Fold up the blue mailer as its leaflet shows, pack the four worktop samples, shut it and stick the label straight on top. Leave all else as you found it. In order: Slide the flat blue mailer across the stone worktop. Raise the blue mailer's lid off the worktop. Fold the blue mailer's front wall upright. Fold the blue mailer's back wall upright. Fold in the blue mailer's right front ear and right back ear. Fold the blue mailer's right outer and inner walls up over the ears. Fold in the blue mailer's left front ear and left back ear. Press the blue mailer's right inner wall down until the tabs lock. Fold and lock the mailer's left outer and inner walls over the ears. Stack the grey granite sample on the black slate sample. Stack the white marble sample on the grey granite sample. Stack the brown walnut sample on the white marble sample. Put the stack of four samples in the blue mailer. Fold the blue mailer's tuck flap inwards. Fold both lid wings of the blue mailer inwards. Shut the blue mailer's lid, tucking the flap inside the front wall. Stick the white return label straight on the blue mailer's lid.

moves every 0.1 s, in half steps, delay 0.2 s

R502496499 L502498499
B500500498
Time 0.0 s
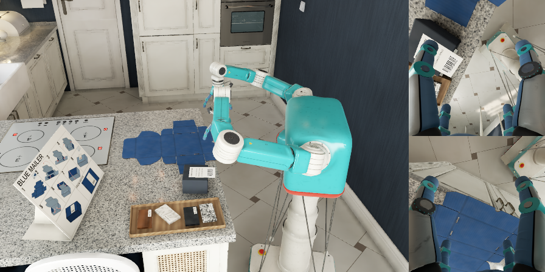C530 R519711689501600500481501402126t500427623i572500623m500572623r428500623e580681721 L519699586500600500520500598126t500573623i573500623m500427623r427500623e522664516

B500500492
R502498499 B500500483
B500500474
R504496500 L504496500 B500499467
R503496501 L503496501 B500497460
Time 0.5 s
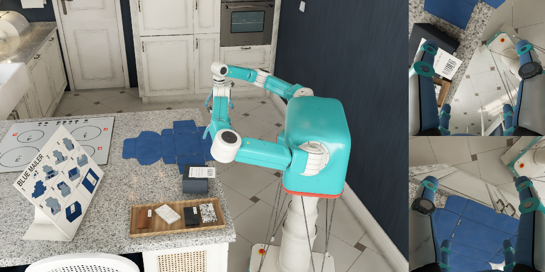C530 R524711693501600500476501403126t500427623i572500623m500572623r428500623e585681722 L519699590500600500524500597126t500573623i573500623m500427623r427500623e519664520

B500496453
R501500502 B500495447
R503498501 L501498502 B500493442
B500490438
B500488434
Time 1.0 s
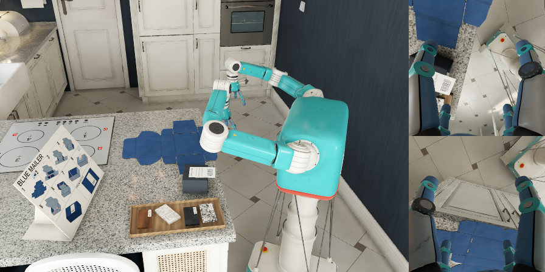C530 R545711708501600500459501409126t500427623i572500623m500572623r428500623e611681725 L521699608500600500542500591126t500573623i573500623m500427623r427500623e507664539

B501486428
R503498501 B502483425
B502480425
B502478428
B502475429
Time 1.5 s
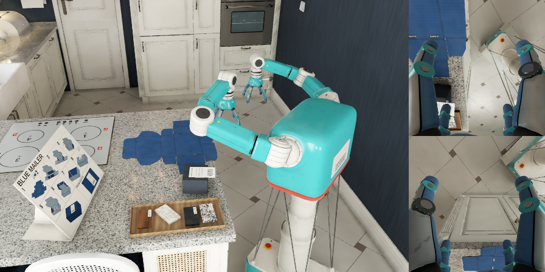C530 R581711723501600500434500425126t500427623i572500623m500572623r428500623e649681720 L529699634500600500566500575126t500573623i573500623m500427623r427500623e497664572

B502472430
L503498501 B501469432
B501466437
B501463439
B501460446
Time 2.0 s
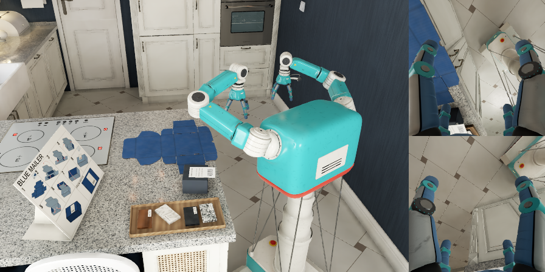C530 R622711727501600499414501449126t500427623i572500623m500572623r428500623e686681704 L545699659500600500586500551126t500573623i573500623m500427623r427500623e495664610

B500457453
B500454459
B499451465
R501498502 B499449471
B498447474
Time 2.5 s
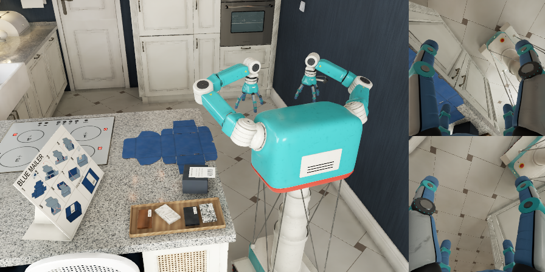C530 R654711723501600499404500472126t500427623i572500623m500572623r428500623e710681684 L563699676500600500596500528126t500573623i573500623m500427623r427500623e502664641

B498445483
R497498499 B497444489
B496442496
R497498499 B496441501
B495442496
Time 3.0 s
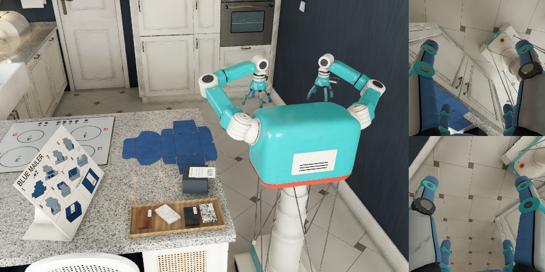C530 R666711721501600499402500481126t500427623i572500623m500572623r428500623e718681676 L571699682500600500598500518126t500573623i573500623m500427623r427500623e507664654

hold
hold
L499498498
hold
hold
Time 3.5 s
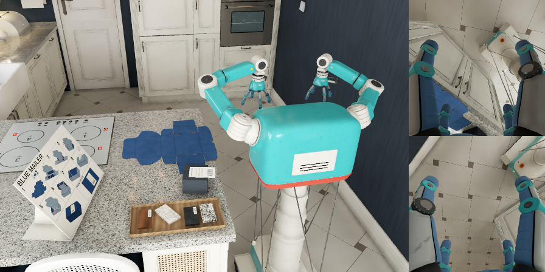C530 R667711719501600499402501482126t500427623i572500623m500572623r428500623e718681675 L571699682500600500598500518126t500573623i573500623m500427623r427500623e507664654

hold
R499496498
hold
hold
B501500499
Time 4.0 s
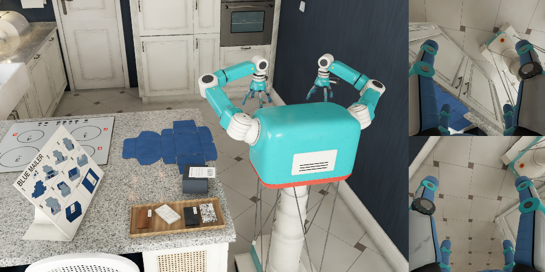C530 R666711720501600499402500481126t500427623i572500623m500572623r428500623e718681675 L570699682500600500598500518126t500573623i573500623m500427623r427500623e507664653

B504500498
B508500491
B516500492
B524499503
B531499503
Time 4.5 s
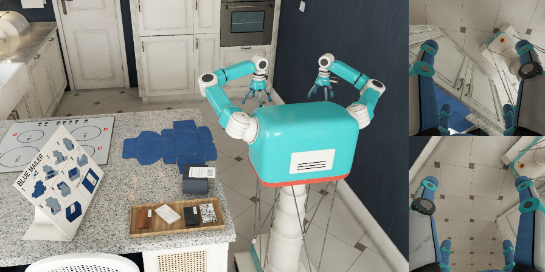C530 R669711722500600499401500484126t500427623i572500623m500572623r428500623e719681677 L572699687499600501599500516126t500573623i573500623m500427623r427500623e507664661

B538499502
B544499500
B550498498
B556498497
B560498498
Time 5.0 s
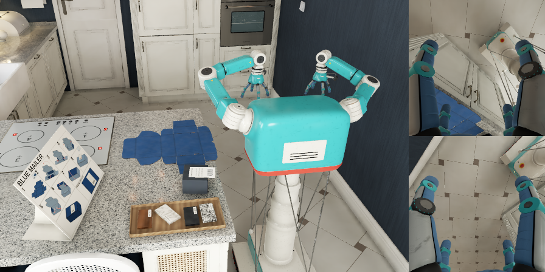C530 R669710742501600499401501488126t500427623i572500623m500572623r428500623e718681695 L572699710500600501599500512126t500573623i573500623m500427623r427500623e506664686

B564498497
B567498496
B569498496
B570498495
B571498495
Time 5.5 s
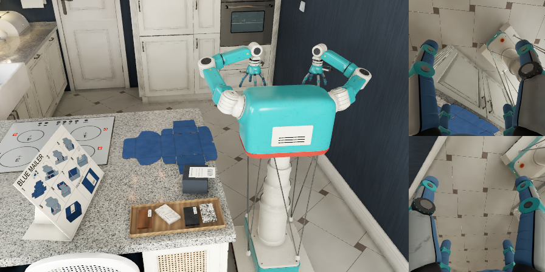C530 R672711775501600499400501493126t500427623i572500623m500572623r428500623e718681725 L573699748500600500600500507126t500573623i573500623m500427623r427500623e506664727

B570498496
B569498496
B567497496
B564497497
B560497501
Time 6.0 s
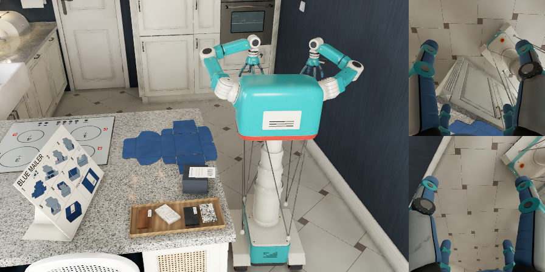C530 R678711808501600499400501499126t500427623i572500623m500572623r428500623e721681755 L577699788500600500600500500126t500573623i573500623m500427623r427500623e509664771

B555497502
B551497502
B545497504
B538497506
B532497508
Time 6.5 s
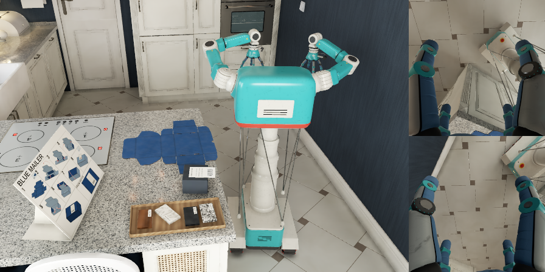C530 R683711834500600499400501504126t500427623i572500623m500572623r428500623e724681779 L582699819500600500600500496126t500573623i573500623m500427623r427500623e513664805

B526497509
B518497510
B510497510
B504497510
B501497509
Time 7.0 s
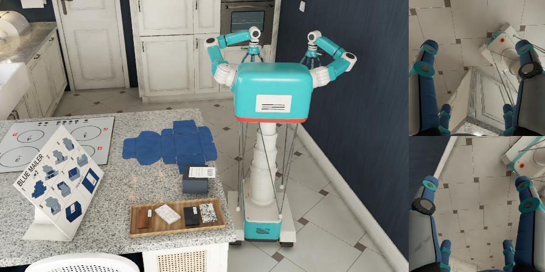C530 R684711846500600499400500504126t500427623i572500623m500572623r428500623e724681791 L582699831500600500600500495126t500573623i573500623m500427623r427500623e514664817

B500498511
B500498516
B500499522
B499500527
R497498499 B500501532
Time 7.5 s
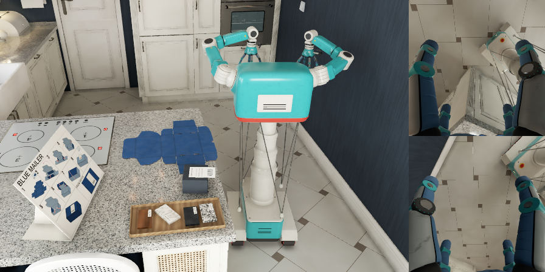C530 R678711851500600499400500499126t500427623i572500623m500572623r428500623e721681798 L577699830500600500600500501126t500573623i573500623m500427623r427500623e510664813

B500502537
L498498501 B500503544
L497498499 B501505548
B501506553
R498498501 B500508557
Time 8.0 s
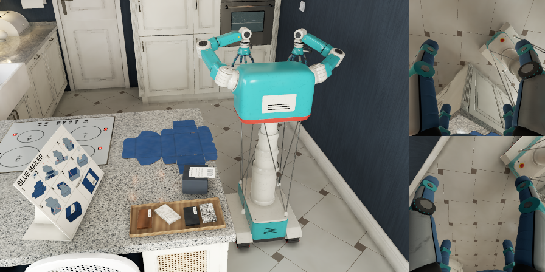C530 R660711861501600499401500483126t500427623i572500623m500572623r428500623e711681817 L564699825500600500599500516126t500573623i573500623m500427623r427500623e499664798

B500510561
B500513564
B501515567
L499498498 B501517571
B501520572
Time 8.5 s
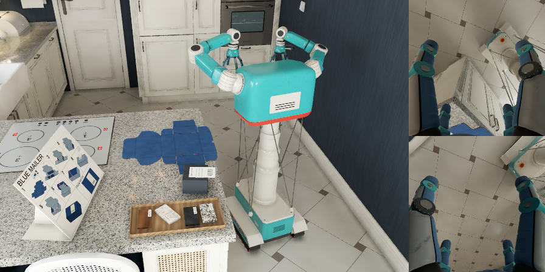C530 R628711873501600499408500460126t500427623i572500623m500572623r428500623e688681842 L544699815500600500592500540126t500573623i573500623m500427623r427500623e488664773

R499496498 B502523574
B503525577
B504528578
L497498499 B505530577
B505534568
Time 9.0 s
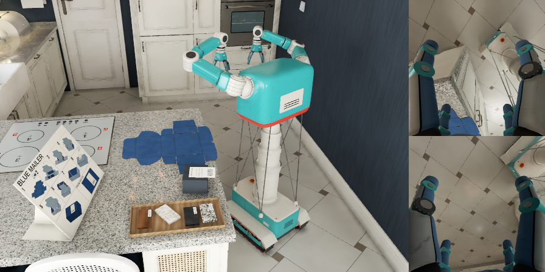C530 R584711877501600500425500433126t500427623i572500623m500572623r428500623e651681866 L522699794500600500575500566126t500573623i573500623m500427623r427500623e482664737

B505537561
B505540561
B504543559
B503545559
B503548556
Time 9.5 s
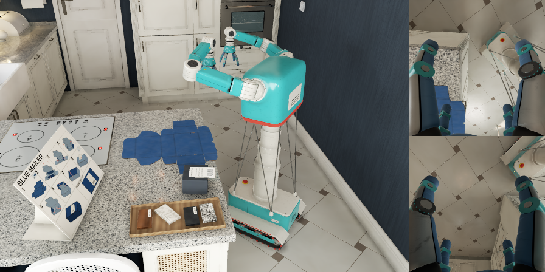C530 R538711867501600500451501413126t500427623i572500623m500572623r428500623e605681879 L506699769500600500549500587126t500573623i573500623m500427623r427500623e487665702

B503551554
B503554553
B502557551
B501559546
B501562542
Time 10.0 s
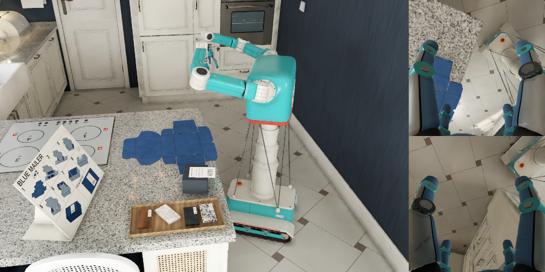C530 R500711847501600500478501402126t500427623i572500623m500572623r428500623e561681877 L498699744500600500522500598126t500573623i573500623m500427623r427500623e499665674

R502498499 B501565539
B500567536
B500569531
B499572526
B499574521
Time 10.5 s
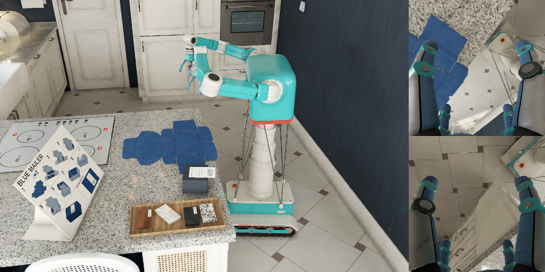C530 R475711825501600501501501400126t500427623i572500623m500572623r428500623e528681868 L496699724500600500500500600126t500573623i573500623m500427623r427500623e513665656

B499576516
B498577511
B497579505
R505496502 B496580499
B496581500
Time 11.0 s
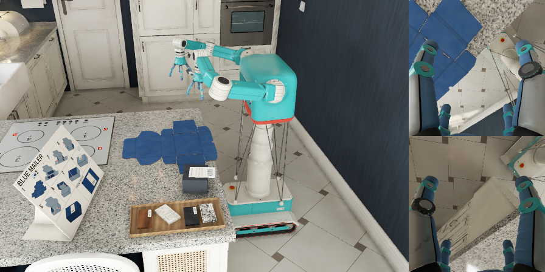C530 R463711810501600501513501401126t500427623i572500623m500572623r428500623e510681859 L496699712500600500487500599126t500573623i573500623m500427623r427500623e521664647

B494579523
R500496494
R498498494
hold
R500498504
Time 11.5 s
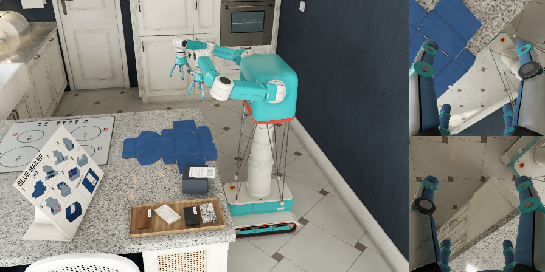C530 R461711805501600501518500402126t500427623i572500623m500572623r428500623e506681856 L498699709500600500483500599126t500573623i573500623m500427623r427500623e526664645

hold
hold
hold
hold
hold
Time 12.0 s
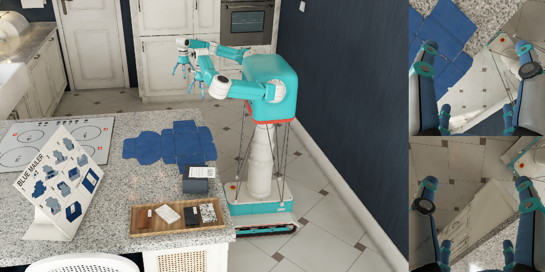C530 R466710810501600500513500401126t500427623i572500623m500572623r428500623e512681860 L498699713499600500488500599126t500573623i573500623m500427623r427500623e523664647

hold
R506496504 L500500483498500511500t500496500i496500500m500504500r504500500e517482477 B499500500
R506494500 L493508453496502523500t500488500i488500500m500512500r512500500e531480450
R494498472500494500500 L480516407498498524500t500488500i488500500m500512500r512500500e544496424
R493498492 L475528405499500520500t500490500i489500500m500511500r511500500
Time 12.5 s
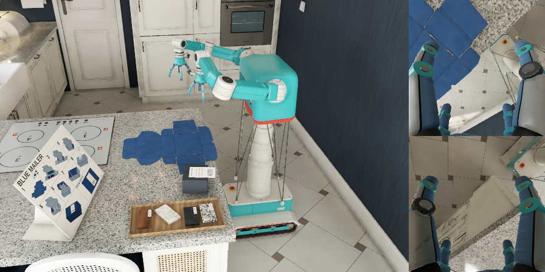C530 R462711803501600500518500402126t500427623i572500623m500572623r428500623e505681854 L497699702491600498482501598123t500568624i568500624m500432624r432500624e531662638

R506498515500502500500 L472520419496502518500t500493500i489500500m500511500r511500500
R509496514 L472520414496504518500t500495500i489500500m500511500r511500500
R503498503 L468524403496502518500t500495500i489500500m500511500r511500500
R501498502 L469526405497502516500t500495500i489500500m500511500r511500500
L472524408497502516500t500493500i496500500m500504500r504500500
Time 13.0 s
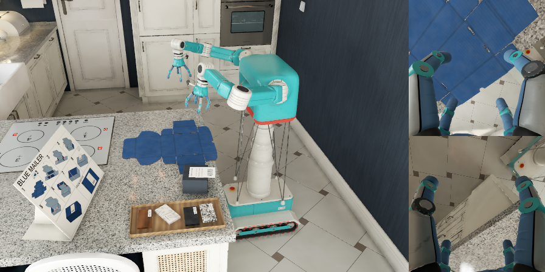C530 R461711803501600501519501402126t500427623i572500623m500572623r428500623e505681855 L489707676473596496484500599092t500555624i551500623m500449623r449500623e544667620

L473522405496500518500t500492500i495500500m500505500r505500500
L475522403496500518500t500491500
L473524405496502518500t500498500i490500499m500510499r510500499
L473524405496502518500i499500500m500501500r501500500
L473524405498500518500t500496499i495500499m500505499r505500499
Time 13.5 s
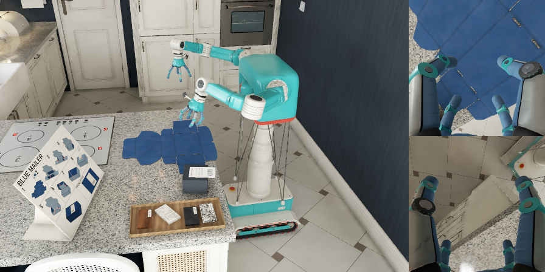C530 R461711803501600501519501402126t500427623i572500623m500572623r428500623e505681855 L480714650458591494485500599073t500545624i542500623m500458623r458500623e559672608

L473522405498500518500t500497500i503500500m500497500r497500500
L472524406496502518500
L472524406496502518500
L472524406498500518500
L462532416497500516500
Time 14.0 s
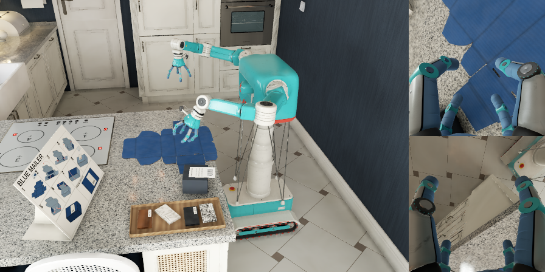C530 R461711803501600501519501402126t500427623i572500623m500572623r428500623e505681855 L472722623443582492487500599071t500543623i542500623m500458623r458500623e570677602

L452544428498500511500
L438556455498500507500
L436558477
L460536491
L487510500
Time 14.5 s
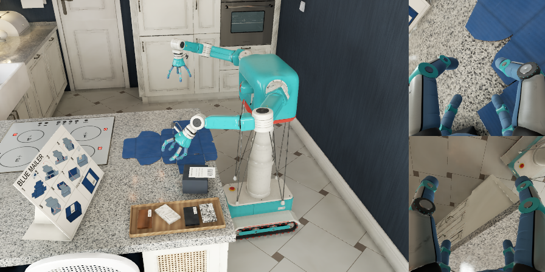C530 R461711803501600501519501402126t500427623i572500623m500572623r428500623e505681855 L457735607436577491487500599072t500543624i542500623m500458623r458500623e563686605

L501496502
hold
hold
R501498497498500501500
R503500490496498500500
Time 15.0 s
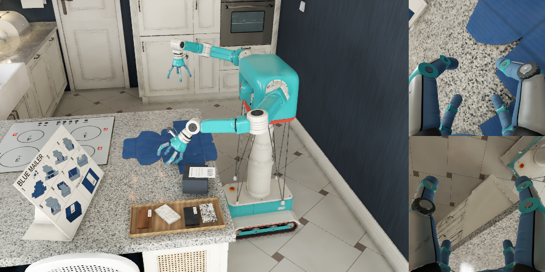C530 R461711803501600501519501402126t500427623i572500623m500572623r428500623e505681855 L455736607436577491487500599072t500543624i542500623m500458623r458500623e561688606

R504502477491494499500 L503496501
R504502464487490499500e495502493
R506502453482486498500e495502491
R508502440476484498500e494506489
R512504427471482498500e494506489
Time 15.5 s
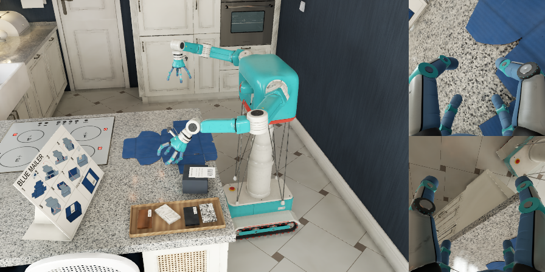C530 R462712795503600491526490404126t500427623i572500623m500572623r428500623e504682853 L455736607436577491487501599072t500543624i542500623m500458623r458500623e561688605

R514502418467480497500e493508488
R517496408463480497500e489508481
R523490400458480496500e488508479
R529484393454480496500e487512477
R531472388449482495500e489516476
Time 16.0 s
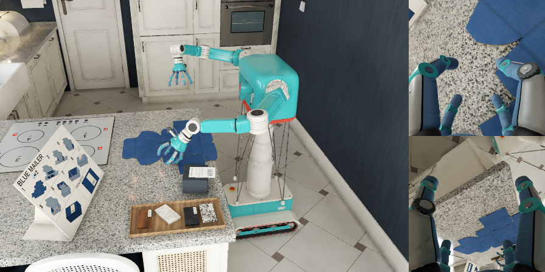C530 R466712770511591460541460418126t500427623i572500623m500572623r428500623e501684848 L455737607436577491487501599072t500543624i542500623m500458623r458500623e561688605

R535466387447484494500e488514473
R536458384443486491500e486512469
R535450387443490489500e489518470
R531440393442496487500e487514464
R528432396441502485500e489516466
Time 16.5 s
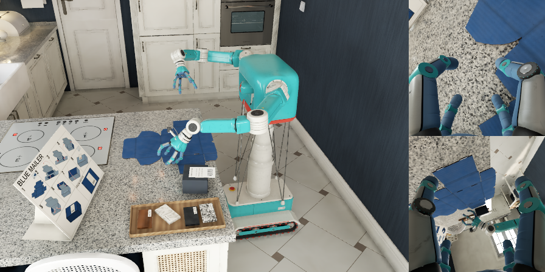C530 R475702738524559423546423455126t500427623i572500623m500572623r428500623e498688840 L455736607436577491487500599072t500543624i542500623m500458623r458500623e561688605

R518430406443508485500e491520465
R510432411446514482500e491516463
R496436420451520478500e492518460
R484440429456526474500e494518460
R471444438462534472500e494510460
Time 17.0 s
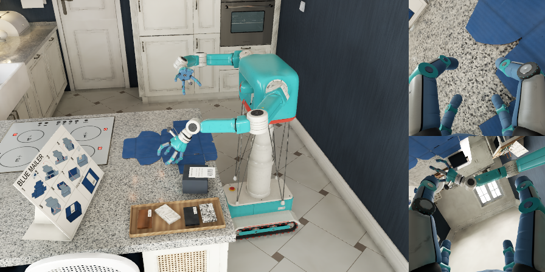C530 R479683711521509403529404497126t500427623i572500623m500572623r428500623e495692829 L455737607436577491487500599072t500543624i542500623m500458623r458500623e561688605

R457454448469538467500e494508460
R445464456474542465500e495506457
R438476465482544462500e496500461
R435490475489546459500e497494463
R435508481495546459500e498496460
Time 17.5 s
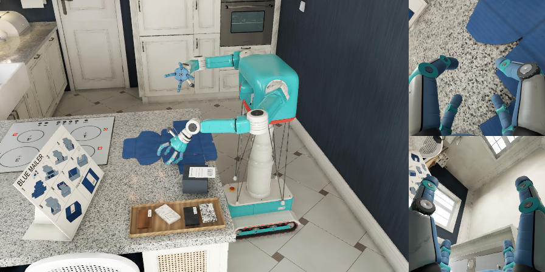C530 R465671697482481403500402519126t500427623i572500623m500572623r428500623e493693818 L455736607436576491487501599072t500543624i542500623m500458623r458500623e561688605

R439524486502546459500e499498458
R448540492509544460500e500494460
R457550499516542462500e501490461
R468556505518540463500e501490463
R480564510523538464500e502490465
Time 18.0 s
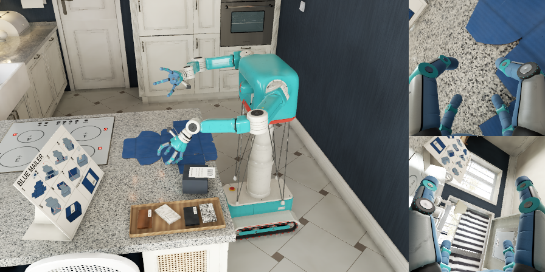C530 R448680693440501420472406520126t500427623i572500623m500572623r428500623e493691807 L455736607436577491487500599072t500543624i542500623m500458623r458500623e561688605

R492566514526534467500e503492467
R504564516529532468500e505492466
R512562521531528469500e505494468
R519558523530524472500e505494468
R526554524531522474500
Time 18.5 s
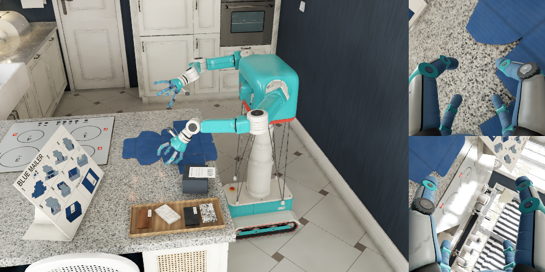C530 R446700698425540448449415509126t500427623i572500623m500572623r428500623e494689798 L455736607436576491487500599072t500543624i542500623m500458623r458500623e561688605

R529546526530518476500
R531538525528514479500
R531532525527512480500
R532526522523512483500
R527520520520510486500
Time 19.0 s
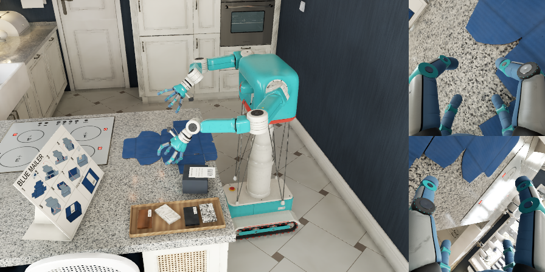C530 R453714706430567475432427497126t500427623i572500623m500572623r428500623e496687791 L455736607436577491487501599072t500543624i542500623m500458623r458500623e561688605

R523514517517506489500
R520510514514504491500
R516506509511504494500
R511502507507504495500
hold
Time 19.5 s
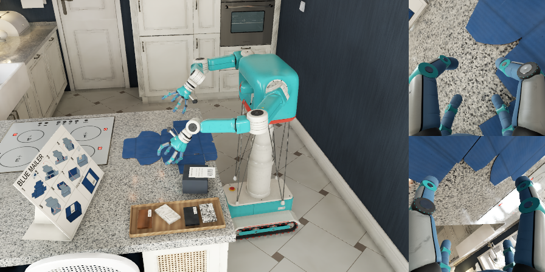C530 R459718711436576490425435490126t500427623i572500623m500572623r428500623e497687788 L455736607436577491487501599072t500543624i542500623m500458623r458500623e561688605

hold
hold
hold
hold
R503494501
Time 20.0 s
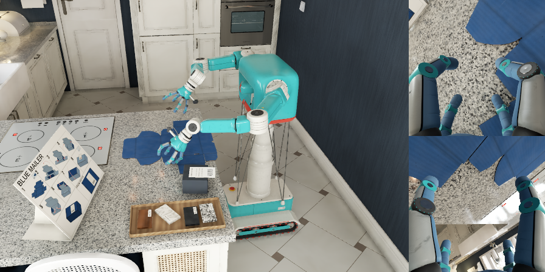C530 R460719711436577492424436490126t500427623i572500623m500572623r428500623e497686788 L455736607436577491487500599072t500543624i542500623m500458623r458500623e561688605

hold
hold
R501498497t500501500i499500500m500499500r501500500
R497506491t500509500i491500500m500491500r509500500
R493514486t500512500i488500500m500488500r512500500
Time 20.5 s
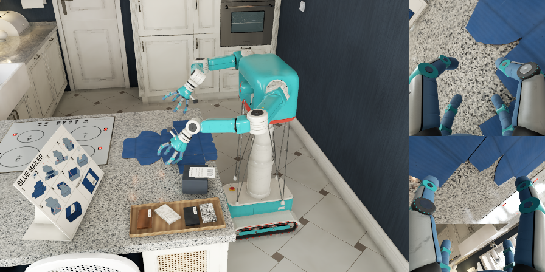C530 R460718711437577492424436490126t500428623i572500623m500572623r428500623e497686788 L455736607436577491487501599072t500543624i542500623m500458623r458500623e561688605

R489518483t500511500i489500500m500489500r511500500
R489518483501498502500t500508499i490500499m500490499r510500499
R489518483t500506500i489500500m500489500r511500500
R486518486t500505500i489500500m500489500r511500500
R485520488t500506500i488500500m500488500r512500500
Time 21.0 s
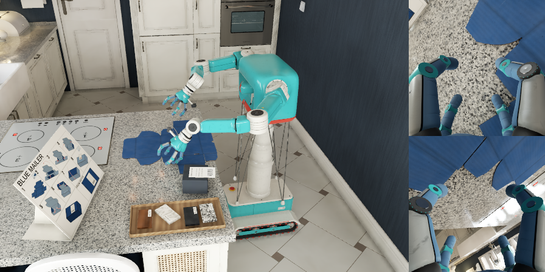C530 R456724706436576491424435489099t500443623i556500623m500556623r444500623e498689783 L455736607436577491487501599072t500543624i542500623m500458623r458500623e561688605

R482518492t500507500i491500500m500491500r509500500
R483518494t500508500i495500500m500496500r504500500
R481518494t500508500i497500500m500497500r503500500
R480516497t500499500i496500499m500495499r505500499
R480516497t500507500i482500497m500482497r518500497
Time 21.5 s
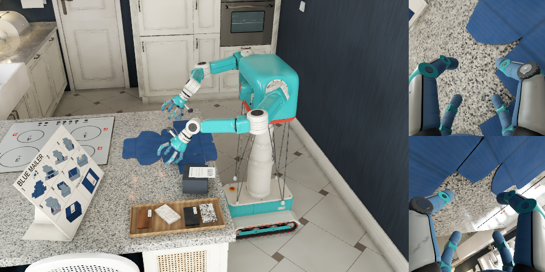C530 R451730704436576491424435489078t500453623i544500623m500545623r455500623e500691779 L455736607436577491487501599072t500543624i542500623m500458623r458500623e561688605

R480518497t500503500i499500500m500499500r501500500
R480518499t500511499i490500499m500490499r510500499
R480518499t500501500i508500501m500508501r492500501
R480516499t500499500
R489508500
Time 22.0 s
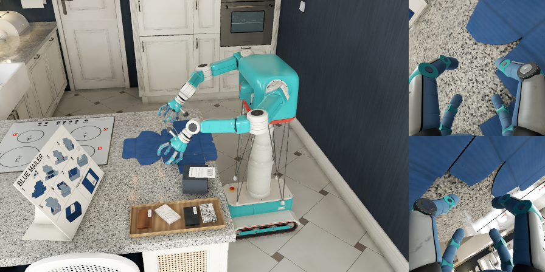C530 R445736703436576491424435489061t500461623i535500622m500535622r465500622e502694777 L455736607436577491487501599072t500543624i542500623m500458623r458500623e561688605

R498500501
hold
hold
R508514499 L505510507
R514530497 L509524512
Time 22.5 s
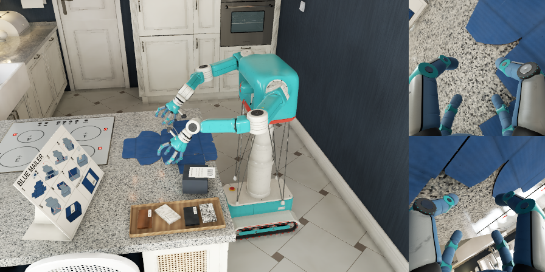C530 R443737703436576491424435489071t500458623i542500623m500542623r458500623e503694776 L455736607436577491487500599072t500543624i542500623m500458623r458500623e561688605

R516528496 L509524512500502500500
R514518497 L509514507
L508506505
R504504499 L503504503
Rt500493501 Lr495500500
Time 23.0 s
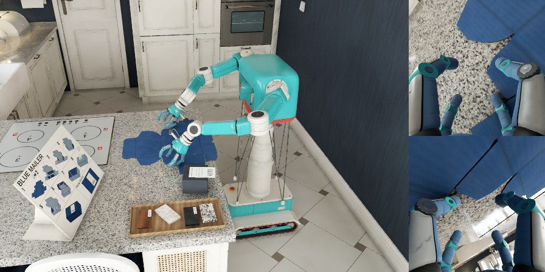C530 R446743702436576491425435489066t500462622i542500623m500542623r458500623e503698776 L457741609436576491487501599072t500543624i542500623m500458623r461500623e562689605

Rt500492501
R504500499t500491501 L501502504r493500501
R512496508500502500500t500490501e492496514 L510502520
R520492520t500489501e484496527 L516500537503498501500r492500501
R521494535t500489501 L517500545r491500501
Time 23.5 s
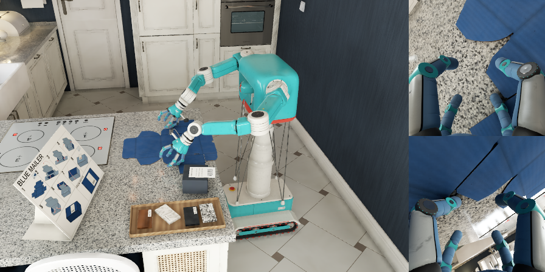C530 R447742703436576491424435490068t500461623i542500623m500542623r458500623e502697777 L458741610436577491488501599072t500543624i542500623m500458623r461500623e563689605

R519498544 L514500548502500499500r490500500
R515500552 L513502553r490500500
R515500558 L513502557500502500500
R517500562500502500500 L514502561r491500500
R518500566e486504565 L515502565r490500500
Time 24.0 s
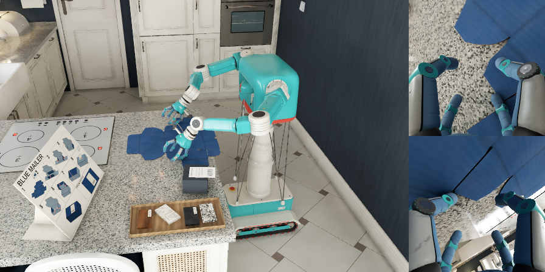C530 R452742714436576491424435490073t500456623i542500623m500542623r458500623e497699791 L461741624436577492488500599072t500543624i542500623m500458623r459500623e563689605

R519502568502502499500t500496500e488500566 L516502567
R521502567502502499500 L517502568503502501500
R521502569 L517502568
R519500568t500496500 L517502568r491500501
R519500568502502499500t500497500 L517502568
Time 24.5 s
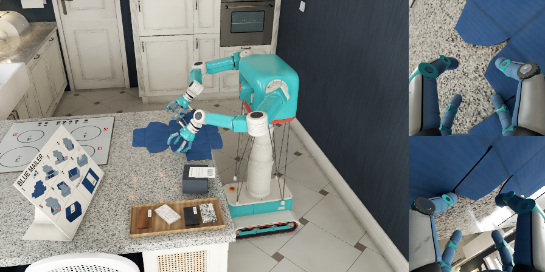C530 R457742732436576492424435491073t500456623i542500623m500542623r458500623e494700809 L465741641436576493489500599072t500543624i542500623m500458623r458500623e560691606

R518500566 L516502567500502500500
R518500561500502500500 L517502562
R518500560t500498501e506496556 L516502560e478506517
R516500556 L515502556
R515500552502502499500 L512502551
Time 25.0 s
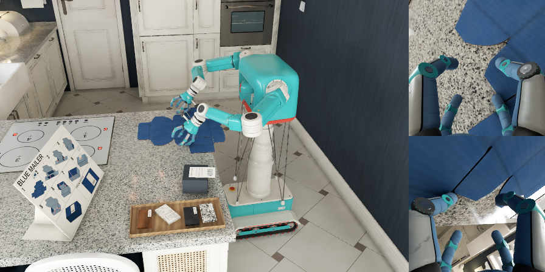C530 R462742749436576492424435492073t500456623i542500623m500542623r458500623e496700826 L469741658436577494490500599072t500543624i542500623m500458623r457500623e554693610

R512500545t500498500 L512502545
R509498537 L509502537
R501494525 L503498518
R494486513 L496490501
R496466506t500501500 L496468495
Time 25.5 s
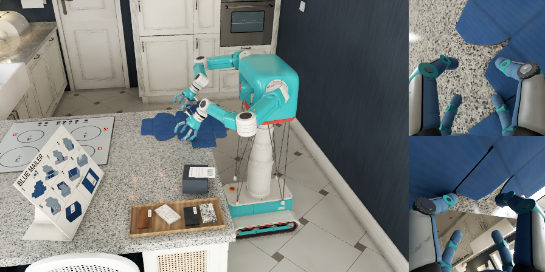C530 R464742759436577493424436492073t500456623i542500623m500542623r458500623e498700836 L471740667436577494490500599072t500543624i542500623m500458623r456500623e550695613

R499450503t500502500 L498452494r495500500
R501462502 L501462497500502500500r504500499
R503486501 Lr507500499
hold
Lr504500500
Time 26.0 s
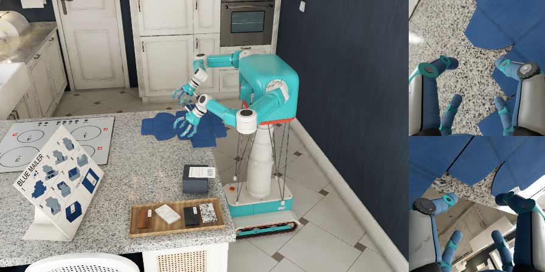C530 R463734760436577494424436492072t500457623i542500623m500542623r458500623e497696836 L471733666436577494491500600072t500543624i542500623m500458623r453500623e550691613

hold
L503498501
L503496501
hold
L503496501
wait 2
R507474495508488499500e496472500 L502482499514506497500t500504500i504500500m500496500r496500500
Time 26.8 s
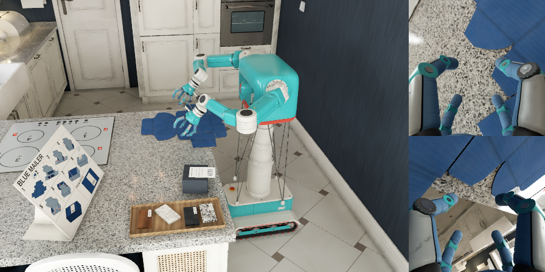C530 R463734760436577494424436492072t500457623i542500623m500542623r458500623e497696836 L471733667436577494491500600072t500543624i542500623m500458623r457500623e550691613

R517456489518476497500 L501466497528512496500t500512500i513500500m500487500r488500500
R543468471519472495500 L502462493535514496500t500518500i519500500m500481500r482500500
R566496454519472495500 L500468494534514494500
R578508446521472494500 L497476492534514494500
R583510442521472494500 L497484491534514494500
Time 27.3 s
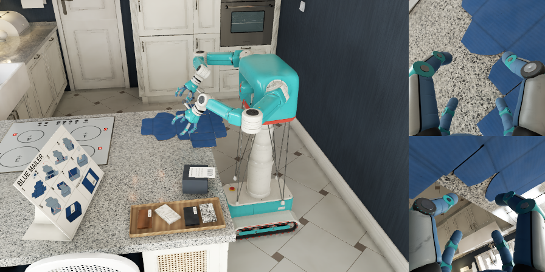C530 R472729754440580492426441468072t500457623i542500623m500542623r458500623e495690831 L471727666440578519500476597104t500559624i558500624m500442624r442500624e557688608

R583510442519472495500e489492425 L498490488534514494500
R581510442519472495500e493470417 L495494487534514494500
R583508442519472495500e498452409 L495498487535514496500
R583510442519472493500e506456406 L495500487535514496500
R580514445519474493500e512474410 L496500489535516496500
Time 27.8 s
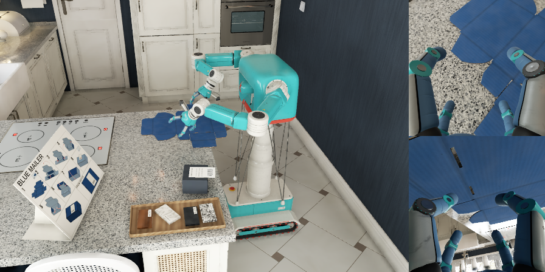C530 R495733738446584493436453439072t500457623i542500623m500542623r458500623e493684808 L469724664449569551510446584109t500561624i561500623m500439623r439500623e562692605

R574520451517476494500e517474415 L494500489534516494500
R546534468511484496500e513490444 L494500489534514494500
R520548486506494498500e508518469 L496500489534514494500
R506550498 L494500489532514495500
R503542501 L494498489532514495500
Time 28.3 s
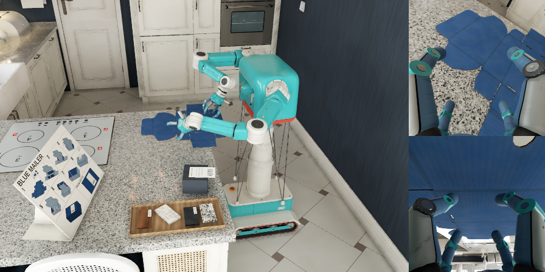C530 R510742728450586495447465423072t500457623i542500623m500542623r458500623e496680790 L468725661462551577516421560109t500561624i562500623m500438623r439500623e560703608

R503524501 L497500491534514494500
L494502489534514494500
L495504491534514494500
L494506496532514495500
L494528513526512497500
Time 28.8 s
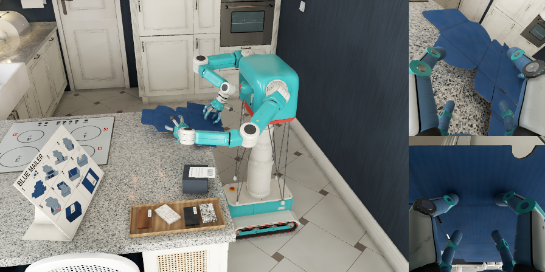C530 R510747728450587495447465423071t500457623i542500623m500542623r458500623e496684789 L466725658475524594518406529109t500561624i562500623m500438623r439500623e552712617

L493548528518508497500
L498534522510504498500
L501508508
R502498499
Rt500500499 L502498499
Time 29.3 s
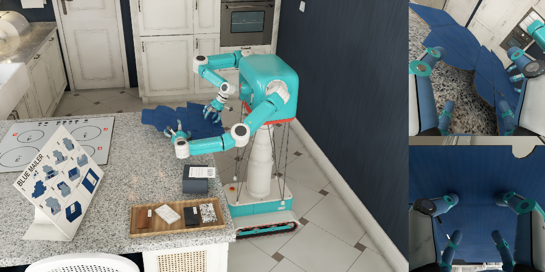C530 R510747728450587495446465423071t500457623i542500623m500542623r458500623e496684789 L465732662482510598517402513109t500561624i562500623m500438623r439500623e545717626

hold
hold
Ri501500500
Rt500500501 L499496498
hold
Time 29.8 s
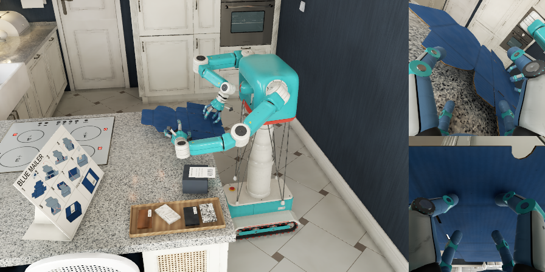C530 R510748728450587495447465423071t500457622i542500623m500542623r458500623e496684789 L465732662482510598517402513109t500561624i562500623m500438623r439500623e545717626

hold
hold
L499496537
L495496574
L496498587
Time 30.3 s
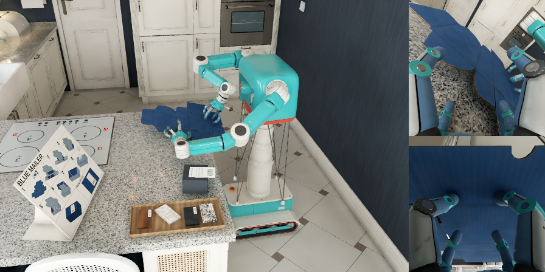C530 R510748728450587495446465423071t500457623i542500623m500542623r458500623e496684789 L464732665482510598517402513109t500561624i562500623m500438623r439500623e545718626

L496498587
L493496586
R503496501 L496496581
R503488501 L499496549
R500476500500498500500
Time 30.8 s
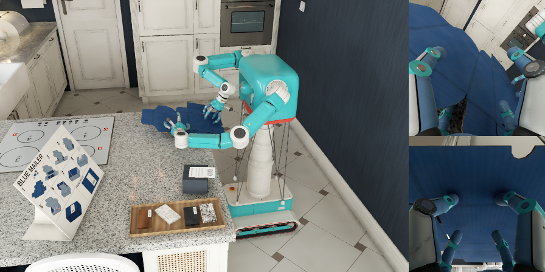C530 R510747728450587495446465423071t500458623i543500623m500542623r458500623e496684789 L462732688482510598517402513109t500561624i562500623m500438623r439500623e544723630

R490466497501498491500t500499499
R481464494501500480500
R474476493503500473500
R471492491503500469500t500500501
R471498491503500467500
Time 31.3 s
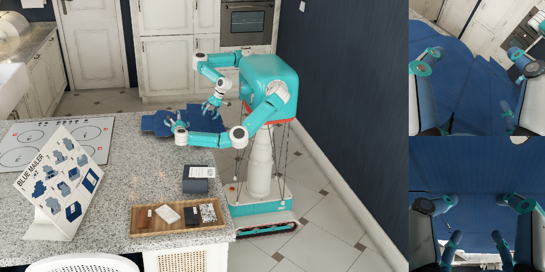C530 R506741727462592496443473422072t500457622i543500623m500542623r458500623e495681794 L462732690482510598517402513110t500561624i562500623m500438623r439500623e544723631

R472500493503500467500
R469502492503500467500
R467506491503500469500
R461518493502500478500
R460532496501500487500
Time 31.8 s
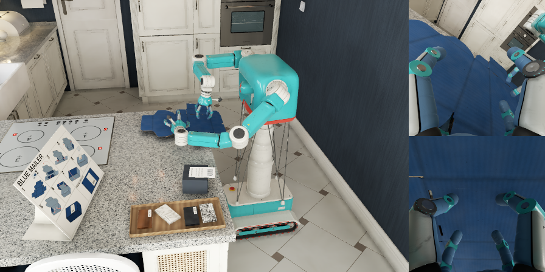C530 R498742725493600500438495422072t500457624i543500623m500542623r458500623e494686797 L462732690482510598517402513110t500561624i562500623m500438623r439500623e544723631

R475534496500500494500
R493524498
R501514502
Rm500502501r499500501 Lm500502501
hold
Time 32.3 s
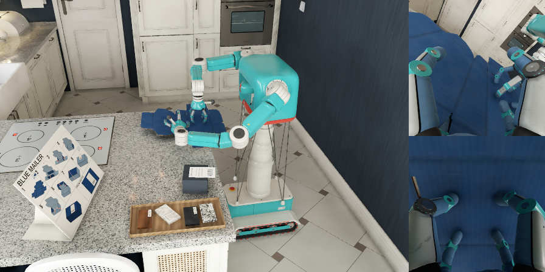C530 R493748724500600500437500422071t500457623i543500623m500541623r458500622e495690796 L462732690482510598517402513111t500561624i562500623m500437623r439500623e544723631

Rt500500499 Lm500503501
hold
Rm500503501r498500501 L505492502498502507500
Ri500500501 L516486503496502523500m500504501
L525480504495504534500
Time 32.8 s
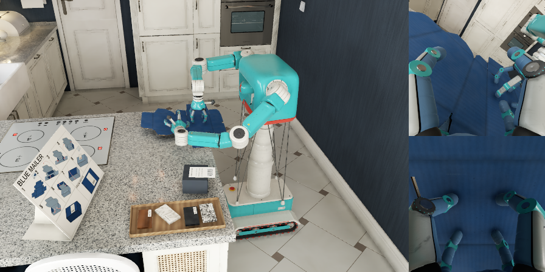C530 R493748724499600500437500422071t500457623i543500623m500541623r458500623e495690796 L463732690483510598519403514112t500561624i562500623m500436623r439500623e544723630

Rm500504500 L527478503494504536500m500505501
Rt500500501 L527480503494504534500m500506501
L527480505494504534500
Rr497500502 L529484504494504534500m500507502
Rm500503501 L529486502494504534500e523504483
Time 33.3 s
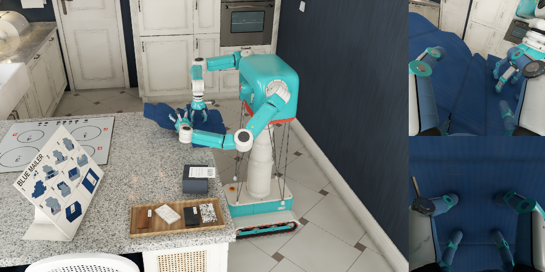C530 R493748724499600500437499422072t500457623i543500623m500543623r458500623e494690796 L470728691483510598550415517112t500561624i562500623m500436622r439500623e551726626

L529488502494504536500m500508502
L529488504494504536500
Rm500502500r496500501 L529490504494504534500m500508502
L529494504494504534500
Rm500501500 L531496503494504536500
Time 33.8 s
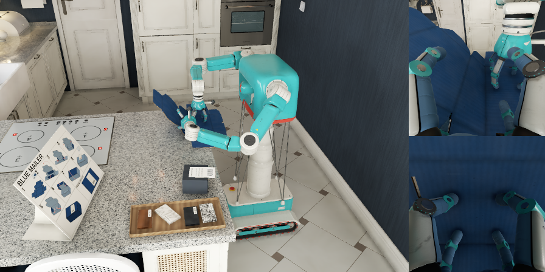C530 R493748724499600500437499422073t500457623i543500623m500544623r458500623e495690796 L478725692483510598576437520111t500561624i562500623m500437623r439500623e557729623

R501512502 L533496503492504537500m500507501
Rt500501499r495500501 L546494504493504533500m500507501
L567486507496502523500
L543488495500500504500
Ri500500501m500499500 L476498475502500482500
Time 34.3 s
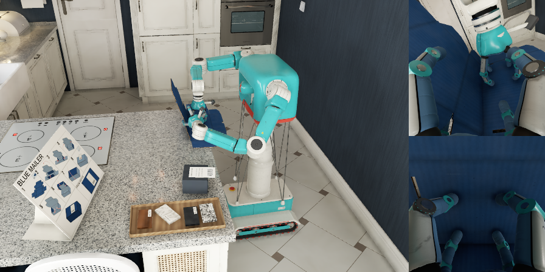C530 R493748724499600500438500422073t500458623i543500623m500544623r458500623e495690796 L490724693482510598591464520109t500561624i562500623m500439623r439500623e568733619

Rt500499501 L437506446504498471500m500505501
L449506419505498468500m500503501
Rr494500502 L476502400505498473500m500502500
Rm500499500 L492500397504498475500m500501500
Rr494500502 L523496423499500485500m500497499
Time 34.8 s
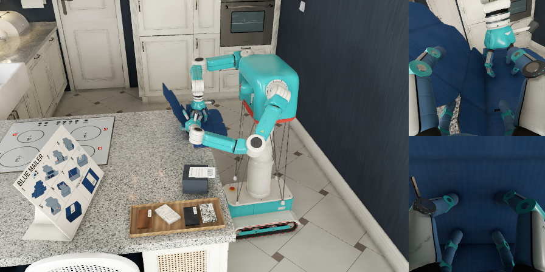C530 R493748724500600500438500422073t500457623i543500623m500544623r458500623e495690796 L482725676483510598580444519105t500561624i562500623m500443624r439500623e563727618

L566488465495502504500m500495499e562486460
Rr493500502 L597486496492506514500
Rr492500501 L603484509489508517500
L602484511490508519500
L604484510492508518500m500499500
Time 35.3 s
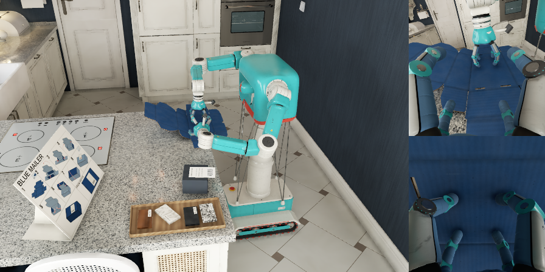C530 R493748724499600500438500422073t500457623i543500623m500543623r458500624e495690796 L500722667486515598582446520109t500561624i562500623m500439623r439500623e579723608

L596500511491508516500
L581530511492508514500
L553562510497506510500e551518507
L522588509
Rr492500500 L503578508
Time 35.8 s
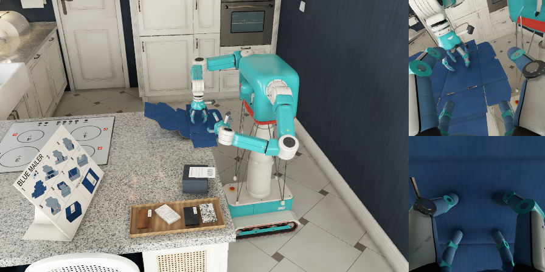C530 R493748723499600500438500422073t500457623i542500623m500543623r458500623e495690796 L523728670489520597590460518110t500561624i562500623m500438623r439500623e601723605

L500538504
Rt500500499i501500500 L500508500497500499500
hold
hold
L498496501
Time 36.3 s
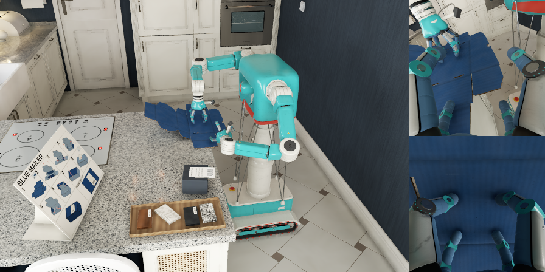C530 R493748723500600500438500422073t500457623i542500623m500543623r457500623e495690796 L524739670490520597590460518110t500561624i562500623m500438623r439500623e602728608

L498496507
Rr493500501 L494498543
Rt500500501 L489498581
L487496598
Rm500499500 L489496596
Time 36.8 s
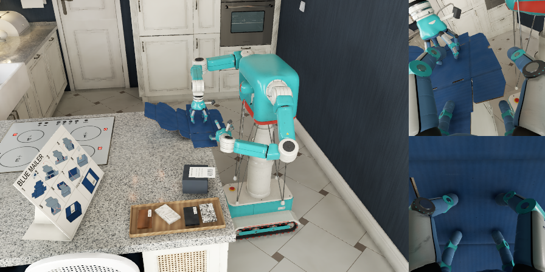C530 R493748723499600500438499422073t500457623i542500623m500543623r457500623e495690796 L523739680490521597590460518110t500561624i562500623m500438623r439500623e599730609

L486492584499498492500
L483486570497496482500
L482480543497492474500e455480493
Rr494500502 L482478521495492468500
Rt500501500 L480478510496490467500
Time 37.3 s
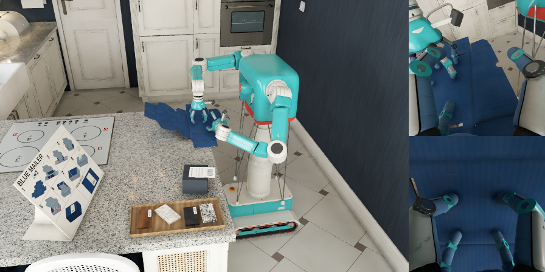C530 R493748724500600500438500422072t500457623i542500623m500542623r455500623e495690796 L519737700490524597584450521110t500561624i562500623m500438623r434500622e587732612

Ri502500501r497500501 L476478505496490467500r508500503
Rr498500501 L475480503494490466500r511500504
L473482502494488466500r513500504
Ri503500502m500501500r500500501 L471486498494486466500r516500504
Ri504500502 L471488496494486466500r517500504
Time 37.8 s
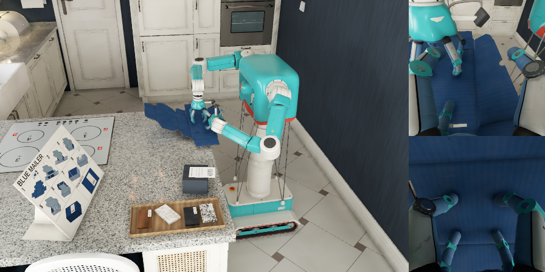C530 R493747724500600500438500422071t500457623i541500622m500542623r454500624e494690797 L513733701490532594563428531110t500561624i562500623m500438623r430500621e577723609

Rr501500500 L469490497494486466500r517500504
Ri505500502r502500500 L469492497494486466500r516500504
Rr503500500 L468496495494484466500r514500503
Ri505500501r503500500 L467502493494484466500
L469508490494484466500
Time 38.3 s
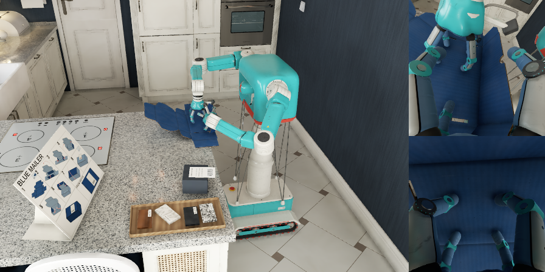C530 R493748724499600500437500422072t500458623i542500623m500543623r454500623e494690796 L506732699490541591533415541110t500561624i562500623m500438623r442500624e570716608

Rr504500500 L471512490493486470500r506500501
Ri505500501 L478508493496490482500
Ri506500501r505500500 Lr505500501
L495502498499498498500m500495499r505500501
Rr506500500 Lm500494499r505500501
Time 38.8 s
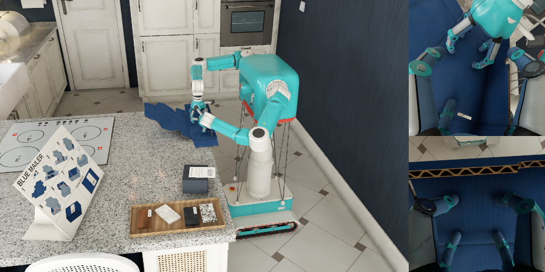C530 R493748724500600500437500422072t500458623i542500623m500543623r454500623e494690797 L501734698491546588511412547106t500561624i562500623m500442624r441500624e565713609

Rt500499500 Lm500493499r505500501
R503504501r507500500 Lr504500501
R504468500i506500501 Lm500491498
R506426500r506500500e498454501
R510404503500498500500i499500499r499500500 Lm500490497r504500500
R522410509500496500500i496500499r497500500 Lm500490497r503500500
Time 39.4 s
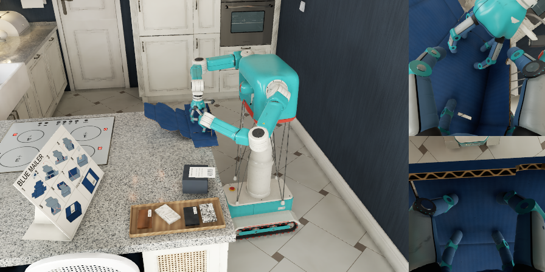C530 R493743724500600500437500422072t500457623i547500624m500543623r460500623e494685797 L500734698491547588510413547106t500561624i562500623m500442624r440500624e565713609

R551444524500492500500 Lm500489498
R572486533500490500500t500501500 Lm500489498
R552536525500492500500 Lm500488498r503500501
R521574509i499500500r499500500 Lm500488497r502500500
R503584501 Lm500488497
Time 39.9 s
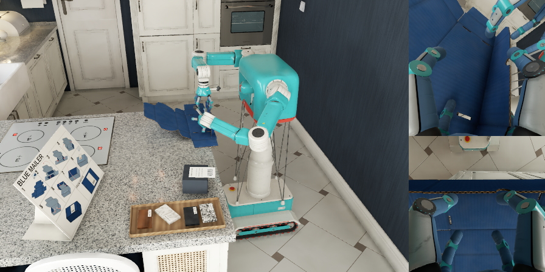C530 R504729729500600499442499418072t500457623i544500623m500543623r458500623e493681801 L500734698490546588511413547107t500561624i562500623m500441624r440500623e565713609

R496574500 Lm500487497
R491554499e502526499 Lm500486497
R489534498 L503500490
R493516498 L511486460m500486497
L520470427500502500500m500487496r502500501
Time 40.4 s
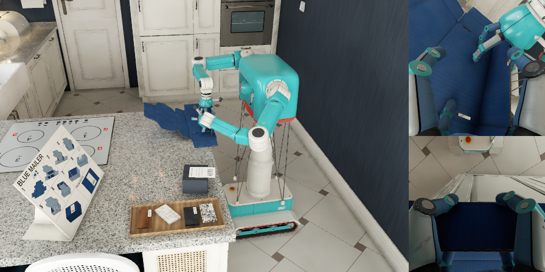C530 R504748730500600500443500418072t500457623i543500623m500542623r458500622e494690801 L500734698490546588511413547108t500561624i562500623m500440624r439500623e565713609

L514462416502510510500r499500500
R496514501501500497500r499500502 L503460422501516519500m500505501r497500500
Rr498500502 L496464431500520523500m500510503
Rm500502501 L492470439501522525500
Rr498500502 L488478449501522525500
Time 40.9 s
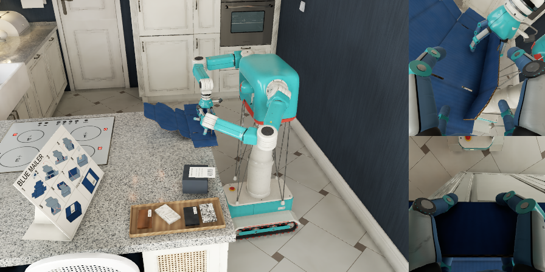C530 R504748729498600500443499418072t500457623i543500623m500542622r458500622e494690801 L504725680493546589523414546118t500561624i562500623m500430621r439500623e574707604

L483486459501522525500
Rm500502502 L478494470501524525500m500502500
Rm500503502 L475502477501524525500
Ri499500500r497500503 L473508484501522525500
L472512489501522525500
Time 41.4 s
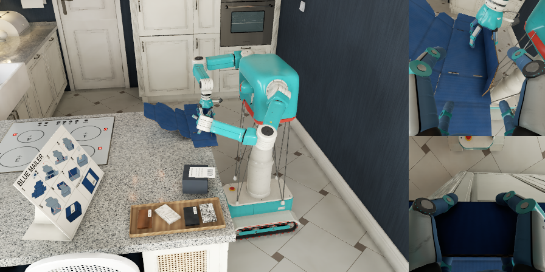C530 R504748729498600500443499418072t500457623i543500623m500542623r458500623e494689801 L500721668502544590553424537110t500561624i562500623m500438623r438500623e568709606

Rt500502499i499500499 L471514491501522525500
Rm500504501r496500502 L469514492501522525500
L469514492501522525500
Rt500502500 L470516494501522525500
Ri499500500m500505500 L470514494501522525500
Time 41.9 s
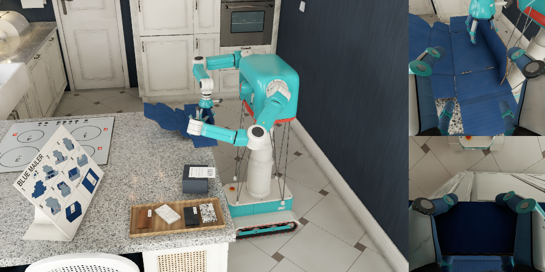C530 R504748729498600500443499418071t500457623i543500623m500541624r458500623e494689801 L493725665510544589577440522109t500561624i562500623m500439623r438500623e558712613

Rr495500501 L472512493501520525500
L482508496499512515500
hold
Ri500500501
Rm500505501r494500502
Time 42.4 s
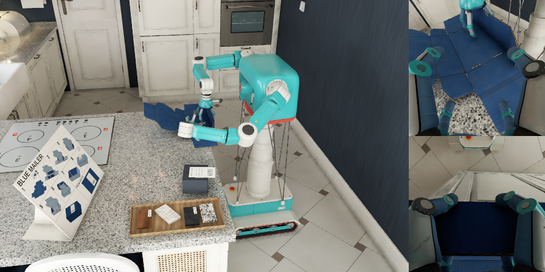C530 R504748729498600500443499418072t500457623i542500623m500542623r458500623e494689801 L487728664516546587589456507109t500561624i562500623m500439623r438500623e550712618

Rt500503501
hold
Ri499500500 L497500499
Rr493500501 L495502498
Rm500506500
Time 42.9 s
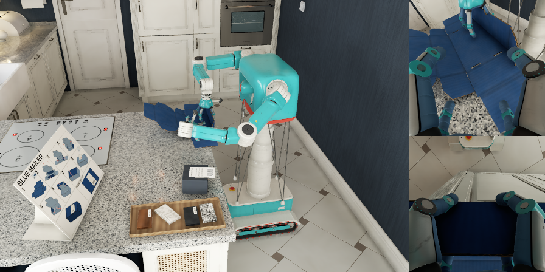C530 R504748729498600500443499418072t500457624i543500623m500542623r458500623e494689801 L487728664515547587589456508109t500561624i562500623m500439623r438500623e550712618

Rt500502499
hold
Rr493500502
Rr492500502 Lt500507500i500500502m500495500r513500502
Rm500504501 Lt500509499m500490498r515500502
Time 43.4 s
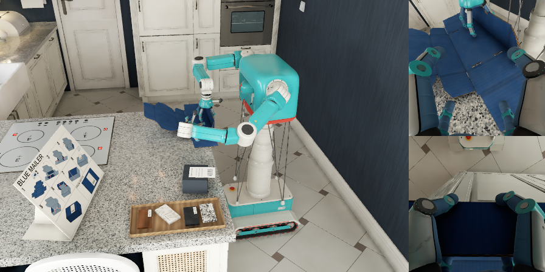C530 R504748729498600500443499418073t500457623i543500623m500544623r458500623e494689801 L486729663515547587589456508109t500561624i562500623m500439623r438500623e550712618

Lt500509498i501500501m500490497r515500501
Rm500503501 Lt500509497i503500500m500490497r510500500
R494516502 Lt500507498i505500500m500493498r507500499
Rm500502501r491500502 Lt500506498m500495499r506500499
Lt500505498i504500499m500495498r505500498
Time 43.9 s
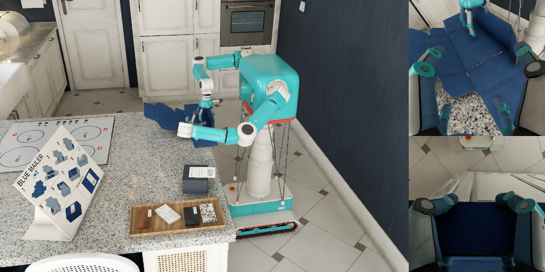C530 R504748729498600500443499418074t500457623i543500623m500544623r458500623e494689801 L486729663515547587589456508126t500573621i564500625m500427621r455500625e550712618

Rt500503500 Lt500505498i505500499m500495499r503500499
Lt500504498i505500498m500495498
Rm500501501 Lt500504498i504500499m500496499
Lm500495498
Rr490500502
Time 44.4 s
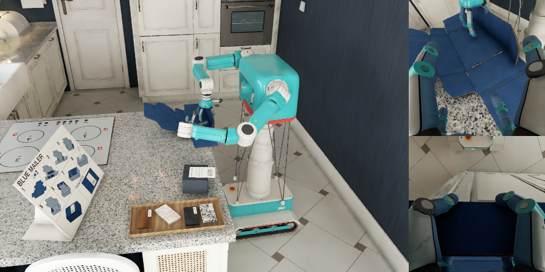C530 R504748729498600500443499418073t500457623i543500623m500544623r458500623e494689801 L486729663515547587589456508126t500581619i571500623m500420619r460500623e550712618

hold
R494514502500500489500m500500501 L499512520503504501500
R494512500502500478500 L499536554506514500500
R494512502504498475500 L497546573506518500500
Ri499500499 L495530574504512500500
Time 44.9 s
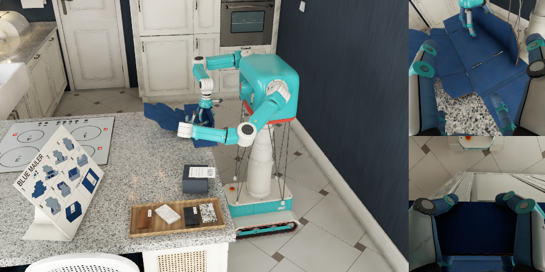C530 R504748729501600500442501418073t500458623i543500623m500544623r458500623e494690801 L486731667517546587590456505126t500583617i573500623m500415617r460500623e548715621

Rr489500501 L496516570501506504500
Rm500499500 L496510570m500502501
Rt500502499 L505500560502496506500m500503501
L524482547503486509500e536516472
L538474535501478515500m500503501e559516452
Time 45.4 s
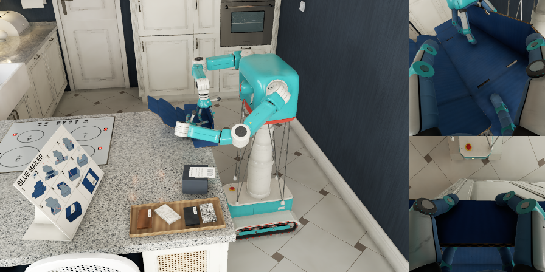C530 R504747729507600501443505418073t500458623i542500623m500544623r458500623e494690801 L486737686523544587591458497126t500583617i573500623m500414616r460500623e545720628

Rt500502500 L547480529498478518500m500501501
L544490522498484524500
Ri500500501m500498501r489500502 L535504513498496530500m500505504
L521512505498504535500m500505504
L511516502498508535500m500505504
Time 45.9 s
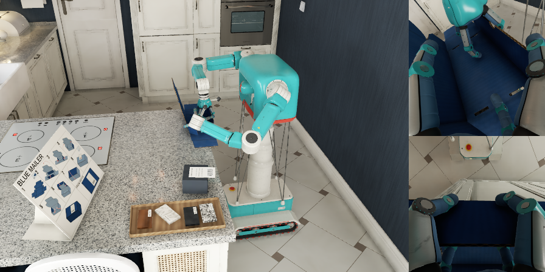C530 R504747729507600502443505418073t500457623i542500623m500544623r458500623e494691801 L496734694500546589596475513126t500583617i573500623m500412614r460500623e561725617

L503518503498504529500m500507505
Rm500497500 L495518510499492520500m500510506
Rr488500502 L492514512500490511500t500499501m500513507
L495512508500496504500t500496502r496500500
R497516503 Lt500492505m500510505r491500500
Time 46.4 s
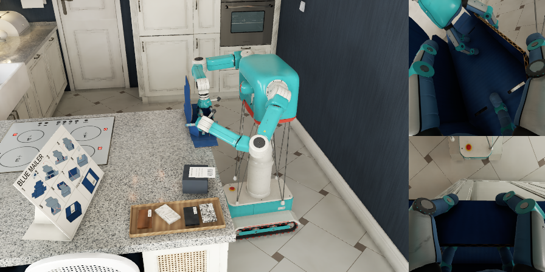C530 R504747729507600501443505418073t500458623i543500623m500544623r458500623e494691801 L497738694487546588599499515126t500584617i573500623m500415617r464500623e568728616

Rt500501500 Lt500489506m500507503r487500500
Lm500503502r486500501
Lt500490506m500494496
Rr489500501 Lt500490506m500488492r486500501
Lm500487491r485500501
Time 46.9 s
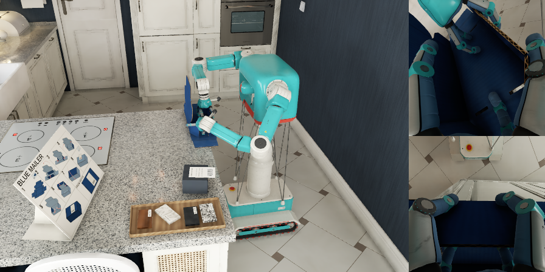C530 R504747729507600502443506418072t500458623i543500623m500543623r457500623e494691801 L497738694486546588599500516126t500583618i573500623m500417618r464500623e568728616

Lm500490492
Rr489500501 Lt500491505
Lt500493504m500501500r488500499
hold
hold
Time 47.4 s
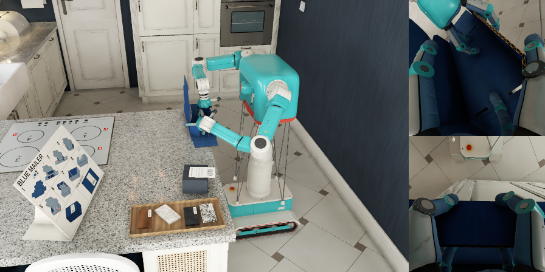C530 R504747729507600502443506418072t500458623i542500623m500543623r457500623e494691801 L498738695487546588599501515126t500583618i573500623m500402607r463500624e568728616

hold
hold
R501472504497506492500t500492501i508500500m500507501r480500500
R507430506495514493500t500481500i517500500m500518501r469500497
R508406510492520495500t500475500i524500500m500525500r475500497 Lt500502498m500502502r495500500
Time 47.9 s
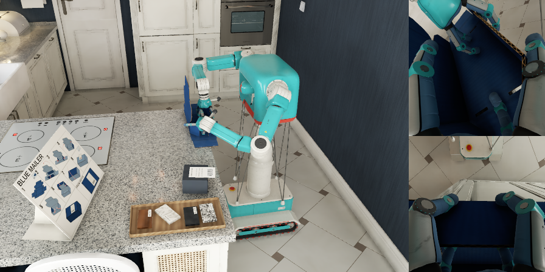C530 R504745730509600501441506419073t500457623i544500624m500543623r449500624e494690801 L497738695486546588599501515126t500582619i573500623m500404609r464500623e568729616

R506414517490524495500t500476499i524500499m500524499r485500499 Lt500504496r492500500
R496442529490528497500t500487500r496500501e497470550 Lt500507494r489500501
R489472538490532497500t500494500 Lt500506495r486500501
R486486542490534497500t500499500 Lt500502498
R484490544490536497500 Lt500495503r486500500
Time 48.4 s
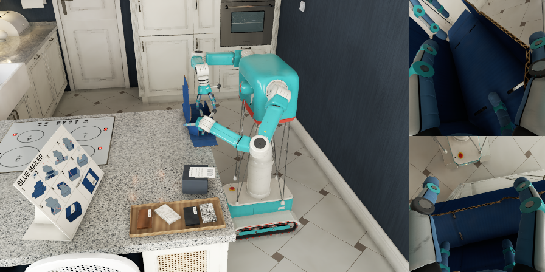C530 R504727735511599490423502436126t500428624i572500623m500572623r426500623e493681813 L496738695485546587599501516126t500588614i573500623m500405610r465500623e568728616

R482490545490536497500
R484492544490534497500r501500500
R484492542490534497500
R484492542491534499500 Lt500496504r492500500
R484492544491534499500 Lr489500500
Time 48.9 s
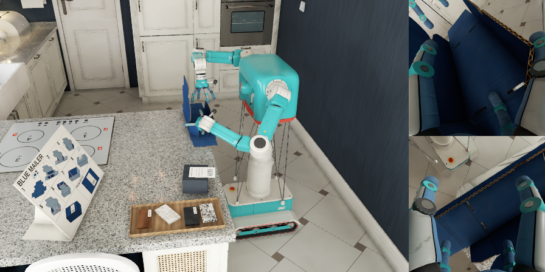C530 R499725747508597478406499465126t500427623i573500623m500573623r427500623e495683831 L496738695486546587599500516126t500586615i573500623m500405610r464500623e568728616

R484494544490534497500 Lr486500500
R482500545490534497500
R482512545491532499500
R480544537493526498500 Lm500502502
R476572526496514500500
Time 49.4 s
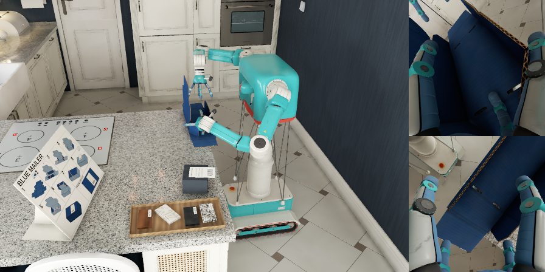C530 R494725759500595468400499497126t500427623i573500623m500573623r427500623e501684848 L497738695486546588599500515126t500585617i573500623m500405610r465500623e568728616

R462564512498506501500
R450538497500500500500
R460516479500486500500
R482506468500472500500
R509500473500472500500
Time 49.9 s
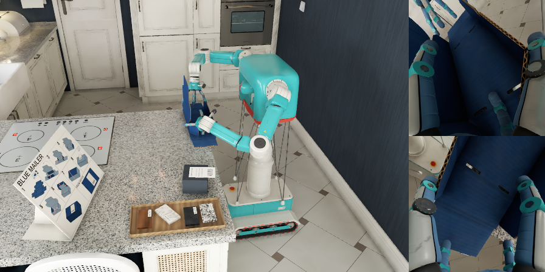C530 R485739760500594466400500500126t500427623i573500623m500573623r427500623e502692849 L497738695486546588599500516126t500585617i573500623m500405610r465500623e568728616

R528498483501480502500t500501500
R523498492501490502500
R508498497500496500500t500501500
hold
R502498499
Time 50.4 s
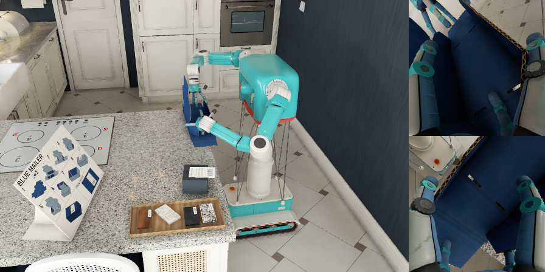C530 R488739756505594466401499484126t500427623i573500623m500574623r427500623e500693845 L497738695486546588599501516126t500584617i573500623m500405610r465500623e568728616

Rt500504500i495500500r505500500
Rt500512500i487500500r512500500
Rt500512500r512500500
Rt500510500i488500500r511500500
Rt500494500i488500500r511500500
Ri488500500r512500500
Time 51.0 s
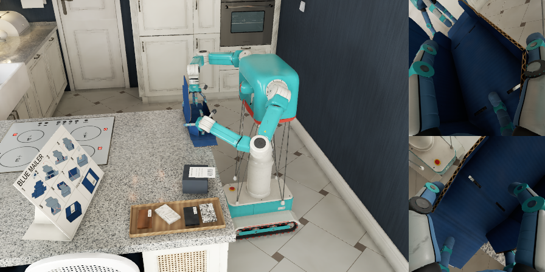C530 R488739756505594466401500484122t500439623i560500623m500574623r440500623e500693845 L497738695486546588599501516126t500584617i573500623m500405610r465500623e568728616

Rt500502501i494500501m500491503r506500501
Rt500518502i482500500m500473506r518500500
Rt500530501i469500495m500457505r531500495
Rt500527500i467500493m500457502r533500493
R500500496t500524497i471500489m500464495r530500489
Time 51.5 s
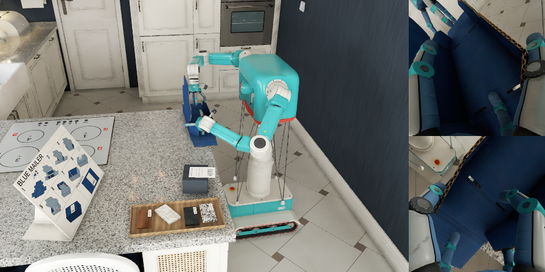C530 R488739756505594466401499484096t500447625i538500623m500556627r462500623e500693845 L497738695486546588599501516126t500584618i573500623m500405610r465500623e568728616

R503500467t500524492i481500491m500473488r519500491 Lr491500501
R505498438t500519493i489500496m500486490r511500496e477498443 Lr487500501
R506496423t500516495i493500501m500491493r507500501 Lr486500500
R507496421500498500500t500506500i498500504m500503500r499500505
R507496416t500502501i493500500m500509503r495500505 Lr486500501
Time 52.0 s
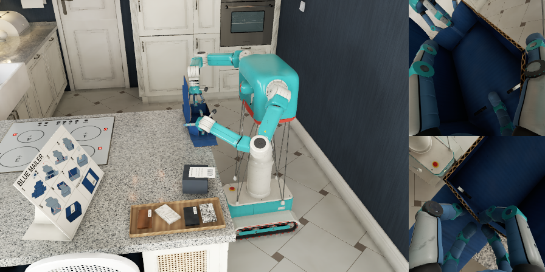C530 R489739746505594467402500483028t500476620i518500619m500517618r492500614e496693835 L496738695485546587599501516126t500583618i573500623m500405610r465500623e568728616

R507498421t500494504i496500500m500513505r491500506 Lr486500500
R505498456t500476504i529500504m500522505r468500506
R501498487t500477503i531500504m500520503r469500504
Rt500481501i527500502m500516501r474500502
hold
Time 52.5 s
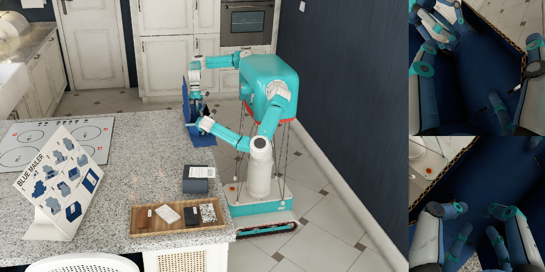C530 R491739731506594467402500482058t500463623i531500623m500535623r469500623e494693821 L496738695485547587599501516126t500584618i573500623m500405610r465500623e568728616

Ri507500500m500506500r493500500
Rt500497500m500505500
R497498503i503500500r497500500
hold
Rm500505500
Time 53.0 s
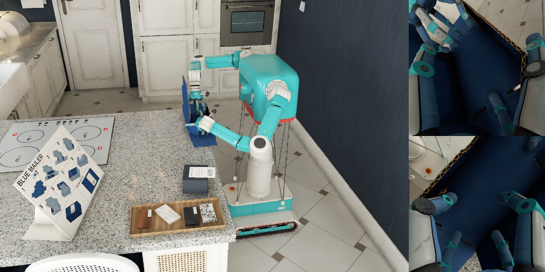C530 R490739731506594467402500482074t500455623i545500624m500542623r455500624e494693821 L496738695485547587599501516126t500584618i573500623m500404609r465500623e567728616

hold
hold
R492486541t500498500i501500500r499500500
R485470580t500497500i502500500m500506500r498500500
R487460592t500497500i503500500m500506500r497500500 Lr494500501
R492456588t500497500i503500500r497500500 Lr490500501
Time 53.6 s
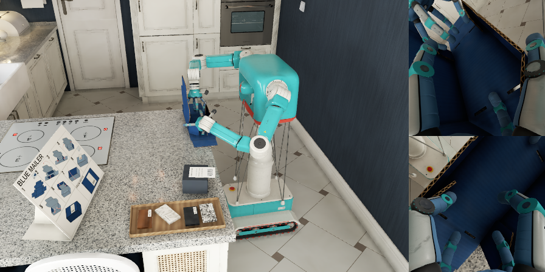C530 R488736740505594467402499483078t500453623i547500623m500545623r454500624e495692829 L496738695485547587599501516126t500584618i573500623m500404609r465500623e568728616

R497454584e526468576 Lr488500501
R501454578 Lr486500501
R503470548500500500500 Lr486500501
R502490516
hold
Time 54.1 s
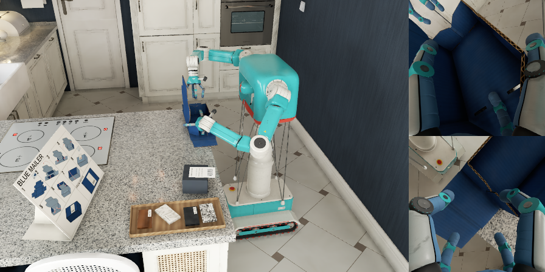C530 R487725760505594466401499483085t500451623i549500623m500549623r451500624e501685848 L496738695485547587599501516126t500583618i573500623m500404609r465500623e568728616

hold
hold
hold
R499498498
hold
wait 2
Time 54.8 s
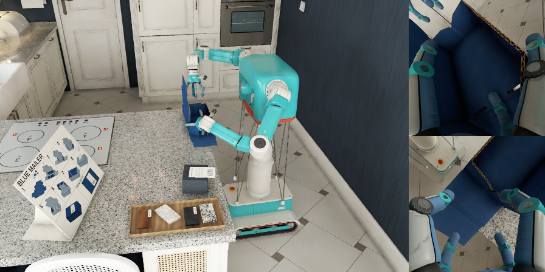C530 R487725760506594467402500483085t500451623i549500623m500549623r451500624e501685848 L496738695485547587599501516126t500583618i573500623m500404609r465500623e568728616

R512510521493514492500
R522522541487526483500
R525526550485530482500
R526526548485528482500
R526524548485528482500
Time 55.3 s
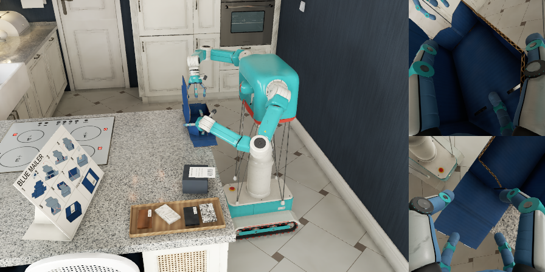C530 R491730767508591458400508498085t500451623i549500623m500549623r451500624e508688858 L496738695485547587599501516126t500583618i573500623m500404609r465500623e568728616

R524526549485530482500
R524526549485530482500
R526526548485528482500
R526526548485528482500
R526526548484528480500
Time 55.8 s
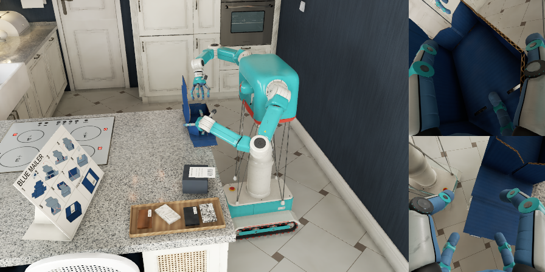C530 R498737780509582443407527523085t500451623i549500623m500549623r451500624e525689876 L496738695485547587599501516126t500583618i573500623m500404609r465500623e568728616

R526524548485528482500
R524526549487528481500
R524528547487528481500
R522534543485530482500
R512552527484526480500
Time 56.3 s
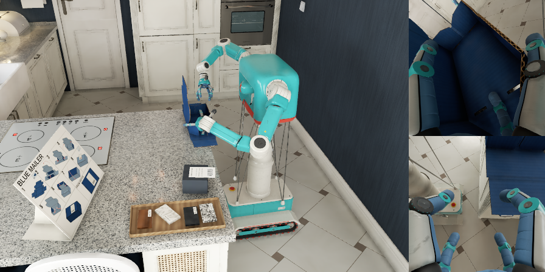C530 R505744793505571430423547542085t500451623i549500623m500549623r451500624e543683886 L496738695485546587599501516126t500583618i573500623m500404609r465500623e568728616

R500568506483522478500
R494562477487516483500e480562492
R494538455495508491500
R494490455504496500500
R495446468514484510500
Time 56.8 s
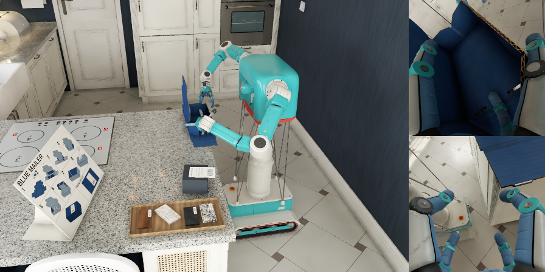C530 R506759791502562422440564548085t500451623i549500623m500549623r451500624e542693886 L496738695485547587599501516126t500583618i573500623m500404609r465500623e568728616

R495430476518476515500
R494434483517472517500i501500500
R490440485515470518500
R480450482513472519500i502500500
R450462476510478515500
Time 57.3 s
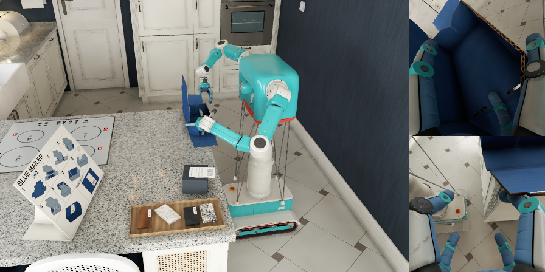C530 R504743785509573433422548541085t500451623i549500623m500549623r451500624e534686882 L496738695485546587599501516126t500583618i573500623m500404609r465500623e568728616

R421470470507484512500
R411474461500490506500
R421474453496498501500i502500499
R458474439488508492500
R494476427479514482500
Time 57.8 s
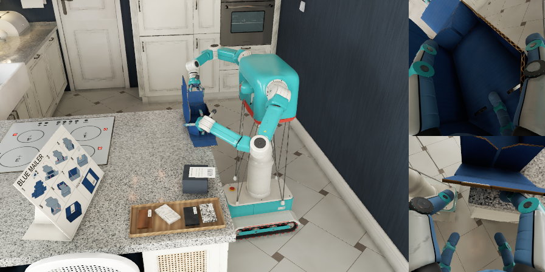C530 R485736775511577437414539532086t500451623i549500623m500549623r451500624e518692870 L496738695485546587599501516126t500583618i573500623m500404609r465500623e568728616

R511482426472514483500e480526473
R513492425472510487500
R512500429476504492500
R511508436482502496500i500500501
R511516443
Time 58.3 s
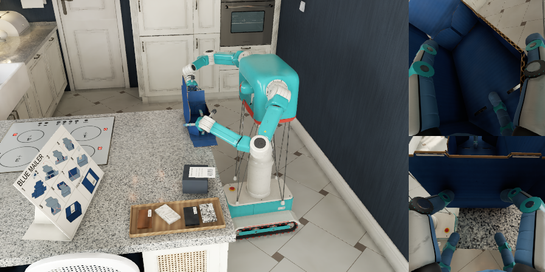C530 R486732755514559420423557529086t500450623i551500623m500549623r451500624e512700862 L496738695485546587599501516126t500583618i573500623m500404609r465500623e568728616

R509520450503500501500
R508518459520500503500t500499500i499500500
R506516470534502505500
R504512482539502507500i498500500
R503510486539500507500i498500500
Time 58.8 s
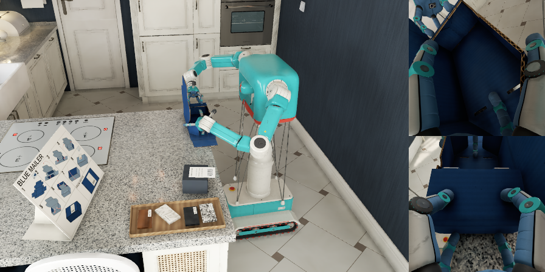C530 R488736743513566426422553534087t500449623i551500623m500550623r450500623e505700851 L496738695485546587599501516126t500583618i573500623m500404609r464500623e568728616

R503510486539500507500t500501500r501500500
R504512488539502507500i498500500
R502512489539502507500t500502500
R502512489536500506500t500503500i495500500m500495500r505500500
R502508493522500502500t500507500i490500500m500490500r510500500
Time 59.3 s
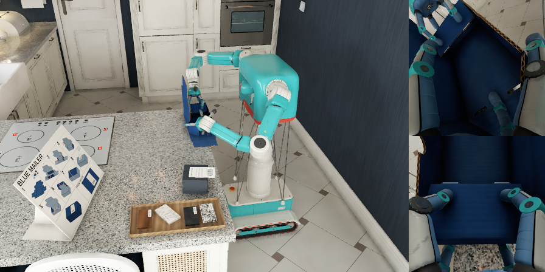C530 R489739740507589454420532550088t500449623i550500623m500550623r449500623e497689836 L496738695485546587599501516126t500583618i573500623m500404609r465500623e568728616

Rr511500500
Rt500504500i493500500m500491500r509500500
Rt500499500i498500500m500495500r506500500
Ri501500500m499497500r503500500
R501500497502500499500t500501500i496501500m499490500r510501500
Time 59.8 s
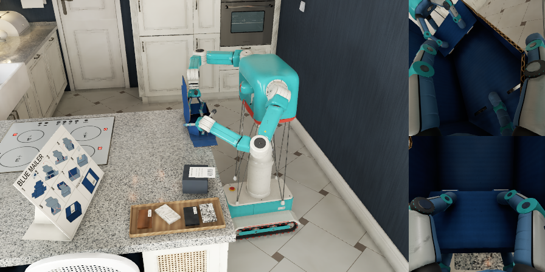C530 R488741740506593464419526553081t500454623i545500623m500548623r451500623e495686831 L496738695485547587599501516126t500583618i573500623m500404609r465500623e568728616

R501504497507500502500t500503500i495500500m500492500r509500500e497492486
R502506499511500502500e496486482
R504506499511500500500r507500500
R502506499511500500500
R502506499513500501500i496500500m500494500r506500500
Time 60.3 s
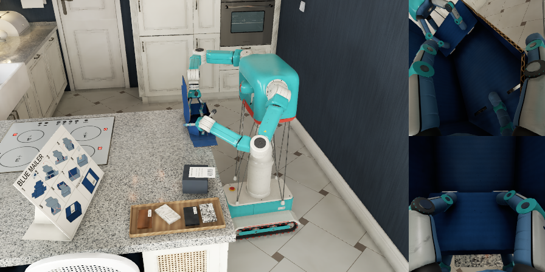C530 R488742740504595470419521555077t500456623i543500623m500546623r454500623e494684828 L496738695485546587599501516126t500583618i573500623m500404609r465500623e568728616

R502506499513500501500t500502500i495500500m500493500r507500500
R503506501513500501500t500503500i494500499m500492499r508500499
R501506502513500501500t500504500i493500499m500491499r509500499
R501504502513500500500t500512498i484500497m500483497r517500497
R501504504511500500500t500513498i483500497m500482497r518500497
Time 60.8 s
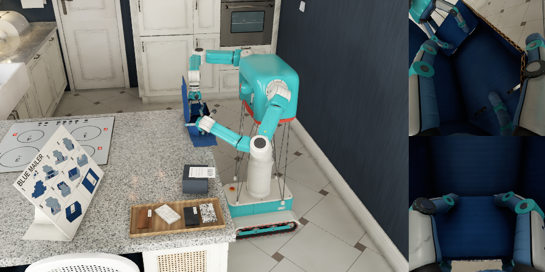C530 R488743741502598483419512557069t500459623i540500623m500541623r458500623e493682822 L496738695485546587599501516126t500583618i573500623m500404609r465500623e568728616

R503504501511500502500t500513497i482500496m500481496r519500496
R502502499513500501500t500508498i486500496m500483495r517500496
R502502499513498501500t500505499i489500497m500484496r516500496
R504500499511498502500t500504499i491500497m500485495r515500495
R503500497509500501500t500503499i493500497m500486495r514500495
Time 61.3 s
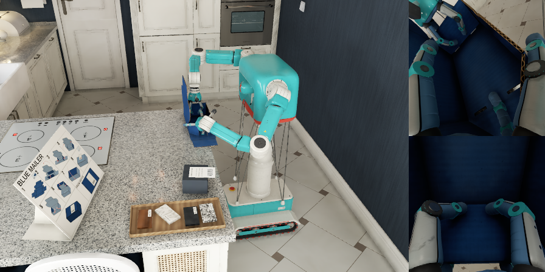C530 R488745743500600495418503558041t500474620i523500620m500529621r470500621e493680817 L496738695485547587599501516126t500583618i573500623m500404609r465500623e568728616

Rt500503499i493500497m500486495r514500495
Rt500503499i493500497m500486495r514500495
R500498500500500500500t500503499i493500497m500485494r514500495 L500498500500500500500 B500500500
Rt500503499i493500497m500485494r515500494
Rt500511497i485500494m500479491r521500491
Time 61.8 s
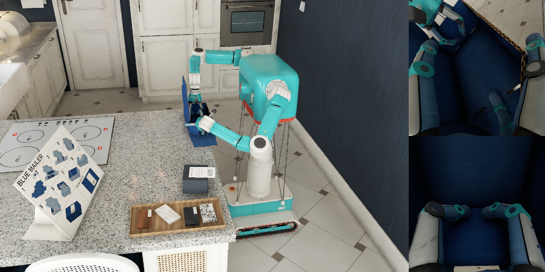C530 R488745743499600500419499558031t500479619i517500617m500523620r477500620e493680815 L496738695485547587599501516126t500584618i573500623m500404609r464500623e568728616

Rt500512496i485500494m500479491r521500491 Lr495500499
Rt500511496i485500493m500479490r521500490 Lr493500498
Ri488500494m500481490r519500490 Lr492500498
R505496492i487500492m500480488r520500488 L501502504r489500499
R509496490504500500500t500504498i486500492m500479487r521500488 L502508506r486500501
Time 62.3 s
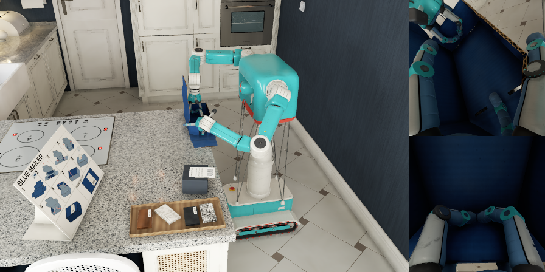C530 R487745744499600501419499558013t500490616i510500616m500516619r484500619e493680815 L496738694485546587599501516126t500584617i573500623m500404609r464500622e568728616

R512496487511498500500t500505498i485500491m500478487r522500487 L505514507499502498500r487500501
Lr488500501
R507496491m500478486
R506496493499500498500t500504497r522500486 L503514508
R507498495499500498500i485500490
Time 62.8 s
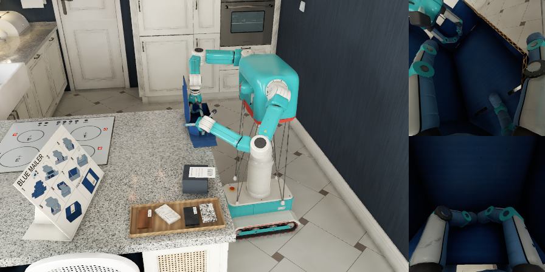C530 R488745744498600506418495558012t500491616i510500617m500516620r484500619e493679812 L497738694486547587599501516126t500584617i573500623m500404609r464500622e568728616

R505498496 L503514508501500497500
R504498499
hold
R504498499497500497500r521500486
R504494500486500497500
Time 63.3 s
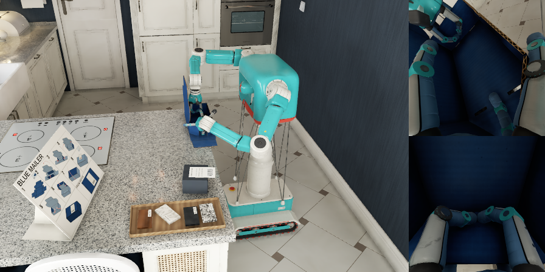C530 R488745744498600507419495558012t500491616i510500617m500516620r484500619e493679812 L497738694486547587599501516126t500584617i573500623m500404609r464500622e568728616

R503492503473500495500
R501488504468500495500
R501488502473500495500
R501492497493498498500
R502494495516498503500 L502512506
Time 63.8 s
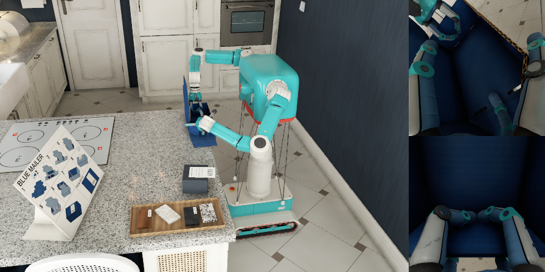C530 R488744744502599487419509558014t500489617i511500618m500516619r484500619e493682823 L497738694486547587599501516126t500585617i573500623m500404609r465500622e568728616

R503496490527500503500t500507496
R504498492527500503500t500506496
R504498492516500503500
hold
hold
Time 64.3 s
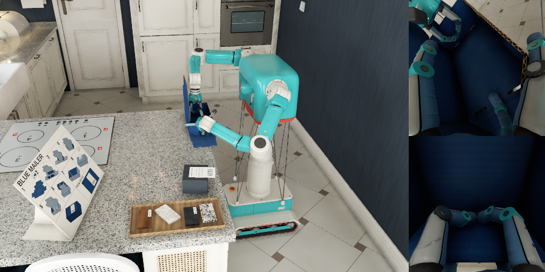C530 R488745744499600506419495558012t500491616i510500617m500516619r484500619e493679813 L497738695486547587599501516126t500584617i573500623m500404609r465500622e568728616

R503496497509498501500t500502499i488500492m500481488r518500489
R502498499518498502500t500498501i494500496m500487493r512500493
R501502497518500502500t500495503i498500499m500492496r507500496
R501506497513502501500t500493503i501500501m500496498r503500498
R502504499509500501500t500493503i504500503m500498499r501500500 Lr494500501
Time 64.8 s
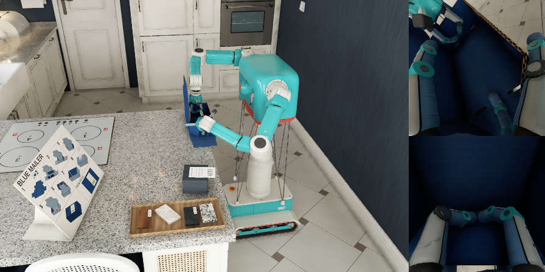C530 R488745744497599516418488557014t500489617i511500616m500516620r485500619e493678807 L497738695486547587599501516126t500584617i573500623m500404609r464500622e568728616

Rt500494502i505500503m500499499r499500500 Lr493500501
Rt500495502i505500502m500501500r498500501 Lr491500501
Ri504500502m500502501r497500501 Lr489500501
Rt500497501i503500501m500502501 Lr486500501
Rt500498501i502500501r498500501
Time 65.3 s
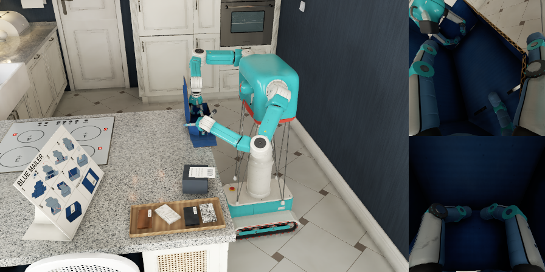C530 R488746744496598520418485556025t500480621i517500620m500518620r482500620e493678805 L497738695486547587599501516126t500584617i573500623m500404609r465500622e568728616

R500498500t500501500i499500500m500498500r501500500 L500498500500500500500
Rt500502500r502500500
hold
Lr496500500
Lr494500500
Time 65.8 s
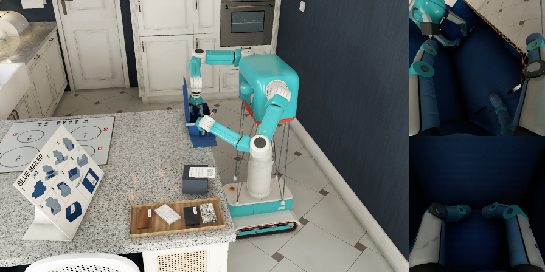C530 R488746744496598520418486556026t500480621i518500621m500519621r481500621e493678805 L497738695485547587599502516126t500584618i573500623m500405609r462500623e568728616

Rt500499501i500500501m500499500r500500501 Lr496500500
R501500502i501500501m500500501r499500501 L501506502r496500500
R500502504501502502500 L501512504501500497500m500502501
R498504505t500501500i499500500m500498500r501500500 L500514506500500496500r496500500
R499502503502500499500 Lr496500500
Ri498500500 Lr496500500
R501498502t500501500r502500499 L501510504
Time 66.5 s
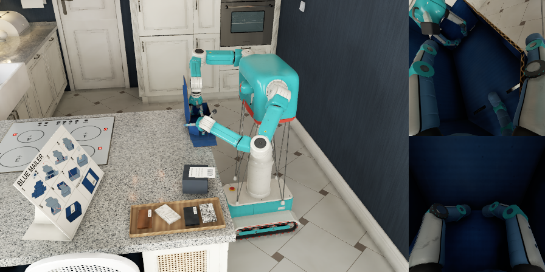C530 R488746745496598520419485557026t500480622i519500622m500519622r480500622e493679805 L497739695485547587599501516126t500583618i573500623m500406610r467500622e568728616

hold
Rt500501500m500498499
Ri498500500
hold
Rt500501500
Rt500497500i502500500m500502500r498500500
Rt500488502i512500502m500512502r488500502
Rt500480501i521500501m500521502r479500502
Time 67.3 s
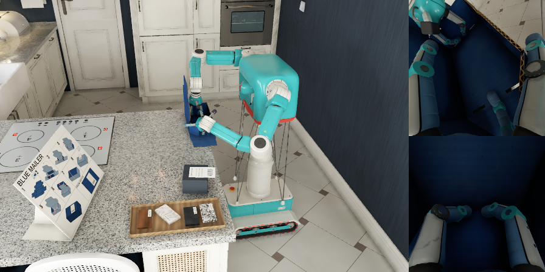C530 R488746745496598521419485556024t500481622i518500622m500518622r481500621e493679805 L497739695485548587599500516126t500583618i573500623m500406611r468500621e568728616

Rt500481501i522500501m500521501r479500501
Ri519500499
Rt500492500i514500499
Rt500494500i505500499
Rt500495500i502500500r499500500
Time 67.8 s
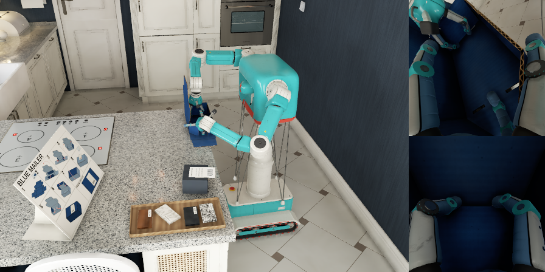C530 R488746745496598521419485556066t500461623i541500623m500540623r460500623e493678805 L497739695485547587599500516126t500583618i573500623m500407611r469500621e568728616

hold
Ri499500500
Rt500501500i498500500m500497500r503500500
Rt500506500i492500500m500492499r508500499
R503484501t500507500i491500500m500490499r509500499
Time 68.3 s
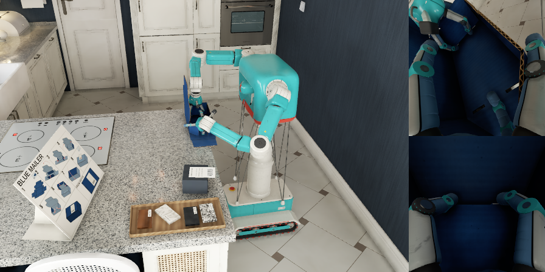C530 R488746745496598521419485556071t500457623i544500623m500542623r459500623e493678805 L497739695485547587599500516126t500583618i573500623m500407611r469500621e568728616

R501460502t500507499i491500499r508500499
R499440503494500500500t500506499i493500499m500494499r506500499
R498432505487500499500i496500500m500497500r504500500
R495434515477500496500t500503500i499500500m500499500r501500500
R494438524471500496500t500496501i504500501m500507501r493500501
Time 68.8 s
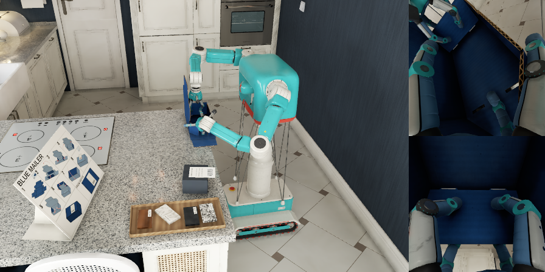C530 R488735745497599516419488557053t500465622i534500622m500531622r469500622e493673809 L497739695485547587599500516126t500583618i573500623m500407611r469500621e568728616

R492462531478500498500t500495501i506500501m500508501r492500501
R494494534490500497500t500496501i504500501m500506501r494500501
R496518525497500499500t500495500i505500500m500506500r494500500
R500526511t500495500i504500500r495500500
R501520502
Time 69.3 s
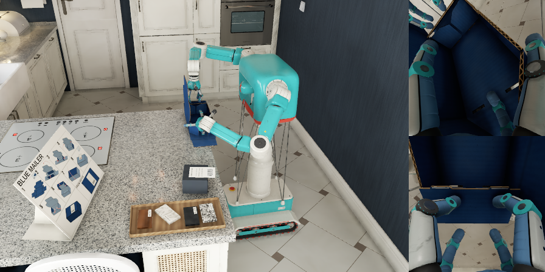C530 R486729752500600500419500558064t500461623i538500623m500538623r462500623e494672824 L497739695486547587599500516126t500583618i573500623m500407611r469500621e568728616

Rm500502500
Rt500495501i504500501
hold
Rt500494501i506500501m500501500
R500510506493500498500t500485501i515500501m500508500r492500500
R499504515477500496500t500483501i517500500e511510552
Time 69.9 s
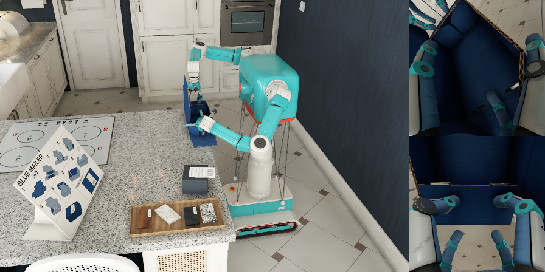C530 R486730752500600498419501558068t500460622i539500622m500541623r458500623e494673825 L497739695485547587599500516126t500583618i573500623m500407611r469500621e568728616

R501498521469500497500t500483500i518500500 Lm500503502r496500501
R501492519466500495500t500496500i510500499r497500500
R499492515466500494500t500504500i499500500 Lm500502502
R499500513466500494500t500507500i494500500 Lt500498501r496500500
R500506513464500496500
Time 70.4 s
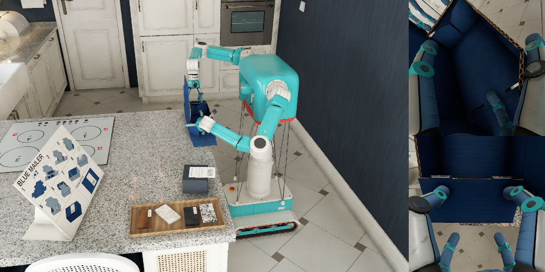C530 R486730755504596473419519555092t500444623i556500623m500549623r451500623e499678843 L497739695485547587599500516126t500583618i573500623m500409613r470500621e568728616

R500508511464500496500 Lr496500501
R499508509464500494500
R499510509464500494500
R499510509464500494500
R500506504464498494500
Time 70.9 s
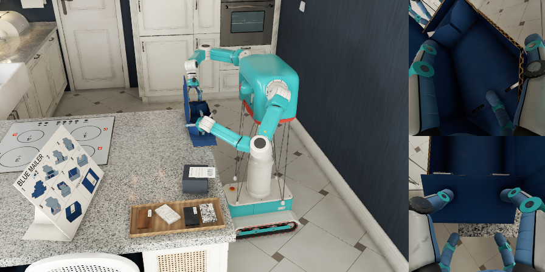C530 R486732757509581442421541545086t500450623i550500623m500549623r451500623e507689858 L497739695486547587599500516126t500582618i573500623m500408612r471500621e568728616

R500506500464498494500
R500504496466500495500
R503502490464500494500
R502502489464500494500
R505498479466500494500
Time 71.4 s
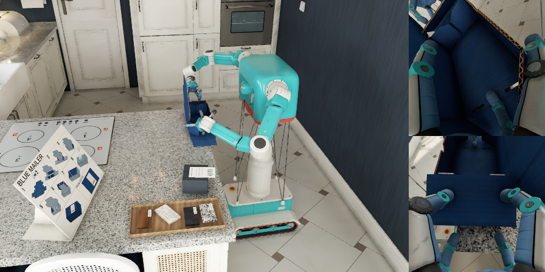C530 R486733757513557419423558528086t500450623i550500623m500549623r451500623e515702864 L497739695486547587599500516126t500582618i573500623m500408612r471500621e568728616

R507492467468500495500
R508486459475500496500
R509482456482500498500
R508488463500500500500
R504500477520500503500e467450487
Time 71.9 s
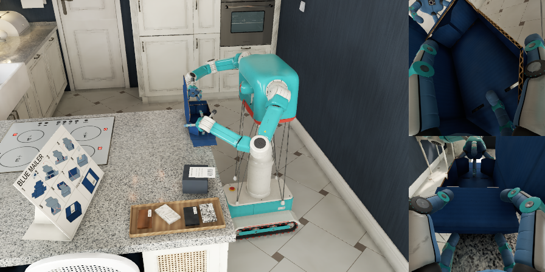C530 R487731748515531406427567510087t500450623i550500623m500550623r451500623e516716860 L497739695486547587599500516126t500582618i573500623m500408612r471500621e568728616

R506504481529500504500 Lr496500501
R506506481532500505500m500498501r500500501
R506510483532500505500
R506514483532500505500
R505518483531498503500m500497501
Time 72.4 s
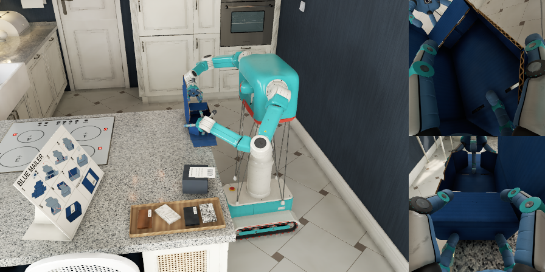C530 R488732744514551415424560524088t500450623i550500623m500551623r449500623e508700856 L497739695486547587599500516126t500583618i573500623m500407611r471500621e568728616

R505518485531500503500m500496501r502500501
R505516485532500505500m500495501r503500501
R503512486534500505500m500495501
R504512488534500505500m500494501
R504512488532500505500m500497501r501500500
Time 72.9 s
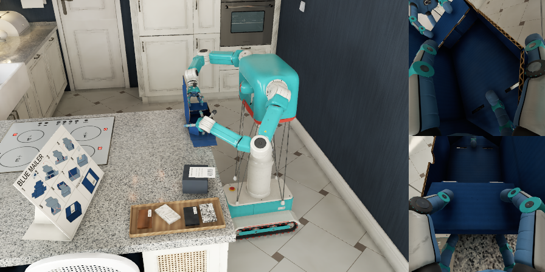C530 R489737742510576435421546541089t500450623i550500623m500552623r449500624e500689845 L497739695486547587599500516126t500583618i573500623m500407611r472500621e568728616

R502512489532500505500t500503500i493500500m500493500r505500500
R502512489532500505500t500506500i489500500m500490500r509500500
R504510492523500504500
R502504495509500501500r508500500
hold
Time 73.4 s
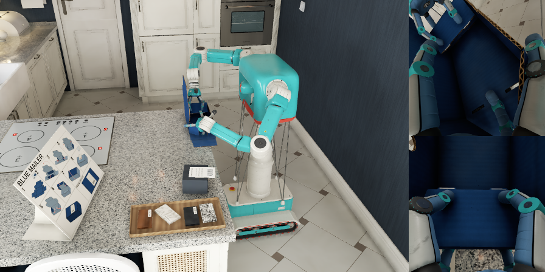C530 R489740740506592461419527553084t500453623i544500623m500551623r450500623e495682832 L497739695486547587599500516126t500583618i573500623m500407611r472500621e568728616

Rt500497500i506500500m500497500r502500500
Rt500495500i510500500m500499500r499500500
Rt500495500i512500500
Ri506500500
Ri501500500r501500500
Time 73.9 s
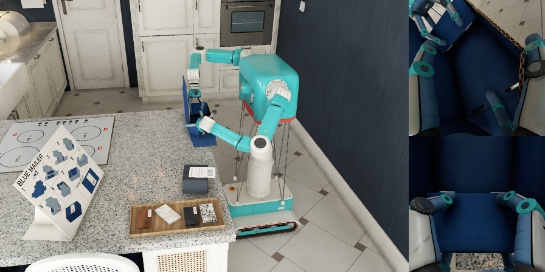C530 R489740740506593463419526553086t500452623i547500623m500551623r450500623e495682831 L497739695486547587599500516126t500583618i573500623m500407611r472500621e568728616

Rt500501500i499500500m500499500r500500499
R502502499503500501500t500505500i495500500r501500500
R499504498509500501500i495500500r500500501e496488484
R497506499511500502500t500499500i495500500m500499500
R498506501513500501500i495500500r501500500
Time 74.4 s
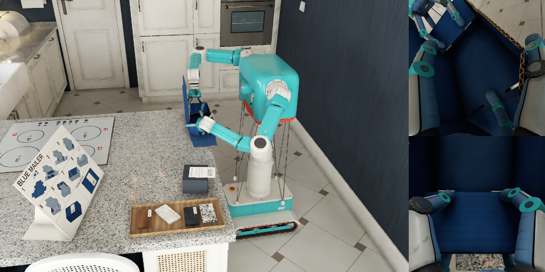C530 R489741740505593465419525554086t500453623i549500623m500552623r449500623e495681829 L497739695486547587599500516126t500583618i573500623m500407611r472500621e568728616

R499504503513500501500i495500500r499500500
R497504503513500501500i499500500
R497504503511500502500t500511499i485500498m500482499r516500499
R499504503512500504500t500522497i472500493m500468495r531500495
R499502503514500503500t500527494i463500487m500459490r540500490
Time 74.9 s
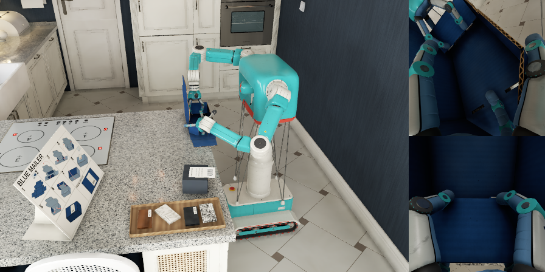C530 R488743740504597477419517556088t500451623i544500623m500552623r448500623e494679824 L497739695486547587599500516126t500583618i573500623m500407611r472500621e568728616

R499498498511500502500t500519495r532500491
R502498493509500501500t500521493i473500488m500463485r534500486
R504498492510500503500t500514495i485500494m500470487r527500488 Lt500498501m500502502r496500501
R503498490511500502500t500509497i491500497m500475488r522500489
R503498490511498500500t500502500i494500498m500479489r518500491
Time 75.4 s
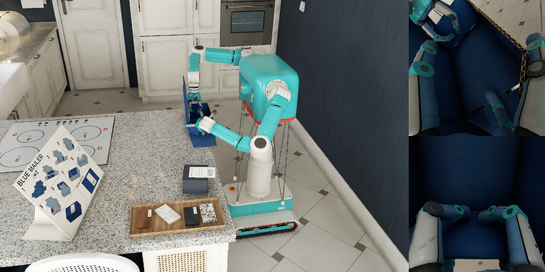C530 R487744743502599490419507558025t500484616i507500612m500522619r478500619e493677819 L497739694486547587599500516126t500584617i573500623m500406610r472500621e568728616

R504500492509498501500t500499501
R502502493510500503500i493500497 Lr496500501
R500502494511500502500 Lt500498501m500502502
R500502496511500502500
R499502498507500502500
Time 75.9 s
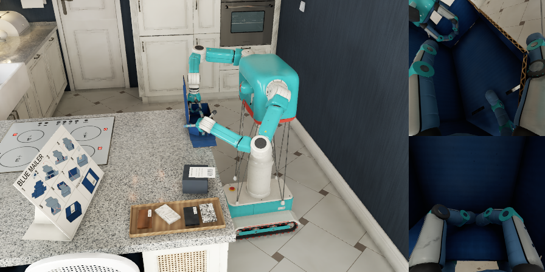C530 R487745743499600502419498558019t500489615i507500613m500521619r480500618e493675812 L497739694485547587599500517126t500584617i573500623m500405610r472500621e568728616

R498504501
R498504501500500500500m500481490
R499504503r516500492
R497504503
R498504505
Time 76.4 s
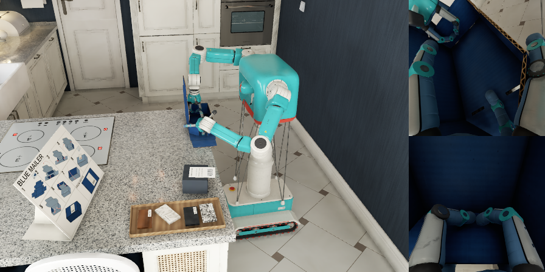C530 R487745743498600507419495558018t500488615i507500614m500519619r481500618e493675810 L497739694485547587599500517126t500583617i573500623m500405610r473500621e568728616

Lr496500501
R499502503i490500494
R500500504493500498500
R498498505480500497500
R498494507471500496500 Lr497500501
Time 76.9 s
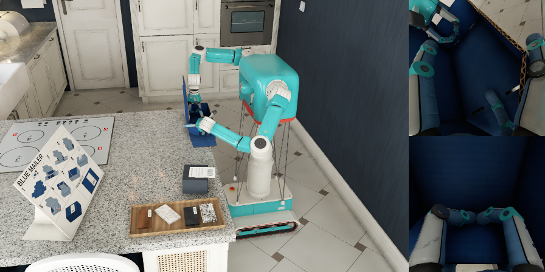C530 R486745744499600506418495558016t500488615i509500615m500518618r483500618e493675812 L497739695485547587599500517126t500583617i573500623m500405609r473500621e568728616

R498492507468502495500
R499492503484502497500t500501500
R500496496510500503500i488500492
R503498490525500504500e494478444
R503500490529500504500
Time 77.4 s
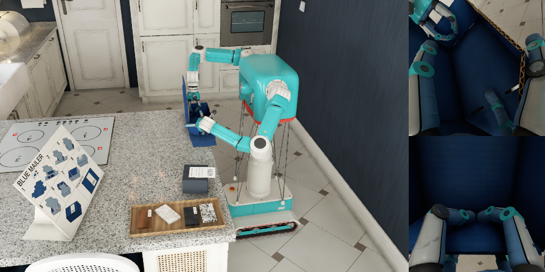C530 R486744745502599488419508558016t500488616i510500617m500517618r484500618e493677820 L497739695485547587599500517126t500583618i573500623m500405609r473500621e568729616

R502500495523500504500
hold
R503498497
hold
hold
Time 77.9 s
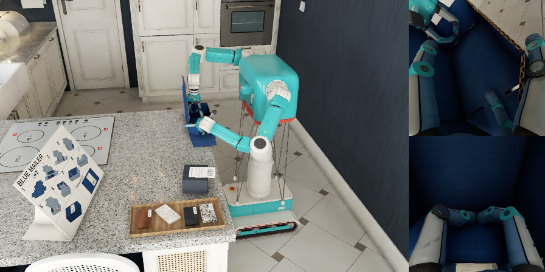C530 R486745744498600507418495558015t500489615i510500616m500517618r484500618e493674811 L497739695485547587599500517126t500583618i573500623m500405609r473500621e568729616

L502498489490502497500m500501501r498500500
L505490466475502495500t500501500m500499500r499500500
Rm500485491 L506482453466500494500r499500500
L505480451462500495500r498500500
L504486460462500495500r496500500
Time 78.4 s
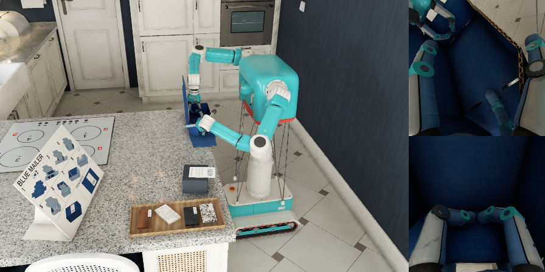C530 R486745744498600506418495557015t500489615i510500616m500517618r484500618e493674811 L497739690487558581599499516126t500583618i573500623m500405610r472500621e566721612

Rr512500493 L504492471461500493500t500495502m500509507r484500501
L504494482461500493500t500492504m500515510r475500502
R501498502 L503496486464500494500t500492504m500517510r470500501
L504498488464502494500t500494503m500513506r469500500
L504500488461502493500t500496502m500507502
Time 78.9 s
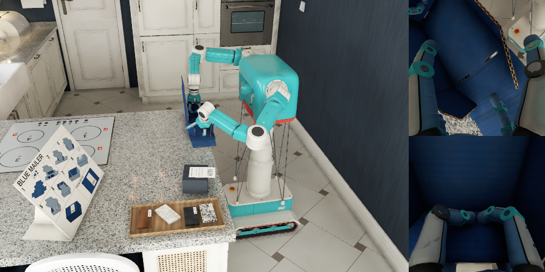C530 R486745744498600506418495558015t500489615i510500616m500517618r484500618e493674811 L498737681491583554599500517126t500578620i573500623m500416618r454500623e560708610

L501498491473500495500m500503500r487500499
L501496497489500498500r495500500
hold
Lm500501500
hold
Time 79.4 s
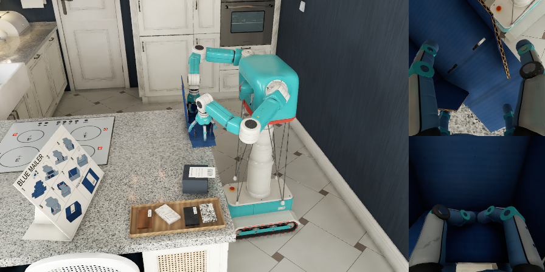C530 R486745744498600506418495558015t500489615i510500616m500517618r484500618e493674811 L499738678495594534599499516126t500573623i573500623m500427623r427500623e554703612

L502498499
hold
L504498500
L505496502
hold
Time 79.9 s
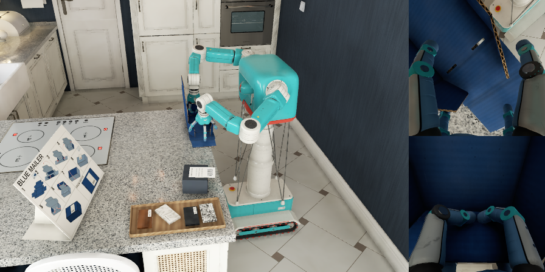C530 R486745744498600506418495558015t500489615i510500616m500517618r484500618e493674811 L499738678495594534599499516126t500573623i573500623m500428623r427500623e554703612

hold
hold
Lt500492500i492500500m500508500r508500500
Lt500487500i488500500m500513500r512500500
Lt500488500i488500500m500512500
Lt500491500i489500500m500512500r510500499
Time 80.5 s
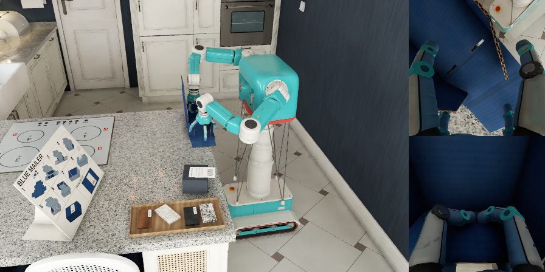C530 R486745744498600506418495558015t500489615i510500616m500517618r484500618e493674811 L499737678495594534599499516123t500569623i568500624m500432623r431500624e554703612

Lt500493500i489500500m500512500r510500500
Lt500495500i489500500m500511500r511500500
Lt500495500i496500500m500499500r505500500
Lt500494500i496500500r504500500
Lt500497500i499500500m500502500r501500500
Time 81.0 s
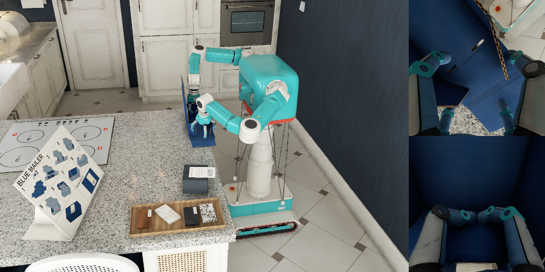C530 R486745744498600506418495558015t500489615i510500616m500517618r484500618e493674811 L499738678495594534599499516093t500555623i551500623m500448623r448500623e554703612

Lt500501501i492500500m500511500r507500500
L499498515t500501501i491500500m500514500r508500500
L496498546t500498500i490500499m500513499r510500499
L490498572t500495499i492500499m500510499r508500499
L487496581t500492499i493500499r507500499
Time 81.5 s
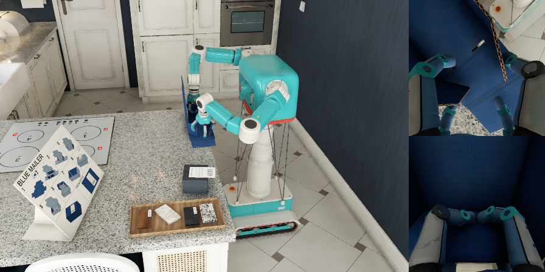C530 R486745744498600507418495558015t500489615i510500616m500517618r484500618e493674811 L499738680495594534599499517086t500553624i544500623m500455623r455500623e551704614

L486496584t500493499i501500500m500499500r499500500
L485496587t500494500i505500501m500495501r496500501
L491498567t500499500i507500501m500493501r495500501
L497496533t500501500r496500500
Li504500500m500496500r497500500
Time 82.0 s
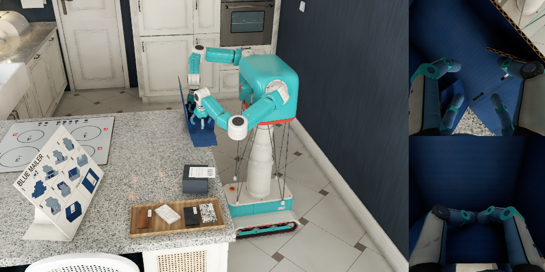C530 R486745744498600507418495557014t500489615i510500616m500516618r484500618e493674811 L495738702495594534599499516072t500545623i541500623m500460623r458500623e538706627

L502498499m500497500
Lm500497500r498500500
hold
L503486486t500501500i501500500
L509462456t500502500i502500500m500497500r498500500
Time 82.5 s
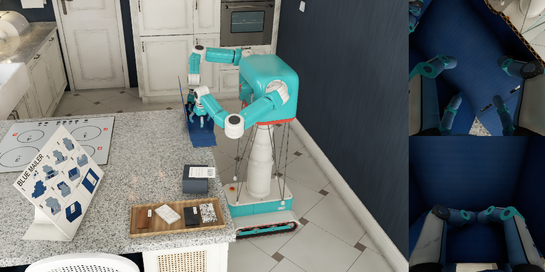C530 R486745744498600506418495557014t500489615i510500616m500516618r484500618e493674811 L495738704495594534599499516077t500546623i545500623m500456623r455500623e537706628

L518438446t500504500i504500500m500495500r497500500
L532422471499500503500r496500500
L545430511496500506500t500504501
L556456543491498510500t500501501
L562482564487498516500
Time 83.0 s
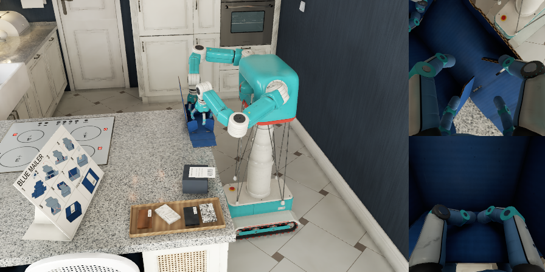C530 R486745744498600506418495558014t500489615i510500616m500516618r484500618e493674811 L500724696493594533599501517084t500549623i549500623m500451623r451500623e541697621

L566496574485498518500
L559504578485498518500
L546506585485498518500
L531506591487498518500
L514508595488498515500e449462611
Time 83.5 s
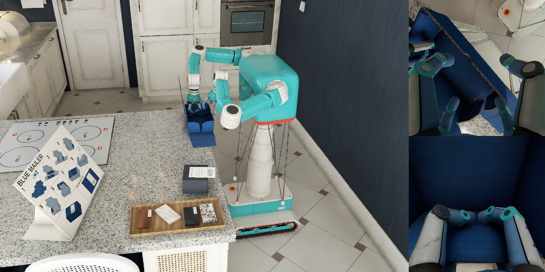C530 R486745744498600506418495558014t500489615i510500616m500516618r484500618e493674811 L516722715478595520597519517086t500550624i549500623m500451623r450500623e528692638

L502508597490498512500e460458611
L497508595492500512500
L490516587493500511500
L474526569495500508500
L472526545496500506500
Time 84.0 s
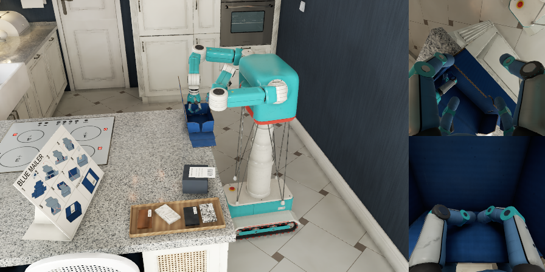C530 R486745744498600506418495558014t500489615i510500616m500516618r485500618e493674811 L517725740465593510593533516086t500550624i549500623m500451623r450500623e518684668

L485512518
L499500503501500502500
L502498499
hold
L499502498500502500500t500507499i508500500m500493500r493500500
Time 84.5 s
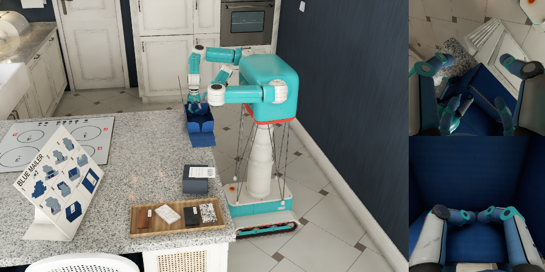C530 R486745744498600506418495558014t500489615i510500616m500516618r485500618e493674811 L513729748461592507592537515086t500550624i549500623m500451623r450500623e517685674

L497510491500506500500
L496516489500508500500
L498518494m500497500
L500520500
L503520501
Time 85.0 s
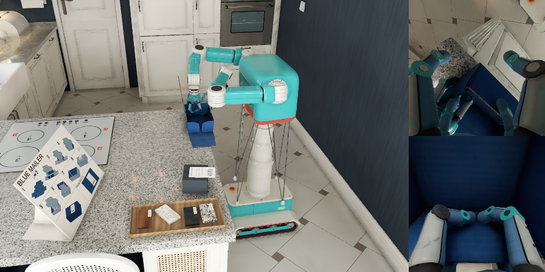C530 R486745744498600506418495558014t500489615i510500616m500516618r485500618e493674811 L512732747462592509592537512098t500556623i556500623m500445623r444500623e518687671

L502520499
hold
Lm500506502
Lm500508503
Lm500509503
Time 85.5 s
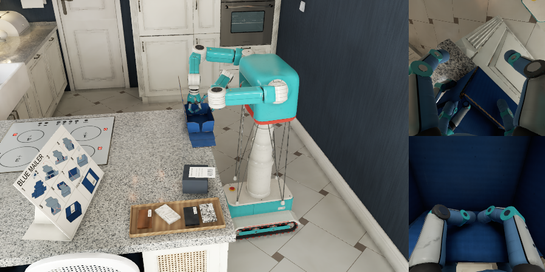C530 R486745744498600506418495558014t500489615i511500616m500516618r485500618e493674811 L512735747459591509591540512105t500556623i557500623m500438621r444500623e518688672

L497512499m500510503
L500518500m500511503
L502520499m500512504
L499520498m500515504
Lm500517504
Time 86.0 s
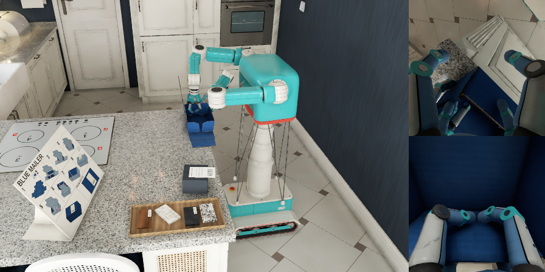C530 R486745744498600507418495558014t500489615i511500616m500516618r485500617e493674811 L512735747458590509590541512107t500556623i557500623m500436621r444500623e518688672

Lm500520504
Lm500521504
Rt500498501i491500495m500490494r507500496 Lm500523504
Rt500495502i494500497m500493496r504500498 Lm500525504
Rt500494503i496500498m500495498r502500499 L497516499m500526504
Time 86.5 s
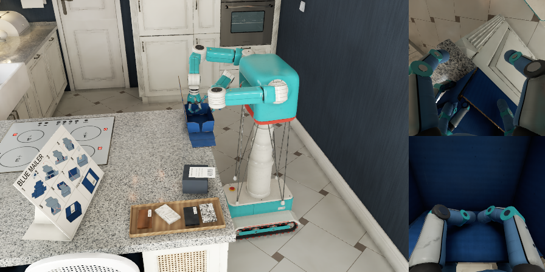C530 R486745744498600506418495558014t500488615i511500616m500516618r485500617e493674811 L513736747457590509590542512108t500556623i557500623m500435621r444500623e518688672

Rt500495502i498500499m500496498r501500499 Lm500527504
Rt500496502i499500500m500497499r499500500 Lm500528503
Ri499500500m500498499 Lm500529503
Rt500506499i492500498m500491497r507500498 L499518498500500487500m500530502
Ri493500498r507500498 Lm500532502
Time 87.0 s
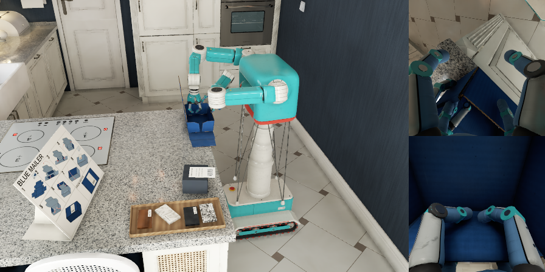C530 R486745744498600507418495558022t500482619i511500617m500517619r484500618e493674811 L512735747457590509590542512107t500556623i557500623m500436622r444500623e518688672

Rt500506499i493500498m500491497 L500498500500500500500m500533501
Rt500502500 Lm500534501
Rr506500498
L504508500
Lm500523499
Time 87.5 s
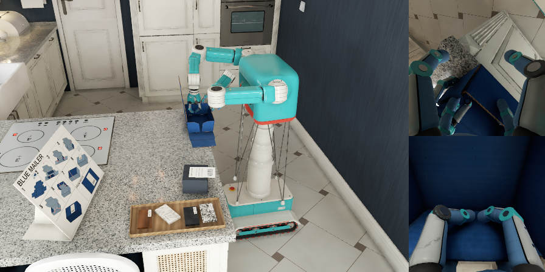C530 R486745744498600507418495558016t500487618i510500618m500516619r484500619e493674811 L511734747454588509588545513096t500556623i557500623m500447624r444500623e518687672

Lm500522499
R498502501 L504516500500502487500m500521499
L506528500499502479500m500520499
R498502501 L506532498498502477500m500521499
Lm500523500
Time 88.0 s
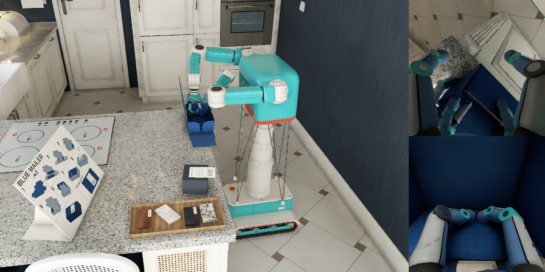C530 R486745744498600507418495558016t500487618i510500618m500516619r484500619e493674811 L512734747456589509590543512098t500556623i557500623m500445624r444500623e518687672

R498502501501502497500r505500498 Lm500526501
Rm500492497
Lm500527502
R498502501500500500500 Lm500528502
hold
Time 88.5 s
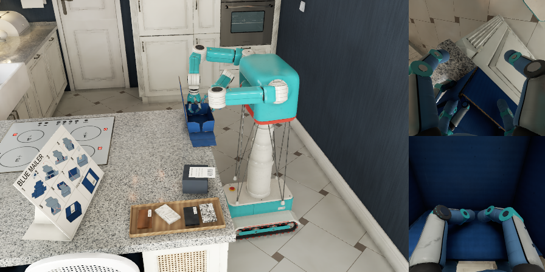C530 R486745744499600507419495558016t500487618i511500618m500516620r484500619e493674811 L513735747458590509590541512102t500556623i557500623m500441621r444500623e518688672

L504510499m500529502
L513486500
L519462495503502484500m500530502
L524446485504502488500m500524500
L517448453512502491500m500499500
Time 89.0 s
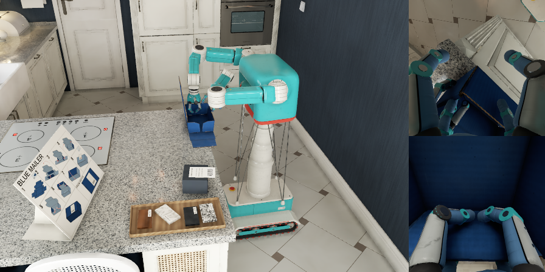C530 R486745744499600507419495558016t500487618i510500618m500516620r484500619e493674811 L514732747461592509592538511090t500556623i557500623m500453624r444500623e518685671

L511464419518502491500m500481500e519514384
L507476397523502492500m500477499e537530358
L505480394525504493500m500482499
L502482395525504493500
L497486394524504491500
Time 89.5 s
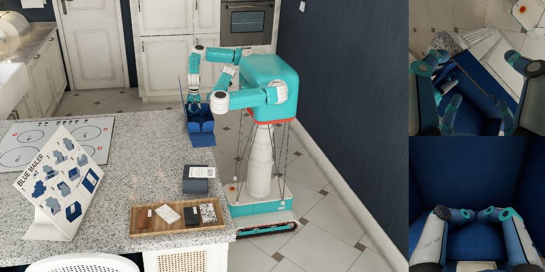C530 R486745744499600507419495558016t500487618i510500618m500516620r484500619e493674811 L518722728469592525595528514093t500557623i557500623m500450624r444500623e526688641

L490490393524504491500m500498499
L482496394523504494500
L478500395523502494500
L476500394525502493500
L474502396525504493500
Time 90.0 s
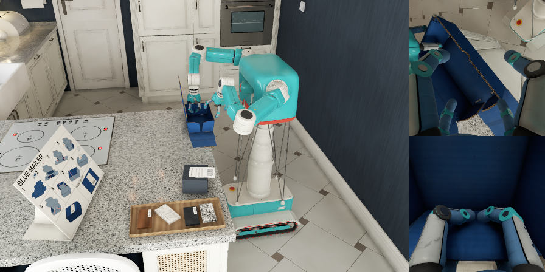C530 R486745744499600507419495558015t500487618i510500618m500516620r484500619e493674811 L516720699477585547597518516100t500556623i557500623m500443623r444500623e558694608

L473508399525506493500
L468522418529506491500
L460540442533504492500
L452552469535504491500
L451560484534506489500
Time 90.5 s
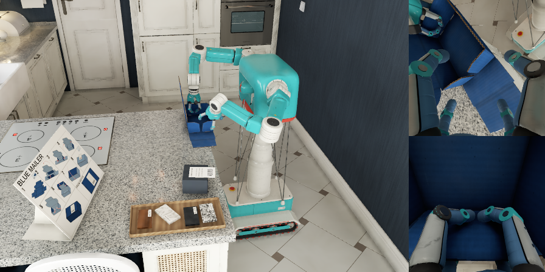C530 R486745744499600507419495558015t500487618i510500618m500516620r484500619e493674811 L508723674485571569599506515100t500556623i557500623m500443623r444500623e577700601

L466548495525504493500
L485520501
L498500501
hold
L502498499500500500500t500502500i503500500m500497500r502500500
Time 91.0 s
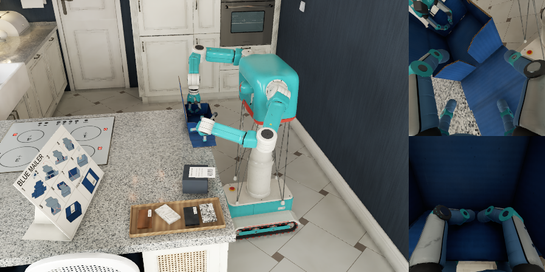C530 R486745744499600507419495558015t500487618i510500618m500516620r484500619e493674811 L499733671491555583599497512100t500556623i557500623m500443623r444500623e573712606

Lt500502502i506500500m500496501r514500501
Lt500511498m500486497
Lt500519494m500486496r513500500
Lt500520493m500486495r508500499
Lt500514495m500486494
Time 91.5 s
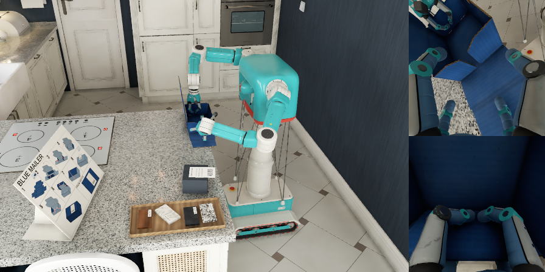C530 R486745744499600507419495558015t500487618i510500618m500516620r484500619e493674811 L499733671491555583599497513114t500563623i562500623m500435622r455500624e573712605

Lt500509497m500487494
Lt500507497m500489495
Lt500506497m500492496
Lt500506497m500494497
Lt500505497m500495498
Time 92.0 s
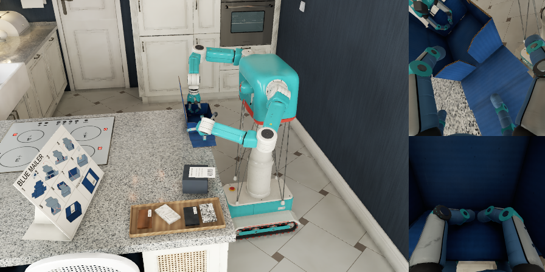C530 R486745744499600507419495558015t500487618i510500618m500516620r484500619e493674811 L499733671491555583599497513126t500584615i562500623m500416615r460500623e573712605

Lt500505497m500496498
Lt500505497m500496498
Lt500506496m500496498
L498508524501500502500t500506496m500496498
L493520562500500504500t500505496m500496497
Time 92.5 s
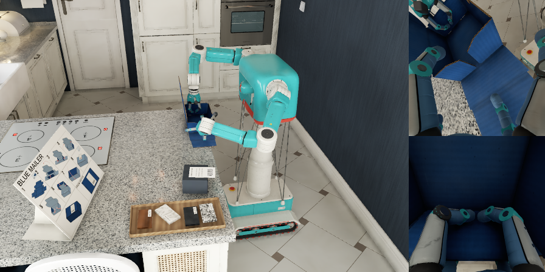C530 R486745744499600507419495558015t500487618i510500618m500516620r484500619e493674811 L499733671491555583599497513126t500592611i562500623m500410611r460500623e573712605

L492522576500498504500m500496497
L493518567500498504500t500501499m500496497
L495512555
L495508549
L496506536r498500501
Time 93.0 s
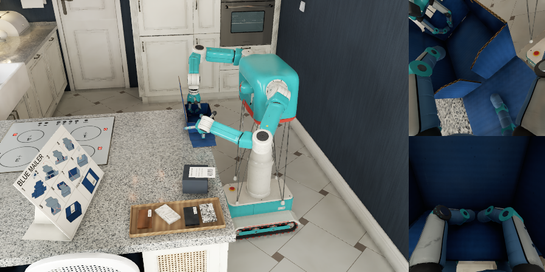C530 R486745744499600507419495558015t500487618i510500618m500516620r484500619e493674811 L497738686489555583599500513126t500598606i562500623m500403607r461500623e567718610

L500504517r494500501
L502504506r490500501
Lr488500501
Lt500497503r486500500
Lt500484512m500511509r486500500
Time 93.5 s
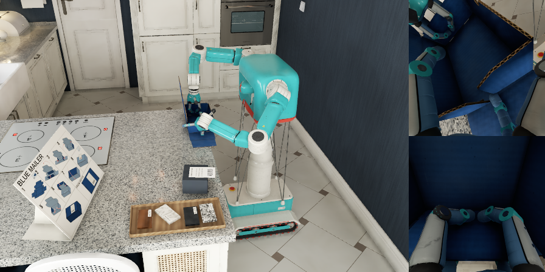C530 R486745744499600507419495558015t500487618i510500618m500516620r484500619e493674811 L496739692488555583599501514126t500598606i562500623m500402607r463500623e564718612

Lm500512510
Lm500512509
Lm500512508
Lt500493505m500513508r488500499
Lt500490506m500514508r489500499
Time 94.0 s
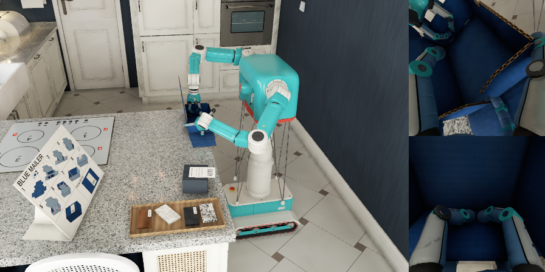C530 R486745744499600507419495558015t500487618i510500618m500516620r484500619e493674811 L496738692488555583599501514126t500585616i562500623m500410613r461500624e564718612

Lt500488507m500514508
Lt500485508m500514508r490500499
Lm500514507
Lt500487506m500514507r491500499
hold
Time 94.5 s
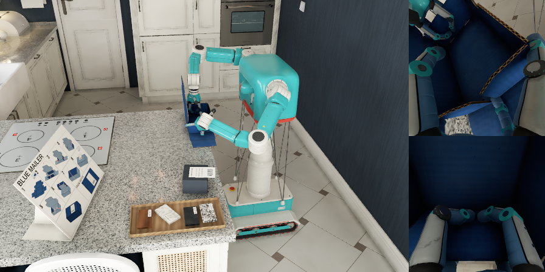C530 R486745744499600507419495558015t500487618i510500618m500516620r484500619e493674811 L496738692488554583599501513126t500583618i562500623m500416617r459500623e565718612

hold
R498506501504500500500
R500510500506500500500
R501514502506500500500t500499500
R501516502506500500500
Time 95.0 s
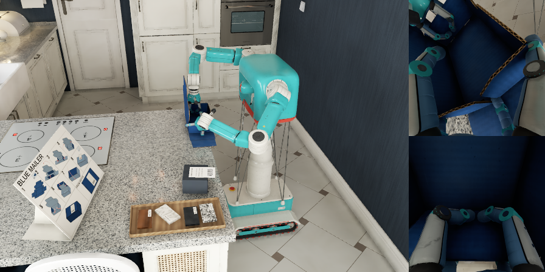C530 R486745744498600508419494558015t500487618i510500618m500516620r484500619e493674810 L496738692488554583599501514126t500581619i562500623m500419619r459500623e565718612

R498516501509500501500
R500516500509500501500
R501518502506502500500m500493497
R501518502506502500500
hold
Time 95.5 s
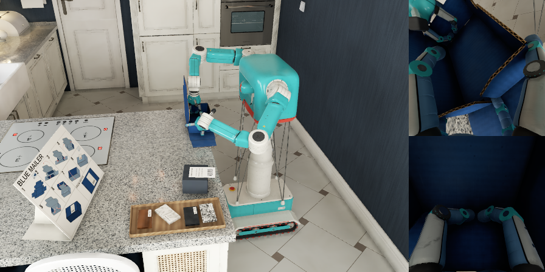C530 R486747744497599514419489557016t500486618i511500618m500516619r484500619e493675806 L496738692488555583599501514126t500581619i562500623m500419619r459500623e565718612

Ri493500497
R499508503502500499500
hold
R501508502500500500500
R501506502496500508500
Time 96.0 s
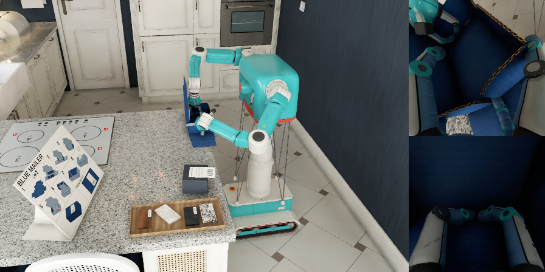C530 R486748744497599517419488557016t500486618i511500618m500516619r484500619e493675805 L496738692488555583599501514126t500581619i562500623m500419619r459500623e565718612

R501506502492500514500
R503504501492502518500
R503502501490502519500
R503500501490500519500
R503498501490500519500
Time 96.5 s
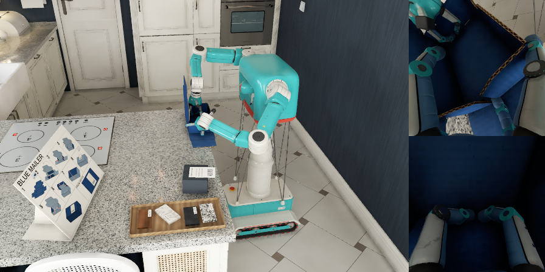C530 R486748744486598511421482558016t500486618i511500618m500516619r485500619e493673808 L496738692488555583599501514126t500581619i562500623m500419619r459500623e565718612

R503496501490502519500
R503494501490502519500
R503494501491500521500i492500496
R503494501490500519500e501492504
R502494499493502511500t500501500
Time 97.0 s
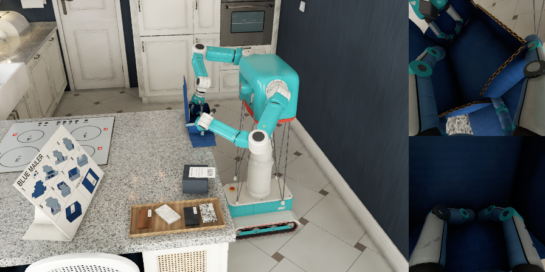C530 R486748744469595502424474560015t500486618i512500619m500515619r485500619e493672812 L496738692488555583599501514126t500581619i562500623m500419619r459500623e565718612

hold
hold
R500500500500500504500
R497502499500500506500
R497504499501500508500
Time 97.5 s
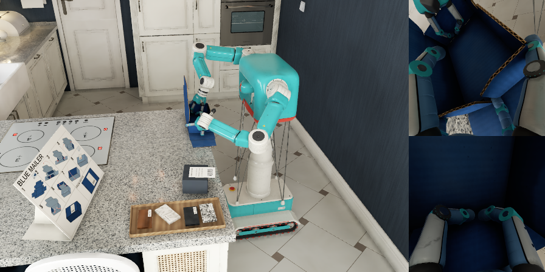C530 R486747744463593498426472562015t500487618i511500619m500515619r485500619e494671812 L496738692488555583599501513126t500581619i562500623m500419619r459500623e565718612

R497506499500500511500
R496510500500500511500
R496512500500502511500
hold
hold
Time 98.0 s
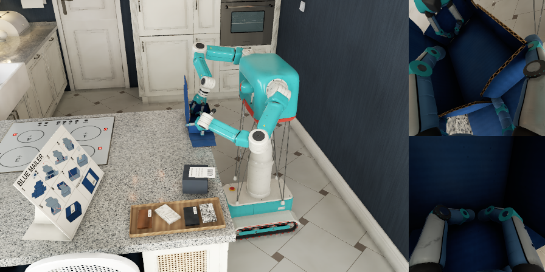C530 R486747744460592497427470561015t500487618i511500619m500515619r485500619e494671812 L496738692488555583599502513126t500581619i562500623m500419619r459500623e565718612

hold
hold
hold
hold
hold
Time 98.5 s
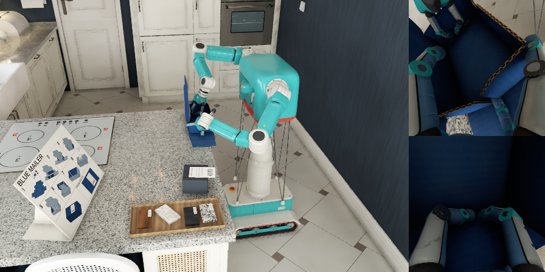C530 R486747744460592497427470561015t500487618i511500619m500515619r485500619e494671812 L496738692488555583599502513126t500581619i562500623m500419619r459500623e565718612

hold
hold
hold
R498498501500500500500
hold
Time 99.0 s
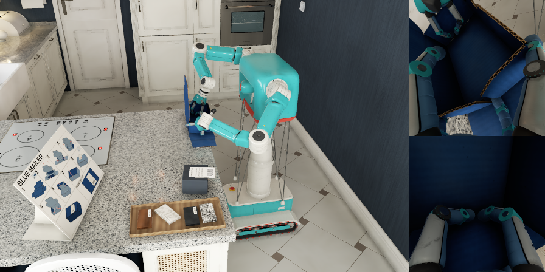C530 R486747744460592497427470561015t500487618i511500619m500515619r485500619e494671812 L496738692488555583599502513126t500581619i562500623m500419619r459500623e565718612

hold
R502498499
R500498500500500500500
hold
hold
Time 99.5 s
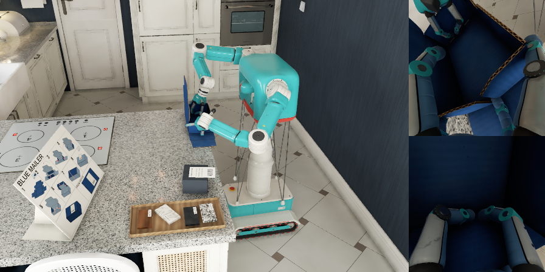C530 R486747744462592497426472561015t500487618i511500620m500515619r485500619e494671813 L496738692488555583599501514126t500581619i562500623m500420619r459500623e565718612

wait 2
Ri496500498m500497499r502500499
Ri499500500m500499500r501500500
Rt500498500i502500500m500502500r498500500
Rt500497500i503500500m500502500r498500500
Rr498500500
Rt500499500i501500500
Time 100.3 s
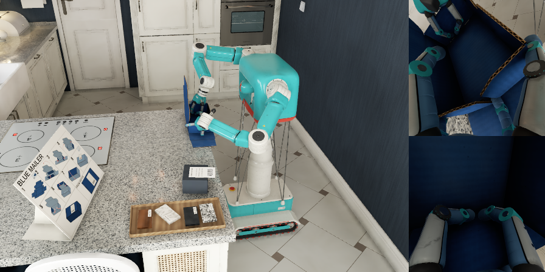C530 R486747744462593497426472561017t500486618i513500620m500516620r483500619e494671813 L496738692488555583599501514126t500581619i562500623m500420619r459500623e565718612

hold
hold
R498510501
R496518500m500500499
R497518499
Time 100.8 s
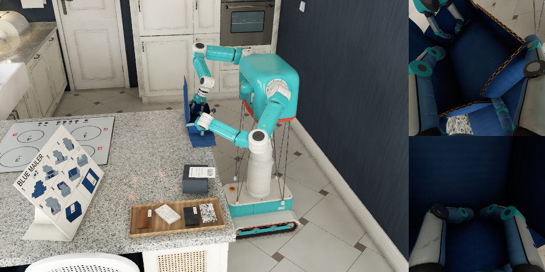C530 R486747744462592497426472561020t500484618i515500620m500517620r482500620e493671813 L496738692488555583599501514126t500581619i562500623m500420619r459500623e565718612

R496520500i499500499
R496524500
R496524500
hold
hold
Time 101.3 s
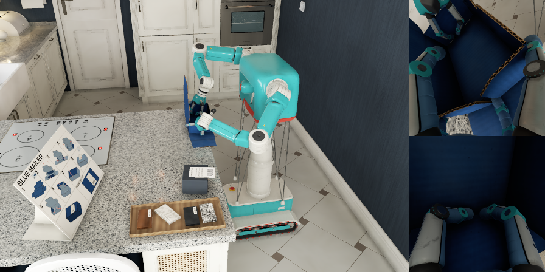C530 R486748744464593496425474561020t500485618i515500620m500518619r482500620e493672813 L496738692488555583599502514126t500581619i562500623m500420619r459500623e565718612

Rt500495506i507500504m500508504r493500504
hold
R494524500t500491505i505500503m500505503r496500503
Rt500495502i494500498m500494498r504500499
Rt500499500i485500493m500485494r511500496
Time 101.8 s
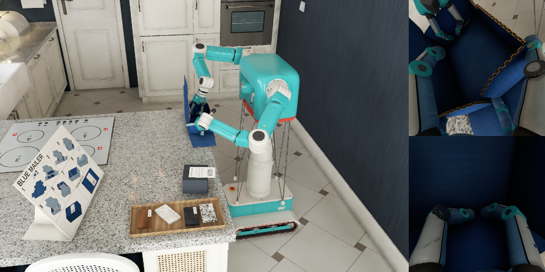C530 R486748744464593495425474560024t500487619i520500623m500524623r480500621e493672814 L496738692488555583599502514126t500581619i562500623m500420619r459500623e565718612

Rt500503498i482500490m500482491r515500493
Rt500503499i487500493m500487494r513500494
Rt500504499i489500495m500488495r513500494
hold
hold
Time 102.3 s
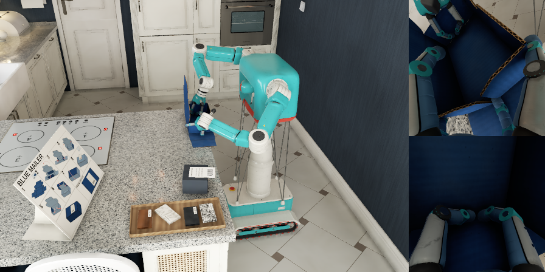C530 R486748744464593495424474560013t500489618i511500619m500515620r485500620e493672814 L496738692488555583599502514126t500581619i562500623m500420619r459500623e565718612

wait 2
R496512500506506504500
R497502499510508503500
R497498497517510506500i489500494r511500494
R497496497525512510500
R499498496519512510500i488500493
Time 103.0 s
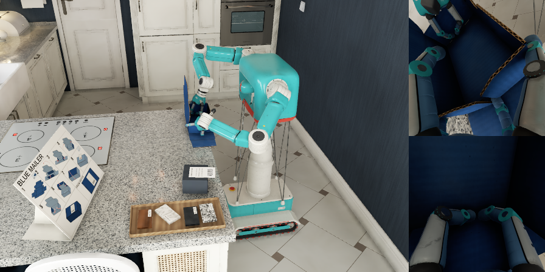C530 R486748745465594501426471560013t500488619i512500620m500514620r486500620e493672811 L496738692488555583599501514126t500581619i562500623m500420619r459500623e565718612

Rt500504498i487500492
hold
hold
Rt500502499i493500496m500495497r505500497
Rt500499500i500500501m500499500r501500500
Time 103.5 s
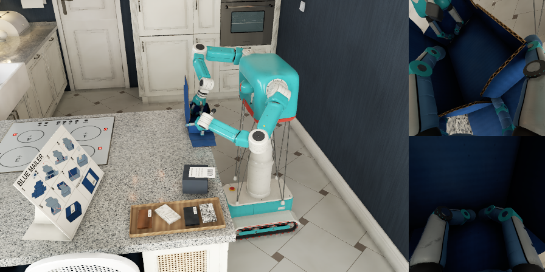C530 R486747744464593509428466560013t500488619i512500621m500514620r486500620e494671807 L496738692488555583599502513126t500581619i562500623m500420619r459500623e565718612

Rt500498500i502500500m500501500r499500500
Rt500498500i503500500m500502500r498500500
hold
Rt500499500
R497506499503502508500r500500499
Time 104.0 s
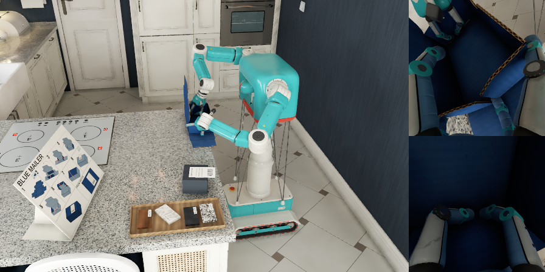C530 R486747744462592510429465561018t500485619i515500621m500517621r483500621e494671806 L496738692488555583599501513126t500581619i562500623m500420619r459500623e565718612

R496510500504504516500
R498512501503504518500r501500499
Rt500501500m500500499
R501512502
Rr502500499
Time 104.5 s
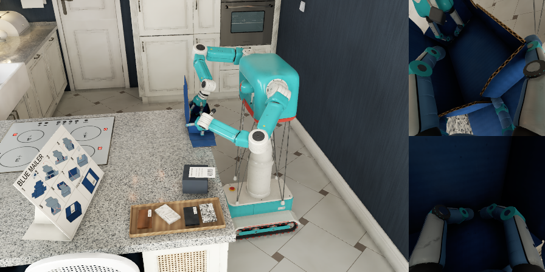C530 R485747744456589512433459562019t500485619i515500621m500517621r482500621e494671803 L496738692488555583599501513126t500581619i562500623m500420619r459500623e565718612

hold
R501514502
R501516502m500499500r503500499
R501520502
R501522502
R501522502
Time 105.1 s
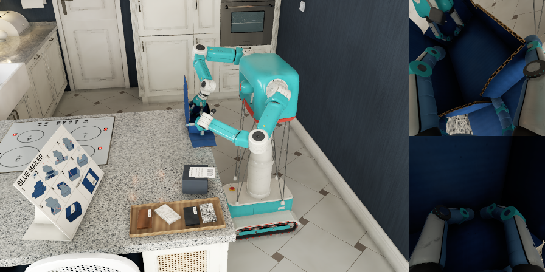C530 R485747744457589513433459562019t500486619i515500621m500518620r483500620e494671803 L496738692488555583599501513126t500581619i562500623m500420619r459500623e565718612

hold
R499522503m500498500
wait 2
R501502502496498501500t500489502i512500501m500509501r493500501e501498502
R503484501493498494500t500475503i521500502m500522502r479500503e501486515
R503464501490496485500t500474503i524500502m500526501r471500502e501480532 Lt500502499m500497499r502500500
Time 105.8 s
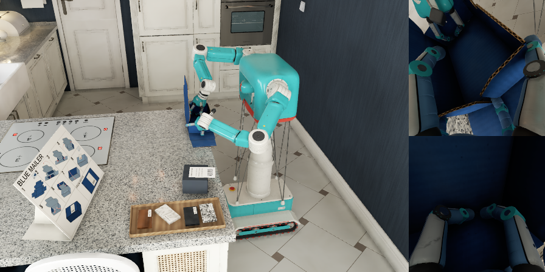C530 R485747744458590513432460562018t500486619i516500621m500517621r483500620e494671804 L496738692488555583599501513126t500581619i562500623m500420619r459500623e565718612

R506452500488496474500t500475501m500518501r478500501 Lt500505497m500495498
R506450500489496470500t500491500i510500500r490500500 Lt500505497m500495497r503500501
R506450500490496467500t500498501r499500501
R509440495495494468500t500503501r501500501 Lt500501500m500500499r499500501
R508434488500490470500r501500500 Lt500497502m500502501r495500500
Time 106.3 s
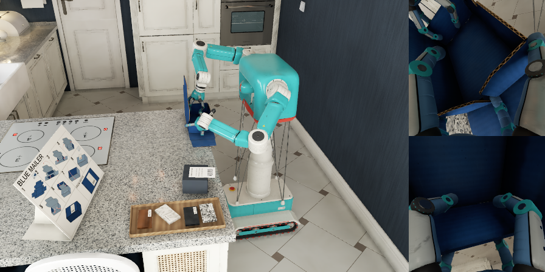C530 R487737744480598503424482562072t500456622i540500623m500541623r457500623e494667814 L496739692488555583599501514126t500585616i562500623m500415617r463500624e565718612

R505454485502486482500 Lt500496502m500503502r491500499
R504484492500490496500 Lr493500498
Lt500497501r493500498
Lr492500498
R502498499 L502498499500500500500t500499501r489500499
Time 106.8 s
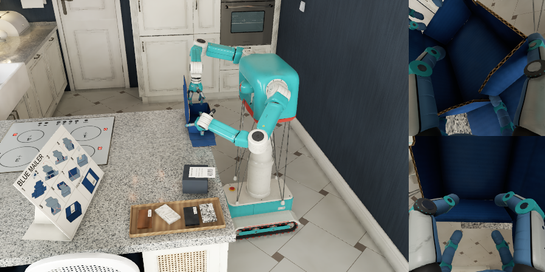C530 R489727742496600502417496556070t500458623i541500623m500542623r458500623e495665813 L496739693488555583599501513126t500583618i562500623m500417618r464500623e565718612

Lt500496503m500502501r486500501
Lt500493505r488500501
Lt500492505m500502500r490500501
hold
hold
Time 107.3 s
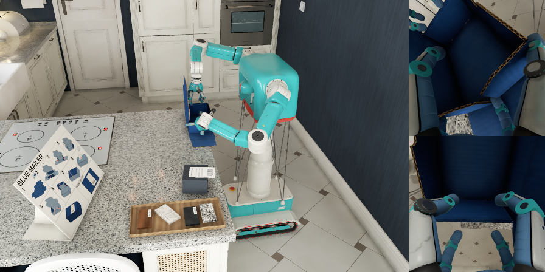C530 R489727742496600502417496556070t500458623i541500623m500542623r458500623e495664813 L496738693488555583599501513126t500582619i562500623m500418618r460500623e564718612

R501496497499486496500 L501506497501498497500t500501499m500499500r501500500
R501494491497472492500 L503510497t500504496m500502502r502500500
R501496487498466494500 L503508497501498497500t500506494r503500500
R504496482499464498500 Lm500500501r500500501
R503496480500464500500 Lt500499501r496500501
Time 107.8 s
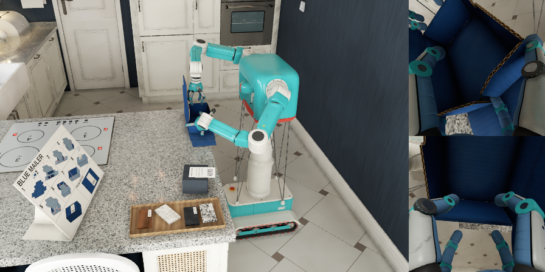C530 R489727740500600500410500544070t500458623i541500623m500542623r458500623e494666812 L496739692488555583599501514126t500583618i562500623m500418619r463500623e565718612

R504498482500466500500 L503504501t500496503m500499499r492500501
R502498489500478500500 Lr488500500
Lt500497502
R502498499 Lr489500499
R500498500500500500500 L500498500500500500500
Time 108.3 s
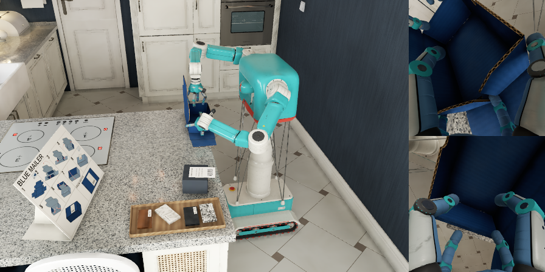C530 R490726736500600500402500518070t500458623i541500623m500542623r458500623e494667808 L496739692488555583599500514126t500583617i562500623m500418619r463500624e565718612

hold
Lt500497502r489500499
Lt500494504
Lt500491505r491500500
L501502497t500490505
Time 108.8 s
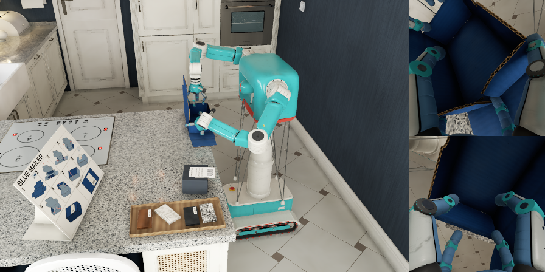C530 R489726736500600500402500518070t500458623i541500623m500542623r458500623e494667808 L496738692488555583599501514126t500582618i562500623m500418618r460500623e565718612

R502498499 Lt500493504r494500501
R504498492500488500500 L503506497t500495503r496500501
R505498485501474502500 L505510496501500497500t500498501r498500501
R506498481501466502500 L504510499t500501499r500500501
R505496479500464500500 L504508500t500505497
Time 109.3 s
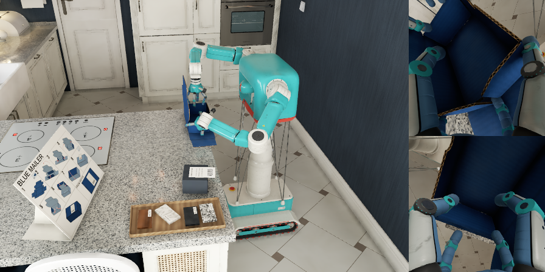C530 R490726735500600500401500511070t500458623i541500623m500542623r458500623e494668807 L496738692488555583599501514126t500579621i562500623m500418618r459500624e565718612

R503498480500464500500
R503498480500462500500 L505506502504500499500t500502499r497500499
R503500480500462500500 Lt500499500r495500498
R505504483498468501500 Lr494500497
R503502490
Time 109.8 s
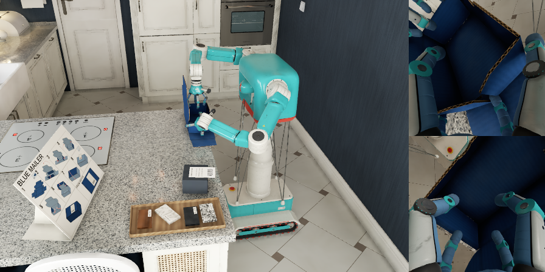C530 R491726729500600500403500476070t500458623i541500623m500542623r458500623e495669801 L496739691488555583599500514126t500583618i562500623m500418618r464500624e565718612

R501498497500496500500 Lr489500499
Lr487500501
Lr489500501
L502498499500500500500r490500501
Lr492500501
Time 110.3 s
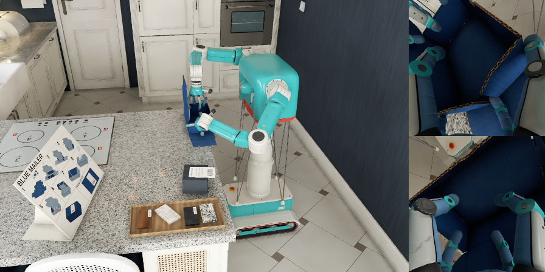C530 R491727727500600500406500466070t500458623i541500623m500542623r458500623e495670800 L496739692488555583599501514126t500582618i562500623m500418618r463500621e565718612

Lr494500502
Lr496500502
Lr498500502
R502522499500498500500 L502504499r498500502
R500564496500492500500 L504508500501500497500
R500588496500492500500 Lr497500501
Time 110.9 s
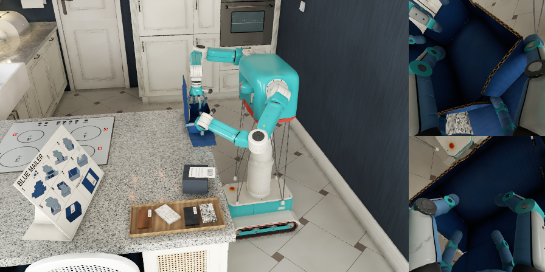C530 R491728727500600500406500466070t500458623i541500623m500542623r458500623e494671800 L496738692488555583599501514126t500582618i562500623m500418618r461500623e565718612

R499584498 Lr495500500
R500564500501498502500 L503506503r492500499
R501544502 Lr493500498
R503524501 Lr493500498
Lr491500498
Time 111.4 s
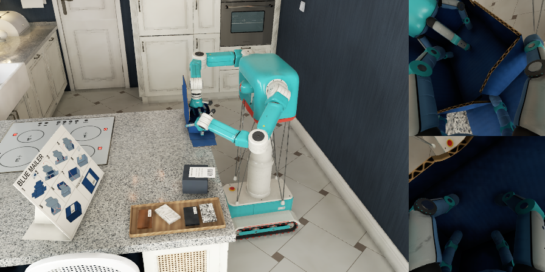C530 R491748726500600500408500461070t500458623i541500623m500542623r458500623e494682798 L496739692488555583599500514126t500582618i562500623m500418618r463500623e565718612

Rr500500501 Lr489500500
Lr487500501
Rm500500501 Lr489500501
Ri501500501 L506500487t500483505i492500500m500518505r488500502
Rr500500502 L507490467t500478505i489500500m500522505r488500501
L510476445i489500500m500515505
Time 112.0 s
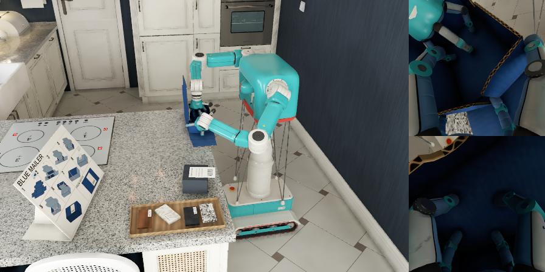C530 R491748726500600500408500461070t500458623i541500623m500542623r458500622e494682798 L496739692488555583599501514126t500581619i562500623m500418618r462500622e565718612

R501518502 L512460429499500498500t500493503i495500501m500513506r515500498
Ri501500501 L515454431491500499500t500495501i493500500m500511503r509500499
L518454444478500498500t500495501i492500500m500512502r509500499
L518454457471500496500t500494499i499500499m500503498r488500500
L519456465468500495500t500490499m500504498r487500501
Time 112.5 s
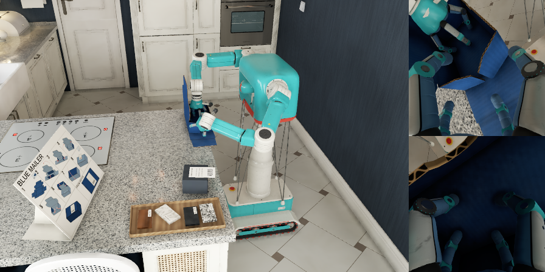C530 R491748726499600501408499461070t500458623i541500623m500542623r458500623e494682798 L500730676489559580599500514108t500561624i550500624m500440625r463500623e572708605

L516468475477500496500t500495499m500505498
L506484487489502498500t500494499m500507499
Lt500491499i487500499m500510500r512500499
Ri502500501 L498500501500500500500t500498500i500500501m500502500r499500500
Li502500500
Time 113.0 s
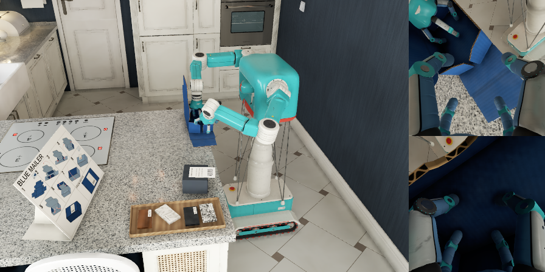C530 R491748726499600500408499461070t500458623i541500623m500542623r458500623e494682798 L504723669491574566599500513088t500551623i549500623m500449623r451500623e572698602

hold
hold
hold
Rt500499501 L496498500
hold
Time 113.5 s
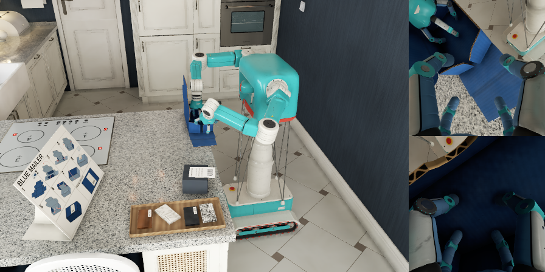C530 R491748726499600500408499461070t500458623i541500623m500542623r458500623e494682798 L504723669491574566599500514086t500549623i549500623m500450623r451500623e572698602

hold
hold
L517512487505488490500
Rt500499500 L533524473508476480500
Ri503500501 L539528468508472480500
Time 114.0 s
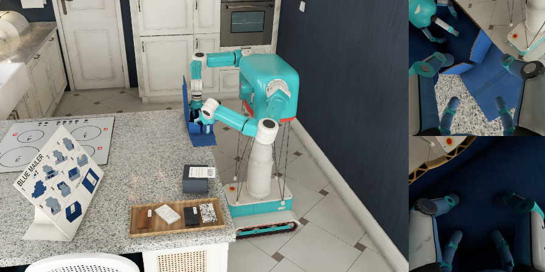C530 R491748726500600500408500461070t500458624i541500623m500542623r458500623e494682798 L505724668491574567598497517086t500549623i550500623m500450623r450500623e574698602

L538528469508472480500
L538528469509472478500
Rm500500499 L538528469509472478500
L538528469509472479500e559470491
Rt500499500 L539528468509472479500e556466494
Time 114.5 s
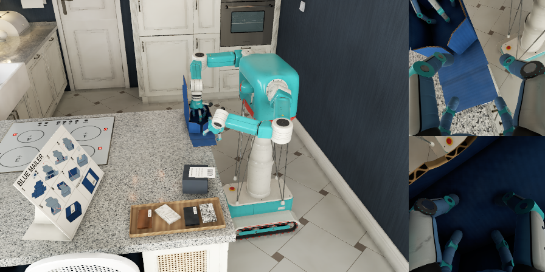C530 R491748726499600500408500461070t500458623i541500623m500542623r458500623e494682798 L516732660487571570587475542086t500549623i550500623m500450623r450500623e591694598

L539528468507472478500e546464498
Rm500500501 L538530469507472478500
L538530469509472478500
L538530469509472478500
Ri504500501 L533536473509472479500
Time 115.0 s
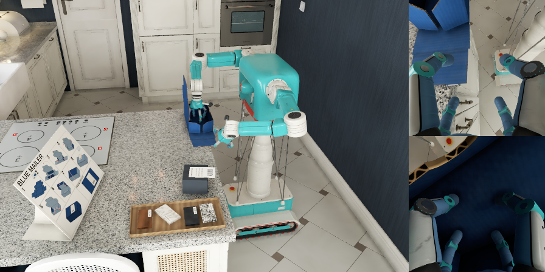C530 R491748726499600500408500461070t500458623i541500623m500542623r458500623e494682798 L526741651482568571566455560086t500549623i550500623m500450623r450500623e604684597

L522546479511474479500
L502564495515478482500
L482574515516484486500
L475544537
Rm500500499 L476498550499502498500
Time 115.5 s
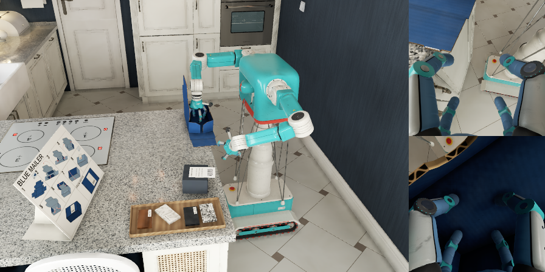C530 R491748726499600500408499461070t500458623i541500623m500542623r458500623e494682798 L529756649477562575542437565086t500549623i550500623m500450623r450500623e607693598

L482456537486514503500
Rt500499500 L487430518479522508500
L489430510478526510500
L485442510481528511500
Ri505500501m500500501 L472450510481530513500
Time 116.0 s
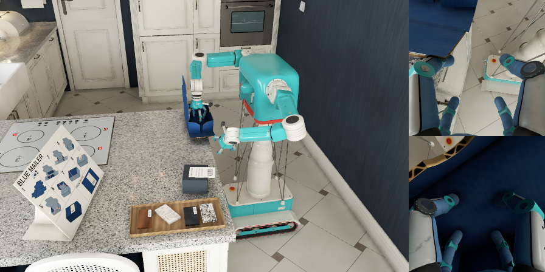C530 R491748726499600500408499461070t500458623i541500623m500542623r458500623e494682798 L525746657485570570553447566086t500549623i549500623m500450623r450500623e600689597

L457456510484528514500
L431468504487520511500i502500501
L409478502494510507500
L411478518503502503500i504500500e416532520
L428476537512496498500
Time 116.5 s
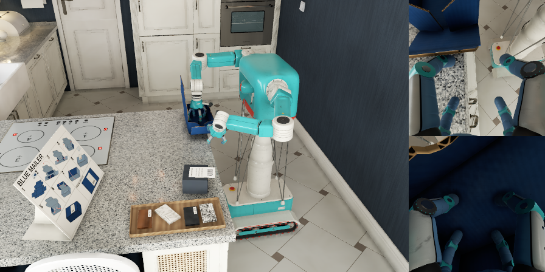C530 R491748726499600500408499461070t500458623i541500623m500542623r458500623e494682798 L510736658490578562571461559086t500549623i548500624m500450623r450500623e583695599

L455476557521490492500i505500499
R503518501499500498500 L479482570526486490500
Rt500500499 L489488574528488494500i506500500
L488496573529492498500i505500500
Rt500501500m500500499 L488504566524496502500
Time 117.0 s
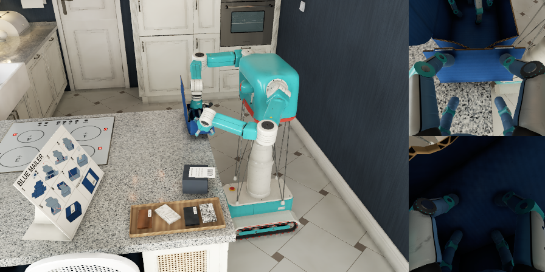C530 R491748726499600500408499461071t500458623i541500623m500542623r458500623e494682798 L499730674489565575564447555086t500549623i550500623m500450623r450500623e571703604

Rt500500501 L491512561516500503500i499500500
Ri506500501 L493520556503500501500m500501500r501500500
L493522550491500499500i497500500r501500500
L494516534480500497500
Rm500500501 L495512521470500494500
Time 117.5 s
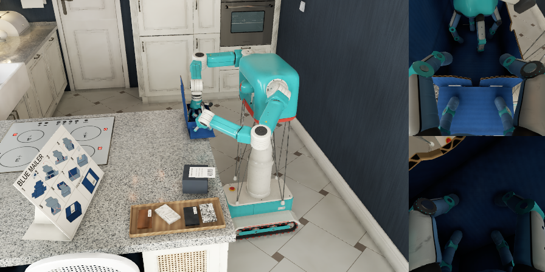C530 R491748726499600500408499461070t500458623i541500623m500542623r458500623e494682798 L497734690487558580563443552086t500549623i551500623m500450623r450500623e564710609

L497508514464500494500
L498508511464500494500
L499508509464500494500
L499508509464500494500m500499500
L497508510464500494500r499500500
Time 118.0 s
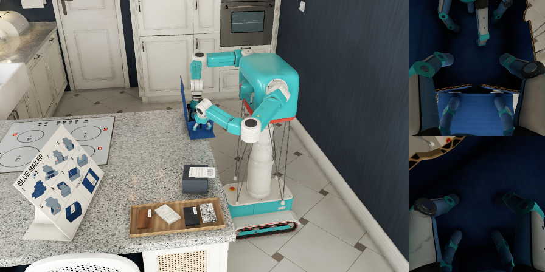C530 R491748726499600500408500461070t500458623i541500623m500542623r458500623e494682798 L496737694491581557561459568085t500549623i550500623m500451623r451500623e552701613

L497508510468500495500
Ri507500501 L498504505480500497500m500498500
hold
hold
Lr499500500
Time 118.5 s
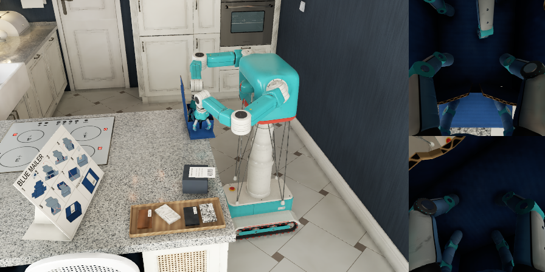C530 R491748726499600500408500461070t500458623i541500623m500542623r458500623e494682798 L496739695494593537559474576086t500550623i550500623m500451623r451500623e544696619

Rm500499500
L502500499
hold
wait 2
L500490500515500501500
L499482498529500502500
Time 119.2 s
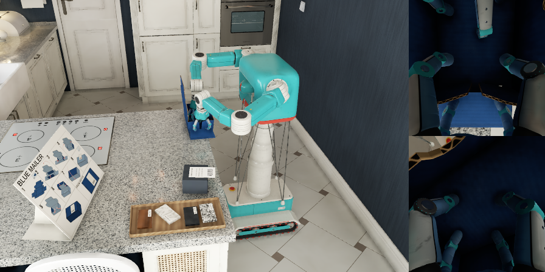C530 R491748726499600500408500461070t500458623i541500623m500542623r458500623e494682798 L496739695494593537560474576086t500550623i550500623m500450623r451500623e544696619

L497478499534500505500
L495480504534500506500
L495484508534500506500
Ri508500501m500499500 L492490514534500505500
Rm500499499 L491492516534500505500r501500500
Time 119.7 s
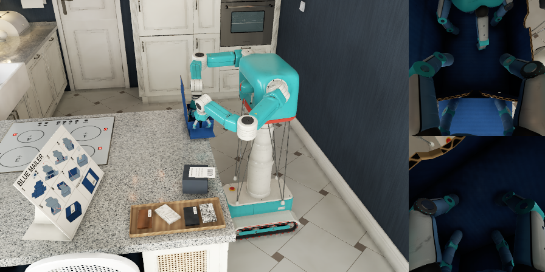C530 R491748726499600500408500461070t500458623i541500623m500542623r458500623e494682798 L495734696490577563561455565087t500550623i550500623m500449623r449500623e552702613

L491492516534500506500
L489492517534500506500m500501500
Rm500501501 L485494516534500505500e514542508
Rt500500499m500501501 L483496517534500505500
L482498515532498505500r501500500
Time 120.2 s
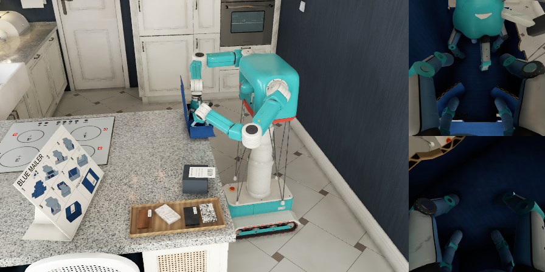C530 R491748726499600500408500461069t500458623i541500623m500541623r458500623e494682798 L492731701487553584564440548086t500550623i550500623m500450623r450500623e557713614

Rr500500502 L488500509520498503500r501500500
Rt500500501 L497500503
Rt500500501 L514498503502500499500
L532498505502502499500
L538498505r498500500
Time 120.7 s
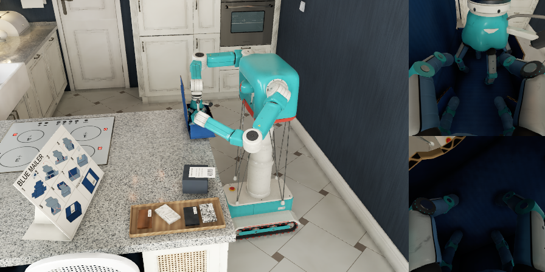C530 R491748726499600500408499461070t500458623i542500623m500542623r459500623e494682798 L491731704485539591565435539086t500550623i550500623m500451623r452500623e559720616

L539500503502500499500r494500500
L527498498r490500500
L514492491r487500499
Ri503500501r495500502 L502464470486502497500r486500499
Ri501500501r493500502 L501432446475502495500r485500498
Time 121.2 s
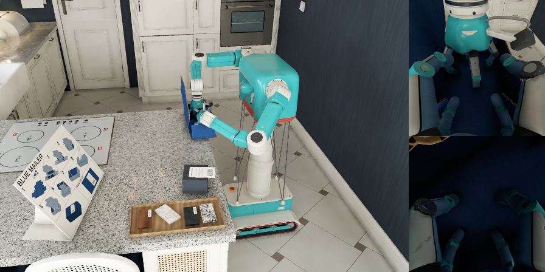C530 R491748726500600500408500461070t500458623i547500623m500542623r463500623e494682798 L498731705484537592566435538086t500550623i550500623m500451623r458500624e564721614

Ri497500500r489500502 L513428425476502494500r484500498
Ri494500500r487500502 L523444417485502495500r493500499
Ri493500500r485500502 L532466414497502497500r503500500
Ri492500500r483500502 L539486411505502502500r506500501
Ri491500500r481500502 L549506418508506510500
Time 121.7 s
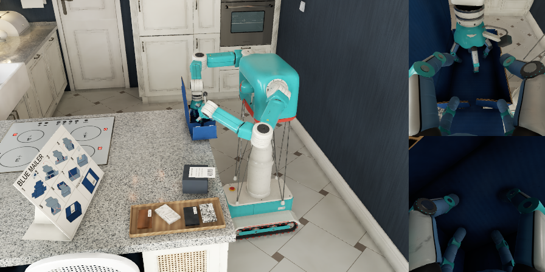C530 R491748726500600500408500461070t500458623i549500624m500542623r467500623e494682798 L502716686486550585564439546086t500550623i550500623m500451623r445500623e571704604

Ri491500499r480500501 L558520425509508518500e592498479
Ri491500499r480500501 L566532435506512523500e597506485
Ri492500499r480500501 L563536447505512526500r501500500e586514496
Ri498500500r481500501 L539522468504508516500
Ri502500501r481500501 L512506491502504506500
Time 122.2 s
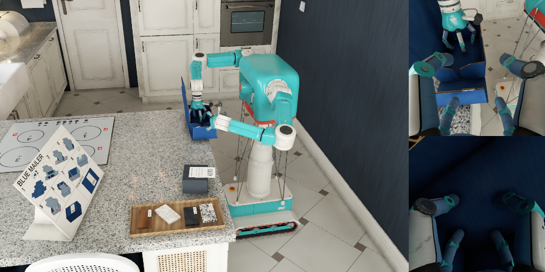C530 R491748726500600500408500461070t500459623i539500623m500542623r461500623e494682797 L519722666485541590577448537086t500550623i550500623m500451623r450500623e596705599

Ri504500501 L499500503
hold
Ri504500500r482500500 L503504501498500501500
L523534498500502513500
Ri504500501 L544566497503506526500
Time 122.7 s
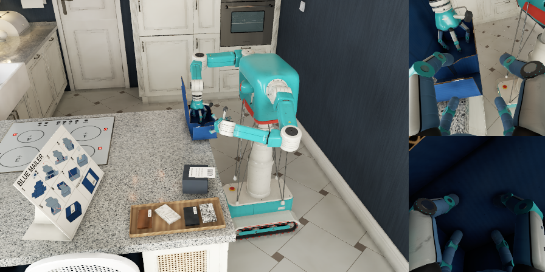C530 R491748725499600501408500461070t500458623i539500623m500542623r458500623e494682797 L521724665485540590580451535086t500550623i550500623m500451623r450500623e599706599

Ri504500501 L549582499505506530500
L536584506505506530500
R497518510t500499500i505500501 L511578519505506524500
Rr486500501 L490566531503506518500
L480536544e476536515
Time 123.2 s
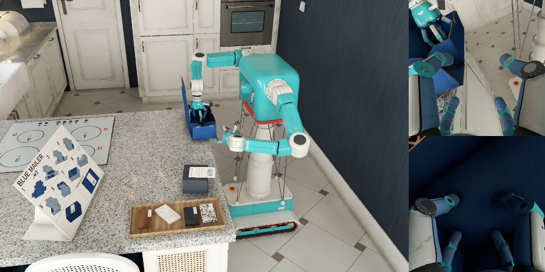C530 R491748725499600501408500461070t500458623i540500623m500542623r456500623e494682797 L530745666481532593591471529086t500550623i550500623m500451623r450500623e612722606

L482506549e474514505
Ri506500501m500501500r487500501 L489482538501500497500e480500499
L491468522500498496500
Rr487500501 L494460513500498494500
Ri506500501r488500501 L493454511501498491500
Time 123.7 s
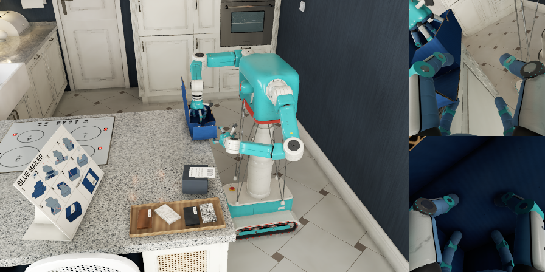C530 R491748726499600501408499461070t500458623i540500623m500542623r457500623e494682797 L526746676481531593593474527086t500550623i550500623m500451623r450500623e606726608

Ri507500501m500499500 L487452516503496486500
L478452521506494481500
Rr489500501 L463458520506492476500
L448466515507490472500
Rt500501500i508500501 L438474510508490469500
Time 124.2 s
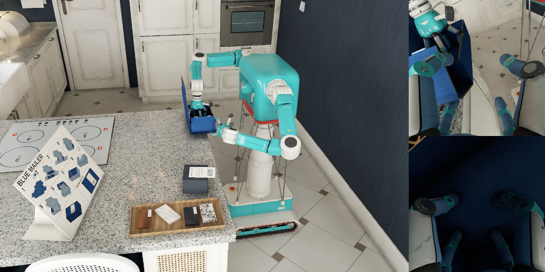C530 R491748726499600501408499461070t500458623i541500623m500542623r457500623e494682797 L521735680482531593586458530086t500550623i550500623m500450623r450500623e599721605

L434480507507490467500
Rr490500501 L433482508508490469500
L435484514508492476500
L446488522507494485500
Ri509500501r491500501 L461490527
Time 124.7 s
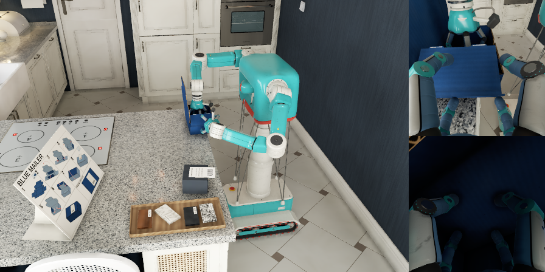C530 R491748726499600501408499461070t500458623i541500623m500541623r457500623e494682797 L504729682482529594567434533087t500550623i550500623m500450623r448500623e581720607

L480494520r504500500
L493498509501500502500r505500500
Rm500501500 L498500505
Ri509500501r492500501 Lr508500501
L498500505498498501500
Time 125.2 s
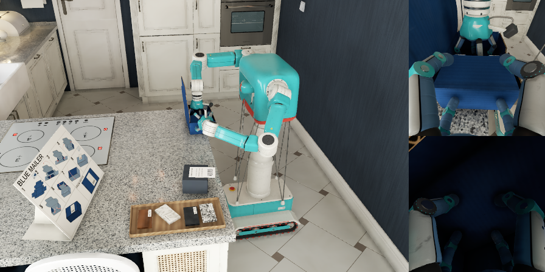C530 R491748726499600501408499461070t500458623i541500623m500541623r457500623e494682797 L499728686482528594565432533086t500550623i550500623m500450623r446500622e575721609

Ri510500501 L496504508487498499500r509500501
Rr493500501 L496508512475498496500r510500501
L497508514470498494500r509500501
L497510514468498495500r509500501
L497514514468500495500
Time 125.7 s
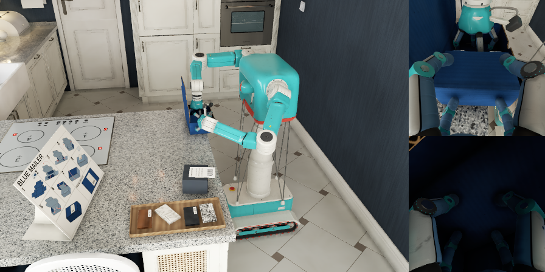C530 R491748726499600501408500461070t500458623i541500623m500542623r457500623e494682797 L499730687483544588563436544086t500550623i550500623m500450623r450500623e572714607

Rr494500501 L497516514468500495500
L497516516466500495500r505500501
L497518516466498495500
Rr495500501 L497516516468498495500r503500501
L499514515468500495500e461470515
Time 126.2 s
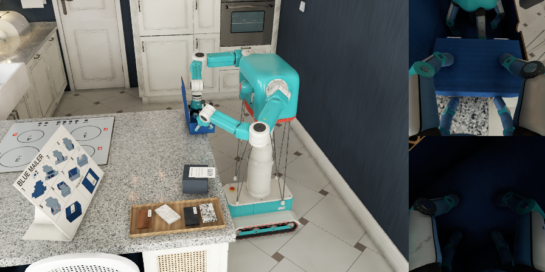C530 R491748726499600501408500461070t500458623i542500623m500542623r457500623e494682797 L498734689487570570560449562086t500550623i550500623m500450623r453500623e562704608

L499514513467500493500r503500500
L498514511467498493500r503500500
Rt500500501r496500501 L500514511467498493500r502500500
L500512511468500495500
Ri510500502 L498510507480500497500i498500500r501500500
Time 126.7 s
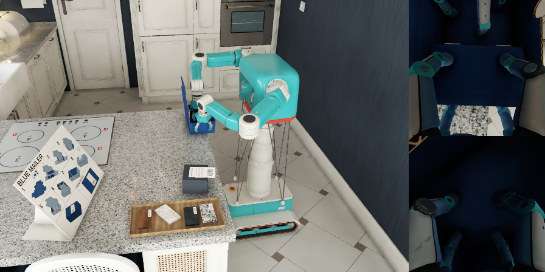C530 R491748726499600501408500461070t500459623i542500623m500542623r457500623e494682797 L498738691491589545557467575086t500550623i551500623m500450623r452500623e550696613

Rt500499500 Lr501500500
Ri508500501r496500501 Li497500500r501500500
Ri507500501r497500501
Lt500496500i499500500m500504500
L500506500495500498500m500505500r501500500
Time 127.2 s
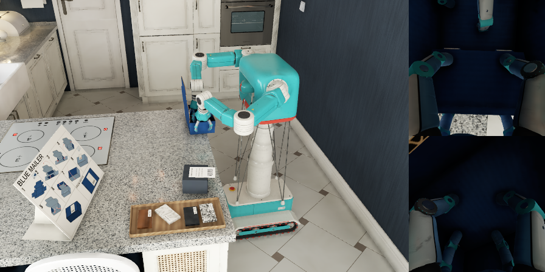C530 R491748726499600500408500461071t500458624i543500624m500542623r457500623e494682797 L497739692492593537557474578086t500550623i551500623m500450623r451500623e547695616

Rt500501500i506500501 L500508500490500497500t500501500m500505500
L499508498486500497500m500505500
L499508496486500497500m500505500
Ri505500501r498500500 L499508496486500497500m500505500
L499508496486500497500m500505500
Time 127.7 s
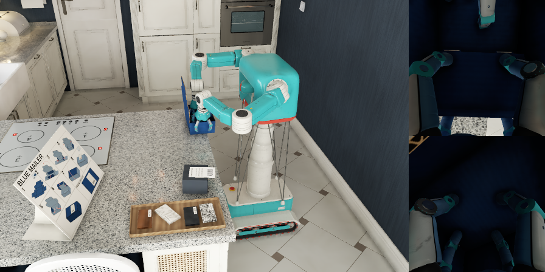C530 R491748726499600500408499461070t500458624i543500624m500542623r457500624e494682797 L497740691494596529556479580080t500550623i551500623m500456623r452500623e544693618

L497506499486500497500m500505500
Ri504500500 L497504499488500496500m500505500
Rt500500499r499500500 L499504496488500496500m500505500
L499504496486500497500m500505500
Ri503500501 L499506498486500497500m500505500
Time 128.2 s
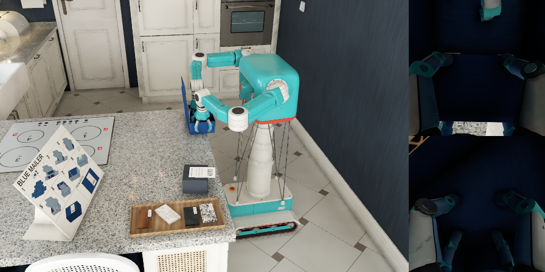C530 R491748726499600501408500461070t500458623i543500623m500542623r457500623e494682797 L497741690497598517556488582074t500550623i551500623m500463623r452500623e540692622

Rm500499500 L497504499486500497500m500505500
Rr500500501 L497504497486498497500m500505500
Ri502500501 L497504497489498498500m500505500
Rr501500500 L499504496489500498500m500505500r499500500
L499502496486500497500t500499500m500505500
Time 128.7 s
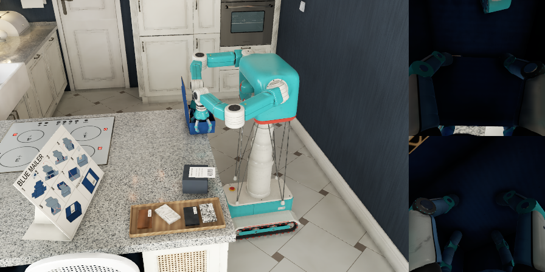C530 R491748726499600501408500461070t500458623i543500623m500542623r457500623e494682797 L497743689499600505555497583067t500550623i551500623m500470623r452500623e536690626

Ri501500501 L497502499486500497500m500505500
L497502497488500496500m500505500
Rr502500500 L499502496493500498500m500505500
L499502496496500500500m500505500
Ri500500502m500501500 L498502494m500505500
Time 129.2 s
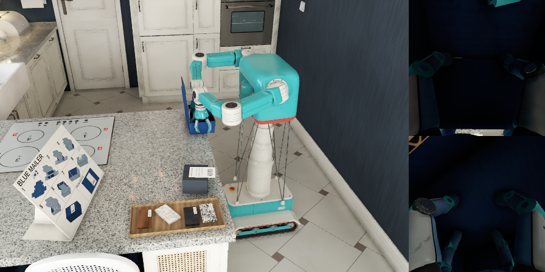C530 R491748726499600501408500461070t500458623i543500623m500541623r457500623e494682797 L496744688501600494556504583060t500550623i551500623m500477623r451500623e533689629

L499500496m500505500
Rr503500501 L500500496m500505500
Rr504500500 L500500496m500505500
Ri500500501m500499500 Lm500506500
L499498498502500499500m500506500
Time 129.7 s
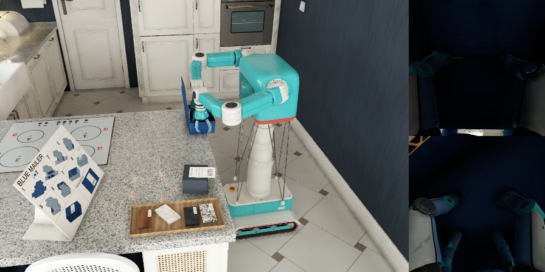C530 R491748726499600500408500461070t500458623i543500624m500542623r457500623e494682797 L497744687501600493556505583053t500550623i551500623m500483623r451500623e534689629

Ri499500501r504500500 L499496498513500501500m500506500
L500492496525498505500t500494500i491500500m500508496r508500500
Rr505500500 L500490496530498506500t500483498i475500498m500520487r524500497
L499492496527500505500t500474494i462500491m500530476r536500490
Ri498500501 L498496501504500500500t500476494i464500490m500529476r533500489
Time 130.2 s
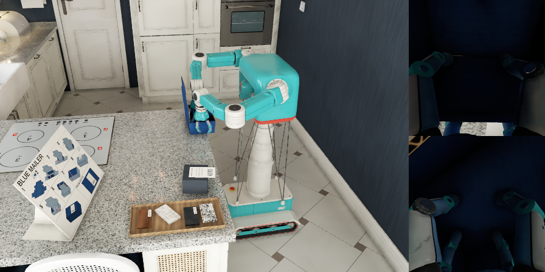C530 R491748726499600500408500461070t500458623i543500624m500541623r457500623e494682797 L497743686498600509555494583041t500544623i546500623m500490622r458500623e539691622

Rr506500500 L500498506482500496500t500483495m500529475r519500493
L498500507470502494500t500486496m500528476r505500499
Ri498500500 L498502505470502494500i472499491r498500503
Ri497500500r506500500 L500504504482500496500t500488497i472499491m500529475r500500501
Rr507500500 Lt500489497i473498492m500530475r502499499
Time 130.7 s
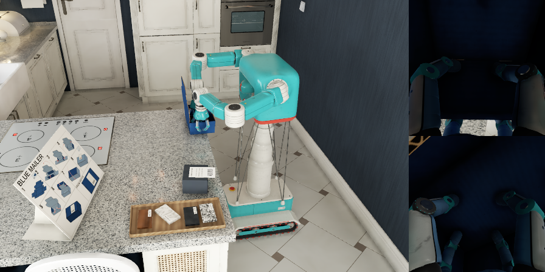C530 R491748726499600500408499461070t500458623i543500624m500541623r457500623e494682798 L497742687500600497556502583031t500533621i538500622m500489623r486500616e535689627

Li473498492r504499498
Lt500490498i473497492r504498498
Ri496500500r507500499 Li473497492r504498498
L500504500506498500500i473496492r504497498
Rr508500499 L499502498518498502500i473496492m499530474r504497498
Ri495500501m500501500 L500500496522500502500i473495491r504496497
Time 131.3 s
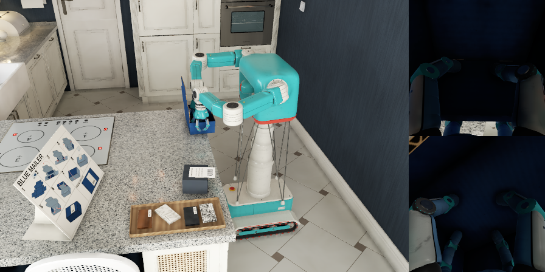C530 R491748726499600501408499461070t500458623i543500623m500541623r457500623e494682797 L497742687500600496556503583031t500533621i538500622m500489623r486500616e535689626

Rt500500501r505500500 L501498497525500504500i473495491m499530474r503496498
Rr504500501 L499496498525500505500t500489497i474494491m499530475r501496499
Ri494500501 L500494500525500505500t500487495m500529476r498500502
Rr503500501 L501494502516500503500i475500491m500528477
L501494504504500500500t500488496
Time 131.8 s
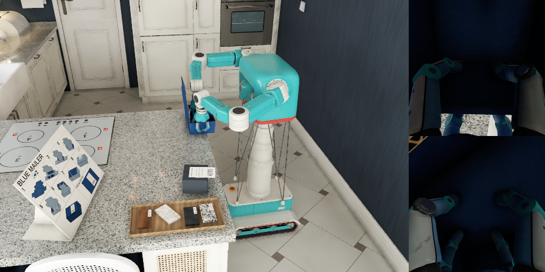C530 R491748726500600500408500461069t500459623i543500623m500541623r461500622e494682798 L497743686496598519556486582029t500533622i535500622m500490622r488500614e544693618

Rr502500501 L500496506490500497500i477500491
Ri493500500 L499500509477500496500t500490497
Rt500499500r501500501 L499506509470500494500
L499510509472502493500
Rr500500501 L500512504482502496500r501500500
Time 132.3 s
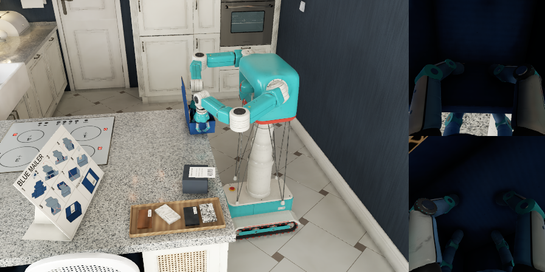C530 R491748726500600500408500461070t500459623i543500623m500542623r461500623e494682798 L497743686498599511555492583026t500530621i532500622m500490622r486500616e539691623

Li479500493
Ri492500499r499500501
hold
Rr498500502
L500510504495500498500
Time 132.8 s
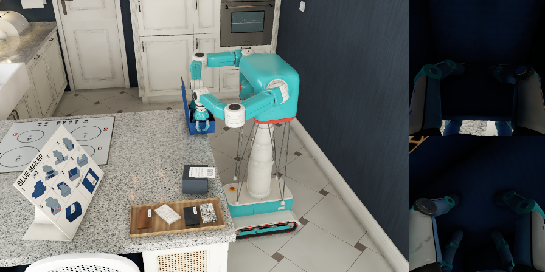C530 R491748726500600500408500461070t500459623i541500623m500542623r461500623e494683798 L497743686499600501556500583025t500529620i532500621m500490622r486500617e537690625

Ri499500500r497500502 L500510506494500496500
Ri501500500 L498508507494500496500t500493498
Ri502500501m500500501r496500502 L499506509494500496500r501500499
Ri503500501 L498506511493500498500
Ri504500501r495500502 L498504511493500498500t500494498
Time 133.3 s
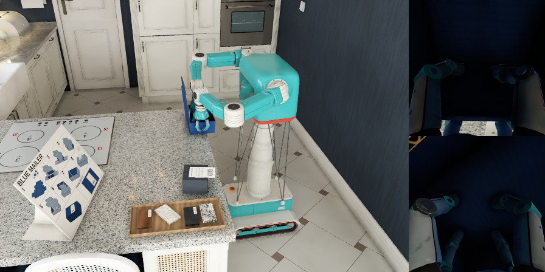C530 R491748726499600501408500461070t500458623i536500622m500542623r461500623e494682797 L497743687500600498555501583025t500528620i532500621m500490622r486500617e535689627

Ri505500501r494500502 L498508511493502498500
Ri506500501 L498512511492502496500
Ri507500501r493500502 L498516511492500496500
Ri508500501 L497520510492500496500
Rm500499500r492500502
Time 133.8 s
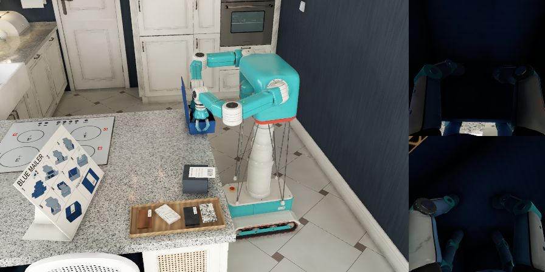C530 R491748726499600500408499461070t500458623i537500623m500542624r461500623e494682798 L497743687501600493555506583025t500527619i532500621m500489622r485500617e533689629

Ri508500501 L499520509
Rm500500499r491500501
Ri508500500
Rr490500501
hold
Ri506500501r489500502
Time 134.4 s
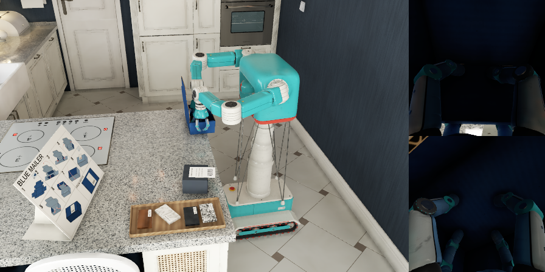C530 R491748726499600500408499461070t500458623i541500623m500541623r461500623e494682798 L496743687501600490555508583025t500527619i531500620m500489622r485500617e533689630

hold
Ri504500501r488500502
Ri503500501
Rr487500502 L499518509500500496500
Ri502500501 L498518507510500498500
Rt500499501 L500518504522500501500
Rr486500502 L501516502526500501500
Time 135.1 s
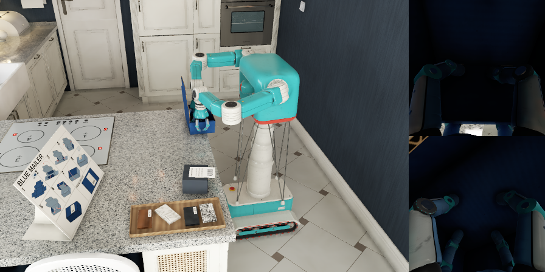C530 R491748726499600500408499461070t500458623i544500623m500542623r460500623e494682798 L496743687500600494555505583024t500527619i531500620m500489622r485500617e534689629

Ri502500501 L501514504527502503500r501500500
Rr486500501 L502512506524502502500m500527479
Ri501500500r485500501 L503510508522500501500
L503508508520500501500
Rr484500501 L503508508518502502500
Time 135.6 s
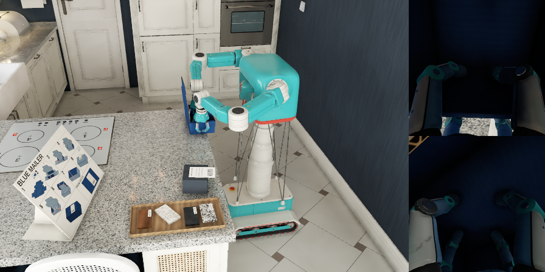C530 R491748726500600500408500461070t500458624i543500623m500542623r460500623e494682798 L496744686496599516555489583022t500527620i528500621m500492619r487500616e542693620

Ri500500501 L503506508513502500500m500525481
Rt500498500
Rr483500501
hold
Ri501500500 Lm500524482
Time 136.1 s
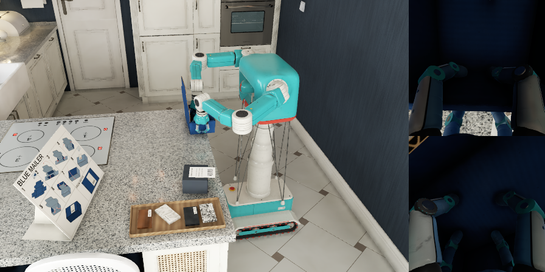C530 R491748726500600500408500461071t500457624i542500623m500542623r457500623e494682798 L496744686495597523556483581020t500526619i527500621m500493619r487500616e545694617

Rt500500499i501500500
Rr488500501
Rr489500501
R498510507t500501500
R498474507r490500501
R498428507r491500501e499456515
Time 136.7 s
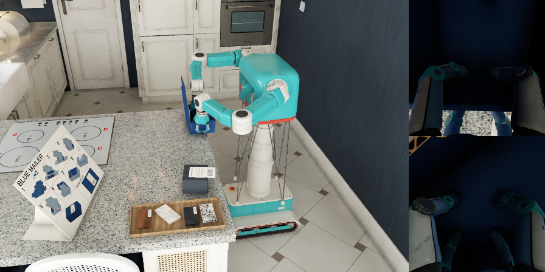C530 R491748726499600501408500461071t500457623i541500623m500542623r455500623e494682797 L496744686495597524556483581019t500527619i526500621m500494618r487500616e545694617

R500396506r504500500e500438513 Lt500494498i488500495m500520484
R502394512i499500500r510500499e503444520 L504500499m500519485
R496410540r510500499e501456542 L496500484496500500500
R489432564r505500499e500466562 L486498467491502499500i488501496
R493462545e501478542 L481498460489502498500i488501496
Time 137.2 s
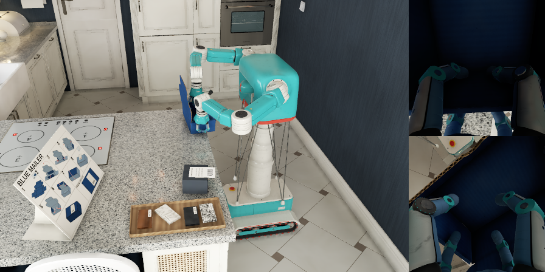C530 R490725731500600500408500461070t500458623i542500623m500542623r456500624e494669803 L496744685496597523556483581017t500527620i525500620m500497618r487500616e545694617

Rr501500500 L483498459489502498500i488501496
R502498499 L483500459489502498500i488501496
L484500461489502500500i488502496
L482498464489502500500t500480492i476502488m500528488r513500493
L484498461489502498500i476502488m500532486
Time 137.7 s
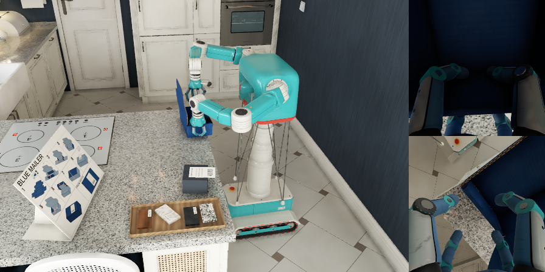C530 R489720736500600500408500461070t500458623i542500623m500542623r458500623e494666809 L491744674498599513558491581015t500527620i524500620m500499616r487500616e544691617

L484500461490502497500i476502487m500533483r510500494
R500498500 L483504459491502499500i476503487m500537471r507500496
L483506459489502500500t500485493i477503487m500540464
L484508463489502498500i477503488
L491508476i477503488m500540463
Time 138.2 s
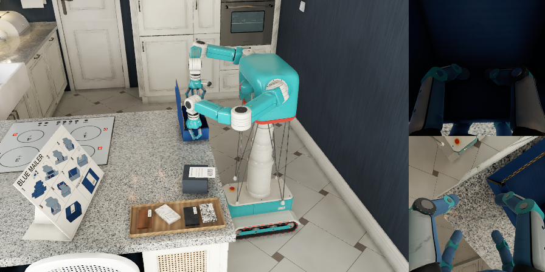C530 R489720736500600500408500461070t500458623i542500623m500542623r458500623e494666809 L486744664499600504560498580009t500523620i523500620m500500625r491500615e544689618

L498508488i477503488
Li477503489
Lt500485493i478504489m500541462
Li478504489m500541461
L499508496493500498500i478504489
L495508498489502498500i478504489m500542460
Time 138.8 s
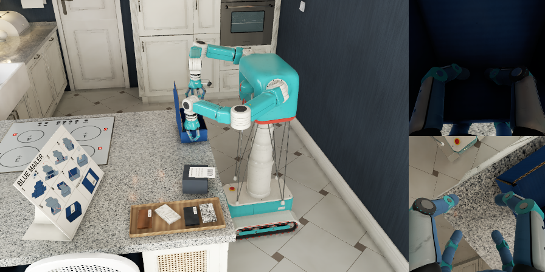C530 R489720737500600500408500461070t500458623i542500623m500542623r458500623e494666809 L484743661500600501560499580010t500523620i523500620m500501625r491500615e543689618

L494506500486504497500i478504490m500542459
L492506501486504497500t500485493i479505490
L492506501488504496500i479505490m500542458
L494506502490504497500i479505490m500543457
L494506502493502498500i479505490
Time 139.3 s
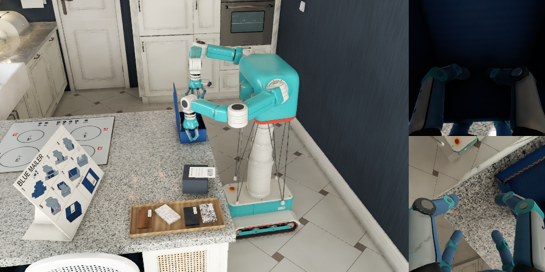C530 R489720737500600500408500461070t500458623i542500623m500542623r458500623e494666809 L483743661503600491562506578010t500524620i523500620m500501625r491500615e539688623

Li479506490m500543456
Li479506490
Lt500486494i480506491m500544455
L500498500i480506491m500544454
Li480507491
Li480507491
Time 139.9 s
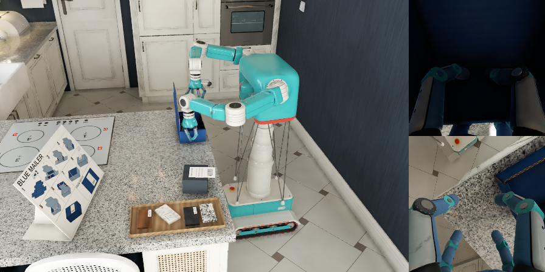C530 R489720736500600500408500461070t500458623i542500623m500542623r458500623e494666809 L482743661504599487564508577010t500524620i523500621m500501625r491500615e538687624

Li480507491
Rt500497501i503500500m500503501r497500500 Lt500488495i482505493m500538466r506500497
Rt500489501i511500500m500511501r489500500 Lt500495498i493503498m500519488r503500499
Rt500486500i515500500m500515500r485500500 Lt500501500i501500500m500499500r499500500
Lt500502500i502500500m500497498r498500500
Lt500503500i503500500m500494499r497500500
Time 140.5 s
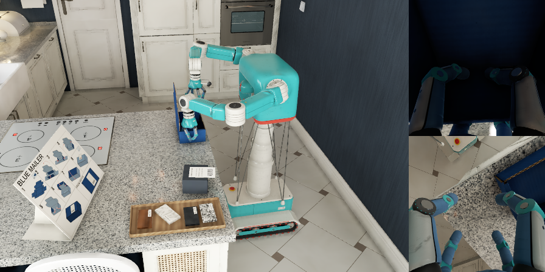C530 R489720736500600500408500461082t500452624i547500624m500547624r453500624e494666809 L482743661504599487563508577011t500524621i523500621m500500625r491500615e537687624

Lt500504500i504500500m500495498r496500500
Rm500501500 Lt500512501i512500501m500483498r486500504
Lt500513502i511500502m500474497r483500506
Lt500509502m500472499r483500507
Lt500501501i502500501r488500504
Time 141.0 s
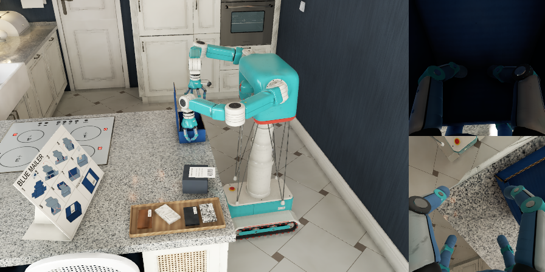C530 R489720736500600500408500461100t500444623i556500623m500557623r443500623e494666809 L482743661504599487563508577030t500533621i531500621m500490623r483500617e537687624

Lt500496501i498500501m500489501r492500503
Lt500495500i498500500
Lt500497500
hold
Lr499500500
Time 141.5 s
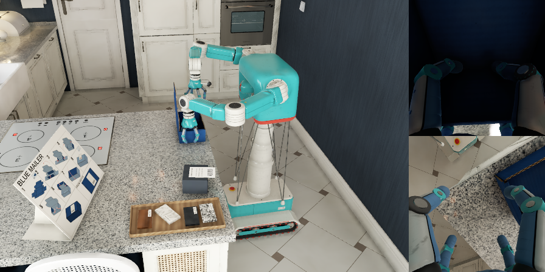C530 R489720736500600500408500461100t500444623i556500623m500557623r443500623e494666809 L482743661504599487563508577055t500535623i534500623m500466623r467500623e537687624

L504480500
L507458502
L510436503504498500500
L513420501510496503500
L523410498515494505500
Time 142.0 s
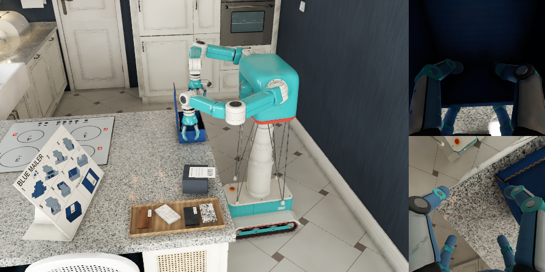C530 R489720736500600500408500461100t500444623i556500623m500557623r443500623e494666809 L483735661504599488563507577055t500534623i534500623m500466623r466500623e538683623

L533408496519492506500
L526436497516494503500
L512476498
hold
hold
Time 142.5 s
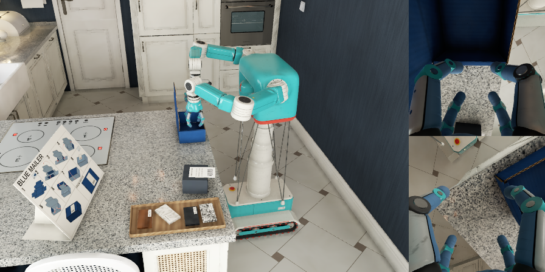C530 R489720736500600500408500461100t500444623i556500623m500557623r443500623e494666809 L488718661500600500559500581055t500534623i534500623m500466623r466500623e545676617

hold
hold
L501496502
R504496500 L503496501
hold
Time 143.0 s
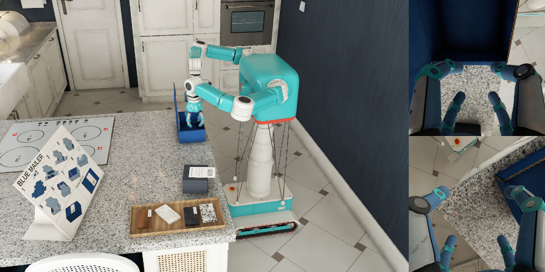C530 R489720736500600500408500461100t500444623i556500623m500557623r443500623e494666809 L488718661501600500559499581055t500534623i534500623m500466623r466500623e545676617

hold
hold
hold
B500500503
B500500508
B500500516
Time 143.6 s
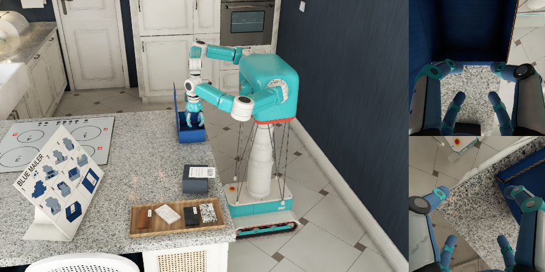C530 R489720736500600500408500461100t500444623i556500623m500557623r443500623e494666809 L488718661501600500559499581055t500534623i534500623m500466623r466500623e545676617

B500500523
L504496499 B500501529
R502498499 B500502535
B500504540
B500505546
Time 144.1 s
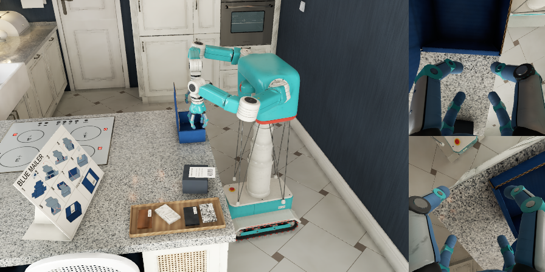C530 R490720729500600500411500454100t500444623i556500623m500557623r443500623e489666801 L495718654501600500553499585055t500534623i534500623m500466623r466500623e557676614

L502498499 B500507550
B500508555
R502498499 B500511559
B501513564
L502498499500498500500 B501515568
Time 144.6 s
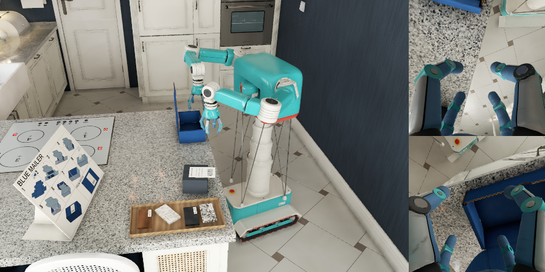C530 R495720712500600500421500438100t500444623i556500623m500557623r443500623e479666780 L514718639500600500535499593055t500534623i534500623m500466623r466500623e583676611

R501498497 B502518569
L501496502 B503520575
B504523575
B504525572
B504528569
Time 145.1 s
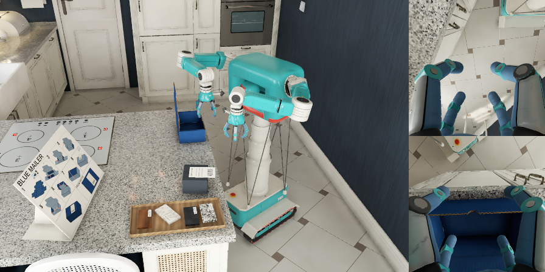C530 R507720687500600500442500418100t500444623i556500623m500557623r443500623e473666747 L547718623500600501507499600055t500534623i534500623m500466623r466500623e622676616

B503531569
L502498499 B503534570
B503537571
B504540565
B503544558
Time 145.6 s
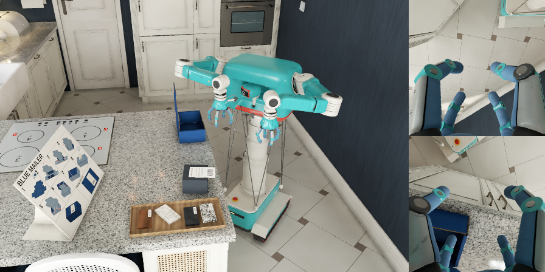C530 R528720663500600500471500404100t500444623i556500623m500557623r443500623e476666709 L586718615500600501474499597055t500534623i534500623m500466623r466500623e659676633

B502546555
B502549553
B502552549
B501555547
L500498500 B500557542
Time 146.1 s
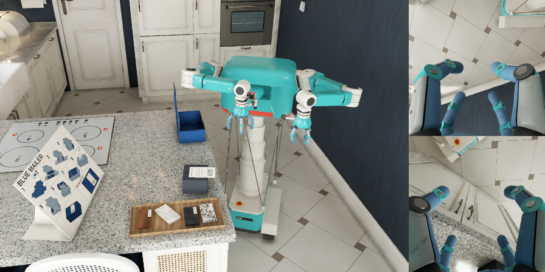C530 R552720647500600500501500400100t500444623i556500623m500557623r443500623e488666676 L622717618500600501447499585055t500534623i534500623m500466623r466500623e686676656

R501496502 B500560537
B500562533
B499564529
B498566523
B498569516
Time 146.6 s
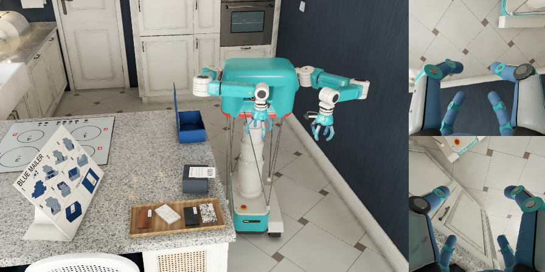C530 R573720639500600500524500403100t500444623i556500623m500557623r443500623e504666653 L648718626500600501429499570055t500534623i534500623m500466623r466500623e701676677

B498570510
B497572505
B497573499
B496573503
B495572509
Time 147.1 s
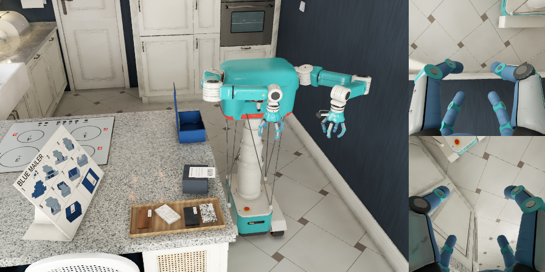C530 R582720636500600500533500406100t500444623i556500623m500557623r443500623e510666646 L658718631499600501422499563055t500534623i534500623m500466623r466500623e704676684

hold
hold
hold
L501500497500502500500
hold
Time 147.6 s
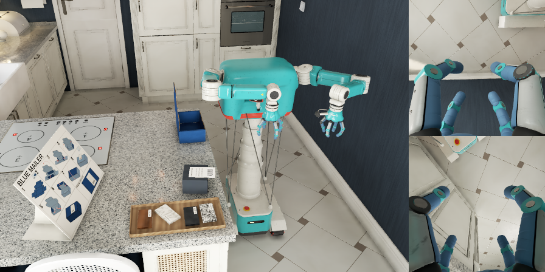C530 R587720638500600500537500407100t500444623i556500623m500557623r443500623e515666642 L662717636500600500420500559055t500534623i534500623m500466623r466500623e707676692

R492496503
hold
hold
hold
B500500500
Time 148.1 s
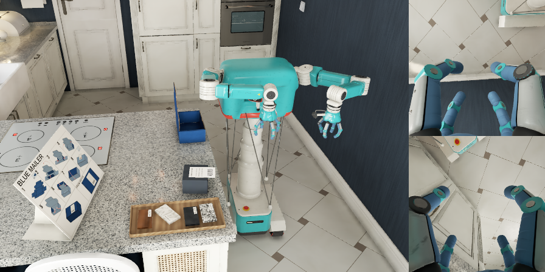C530 R583720638500600500534500406100t500444623i556500623m500557623r443500623e513666645 L658717633500600501423500563055t500534623i534500623m500466623r466500623e706676690

B500501488
B507500493
B515500491
B523500490
B531500489
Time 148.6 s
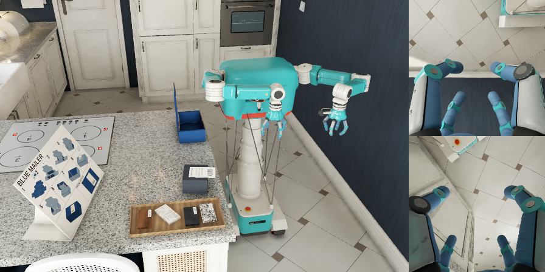C530 R587720636500600500537500407100t500444623i556500623m500557623r443500623e515666640 L663717634500600500420500560055t500534623i534500623m500466623r466500623e707676688

B538500487
B545499486
B551498484
L500498500 B556498486
B561497489
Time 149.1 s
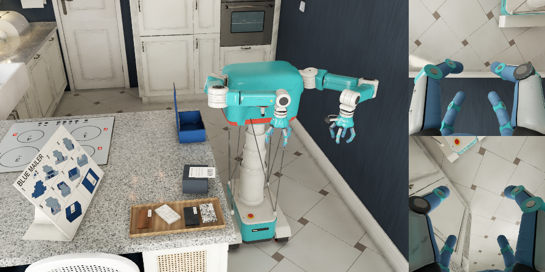C530 R590720615500600500536500407100t500444623i556500623m500557623r443500623e517666619 L665718612500600500421500561055t500534623i534500623m500466623r466500623e710676664

B565496490
R500498500 B567496493
B569496497
B570496499
B570496501
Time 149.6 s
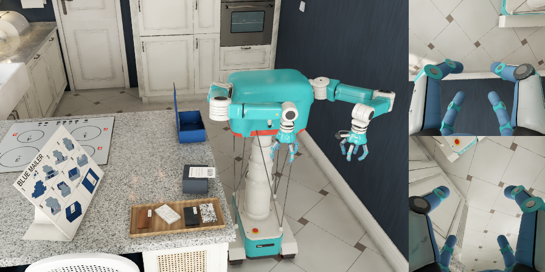C530 R591720580500600500532500405100t500444623i556500623m500557623r443500623e519666586 L666718574500600501423500564055t500534623i534500623m500466623r466500623e713676623

B567496503
B565496505
B563497507
B558497509
B553497509
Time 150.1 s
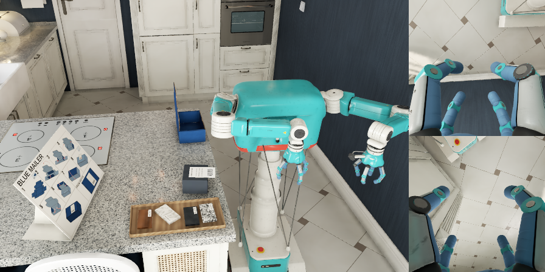C530 R591720542500600500529500404100t500444623i556500623m500557623r443500623e520666551 L666718534500600501426500567055t500534623i534500623m500466623r466500623e716676582

B548498511
B542498512
B535498511
B528498511
B520498512
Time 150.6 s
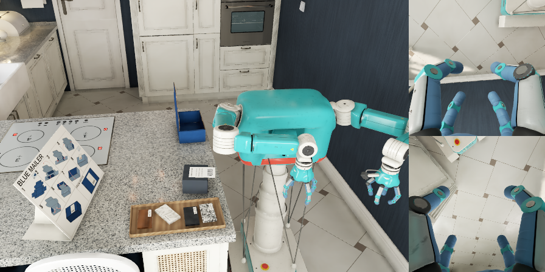C530 R592720515500600500528500404100t500444623i556500623m500557623r443500623e520666527 L667718506500600501426499568055t500534623i534500623m500466623r466500623e717676556

B511498512
B504499507
B501499492
B500499472
R497498499 L497498499 B499499453
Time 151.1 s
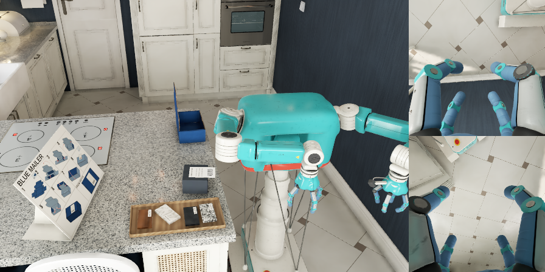C530 R594720508500600500529500404100t500444623i556500623m500557623r443500623e522666521 L669718500500600501425500567055t500534623i534500623m500466623r466500623e718676551

R496498500 B499498441
L497498499 B500496437
B500493442
B499491453
B500489468
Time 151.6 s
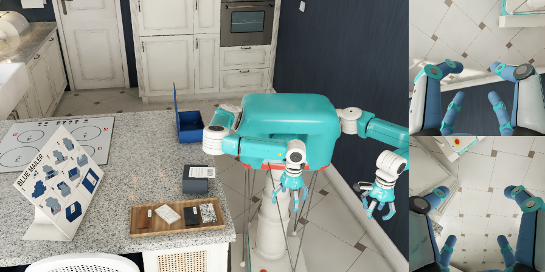C530 R576720510500600500511500401100t500444623i556500623m500557623r443500623e506666537 L648718487500600501439500580055t500534623i534500623m500466623r466500623e704676527

L504496505 B501487484
R503498501 L503498503
hold
hold
hold
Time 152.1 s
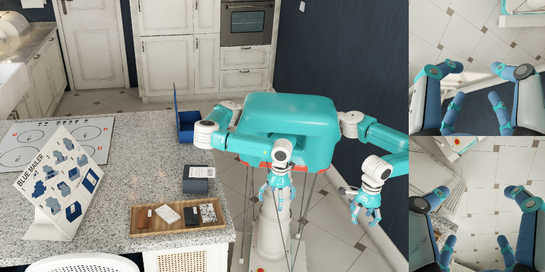C530 R569720512500600500503500400100t500444623i556500623m500557623r443500623e503666542 L639718484500600501446500584055t500534623i534500623m500466623r466500623e700676522

hold
hold
hold
hold
hold
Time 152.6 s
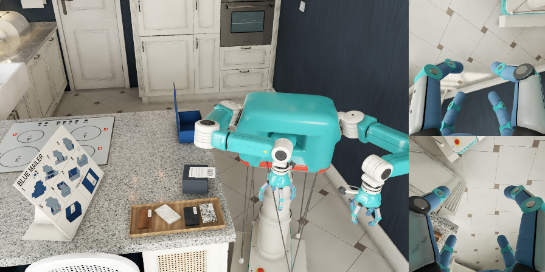C530 R569720512500600500503500400100t500444623i556500623m500557623r443500623e503666543 L639718484500600501446500584055t500534623i534500623m500466623r466500623e700676522

R462500508500484500500 B500500500
R422502514500470500500
R405502520498466501500
R411506514500464500500
R414506510501464502500 L504500499
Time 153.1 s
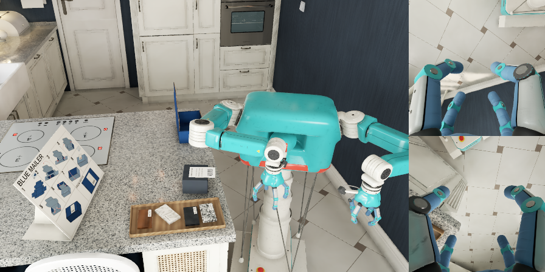C530 R558721515500600500517500401100t500444623i556500623m500557623r443500623e491668549 L639717486500600500446500584055t500534623i534500623m500466623r466500623e700676522

R412502516499464503500
R411502518500464500500e438500551
R412504516500464500500
R411504514501464502500
R412502516501464502500
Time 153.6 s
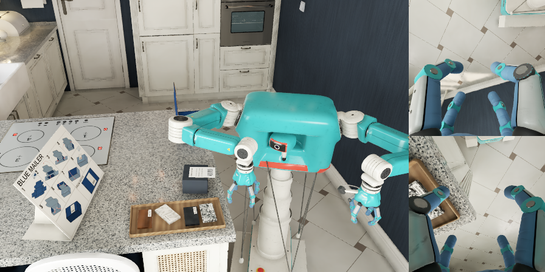C530 R533723518500600500550500413100t500444623i556500623m500557623r443500623e472669562 L639718485500600501446500584055t500534623i534500623m500466623r466500623e700676521

R411502518498464501500
R411506518498466501500
R424524513501472502500
R444540510501478502500 L498498501
R470528507500488500500
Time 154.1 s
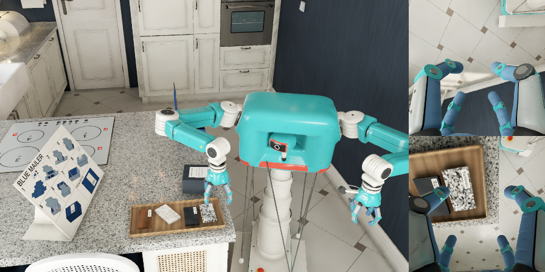C530 R509725521500600500576500435100t500444623i556500623m500557623r443500623e460671577 L639718485500600501446500584055t500534623i534500623m500466623r466500623e700676522

R491508503500496500500
hold
hold
hold
hold
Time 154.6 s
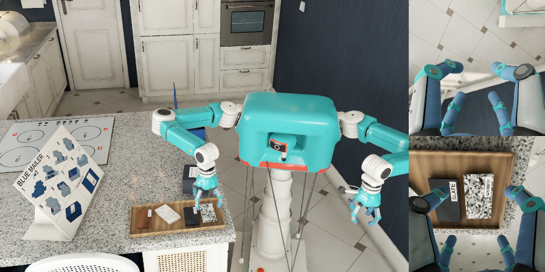C530 R503731522500600500581500441100t500444623i556500623m500557623r443500623e458673579 L639718485500600501446500584055t500534623i534500623m500466623r466500623e700676522

R509538507e499508498
R515578512e500526494
R510574511e501534491 L500498500
R504550505
R507524502
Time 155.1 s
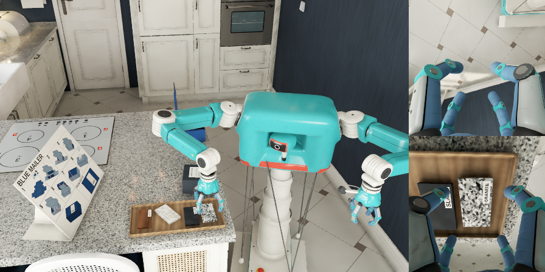C530 R505742524500600500581500441100t500444623i556500623m500557623r443500623e458678578 L639718485500600501446500584055t500534623i534500623m500466623r466500623e700677522

R510508503
R508504504
R505506502
R503506503m500503500
Ri501500500m500504500 L501498502
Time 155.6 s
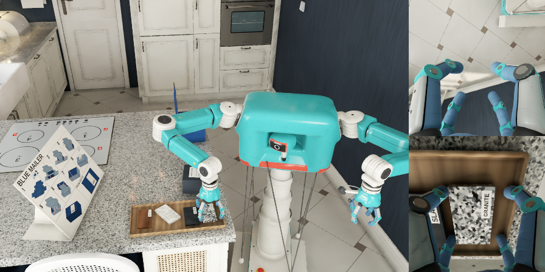C530 R506747524500600500580500441098t500443623i556500623m500554623r443500623e459680577 L639718484500600501446500584055t500534623i534500623m500466623r466500623e700676522

hold
hold
Rt500505500i496500500m500498500r504500500
R503504503t500513500i488500500m500489500r512500500
R503502503t500501500i487500500
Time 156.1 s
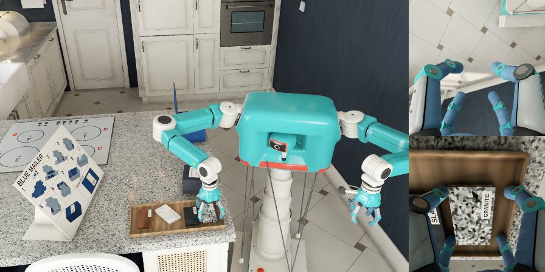C530 R506747524501600500580500441098t500443623i556500623m500554624r443500623e459680577 L639718484500600501446500584055t500534623i534500623m500466623r466500623e700676522

Rt500498500i487500500m500489499r512500500
Rt500496500i493500501m500494500
Rt500509500i487500499m500487499r514500499
Rt500522498i472500495m500474494r528500495
Rt500528495i462500489m500464488r538500489
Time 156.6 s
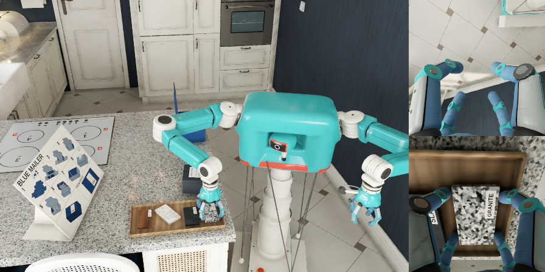C530 R507747524500600500581500441087t500446623i547500623m500545623r452500623e459680577 L639718484500600501446500584055t500534623i534500623m500466623r466500623e700676522

Rt500524496i466500490m500464488r538500489
Rm500465489
Rt500522496
Rr536500490
hold
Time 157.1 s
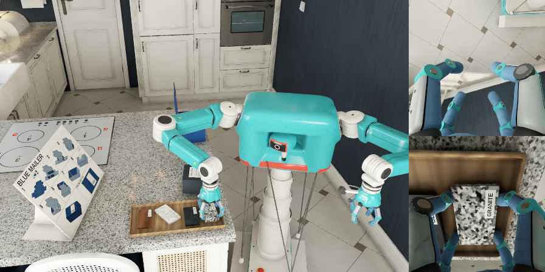C530 R507747524500600500581500441077t500453623i542500622m500543623r454500623e459680577 L639718484500600501446500584055t500534623i534500623m500466623r466500623e700676522

hold
R498498501
R494476500
R485454499
R456456491i467501490m499465489r537501489
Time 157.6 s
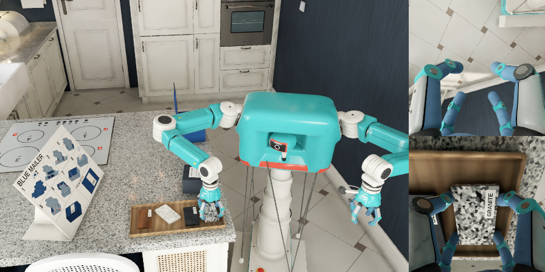C530 R507747524500600501581500441077t500453623i542500622m500543623r454500623e458679578 L639718484500600501446500584055t500534623i534500623m500466623r466500623e700676522

R425478483
R418496479
R432508483i467501490m499465489r537501490
R463516492i467501490m499465489r537501490
R487520499i467501490m499465489r537501490
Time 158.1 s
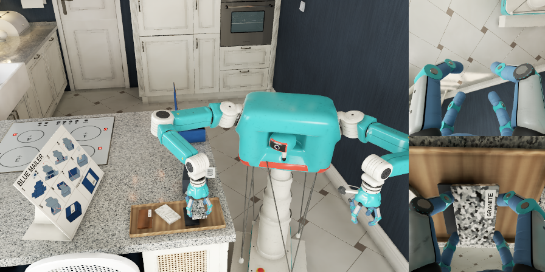C530 R491741520500600500581500441077t500453623i542500622m500543623r454500623e456677583 L639718484500600501446500584055t500534623i534500623m500466623r466500623e700676522

R498514501i467501490m499465489r536501490
Ri467502490m499465489r536502490
Ri467502490m499465489r536502490
Ri467502490m498465489r536502490
R501496502i467502490m498465489r536502490
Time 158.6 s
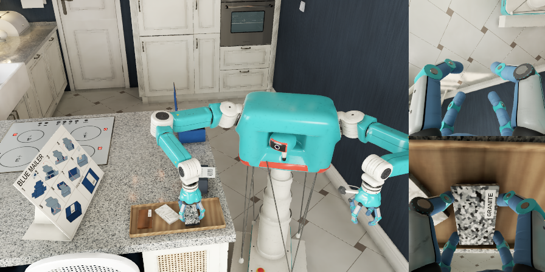C530 R488745519500600500581500441077t500453623i542500622m500543623r454500623e456678583 L639718484500600501446500584055t500534623i534500623m500466623r466500623e700676522

Ri467502490m498465489r536502490
Ri467502490m498465489r536502490
Ri467502490m498465489r536502490
R501498502500500500500t500519497i472502492m498470492r532502492
Rt500508499i488501498m499487498r514501498
Rt500499500i501500500m500501500r499500500
Rt500498500i502500500m500502500r498500500
Rt500497500i503500500m500502500r498500500
Rt500497500i503500500m500503500r497500500
Rt500491500i513500500m500512500r491500500
Rt500490500i514500500m500514500r490500500
Rt500495500i509500500m500509500r494500500
Rt500501500i503500500m500503500
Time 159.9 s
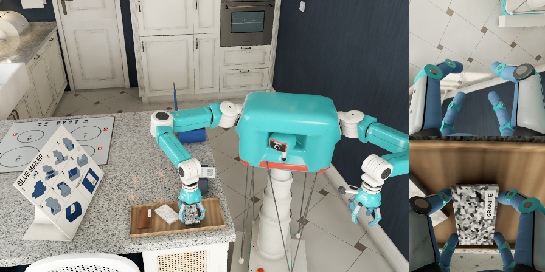C530 R488745519500600500581500441094t500445623i551500623m500552623r446500623e456678583 L639718484500600501446500584055t500534623i534500623m500466623r466500623e700676522

Rr501500500
Rm500499500
hold
hold
R500496500
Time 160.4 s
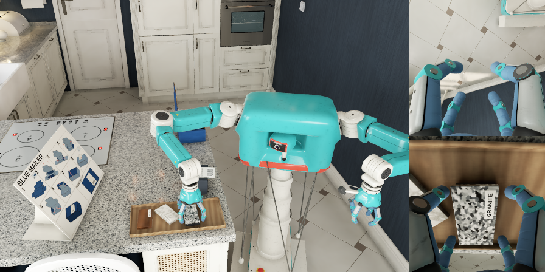C530 R488745519500600500581500441101t500443623i557500623m500557623r443500623e456678583 L639718484500600501446500584055t500534623i534500623m500466623r466500623e700676522

R498476501
R497452503498496501500
R481448505498486501500
R460460508500474500500
R448472509500466500500
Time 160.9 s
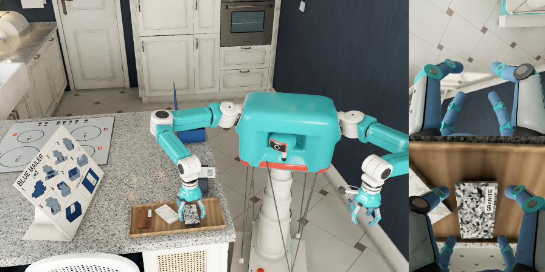C530 R487739519500600500582500443100t500443623i557500623m500557623r443500623e455675585 L639718484500600501446500584055t500534623i534500623m500466623r466500623e700676522

R445482508500464500500
R447484507501464502500
R448484509501462502500
R446484509500464500500
R448486509500466500500
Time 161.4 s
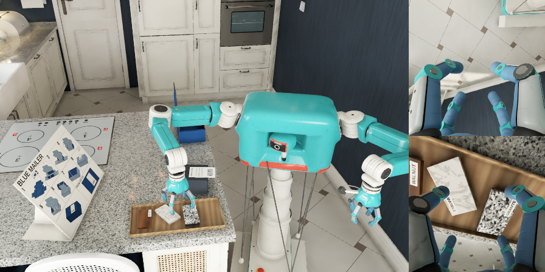C530 R473733520500600500596500473100t500443623i557500623m500557623r443500623e453673591 L639718484500600501446500584055t500534623i534500623m500466623r466500623e700676522

R463488505498476501500
hold
R501496502501498502500
hold
hold
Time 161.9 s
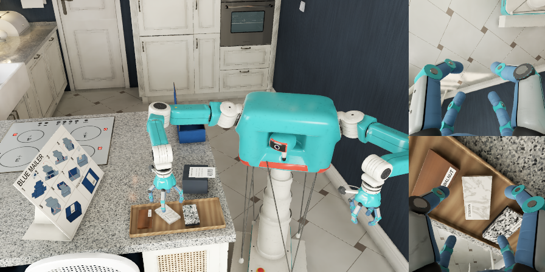C530 R463730521500600500600500493100t500443623i557500623m500557623r443500623e452673594 L639718484500600501446500584055t500534623i534500623m500466623r466500623e700676522

hold
hold
R500498500
hold
R500498500
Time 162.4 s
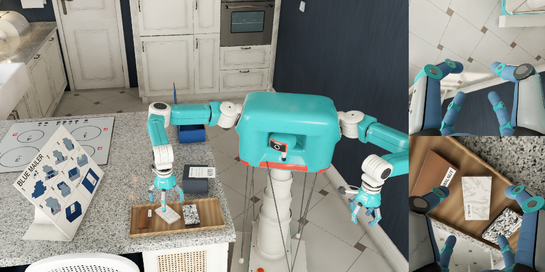C530 R463730522500600500600500494100t500443623i557500623m500557623r443500623e452673593 L639718484500600501446500584055t500534623i534500623m500466623r466500623e700676522

hold
hold
R501530504500502500500
R502562506500504500500
R502568506e498518501
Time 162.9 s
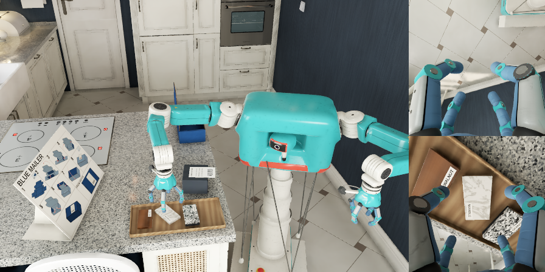C530 R463731521500600500600500493100t500443623i557500623m500557623r443500623e452674593 L639718484500600501446500584055t500534623i534500623m500466623r466500623e700676522

R501554504
R501536502
R501526502
R501514502
hold
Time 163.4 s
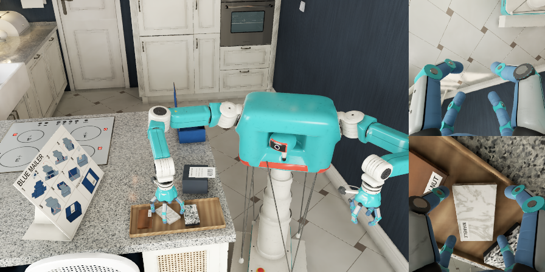C530 R464747522500600500600500492099t500443623i556500623m500556623r443500623e452678592 L639718484500600501446500584055t500534623i534500623m500466623r466500623e700676522

hold
Rm500501500
R499506503i501500501
R499508503
R501498502500500500500
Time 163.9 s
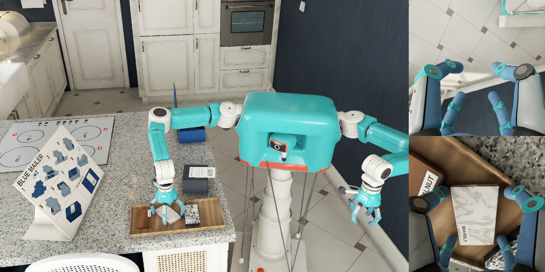C530 R464747522500600501600500492100t500443623i556500623m500556623r443500623e452678592 L639718484500600501446500584055t500534623i534500623m500466623r466500623e700676522

Ri501500501
hold
Ri501500500
hold
hold
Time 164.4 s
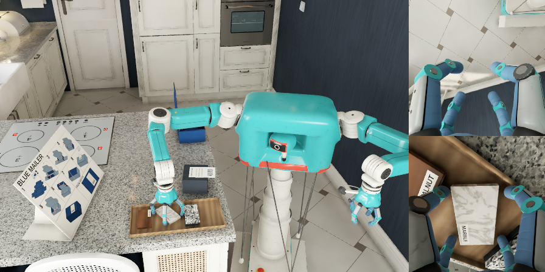C530 R464747522500600501600500492100t500443623i556500624m500557623r443500623e452678592 L639718484500600501446500584055t500534623i534500623m500466623r466500623e700676522

R500458504498506501500t500497500i505500500m500503500r497500500
R500422506498514501500t500492500i510500499m500509500r493500500
R500432504497524499500t500493500m500507500
R499466503497532499500i504500500r495500500
R498484501498536501500
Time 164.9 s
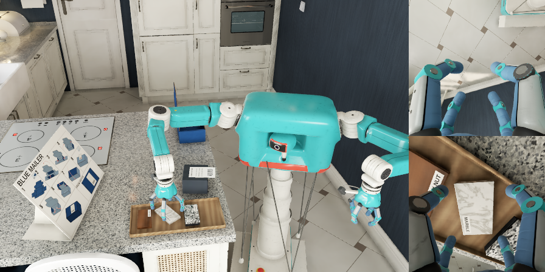C530 R464737522500600500599500485110t500439623i563500623m500562623r439500623e452674594 L639718484500600501446500584055t500534623i534500623m500466623r466500623e700676522

R500486500500538500500
R501484502499538498500i499500500
R499486503499538498500
R499488503500538500500
R499488503500538500500
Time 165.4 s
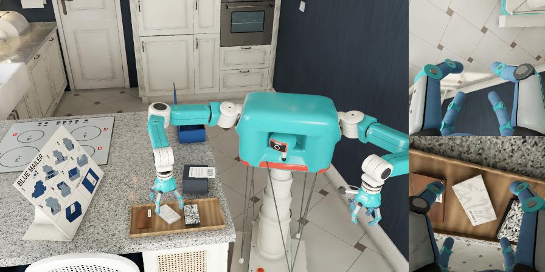C530 R464733522500600499587499451115t500436623i564500623m500564623r436500623e452673595 L639718484500600501446500584055t500534623i534500623m500466623r466500623e700676522

R499486503498538501500
R499486503498536501500
R500492500500522500500
R500496500
hold
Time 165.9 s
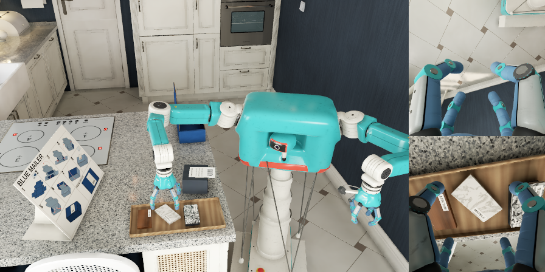C530 R463730522499600499565499424115t500436623i564500623m500564623r436500623e452672595 L639718484500600501446500584055t500534623i534500623m500466623r466500623e700676522

hold
hold
hold
Rt500499500i502500500r498500500
Rt500497500i508500498m500503500r490500498
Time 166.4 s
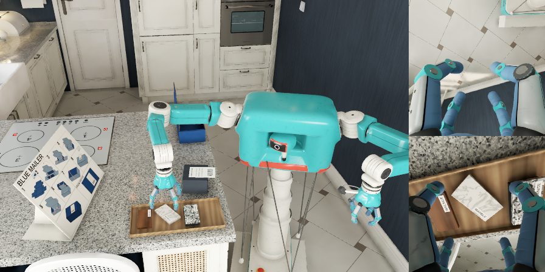C530 R463730522500600499565499424115t500436623i564500623m500564623r436500623e452672595 L639718484500600501446500584055t500534623i534500623m500466623r466500623e700676522

Rt500494500i522500492m500506500r482500494
Rt500493500i523500491m500507500r475500489
Ri523500488m500506500r480500490
Rt500497500i514500491r487500492
Rr494500495
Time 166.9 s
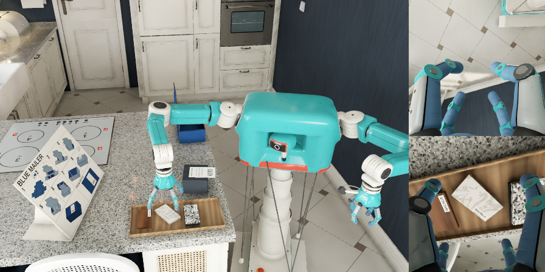C530 R463730522500600499565499424126t500429623i585500616m500571623r415500616e452672595 L639718484500600501446500584055t500534623i534500623m500466623r466500623e700676522

Ri504500497r495500496
hold
Rt500506500m500495500
hold
Rt500505500m500495500
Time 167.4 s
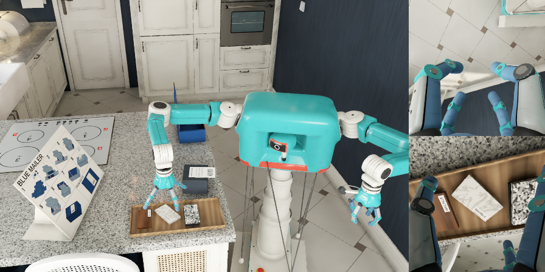C530 R463730522500600499565499424126t500427623i596500609m500573623r404500609e452672595 L639718484500600501446500584055t500534623i534500623m500466623r466500623e700676522

Rt500504500m500496500
Rt500503501m500495501
Rt500512502i499500501m500482503r504500503
Rt500501501i501500499m500497501r500500501
Rt500509501i499500501m500485501r503500502
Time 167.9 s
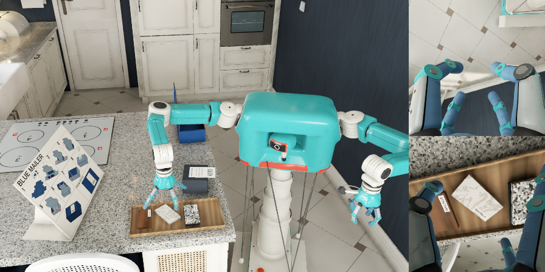C530 R463730522500600499565499424116t500436624i596500609m500564624r404500608e452672595 L639718484500600501446500584055t500534623i534500623m500466623r466500623e700676522

R503516501t500495499i501500499m500507498r498500498
R504548500m500507498e499510498
R504566500t500494498r498500499
R503558501
R501546502i502500498
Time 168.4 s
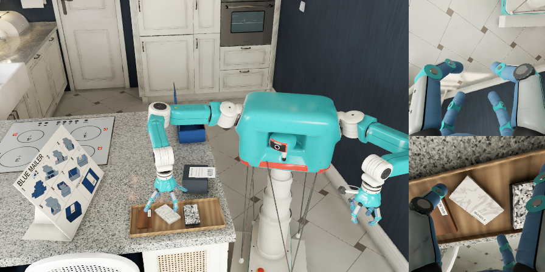C530 R464738522500600499565500424110t500437624i595500610m500561624r405500609e452675594 L639718484500600501446500584055t500534623i534500623m500466623r466500623e700676522

R501532502
R501520502
hold
hold
Rr500500499
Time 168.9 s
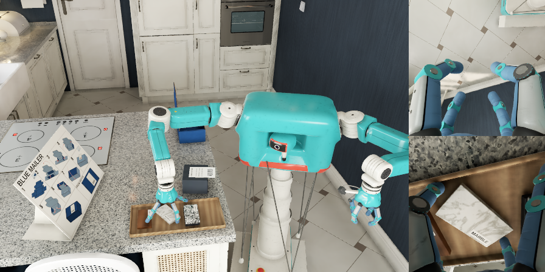C530 R464747522499600499565500424114t500436623i595500610m500563624r404500609e452678593 L639718484500600501446500584055t500534623i534500623m500466623r466500623e700676522

hold
Rt500510501m500492500
Rt500513501m500489500
Rm500489500
Rt500506501i501500499m500499500
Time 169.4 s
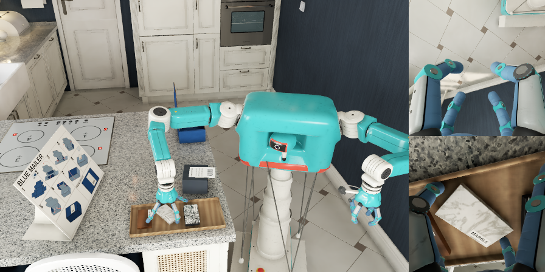C530 R464747522499600499565500424111t500437623i595500610m500561623r407500611e452678593 L639718484500600501446500584055t500534623i534500623m500466623r466500623e700676522

Rt500510501i500500499m500485501r498500498
Rt500520500i498500502m500470498r501500500
Rt500530497i496500504m500458492r503500502
Ri495500504r504500503
Rt500531495i495500504m500460490r503500502
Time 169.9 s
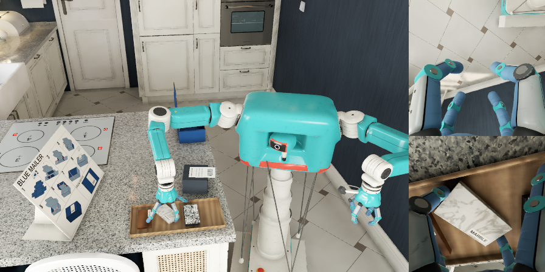C530 R464747522499600499565500424095t500444623i592500612m500553624r410500614e452678593 L639718484500600501446500584055t500534623i534500623m500466623r466500623e700676522

Ri495500504
Rt500528496m500461491r501500501
Rt500526497m500464493
R501490502t500522498m500468495
R501468502t500520499m500472496
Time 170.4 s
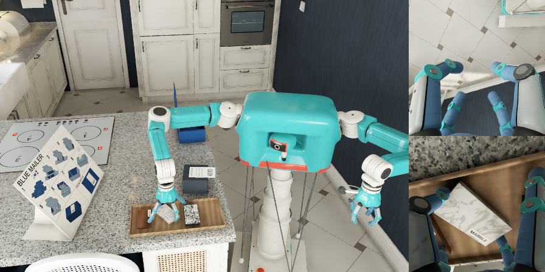C530 R464747522499600498565499424093t500446623i586500617m500552623r414500617e452678593 L639718484500600501446500584055t500534623i534500623m500466623r466500623e700676522

R509452501499506498500t500516500i499500501m500477498r502500501
R523452500499514498500t500514500m500480498
R535464498500524500500m500479498
R543482495500530500500t500517500m500477498r502500501
R545494496499532498500t500518499m500474497r503500502
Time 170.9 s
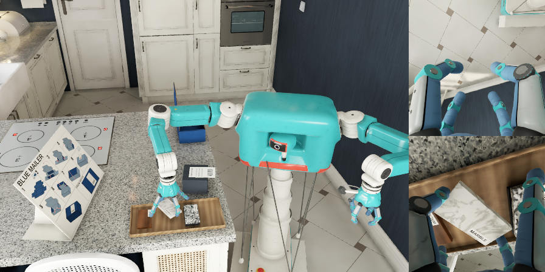C530 R468738522500600499556499417095t500445623i584500618m500553623r416500618e452675593 L639718484500600501446500584055t500534623i534500623m500466623r466500623e700676522

R547496495499532498500t500519499m500472497r504500502
R549496495500532500500t500520499m500472496
R547496495500532500500r501500501e509496478
R545500496499530498500r502500501
R539506496499528498500
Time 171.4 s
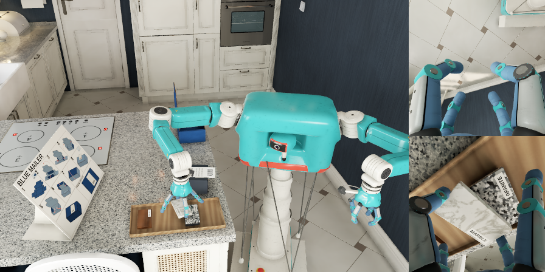C530 R481738520499600499528499404094t500445623i584500618m500553623r420500620e454675588 L639718484500600501446500584055t500534623i534500623m500466623r466500623e700676522

R529516498500520500500r499500499
R513522500500508500500t500519499m500473497r499500499
R503516501r501500500
R501506502
Rt500520499m500471496r503500501
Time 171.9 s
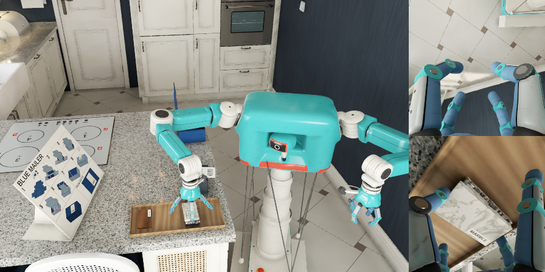C530 R487742519500600499514499401094t500445623i584500618m500553623r421500620e455677584 L639718484500600501446500584055t500534623i534500623m500466623r466500623e700676522

Rt500522498m500469495r503500501
Rt500523498m500468495
R501496502
Rt500522498
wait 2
Rt500514500m500481499
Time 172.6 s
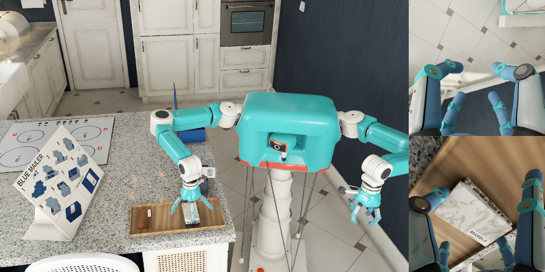C530 R488742519500600499514499401095t500445623i584500618m500553623r425500622e455677584 L639718484500600501446500584055t500534623i534500623m500466623r466500623e700676522

Rt500502500m500497500
Rt500499500i501500500m500501500
hold
R499490503t500501500m500499500
R497470503t500498501i512500490m500496500r479500487
R488454502500496500500t500503501i510500493m500487500r482500489
R466458500500484500500t500510501i503500498m500481499r490500494
R444470497500474500500t500513500i494500504m500482499r503500502
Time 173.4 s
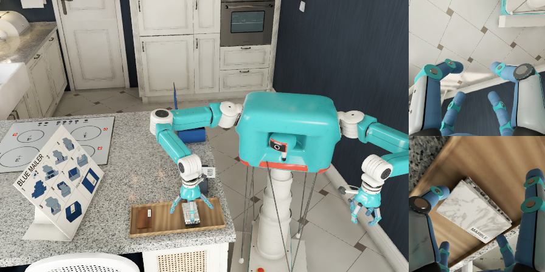C530 R487738519500600499515499401097t500443623i588500615m500553623r415500617e455675585 L639718484500600501446500584055t500534623i534500623m500466623r466500623e700676522

R435482496500468500500t500497499i504500496m500512500r495500496
R430488496501468502500
R430490496499468503500r493500494
R430492496498466501500i504500497
R430492496500466500500
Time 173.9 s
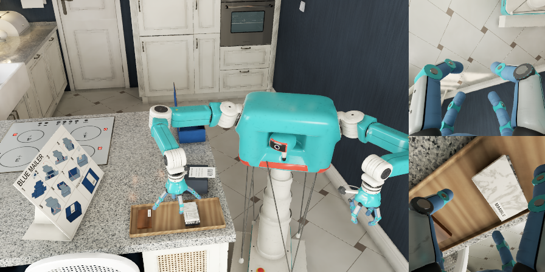C530 R471733518500600499540499408093t500445623i594500610m500552624r406500611e454674590 L639718484500600501446500584055t500534623i534500623m500466623r466500623e700676522

R430490496501468502500
R430490496499468503500
R430492496499466503500
R431492498501466502500e505496490
R444492497501472502500e505500490
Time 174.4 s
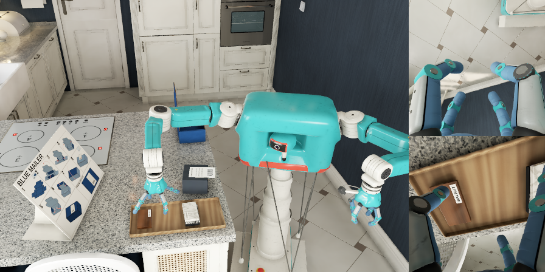C530 R451731516500600499566499425099t500443623i597500608m500556623r404500608e453675590 L639718484500600501446500584055t500534623i534500623m500466623r466500623e700676522

R471494498e502504495
R492498501500496500500e501502497
hold
R501496502
Ri499500501m500501500r500500501
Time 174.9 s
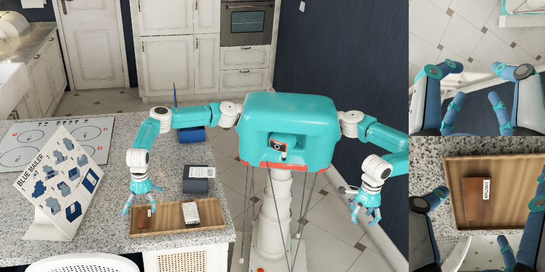C530 R441730515500600499578499437100t500443623i596500608m500556623r404500608e454675588 L639718484500600501446500584055t500534623i534500623m500466623r466500623e700676522

Rt500496501i495500505m500504501r505500505
Rt500490501i487500510m500510501r513500510
Rt500487500i480500512m500513500r520500513
Rt500488499i481500511m500512499r520500511
hold
hold
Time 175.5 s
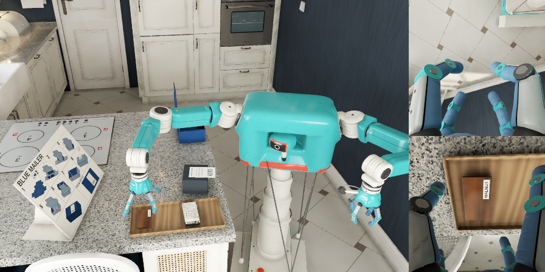C530 R441730515500600499578499437122t500432624i582500619m500568624r418500619e454675588 L639718484500600501446500584055t500534623i534500623m500466623r466500623e700676522

Rr502500501
hold
Rt500508500i493500500m500493500r508500500
Rt500513500i488500500m500487500r513500500
Rt500512500i489500500m500488500r512500500
Rt500509500i490500500m500491500r505500500
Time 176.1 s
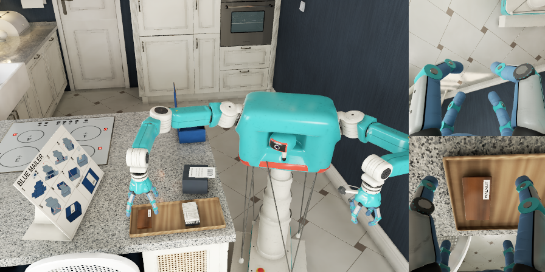C530 R441730515500600499578499437124t500431623i569500624m500569623r431500623e454675588 L639718484500600501446500584055t500534623i534500623m500466623r466500623e700676522

Rt500502501i493500501m500493501r507500501
Rt500495500i500500499m500499500r501500500
Rt500499500i499500500m500499500r503500500
Rt500502499i499500499
Rt500505500i499500500r500500499
Rt500511501i483500500m500483500r516500500
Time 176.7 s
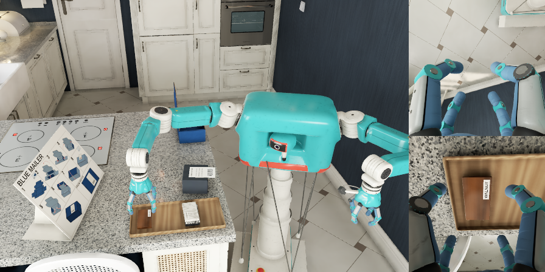C530 R441730515500600499578499437105t500439624i558500624m500557624r442500624e454675588 L639718484500600501446500584055t500534623i534500623m500466623r466500623e700676522

R501510502t500502500i500500499m500500499r500500499
R503540501500498500500i502500500r498500500
R502562499m500508499
R500562500500498500500i504500500m500504500
R501550502
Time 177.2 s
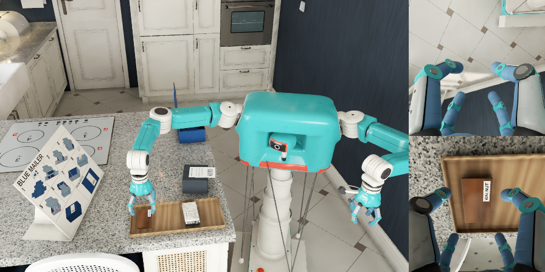C530 R442736515500600499578499438096t500444623i554500623m500554623r446500623e454678587 L639718484500600501446500584055t500534623i534500623m500466623r466500623e700676522

R501534502
R501520502
R501508502
hold
hold
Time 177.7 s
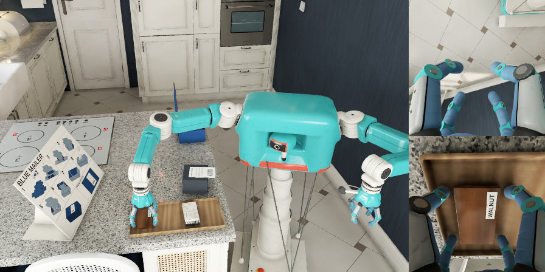C530 R442747515500600499579499438100t500444623i557500623m500557623r444500623e454682587 L639718484500600501446500584055t500534623i534500623m500466623r466500623e700676522

R501502502
R501506502
R501508502
R501510502
R501498502
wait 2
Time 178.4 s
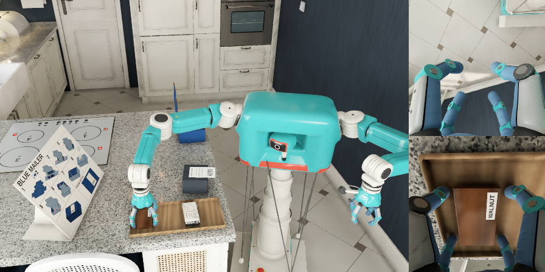C530 R442747515501600500579499438100t500444623i557500623m500557623r444500623e454682586 L639718484500600501446500584055t500534623i534500623m500466623r466500623e700676522

hold
hold
hold
R501460502498504501500t500493500i508500500m500507500r493500500
R501428502498508501500t500492500i509500500r492500500
R501436502498518501500i507500500
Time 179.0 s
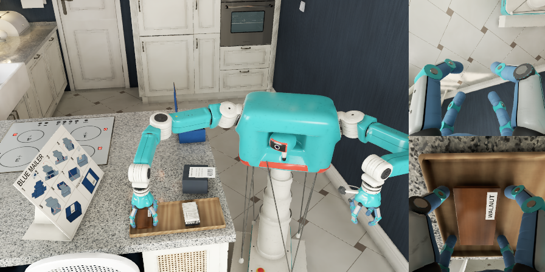C530 R442747515500600500578499438100t500443623i557500623m500557623r443500623e454681587 L639718484500600501446500584055t500534623i534500623m500466623r466500623e700676522

R501466502500528500500i502500500m500503500
R500482500500532500500
R500486500500534500500
R501488502500534500500
R501488502500532500500
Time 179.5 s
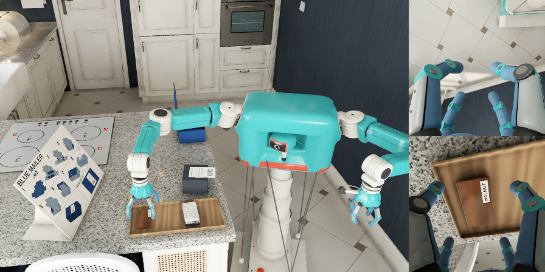C530 R442735515500600499562499422115t500436623i565500623m500564623r436500623e454677588 L639718484500600501446500584055t500534623i534500623m500466623r466500623e700676522

R500488500499532498500
R500488500499532498500
R501488502500532500500
R501488502500534500500
R500488500500534500500
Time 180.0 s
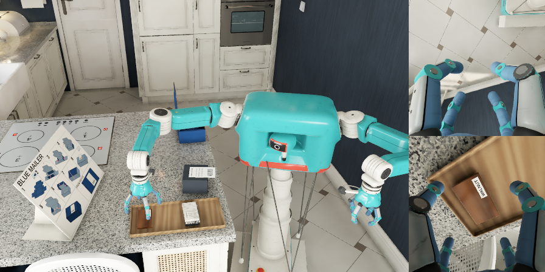C530 R442732515500600499535499406115t500436623i565500623m500564623r436500623e454676587 L639718484500600501446500584055t500534623i534500623m500466623r466500623e700676522

R500490500500530500500e502488495
R501494502500518500500e501490497
hold
hold
hold
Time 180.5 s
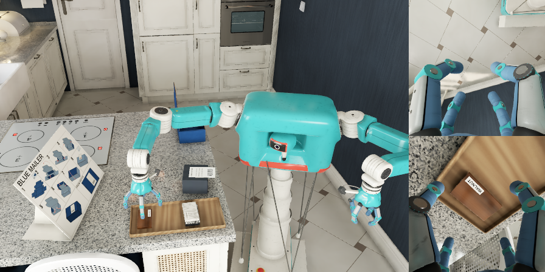C530 R442731515499600499511499401115t500436623i565500623m500564623r436500623e454675587 L639718484500600501446500584055t500534623i534500623m500466623r466500623e700676522

Ri501500500r498500499
Rt500498500i510500498m500502500r490500497
Rt500495500i520500493m500505500r482500494
Rt500493500i527500487m500507500r474500489
Rt500494500i519500490m500506500r479500490
Ri512500492
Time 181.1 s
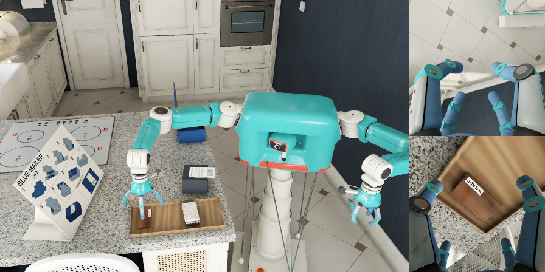C530 R442731515499600499511499401125t500431623i582500618m500569623r419500618e454675587 L639718484500600501446500584055t500534623i534500623m500466623r466500623e700676522

Ri506500496r493500494
R501496502i505500496
hold
Rt500505500m500495500
hold
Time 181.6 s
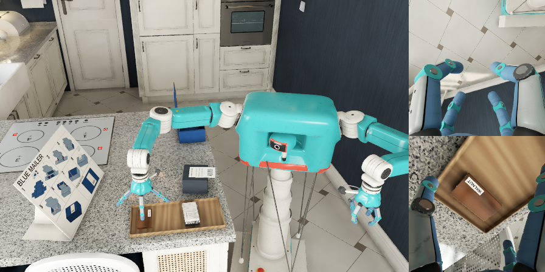C530 R442731515499600499511499401126t500428623i596500609m500573623r405500609e454675587 L639718484500600501446500584055t500534623i534500623m500466623r466500623e700676522

Rt500505500m500496500
Rt500504500m500496500
Rt500501501m500497501
Rt500510502i500500499m500483503r501500501
Rt500501501i502500498m500497501r499500500
Rt500511502i500500499m500483502r501500501
Rt500497498i503500497m500506497r499500500
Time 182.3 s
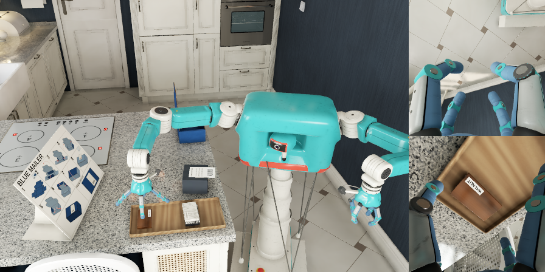C530 R442731515499600499511499401108t500438625i594500611m500559625r404500609e454675587 L639718484500600501446500584055t500534623i534500623m500466623r466500623e700676522

Rt500504500i502500498m500495500r502500502
R501516502500498500500t500494498i502500498m500510498r499500499
R503548503500494500500i504500496
R503564503500492500500m500507498
R503560501
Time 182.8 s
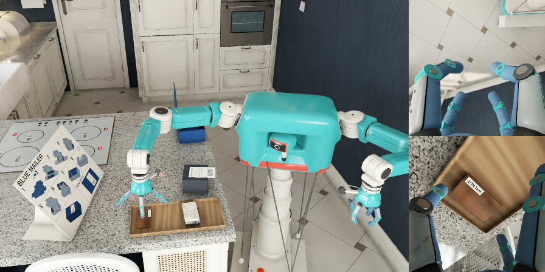C530 R442734515499600499512499401106t500439624i592500612m500559625r404500609e454677587 L639718484500600501446500584055t500534623i534500623m500466623r466500623e700676522

R502546499m500502499
R501532502
R499520503
hold
hold
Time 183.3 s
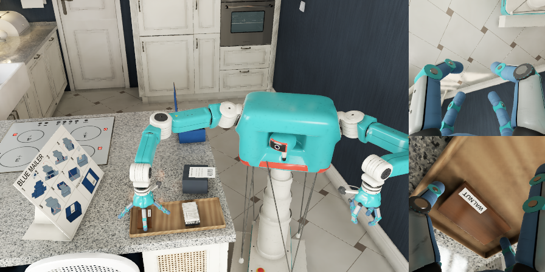C530 R442747515499600499515499401115t500436623i592500612m500564623r404500608e454682586 L639718484500600501446500584055t500534623i534500623m500466623r466500623e700676522

Ri502500498
Rt500501500
R499506503i504500496
R499508503
R499510503
R498498501500500500500t500502501
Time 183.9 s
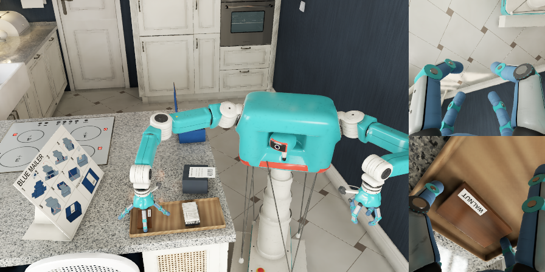C530 R442748515499600500515500401116t500435623i592500612m500564623r404500608e454682586 L639718484500600501446500584055t500534623i534500623m500466623r466500623e700676522

R499498503
R501500502497500499500
hold
hold
R501500502
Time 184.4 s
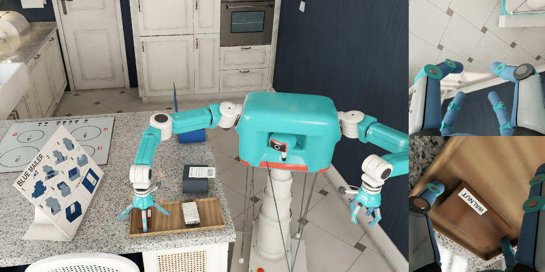C530 R442747515499600500515500401115t500436623i592500612m500564623r404500608e454682586 L639718484500600501446500584055t500534623i534500623m500466623r466500623e700676522

hold
R501478504
R501444504497500499500
R508420504t500499500
R518418504
R517442505499500498500
R510472503
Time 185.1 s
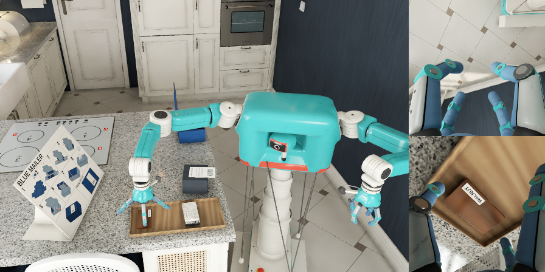C530 R443736515499600499515499401115t500436623i592500612m500564623r404500608e454677588 L639718484500600501446500584055t500534623i534500623m500466623r466500623e700676522

hold
hold
R498504501
R490532502
R482560503500502500500
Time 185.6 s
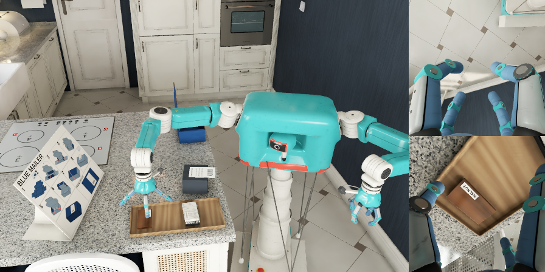C530 R445730515500600499515499401115t500436623i592500612m500564623r404500608e454676588 L639718484500600501446500584055t500534623i534500623m500466623r466500623e700676522

R485564501
R494554500500502500500
R498540501
R499528503
R501512502
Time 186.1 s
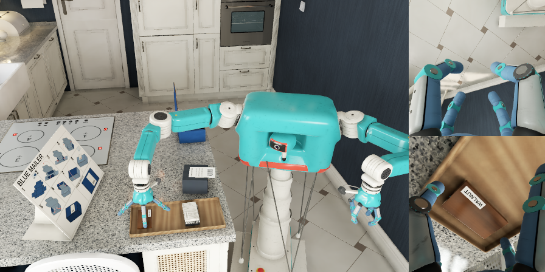C530 R442745515501600499514499401115t500436623i592500612m500564623r404500608e454682587 L639718484500600501446500584055t500534623i534500623m500466623r466500623e700676522

R501504502
Rt500501500
hold
hold
R501504502
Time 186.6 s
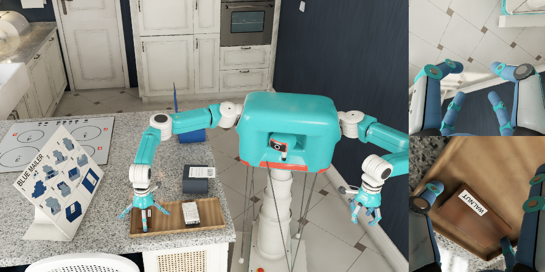C530 R442748515500600500514500401116t500435623i592500612m500564623r404500608e454683586 L639718484500600501446500584055t500534623i534500623m500466623r466500623e700676522

R501508502
R501510502
R499498503500500500500t500502501
R499498503497500499500t500503501
R501498502
Rt500502500
Rt500501500
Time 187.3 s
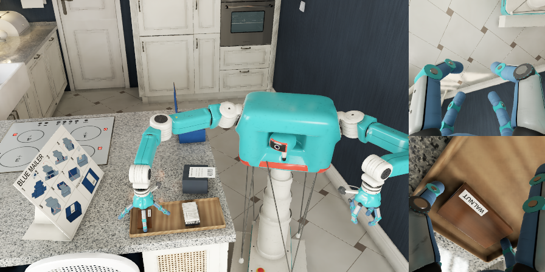C530 R442747515500600500514500401116t500436623i592500612m500565623r404500608e454683586 L639718484500600501446500584055t500534623i534500623m500466623r466500623e700676522

hold
Rt500505500m500494500
R501500502499500498500t500512500m500487500
R501502502503500497500
Rt500511500m500495500
Rm500494500
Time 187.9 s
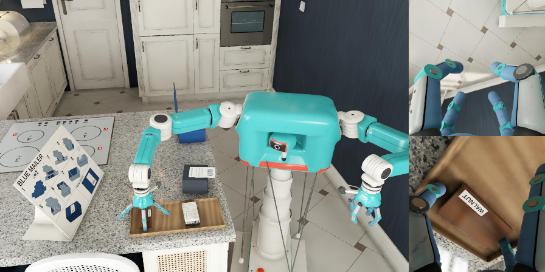C530 R442747515501600501514501401100t500443623i592500612m500557623r404500608e454683586 L639718485500600501446500584055t500534623i534500623m500466623r466500623e700676522

R501502502t500504502i503500498m500482501r502500502
Rt500514501i501500500m500467497r504500504
Rt500523499i497500502m500457492r505500504
R500496504t500525498i494500505m500460492r505500504
R500474506t500530496i494500504m500459490r505500504
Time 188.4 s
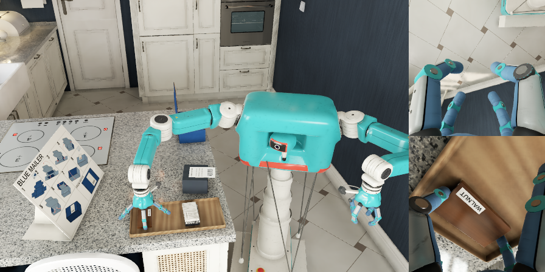C530 R442747515502600501514501401094t500445623i592500612m500552623r406500611e454683585 L639718484500600501446500584055t500534623i534500623m500466623r466500623e700676522

R503450503t500527497i497500502m500463492r505500504
R518438502t500518499i497500502m500473496r506500504
R536446506t500516499i495500503m500476497r506500504
R566468505t500515500m500478498r506500504
R590488507t500514500m500480498r506500503
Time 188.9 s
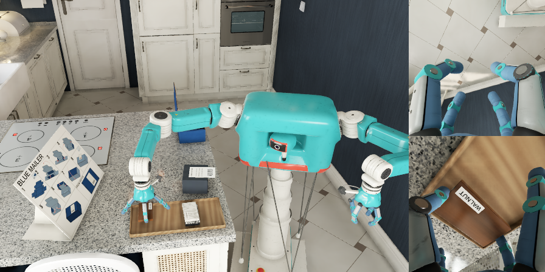C530 R446737516502600501514501401094t500444623i585500617m500551623r414500617e454679587 L639718484500600501446500584055t500534623i534500623m500466623r466500623e700676522

R601496507t500513500i497500501m500482498r505500503
R601498507i497500501m500482499e502494495
R603498507i497500501r504500502e506492487
R600498506t500514500i496500502m500480498r502500501
R590506507t500515500m500478498
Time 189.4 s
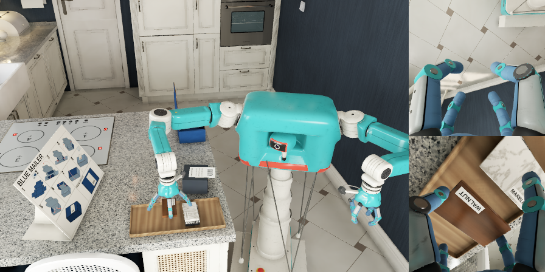C530 R473735517501600501514501401095t500444623i579500620m500552623r421500620e454677587 L639718484500600501446500584055t500534623i534500623m500466623r466500623e700676522

R570510506t500522499m500470496r501500500
R540518504t500529497m500462492
R511522502t500530496m500459490r502500500
R500514500t500530496r502500501
hold
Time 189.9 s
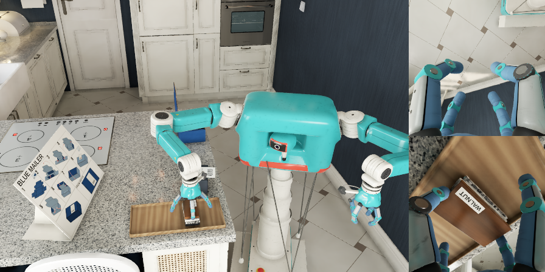C530 R488740519501600501514501401094t500445623i576500622m500552623r423500621e456679583 L639718484500600501446500584055t500534623i534500623m500466623r466500623e700676522

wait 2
Rt500522498m500470495
Rt500506500m500491500
Rt500499500m500501500
Rt500498500m500502500
Rt500497500m500503500
Rt500496500i501500499m500505500r498500499
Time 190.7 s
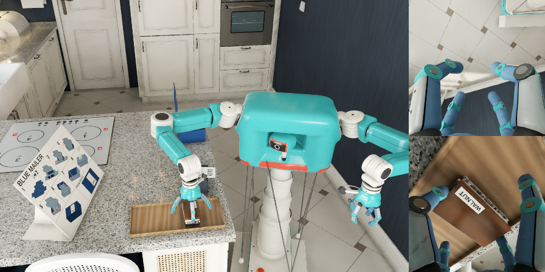C530 R488740518502600501514501401098t500442623i576500622m500554623r425500622e456680583 L639718484500600501446500584055t500534623i534500623m500466623r466500623e700676522

Rt500491500i511500494m500511500r489500494
Rt500493500i512500493m500509500r488500494
Rt500498500i511500493r489500493
Rt500502500i511500492r490500493
hold
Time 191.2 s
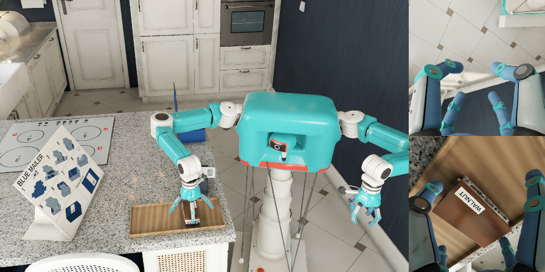C530 R488740518502600501514501401117t500434623i586500616m500564623r413500616e456680583 L639718484500600501446500584055t500534623i534500623m500466623r466500623e700676522

hold
R501492502500498500500i504500497
R501472504500496500500r496500497
R501456504498492501500
R499464503498480501500i501500499
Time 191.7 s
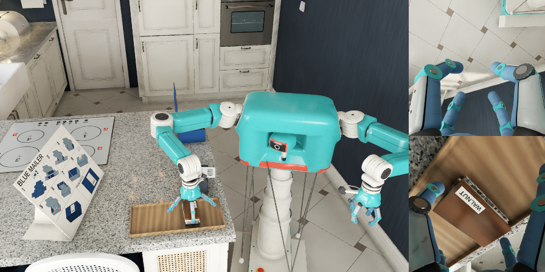C530 R488738518502600502515501401114t500436623i595500609m500564623r409500613e456679583 L639718484500600501446500584055t500534623i534500623m500466623r466500623e700676522

R498482501500472500500r497500497
R498492501500468500500r497500497
R501492502500466500500
R499494503500468500500r498500498
R499494503500468500500
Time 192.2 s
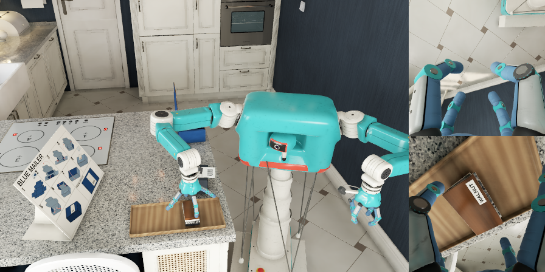C530 R488733518501600501540501408115t500436623i596500608m500564623r407500611e456677584 L639718484500600501446500584055t500534623i534500623m500466623r466500623e700676522

R499494503500468500500
R501494502498468501500r498500498
R499494503498468501500
R499494503500468500500r498500498
R499494503500468500500r498500498
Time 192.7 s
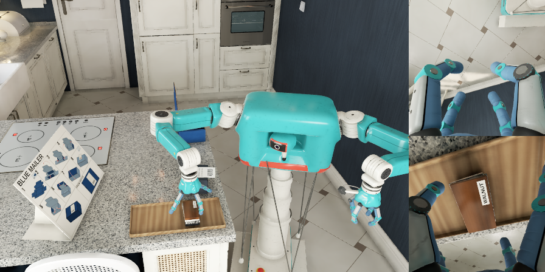C530 R487732519501600501566500425115t500436623i596500608m500564623r408500613e455677584 L639718484500600501446500584055t500534623i534500623m500466623r466500623e700676522

R501496502500470500500
R501496502500482500500
hold
Rr496500497
hold
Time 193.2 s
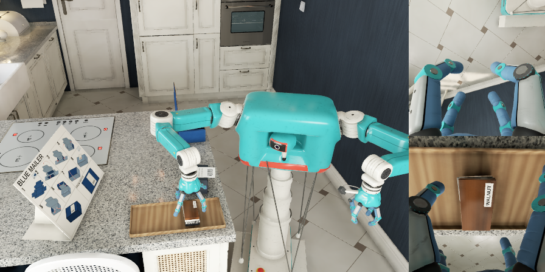C530 R487732519501600502580500440115t500436623i596500608m500564623r410500614e455678584 L639718484500600501446500584055t500534623i534500623m500466623r466500623e700676522

hold
Rt500498500i496500503m500502500r501500501
Rt500495501i489500509m500505501r509500507
Rt500493500i481500512m500507500r517500510
Rt500493500i480500512m500506500r518500510
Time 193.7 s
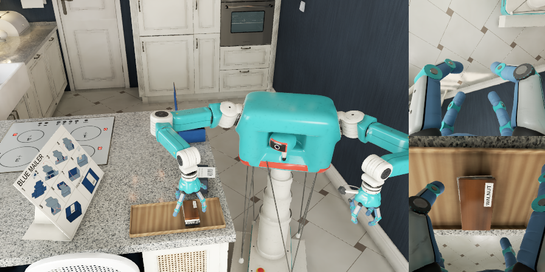C530 R487732519501600502580500440119t500434623i593500611m500566623r409500613e455677584 L639718484500600501446500584055t500534623i534500623m500466623r466500623e700676522

Rm500504500r513500506
hold
hold
hold
R499516503t500506500i494500500m500494500r506500500e499502503
R497534503t500510500i491500501m500491501r509500501e497510503
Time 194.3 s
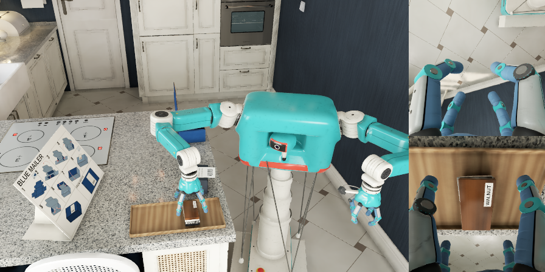C530 R487732519501600502580500440126t500427623i574500623m500573623r427500623e455677584 L639718484500600501446500584055t500534623i534500623m500466623r466500623e700676522

R497542503t500507502i489500504m500489503r512500504e498514501
R499542503t500500499i498500500m500499500r502500500
R500538504t500501499i498500499m500498499r502500499
R500532504t500501499i501500498m500501498r499500498
R499528503t500503500i499500499m500499499r501500499
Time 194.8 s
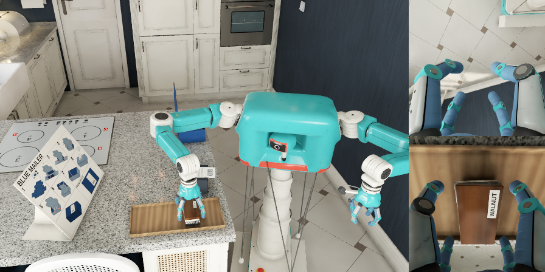C530 R487742519501600502580500440117t500434624i564500625m500564625r437500625e455681584 L639718484500600501446500584055t500534623i534500623m500466623r466500623e700676522

R500522500t500503500i497500500m500498500r503500500
R500512500t500513502i480500502m500481502r520500502
Rt500522501i467500500m500467500r533500500
Ri471500500m500472500r530500500
Rt500512499i483500498m500485498r518500498
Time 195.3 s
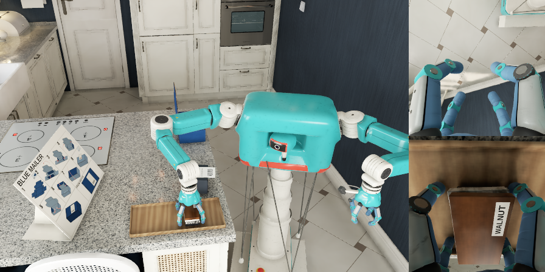C530 R487747519501600501580500440102t500441624i557500624m500556625r442500624e455683584 L639718485500600500446500584055t500534623i534500623m500466623r466500623e700676522

Rt500508499i489500498m500489498r515500498
R500506504t500517497i476500494m500475494r528500494
Rt500521496i471500492m500470491r534500491
R499504503i471500492m500469491r534500491
Rm500470492
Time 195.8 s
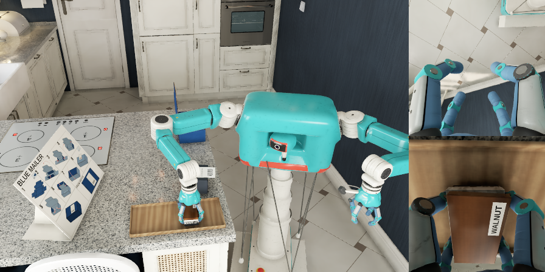C530 R487747519501600501580500440077t500453624i543500624m500544624r453500624e455683584 L639718484500600501446500584055t500534623i534500623m500466623r466500623e700676522

Rr532500492
hold
Rr532501492
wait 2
R500502504
R500490504
R500478504
R501468502i472501493m499470492r533501492
R503464501i472501493m499470492r533501492
R501472502i471502493m499470492r533502492
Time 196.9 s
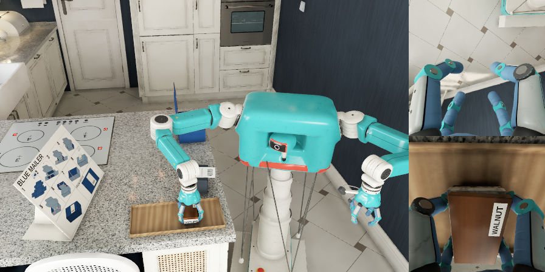C530 R487745519501600502580500440076t500453624i543500624m500543624r454500624e455682584 L639718484500600501446500584055t500534623i534500623m500466623r466500623e700676522

Ri471502493m499470492r533502492
Ri471502493m499470492r533502492
Ri472502493m499470492r533502492
R503486501i472502492m499470492r533502491
R505450502i471502492m498470492r533502491
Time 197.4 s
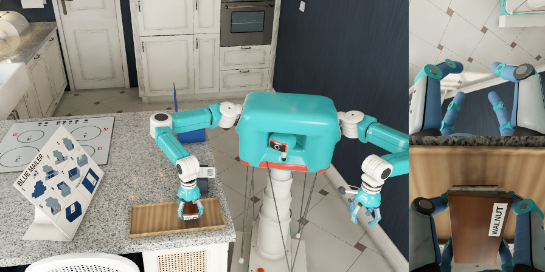C530 R487742519501600502580500440076t500453624i543500624m500543624r454500624e455681584 L639718484500600501446500584055t500534623i534500623m500466623r466500623e700676522

R511414502500496500500i471502493m498470492r533502492
R539414501498486501500i472502493m498470492r533502492
R569436496498474501500i472502492m498470492r533502491
R589458493500468500500i472503492m498470492r533503491e524488455
R597470492500464500500i472503492m498470492r533503491e531494446
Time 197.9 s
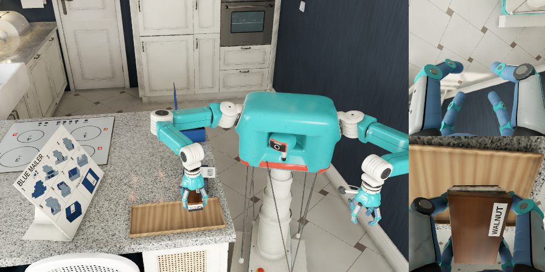C530 R495725519501600501586500449076t500453624i543500624m500543624r454500624e457675581 L639718484500600501446500584055t500534623i534500623m500466623r466500623e700676522

R598474494500464500500i472503493m498470492r533503492e538494441
R598474494498464501500i472503493m498470492r533503492
R597474492498464501500i472503493m498470492r533503492
R598476494500464500500i472503492m498470492r533503491
R598474494499466498500i472503492m498470492r533503491
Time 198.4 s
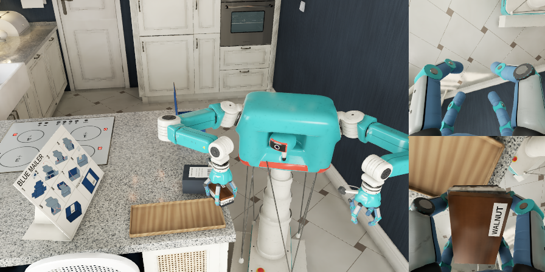C530 R522719516500600501598500482076t500453624i543500624m500543624r454500624e468674565 L639718484500600501446500584055t500534623i534500623m500466623r466500623e700676522

R598474494497464499500i472503492m498470492r533503491
R598474494498464501500i472503493m498470492r533503492
R597474492498464501500i472504493m497470492r533503492
R597474492497464499500i472504493m497470492r533504492e574482458
R598474494497464499500i472504493m497470492r533504492
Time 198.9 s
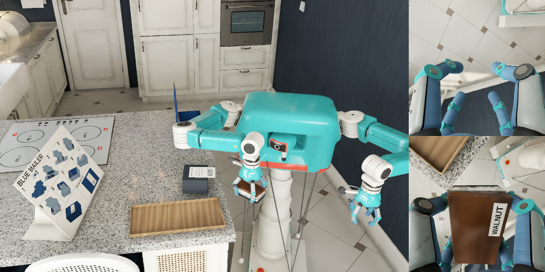C530 R549714514500600500599500516076t500453624i543500624m500543624r454500624e486672549 L639718484500600501446500584055t500534623i534500623m500466623r466500623e700676522

R598474494498466501500i472504493m497470492r533504492
R598474494500466500500i472504493m497470492r533504492
R596474494500464500500i472504493m497470492r533504492
R590476495498466501500i472504493m497470492r533504492
R555482499497480499500i472504493m497470492r533504492
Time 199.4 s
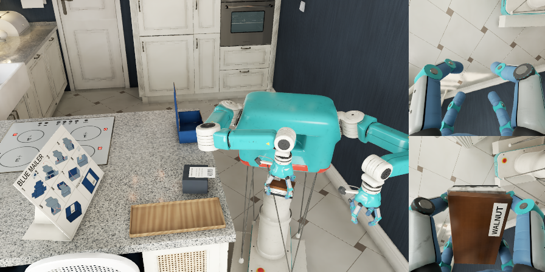C530 R576708511500600500587500549076t500453624i543500624m500543624r454500624e510668540 L639718484500600501446500584055t500534623i534500623m500466623r466500623e700676522

R517490500i472504493m497470492r533504492
Rt500519497i472504493m497470492r534504492
Ri472504493m497470492r534504491
Ri472504493m497470492r534504491
Ri472504493m497469492r534504491
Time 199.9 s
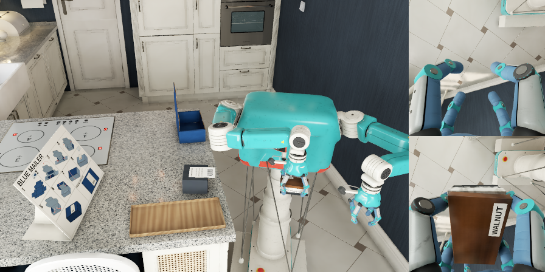C530 R583707510500600499583500556076t500453624i543500624m500543624r454500624e517667539 L639718484500600501446500584055t500534623i534500623m500466623r466500623e700676522

R498494505i472504493m497469492r534504491
Ri472504493m497469492r534504491
Ri472504493m497469491r534504491
Ri472505493m497469491r534504491
Rt500518497i472505493m497469491r534504491
Ri472505493m497469491r534505491
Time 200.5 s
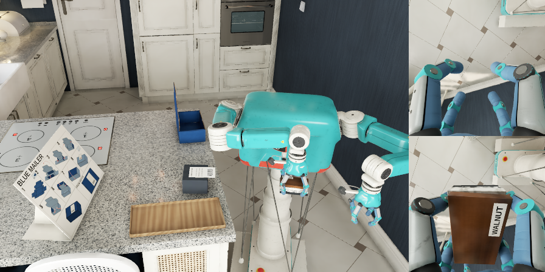C530 R583707511500600499583500556076t500453624i543500624m500543624r454500624e517667539 L639718484500600501446500584055t500534623i534500623m500466623r466500623e700676522

Ri472505493m497469491r534505491 B498500501
Ri473505493m497469491r534505491 B491500506
Ri473505493m497469491r534505491 B481500513
Ri473505493m497469491r534505491 B471500520
Ri473505493m497469491r534505491 B462500526
Ri473505493m497469491r534505491 L501496504 B455500533
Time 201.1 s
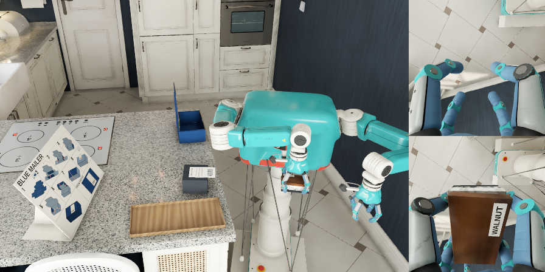C530 R586707518500600499581500558076t500453624i543500624m500543624r454500624e520667545 L644718493500600501443499582055t500534623i534500623m500466623r466500623e704676533

R501494504i473505493m497469491r534505491 B448500539
R501494504498498501500i473505493m497469491r534505491 L502496506 B442501544
Ri473505493m497469491r534505491 B437501549
Ri473505493m497468491r534505491 B435501556
R501494502i473505493m497468491r534505491 B434501560
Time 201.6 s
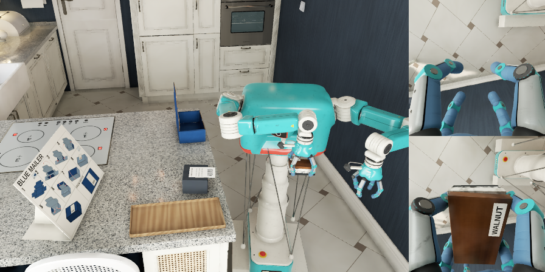C530 R599707548500600499574501567076t500453624i543500624m500543624r454500624e530667567 L659718529500600501435499576055t500534623i534500623m500466623r466500623e715676574

Ri473505493m496468491r534505491 B433501564
Ri473505493m496468491r534505491 L501496502 B436502563
R501494502i473505493m496468491r534505491 B439502562
Ri473505493m496468490r534505490 B444503560
Ri473506493m496468490r535505490 B451503556
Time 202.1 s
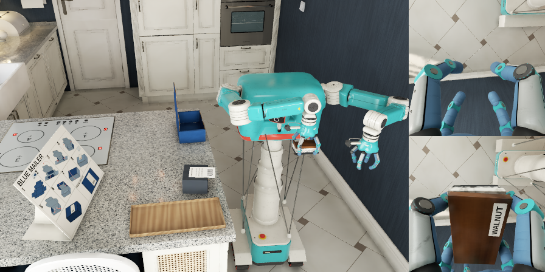C530 R612707584500600499564501577076t500453624i543500624m500543624r454500624e541667593 L674718574500600500425500566055t500534623i534500623m500466623r466500623e722676626

Ri473506493m496468490r535505490 B459504554
Rt500517497i473506493m496468490r535505490 B468505547
Ri473506493m496468491r534505490 B477505542
R498496501i473506493m496468491r534506491 B488506536
R500496500i474506494m496468491r534506491
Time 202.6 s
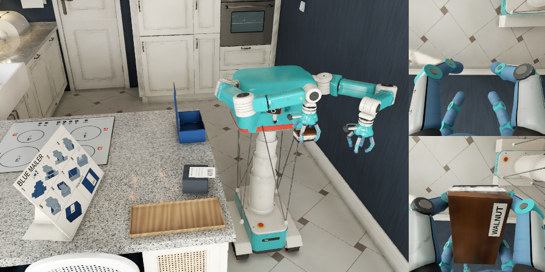C530 R618707606501600499556501583077t500453623i543500624m500543624r454500624e547667608 L681718602500600500419500559055t500534623i534500623m500466623r466500623e724676658

Ri474506493m496468490r535506490 L500502496
R495494498i474506493m496468490r535506490 L495498498
R496490506500500500500i474506494m496468491r534506491
Ri474506493m496469491r534506491
Ri474506494m496468491r534506491
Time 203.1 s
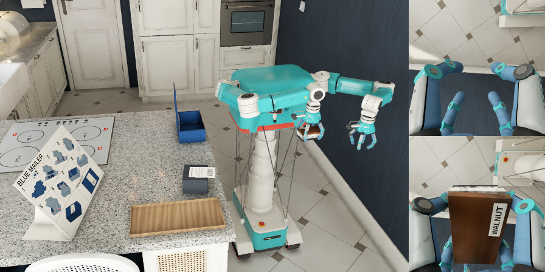C530 R622706607501600499553501585077t500453623i543500624m500543624r454500624e550667607 L684718606500600500416500555055t500534623i534500623m500466623r466500623e725676665

Ri474506493m496468490r535506490
Ri474506493m496468490r535506490
Ri474506494m496468491r534506491
Ri474506494m496469491r534506491
Ri474506494m496468491r534506491 B500500500
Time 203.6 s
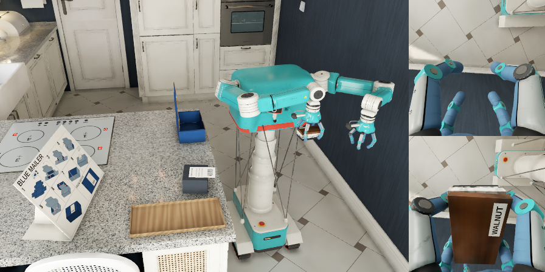C530 R622707607501600499553501585077t500453623i543500624m500543624r454500624e550667607 L684718606500600501416500555055t500534623i534500623m500466623r466500623e725676665

Ri474506493m496468490r535506490 B500500499
Ri474506493m496468490r535506490 B501500494
Ri474506494m496468491r534506491 B501500487
Ri474506494m496469491r534506491 B500500479
R497494503i474507494m496468491r534506491 L497496503 B500499473
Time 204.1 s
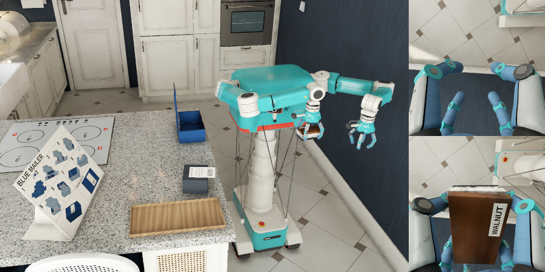C530 R621707607500600499554500584077t500453623i543500624m500543624r454500624e549667608 L684718605500600501417499556055t500534623i534500623m500466623r466500623e725676663

Ri474507494m496468491r534506491 B500498468
Ri474507494m496468491r535506491 B500497462
Ri474507494m496468491r535506491 B500496457
R498494501t500516498i474507494m496468491r534506491 L498498501 B500494453
Ri474507494m496468491r534506491 B501492448
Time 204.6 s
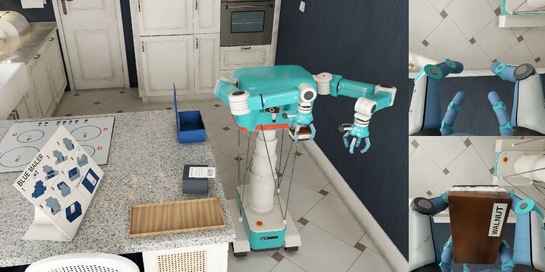C530 R609707605500600499564501577077t500453623i543500624m500543624r454500624e538667614 L671718594500600501425500566055t500534623i534500623m500466623r466500623e719676646

Ri474507494m495468491r534507491 B501490444
Ri474507494m495468491r534507491 L497498499 B500488442
Ri475507494m495468491r534507491 B500486438
R499494503i475507494m495468491r534507491 B501484432
Ri475507494m495468491r534507491 B501481428
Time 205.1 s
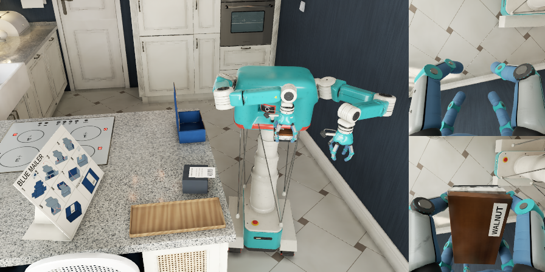C530 R588707604500600499580501561077t500453623i543500624m500543624r454500624e521667629 L646718580500600501442500581055t500534623i534500623m500466623r466500623e705676620

Ri475507494m495468491r534507491 L498496501 B502479427
Ri475507494m495468491r534507491 B503476424
Ri475507494m495468491r534507491 B504473424
Ri475507494m495468491r535507490 B504471425
Ri475507494m495468491r534507491 B505467430
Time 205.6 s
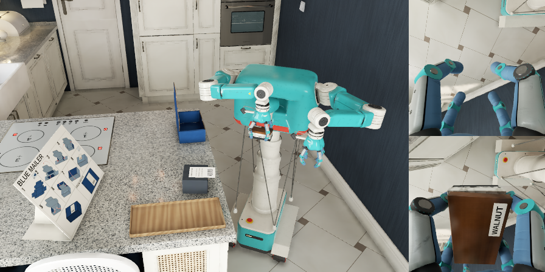C530 R559707609500600499594501534077t500453623i543500624m500543624r454500624e503667654 L607718569500600501469500595055t500534623i534500623m500466623r466500623e676676589

Ri475507494m495468491r534507491 B505464433
R498494501i475507494m495468491r534507491 B504461436
Ri475507494m495468491r534507490 L501498502 B504458440
Ri475507494m495468491r534507491 B504455443
Ri475507494m495468491r534507490 B503452444
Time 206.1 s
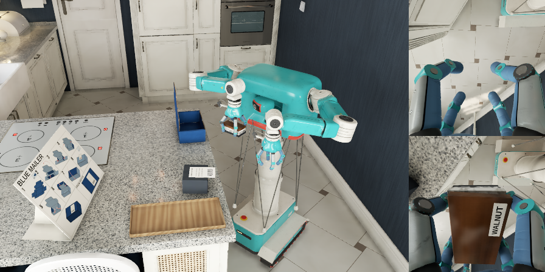C530 R531706623499600499600501501077t500453623i543500624m500543624r454500624e493667683 L563718569500600500502500600055t500534623i534500623m500466623r466500623e634676566

Ri475508494m495468491r534507491 B502449446
Ri475508494m495468491r534507491 B502446448
Ri475508494m495468491r534507491 B502443453
Ri475508494m495468491r534507490 B502441454
Ri475508494m495468491r534507490 B501438458
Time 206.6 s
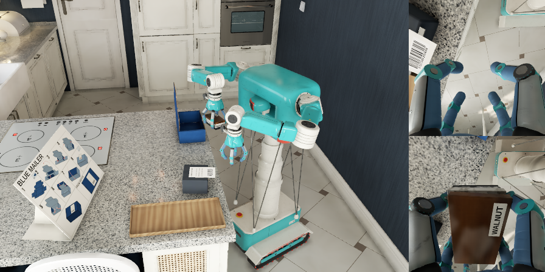C530 R511706641499600499596501472077t500453623i543500624m500543624r454500624e491667710 L526718580501600500530500595055t500534623i534500623m500466623r466500623e593676557

Ri475508494m495468491r534507490 B501435463
Rt499515498i475508494m495468491r534507491 B500433468
Ri475508494m495469491r534507491 B499431472
Ri475508494m495469491r534508491 B499428477
Ri476508494m495468491r534508491 L503496501 B499426483
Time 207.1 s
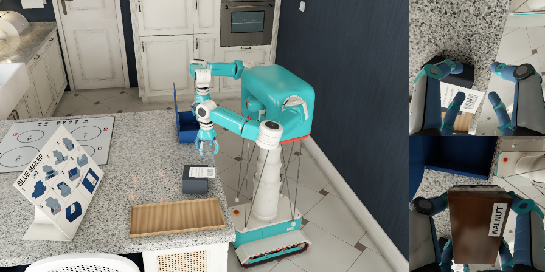C530 R498707658499600499588501452077t500453623i543500624m500543624r454500624e494667730 L499718595501600500551499586055t500534623i534500623m500466623r466500623e560676557

Ri476508494m495468491r534508491 B499425488
Ri476508494m495468491r534508491 B498423494
Ri476508494m495469491r534508491 B497421500
Rt499515498i476508494m495469491r533508491 B496421503
Rt499515498i476508494m494468491r534508491 L506496500 B495420503
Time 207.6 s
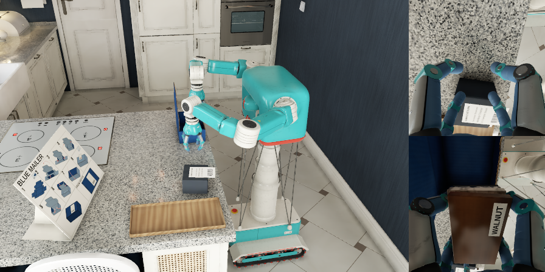C530 R492707667499600499582500443077t500453623i543500624m500543624r454500624e496667738 L487718604501600500560499580055t500534623i534500623m500466623r466500623e543676560

Rt499515498i476508494m494468490r534508490
Rt499515498i476508494m494468490r534508490
Rt499515498i476508494m494469491r534508491
Rt499515498i476508494m494469491r534508491 L496498506
Rt499515498i476508494m494469491r533508491
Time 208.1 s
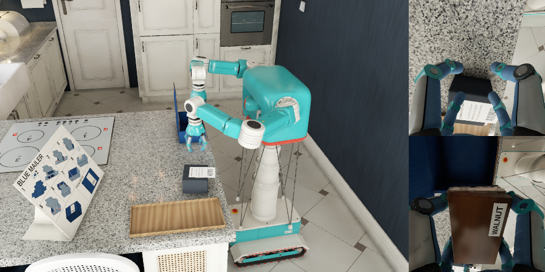C530 R492706669499600500581501441077t500453623i543500624m500543624r454500624e497667740 L486718607500600500561500579055t500534623i534500623m500466623r466500623e541676561

Rt499515498i476508494m494468491r533508491 L507496491
Rt499515498i476509494m494468491r533508491 L512492493
Rt499515498i476509494m494468490r534508490
Rt499515498i476509494m494468490r534508490 L493500509
Ri476509494m494469491r534508491
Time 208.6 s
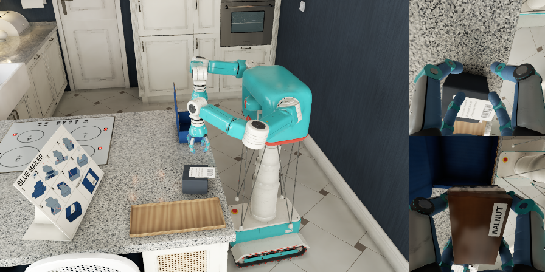C530 R495706665499600500584501446077t500453623i543500624m500543624r454500624e495667736 L492717602500600500557500582055t500534623i534500623m500466623r466500623e549676560

R503494497t499515498i476509494m494469491r533508491 L502496495 B499499515
R512492487500496500500t499515498i476509494m494469491r533508491 L513494484501496502500
R513488489t499515498i476509494m494468490r534508490 L520492490
R501494502500500500500t499515498i476509494m494468490r534508490 L501496502
R496496508i476509494m494469491r533508491 L494498507500502500500
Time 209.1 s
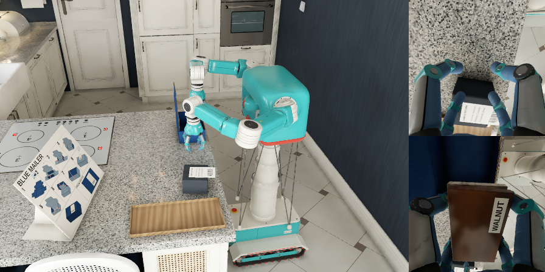C530 R494706666499600499584500445077t500453623i543500624m500543624r454500624e496667737 L490717603500600500558500582055t500534623i534500623m500466623r466500623e547676559

R502494506501502502500i477509494m494469491r533508491 L498498505
R502494506i477509494m494469491r533508491 L500496506500502500500
Rt499514499i477509494m494469491r534509491 L498496505
Rt499514499i477509495m494469491r534509491
Rt499514499i477509495m494469491r533509491
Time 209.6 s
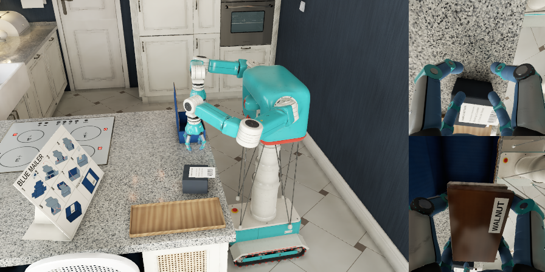C530 R493707667499600500583501444077t500453623i543500624m500543624r454500624e496667738 L489718605500600500559499581055t500534623i534500623m500466623r466500623e546676561

Rt499515498i477509494m494469491r533509491
Rt499515498i477509494m494469491r533509491
R503494501i477509495m494469491r533509491
R501496504500502500500i477509495m494469491r533509491
R494512524i477509495m494469491r533509491
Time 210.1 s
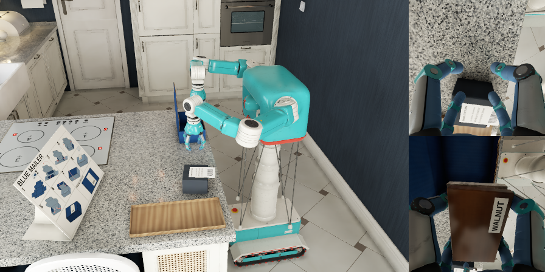C530 R493707667499600500583501444077t500453624i543500624m500543624r454500624e496667738 L489718604500600500559499581055t500534623i534500623m500466623r466500623e546676561

R484530544500504500500i477509495m494469491r533509491
R478538555499504498500i477509495m494469491r533509491
R478538555499504498500t499514499i477509495m494469491r533509491
R481538552500504500500i477509495m494469491r533509491
R482538549500504500500i477509495m493468491r533509491
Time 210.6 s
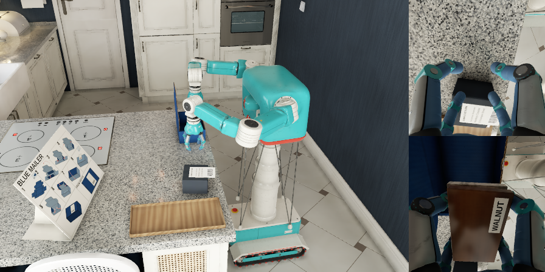C530 R488716678500600500581500441077t500453624i543500624m500543624r454500624e494673750 L489718605500600501559499581055t500534623i534500623m500466623r466500623e546676561

R484542542i477509495m493468491r533509491
R487548535502502499500i477510495m493469491r533509491
R490554525t499514498i478510495m493469491r533509491 L504498499
R494556517t499514498i478510495m493468491r533509491e501528519
R495556510i478510495m493468491r533509491e501524515
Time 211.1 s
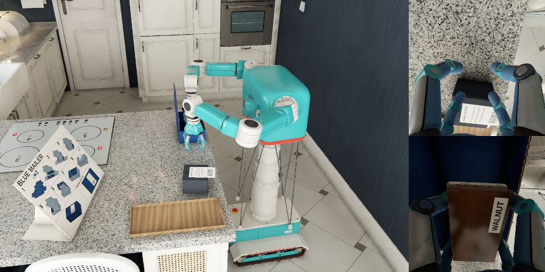C530 R484730689501600500579500439077t500453624i543500624m500543624r454500624e493682761 L489718605500600500559499581055t500534623i534500623m500466623r466500623e546676561

R496554508t499514499i478510495m493469491r533509491
R498548507t499514499i478510495m493469491r533509491
R500542506t499514499i478510495m493469491r533509491
R501530504i478510495m493468491r533509491
R502518499i478510495m493468491r533509491
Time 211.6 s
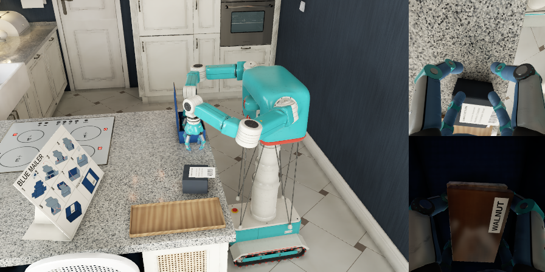C530 R483746691501600500579500439077t500453624i543500624m500543624r454500624e493690763 L489718605500600500559499581055t500534623i534500623m500466623r466500623e546677561

R502508499t499514498i478510495m493469491r533509491
Rt499514498i478510495m493472492r532509491
Rt499514498i478510495m493472492r532509491
Rt499513498i478510495m493472492r532509491
R500494500500500500500t499513498i478510495m493472492r532510491 B500500500
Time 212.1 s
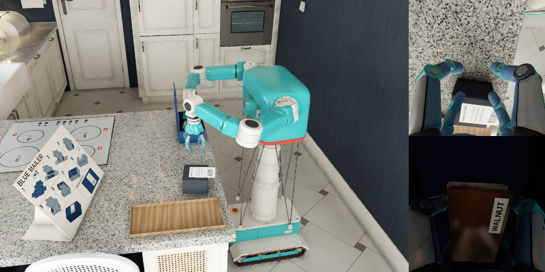C530 R483748691501600500580500439077t500453624i543500623m500543624r454500623e494691763 L489718605500600500559500581055t500534623i534500623m500466623r466500623e546677561

Rt499513499i478510496m493472493r532510492
Rt499513499i478510496m493468491r533509491
Ri478510495m493469491r532510491
Ri478510495m493469491r532510491
R503498501t499509500i485504498m497480496r522504496 L500494504501496497500t500503500i504500500m500497500r497500500
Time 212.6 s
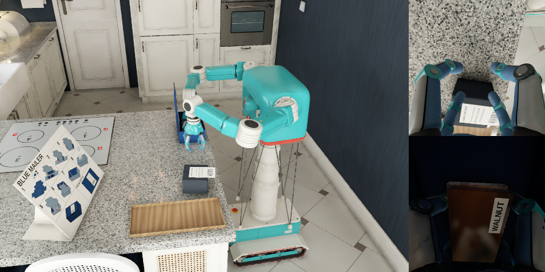C530 R482748691501600500580500439077t500453623i543500623m500543624r454500623e494691763 L489718605500600500559499581055t500534623i534500623m500466623r466500623e546677561

Rt500502500i497502500m499495500r505502500 L495484517510486492500
Rt500499500i501500500m500501500r499500500 L489476528517478487500i503500500m500497500r497500500
Rt500498500i503500500m500502500r498500500 L487474533519474487500
R504494499t500497500i503500500m500503500r497500500 L487474533520472486500
R504478499499502503500t500496500i506500500m500506500r496500500 L488474532520472486500
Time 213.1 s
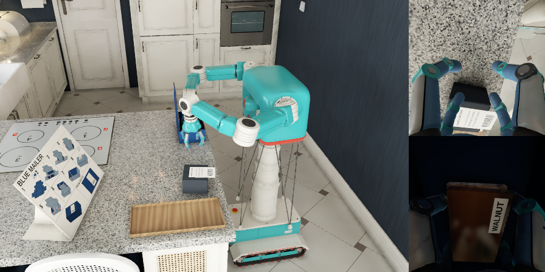C530 R482748691501600500580499439081t500451624i545500623m500545624r452500623e494691763 L487714610508599512546486588061t500537623i537500623m500463623r463500623e542676564

R504456499t500496500i508500500m500507500 L488474530520474486500
R504430500500500500500i505500500r498500500 L488474532520474486500
R504414500500502500500t500500499m500502500 L488474532518474485500
R506410500498508501500t500502500 L488474532518474485500
R508422499496516500500t500502500 L488474532520472486500
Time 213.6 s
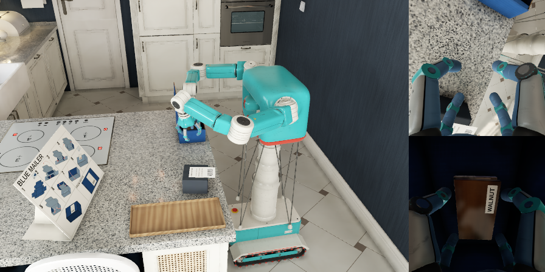C530 R483734691500600500579500438093t500446623i552500623m500552624r448500624e493684763 L483707619516593533519464591061t500537623i537500623m500463623r463500623e537677569

R513452495494526500500m500500499r500500499 L488474532520472486500
R516480492494532500500 L488474532520474486500
R516492492494534500500 L489474534520474486500
R517496494492534501500 L490476531520472486500
R517498494492534501500 L490474531519472487500
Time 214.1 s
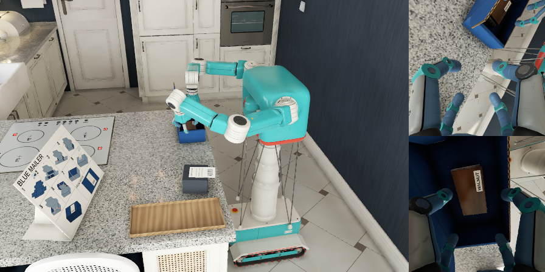C530 R486723689499600495561496421090t500448623i552500623m500552623r448500623e493679764 L479700629517582555489446584061t500537623i537500623m500463623r463500623e534678572

R516500492491534499500e501500508 L488474532518474485500
R518498491491534499500e501498508 L488474532520474484500
R518498491492534501500e501498502 L488476532520474486500
R519498493494534500500 L490474531520474486500
R517498494492534501500 L490474531520472486500
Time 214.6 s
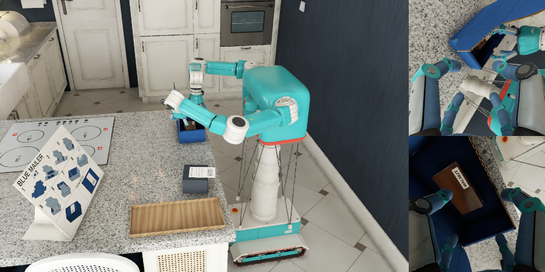C530 R490723687495599488532490406091t500448623i552500623m500552623r448500623e494679766 L475694638511568572461436566061t500537623i537500623m500463623r463500623e534680573

R516498492492536501500 L489476534520472486500
R516498492491534499500 L488476532519474487500
R519498493491534499500 L490474531519474487500
R517498494492534501500 L491474533520472486500
R518498491494534500500 L491474533520472486500
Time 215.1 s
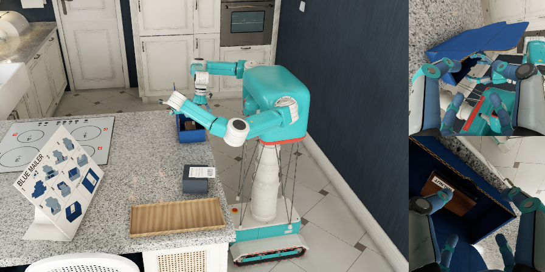C530 R494723685490598482499482402091t500448623i552500623m500552623r448500623e494680766 L472687647499553585438433541061t500537623i537500623m500463623r463500623e534682572

R518500491494534500500 L491478527517478487500
R519498493492534501500 L495486517510488492500
R519498493492534501500 L500494506504496499500
R518498491492536501500
R518498491492536501500
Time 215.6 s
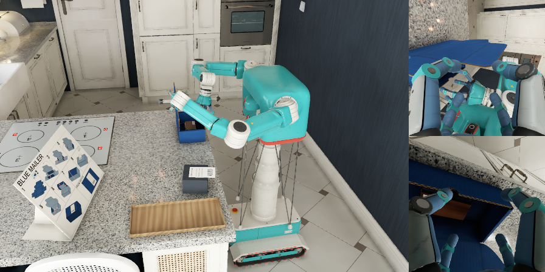C530 R499724682483596480468475409091t500448623i552500623m500552623r448500623e493680764 L469683653489542590427435521061t500537623i537500623m500463623r463500623e535684571

R516498492491534499500
R515498494493528498500
R509498497496516501500
hold
R502498499500500500500
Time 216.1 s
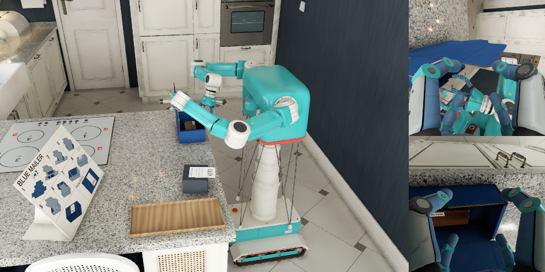C530 R502724681477595479445470423091t500448623i552500623m500552623r448500623e493681761 L469683653488542590427435521061t500537623i537500623m500463623r463500623e535684571

hold
Rt500505500i495500500m500493501r507500501
R503496501t500512500i489500500m500487501r513500501
Ri489500500m500488500
Ri488500500m500489500r512500500
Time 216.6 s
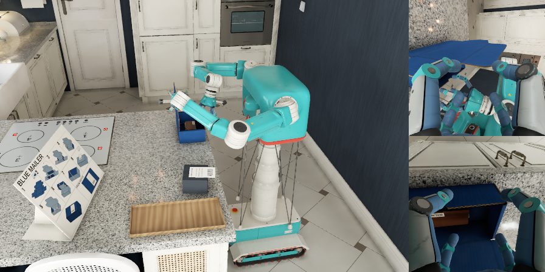C530 R502724680477595479444470423081t500453623i548500623m500547624r453500623e493681761 L469683653488542590427435521061t500537623i537500623m500463623r463500623e535684571

Rt500508500i488500500m500488500r512500500
Rt500502499i497500499m500497499r503500499
Rt500511498i487500497m500486497r513500497
Rt500505500i496500500m500496500r504500500
hold
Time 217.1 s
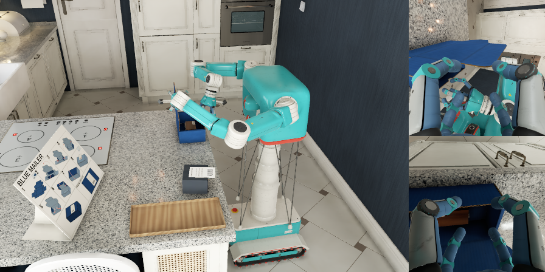C530 R502724681477595479444470423056t500464623i534500623m500533623r467500623e493681761 L469683653488542590427435521061t500537623i537500623m500463623r463500623e535684571

Rt500503500i495500500m500496500r505500500
Rt500501500i500500501m500501500r499500500
hold
Ri502500500
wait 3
R502506499
R498530501
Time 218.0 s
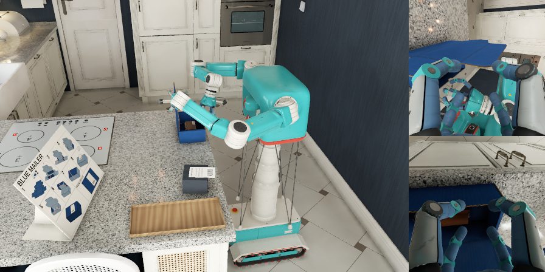C530 R502724681477595479444470423048t500469623i530500623m500530623r469500623e493681761 L469683653488542590427435521061t500537623i537500623m500463623r463500623e535684571

R495552504
R495558504
R501552502500498500500 L502502510
R511536502 L496516540
R518518504e500506500 L491528567
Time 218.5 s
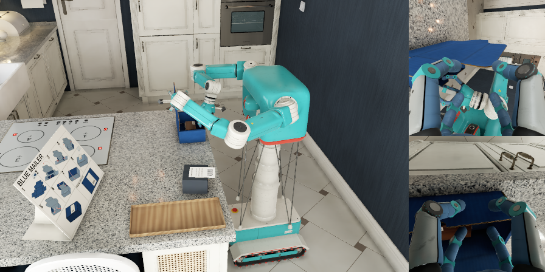C530 R501737681477595479445470422048t500469623i530500623m500531623r469500623e493689762 L469683654488542590427435521061t500537623i537500623m500463623r463500623e535684572

R512504504 L488532577500498500500
R505498502 L491528567500500504500
L499518543496504518500
L505510519494508530500
L509504507493510533500
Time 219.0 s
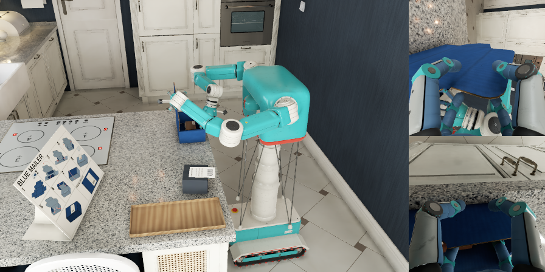C530 R504739682477595479445470422048t500469623i530500623m500531623r469500623e493690762 L466691671487543590431431523061t500537623i537500623m500463623r463500623e529687580

L510502505494510534500
L510502503494510534500
L509500501494510534500
L510500503494510534500
L510502505494510534500
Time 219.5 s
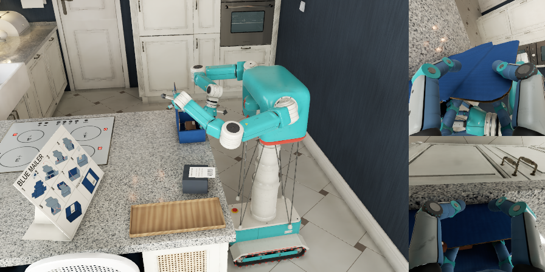C530 R504739681477595479445470422048t500469623i530500623m500531623r469500623e493690762 L468693672482543588460415533061t500537623i537500623m500463623r463500623e530690579

L510502505494510534500
L511500502493510533500
L514502503491508533500
L517502505489504534500t500501501
L517502505489504534500
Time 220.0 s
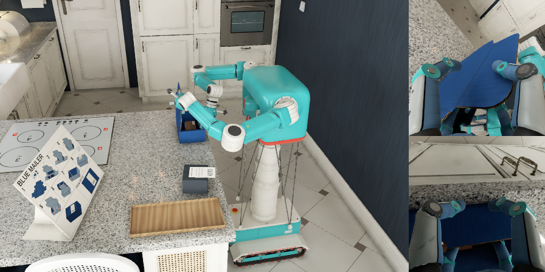C530 R504739681477595479445470422048t500469623i530500623m500531623r469500623e493690762 L471694673476543587492410542062t500538623i537500623m500463623r463500623e532692576

L517502506487504535500e511490483
L517502505487504535500e508484486
L517502505485504535500t500499500
L515504505483500536500m500499500
L514506508481498535500m500498500
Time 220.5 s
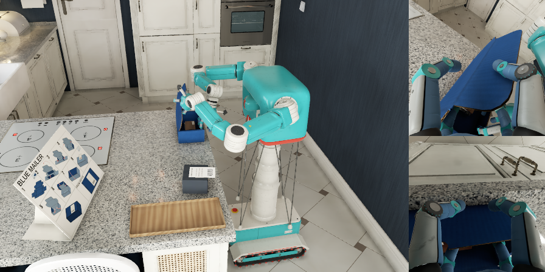C530 R503739681477595479445470422049t500469623i530500623m500532623r469500623e493690762 L475695674465543583521417551062t500538624i537500623m500463623r463500623e535689572

Rm500498500 L512506508481498535500
L511508507481498535500
Rm500497500 L511512507478498534500
L507518508480500531500m500497501
Rm500496499 L504536505481504528500
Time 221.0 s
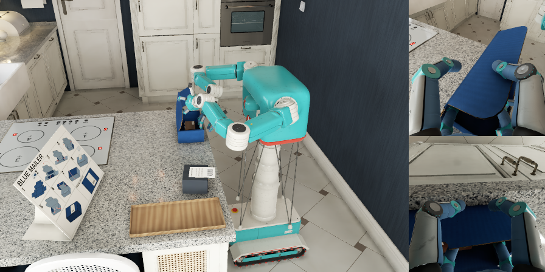C530 R503739681477595479445470422050t500469623i530500623m500532624r469500623e493690762 L478698675449542575542436565060t500537623i537500623m500464623r463500623e536686571

Rm500496499 L500554504482506521500t500501500
L492564503492502507500m500496501
Rm500496499 L494546502499498498500
L501486502i496500500m500496500e496484501
L505438502502498495500i497500500m500503499r503500500
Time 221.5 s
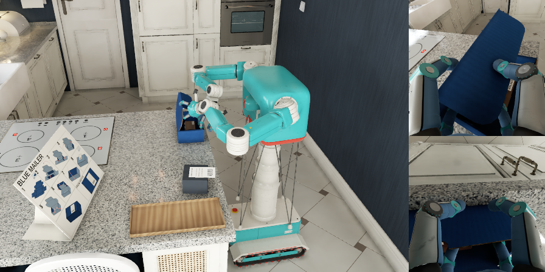C530 R503739681477595479445470422049t500469623i530500623m500532623r469500623e493690762 L477709676445541572552449569065t500540623i540500623m500462624r463500623e536694571

Rm500496499 L503444501510492486500t500494499i492500499m500511498r509500499
L495472498516488475500t500498500i498500500m500500499r499500500
L490488495521488471500m500498500r497500500
L493490494522488473500i502500500
L501484485519488476500
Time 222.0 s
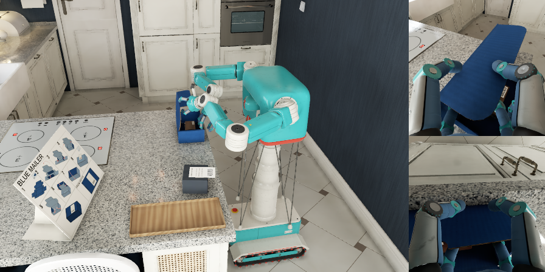C530 R503739681477595479445470422048t500469623i530500623m500531623r469500623e493690762 L476699675446543573536434566060t500538623i537500623m500465623r465500623e535688572

L512476470514490480500
L536464446507494489500
L555454429
L561450422e575458432
L552458432
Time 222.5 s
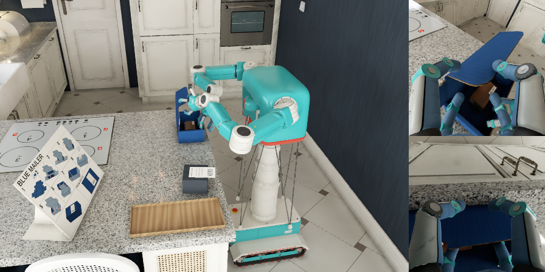C530 R503739681477595479445470422048t500469623i530500623m500530623r469500623e493690762 L482692664447543573521423560062t500538623i538500623m500463623r462500623e544685562

L529476464
L510492492
hold
hold
R500452500m500498500 L491502493503496486500t500495500i495500500m500505500r505500500
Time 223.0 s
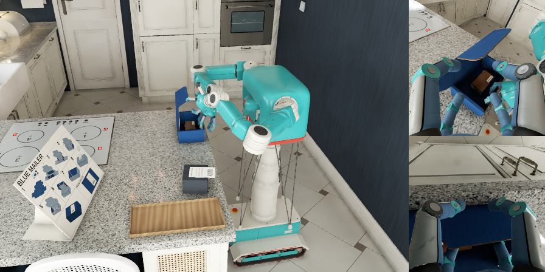C530 R503739681477595479445470422047t500469623i530500623m500530623r469500623e493690762 L489687655447543573521423560062t500538623i538500623m500463623r462500623e553680555

R498408505 L482506485504492471500
R493406528495500498500m500499500 L479508484502490465500t500494500m500505500r505500500
R489428557487498494500m500502500 L480508486502490465500t500498500i498500500m500501500r501500500
R479452582481498490500 L479506489505490466500t500494498i492500498m500508498r508500498
R472468598481498488500 L480506486505490466500t500499500i497500500m500502500r502500500
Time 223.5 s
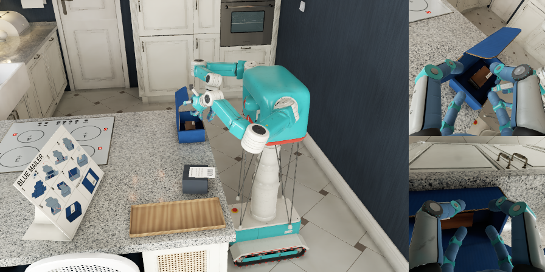C530 R502721688480595475445467423046t500469623i530500623m500528623r469500623e494681771 L485689651454553571498419559051t500532623i533500623m500467623r467500623e551679557

R470474603479498489500 L479508484502490465500t500495499i494500499m500506499r506500499
R470476603479496489500 L480508486503490467500t500501501i501500501m500498501r499500501
R468476604479496489500 L480508486505490466500
R464474599479496489500 L479508484504490464500
R448468585478498487500 L479508484502490465500
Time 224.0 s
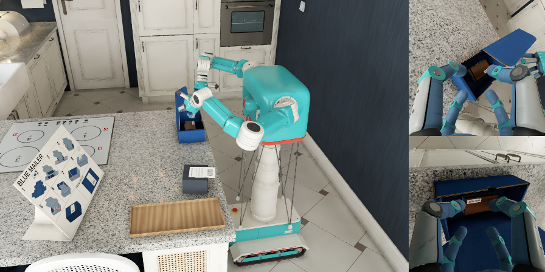C530 R493714715491589455442459429048t500469623i530500623m500530623r469500623e512682808 L479692647466563570466423553046t500529623i529500623m500470623r471500623e546679560

R433464572478498487500 L479508484503490467500r499500500
R418462554479496489500 L477510483505488466500
R410460540481496490500 L477510485505490466500
R407460530481496490500 L478514491503490467500
R413466524481498490500e461506463 L478520498503490467500
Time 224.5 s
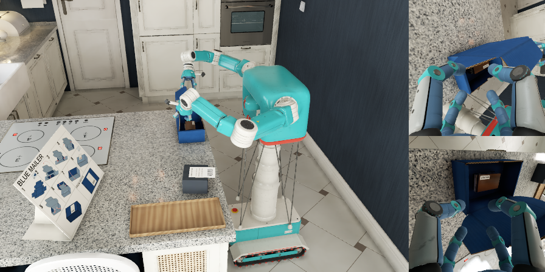C530 R473705732503578438438453437048t500469623i530500623m500530623r469500623e520683816 L473695643482569570437437546048t500530623i530500623m500469623r469500623e540679566

R438498495486500492500 L483534517502492476500
R468532465492500496500 L489546538501496487500
R492548450 L493552550
R503550450499504498500 L495548551499498498500
R507530467501514491500 L501528532502486493500
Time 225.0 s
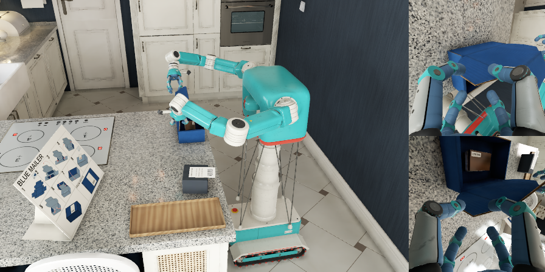C530 R459707728509571430436450441048t500469623i530500623m500530623r469500623e511689807 L468706649492571570424450541048t500530623i530500623m500469623r469500623e533683574

R508508488501526485500 L506508511503474486500
R508496499500530483500 L507496502504470482500
R507496502499530481500 L507494502504468482500
R505498502499532481500 L505496502504468482500e512482485
R507498502499532481500 L506498500504470482500
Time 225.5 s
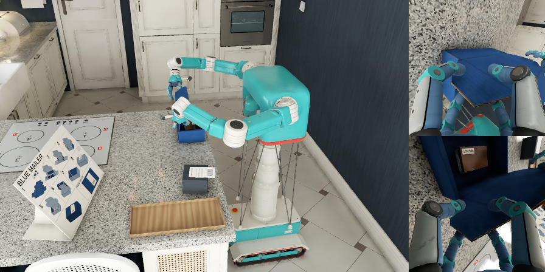C530 R460711724503570429419460457048t500469623i530500623m500530623r469500623e513690808 L469710654485570570411460521048t500530623i530500623m500469623r469500623e534683573

R509496501499530481500 L506496500504470482500
R506496500499530481500 L507496502505468483500
R508498499500532483500 L510496503505468485500
R510496498500534487500 L510496503504468488500
R512496498497534492500e520480520 L510496505503466490500
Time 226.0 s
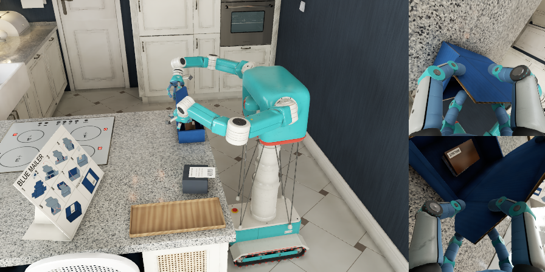C530 R462712724494571429404476485048t500469623i530500623m500530623r469500623e516687812 L470710654476570567403476491048t500530623i530500623m500469623r469500623e536679570

R514498497498534494500e523476521 L512496508502464495500
R516496496498536494500 L514496508503464497500
R515498494498536494500 L514498508504464494500
R513498495498536494500 L512498508504462494500
R511496496497534497500r501500500 L511496507502464495500
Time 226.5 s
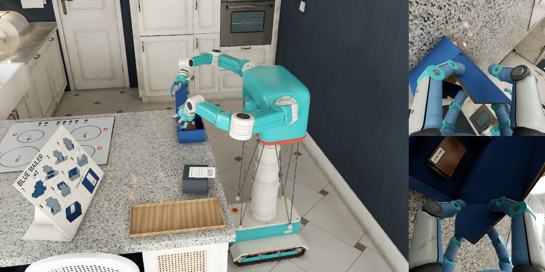C530 R464712723475571434403482518048t500469623i530500623m500530623r468500623e521681817 L472710655459570558411482459048t500530623i531500623m500469623r470500623e539671568

R509496497497522499500 L508496504501478497500
Rr502500500
R502498499 L500498500502498499500
hold
hold
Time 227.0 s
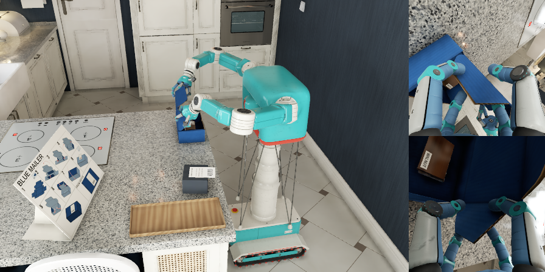C530 R465711723465570438407484534048t500469623i531500623m500530623r469500623e522679817 L473710656451570551418484445048t500530623i531500623m500469623r469500623e539667568

R508498497499516498500 L506496504501484497500
R512498493499532496500 L510498509501468497500
R514498491499536498500i500500501 L511498513501462497500
R513498489499536498500 L509498512502462499500
R511498490497538499500 L507496512500462500500
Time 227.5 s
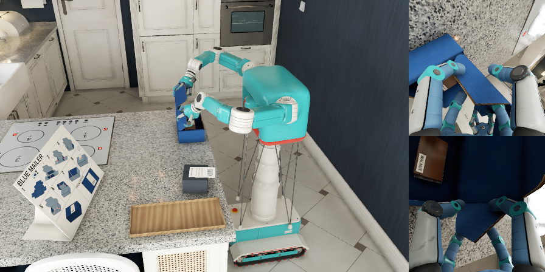C530 R467712722455571445415485550048t500469623i531500623m500530623r470500623e521678817 L474710657443571542430485430048t500530623i531500623m500469623r469500623e538666571

R511496490498538501500r500500501 L509498514500462500500
R511498490500538500500 L509498514502462499500
R508498488500532500500i499500499 L507496512500468500500e479488535
R504498494504506505500 L501498504497494503500
R499498503507480508500 L499498496491520505500
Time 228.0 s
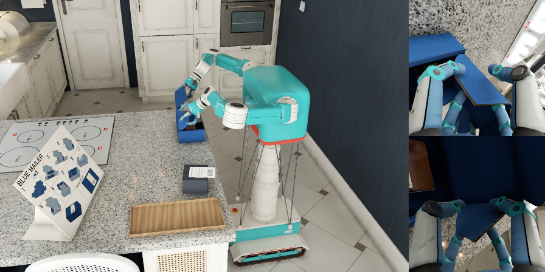C530 R469712719440571463436485576048t500469623i531500624m500530623r470500624e514680810 L476710660432571521457485411048t500530623i531500623m500469623r469500623e532664580

R498496505510468509500 L499498492489532506500
R496496508510466509500r500500499 L497498492489534506500
R494498507510466509500r500500499 L498498494489534506500
R496496506510466509500 L498496494488534509500e516490481
R496496506510466509500 L499496492488534509500
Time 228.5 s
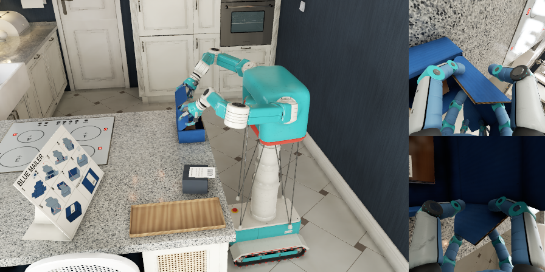C530 R468712720445569454421473555048t500469623i530500623m500530623r469500623e519679814 L475710659435570531436474427048t500530623i531500623m500469623r469500623e535664575

R496498508510466509500e514488510 L500496494489534506500
R496498508510466509500 L497498492489534506500
R496496506510466509500 L497498492488534507500
R496498506510466509500 L497498492488536507500
R497494510510466509500 L498494490490534508500
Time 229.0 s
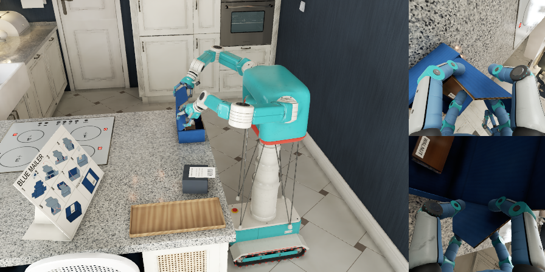C530 R467712722456570444410462523048t500469623i530500623m500530623r469500623e522676817 L474710657443570544419462455048t500530623i531500623m500469623r469500623e539662571

R503480531510466511500 L509480471490534508500
R507462553509468512500 L518462451490532508500
R513448570506470511500 L530446436493530509500
R513448576505472507500 L530448427494528507500
R500470558499478492500 L512470440504522492500
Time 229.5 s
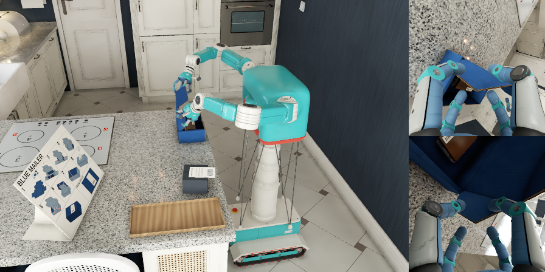C530 R467705733468571437412453493048t500469623i530500623m500530623r469500623e531672822 L477703647453570554413453485048t500530623i531500623m500469623r469500623e548660563

R483496534491486476500 L491498463513514478500
R471518513488494468500 L475518484517506472500
R470526500487498466500 L472524493519500470500
R473526495489500466500 L473526497520498469500
R473526495489502466500 L473528497520498469500
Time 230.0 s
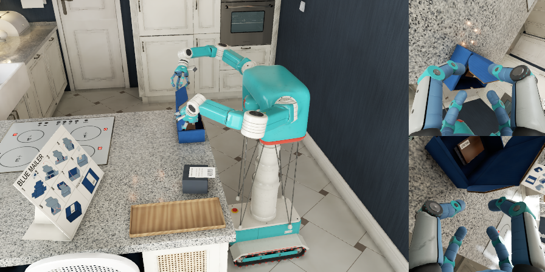C530 R463705741490569429405471485048t500469623i530500623m500530623r469500623e527676821 L475703638473570566405471491048t500530623i531500623m500469623r469500623e549668560

R471528496487502466500 L471530496519500470500
R471530498489502466500 L471528498519500470500
R473528497489502464500e461524463 L473528497520498469500
R473526497487502466500 L473528497520498469500
R471528498487502466500 L473530497519498470500
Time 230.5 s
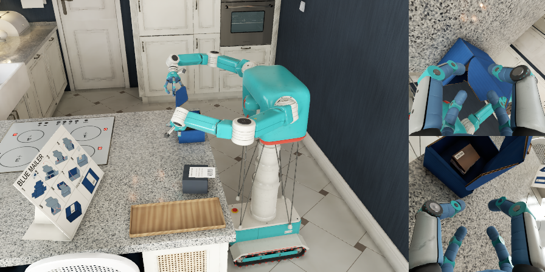C530 R456713740511561422401503488048t500469623i530500623m500530623r469500623e516685812 L467711637492561579401503487048t500530623i531500623m500469623r469500623e539680567

R473526497490500467500 L476524498517498472500
R486516497495500481500 L487516499510500481500
R499502498498500494500 L497504499
R505496502
hold
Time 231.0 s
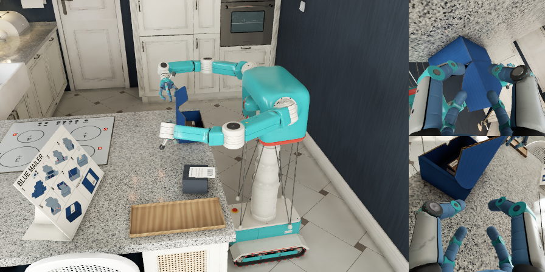C530 R450718739524551418404524487048t500469623i530500623m500530623r469500623e508691802 L462717637503551586404525489048t500530623i531500623m500469623r469500623e532687576

hold
hold
R500496500
hold
hold
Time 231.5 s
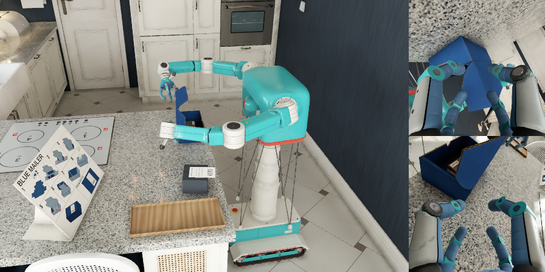C530 R450718739524551418404524488048t500469623i530500623m500530623r469500623e508691802 L463717637503552586404524488048t500530623i531500623m500469623r469500623e532687575

R502498499
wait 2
R506508483485504499500t500491500i509500500m500509500r492500500 L501506519516496503500t500508500i508500500m500492500r492500500
R512516464471508498500t500488500i512500500m500512500r488500500e515556507 L502516540529492504500t500512500i512500500m500488500r488500500
R517514453475506496500i511500500 L507516553524492502500t500511500
R522506451487504499500 L510504556513496501500
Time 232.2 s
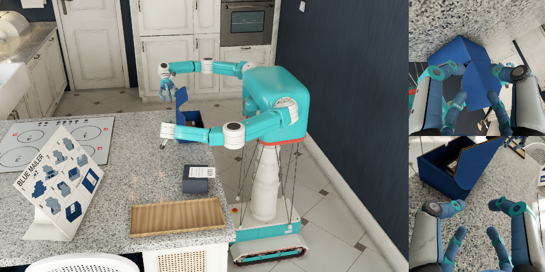C530 R451720736522545413404524488055t500465623i534500623m500534623r466500623e509697803 L462718640500545589404524488055t500534624i534500623m500466623r466500623e533692575

R528500455m500503500 L516500549
R529500464r499500500 L520500542
R526504467 L518504538
R524510466 L515510539
R519516465499500503500 L513514540501500504500
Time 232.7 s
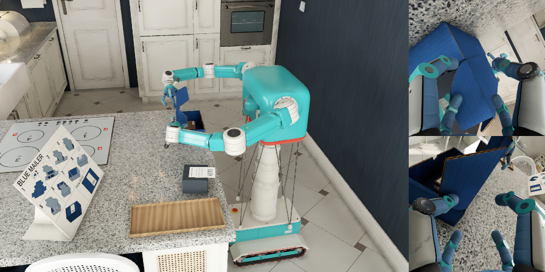C530 R457722724520537409404524488071t500458623i542500623m500542623r457500623e512701805 L465720653498537593404524488071t500542623i542500623m500458623r458500623e533695575

R518518468498500507500t500499501 L509516537501500508500
R518510474498500518500 L510510528496500518500m500498501
R517502483497500531500e515502518 L514504520496500529500
R519498493496502536500 L518498513496498536500
R519498493496500536500t500499500 L517498511497500537500
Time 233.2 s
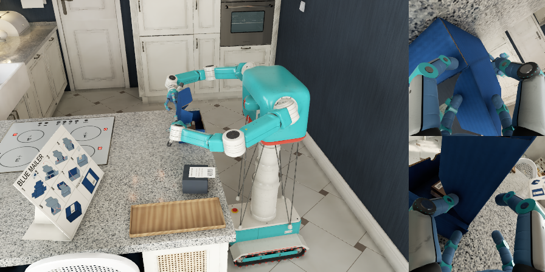C530 R462725716517537409402514487072t500457623i542500623m500542623r457500623e514704806 L468724662495537593402515488072t500542623i543500623m500457623r457500623e534698575

R517498494496496536500 L517498511497504537500
R517498494496490536500r501500501 L517498511495508534500m500499500e509502490
R515498494498480529500i501500500 L514496510493520528500e496500506
R511500496501472521500 L510496509492530520500e484502521
R511500494506468517500r503500501 L508500510491534516500i498500501
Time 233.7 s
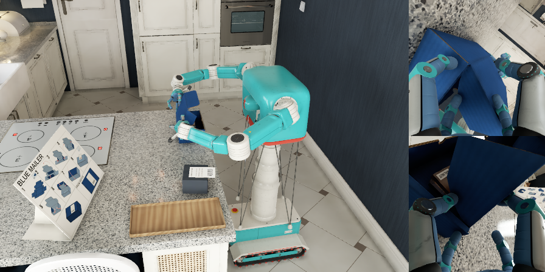C530 R465725716509539408403481483072t500457623i542500623m500542623r456500623e518705810 L472724662486539591402482492073t500542623i544500623m500457624r458500623e537698571

R511498494508466516500 L510498509488534515500i497500501r498500500
R512500493510466515500t500501500i501500500 L510498511487534516500i497500501m500501499
R512502493509470518500r505500501 L510500511487530518500i495500501m500501500
R514504493505480526500 L514502510490522525500
R517504494500488534500r506500501 L517504511494512534500i494500501
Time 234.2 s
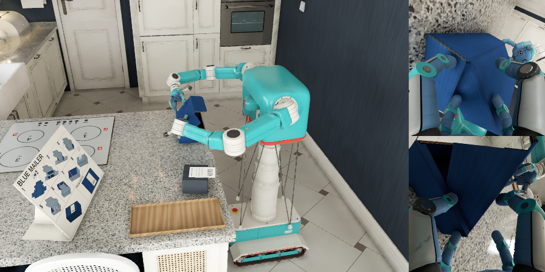C530 R468726717527550418416470454072t500457623i543500623m500542623r455500623e511703804 L474725663506550587407470524073t500542623i546500623m500457623r457500623e531695578

R517506494497492537500 L517506511495508538500
R517506494496494536500e519500523 L515504512496506536500i493500501
R511502494495496521500i501500501r507500500 L510502509498504522500i492500501
R506498493496496508500r508500500
Li490500500
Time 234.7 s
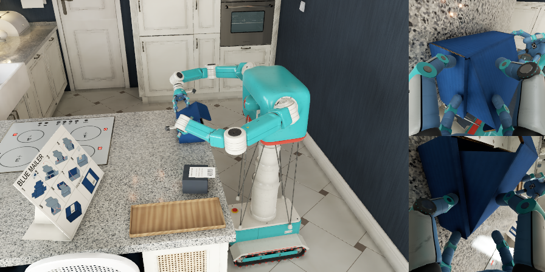C530 R471728717516558420432448448072t500457623i543500623m500542623r454500624e516702809 L477727663496558582421448533072t500542623i546500624m500457623r457500623e535693573

Rr509500499
R502496493496498500500r510500499 L503496508505502502500i490500499r501500501
R501492497487508499500 L503492503513492501500i489500499
R501488504477520496500r510500499 L501488497522482501500
R503484509475526495500i499500499r510500499 L502486493526476501500i490500499r502500500
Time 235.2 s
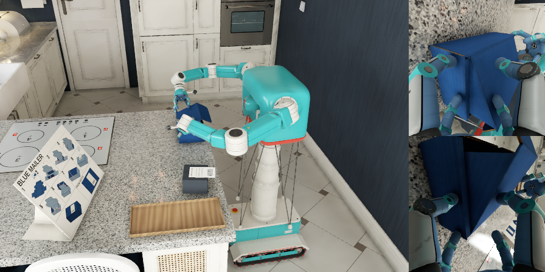C530 R470728717514555418431445452072t500457623i544500624m500542623r456500623e517703810 L477727663493555583421446529073t500542623i544500624m500456623r456500624e536695571

R502484510475528495500t500502500i498500499m500499500r504500500 L503484490526472501500i494500499m500505500
R500484511472528493500t500507500i493500499m500493500r503500500 L502484489528472500500i503500500m500508500
R498480518475526490500t500512499i488500498m500488498r506500499 L501480485526472497500i507500500m500510499
R491470544486518480500t500515498i486500497m500485497r509500497 L500472460520480486500m500512500
R483464570498510473500t500501500i505500501m500506501r492500501e515462522 L498470432512488474500m500507500
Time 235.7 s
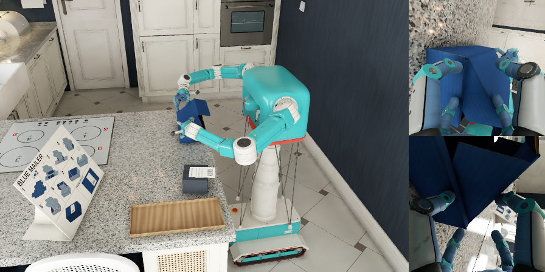C530 R470724721495535406419443483067t500457623i538500623m500537623r466500622e528708818 L476723659472535589418443497076t500543623i538500623m500454623r457500624e545701563

R489458557513500478500 L488480438505494466500m500501500
R501454525527490488500t500493501r488500502 L478488463502498465500m500498500
R507456502532486495500t500497500m500505500 L468498488499498464500m500497500
R509458490534486500500 L463506505497498463500
R512458487535484502500 L462508514495500463500
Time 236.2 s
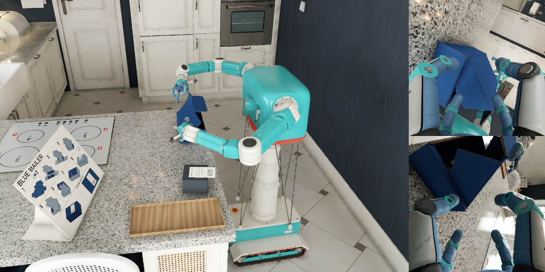C530 R468714731503550413412460474071t500458623i542500624m500542624r458500623e526694820 L472719647477539589405471489071t500542623i542500623m500459623r457500624e546697562

R513458484534484500500 L462508514495500463500
R514462480534484500500 L462510514496498465500
R515464477535484502500 L463510516496498465500
R517468470533484503500 L465508526498498465500
R520472461533484503500 L468508540499500464500
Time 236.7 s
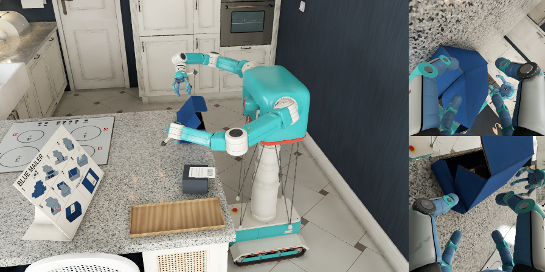C530 R471705727514575436419471449072t500457623i543500624m500543623r458500623e515683811 L461723651492547588401505488072t500542623i542500623m500457623r458500624e532693576

R525482446534486500500 L475512565499500464500
R528490432534486500500 L484512589500500466500
R529492428533484503500 L492512595502500471500
R530494425533484503500 L499508584502498478500
R532494424534484500500e464466398 L510502562501498487500
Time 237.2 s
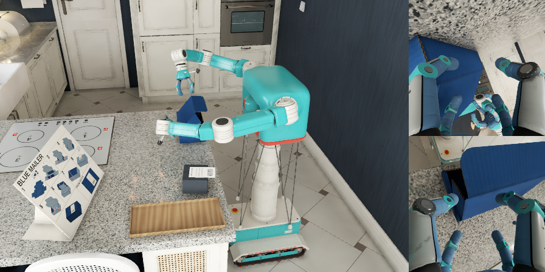C530 R478701712519592466428490431072t500457623i543500624m500543623r457500623e501674791 L455727670508547588408537489072t500542623i542500623m500457623r458500624e521694603

R531494422534484500500e472464391 L520498542
R531496422533484503500e484458389 L516498520
R529498429531486503500e495456393
R519494459520492501500e502468435
R508494488
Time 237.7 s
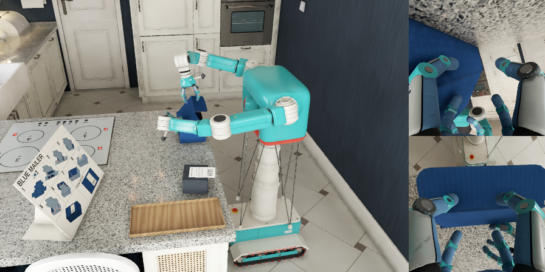C530 R486701692520598500439513422072t500457623i543500624m500543623r457500623e495664761 L458728680510545588410542489072t500542623i542500623m500457623r458500624e520695607

hold
hold
hold
hold
R503498501
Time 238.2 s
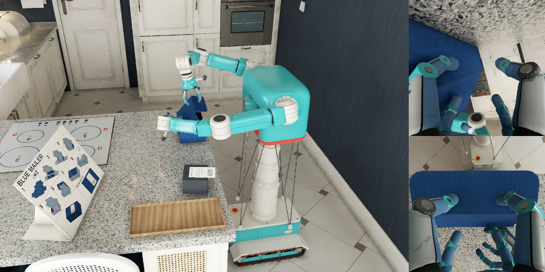C530 R486701691520598503440515421072t500457623i543500624m500543623r457500623e496662758 L458727680510545589410542489072t500542623i542500623m500457623r458500624e520695607

hold
hold
hold
R513520501499500509500
R522544502497500520500
R525552504496500523500
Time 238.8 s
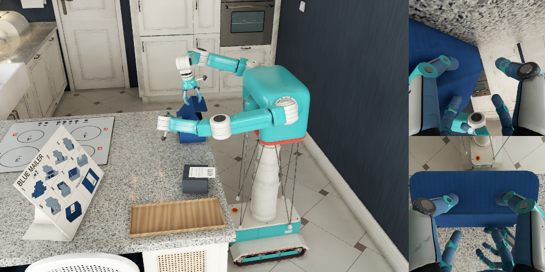C530 R487703691518598503440513421072t500457623i543500624m500543623r457500623e495663759 L458727680510545589410542489072t500542623i542500623m500457623r458500624e520695607

R523548504498500524500
R516538503498502529500
R506524500495502534500i498500499
R502518499496500536500
R497522499496500536500
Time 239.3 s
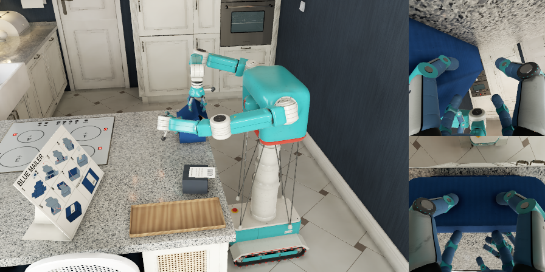C530 R491715692491600499438494422072t500457623i544500623m500543623r457500623e495665765 L458727680510546588410542488072t500542623i542500623m500457623r458500624e520695607

R491530499497500531500
R489536500497502527500
R502534499498502529500i498500501e498502490
R518528502498500530500e498500488
R529518502496500525500i497500501 Li501500501
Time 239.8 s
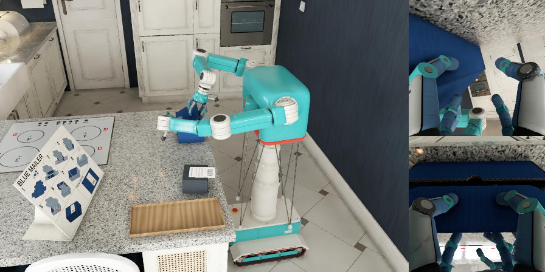C530 R490723692463593496443473422072t500457623i544500623m500543623r457500623e495666765 L458727680510546588410542489072t500542623i542500623m500457623r458500624e520695607

R536512504498500518500
R538514505r503500500
R537518503i500500499m500498500r504500500
R529524504i501500500m500497500r505500500
R520530503 Li500500499
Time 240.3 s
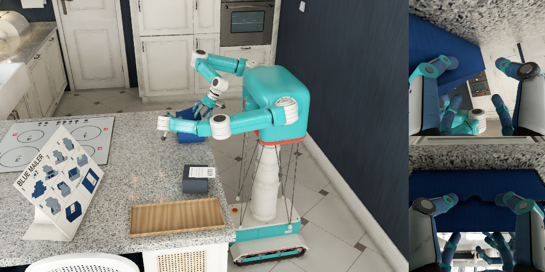C530 R498727692450586494448464422074t500457623i541500623m500545623r454500623e495667761 L458727680510545588410542489072t500542623i543500624m500457623r458500624e520695607

R513532501i501500500m500497500r506500500
R507530502m500497500r505500499
R504518500r505500499
hold
hold
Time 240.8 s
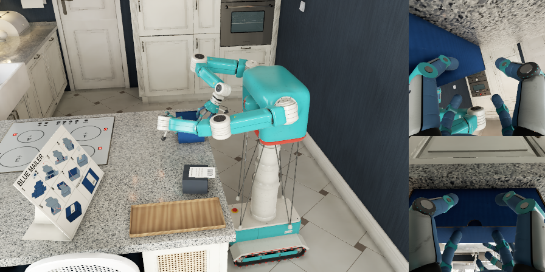C530 R500734693450586494448464422072t500457623i542500623m500543623r457500623e494672759 L458727680510546588410542489072t500542623i542500623m500457623r458500624e520695607

R502462512t500508500i492500500m500491500r509500500 L484476474t500491499i492500500m500508500r509500499
R498424522499500498500t500512500i488500500m500488500r512500500 L470450449t500488499i488500500m500512500r512500499
R480412527493498494500t500512500i488500500m500488500r512500500e518448566 L483426449t500488499i488500500m500512500r512500499
R464428524486494486500t500506500i494500500m500495500r505500500e523466585 L501418457t500489500i488500500m500512500r512500500
R451452516480492482500t500507498i489500497m500489497r510500498 L506416453497498503500t500490500i489500500m500512500r511500500
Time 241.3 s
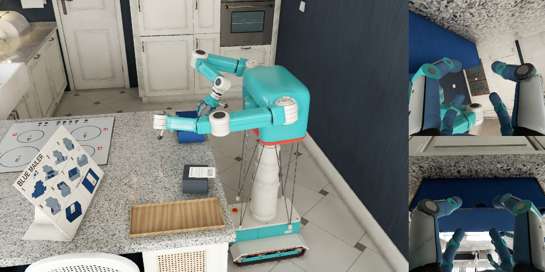C530 R498722697452587492448464423052t500467623i533500623m500533623r467500623e496664767 L454718672510545589410542489052t500532623i533500623m500467623r467500623e519690608

R444476510477492479500t500503500i497500500m500497500r502500500 L509424450493496509500t500495499i492500498m500509498r508500498
R441488507477490479500t500506499i491500498m500491498r508500498 L512448446489492517500t500499500i498500500m500502500r502500500
R441490507477490479500t500514495i481500492m500481492r519500492 L516474445485490523500t500498500i496500499m500505499r504500499
R439490508477492479500t500502500i497500500m500497500r503500500 L516488445482488526500t500488496i484500494m500516494r516500494
R439490508477492479500t500496502i505500503m500506503r495500503 L515494450482488526500t500499500i499500500m500501500r501500500
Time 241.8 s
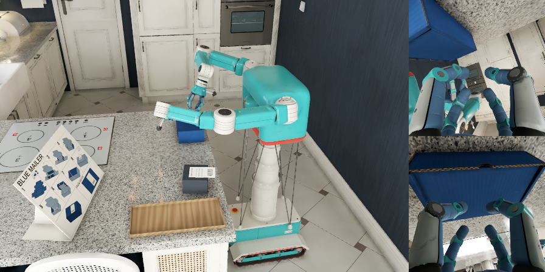C530 R483716699473591470446460426031t500477621i521500621m500521621r478500620e501668787 L456703657499553585407530480034t500524623i524500622m500477623r477500622e525679588

R441490507475490477500i511500505m500511505e505518513 L515496450482488526500t500492497i488500495m500512495r512500495e542468435
R441490509475490477500m500507502e503528514 L515498448482488526500t500504503i507500504m500493504r493500504
R441490509477490479500e494540502 L517496447482488526500t500503502i505500503m500494503
R443494506477490479500 L515496450481488524500
R442494504477490479500 L515498450481488524500r496500501
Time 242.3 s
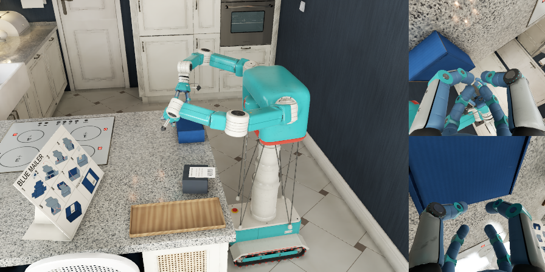C530 R467713700496586449442456431039t500473623i526500623m500526623r474500623e502676792 L459702643475564573406501466024t500519622i518500622m500482622r482500622e537670570

R447492507478492480500 L515496454483490523500
R467494504485494488500 L511496472490494514500
hold
R501496502500500500500 L502498499
R503496501
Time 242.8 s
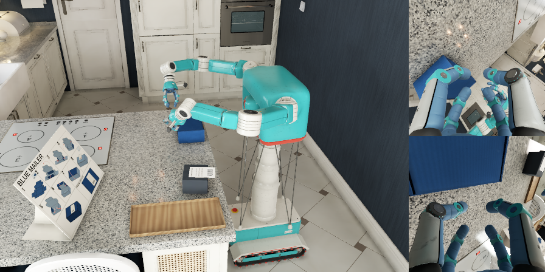C530 R456713700511576436440454434040t500473623i526500623m500527623r473500623e499683787 L461703633459567563410483460030t500522623i521500623m500478623r478500623e546666563

B499500501
B495500508
B487500522
L506494500499500503500 B478500539
R508494499 B470500552
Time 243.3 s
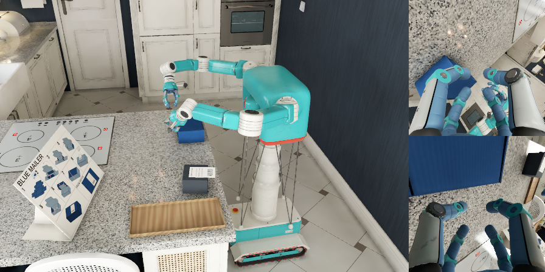C530 R458713698513576437442454433040t500473623i526500623m500527623r473500623e499683786 L465703630458567561411483457030t500522623i521500623m500478623r478500623e552666562

R504496499 B464501564
L501498497 B460502574
B459503581
R501498497 L502498499 B460504586
R501498497 B464506586
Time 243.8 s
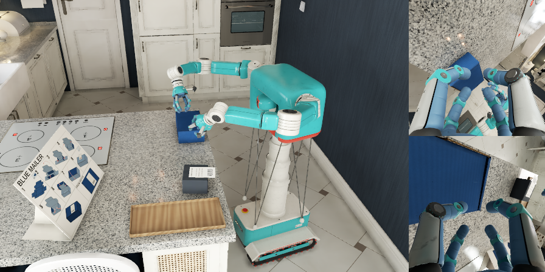C530 R478712680524576440455454423040t500473623i526500623m500527623r473500623e502683774 L497702615447567553420482442030t500522623i521500623m500478623r478500623e594666564

B470508577
B478510565
B489511550
R498500501
R497500499 L497500497
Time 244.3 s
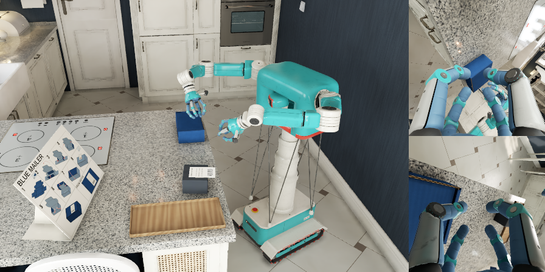C530 R496712665534576445469454417040t500473623i526500623m500527623r473500623e503683761 L526702604439567542432482429030t500522623i521500623m500478623r478500623e630666570

L497498503
R502494510 L500494511
R504494505
hold
hold
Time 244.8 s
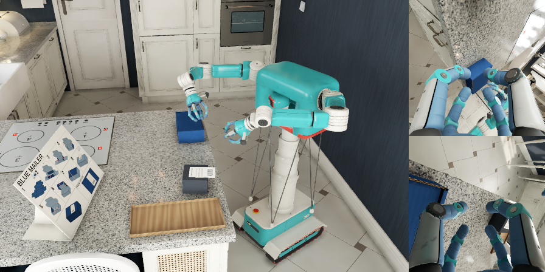C530 R497712661536576446472454416040t500473623i526500623m500527623r473500623e501683757 L529702601437567540434482427030t500522623i521500623m500478623r478500623e634666571

hold
hold
hold
L497510469489496506500 B500500500
L495522440479490512500
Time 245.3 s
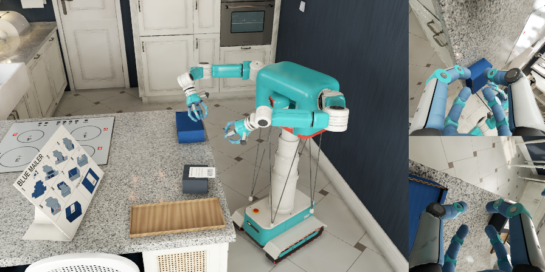C530 R497712660536576447472454416040t500473623i526500623m500527623r473500623e501683757 L529703601437567540434482427030t500522623i521500623m500478623r478500623e634666571

L497524429476488515500
L491526429476488515500
L491530429475488513500
L494526432476488515500
R503496503 L494524432476488515500
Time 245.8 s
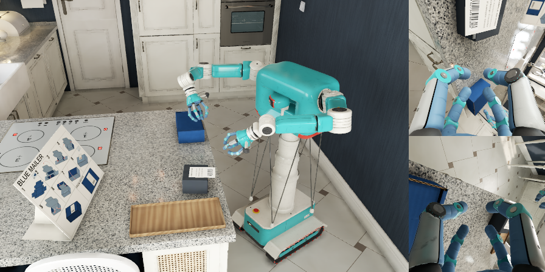C530 R497713660536576447472454416040t500473623i526500623m500527623r473500623e501683757 L526710582426565519445458427030t500522623i521500623m500478623r478500623e638668569

L493524434477488513500
L496514461486494507500
L500502489495498504500
hold
hold
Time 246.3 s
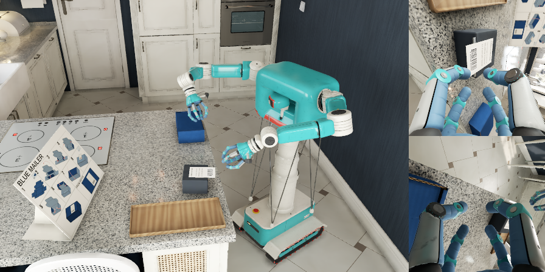C530 R497713660536576447472454416040t500473623i526500623m500527623r473500623e501683757 L525715568419559504455443431030t500522623i521500623m500478623r478500623e639669569

hold
hold
L487532499500498513500
L472564500502498527500
L465566502502498527500
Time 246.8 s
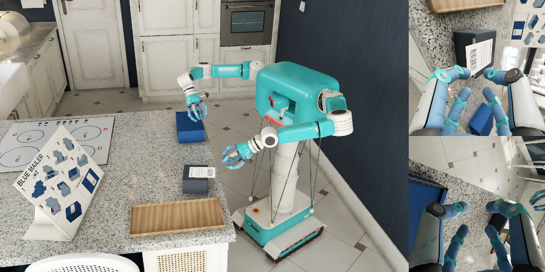C530 R497712660536576446472454416040t500473623i526500623m500527623r473500623e501683757 L523718568417555503458441431030t500522623i521500623m500478623r478500623e638671569

L463546503501500519500
L461526504500500511500
R503496501e498500501 L464508501e455498517
L478500498
L493494498
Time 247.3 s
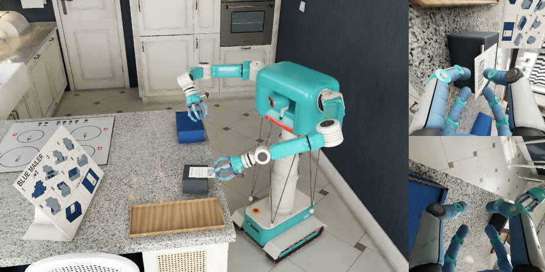C530 R497712660536577447472454416040t500473623i526500623m500527623r473500623e501683757 L512730568409542503468436430030t500522623i521500623m500478623r478500623e628681571

hold
L502496499
hold
hold
Lt500496500i496500500m500505500r504500500
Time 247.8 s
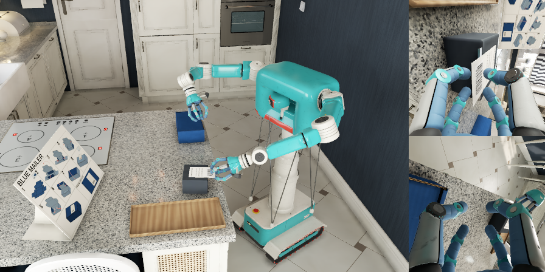C530 R497713660536576447472454416040t500473623i526500623m500527623r473500623e501683757 L511730568409542503468436430030t500522623i521500623m500478623r478500623e626678572

Lt500495500i495500500r505500500
Lt500495500m500506500
Lt500495500i495500500m500506500r505500500
Lt500495500i495500500m500506500r505500500
Lt500495500i495500500m500506500r505500500
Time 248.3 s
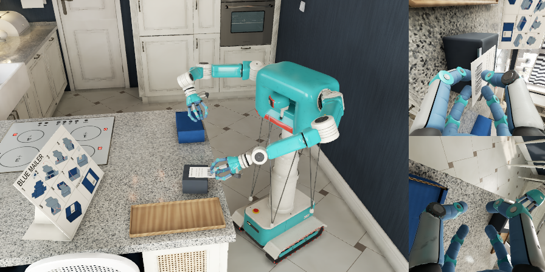C530 R497713660536576447472454416040t500473623i526500623m500527623r473500623e501683757 L511730568409542503468436430019t500516623i516500623m500484624r483500623e626679572

Lt500495500i495500500m500506500r505500500
Lt500495500i495500500m500506500r505500500
Lt500495500i495500500m500506499r505500500
Lt500495500i494500500m500507499r506500500
Lt500500499i494500500m500502499r506500500
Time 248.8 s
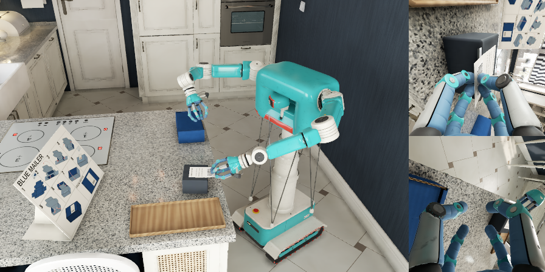C530 R497713660536576447472454416040t500473623i526500623m500527623r473500623e501683757 L511730568409542503468436430004t500509624i510500624m500491624r490500624e626679572

Lt500499499i498500499m500503499r503500499
Lt500489494i485500491m500516490r514500491
Lt500481488i474500479m500528479r526500480
Lt500479486i470500476m500531475r530500476
Lt500483488i474500480m500527479r527500479
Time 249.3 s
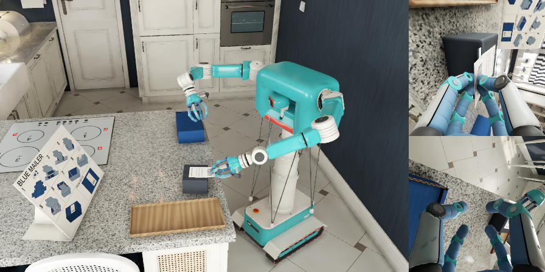C530 R497713660536576447472454416040t500473623i526500623m500527623r473500623e501683757 L511729568409542503468436430000t500506623i507500623m500493624r492500624e626678572

Lt500481487i473500478m500529477r529500477
Lt500480485i470500474m500531473r531500473
Lt500479484i469500473m500533471r532500471
hold
L507502502
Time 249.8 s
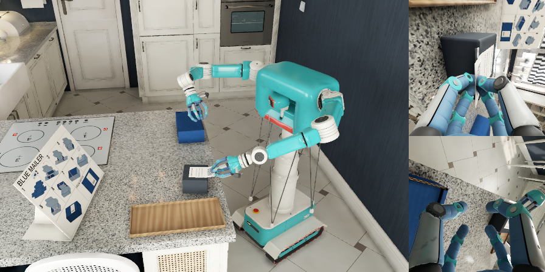C530 R497713660536576447472454416040t500473623i526500623m500527623r473500623e501683757 L511729568409541503469435430000t500505622i506500623m500494623r493500623e626678572

Re502500499 L522502501m500532472e529528487
L538498499e548540480
L551492498e553522481
L548490497t500480485r531500473e546506485
L545484500
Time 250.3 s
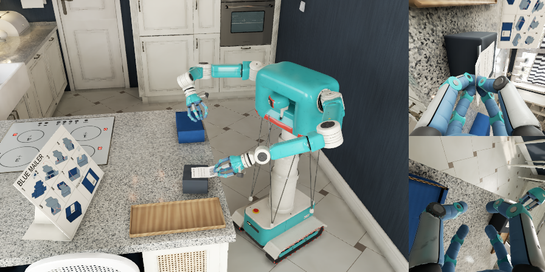C530 R497712660536576446472454416040t500473623i526500623m500527623r473500623e501682757 L517728568409542503468436430000t500505622i506500623m500494623r494500622e634684569

L549476501
L556470501
L559466499t500479484r530500474
L556460501
L551450500
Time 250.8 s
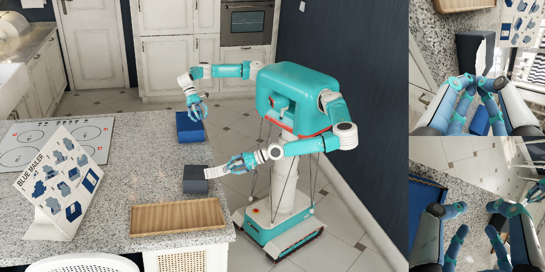C530 R497712660536576447472454416040t500473623i526500623m500527623r473500623e501683757 L531722568409542502468436430000t500505622i506500623m500494623r494500622e649682566

L545430500e546438504
L537424501
L522448502
L507482502
hold
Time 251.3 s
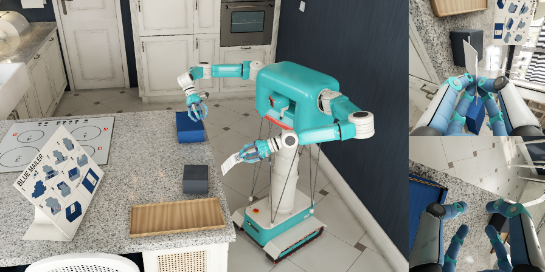C530 R497712660536576446472454416040t500473623i526500623m500527623r473500623e501682757 L541707567409542502468436430000t500505622i506500623m500494623r494500622e661669566

hold
B500500499
B502500492
B505500479
B509499463
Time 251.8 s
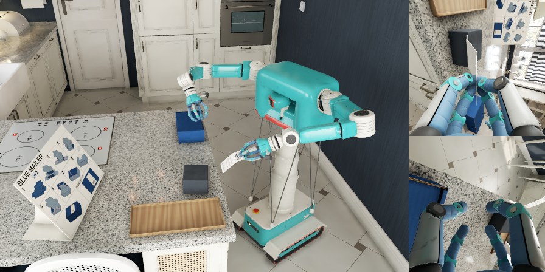C530 R496712661536577446471454416040t500473623i526500623m500527623r473500623e501682757 L540707568409542503468436431000t500505622i506500623m500494623r494500622e659669566

R500498504 L499498503 B512498450
L496500501 B514497442
L498498501 B516494437
R501496502 L499496503 B518492438
R499498503 B517489445
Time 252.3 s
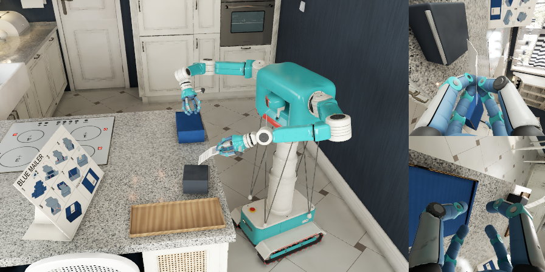C530 R485712685523577440454454424040t500473623i526500623m500527623r473500623e510683778 L507707585412542523454436439000t500505622i506500623m500494623r494500622e623669557

B516487458
L505496496 B514485468
B510483479
R500498500 B506481491
L506496498 B503480502
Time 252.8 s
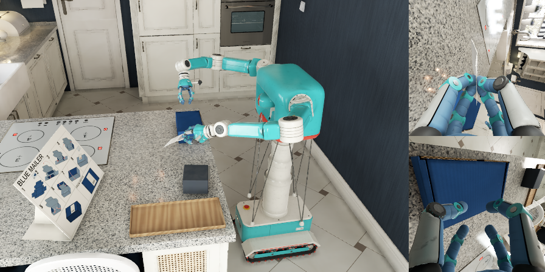C530 R475713713509576436438454437040t500473623i526500623m500527623r473500623e522683798 L474707610420542542441436452000t500505622i506500623m500494623r494500622e581669556

R506494498
L504496500
hold
hold
hold
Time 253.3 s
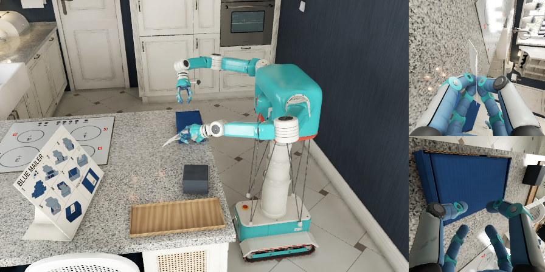C530 R475713711509576436438454436040t500473623i526500623m500527623r473500623e520683797 L475707608419542542441436451000t500505622i506500623m500494623r494500622e582669556

hold
hold
hold
R495496504500502500500 L510498522500496500500 B500500500
R488498509500504500500 L516498543500494500500
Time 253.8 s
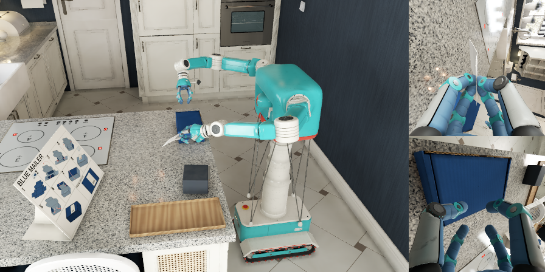C530 R475713711509576436438454436040t500473623i526500623m500527623r473500623e520683797 L475707608419542542441436451000t500505622i506500623m500494623r494500622e582669556

R485498512500504500500 L516496549500492500500
R487496511500504500500 L517498547500490500500
R492496507 L522498564500488500500
L528498588500484500500
L532496599501480502500
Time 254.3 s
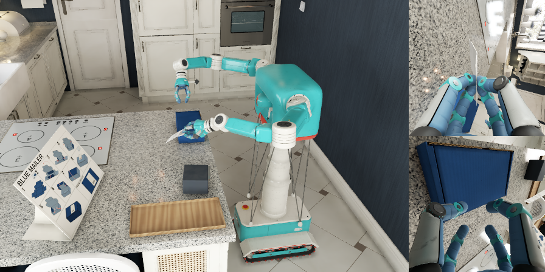C530 R471712714507577436436454438040t500473623i526500623m500527623r473500623e520683796 L479708622416543534445436446000t500505622i506500623m500494623r494500622e578678556

L533496601501480502500e427540546
L533498601500482500500e420532560
L533498601500482500500e413524577
L531498601500480500500e409510595
L525500602500480500500e414508607
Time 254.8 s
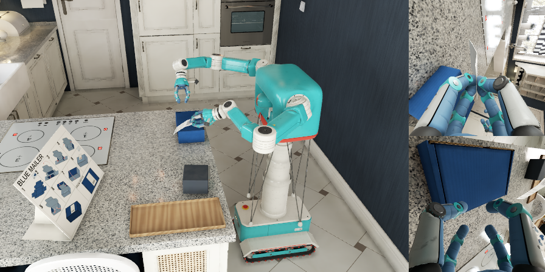C530 R471713714507577436436454438040t500473623i526500623m500527623r473500623e520683796 L488708650411542520456436437000t500505622i506500623m500495623r494500622e558688571

L517502603498480501500e421508621
L508504603497480499500e432500632
L501504606499480498500e444472638
L497506606500480500500e459448637
L494504605500480500500e475450639
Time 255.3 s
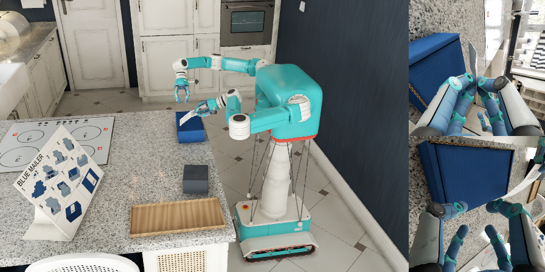C530 R471713714507577436436454438040t500473623i526500623m500527623r473500623e520683796 L491709678409542502468436430000t500505622i506500623m500495623r494500622e537687604

L494504600500480500500e491464636
L497502567500486500500e500480592
L501500525e502496533
R501496497
L501498497
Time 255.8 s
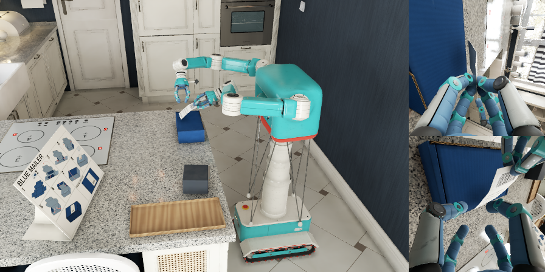C530 R471712714507576436436454438040t500473623i526500623m500527623r473500623e520682796 L489710698410542489479436426000t500505622i506500623m500495623r494500622e534678632

hold
hold
hold
L500496500
L500496500
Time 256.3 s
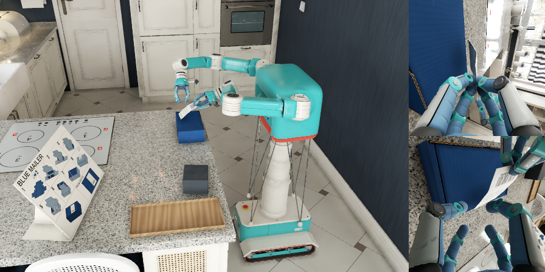C530 R471713714507577436436454438040t500473623i526500623m500527623r473500623e520682796 L489710698410542489479436426000t500505622i506500623m500495623r494500622e534679632

L502496499
hold
hold
L499508492506512500500
L498516484511522502500
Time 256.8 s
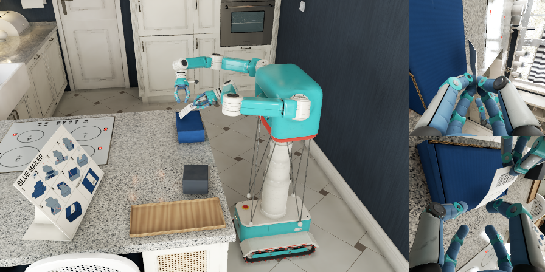C530 R471713714507577436436454438040t500473623i526500623m500527623r473500623e520682796 L489710698410542489479436426000t500505622i506500623m500495623r494500622e534679632

L501512485507516502500
hold
hold
hold
L504512499
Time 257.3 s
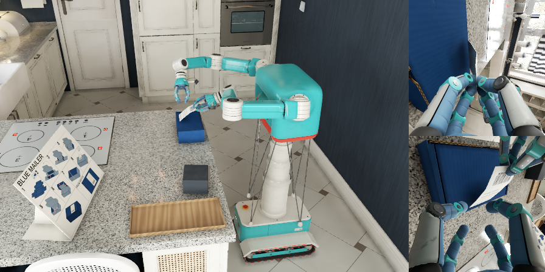C530 R471713714507576436436454438040t500473623i526500623m500527623r473500623e520682796 L488713696409542501471439426000t500505622i506500623m500495623r494500622e534681624

R502500493 L507526502501500497500
R506510459 L511530502
R510522424 L513528501500500496500
R513528408 L515528501500500494500
R512530410500498500500 L513526501500500496500
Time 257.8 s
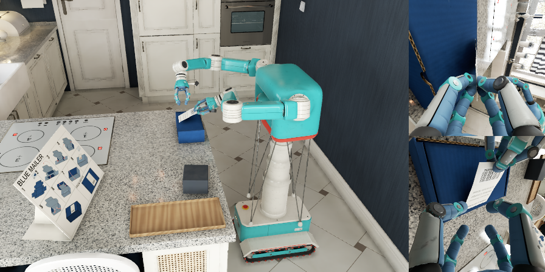C530 R472715705507577436436455438040t500473623i526500623m500527623r473500623e518684791 L490720696410544501470440426000t500505622i506500623m500495623r494500622e534685624

R508534442 L509514501501500497500
R505540473e496516482
R504542492
R502536499
R502520499
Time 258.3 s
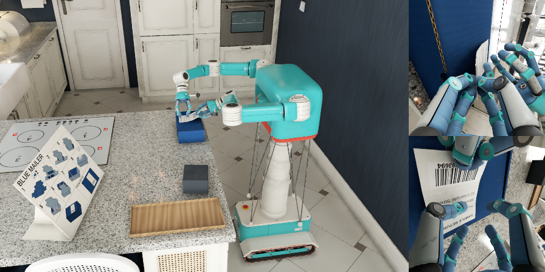C530 R474726691508577436437455437040t500473623i526500623m500527623r473500623e515689781 L492724696411546502468442425000t500505622i506500623m500495623r494500622e534688624

hold
Rt500495501
R504510500t500494502r496500501
Rr495500502 Lt500483488i476500482m499526480r524500482
Rt500493502r494500502 Lt500494497i491500495m500510495r509500495
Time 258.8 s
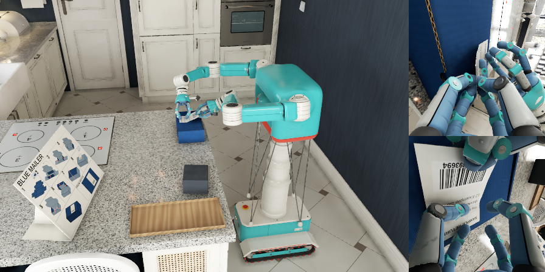C530 R473728691507576436437454438036t500477622i526500623m500527623r477500622e515690782 L492724696411546502468442425000t500505622i506500623m500494623r494500622e534688624

Rt500492503 Lt500501500i501500500m500499500r499500500
Rt500491503r493500502 Lt500502500i502500500m500498500r498500500
Rr492500503 Lt500503499i503500499m500497499r497500499
Rt500490503 Lt500504499i503500499m500496499r497500499
Rt500489503r491500503 Lt500510500i508500500m500488500r493500500
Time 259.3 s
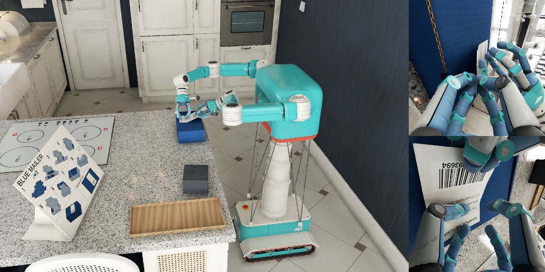C530 R473728691507576436437454438036t500477622i526500623m500527623r477500622e515690782 L492724696411546501468441425002t500508622i509500623m500492623r491500623e534687624

Rt500488503r490500503 Lt500510501i508500500m500487500r493500501
Rr489500503 Lt500506501m500487500r494500501
Rt500488503r490500502 Lm500490500r496500501
hold
Rt500488503r490500502
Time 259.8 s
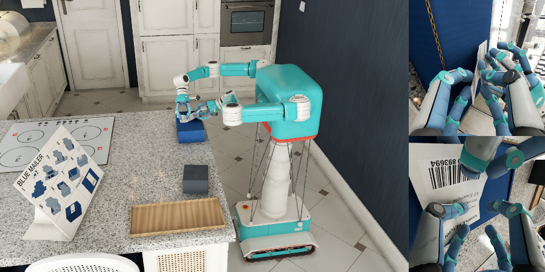C530 R473727691508576436437454438039t500475622i526500623m500527623r475500623e515690782 L492724696411546501468441425024t500518623i517500623m500480622r484500623e534688624

Rt500488504 Lm500498500
Lm500499501
Rr490500503 Lm500500501
Rt500488503r490500502 L505498502
L505498502m500501501
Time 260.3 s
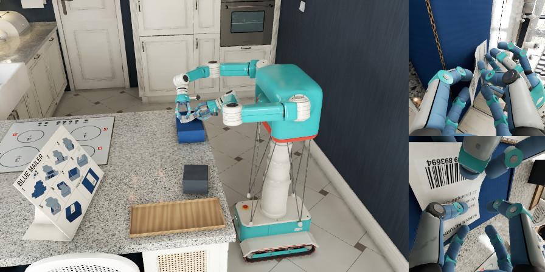C530 R473727691508576436437454438039t500474623i526500623m500527623r474500623e515690781 L492724696411546501468441425026t500518623i518500623m500479623r483500623e534688624

Rr490500502 L507500502
Rt500487503 L507500502m500502500
L507498502m500503500
L509498501
L513498501m500503499e500494506
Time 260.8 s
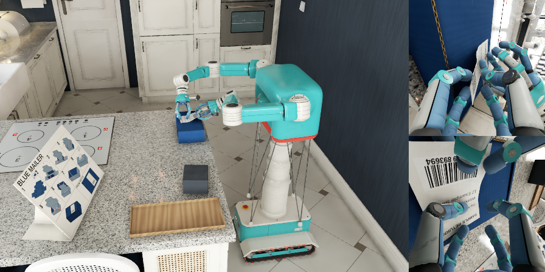C530 R473727691508576436437454438039t500474623i526500623m500527623r474500623e515690781 L493724696411546501468441425025t500518623i518500623m500479624r483500623e534688624

L516498503m500504498
L520496503
L515498501m500501499
hold
Rt500488502
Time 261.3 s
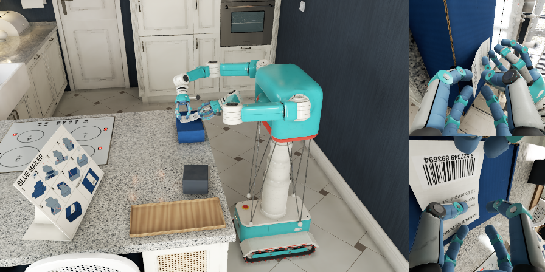C530 R473727691507576436437454438040t500474623i526500623m500527623r473500623e515690781 L497724697411546502468442425022t500518623i518500623m500483623r483500623e534687625

hold
hold
hold
hold
hold
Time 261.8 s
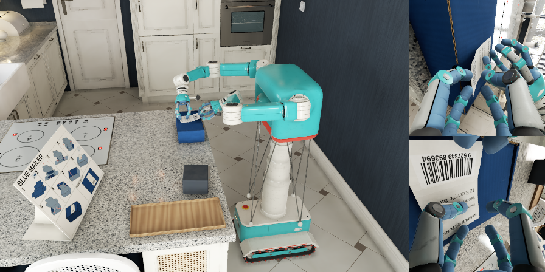C530 R473727691507576436437454438040t500473623i526500623m500527623r473500623e515690781 L497724697411546501468442425022t500518623i518500623m500482623r483500623e534687625

Rt500489503
hold
Rr491500503
Rt500490503
hold
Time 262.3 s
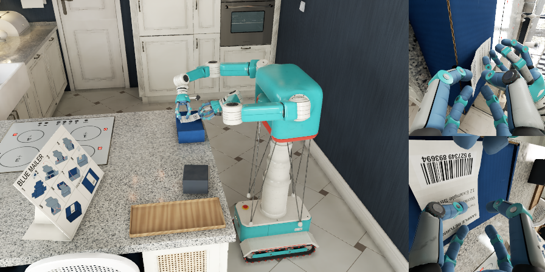C530 R473727691507576436437454438040t500473623i526500623m500527623r473500623e515690781 L497724697411546501468442425022t500518623i518500623m500482623r483500623e534687625

L496500500
L493500498
Rt500490502 L492500496
Rr491500502 L492500496
L496500495
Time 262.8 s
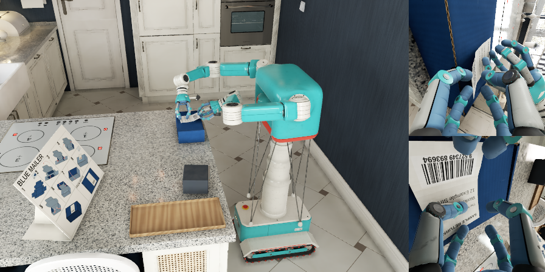C530 R473727691507576436437454438040t500474623i526500623m500527623r473500623e515690782 L495725696411546501468442425022t500518623i518500623m500482623r483500623e534687625

Rt500491502 L497500492
L499498492
L501498491
L501498491
L501498491
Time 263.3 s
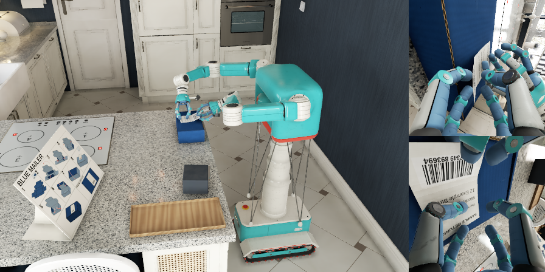C530 R473727691507576436437454438040t500473623i526500623m500527623r473500623e515690782 L495725694411546502468442425022t500518623i518500623m500482623r483500623e534688623

hold
Rt500492502
hold
hold
R503514501501506497500
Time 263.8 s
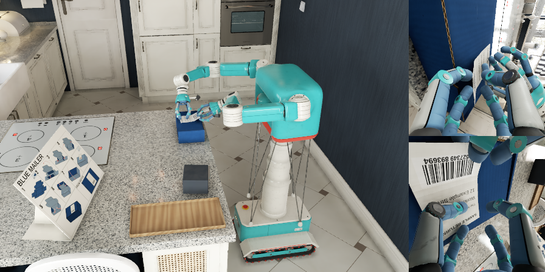C530 R473727691507576436437454438040t500474623i526500623m500527623r473500623e515690782 L495725693411546501468442425022t500518623i518500623m500482623r483500623e535688622

R503514501501512497500
R501514502501516497500
R501514502501516497500
R500514500500516500500t500493502r491500502
R500514500499514498500
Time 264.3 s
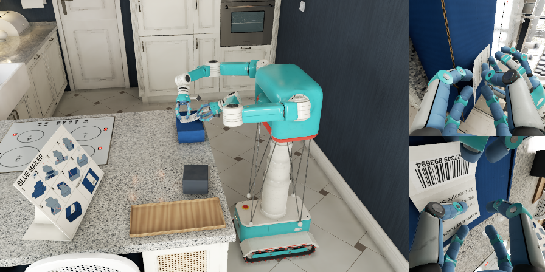C530 R473727691501576436431454445040t500473623i526500623m500527623r473500623e516689784 L495725693411546501468442425022t500518623i518500623m500482623r483500623e535688622

R500514500501508497500
Rt500494502
hold
hold
Rt500495502 L512496498
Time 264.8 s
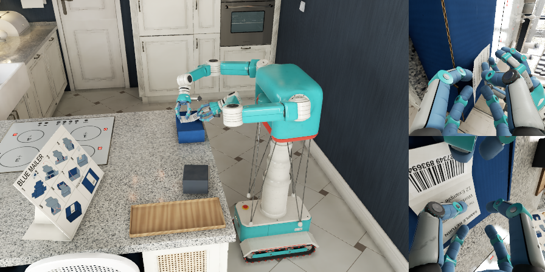C530 R473727691497576436427454449041t500473623i526500623m500527623r473500623e516688785 L495725693411546501468441425022t500518623i518500623m500482623r483500623e535688622

L524492491499500498500
L526482467497506492500
L523470440495514487500e509464420
Rt500495502 L517462419493520481500
R503510501t500496502 L512456410492522477500
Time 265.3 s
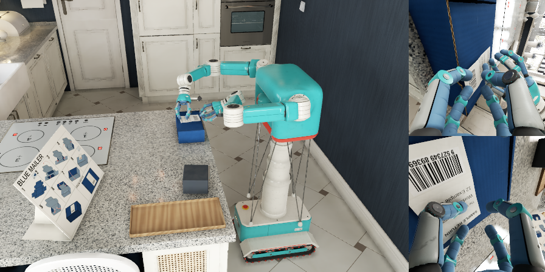C530 R473727691497576436427454449040t500473623i526500623m500527623r473500623e516688785 L500721686414551505461442428022t500518623i518500623m500482623r483500623e535684613

R511490502500498500500 L510454407491524476500
R527468505500494500500t500496502e501498508 L510458413494522479500e559450389
R559462510500482500500t500499501r494500501e509480529 L509472450497514486500
R585476516501474502500t500503499r504500499 L505488485
R567502514500480500500r507500498
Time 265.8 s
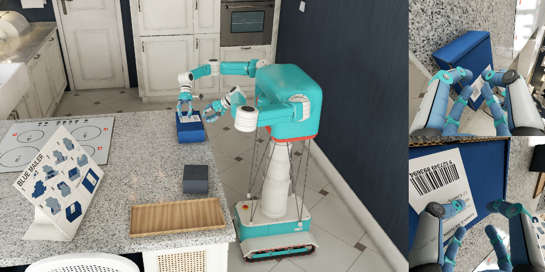C530 R479723692501577436430455444044t500469625i526500623m500527623r465500625e517686788 L504712665427567517438448441022t500518623i518500623m500482623r483500623e548672584

R533522507499490498500t500503498r507500498
R513530500
R506532500500498500500
R503518501
R498506501
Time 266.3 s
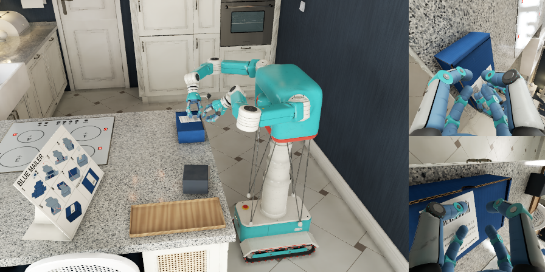C530 R489728694508576436436454438040t500474623i527500623m500527623r473500623e519689792 L503712665428567517438448442022t500518623i518500623m500482623r483500623e548672584

R487506499r499500501 L502498499
R476504498t500498501
R470504498t500497502r497500502
R469504497r496500502
R469504497t500496502r495500502
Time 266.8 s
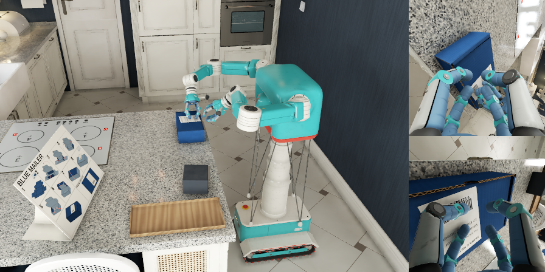C530 R485728693508576436437455437038t500476622i527500623m500527623r476500622e518690790 L504711665428567517438448442022t500518623i518500623m500482623r483500623e548672584

R467504497
R467506497t500495502r494500501
R470502498
R481480501r493500501
R491458510t500495501e499472503
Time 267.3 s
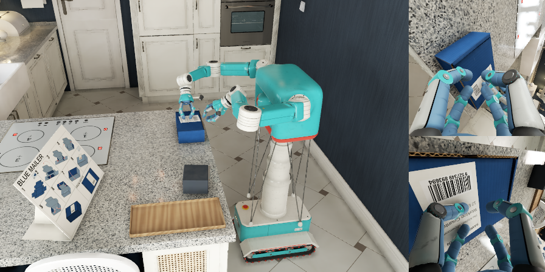C530 R477727692508577436437455437039t500475623i527500623m500527623r475500623e516690784 L504711665428567517438448442022t500518623i518500623m500482623r483500623e548672584

R496446540t500499500r499500500
R499452566t500502499r503500500
R499472549
R501490515t500502499
R502498499
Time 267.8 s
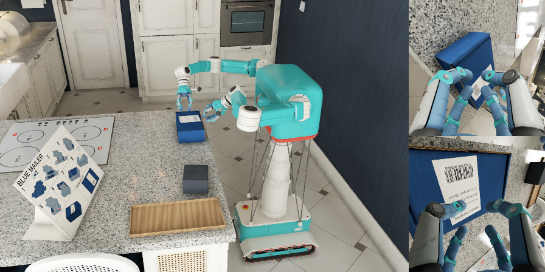C530 R475718702508577436436454438041t500472624i527500623m500527623r472500624e518685791 L504711665428567517438448442022t500518623i518500623m500482623r483500623e548672584

hold
hold
hold
hold
L504496500
hold
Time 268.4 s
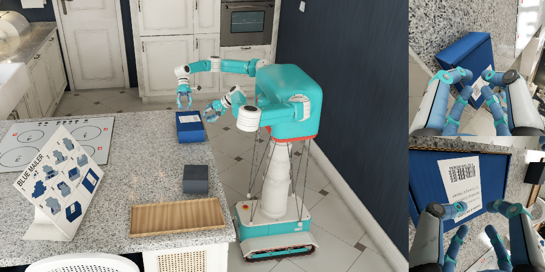C530 R475718702508577436436455437040t500473623i527500623m500527623r473500624e518685791 L504712665428567517438448442022t500518623i518500623m500482623r483500623e548672584

hold
hold
R501462521t500492500i509500500m500508500r492500500 L503484480t500509500i509500500m500491500r491500500
R501430542t500484500i517500500m500517500r484500500 L506468457t500517500i517500500m500483500r482500500
R506428562t500482500i519500500m500519500r481500500 L511462449t500522500i523500500m500477500r477500500
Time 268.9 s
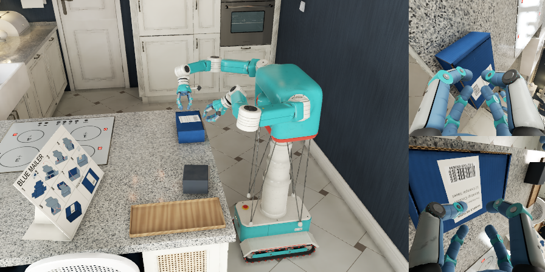C530 R475715704508577436436455437043t500472623i528500623m500528623r472500624e518683792 L504710663428567517438448442025t500519623i519500623m500481623r481500623e549671582

R511444575 L509464450
R514454584e532476557 L505464451t500509500i511500500e546478457
R517458586r497500499e535476555 L507464450e549474460
R517458586e533480550 L509462450
R515462580e533482543 L508466452
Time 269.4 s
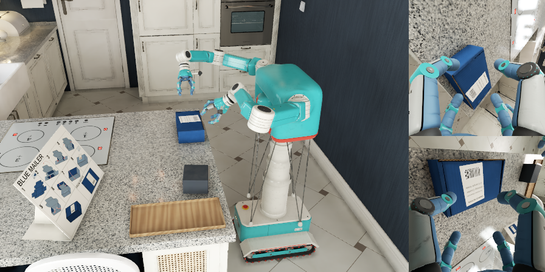C530 R477700724508577436436455438079t500454623i546500623m500546623r454500624e526676806 L506701649428567517438448442069t500541623i541500623m500459623r459500623e562665570

R509478548e523490528 L504478471
R504492516e505502507
Re500502500
hold
hold
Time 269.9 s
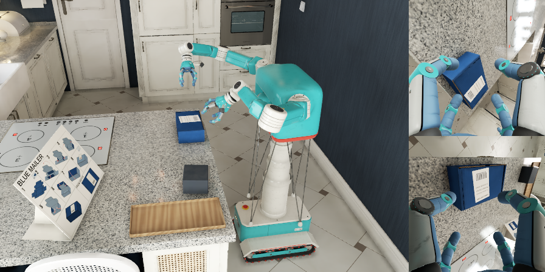C530 R478695735508577436436455438079t500454623i546500623m500546623r454500623e530674812 L507696642428567517438448442070t500541623i542500623m500458623r458500623e569662565

hold
hold
hold
hold
hold
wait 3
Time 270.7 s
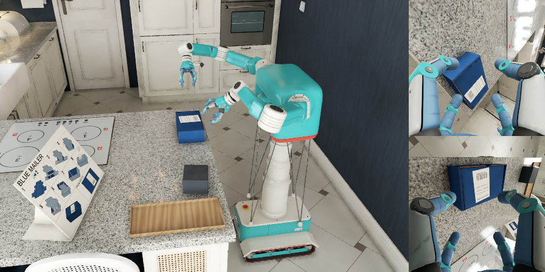C530 R478695735508577436436455438079t500454623i546500623m500546623r454500623e530674812 L507696643428567517438448442070t500541623i542500623m500458623r458500623e569662565

hold
hold
hold
hold
hold
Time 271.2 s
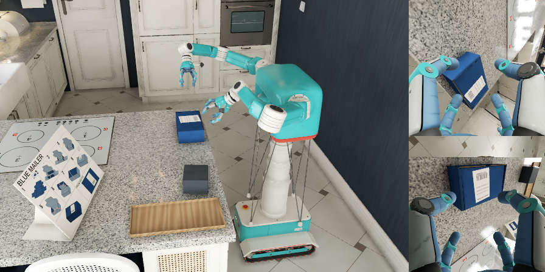C530 R478695735508577436436455438079t500454623i546500623m500546623r454500623e530674812 L507696643428567517438448442070t500541623i542500623m500458623r458500623e569662565

done
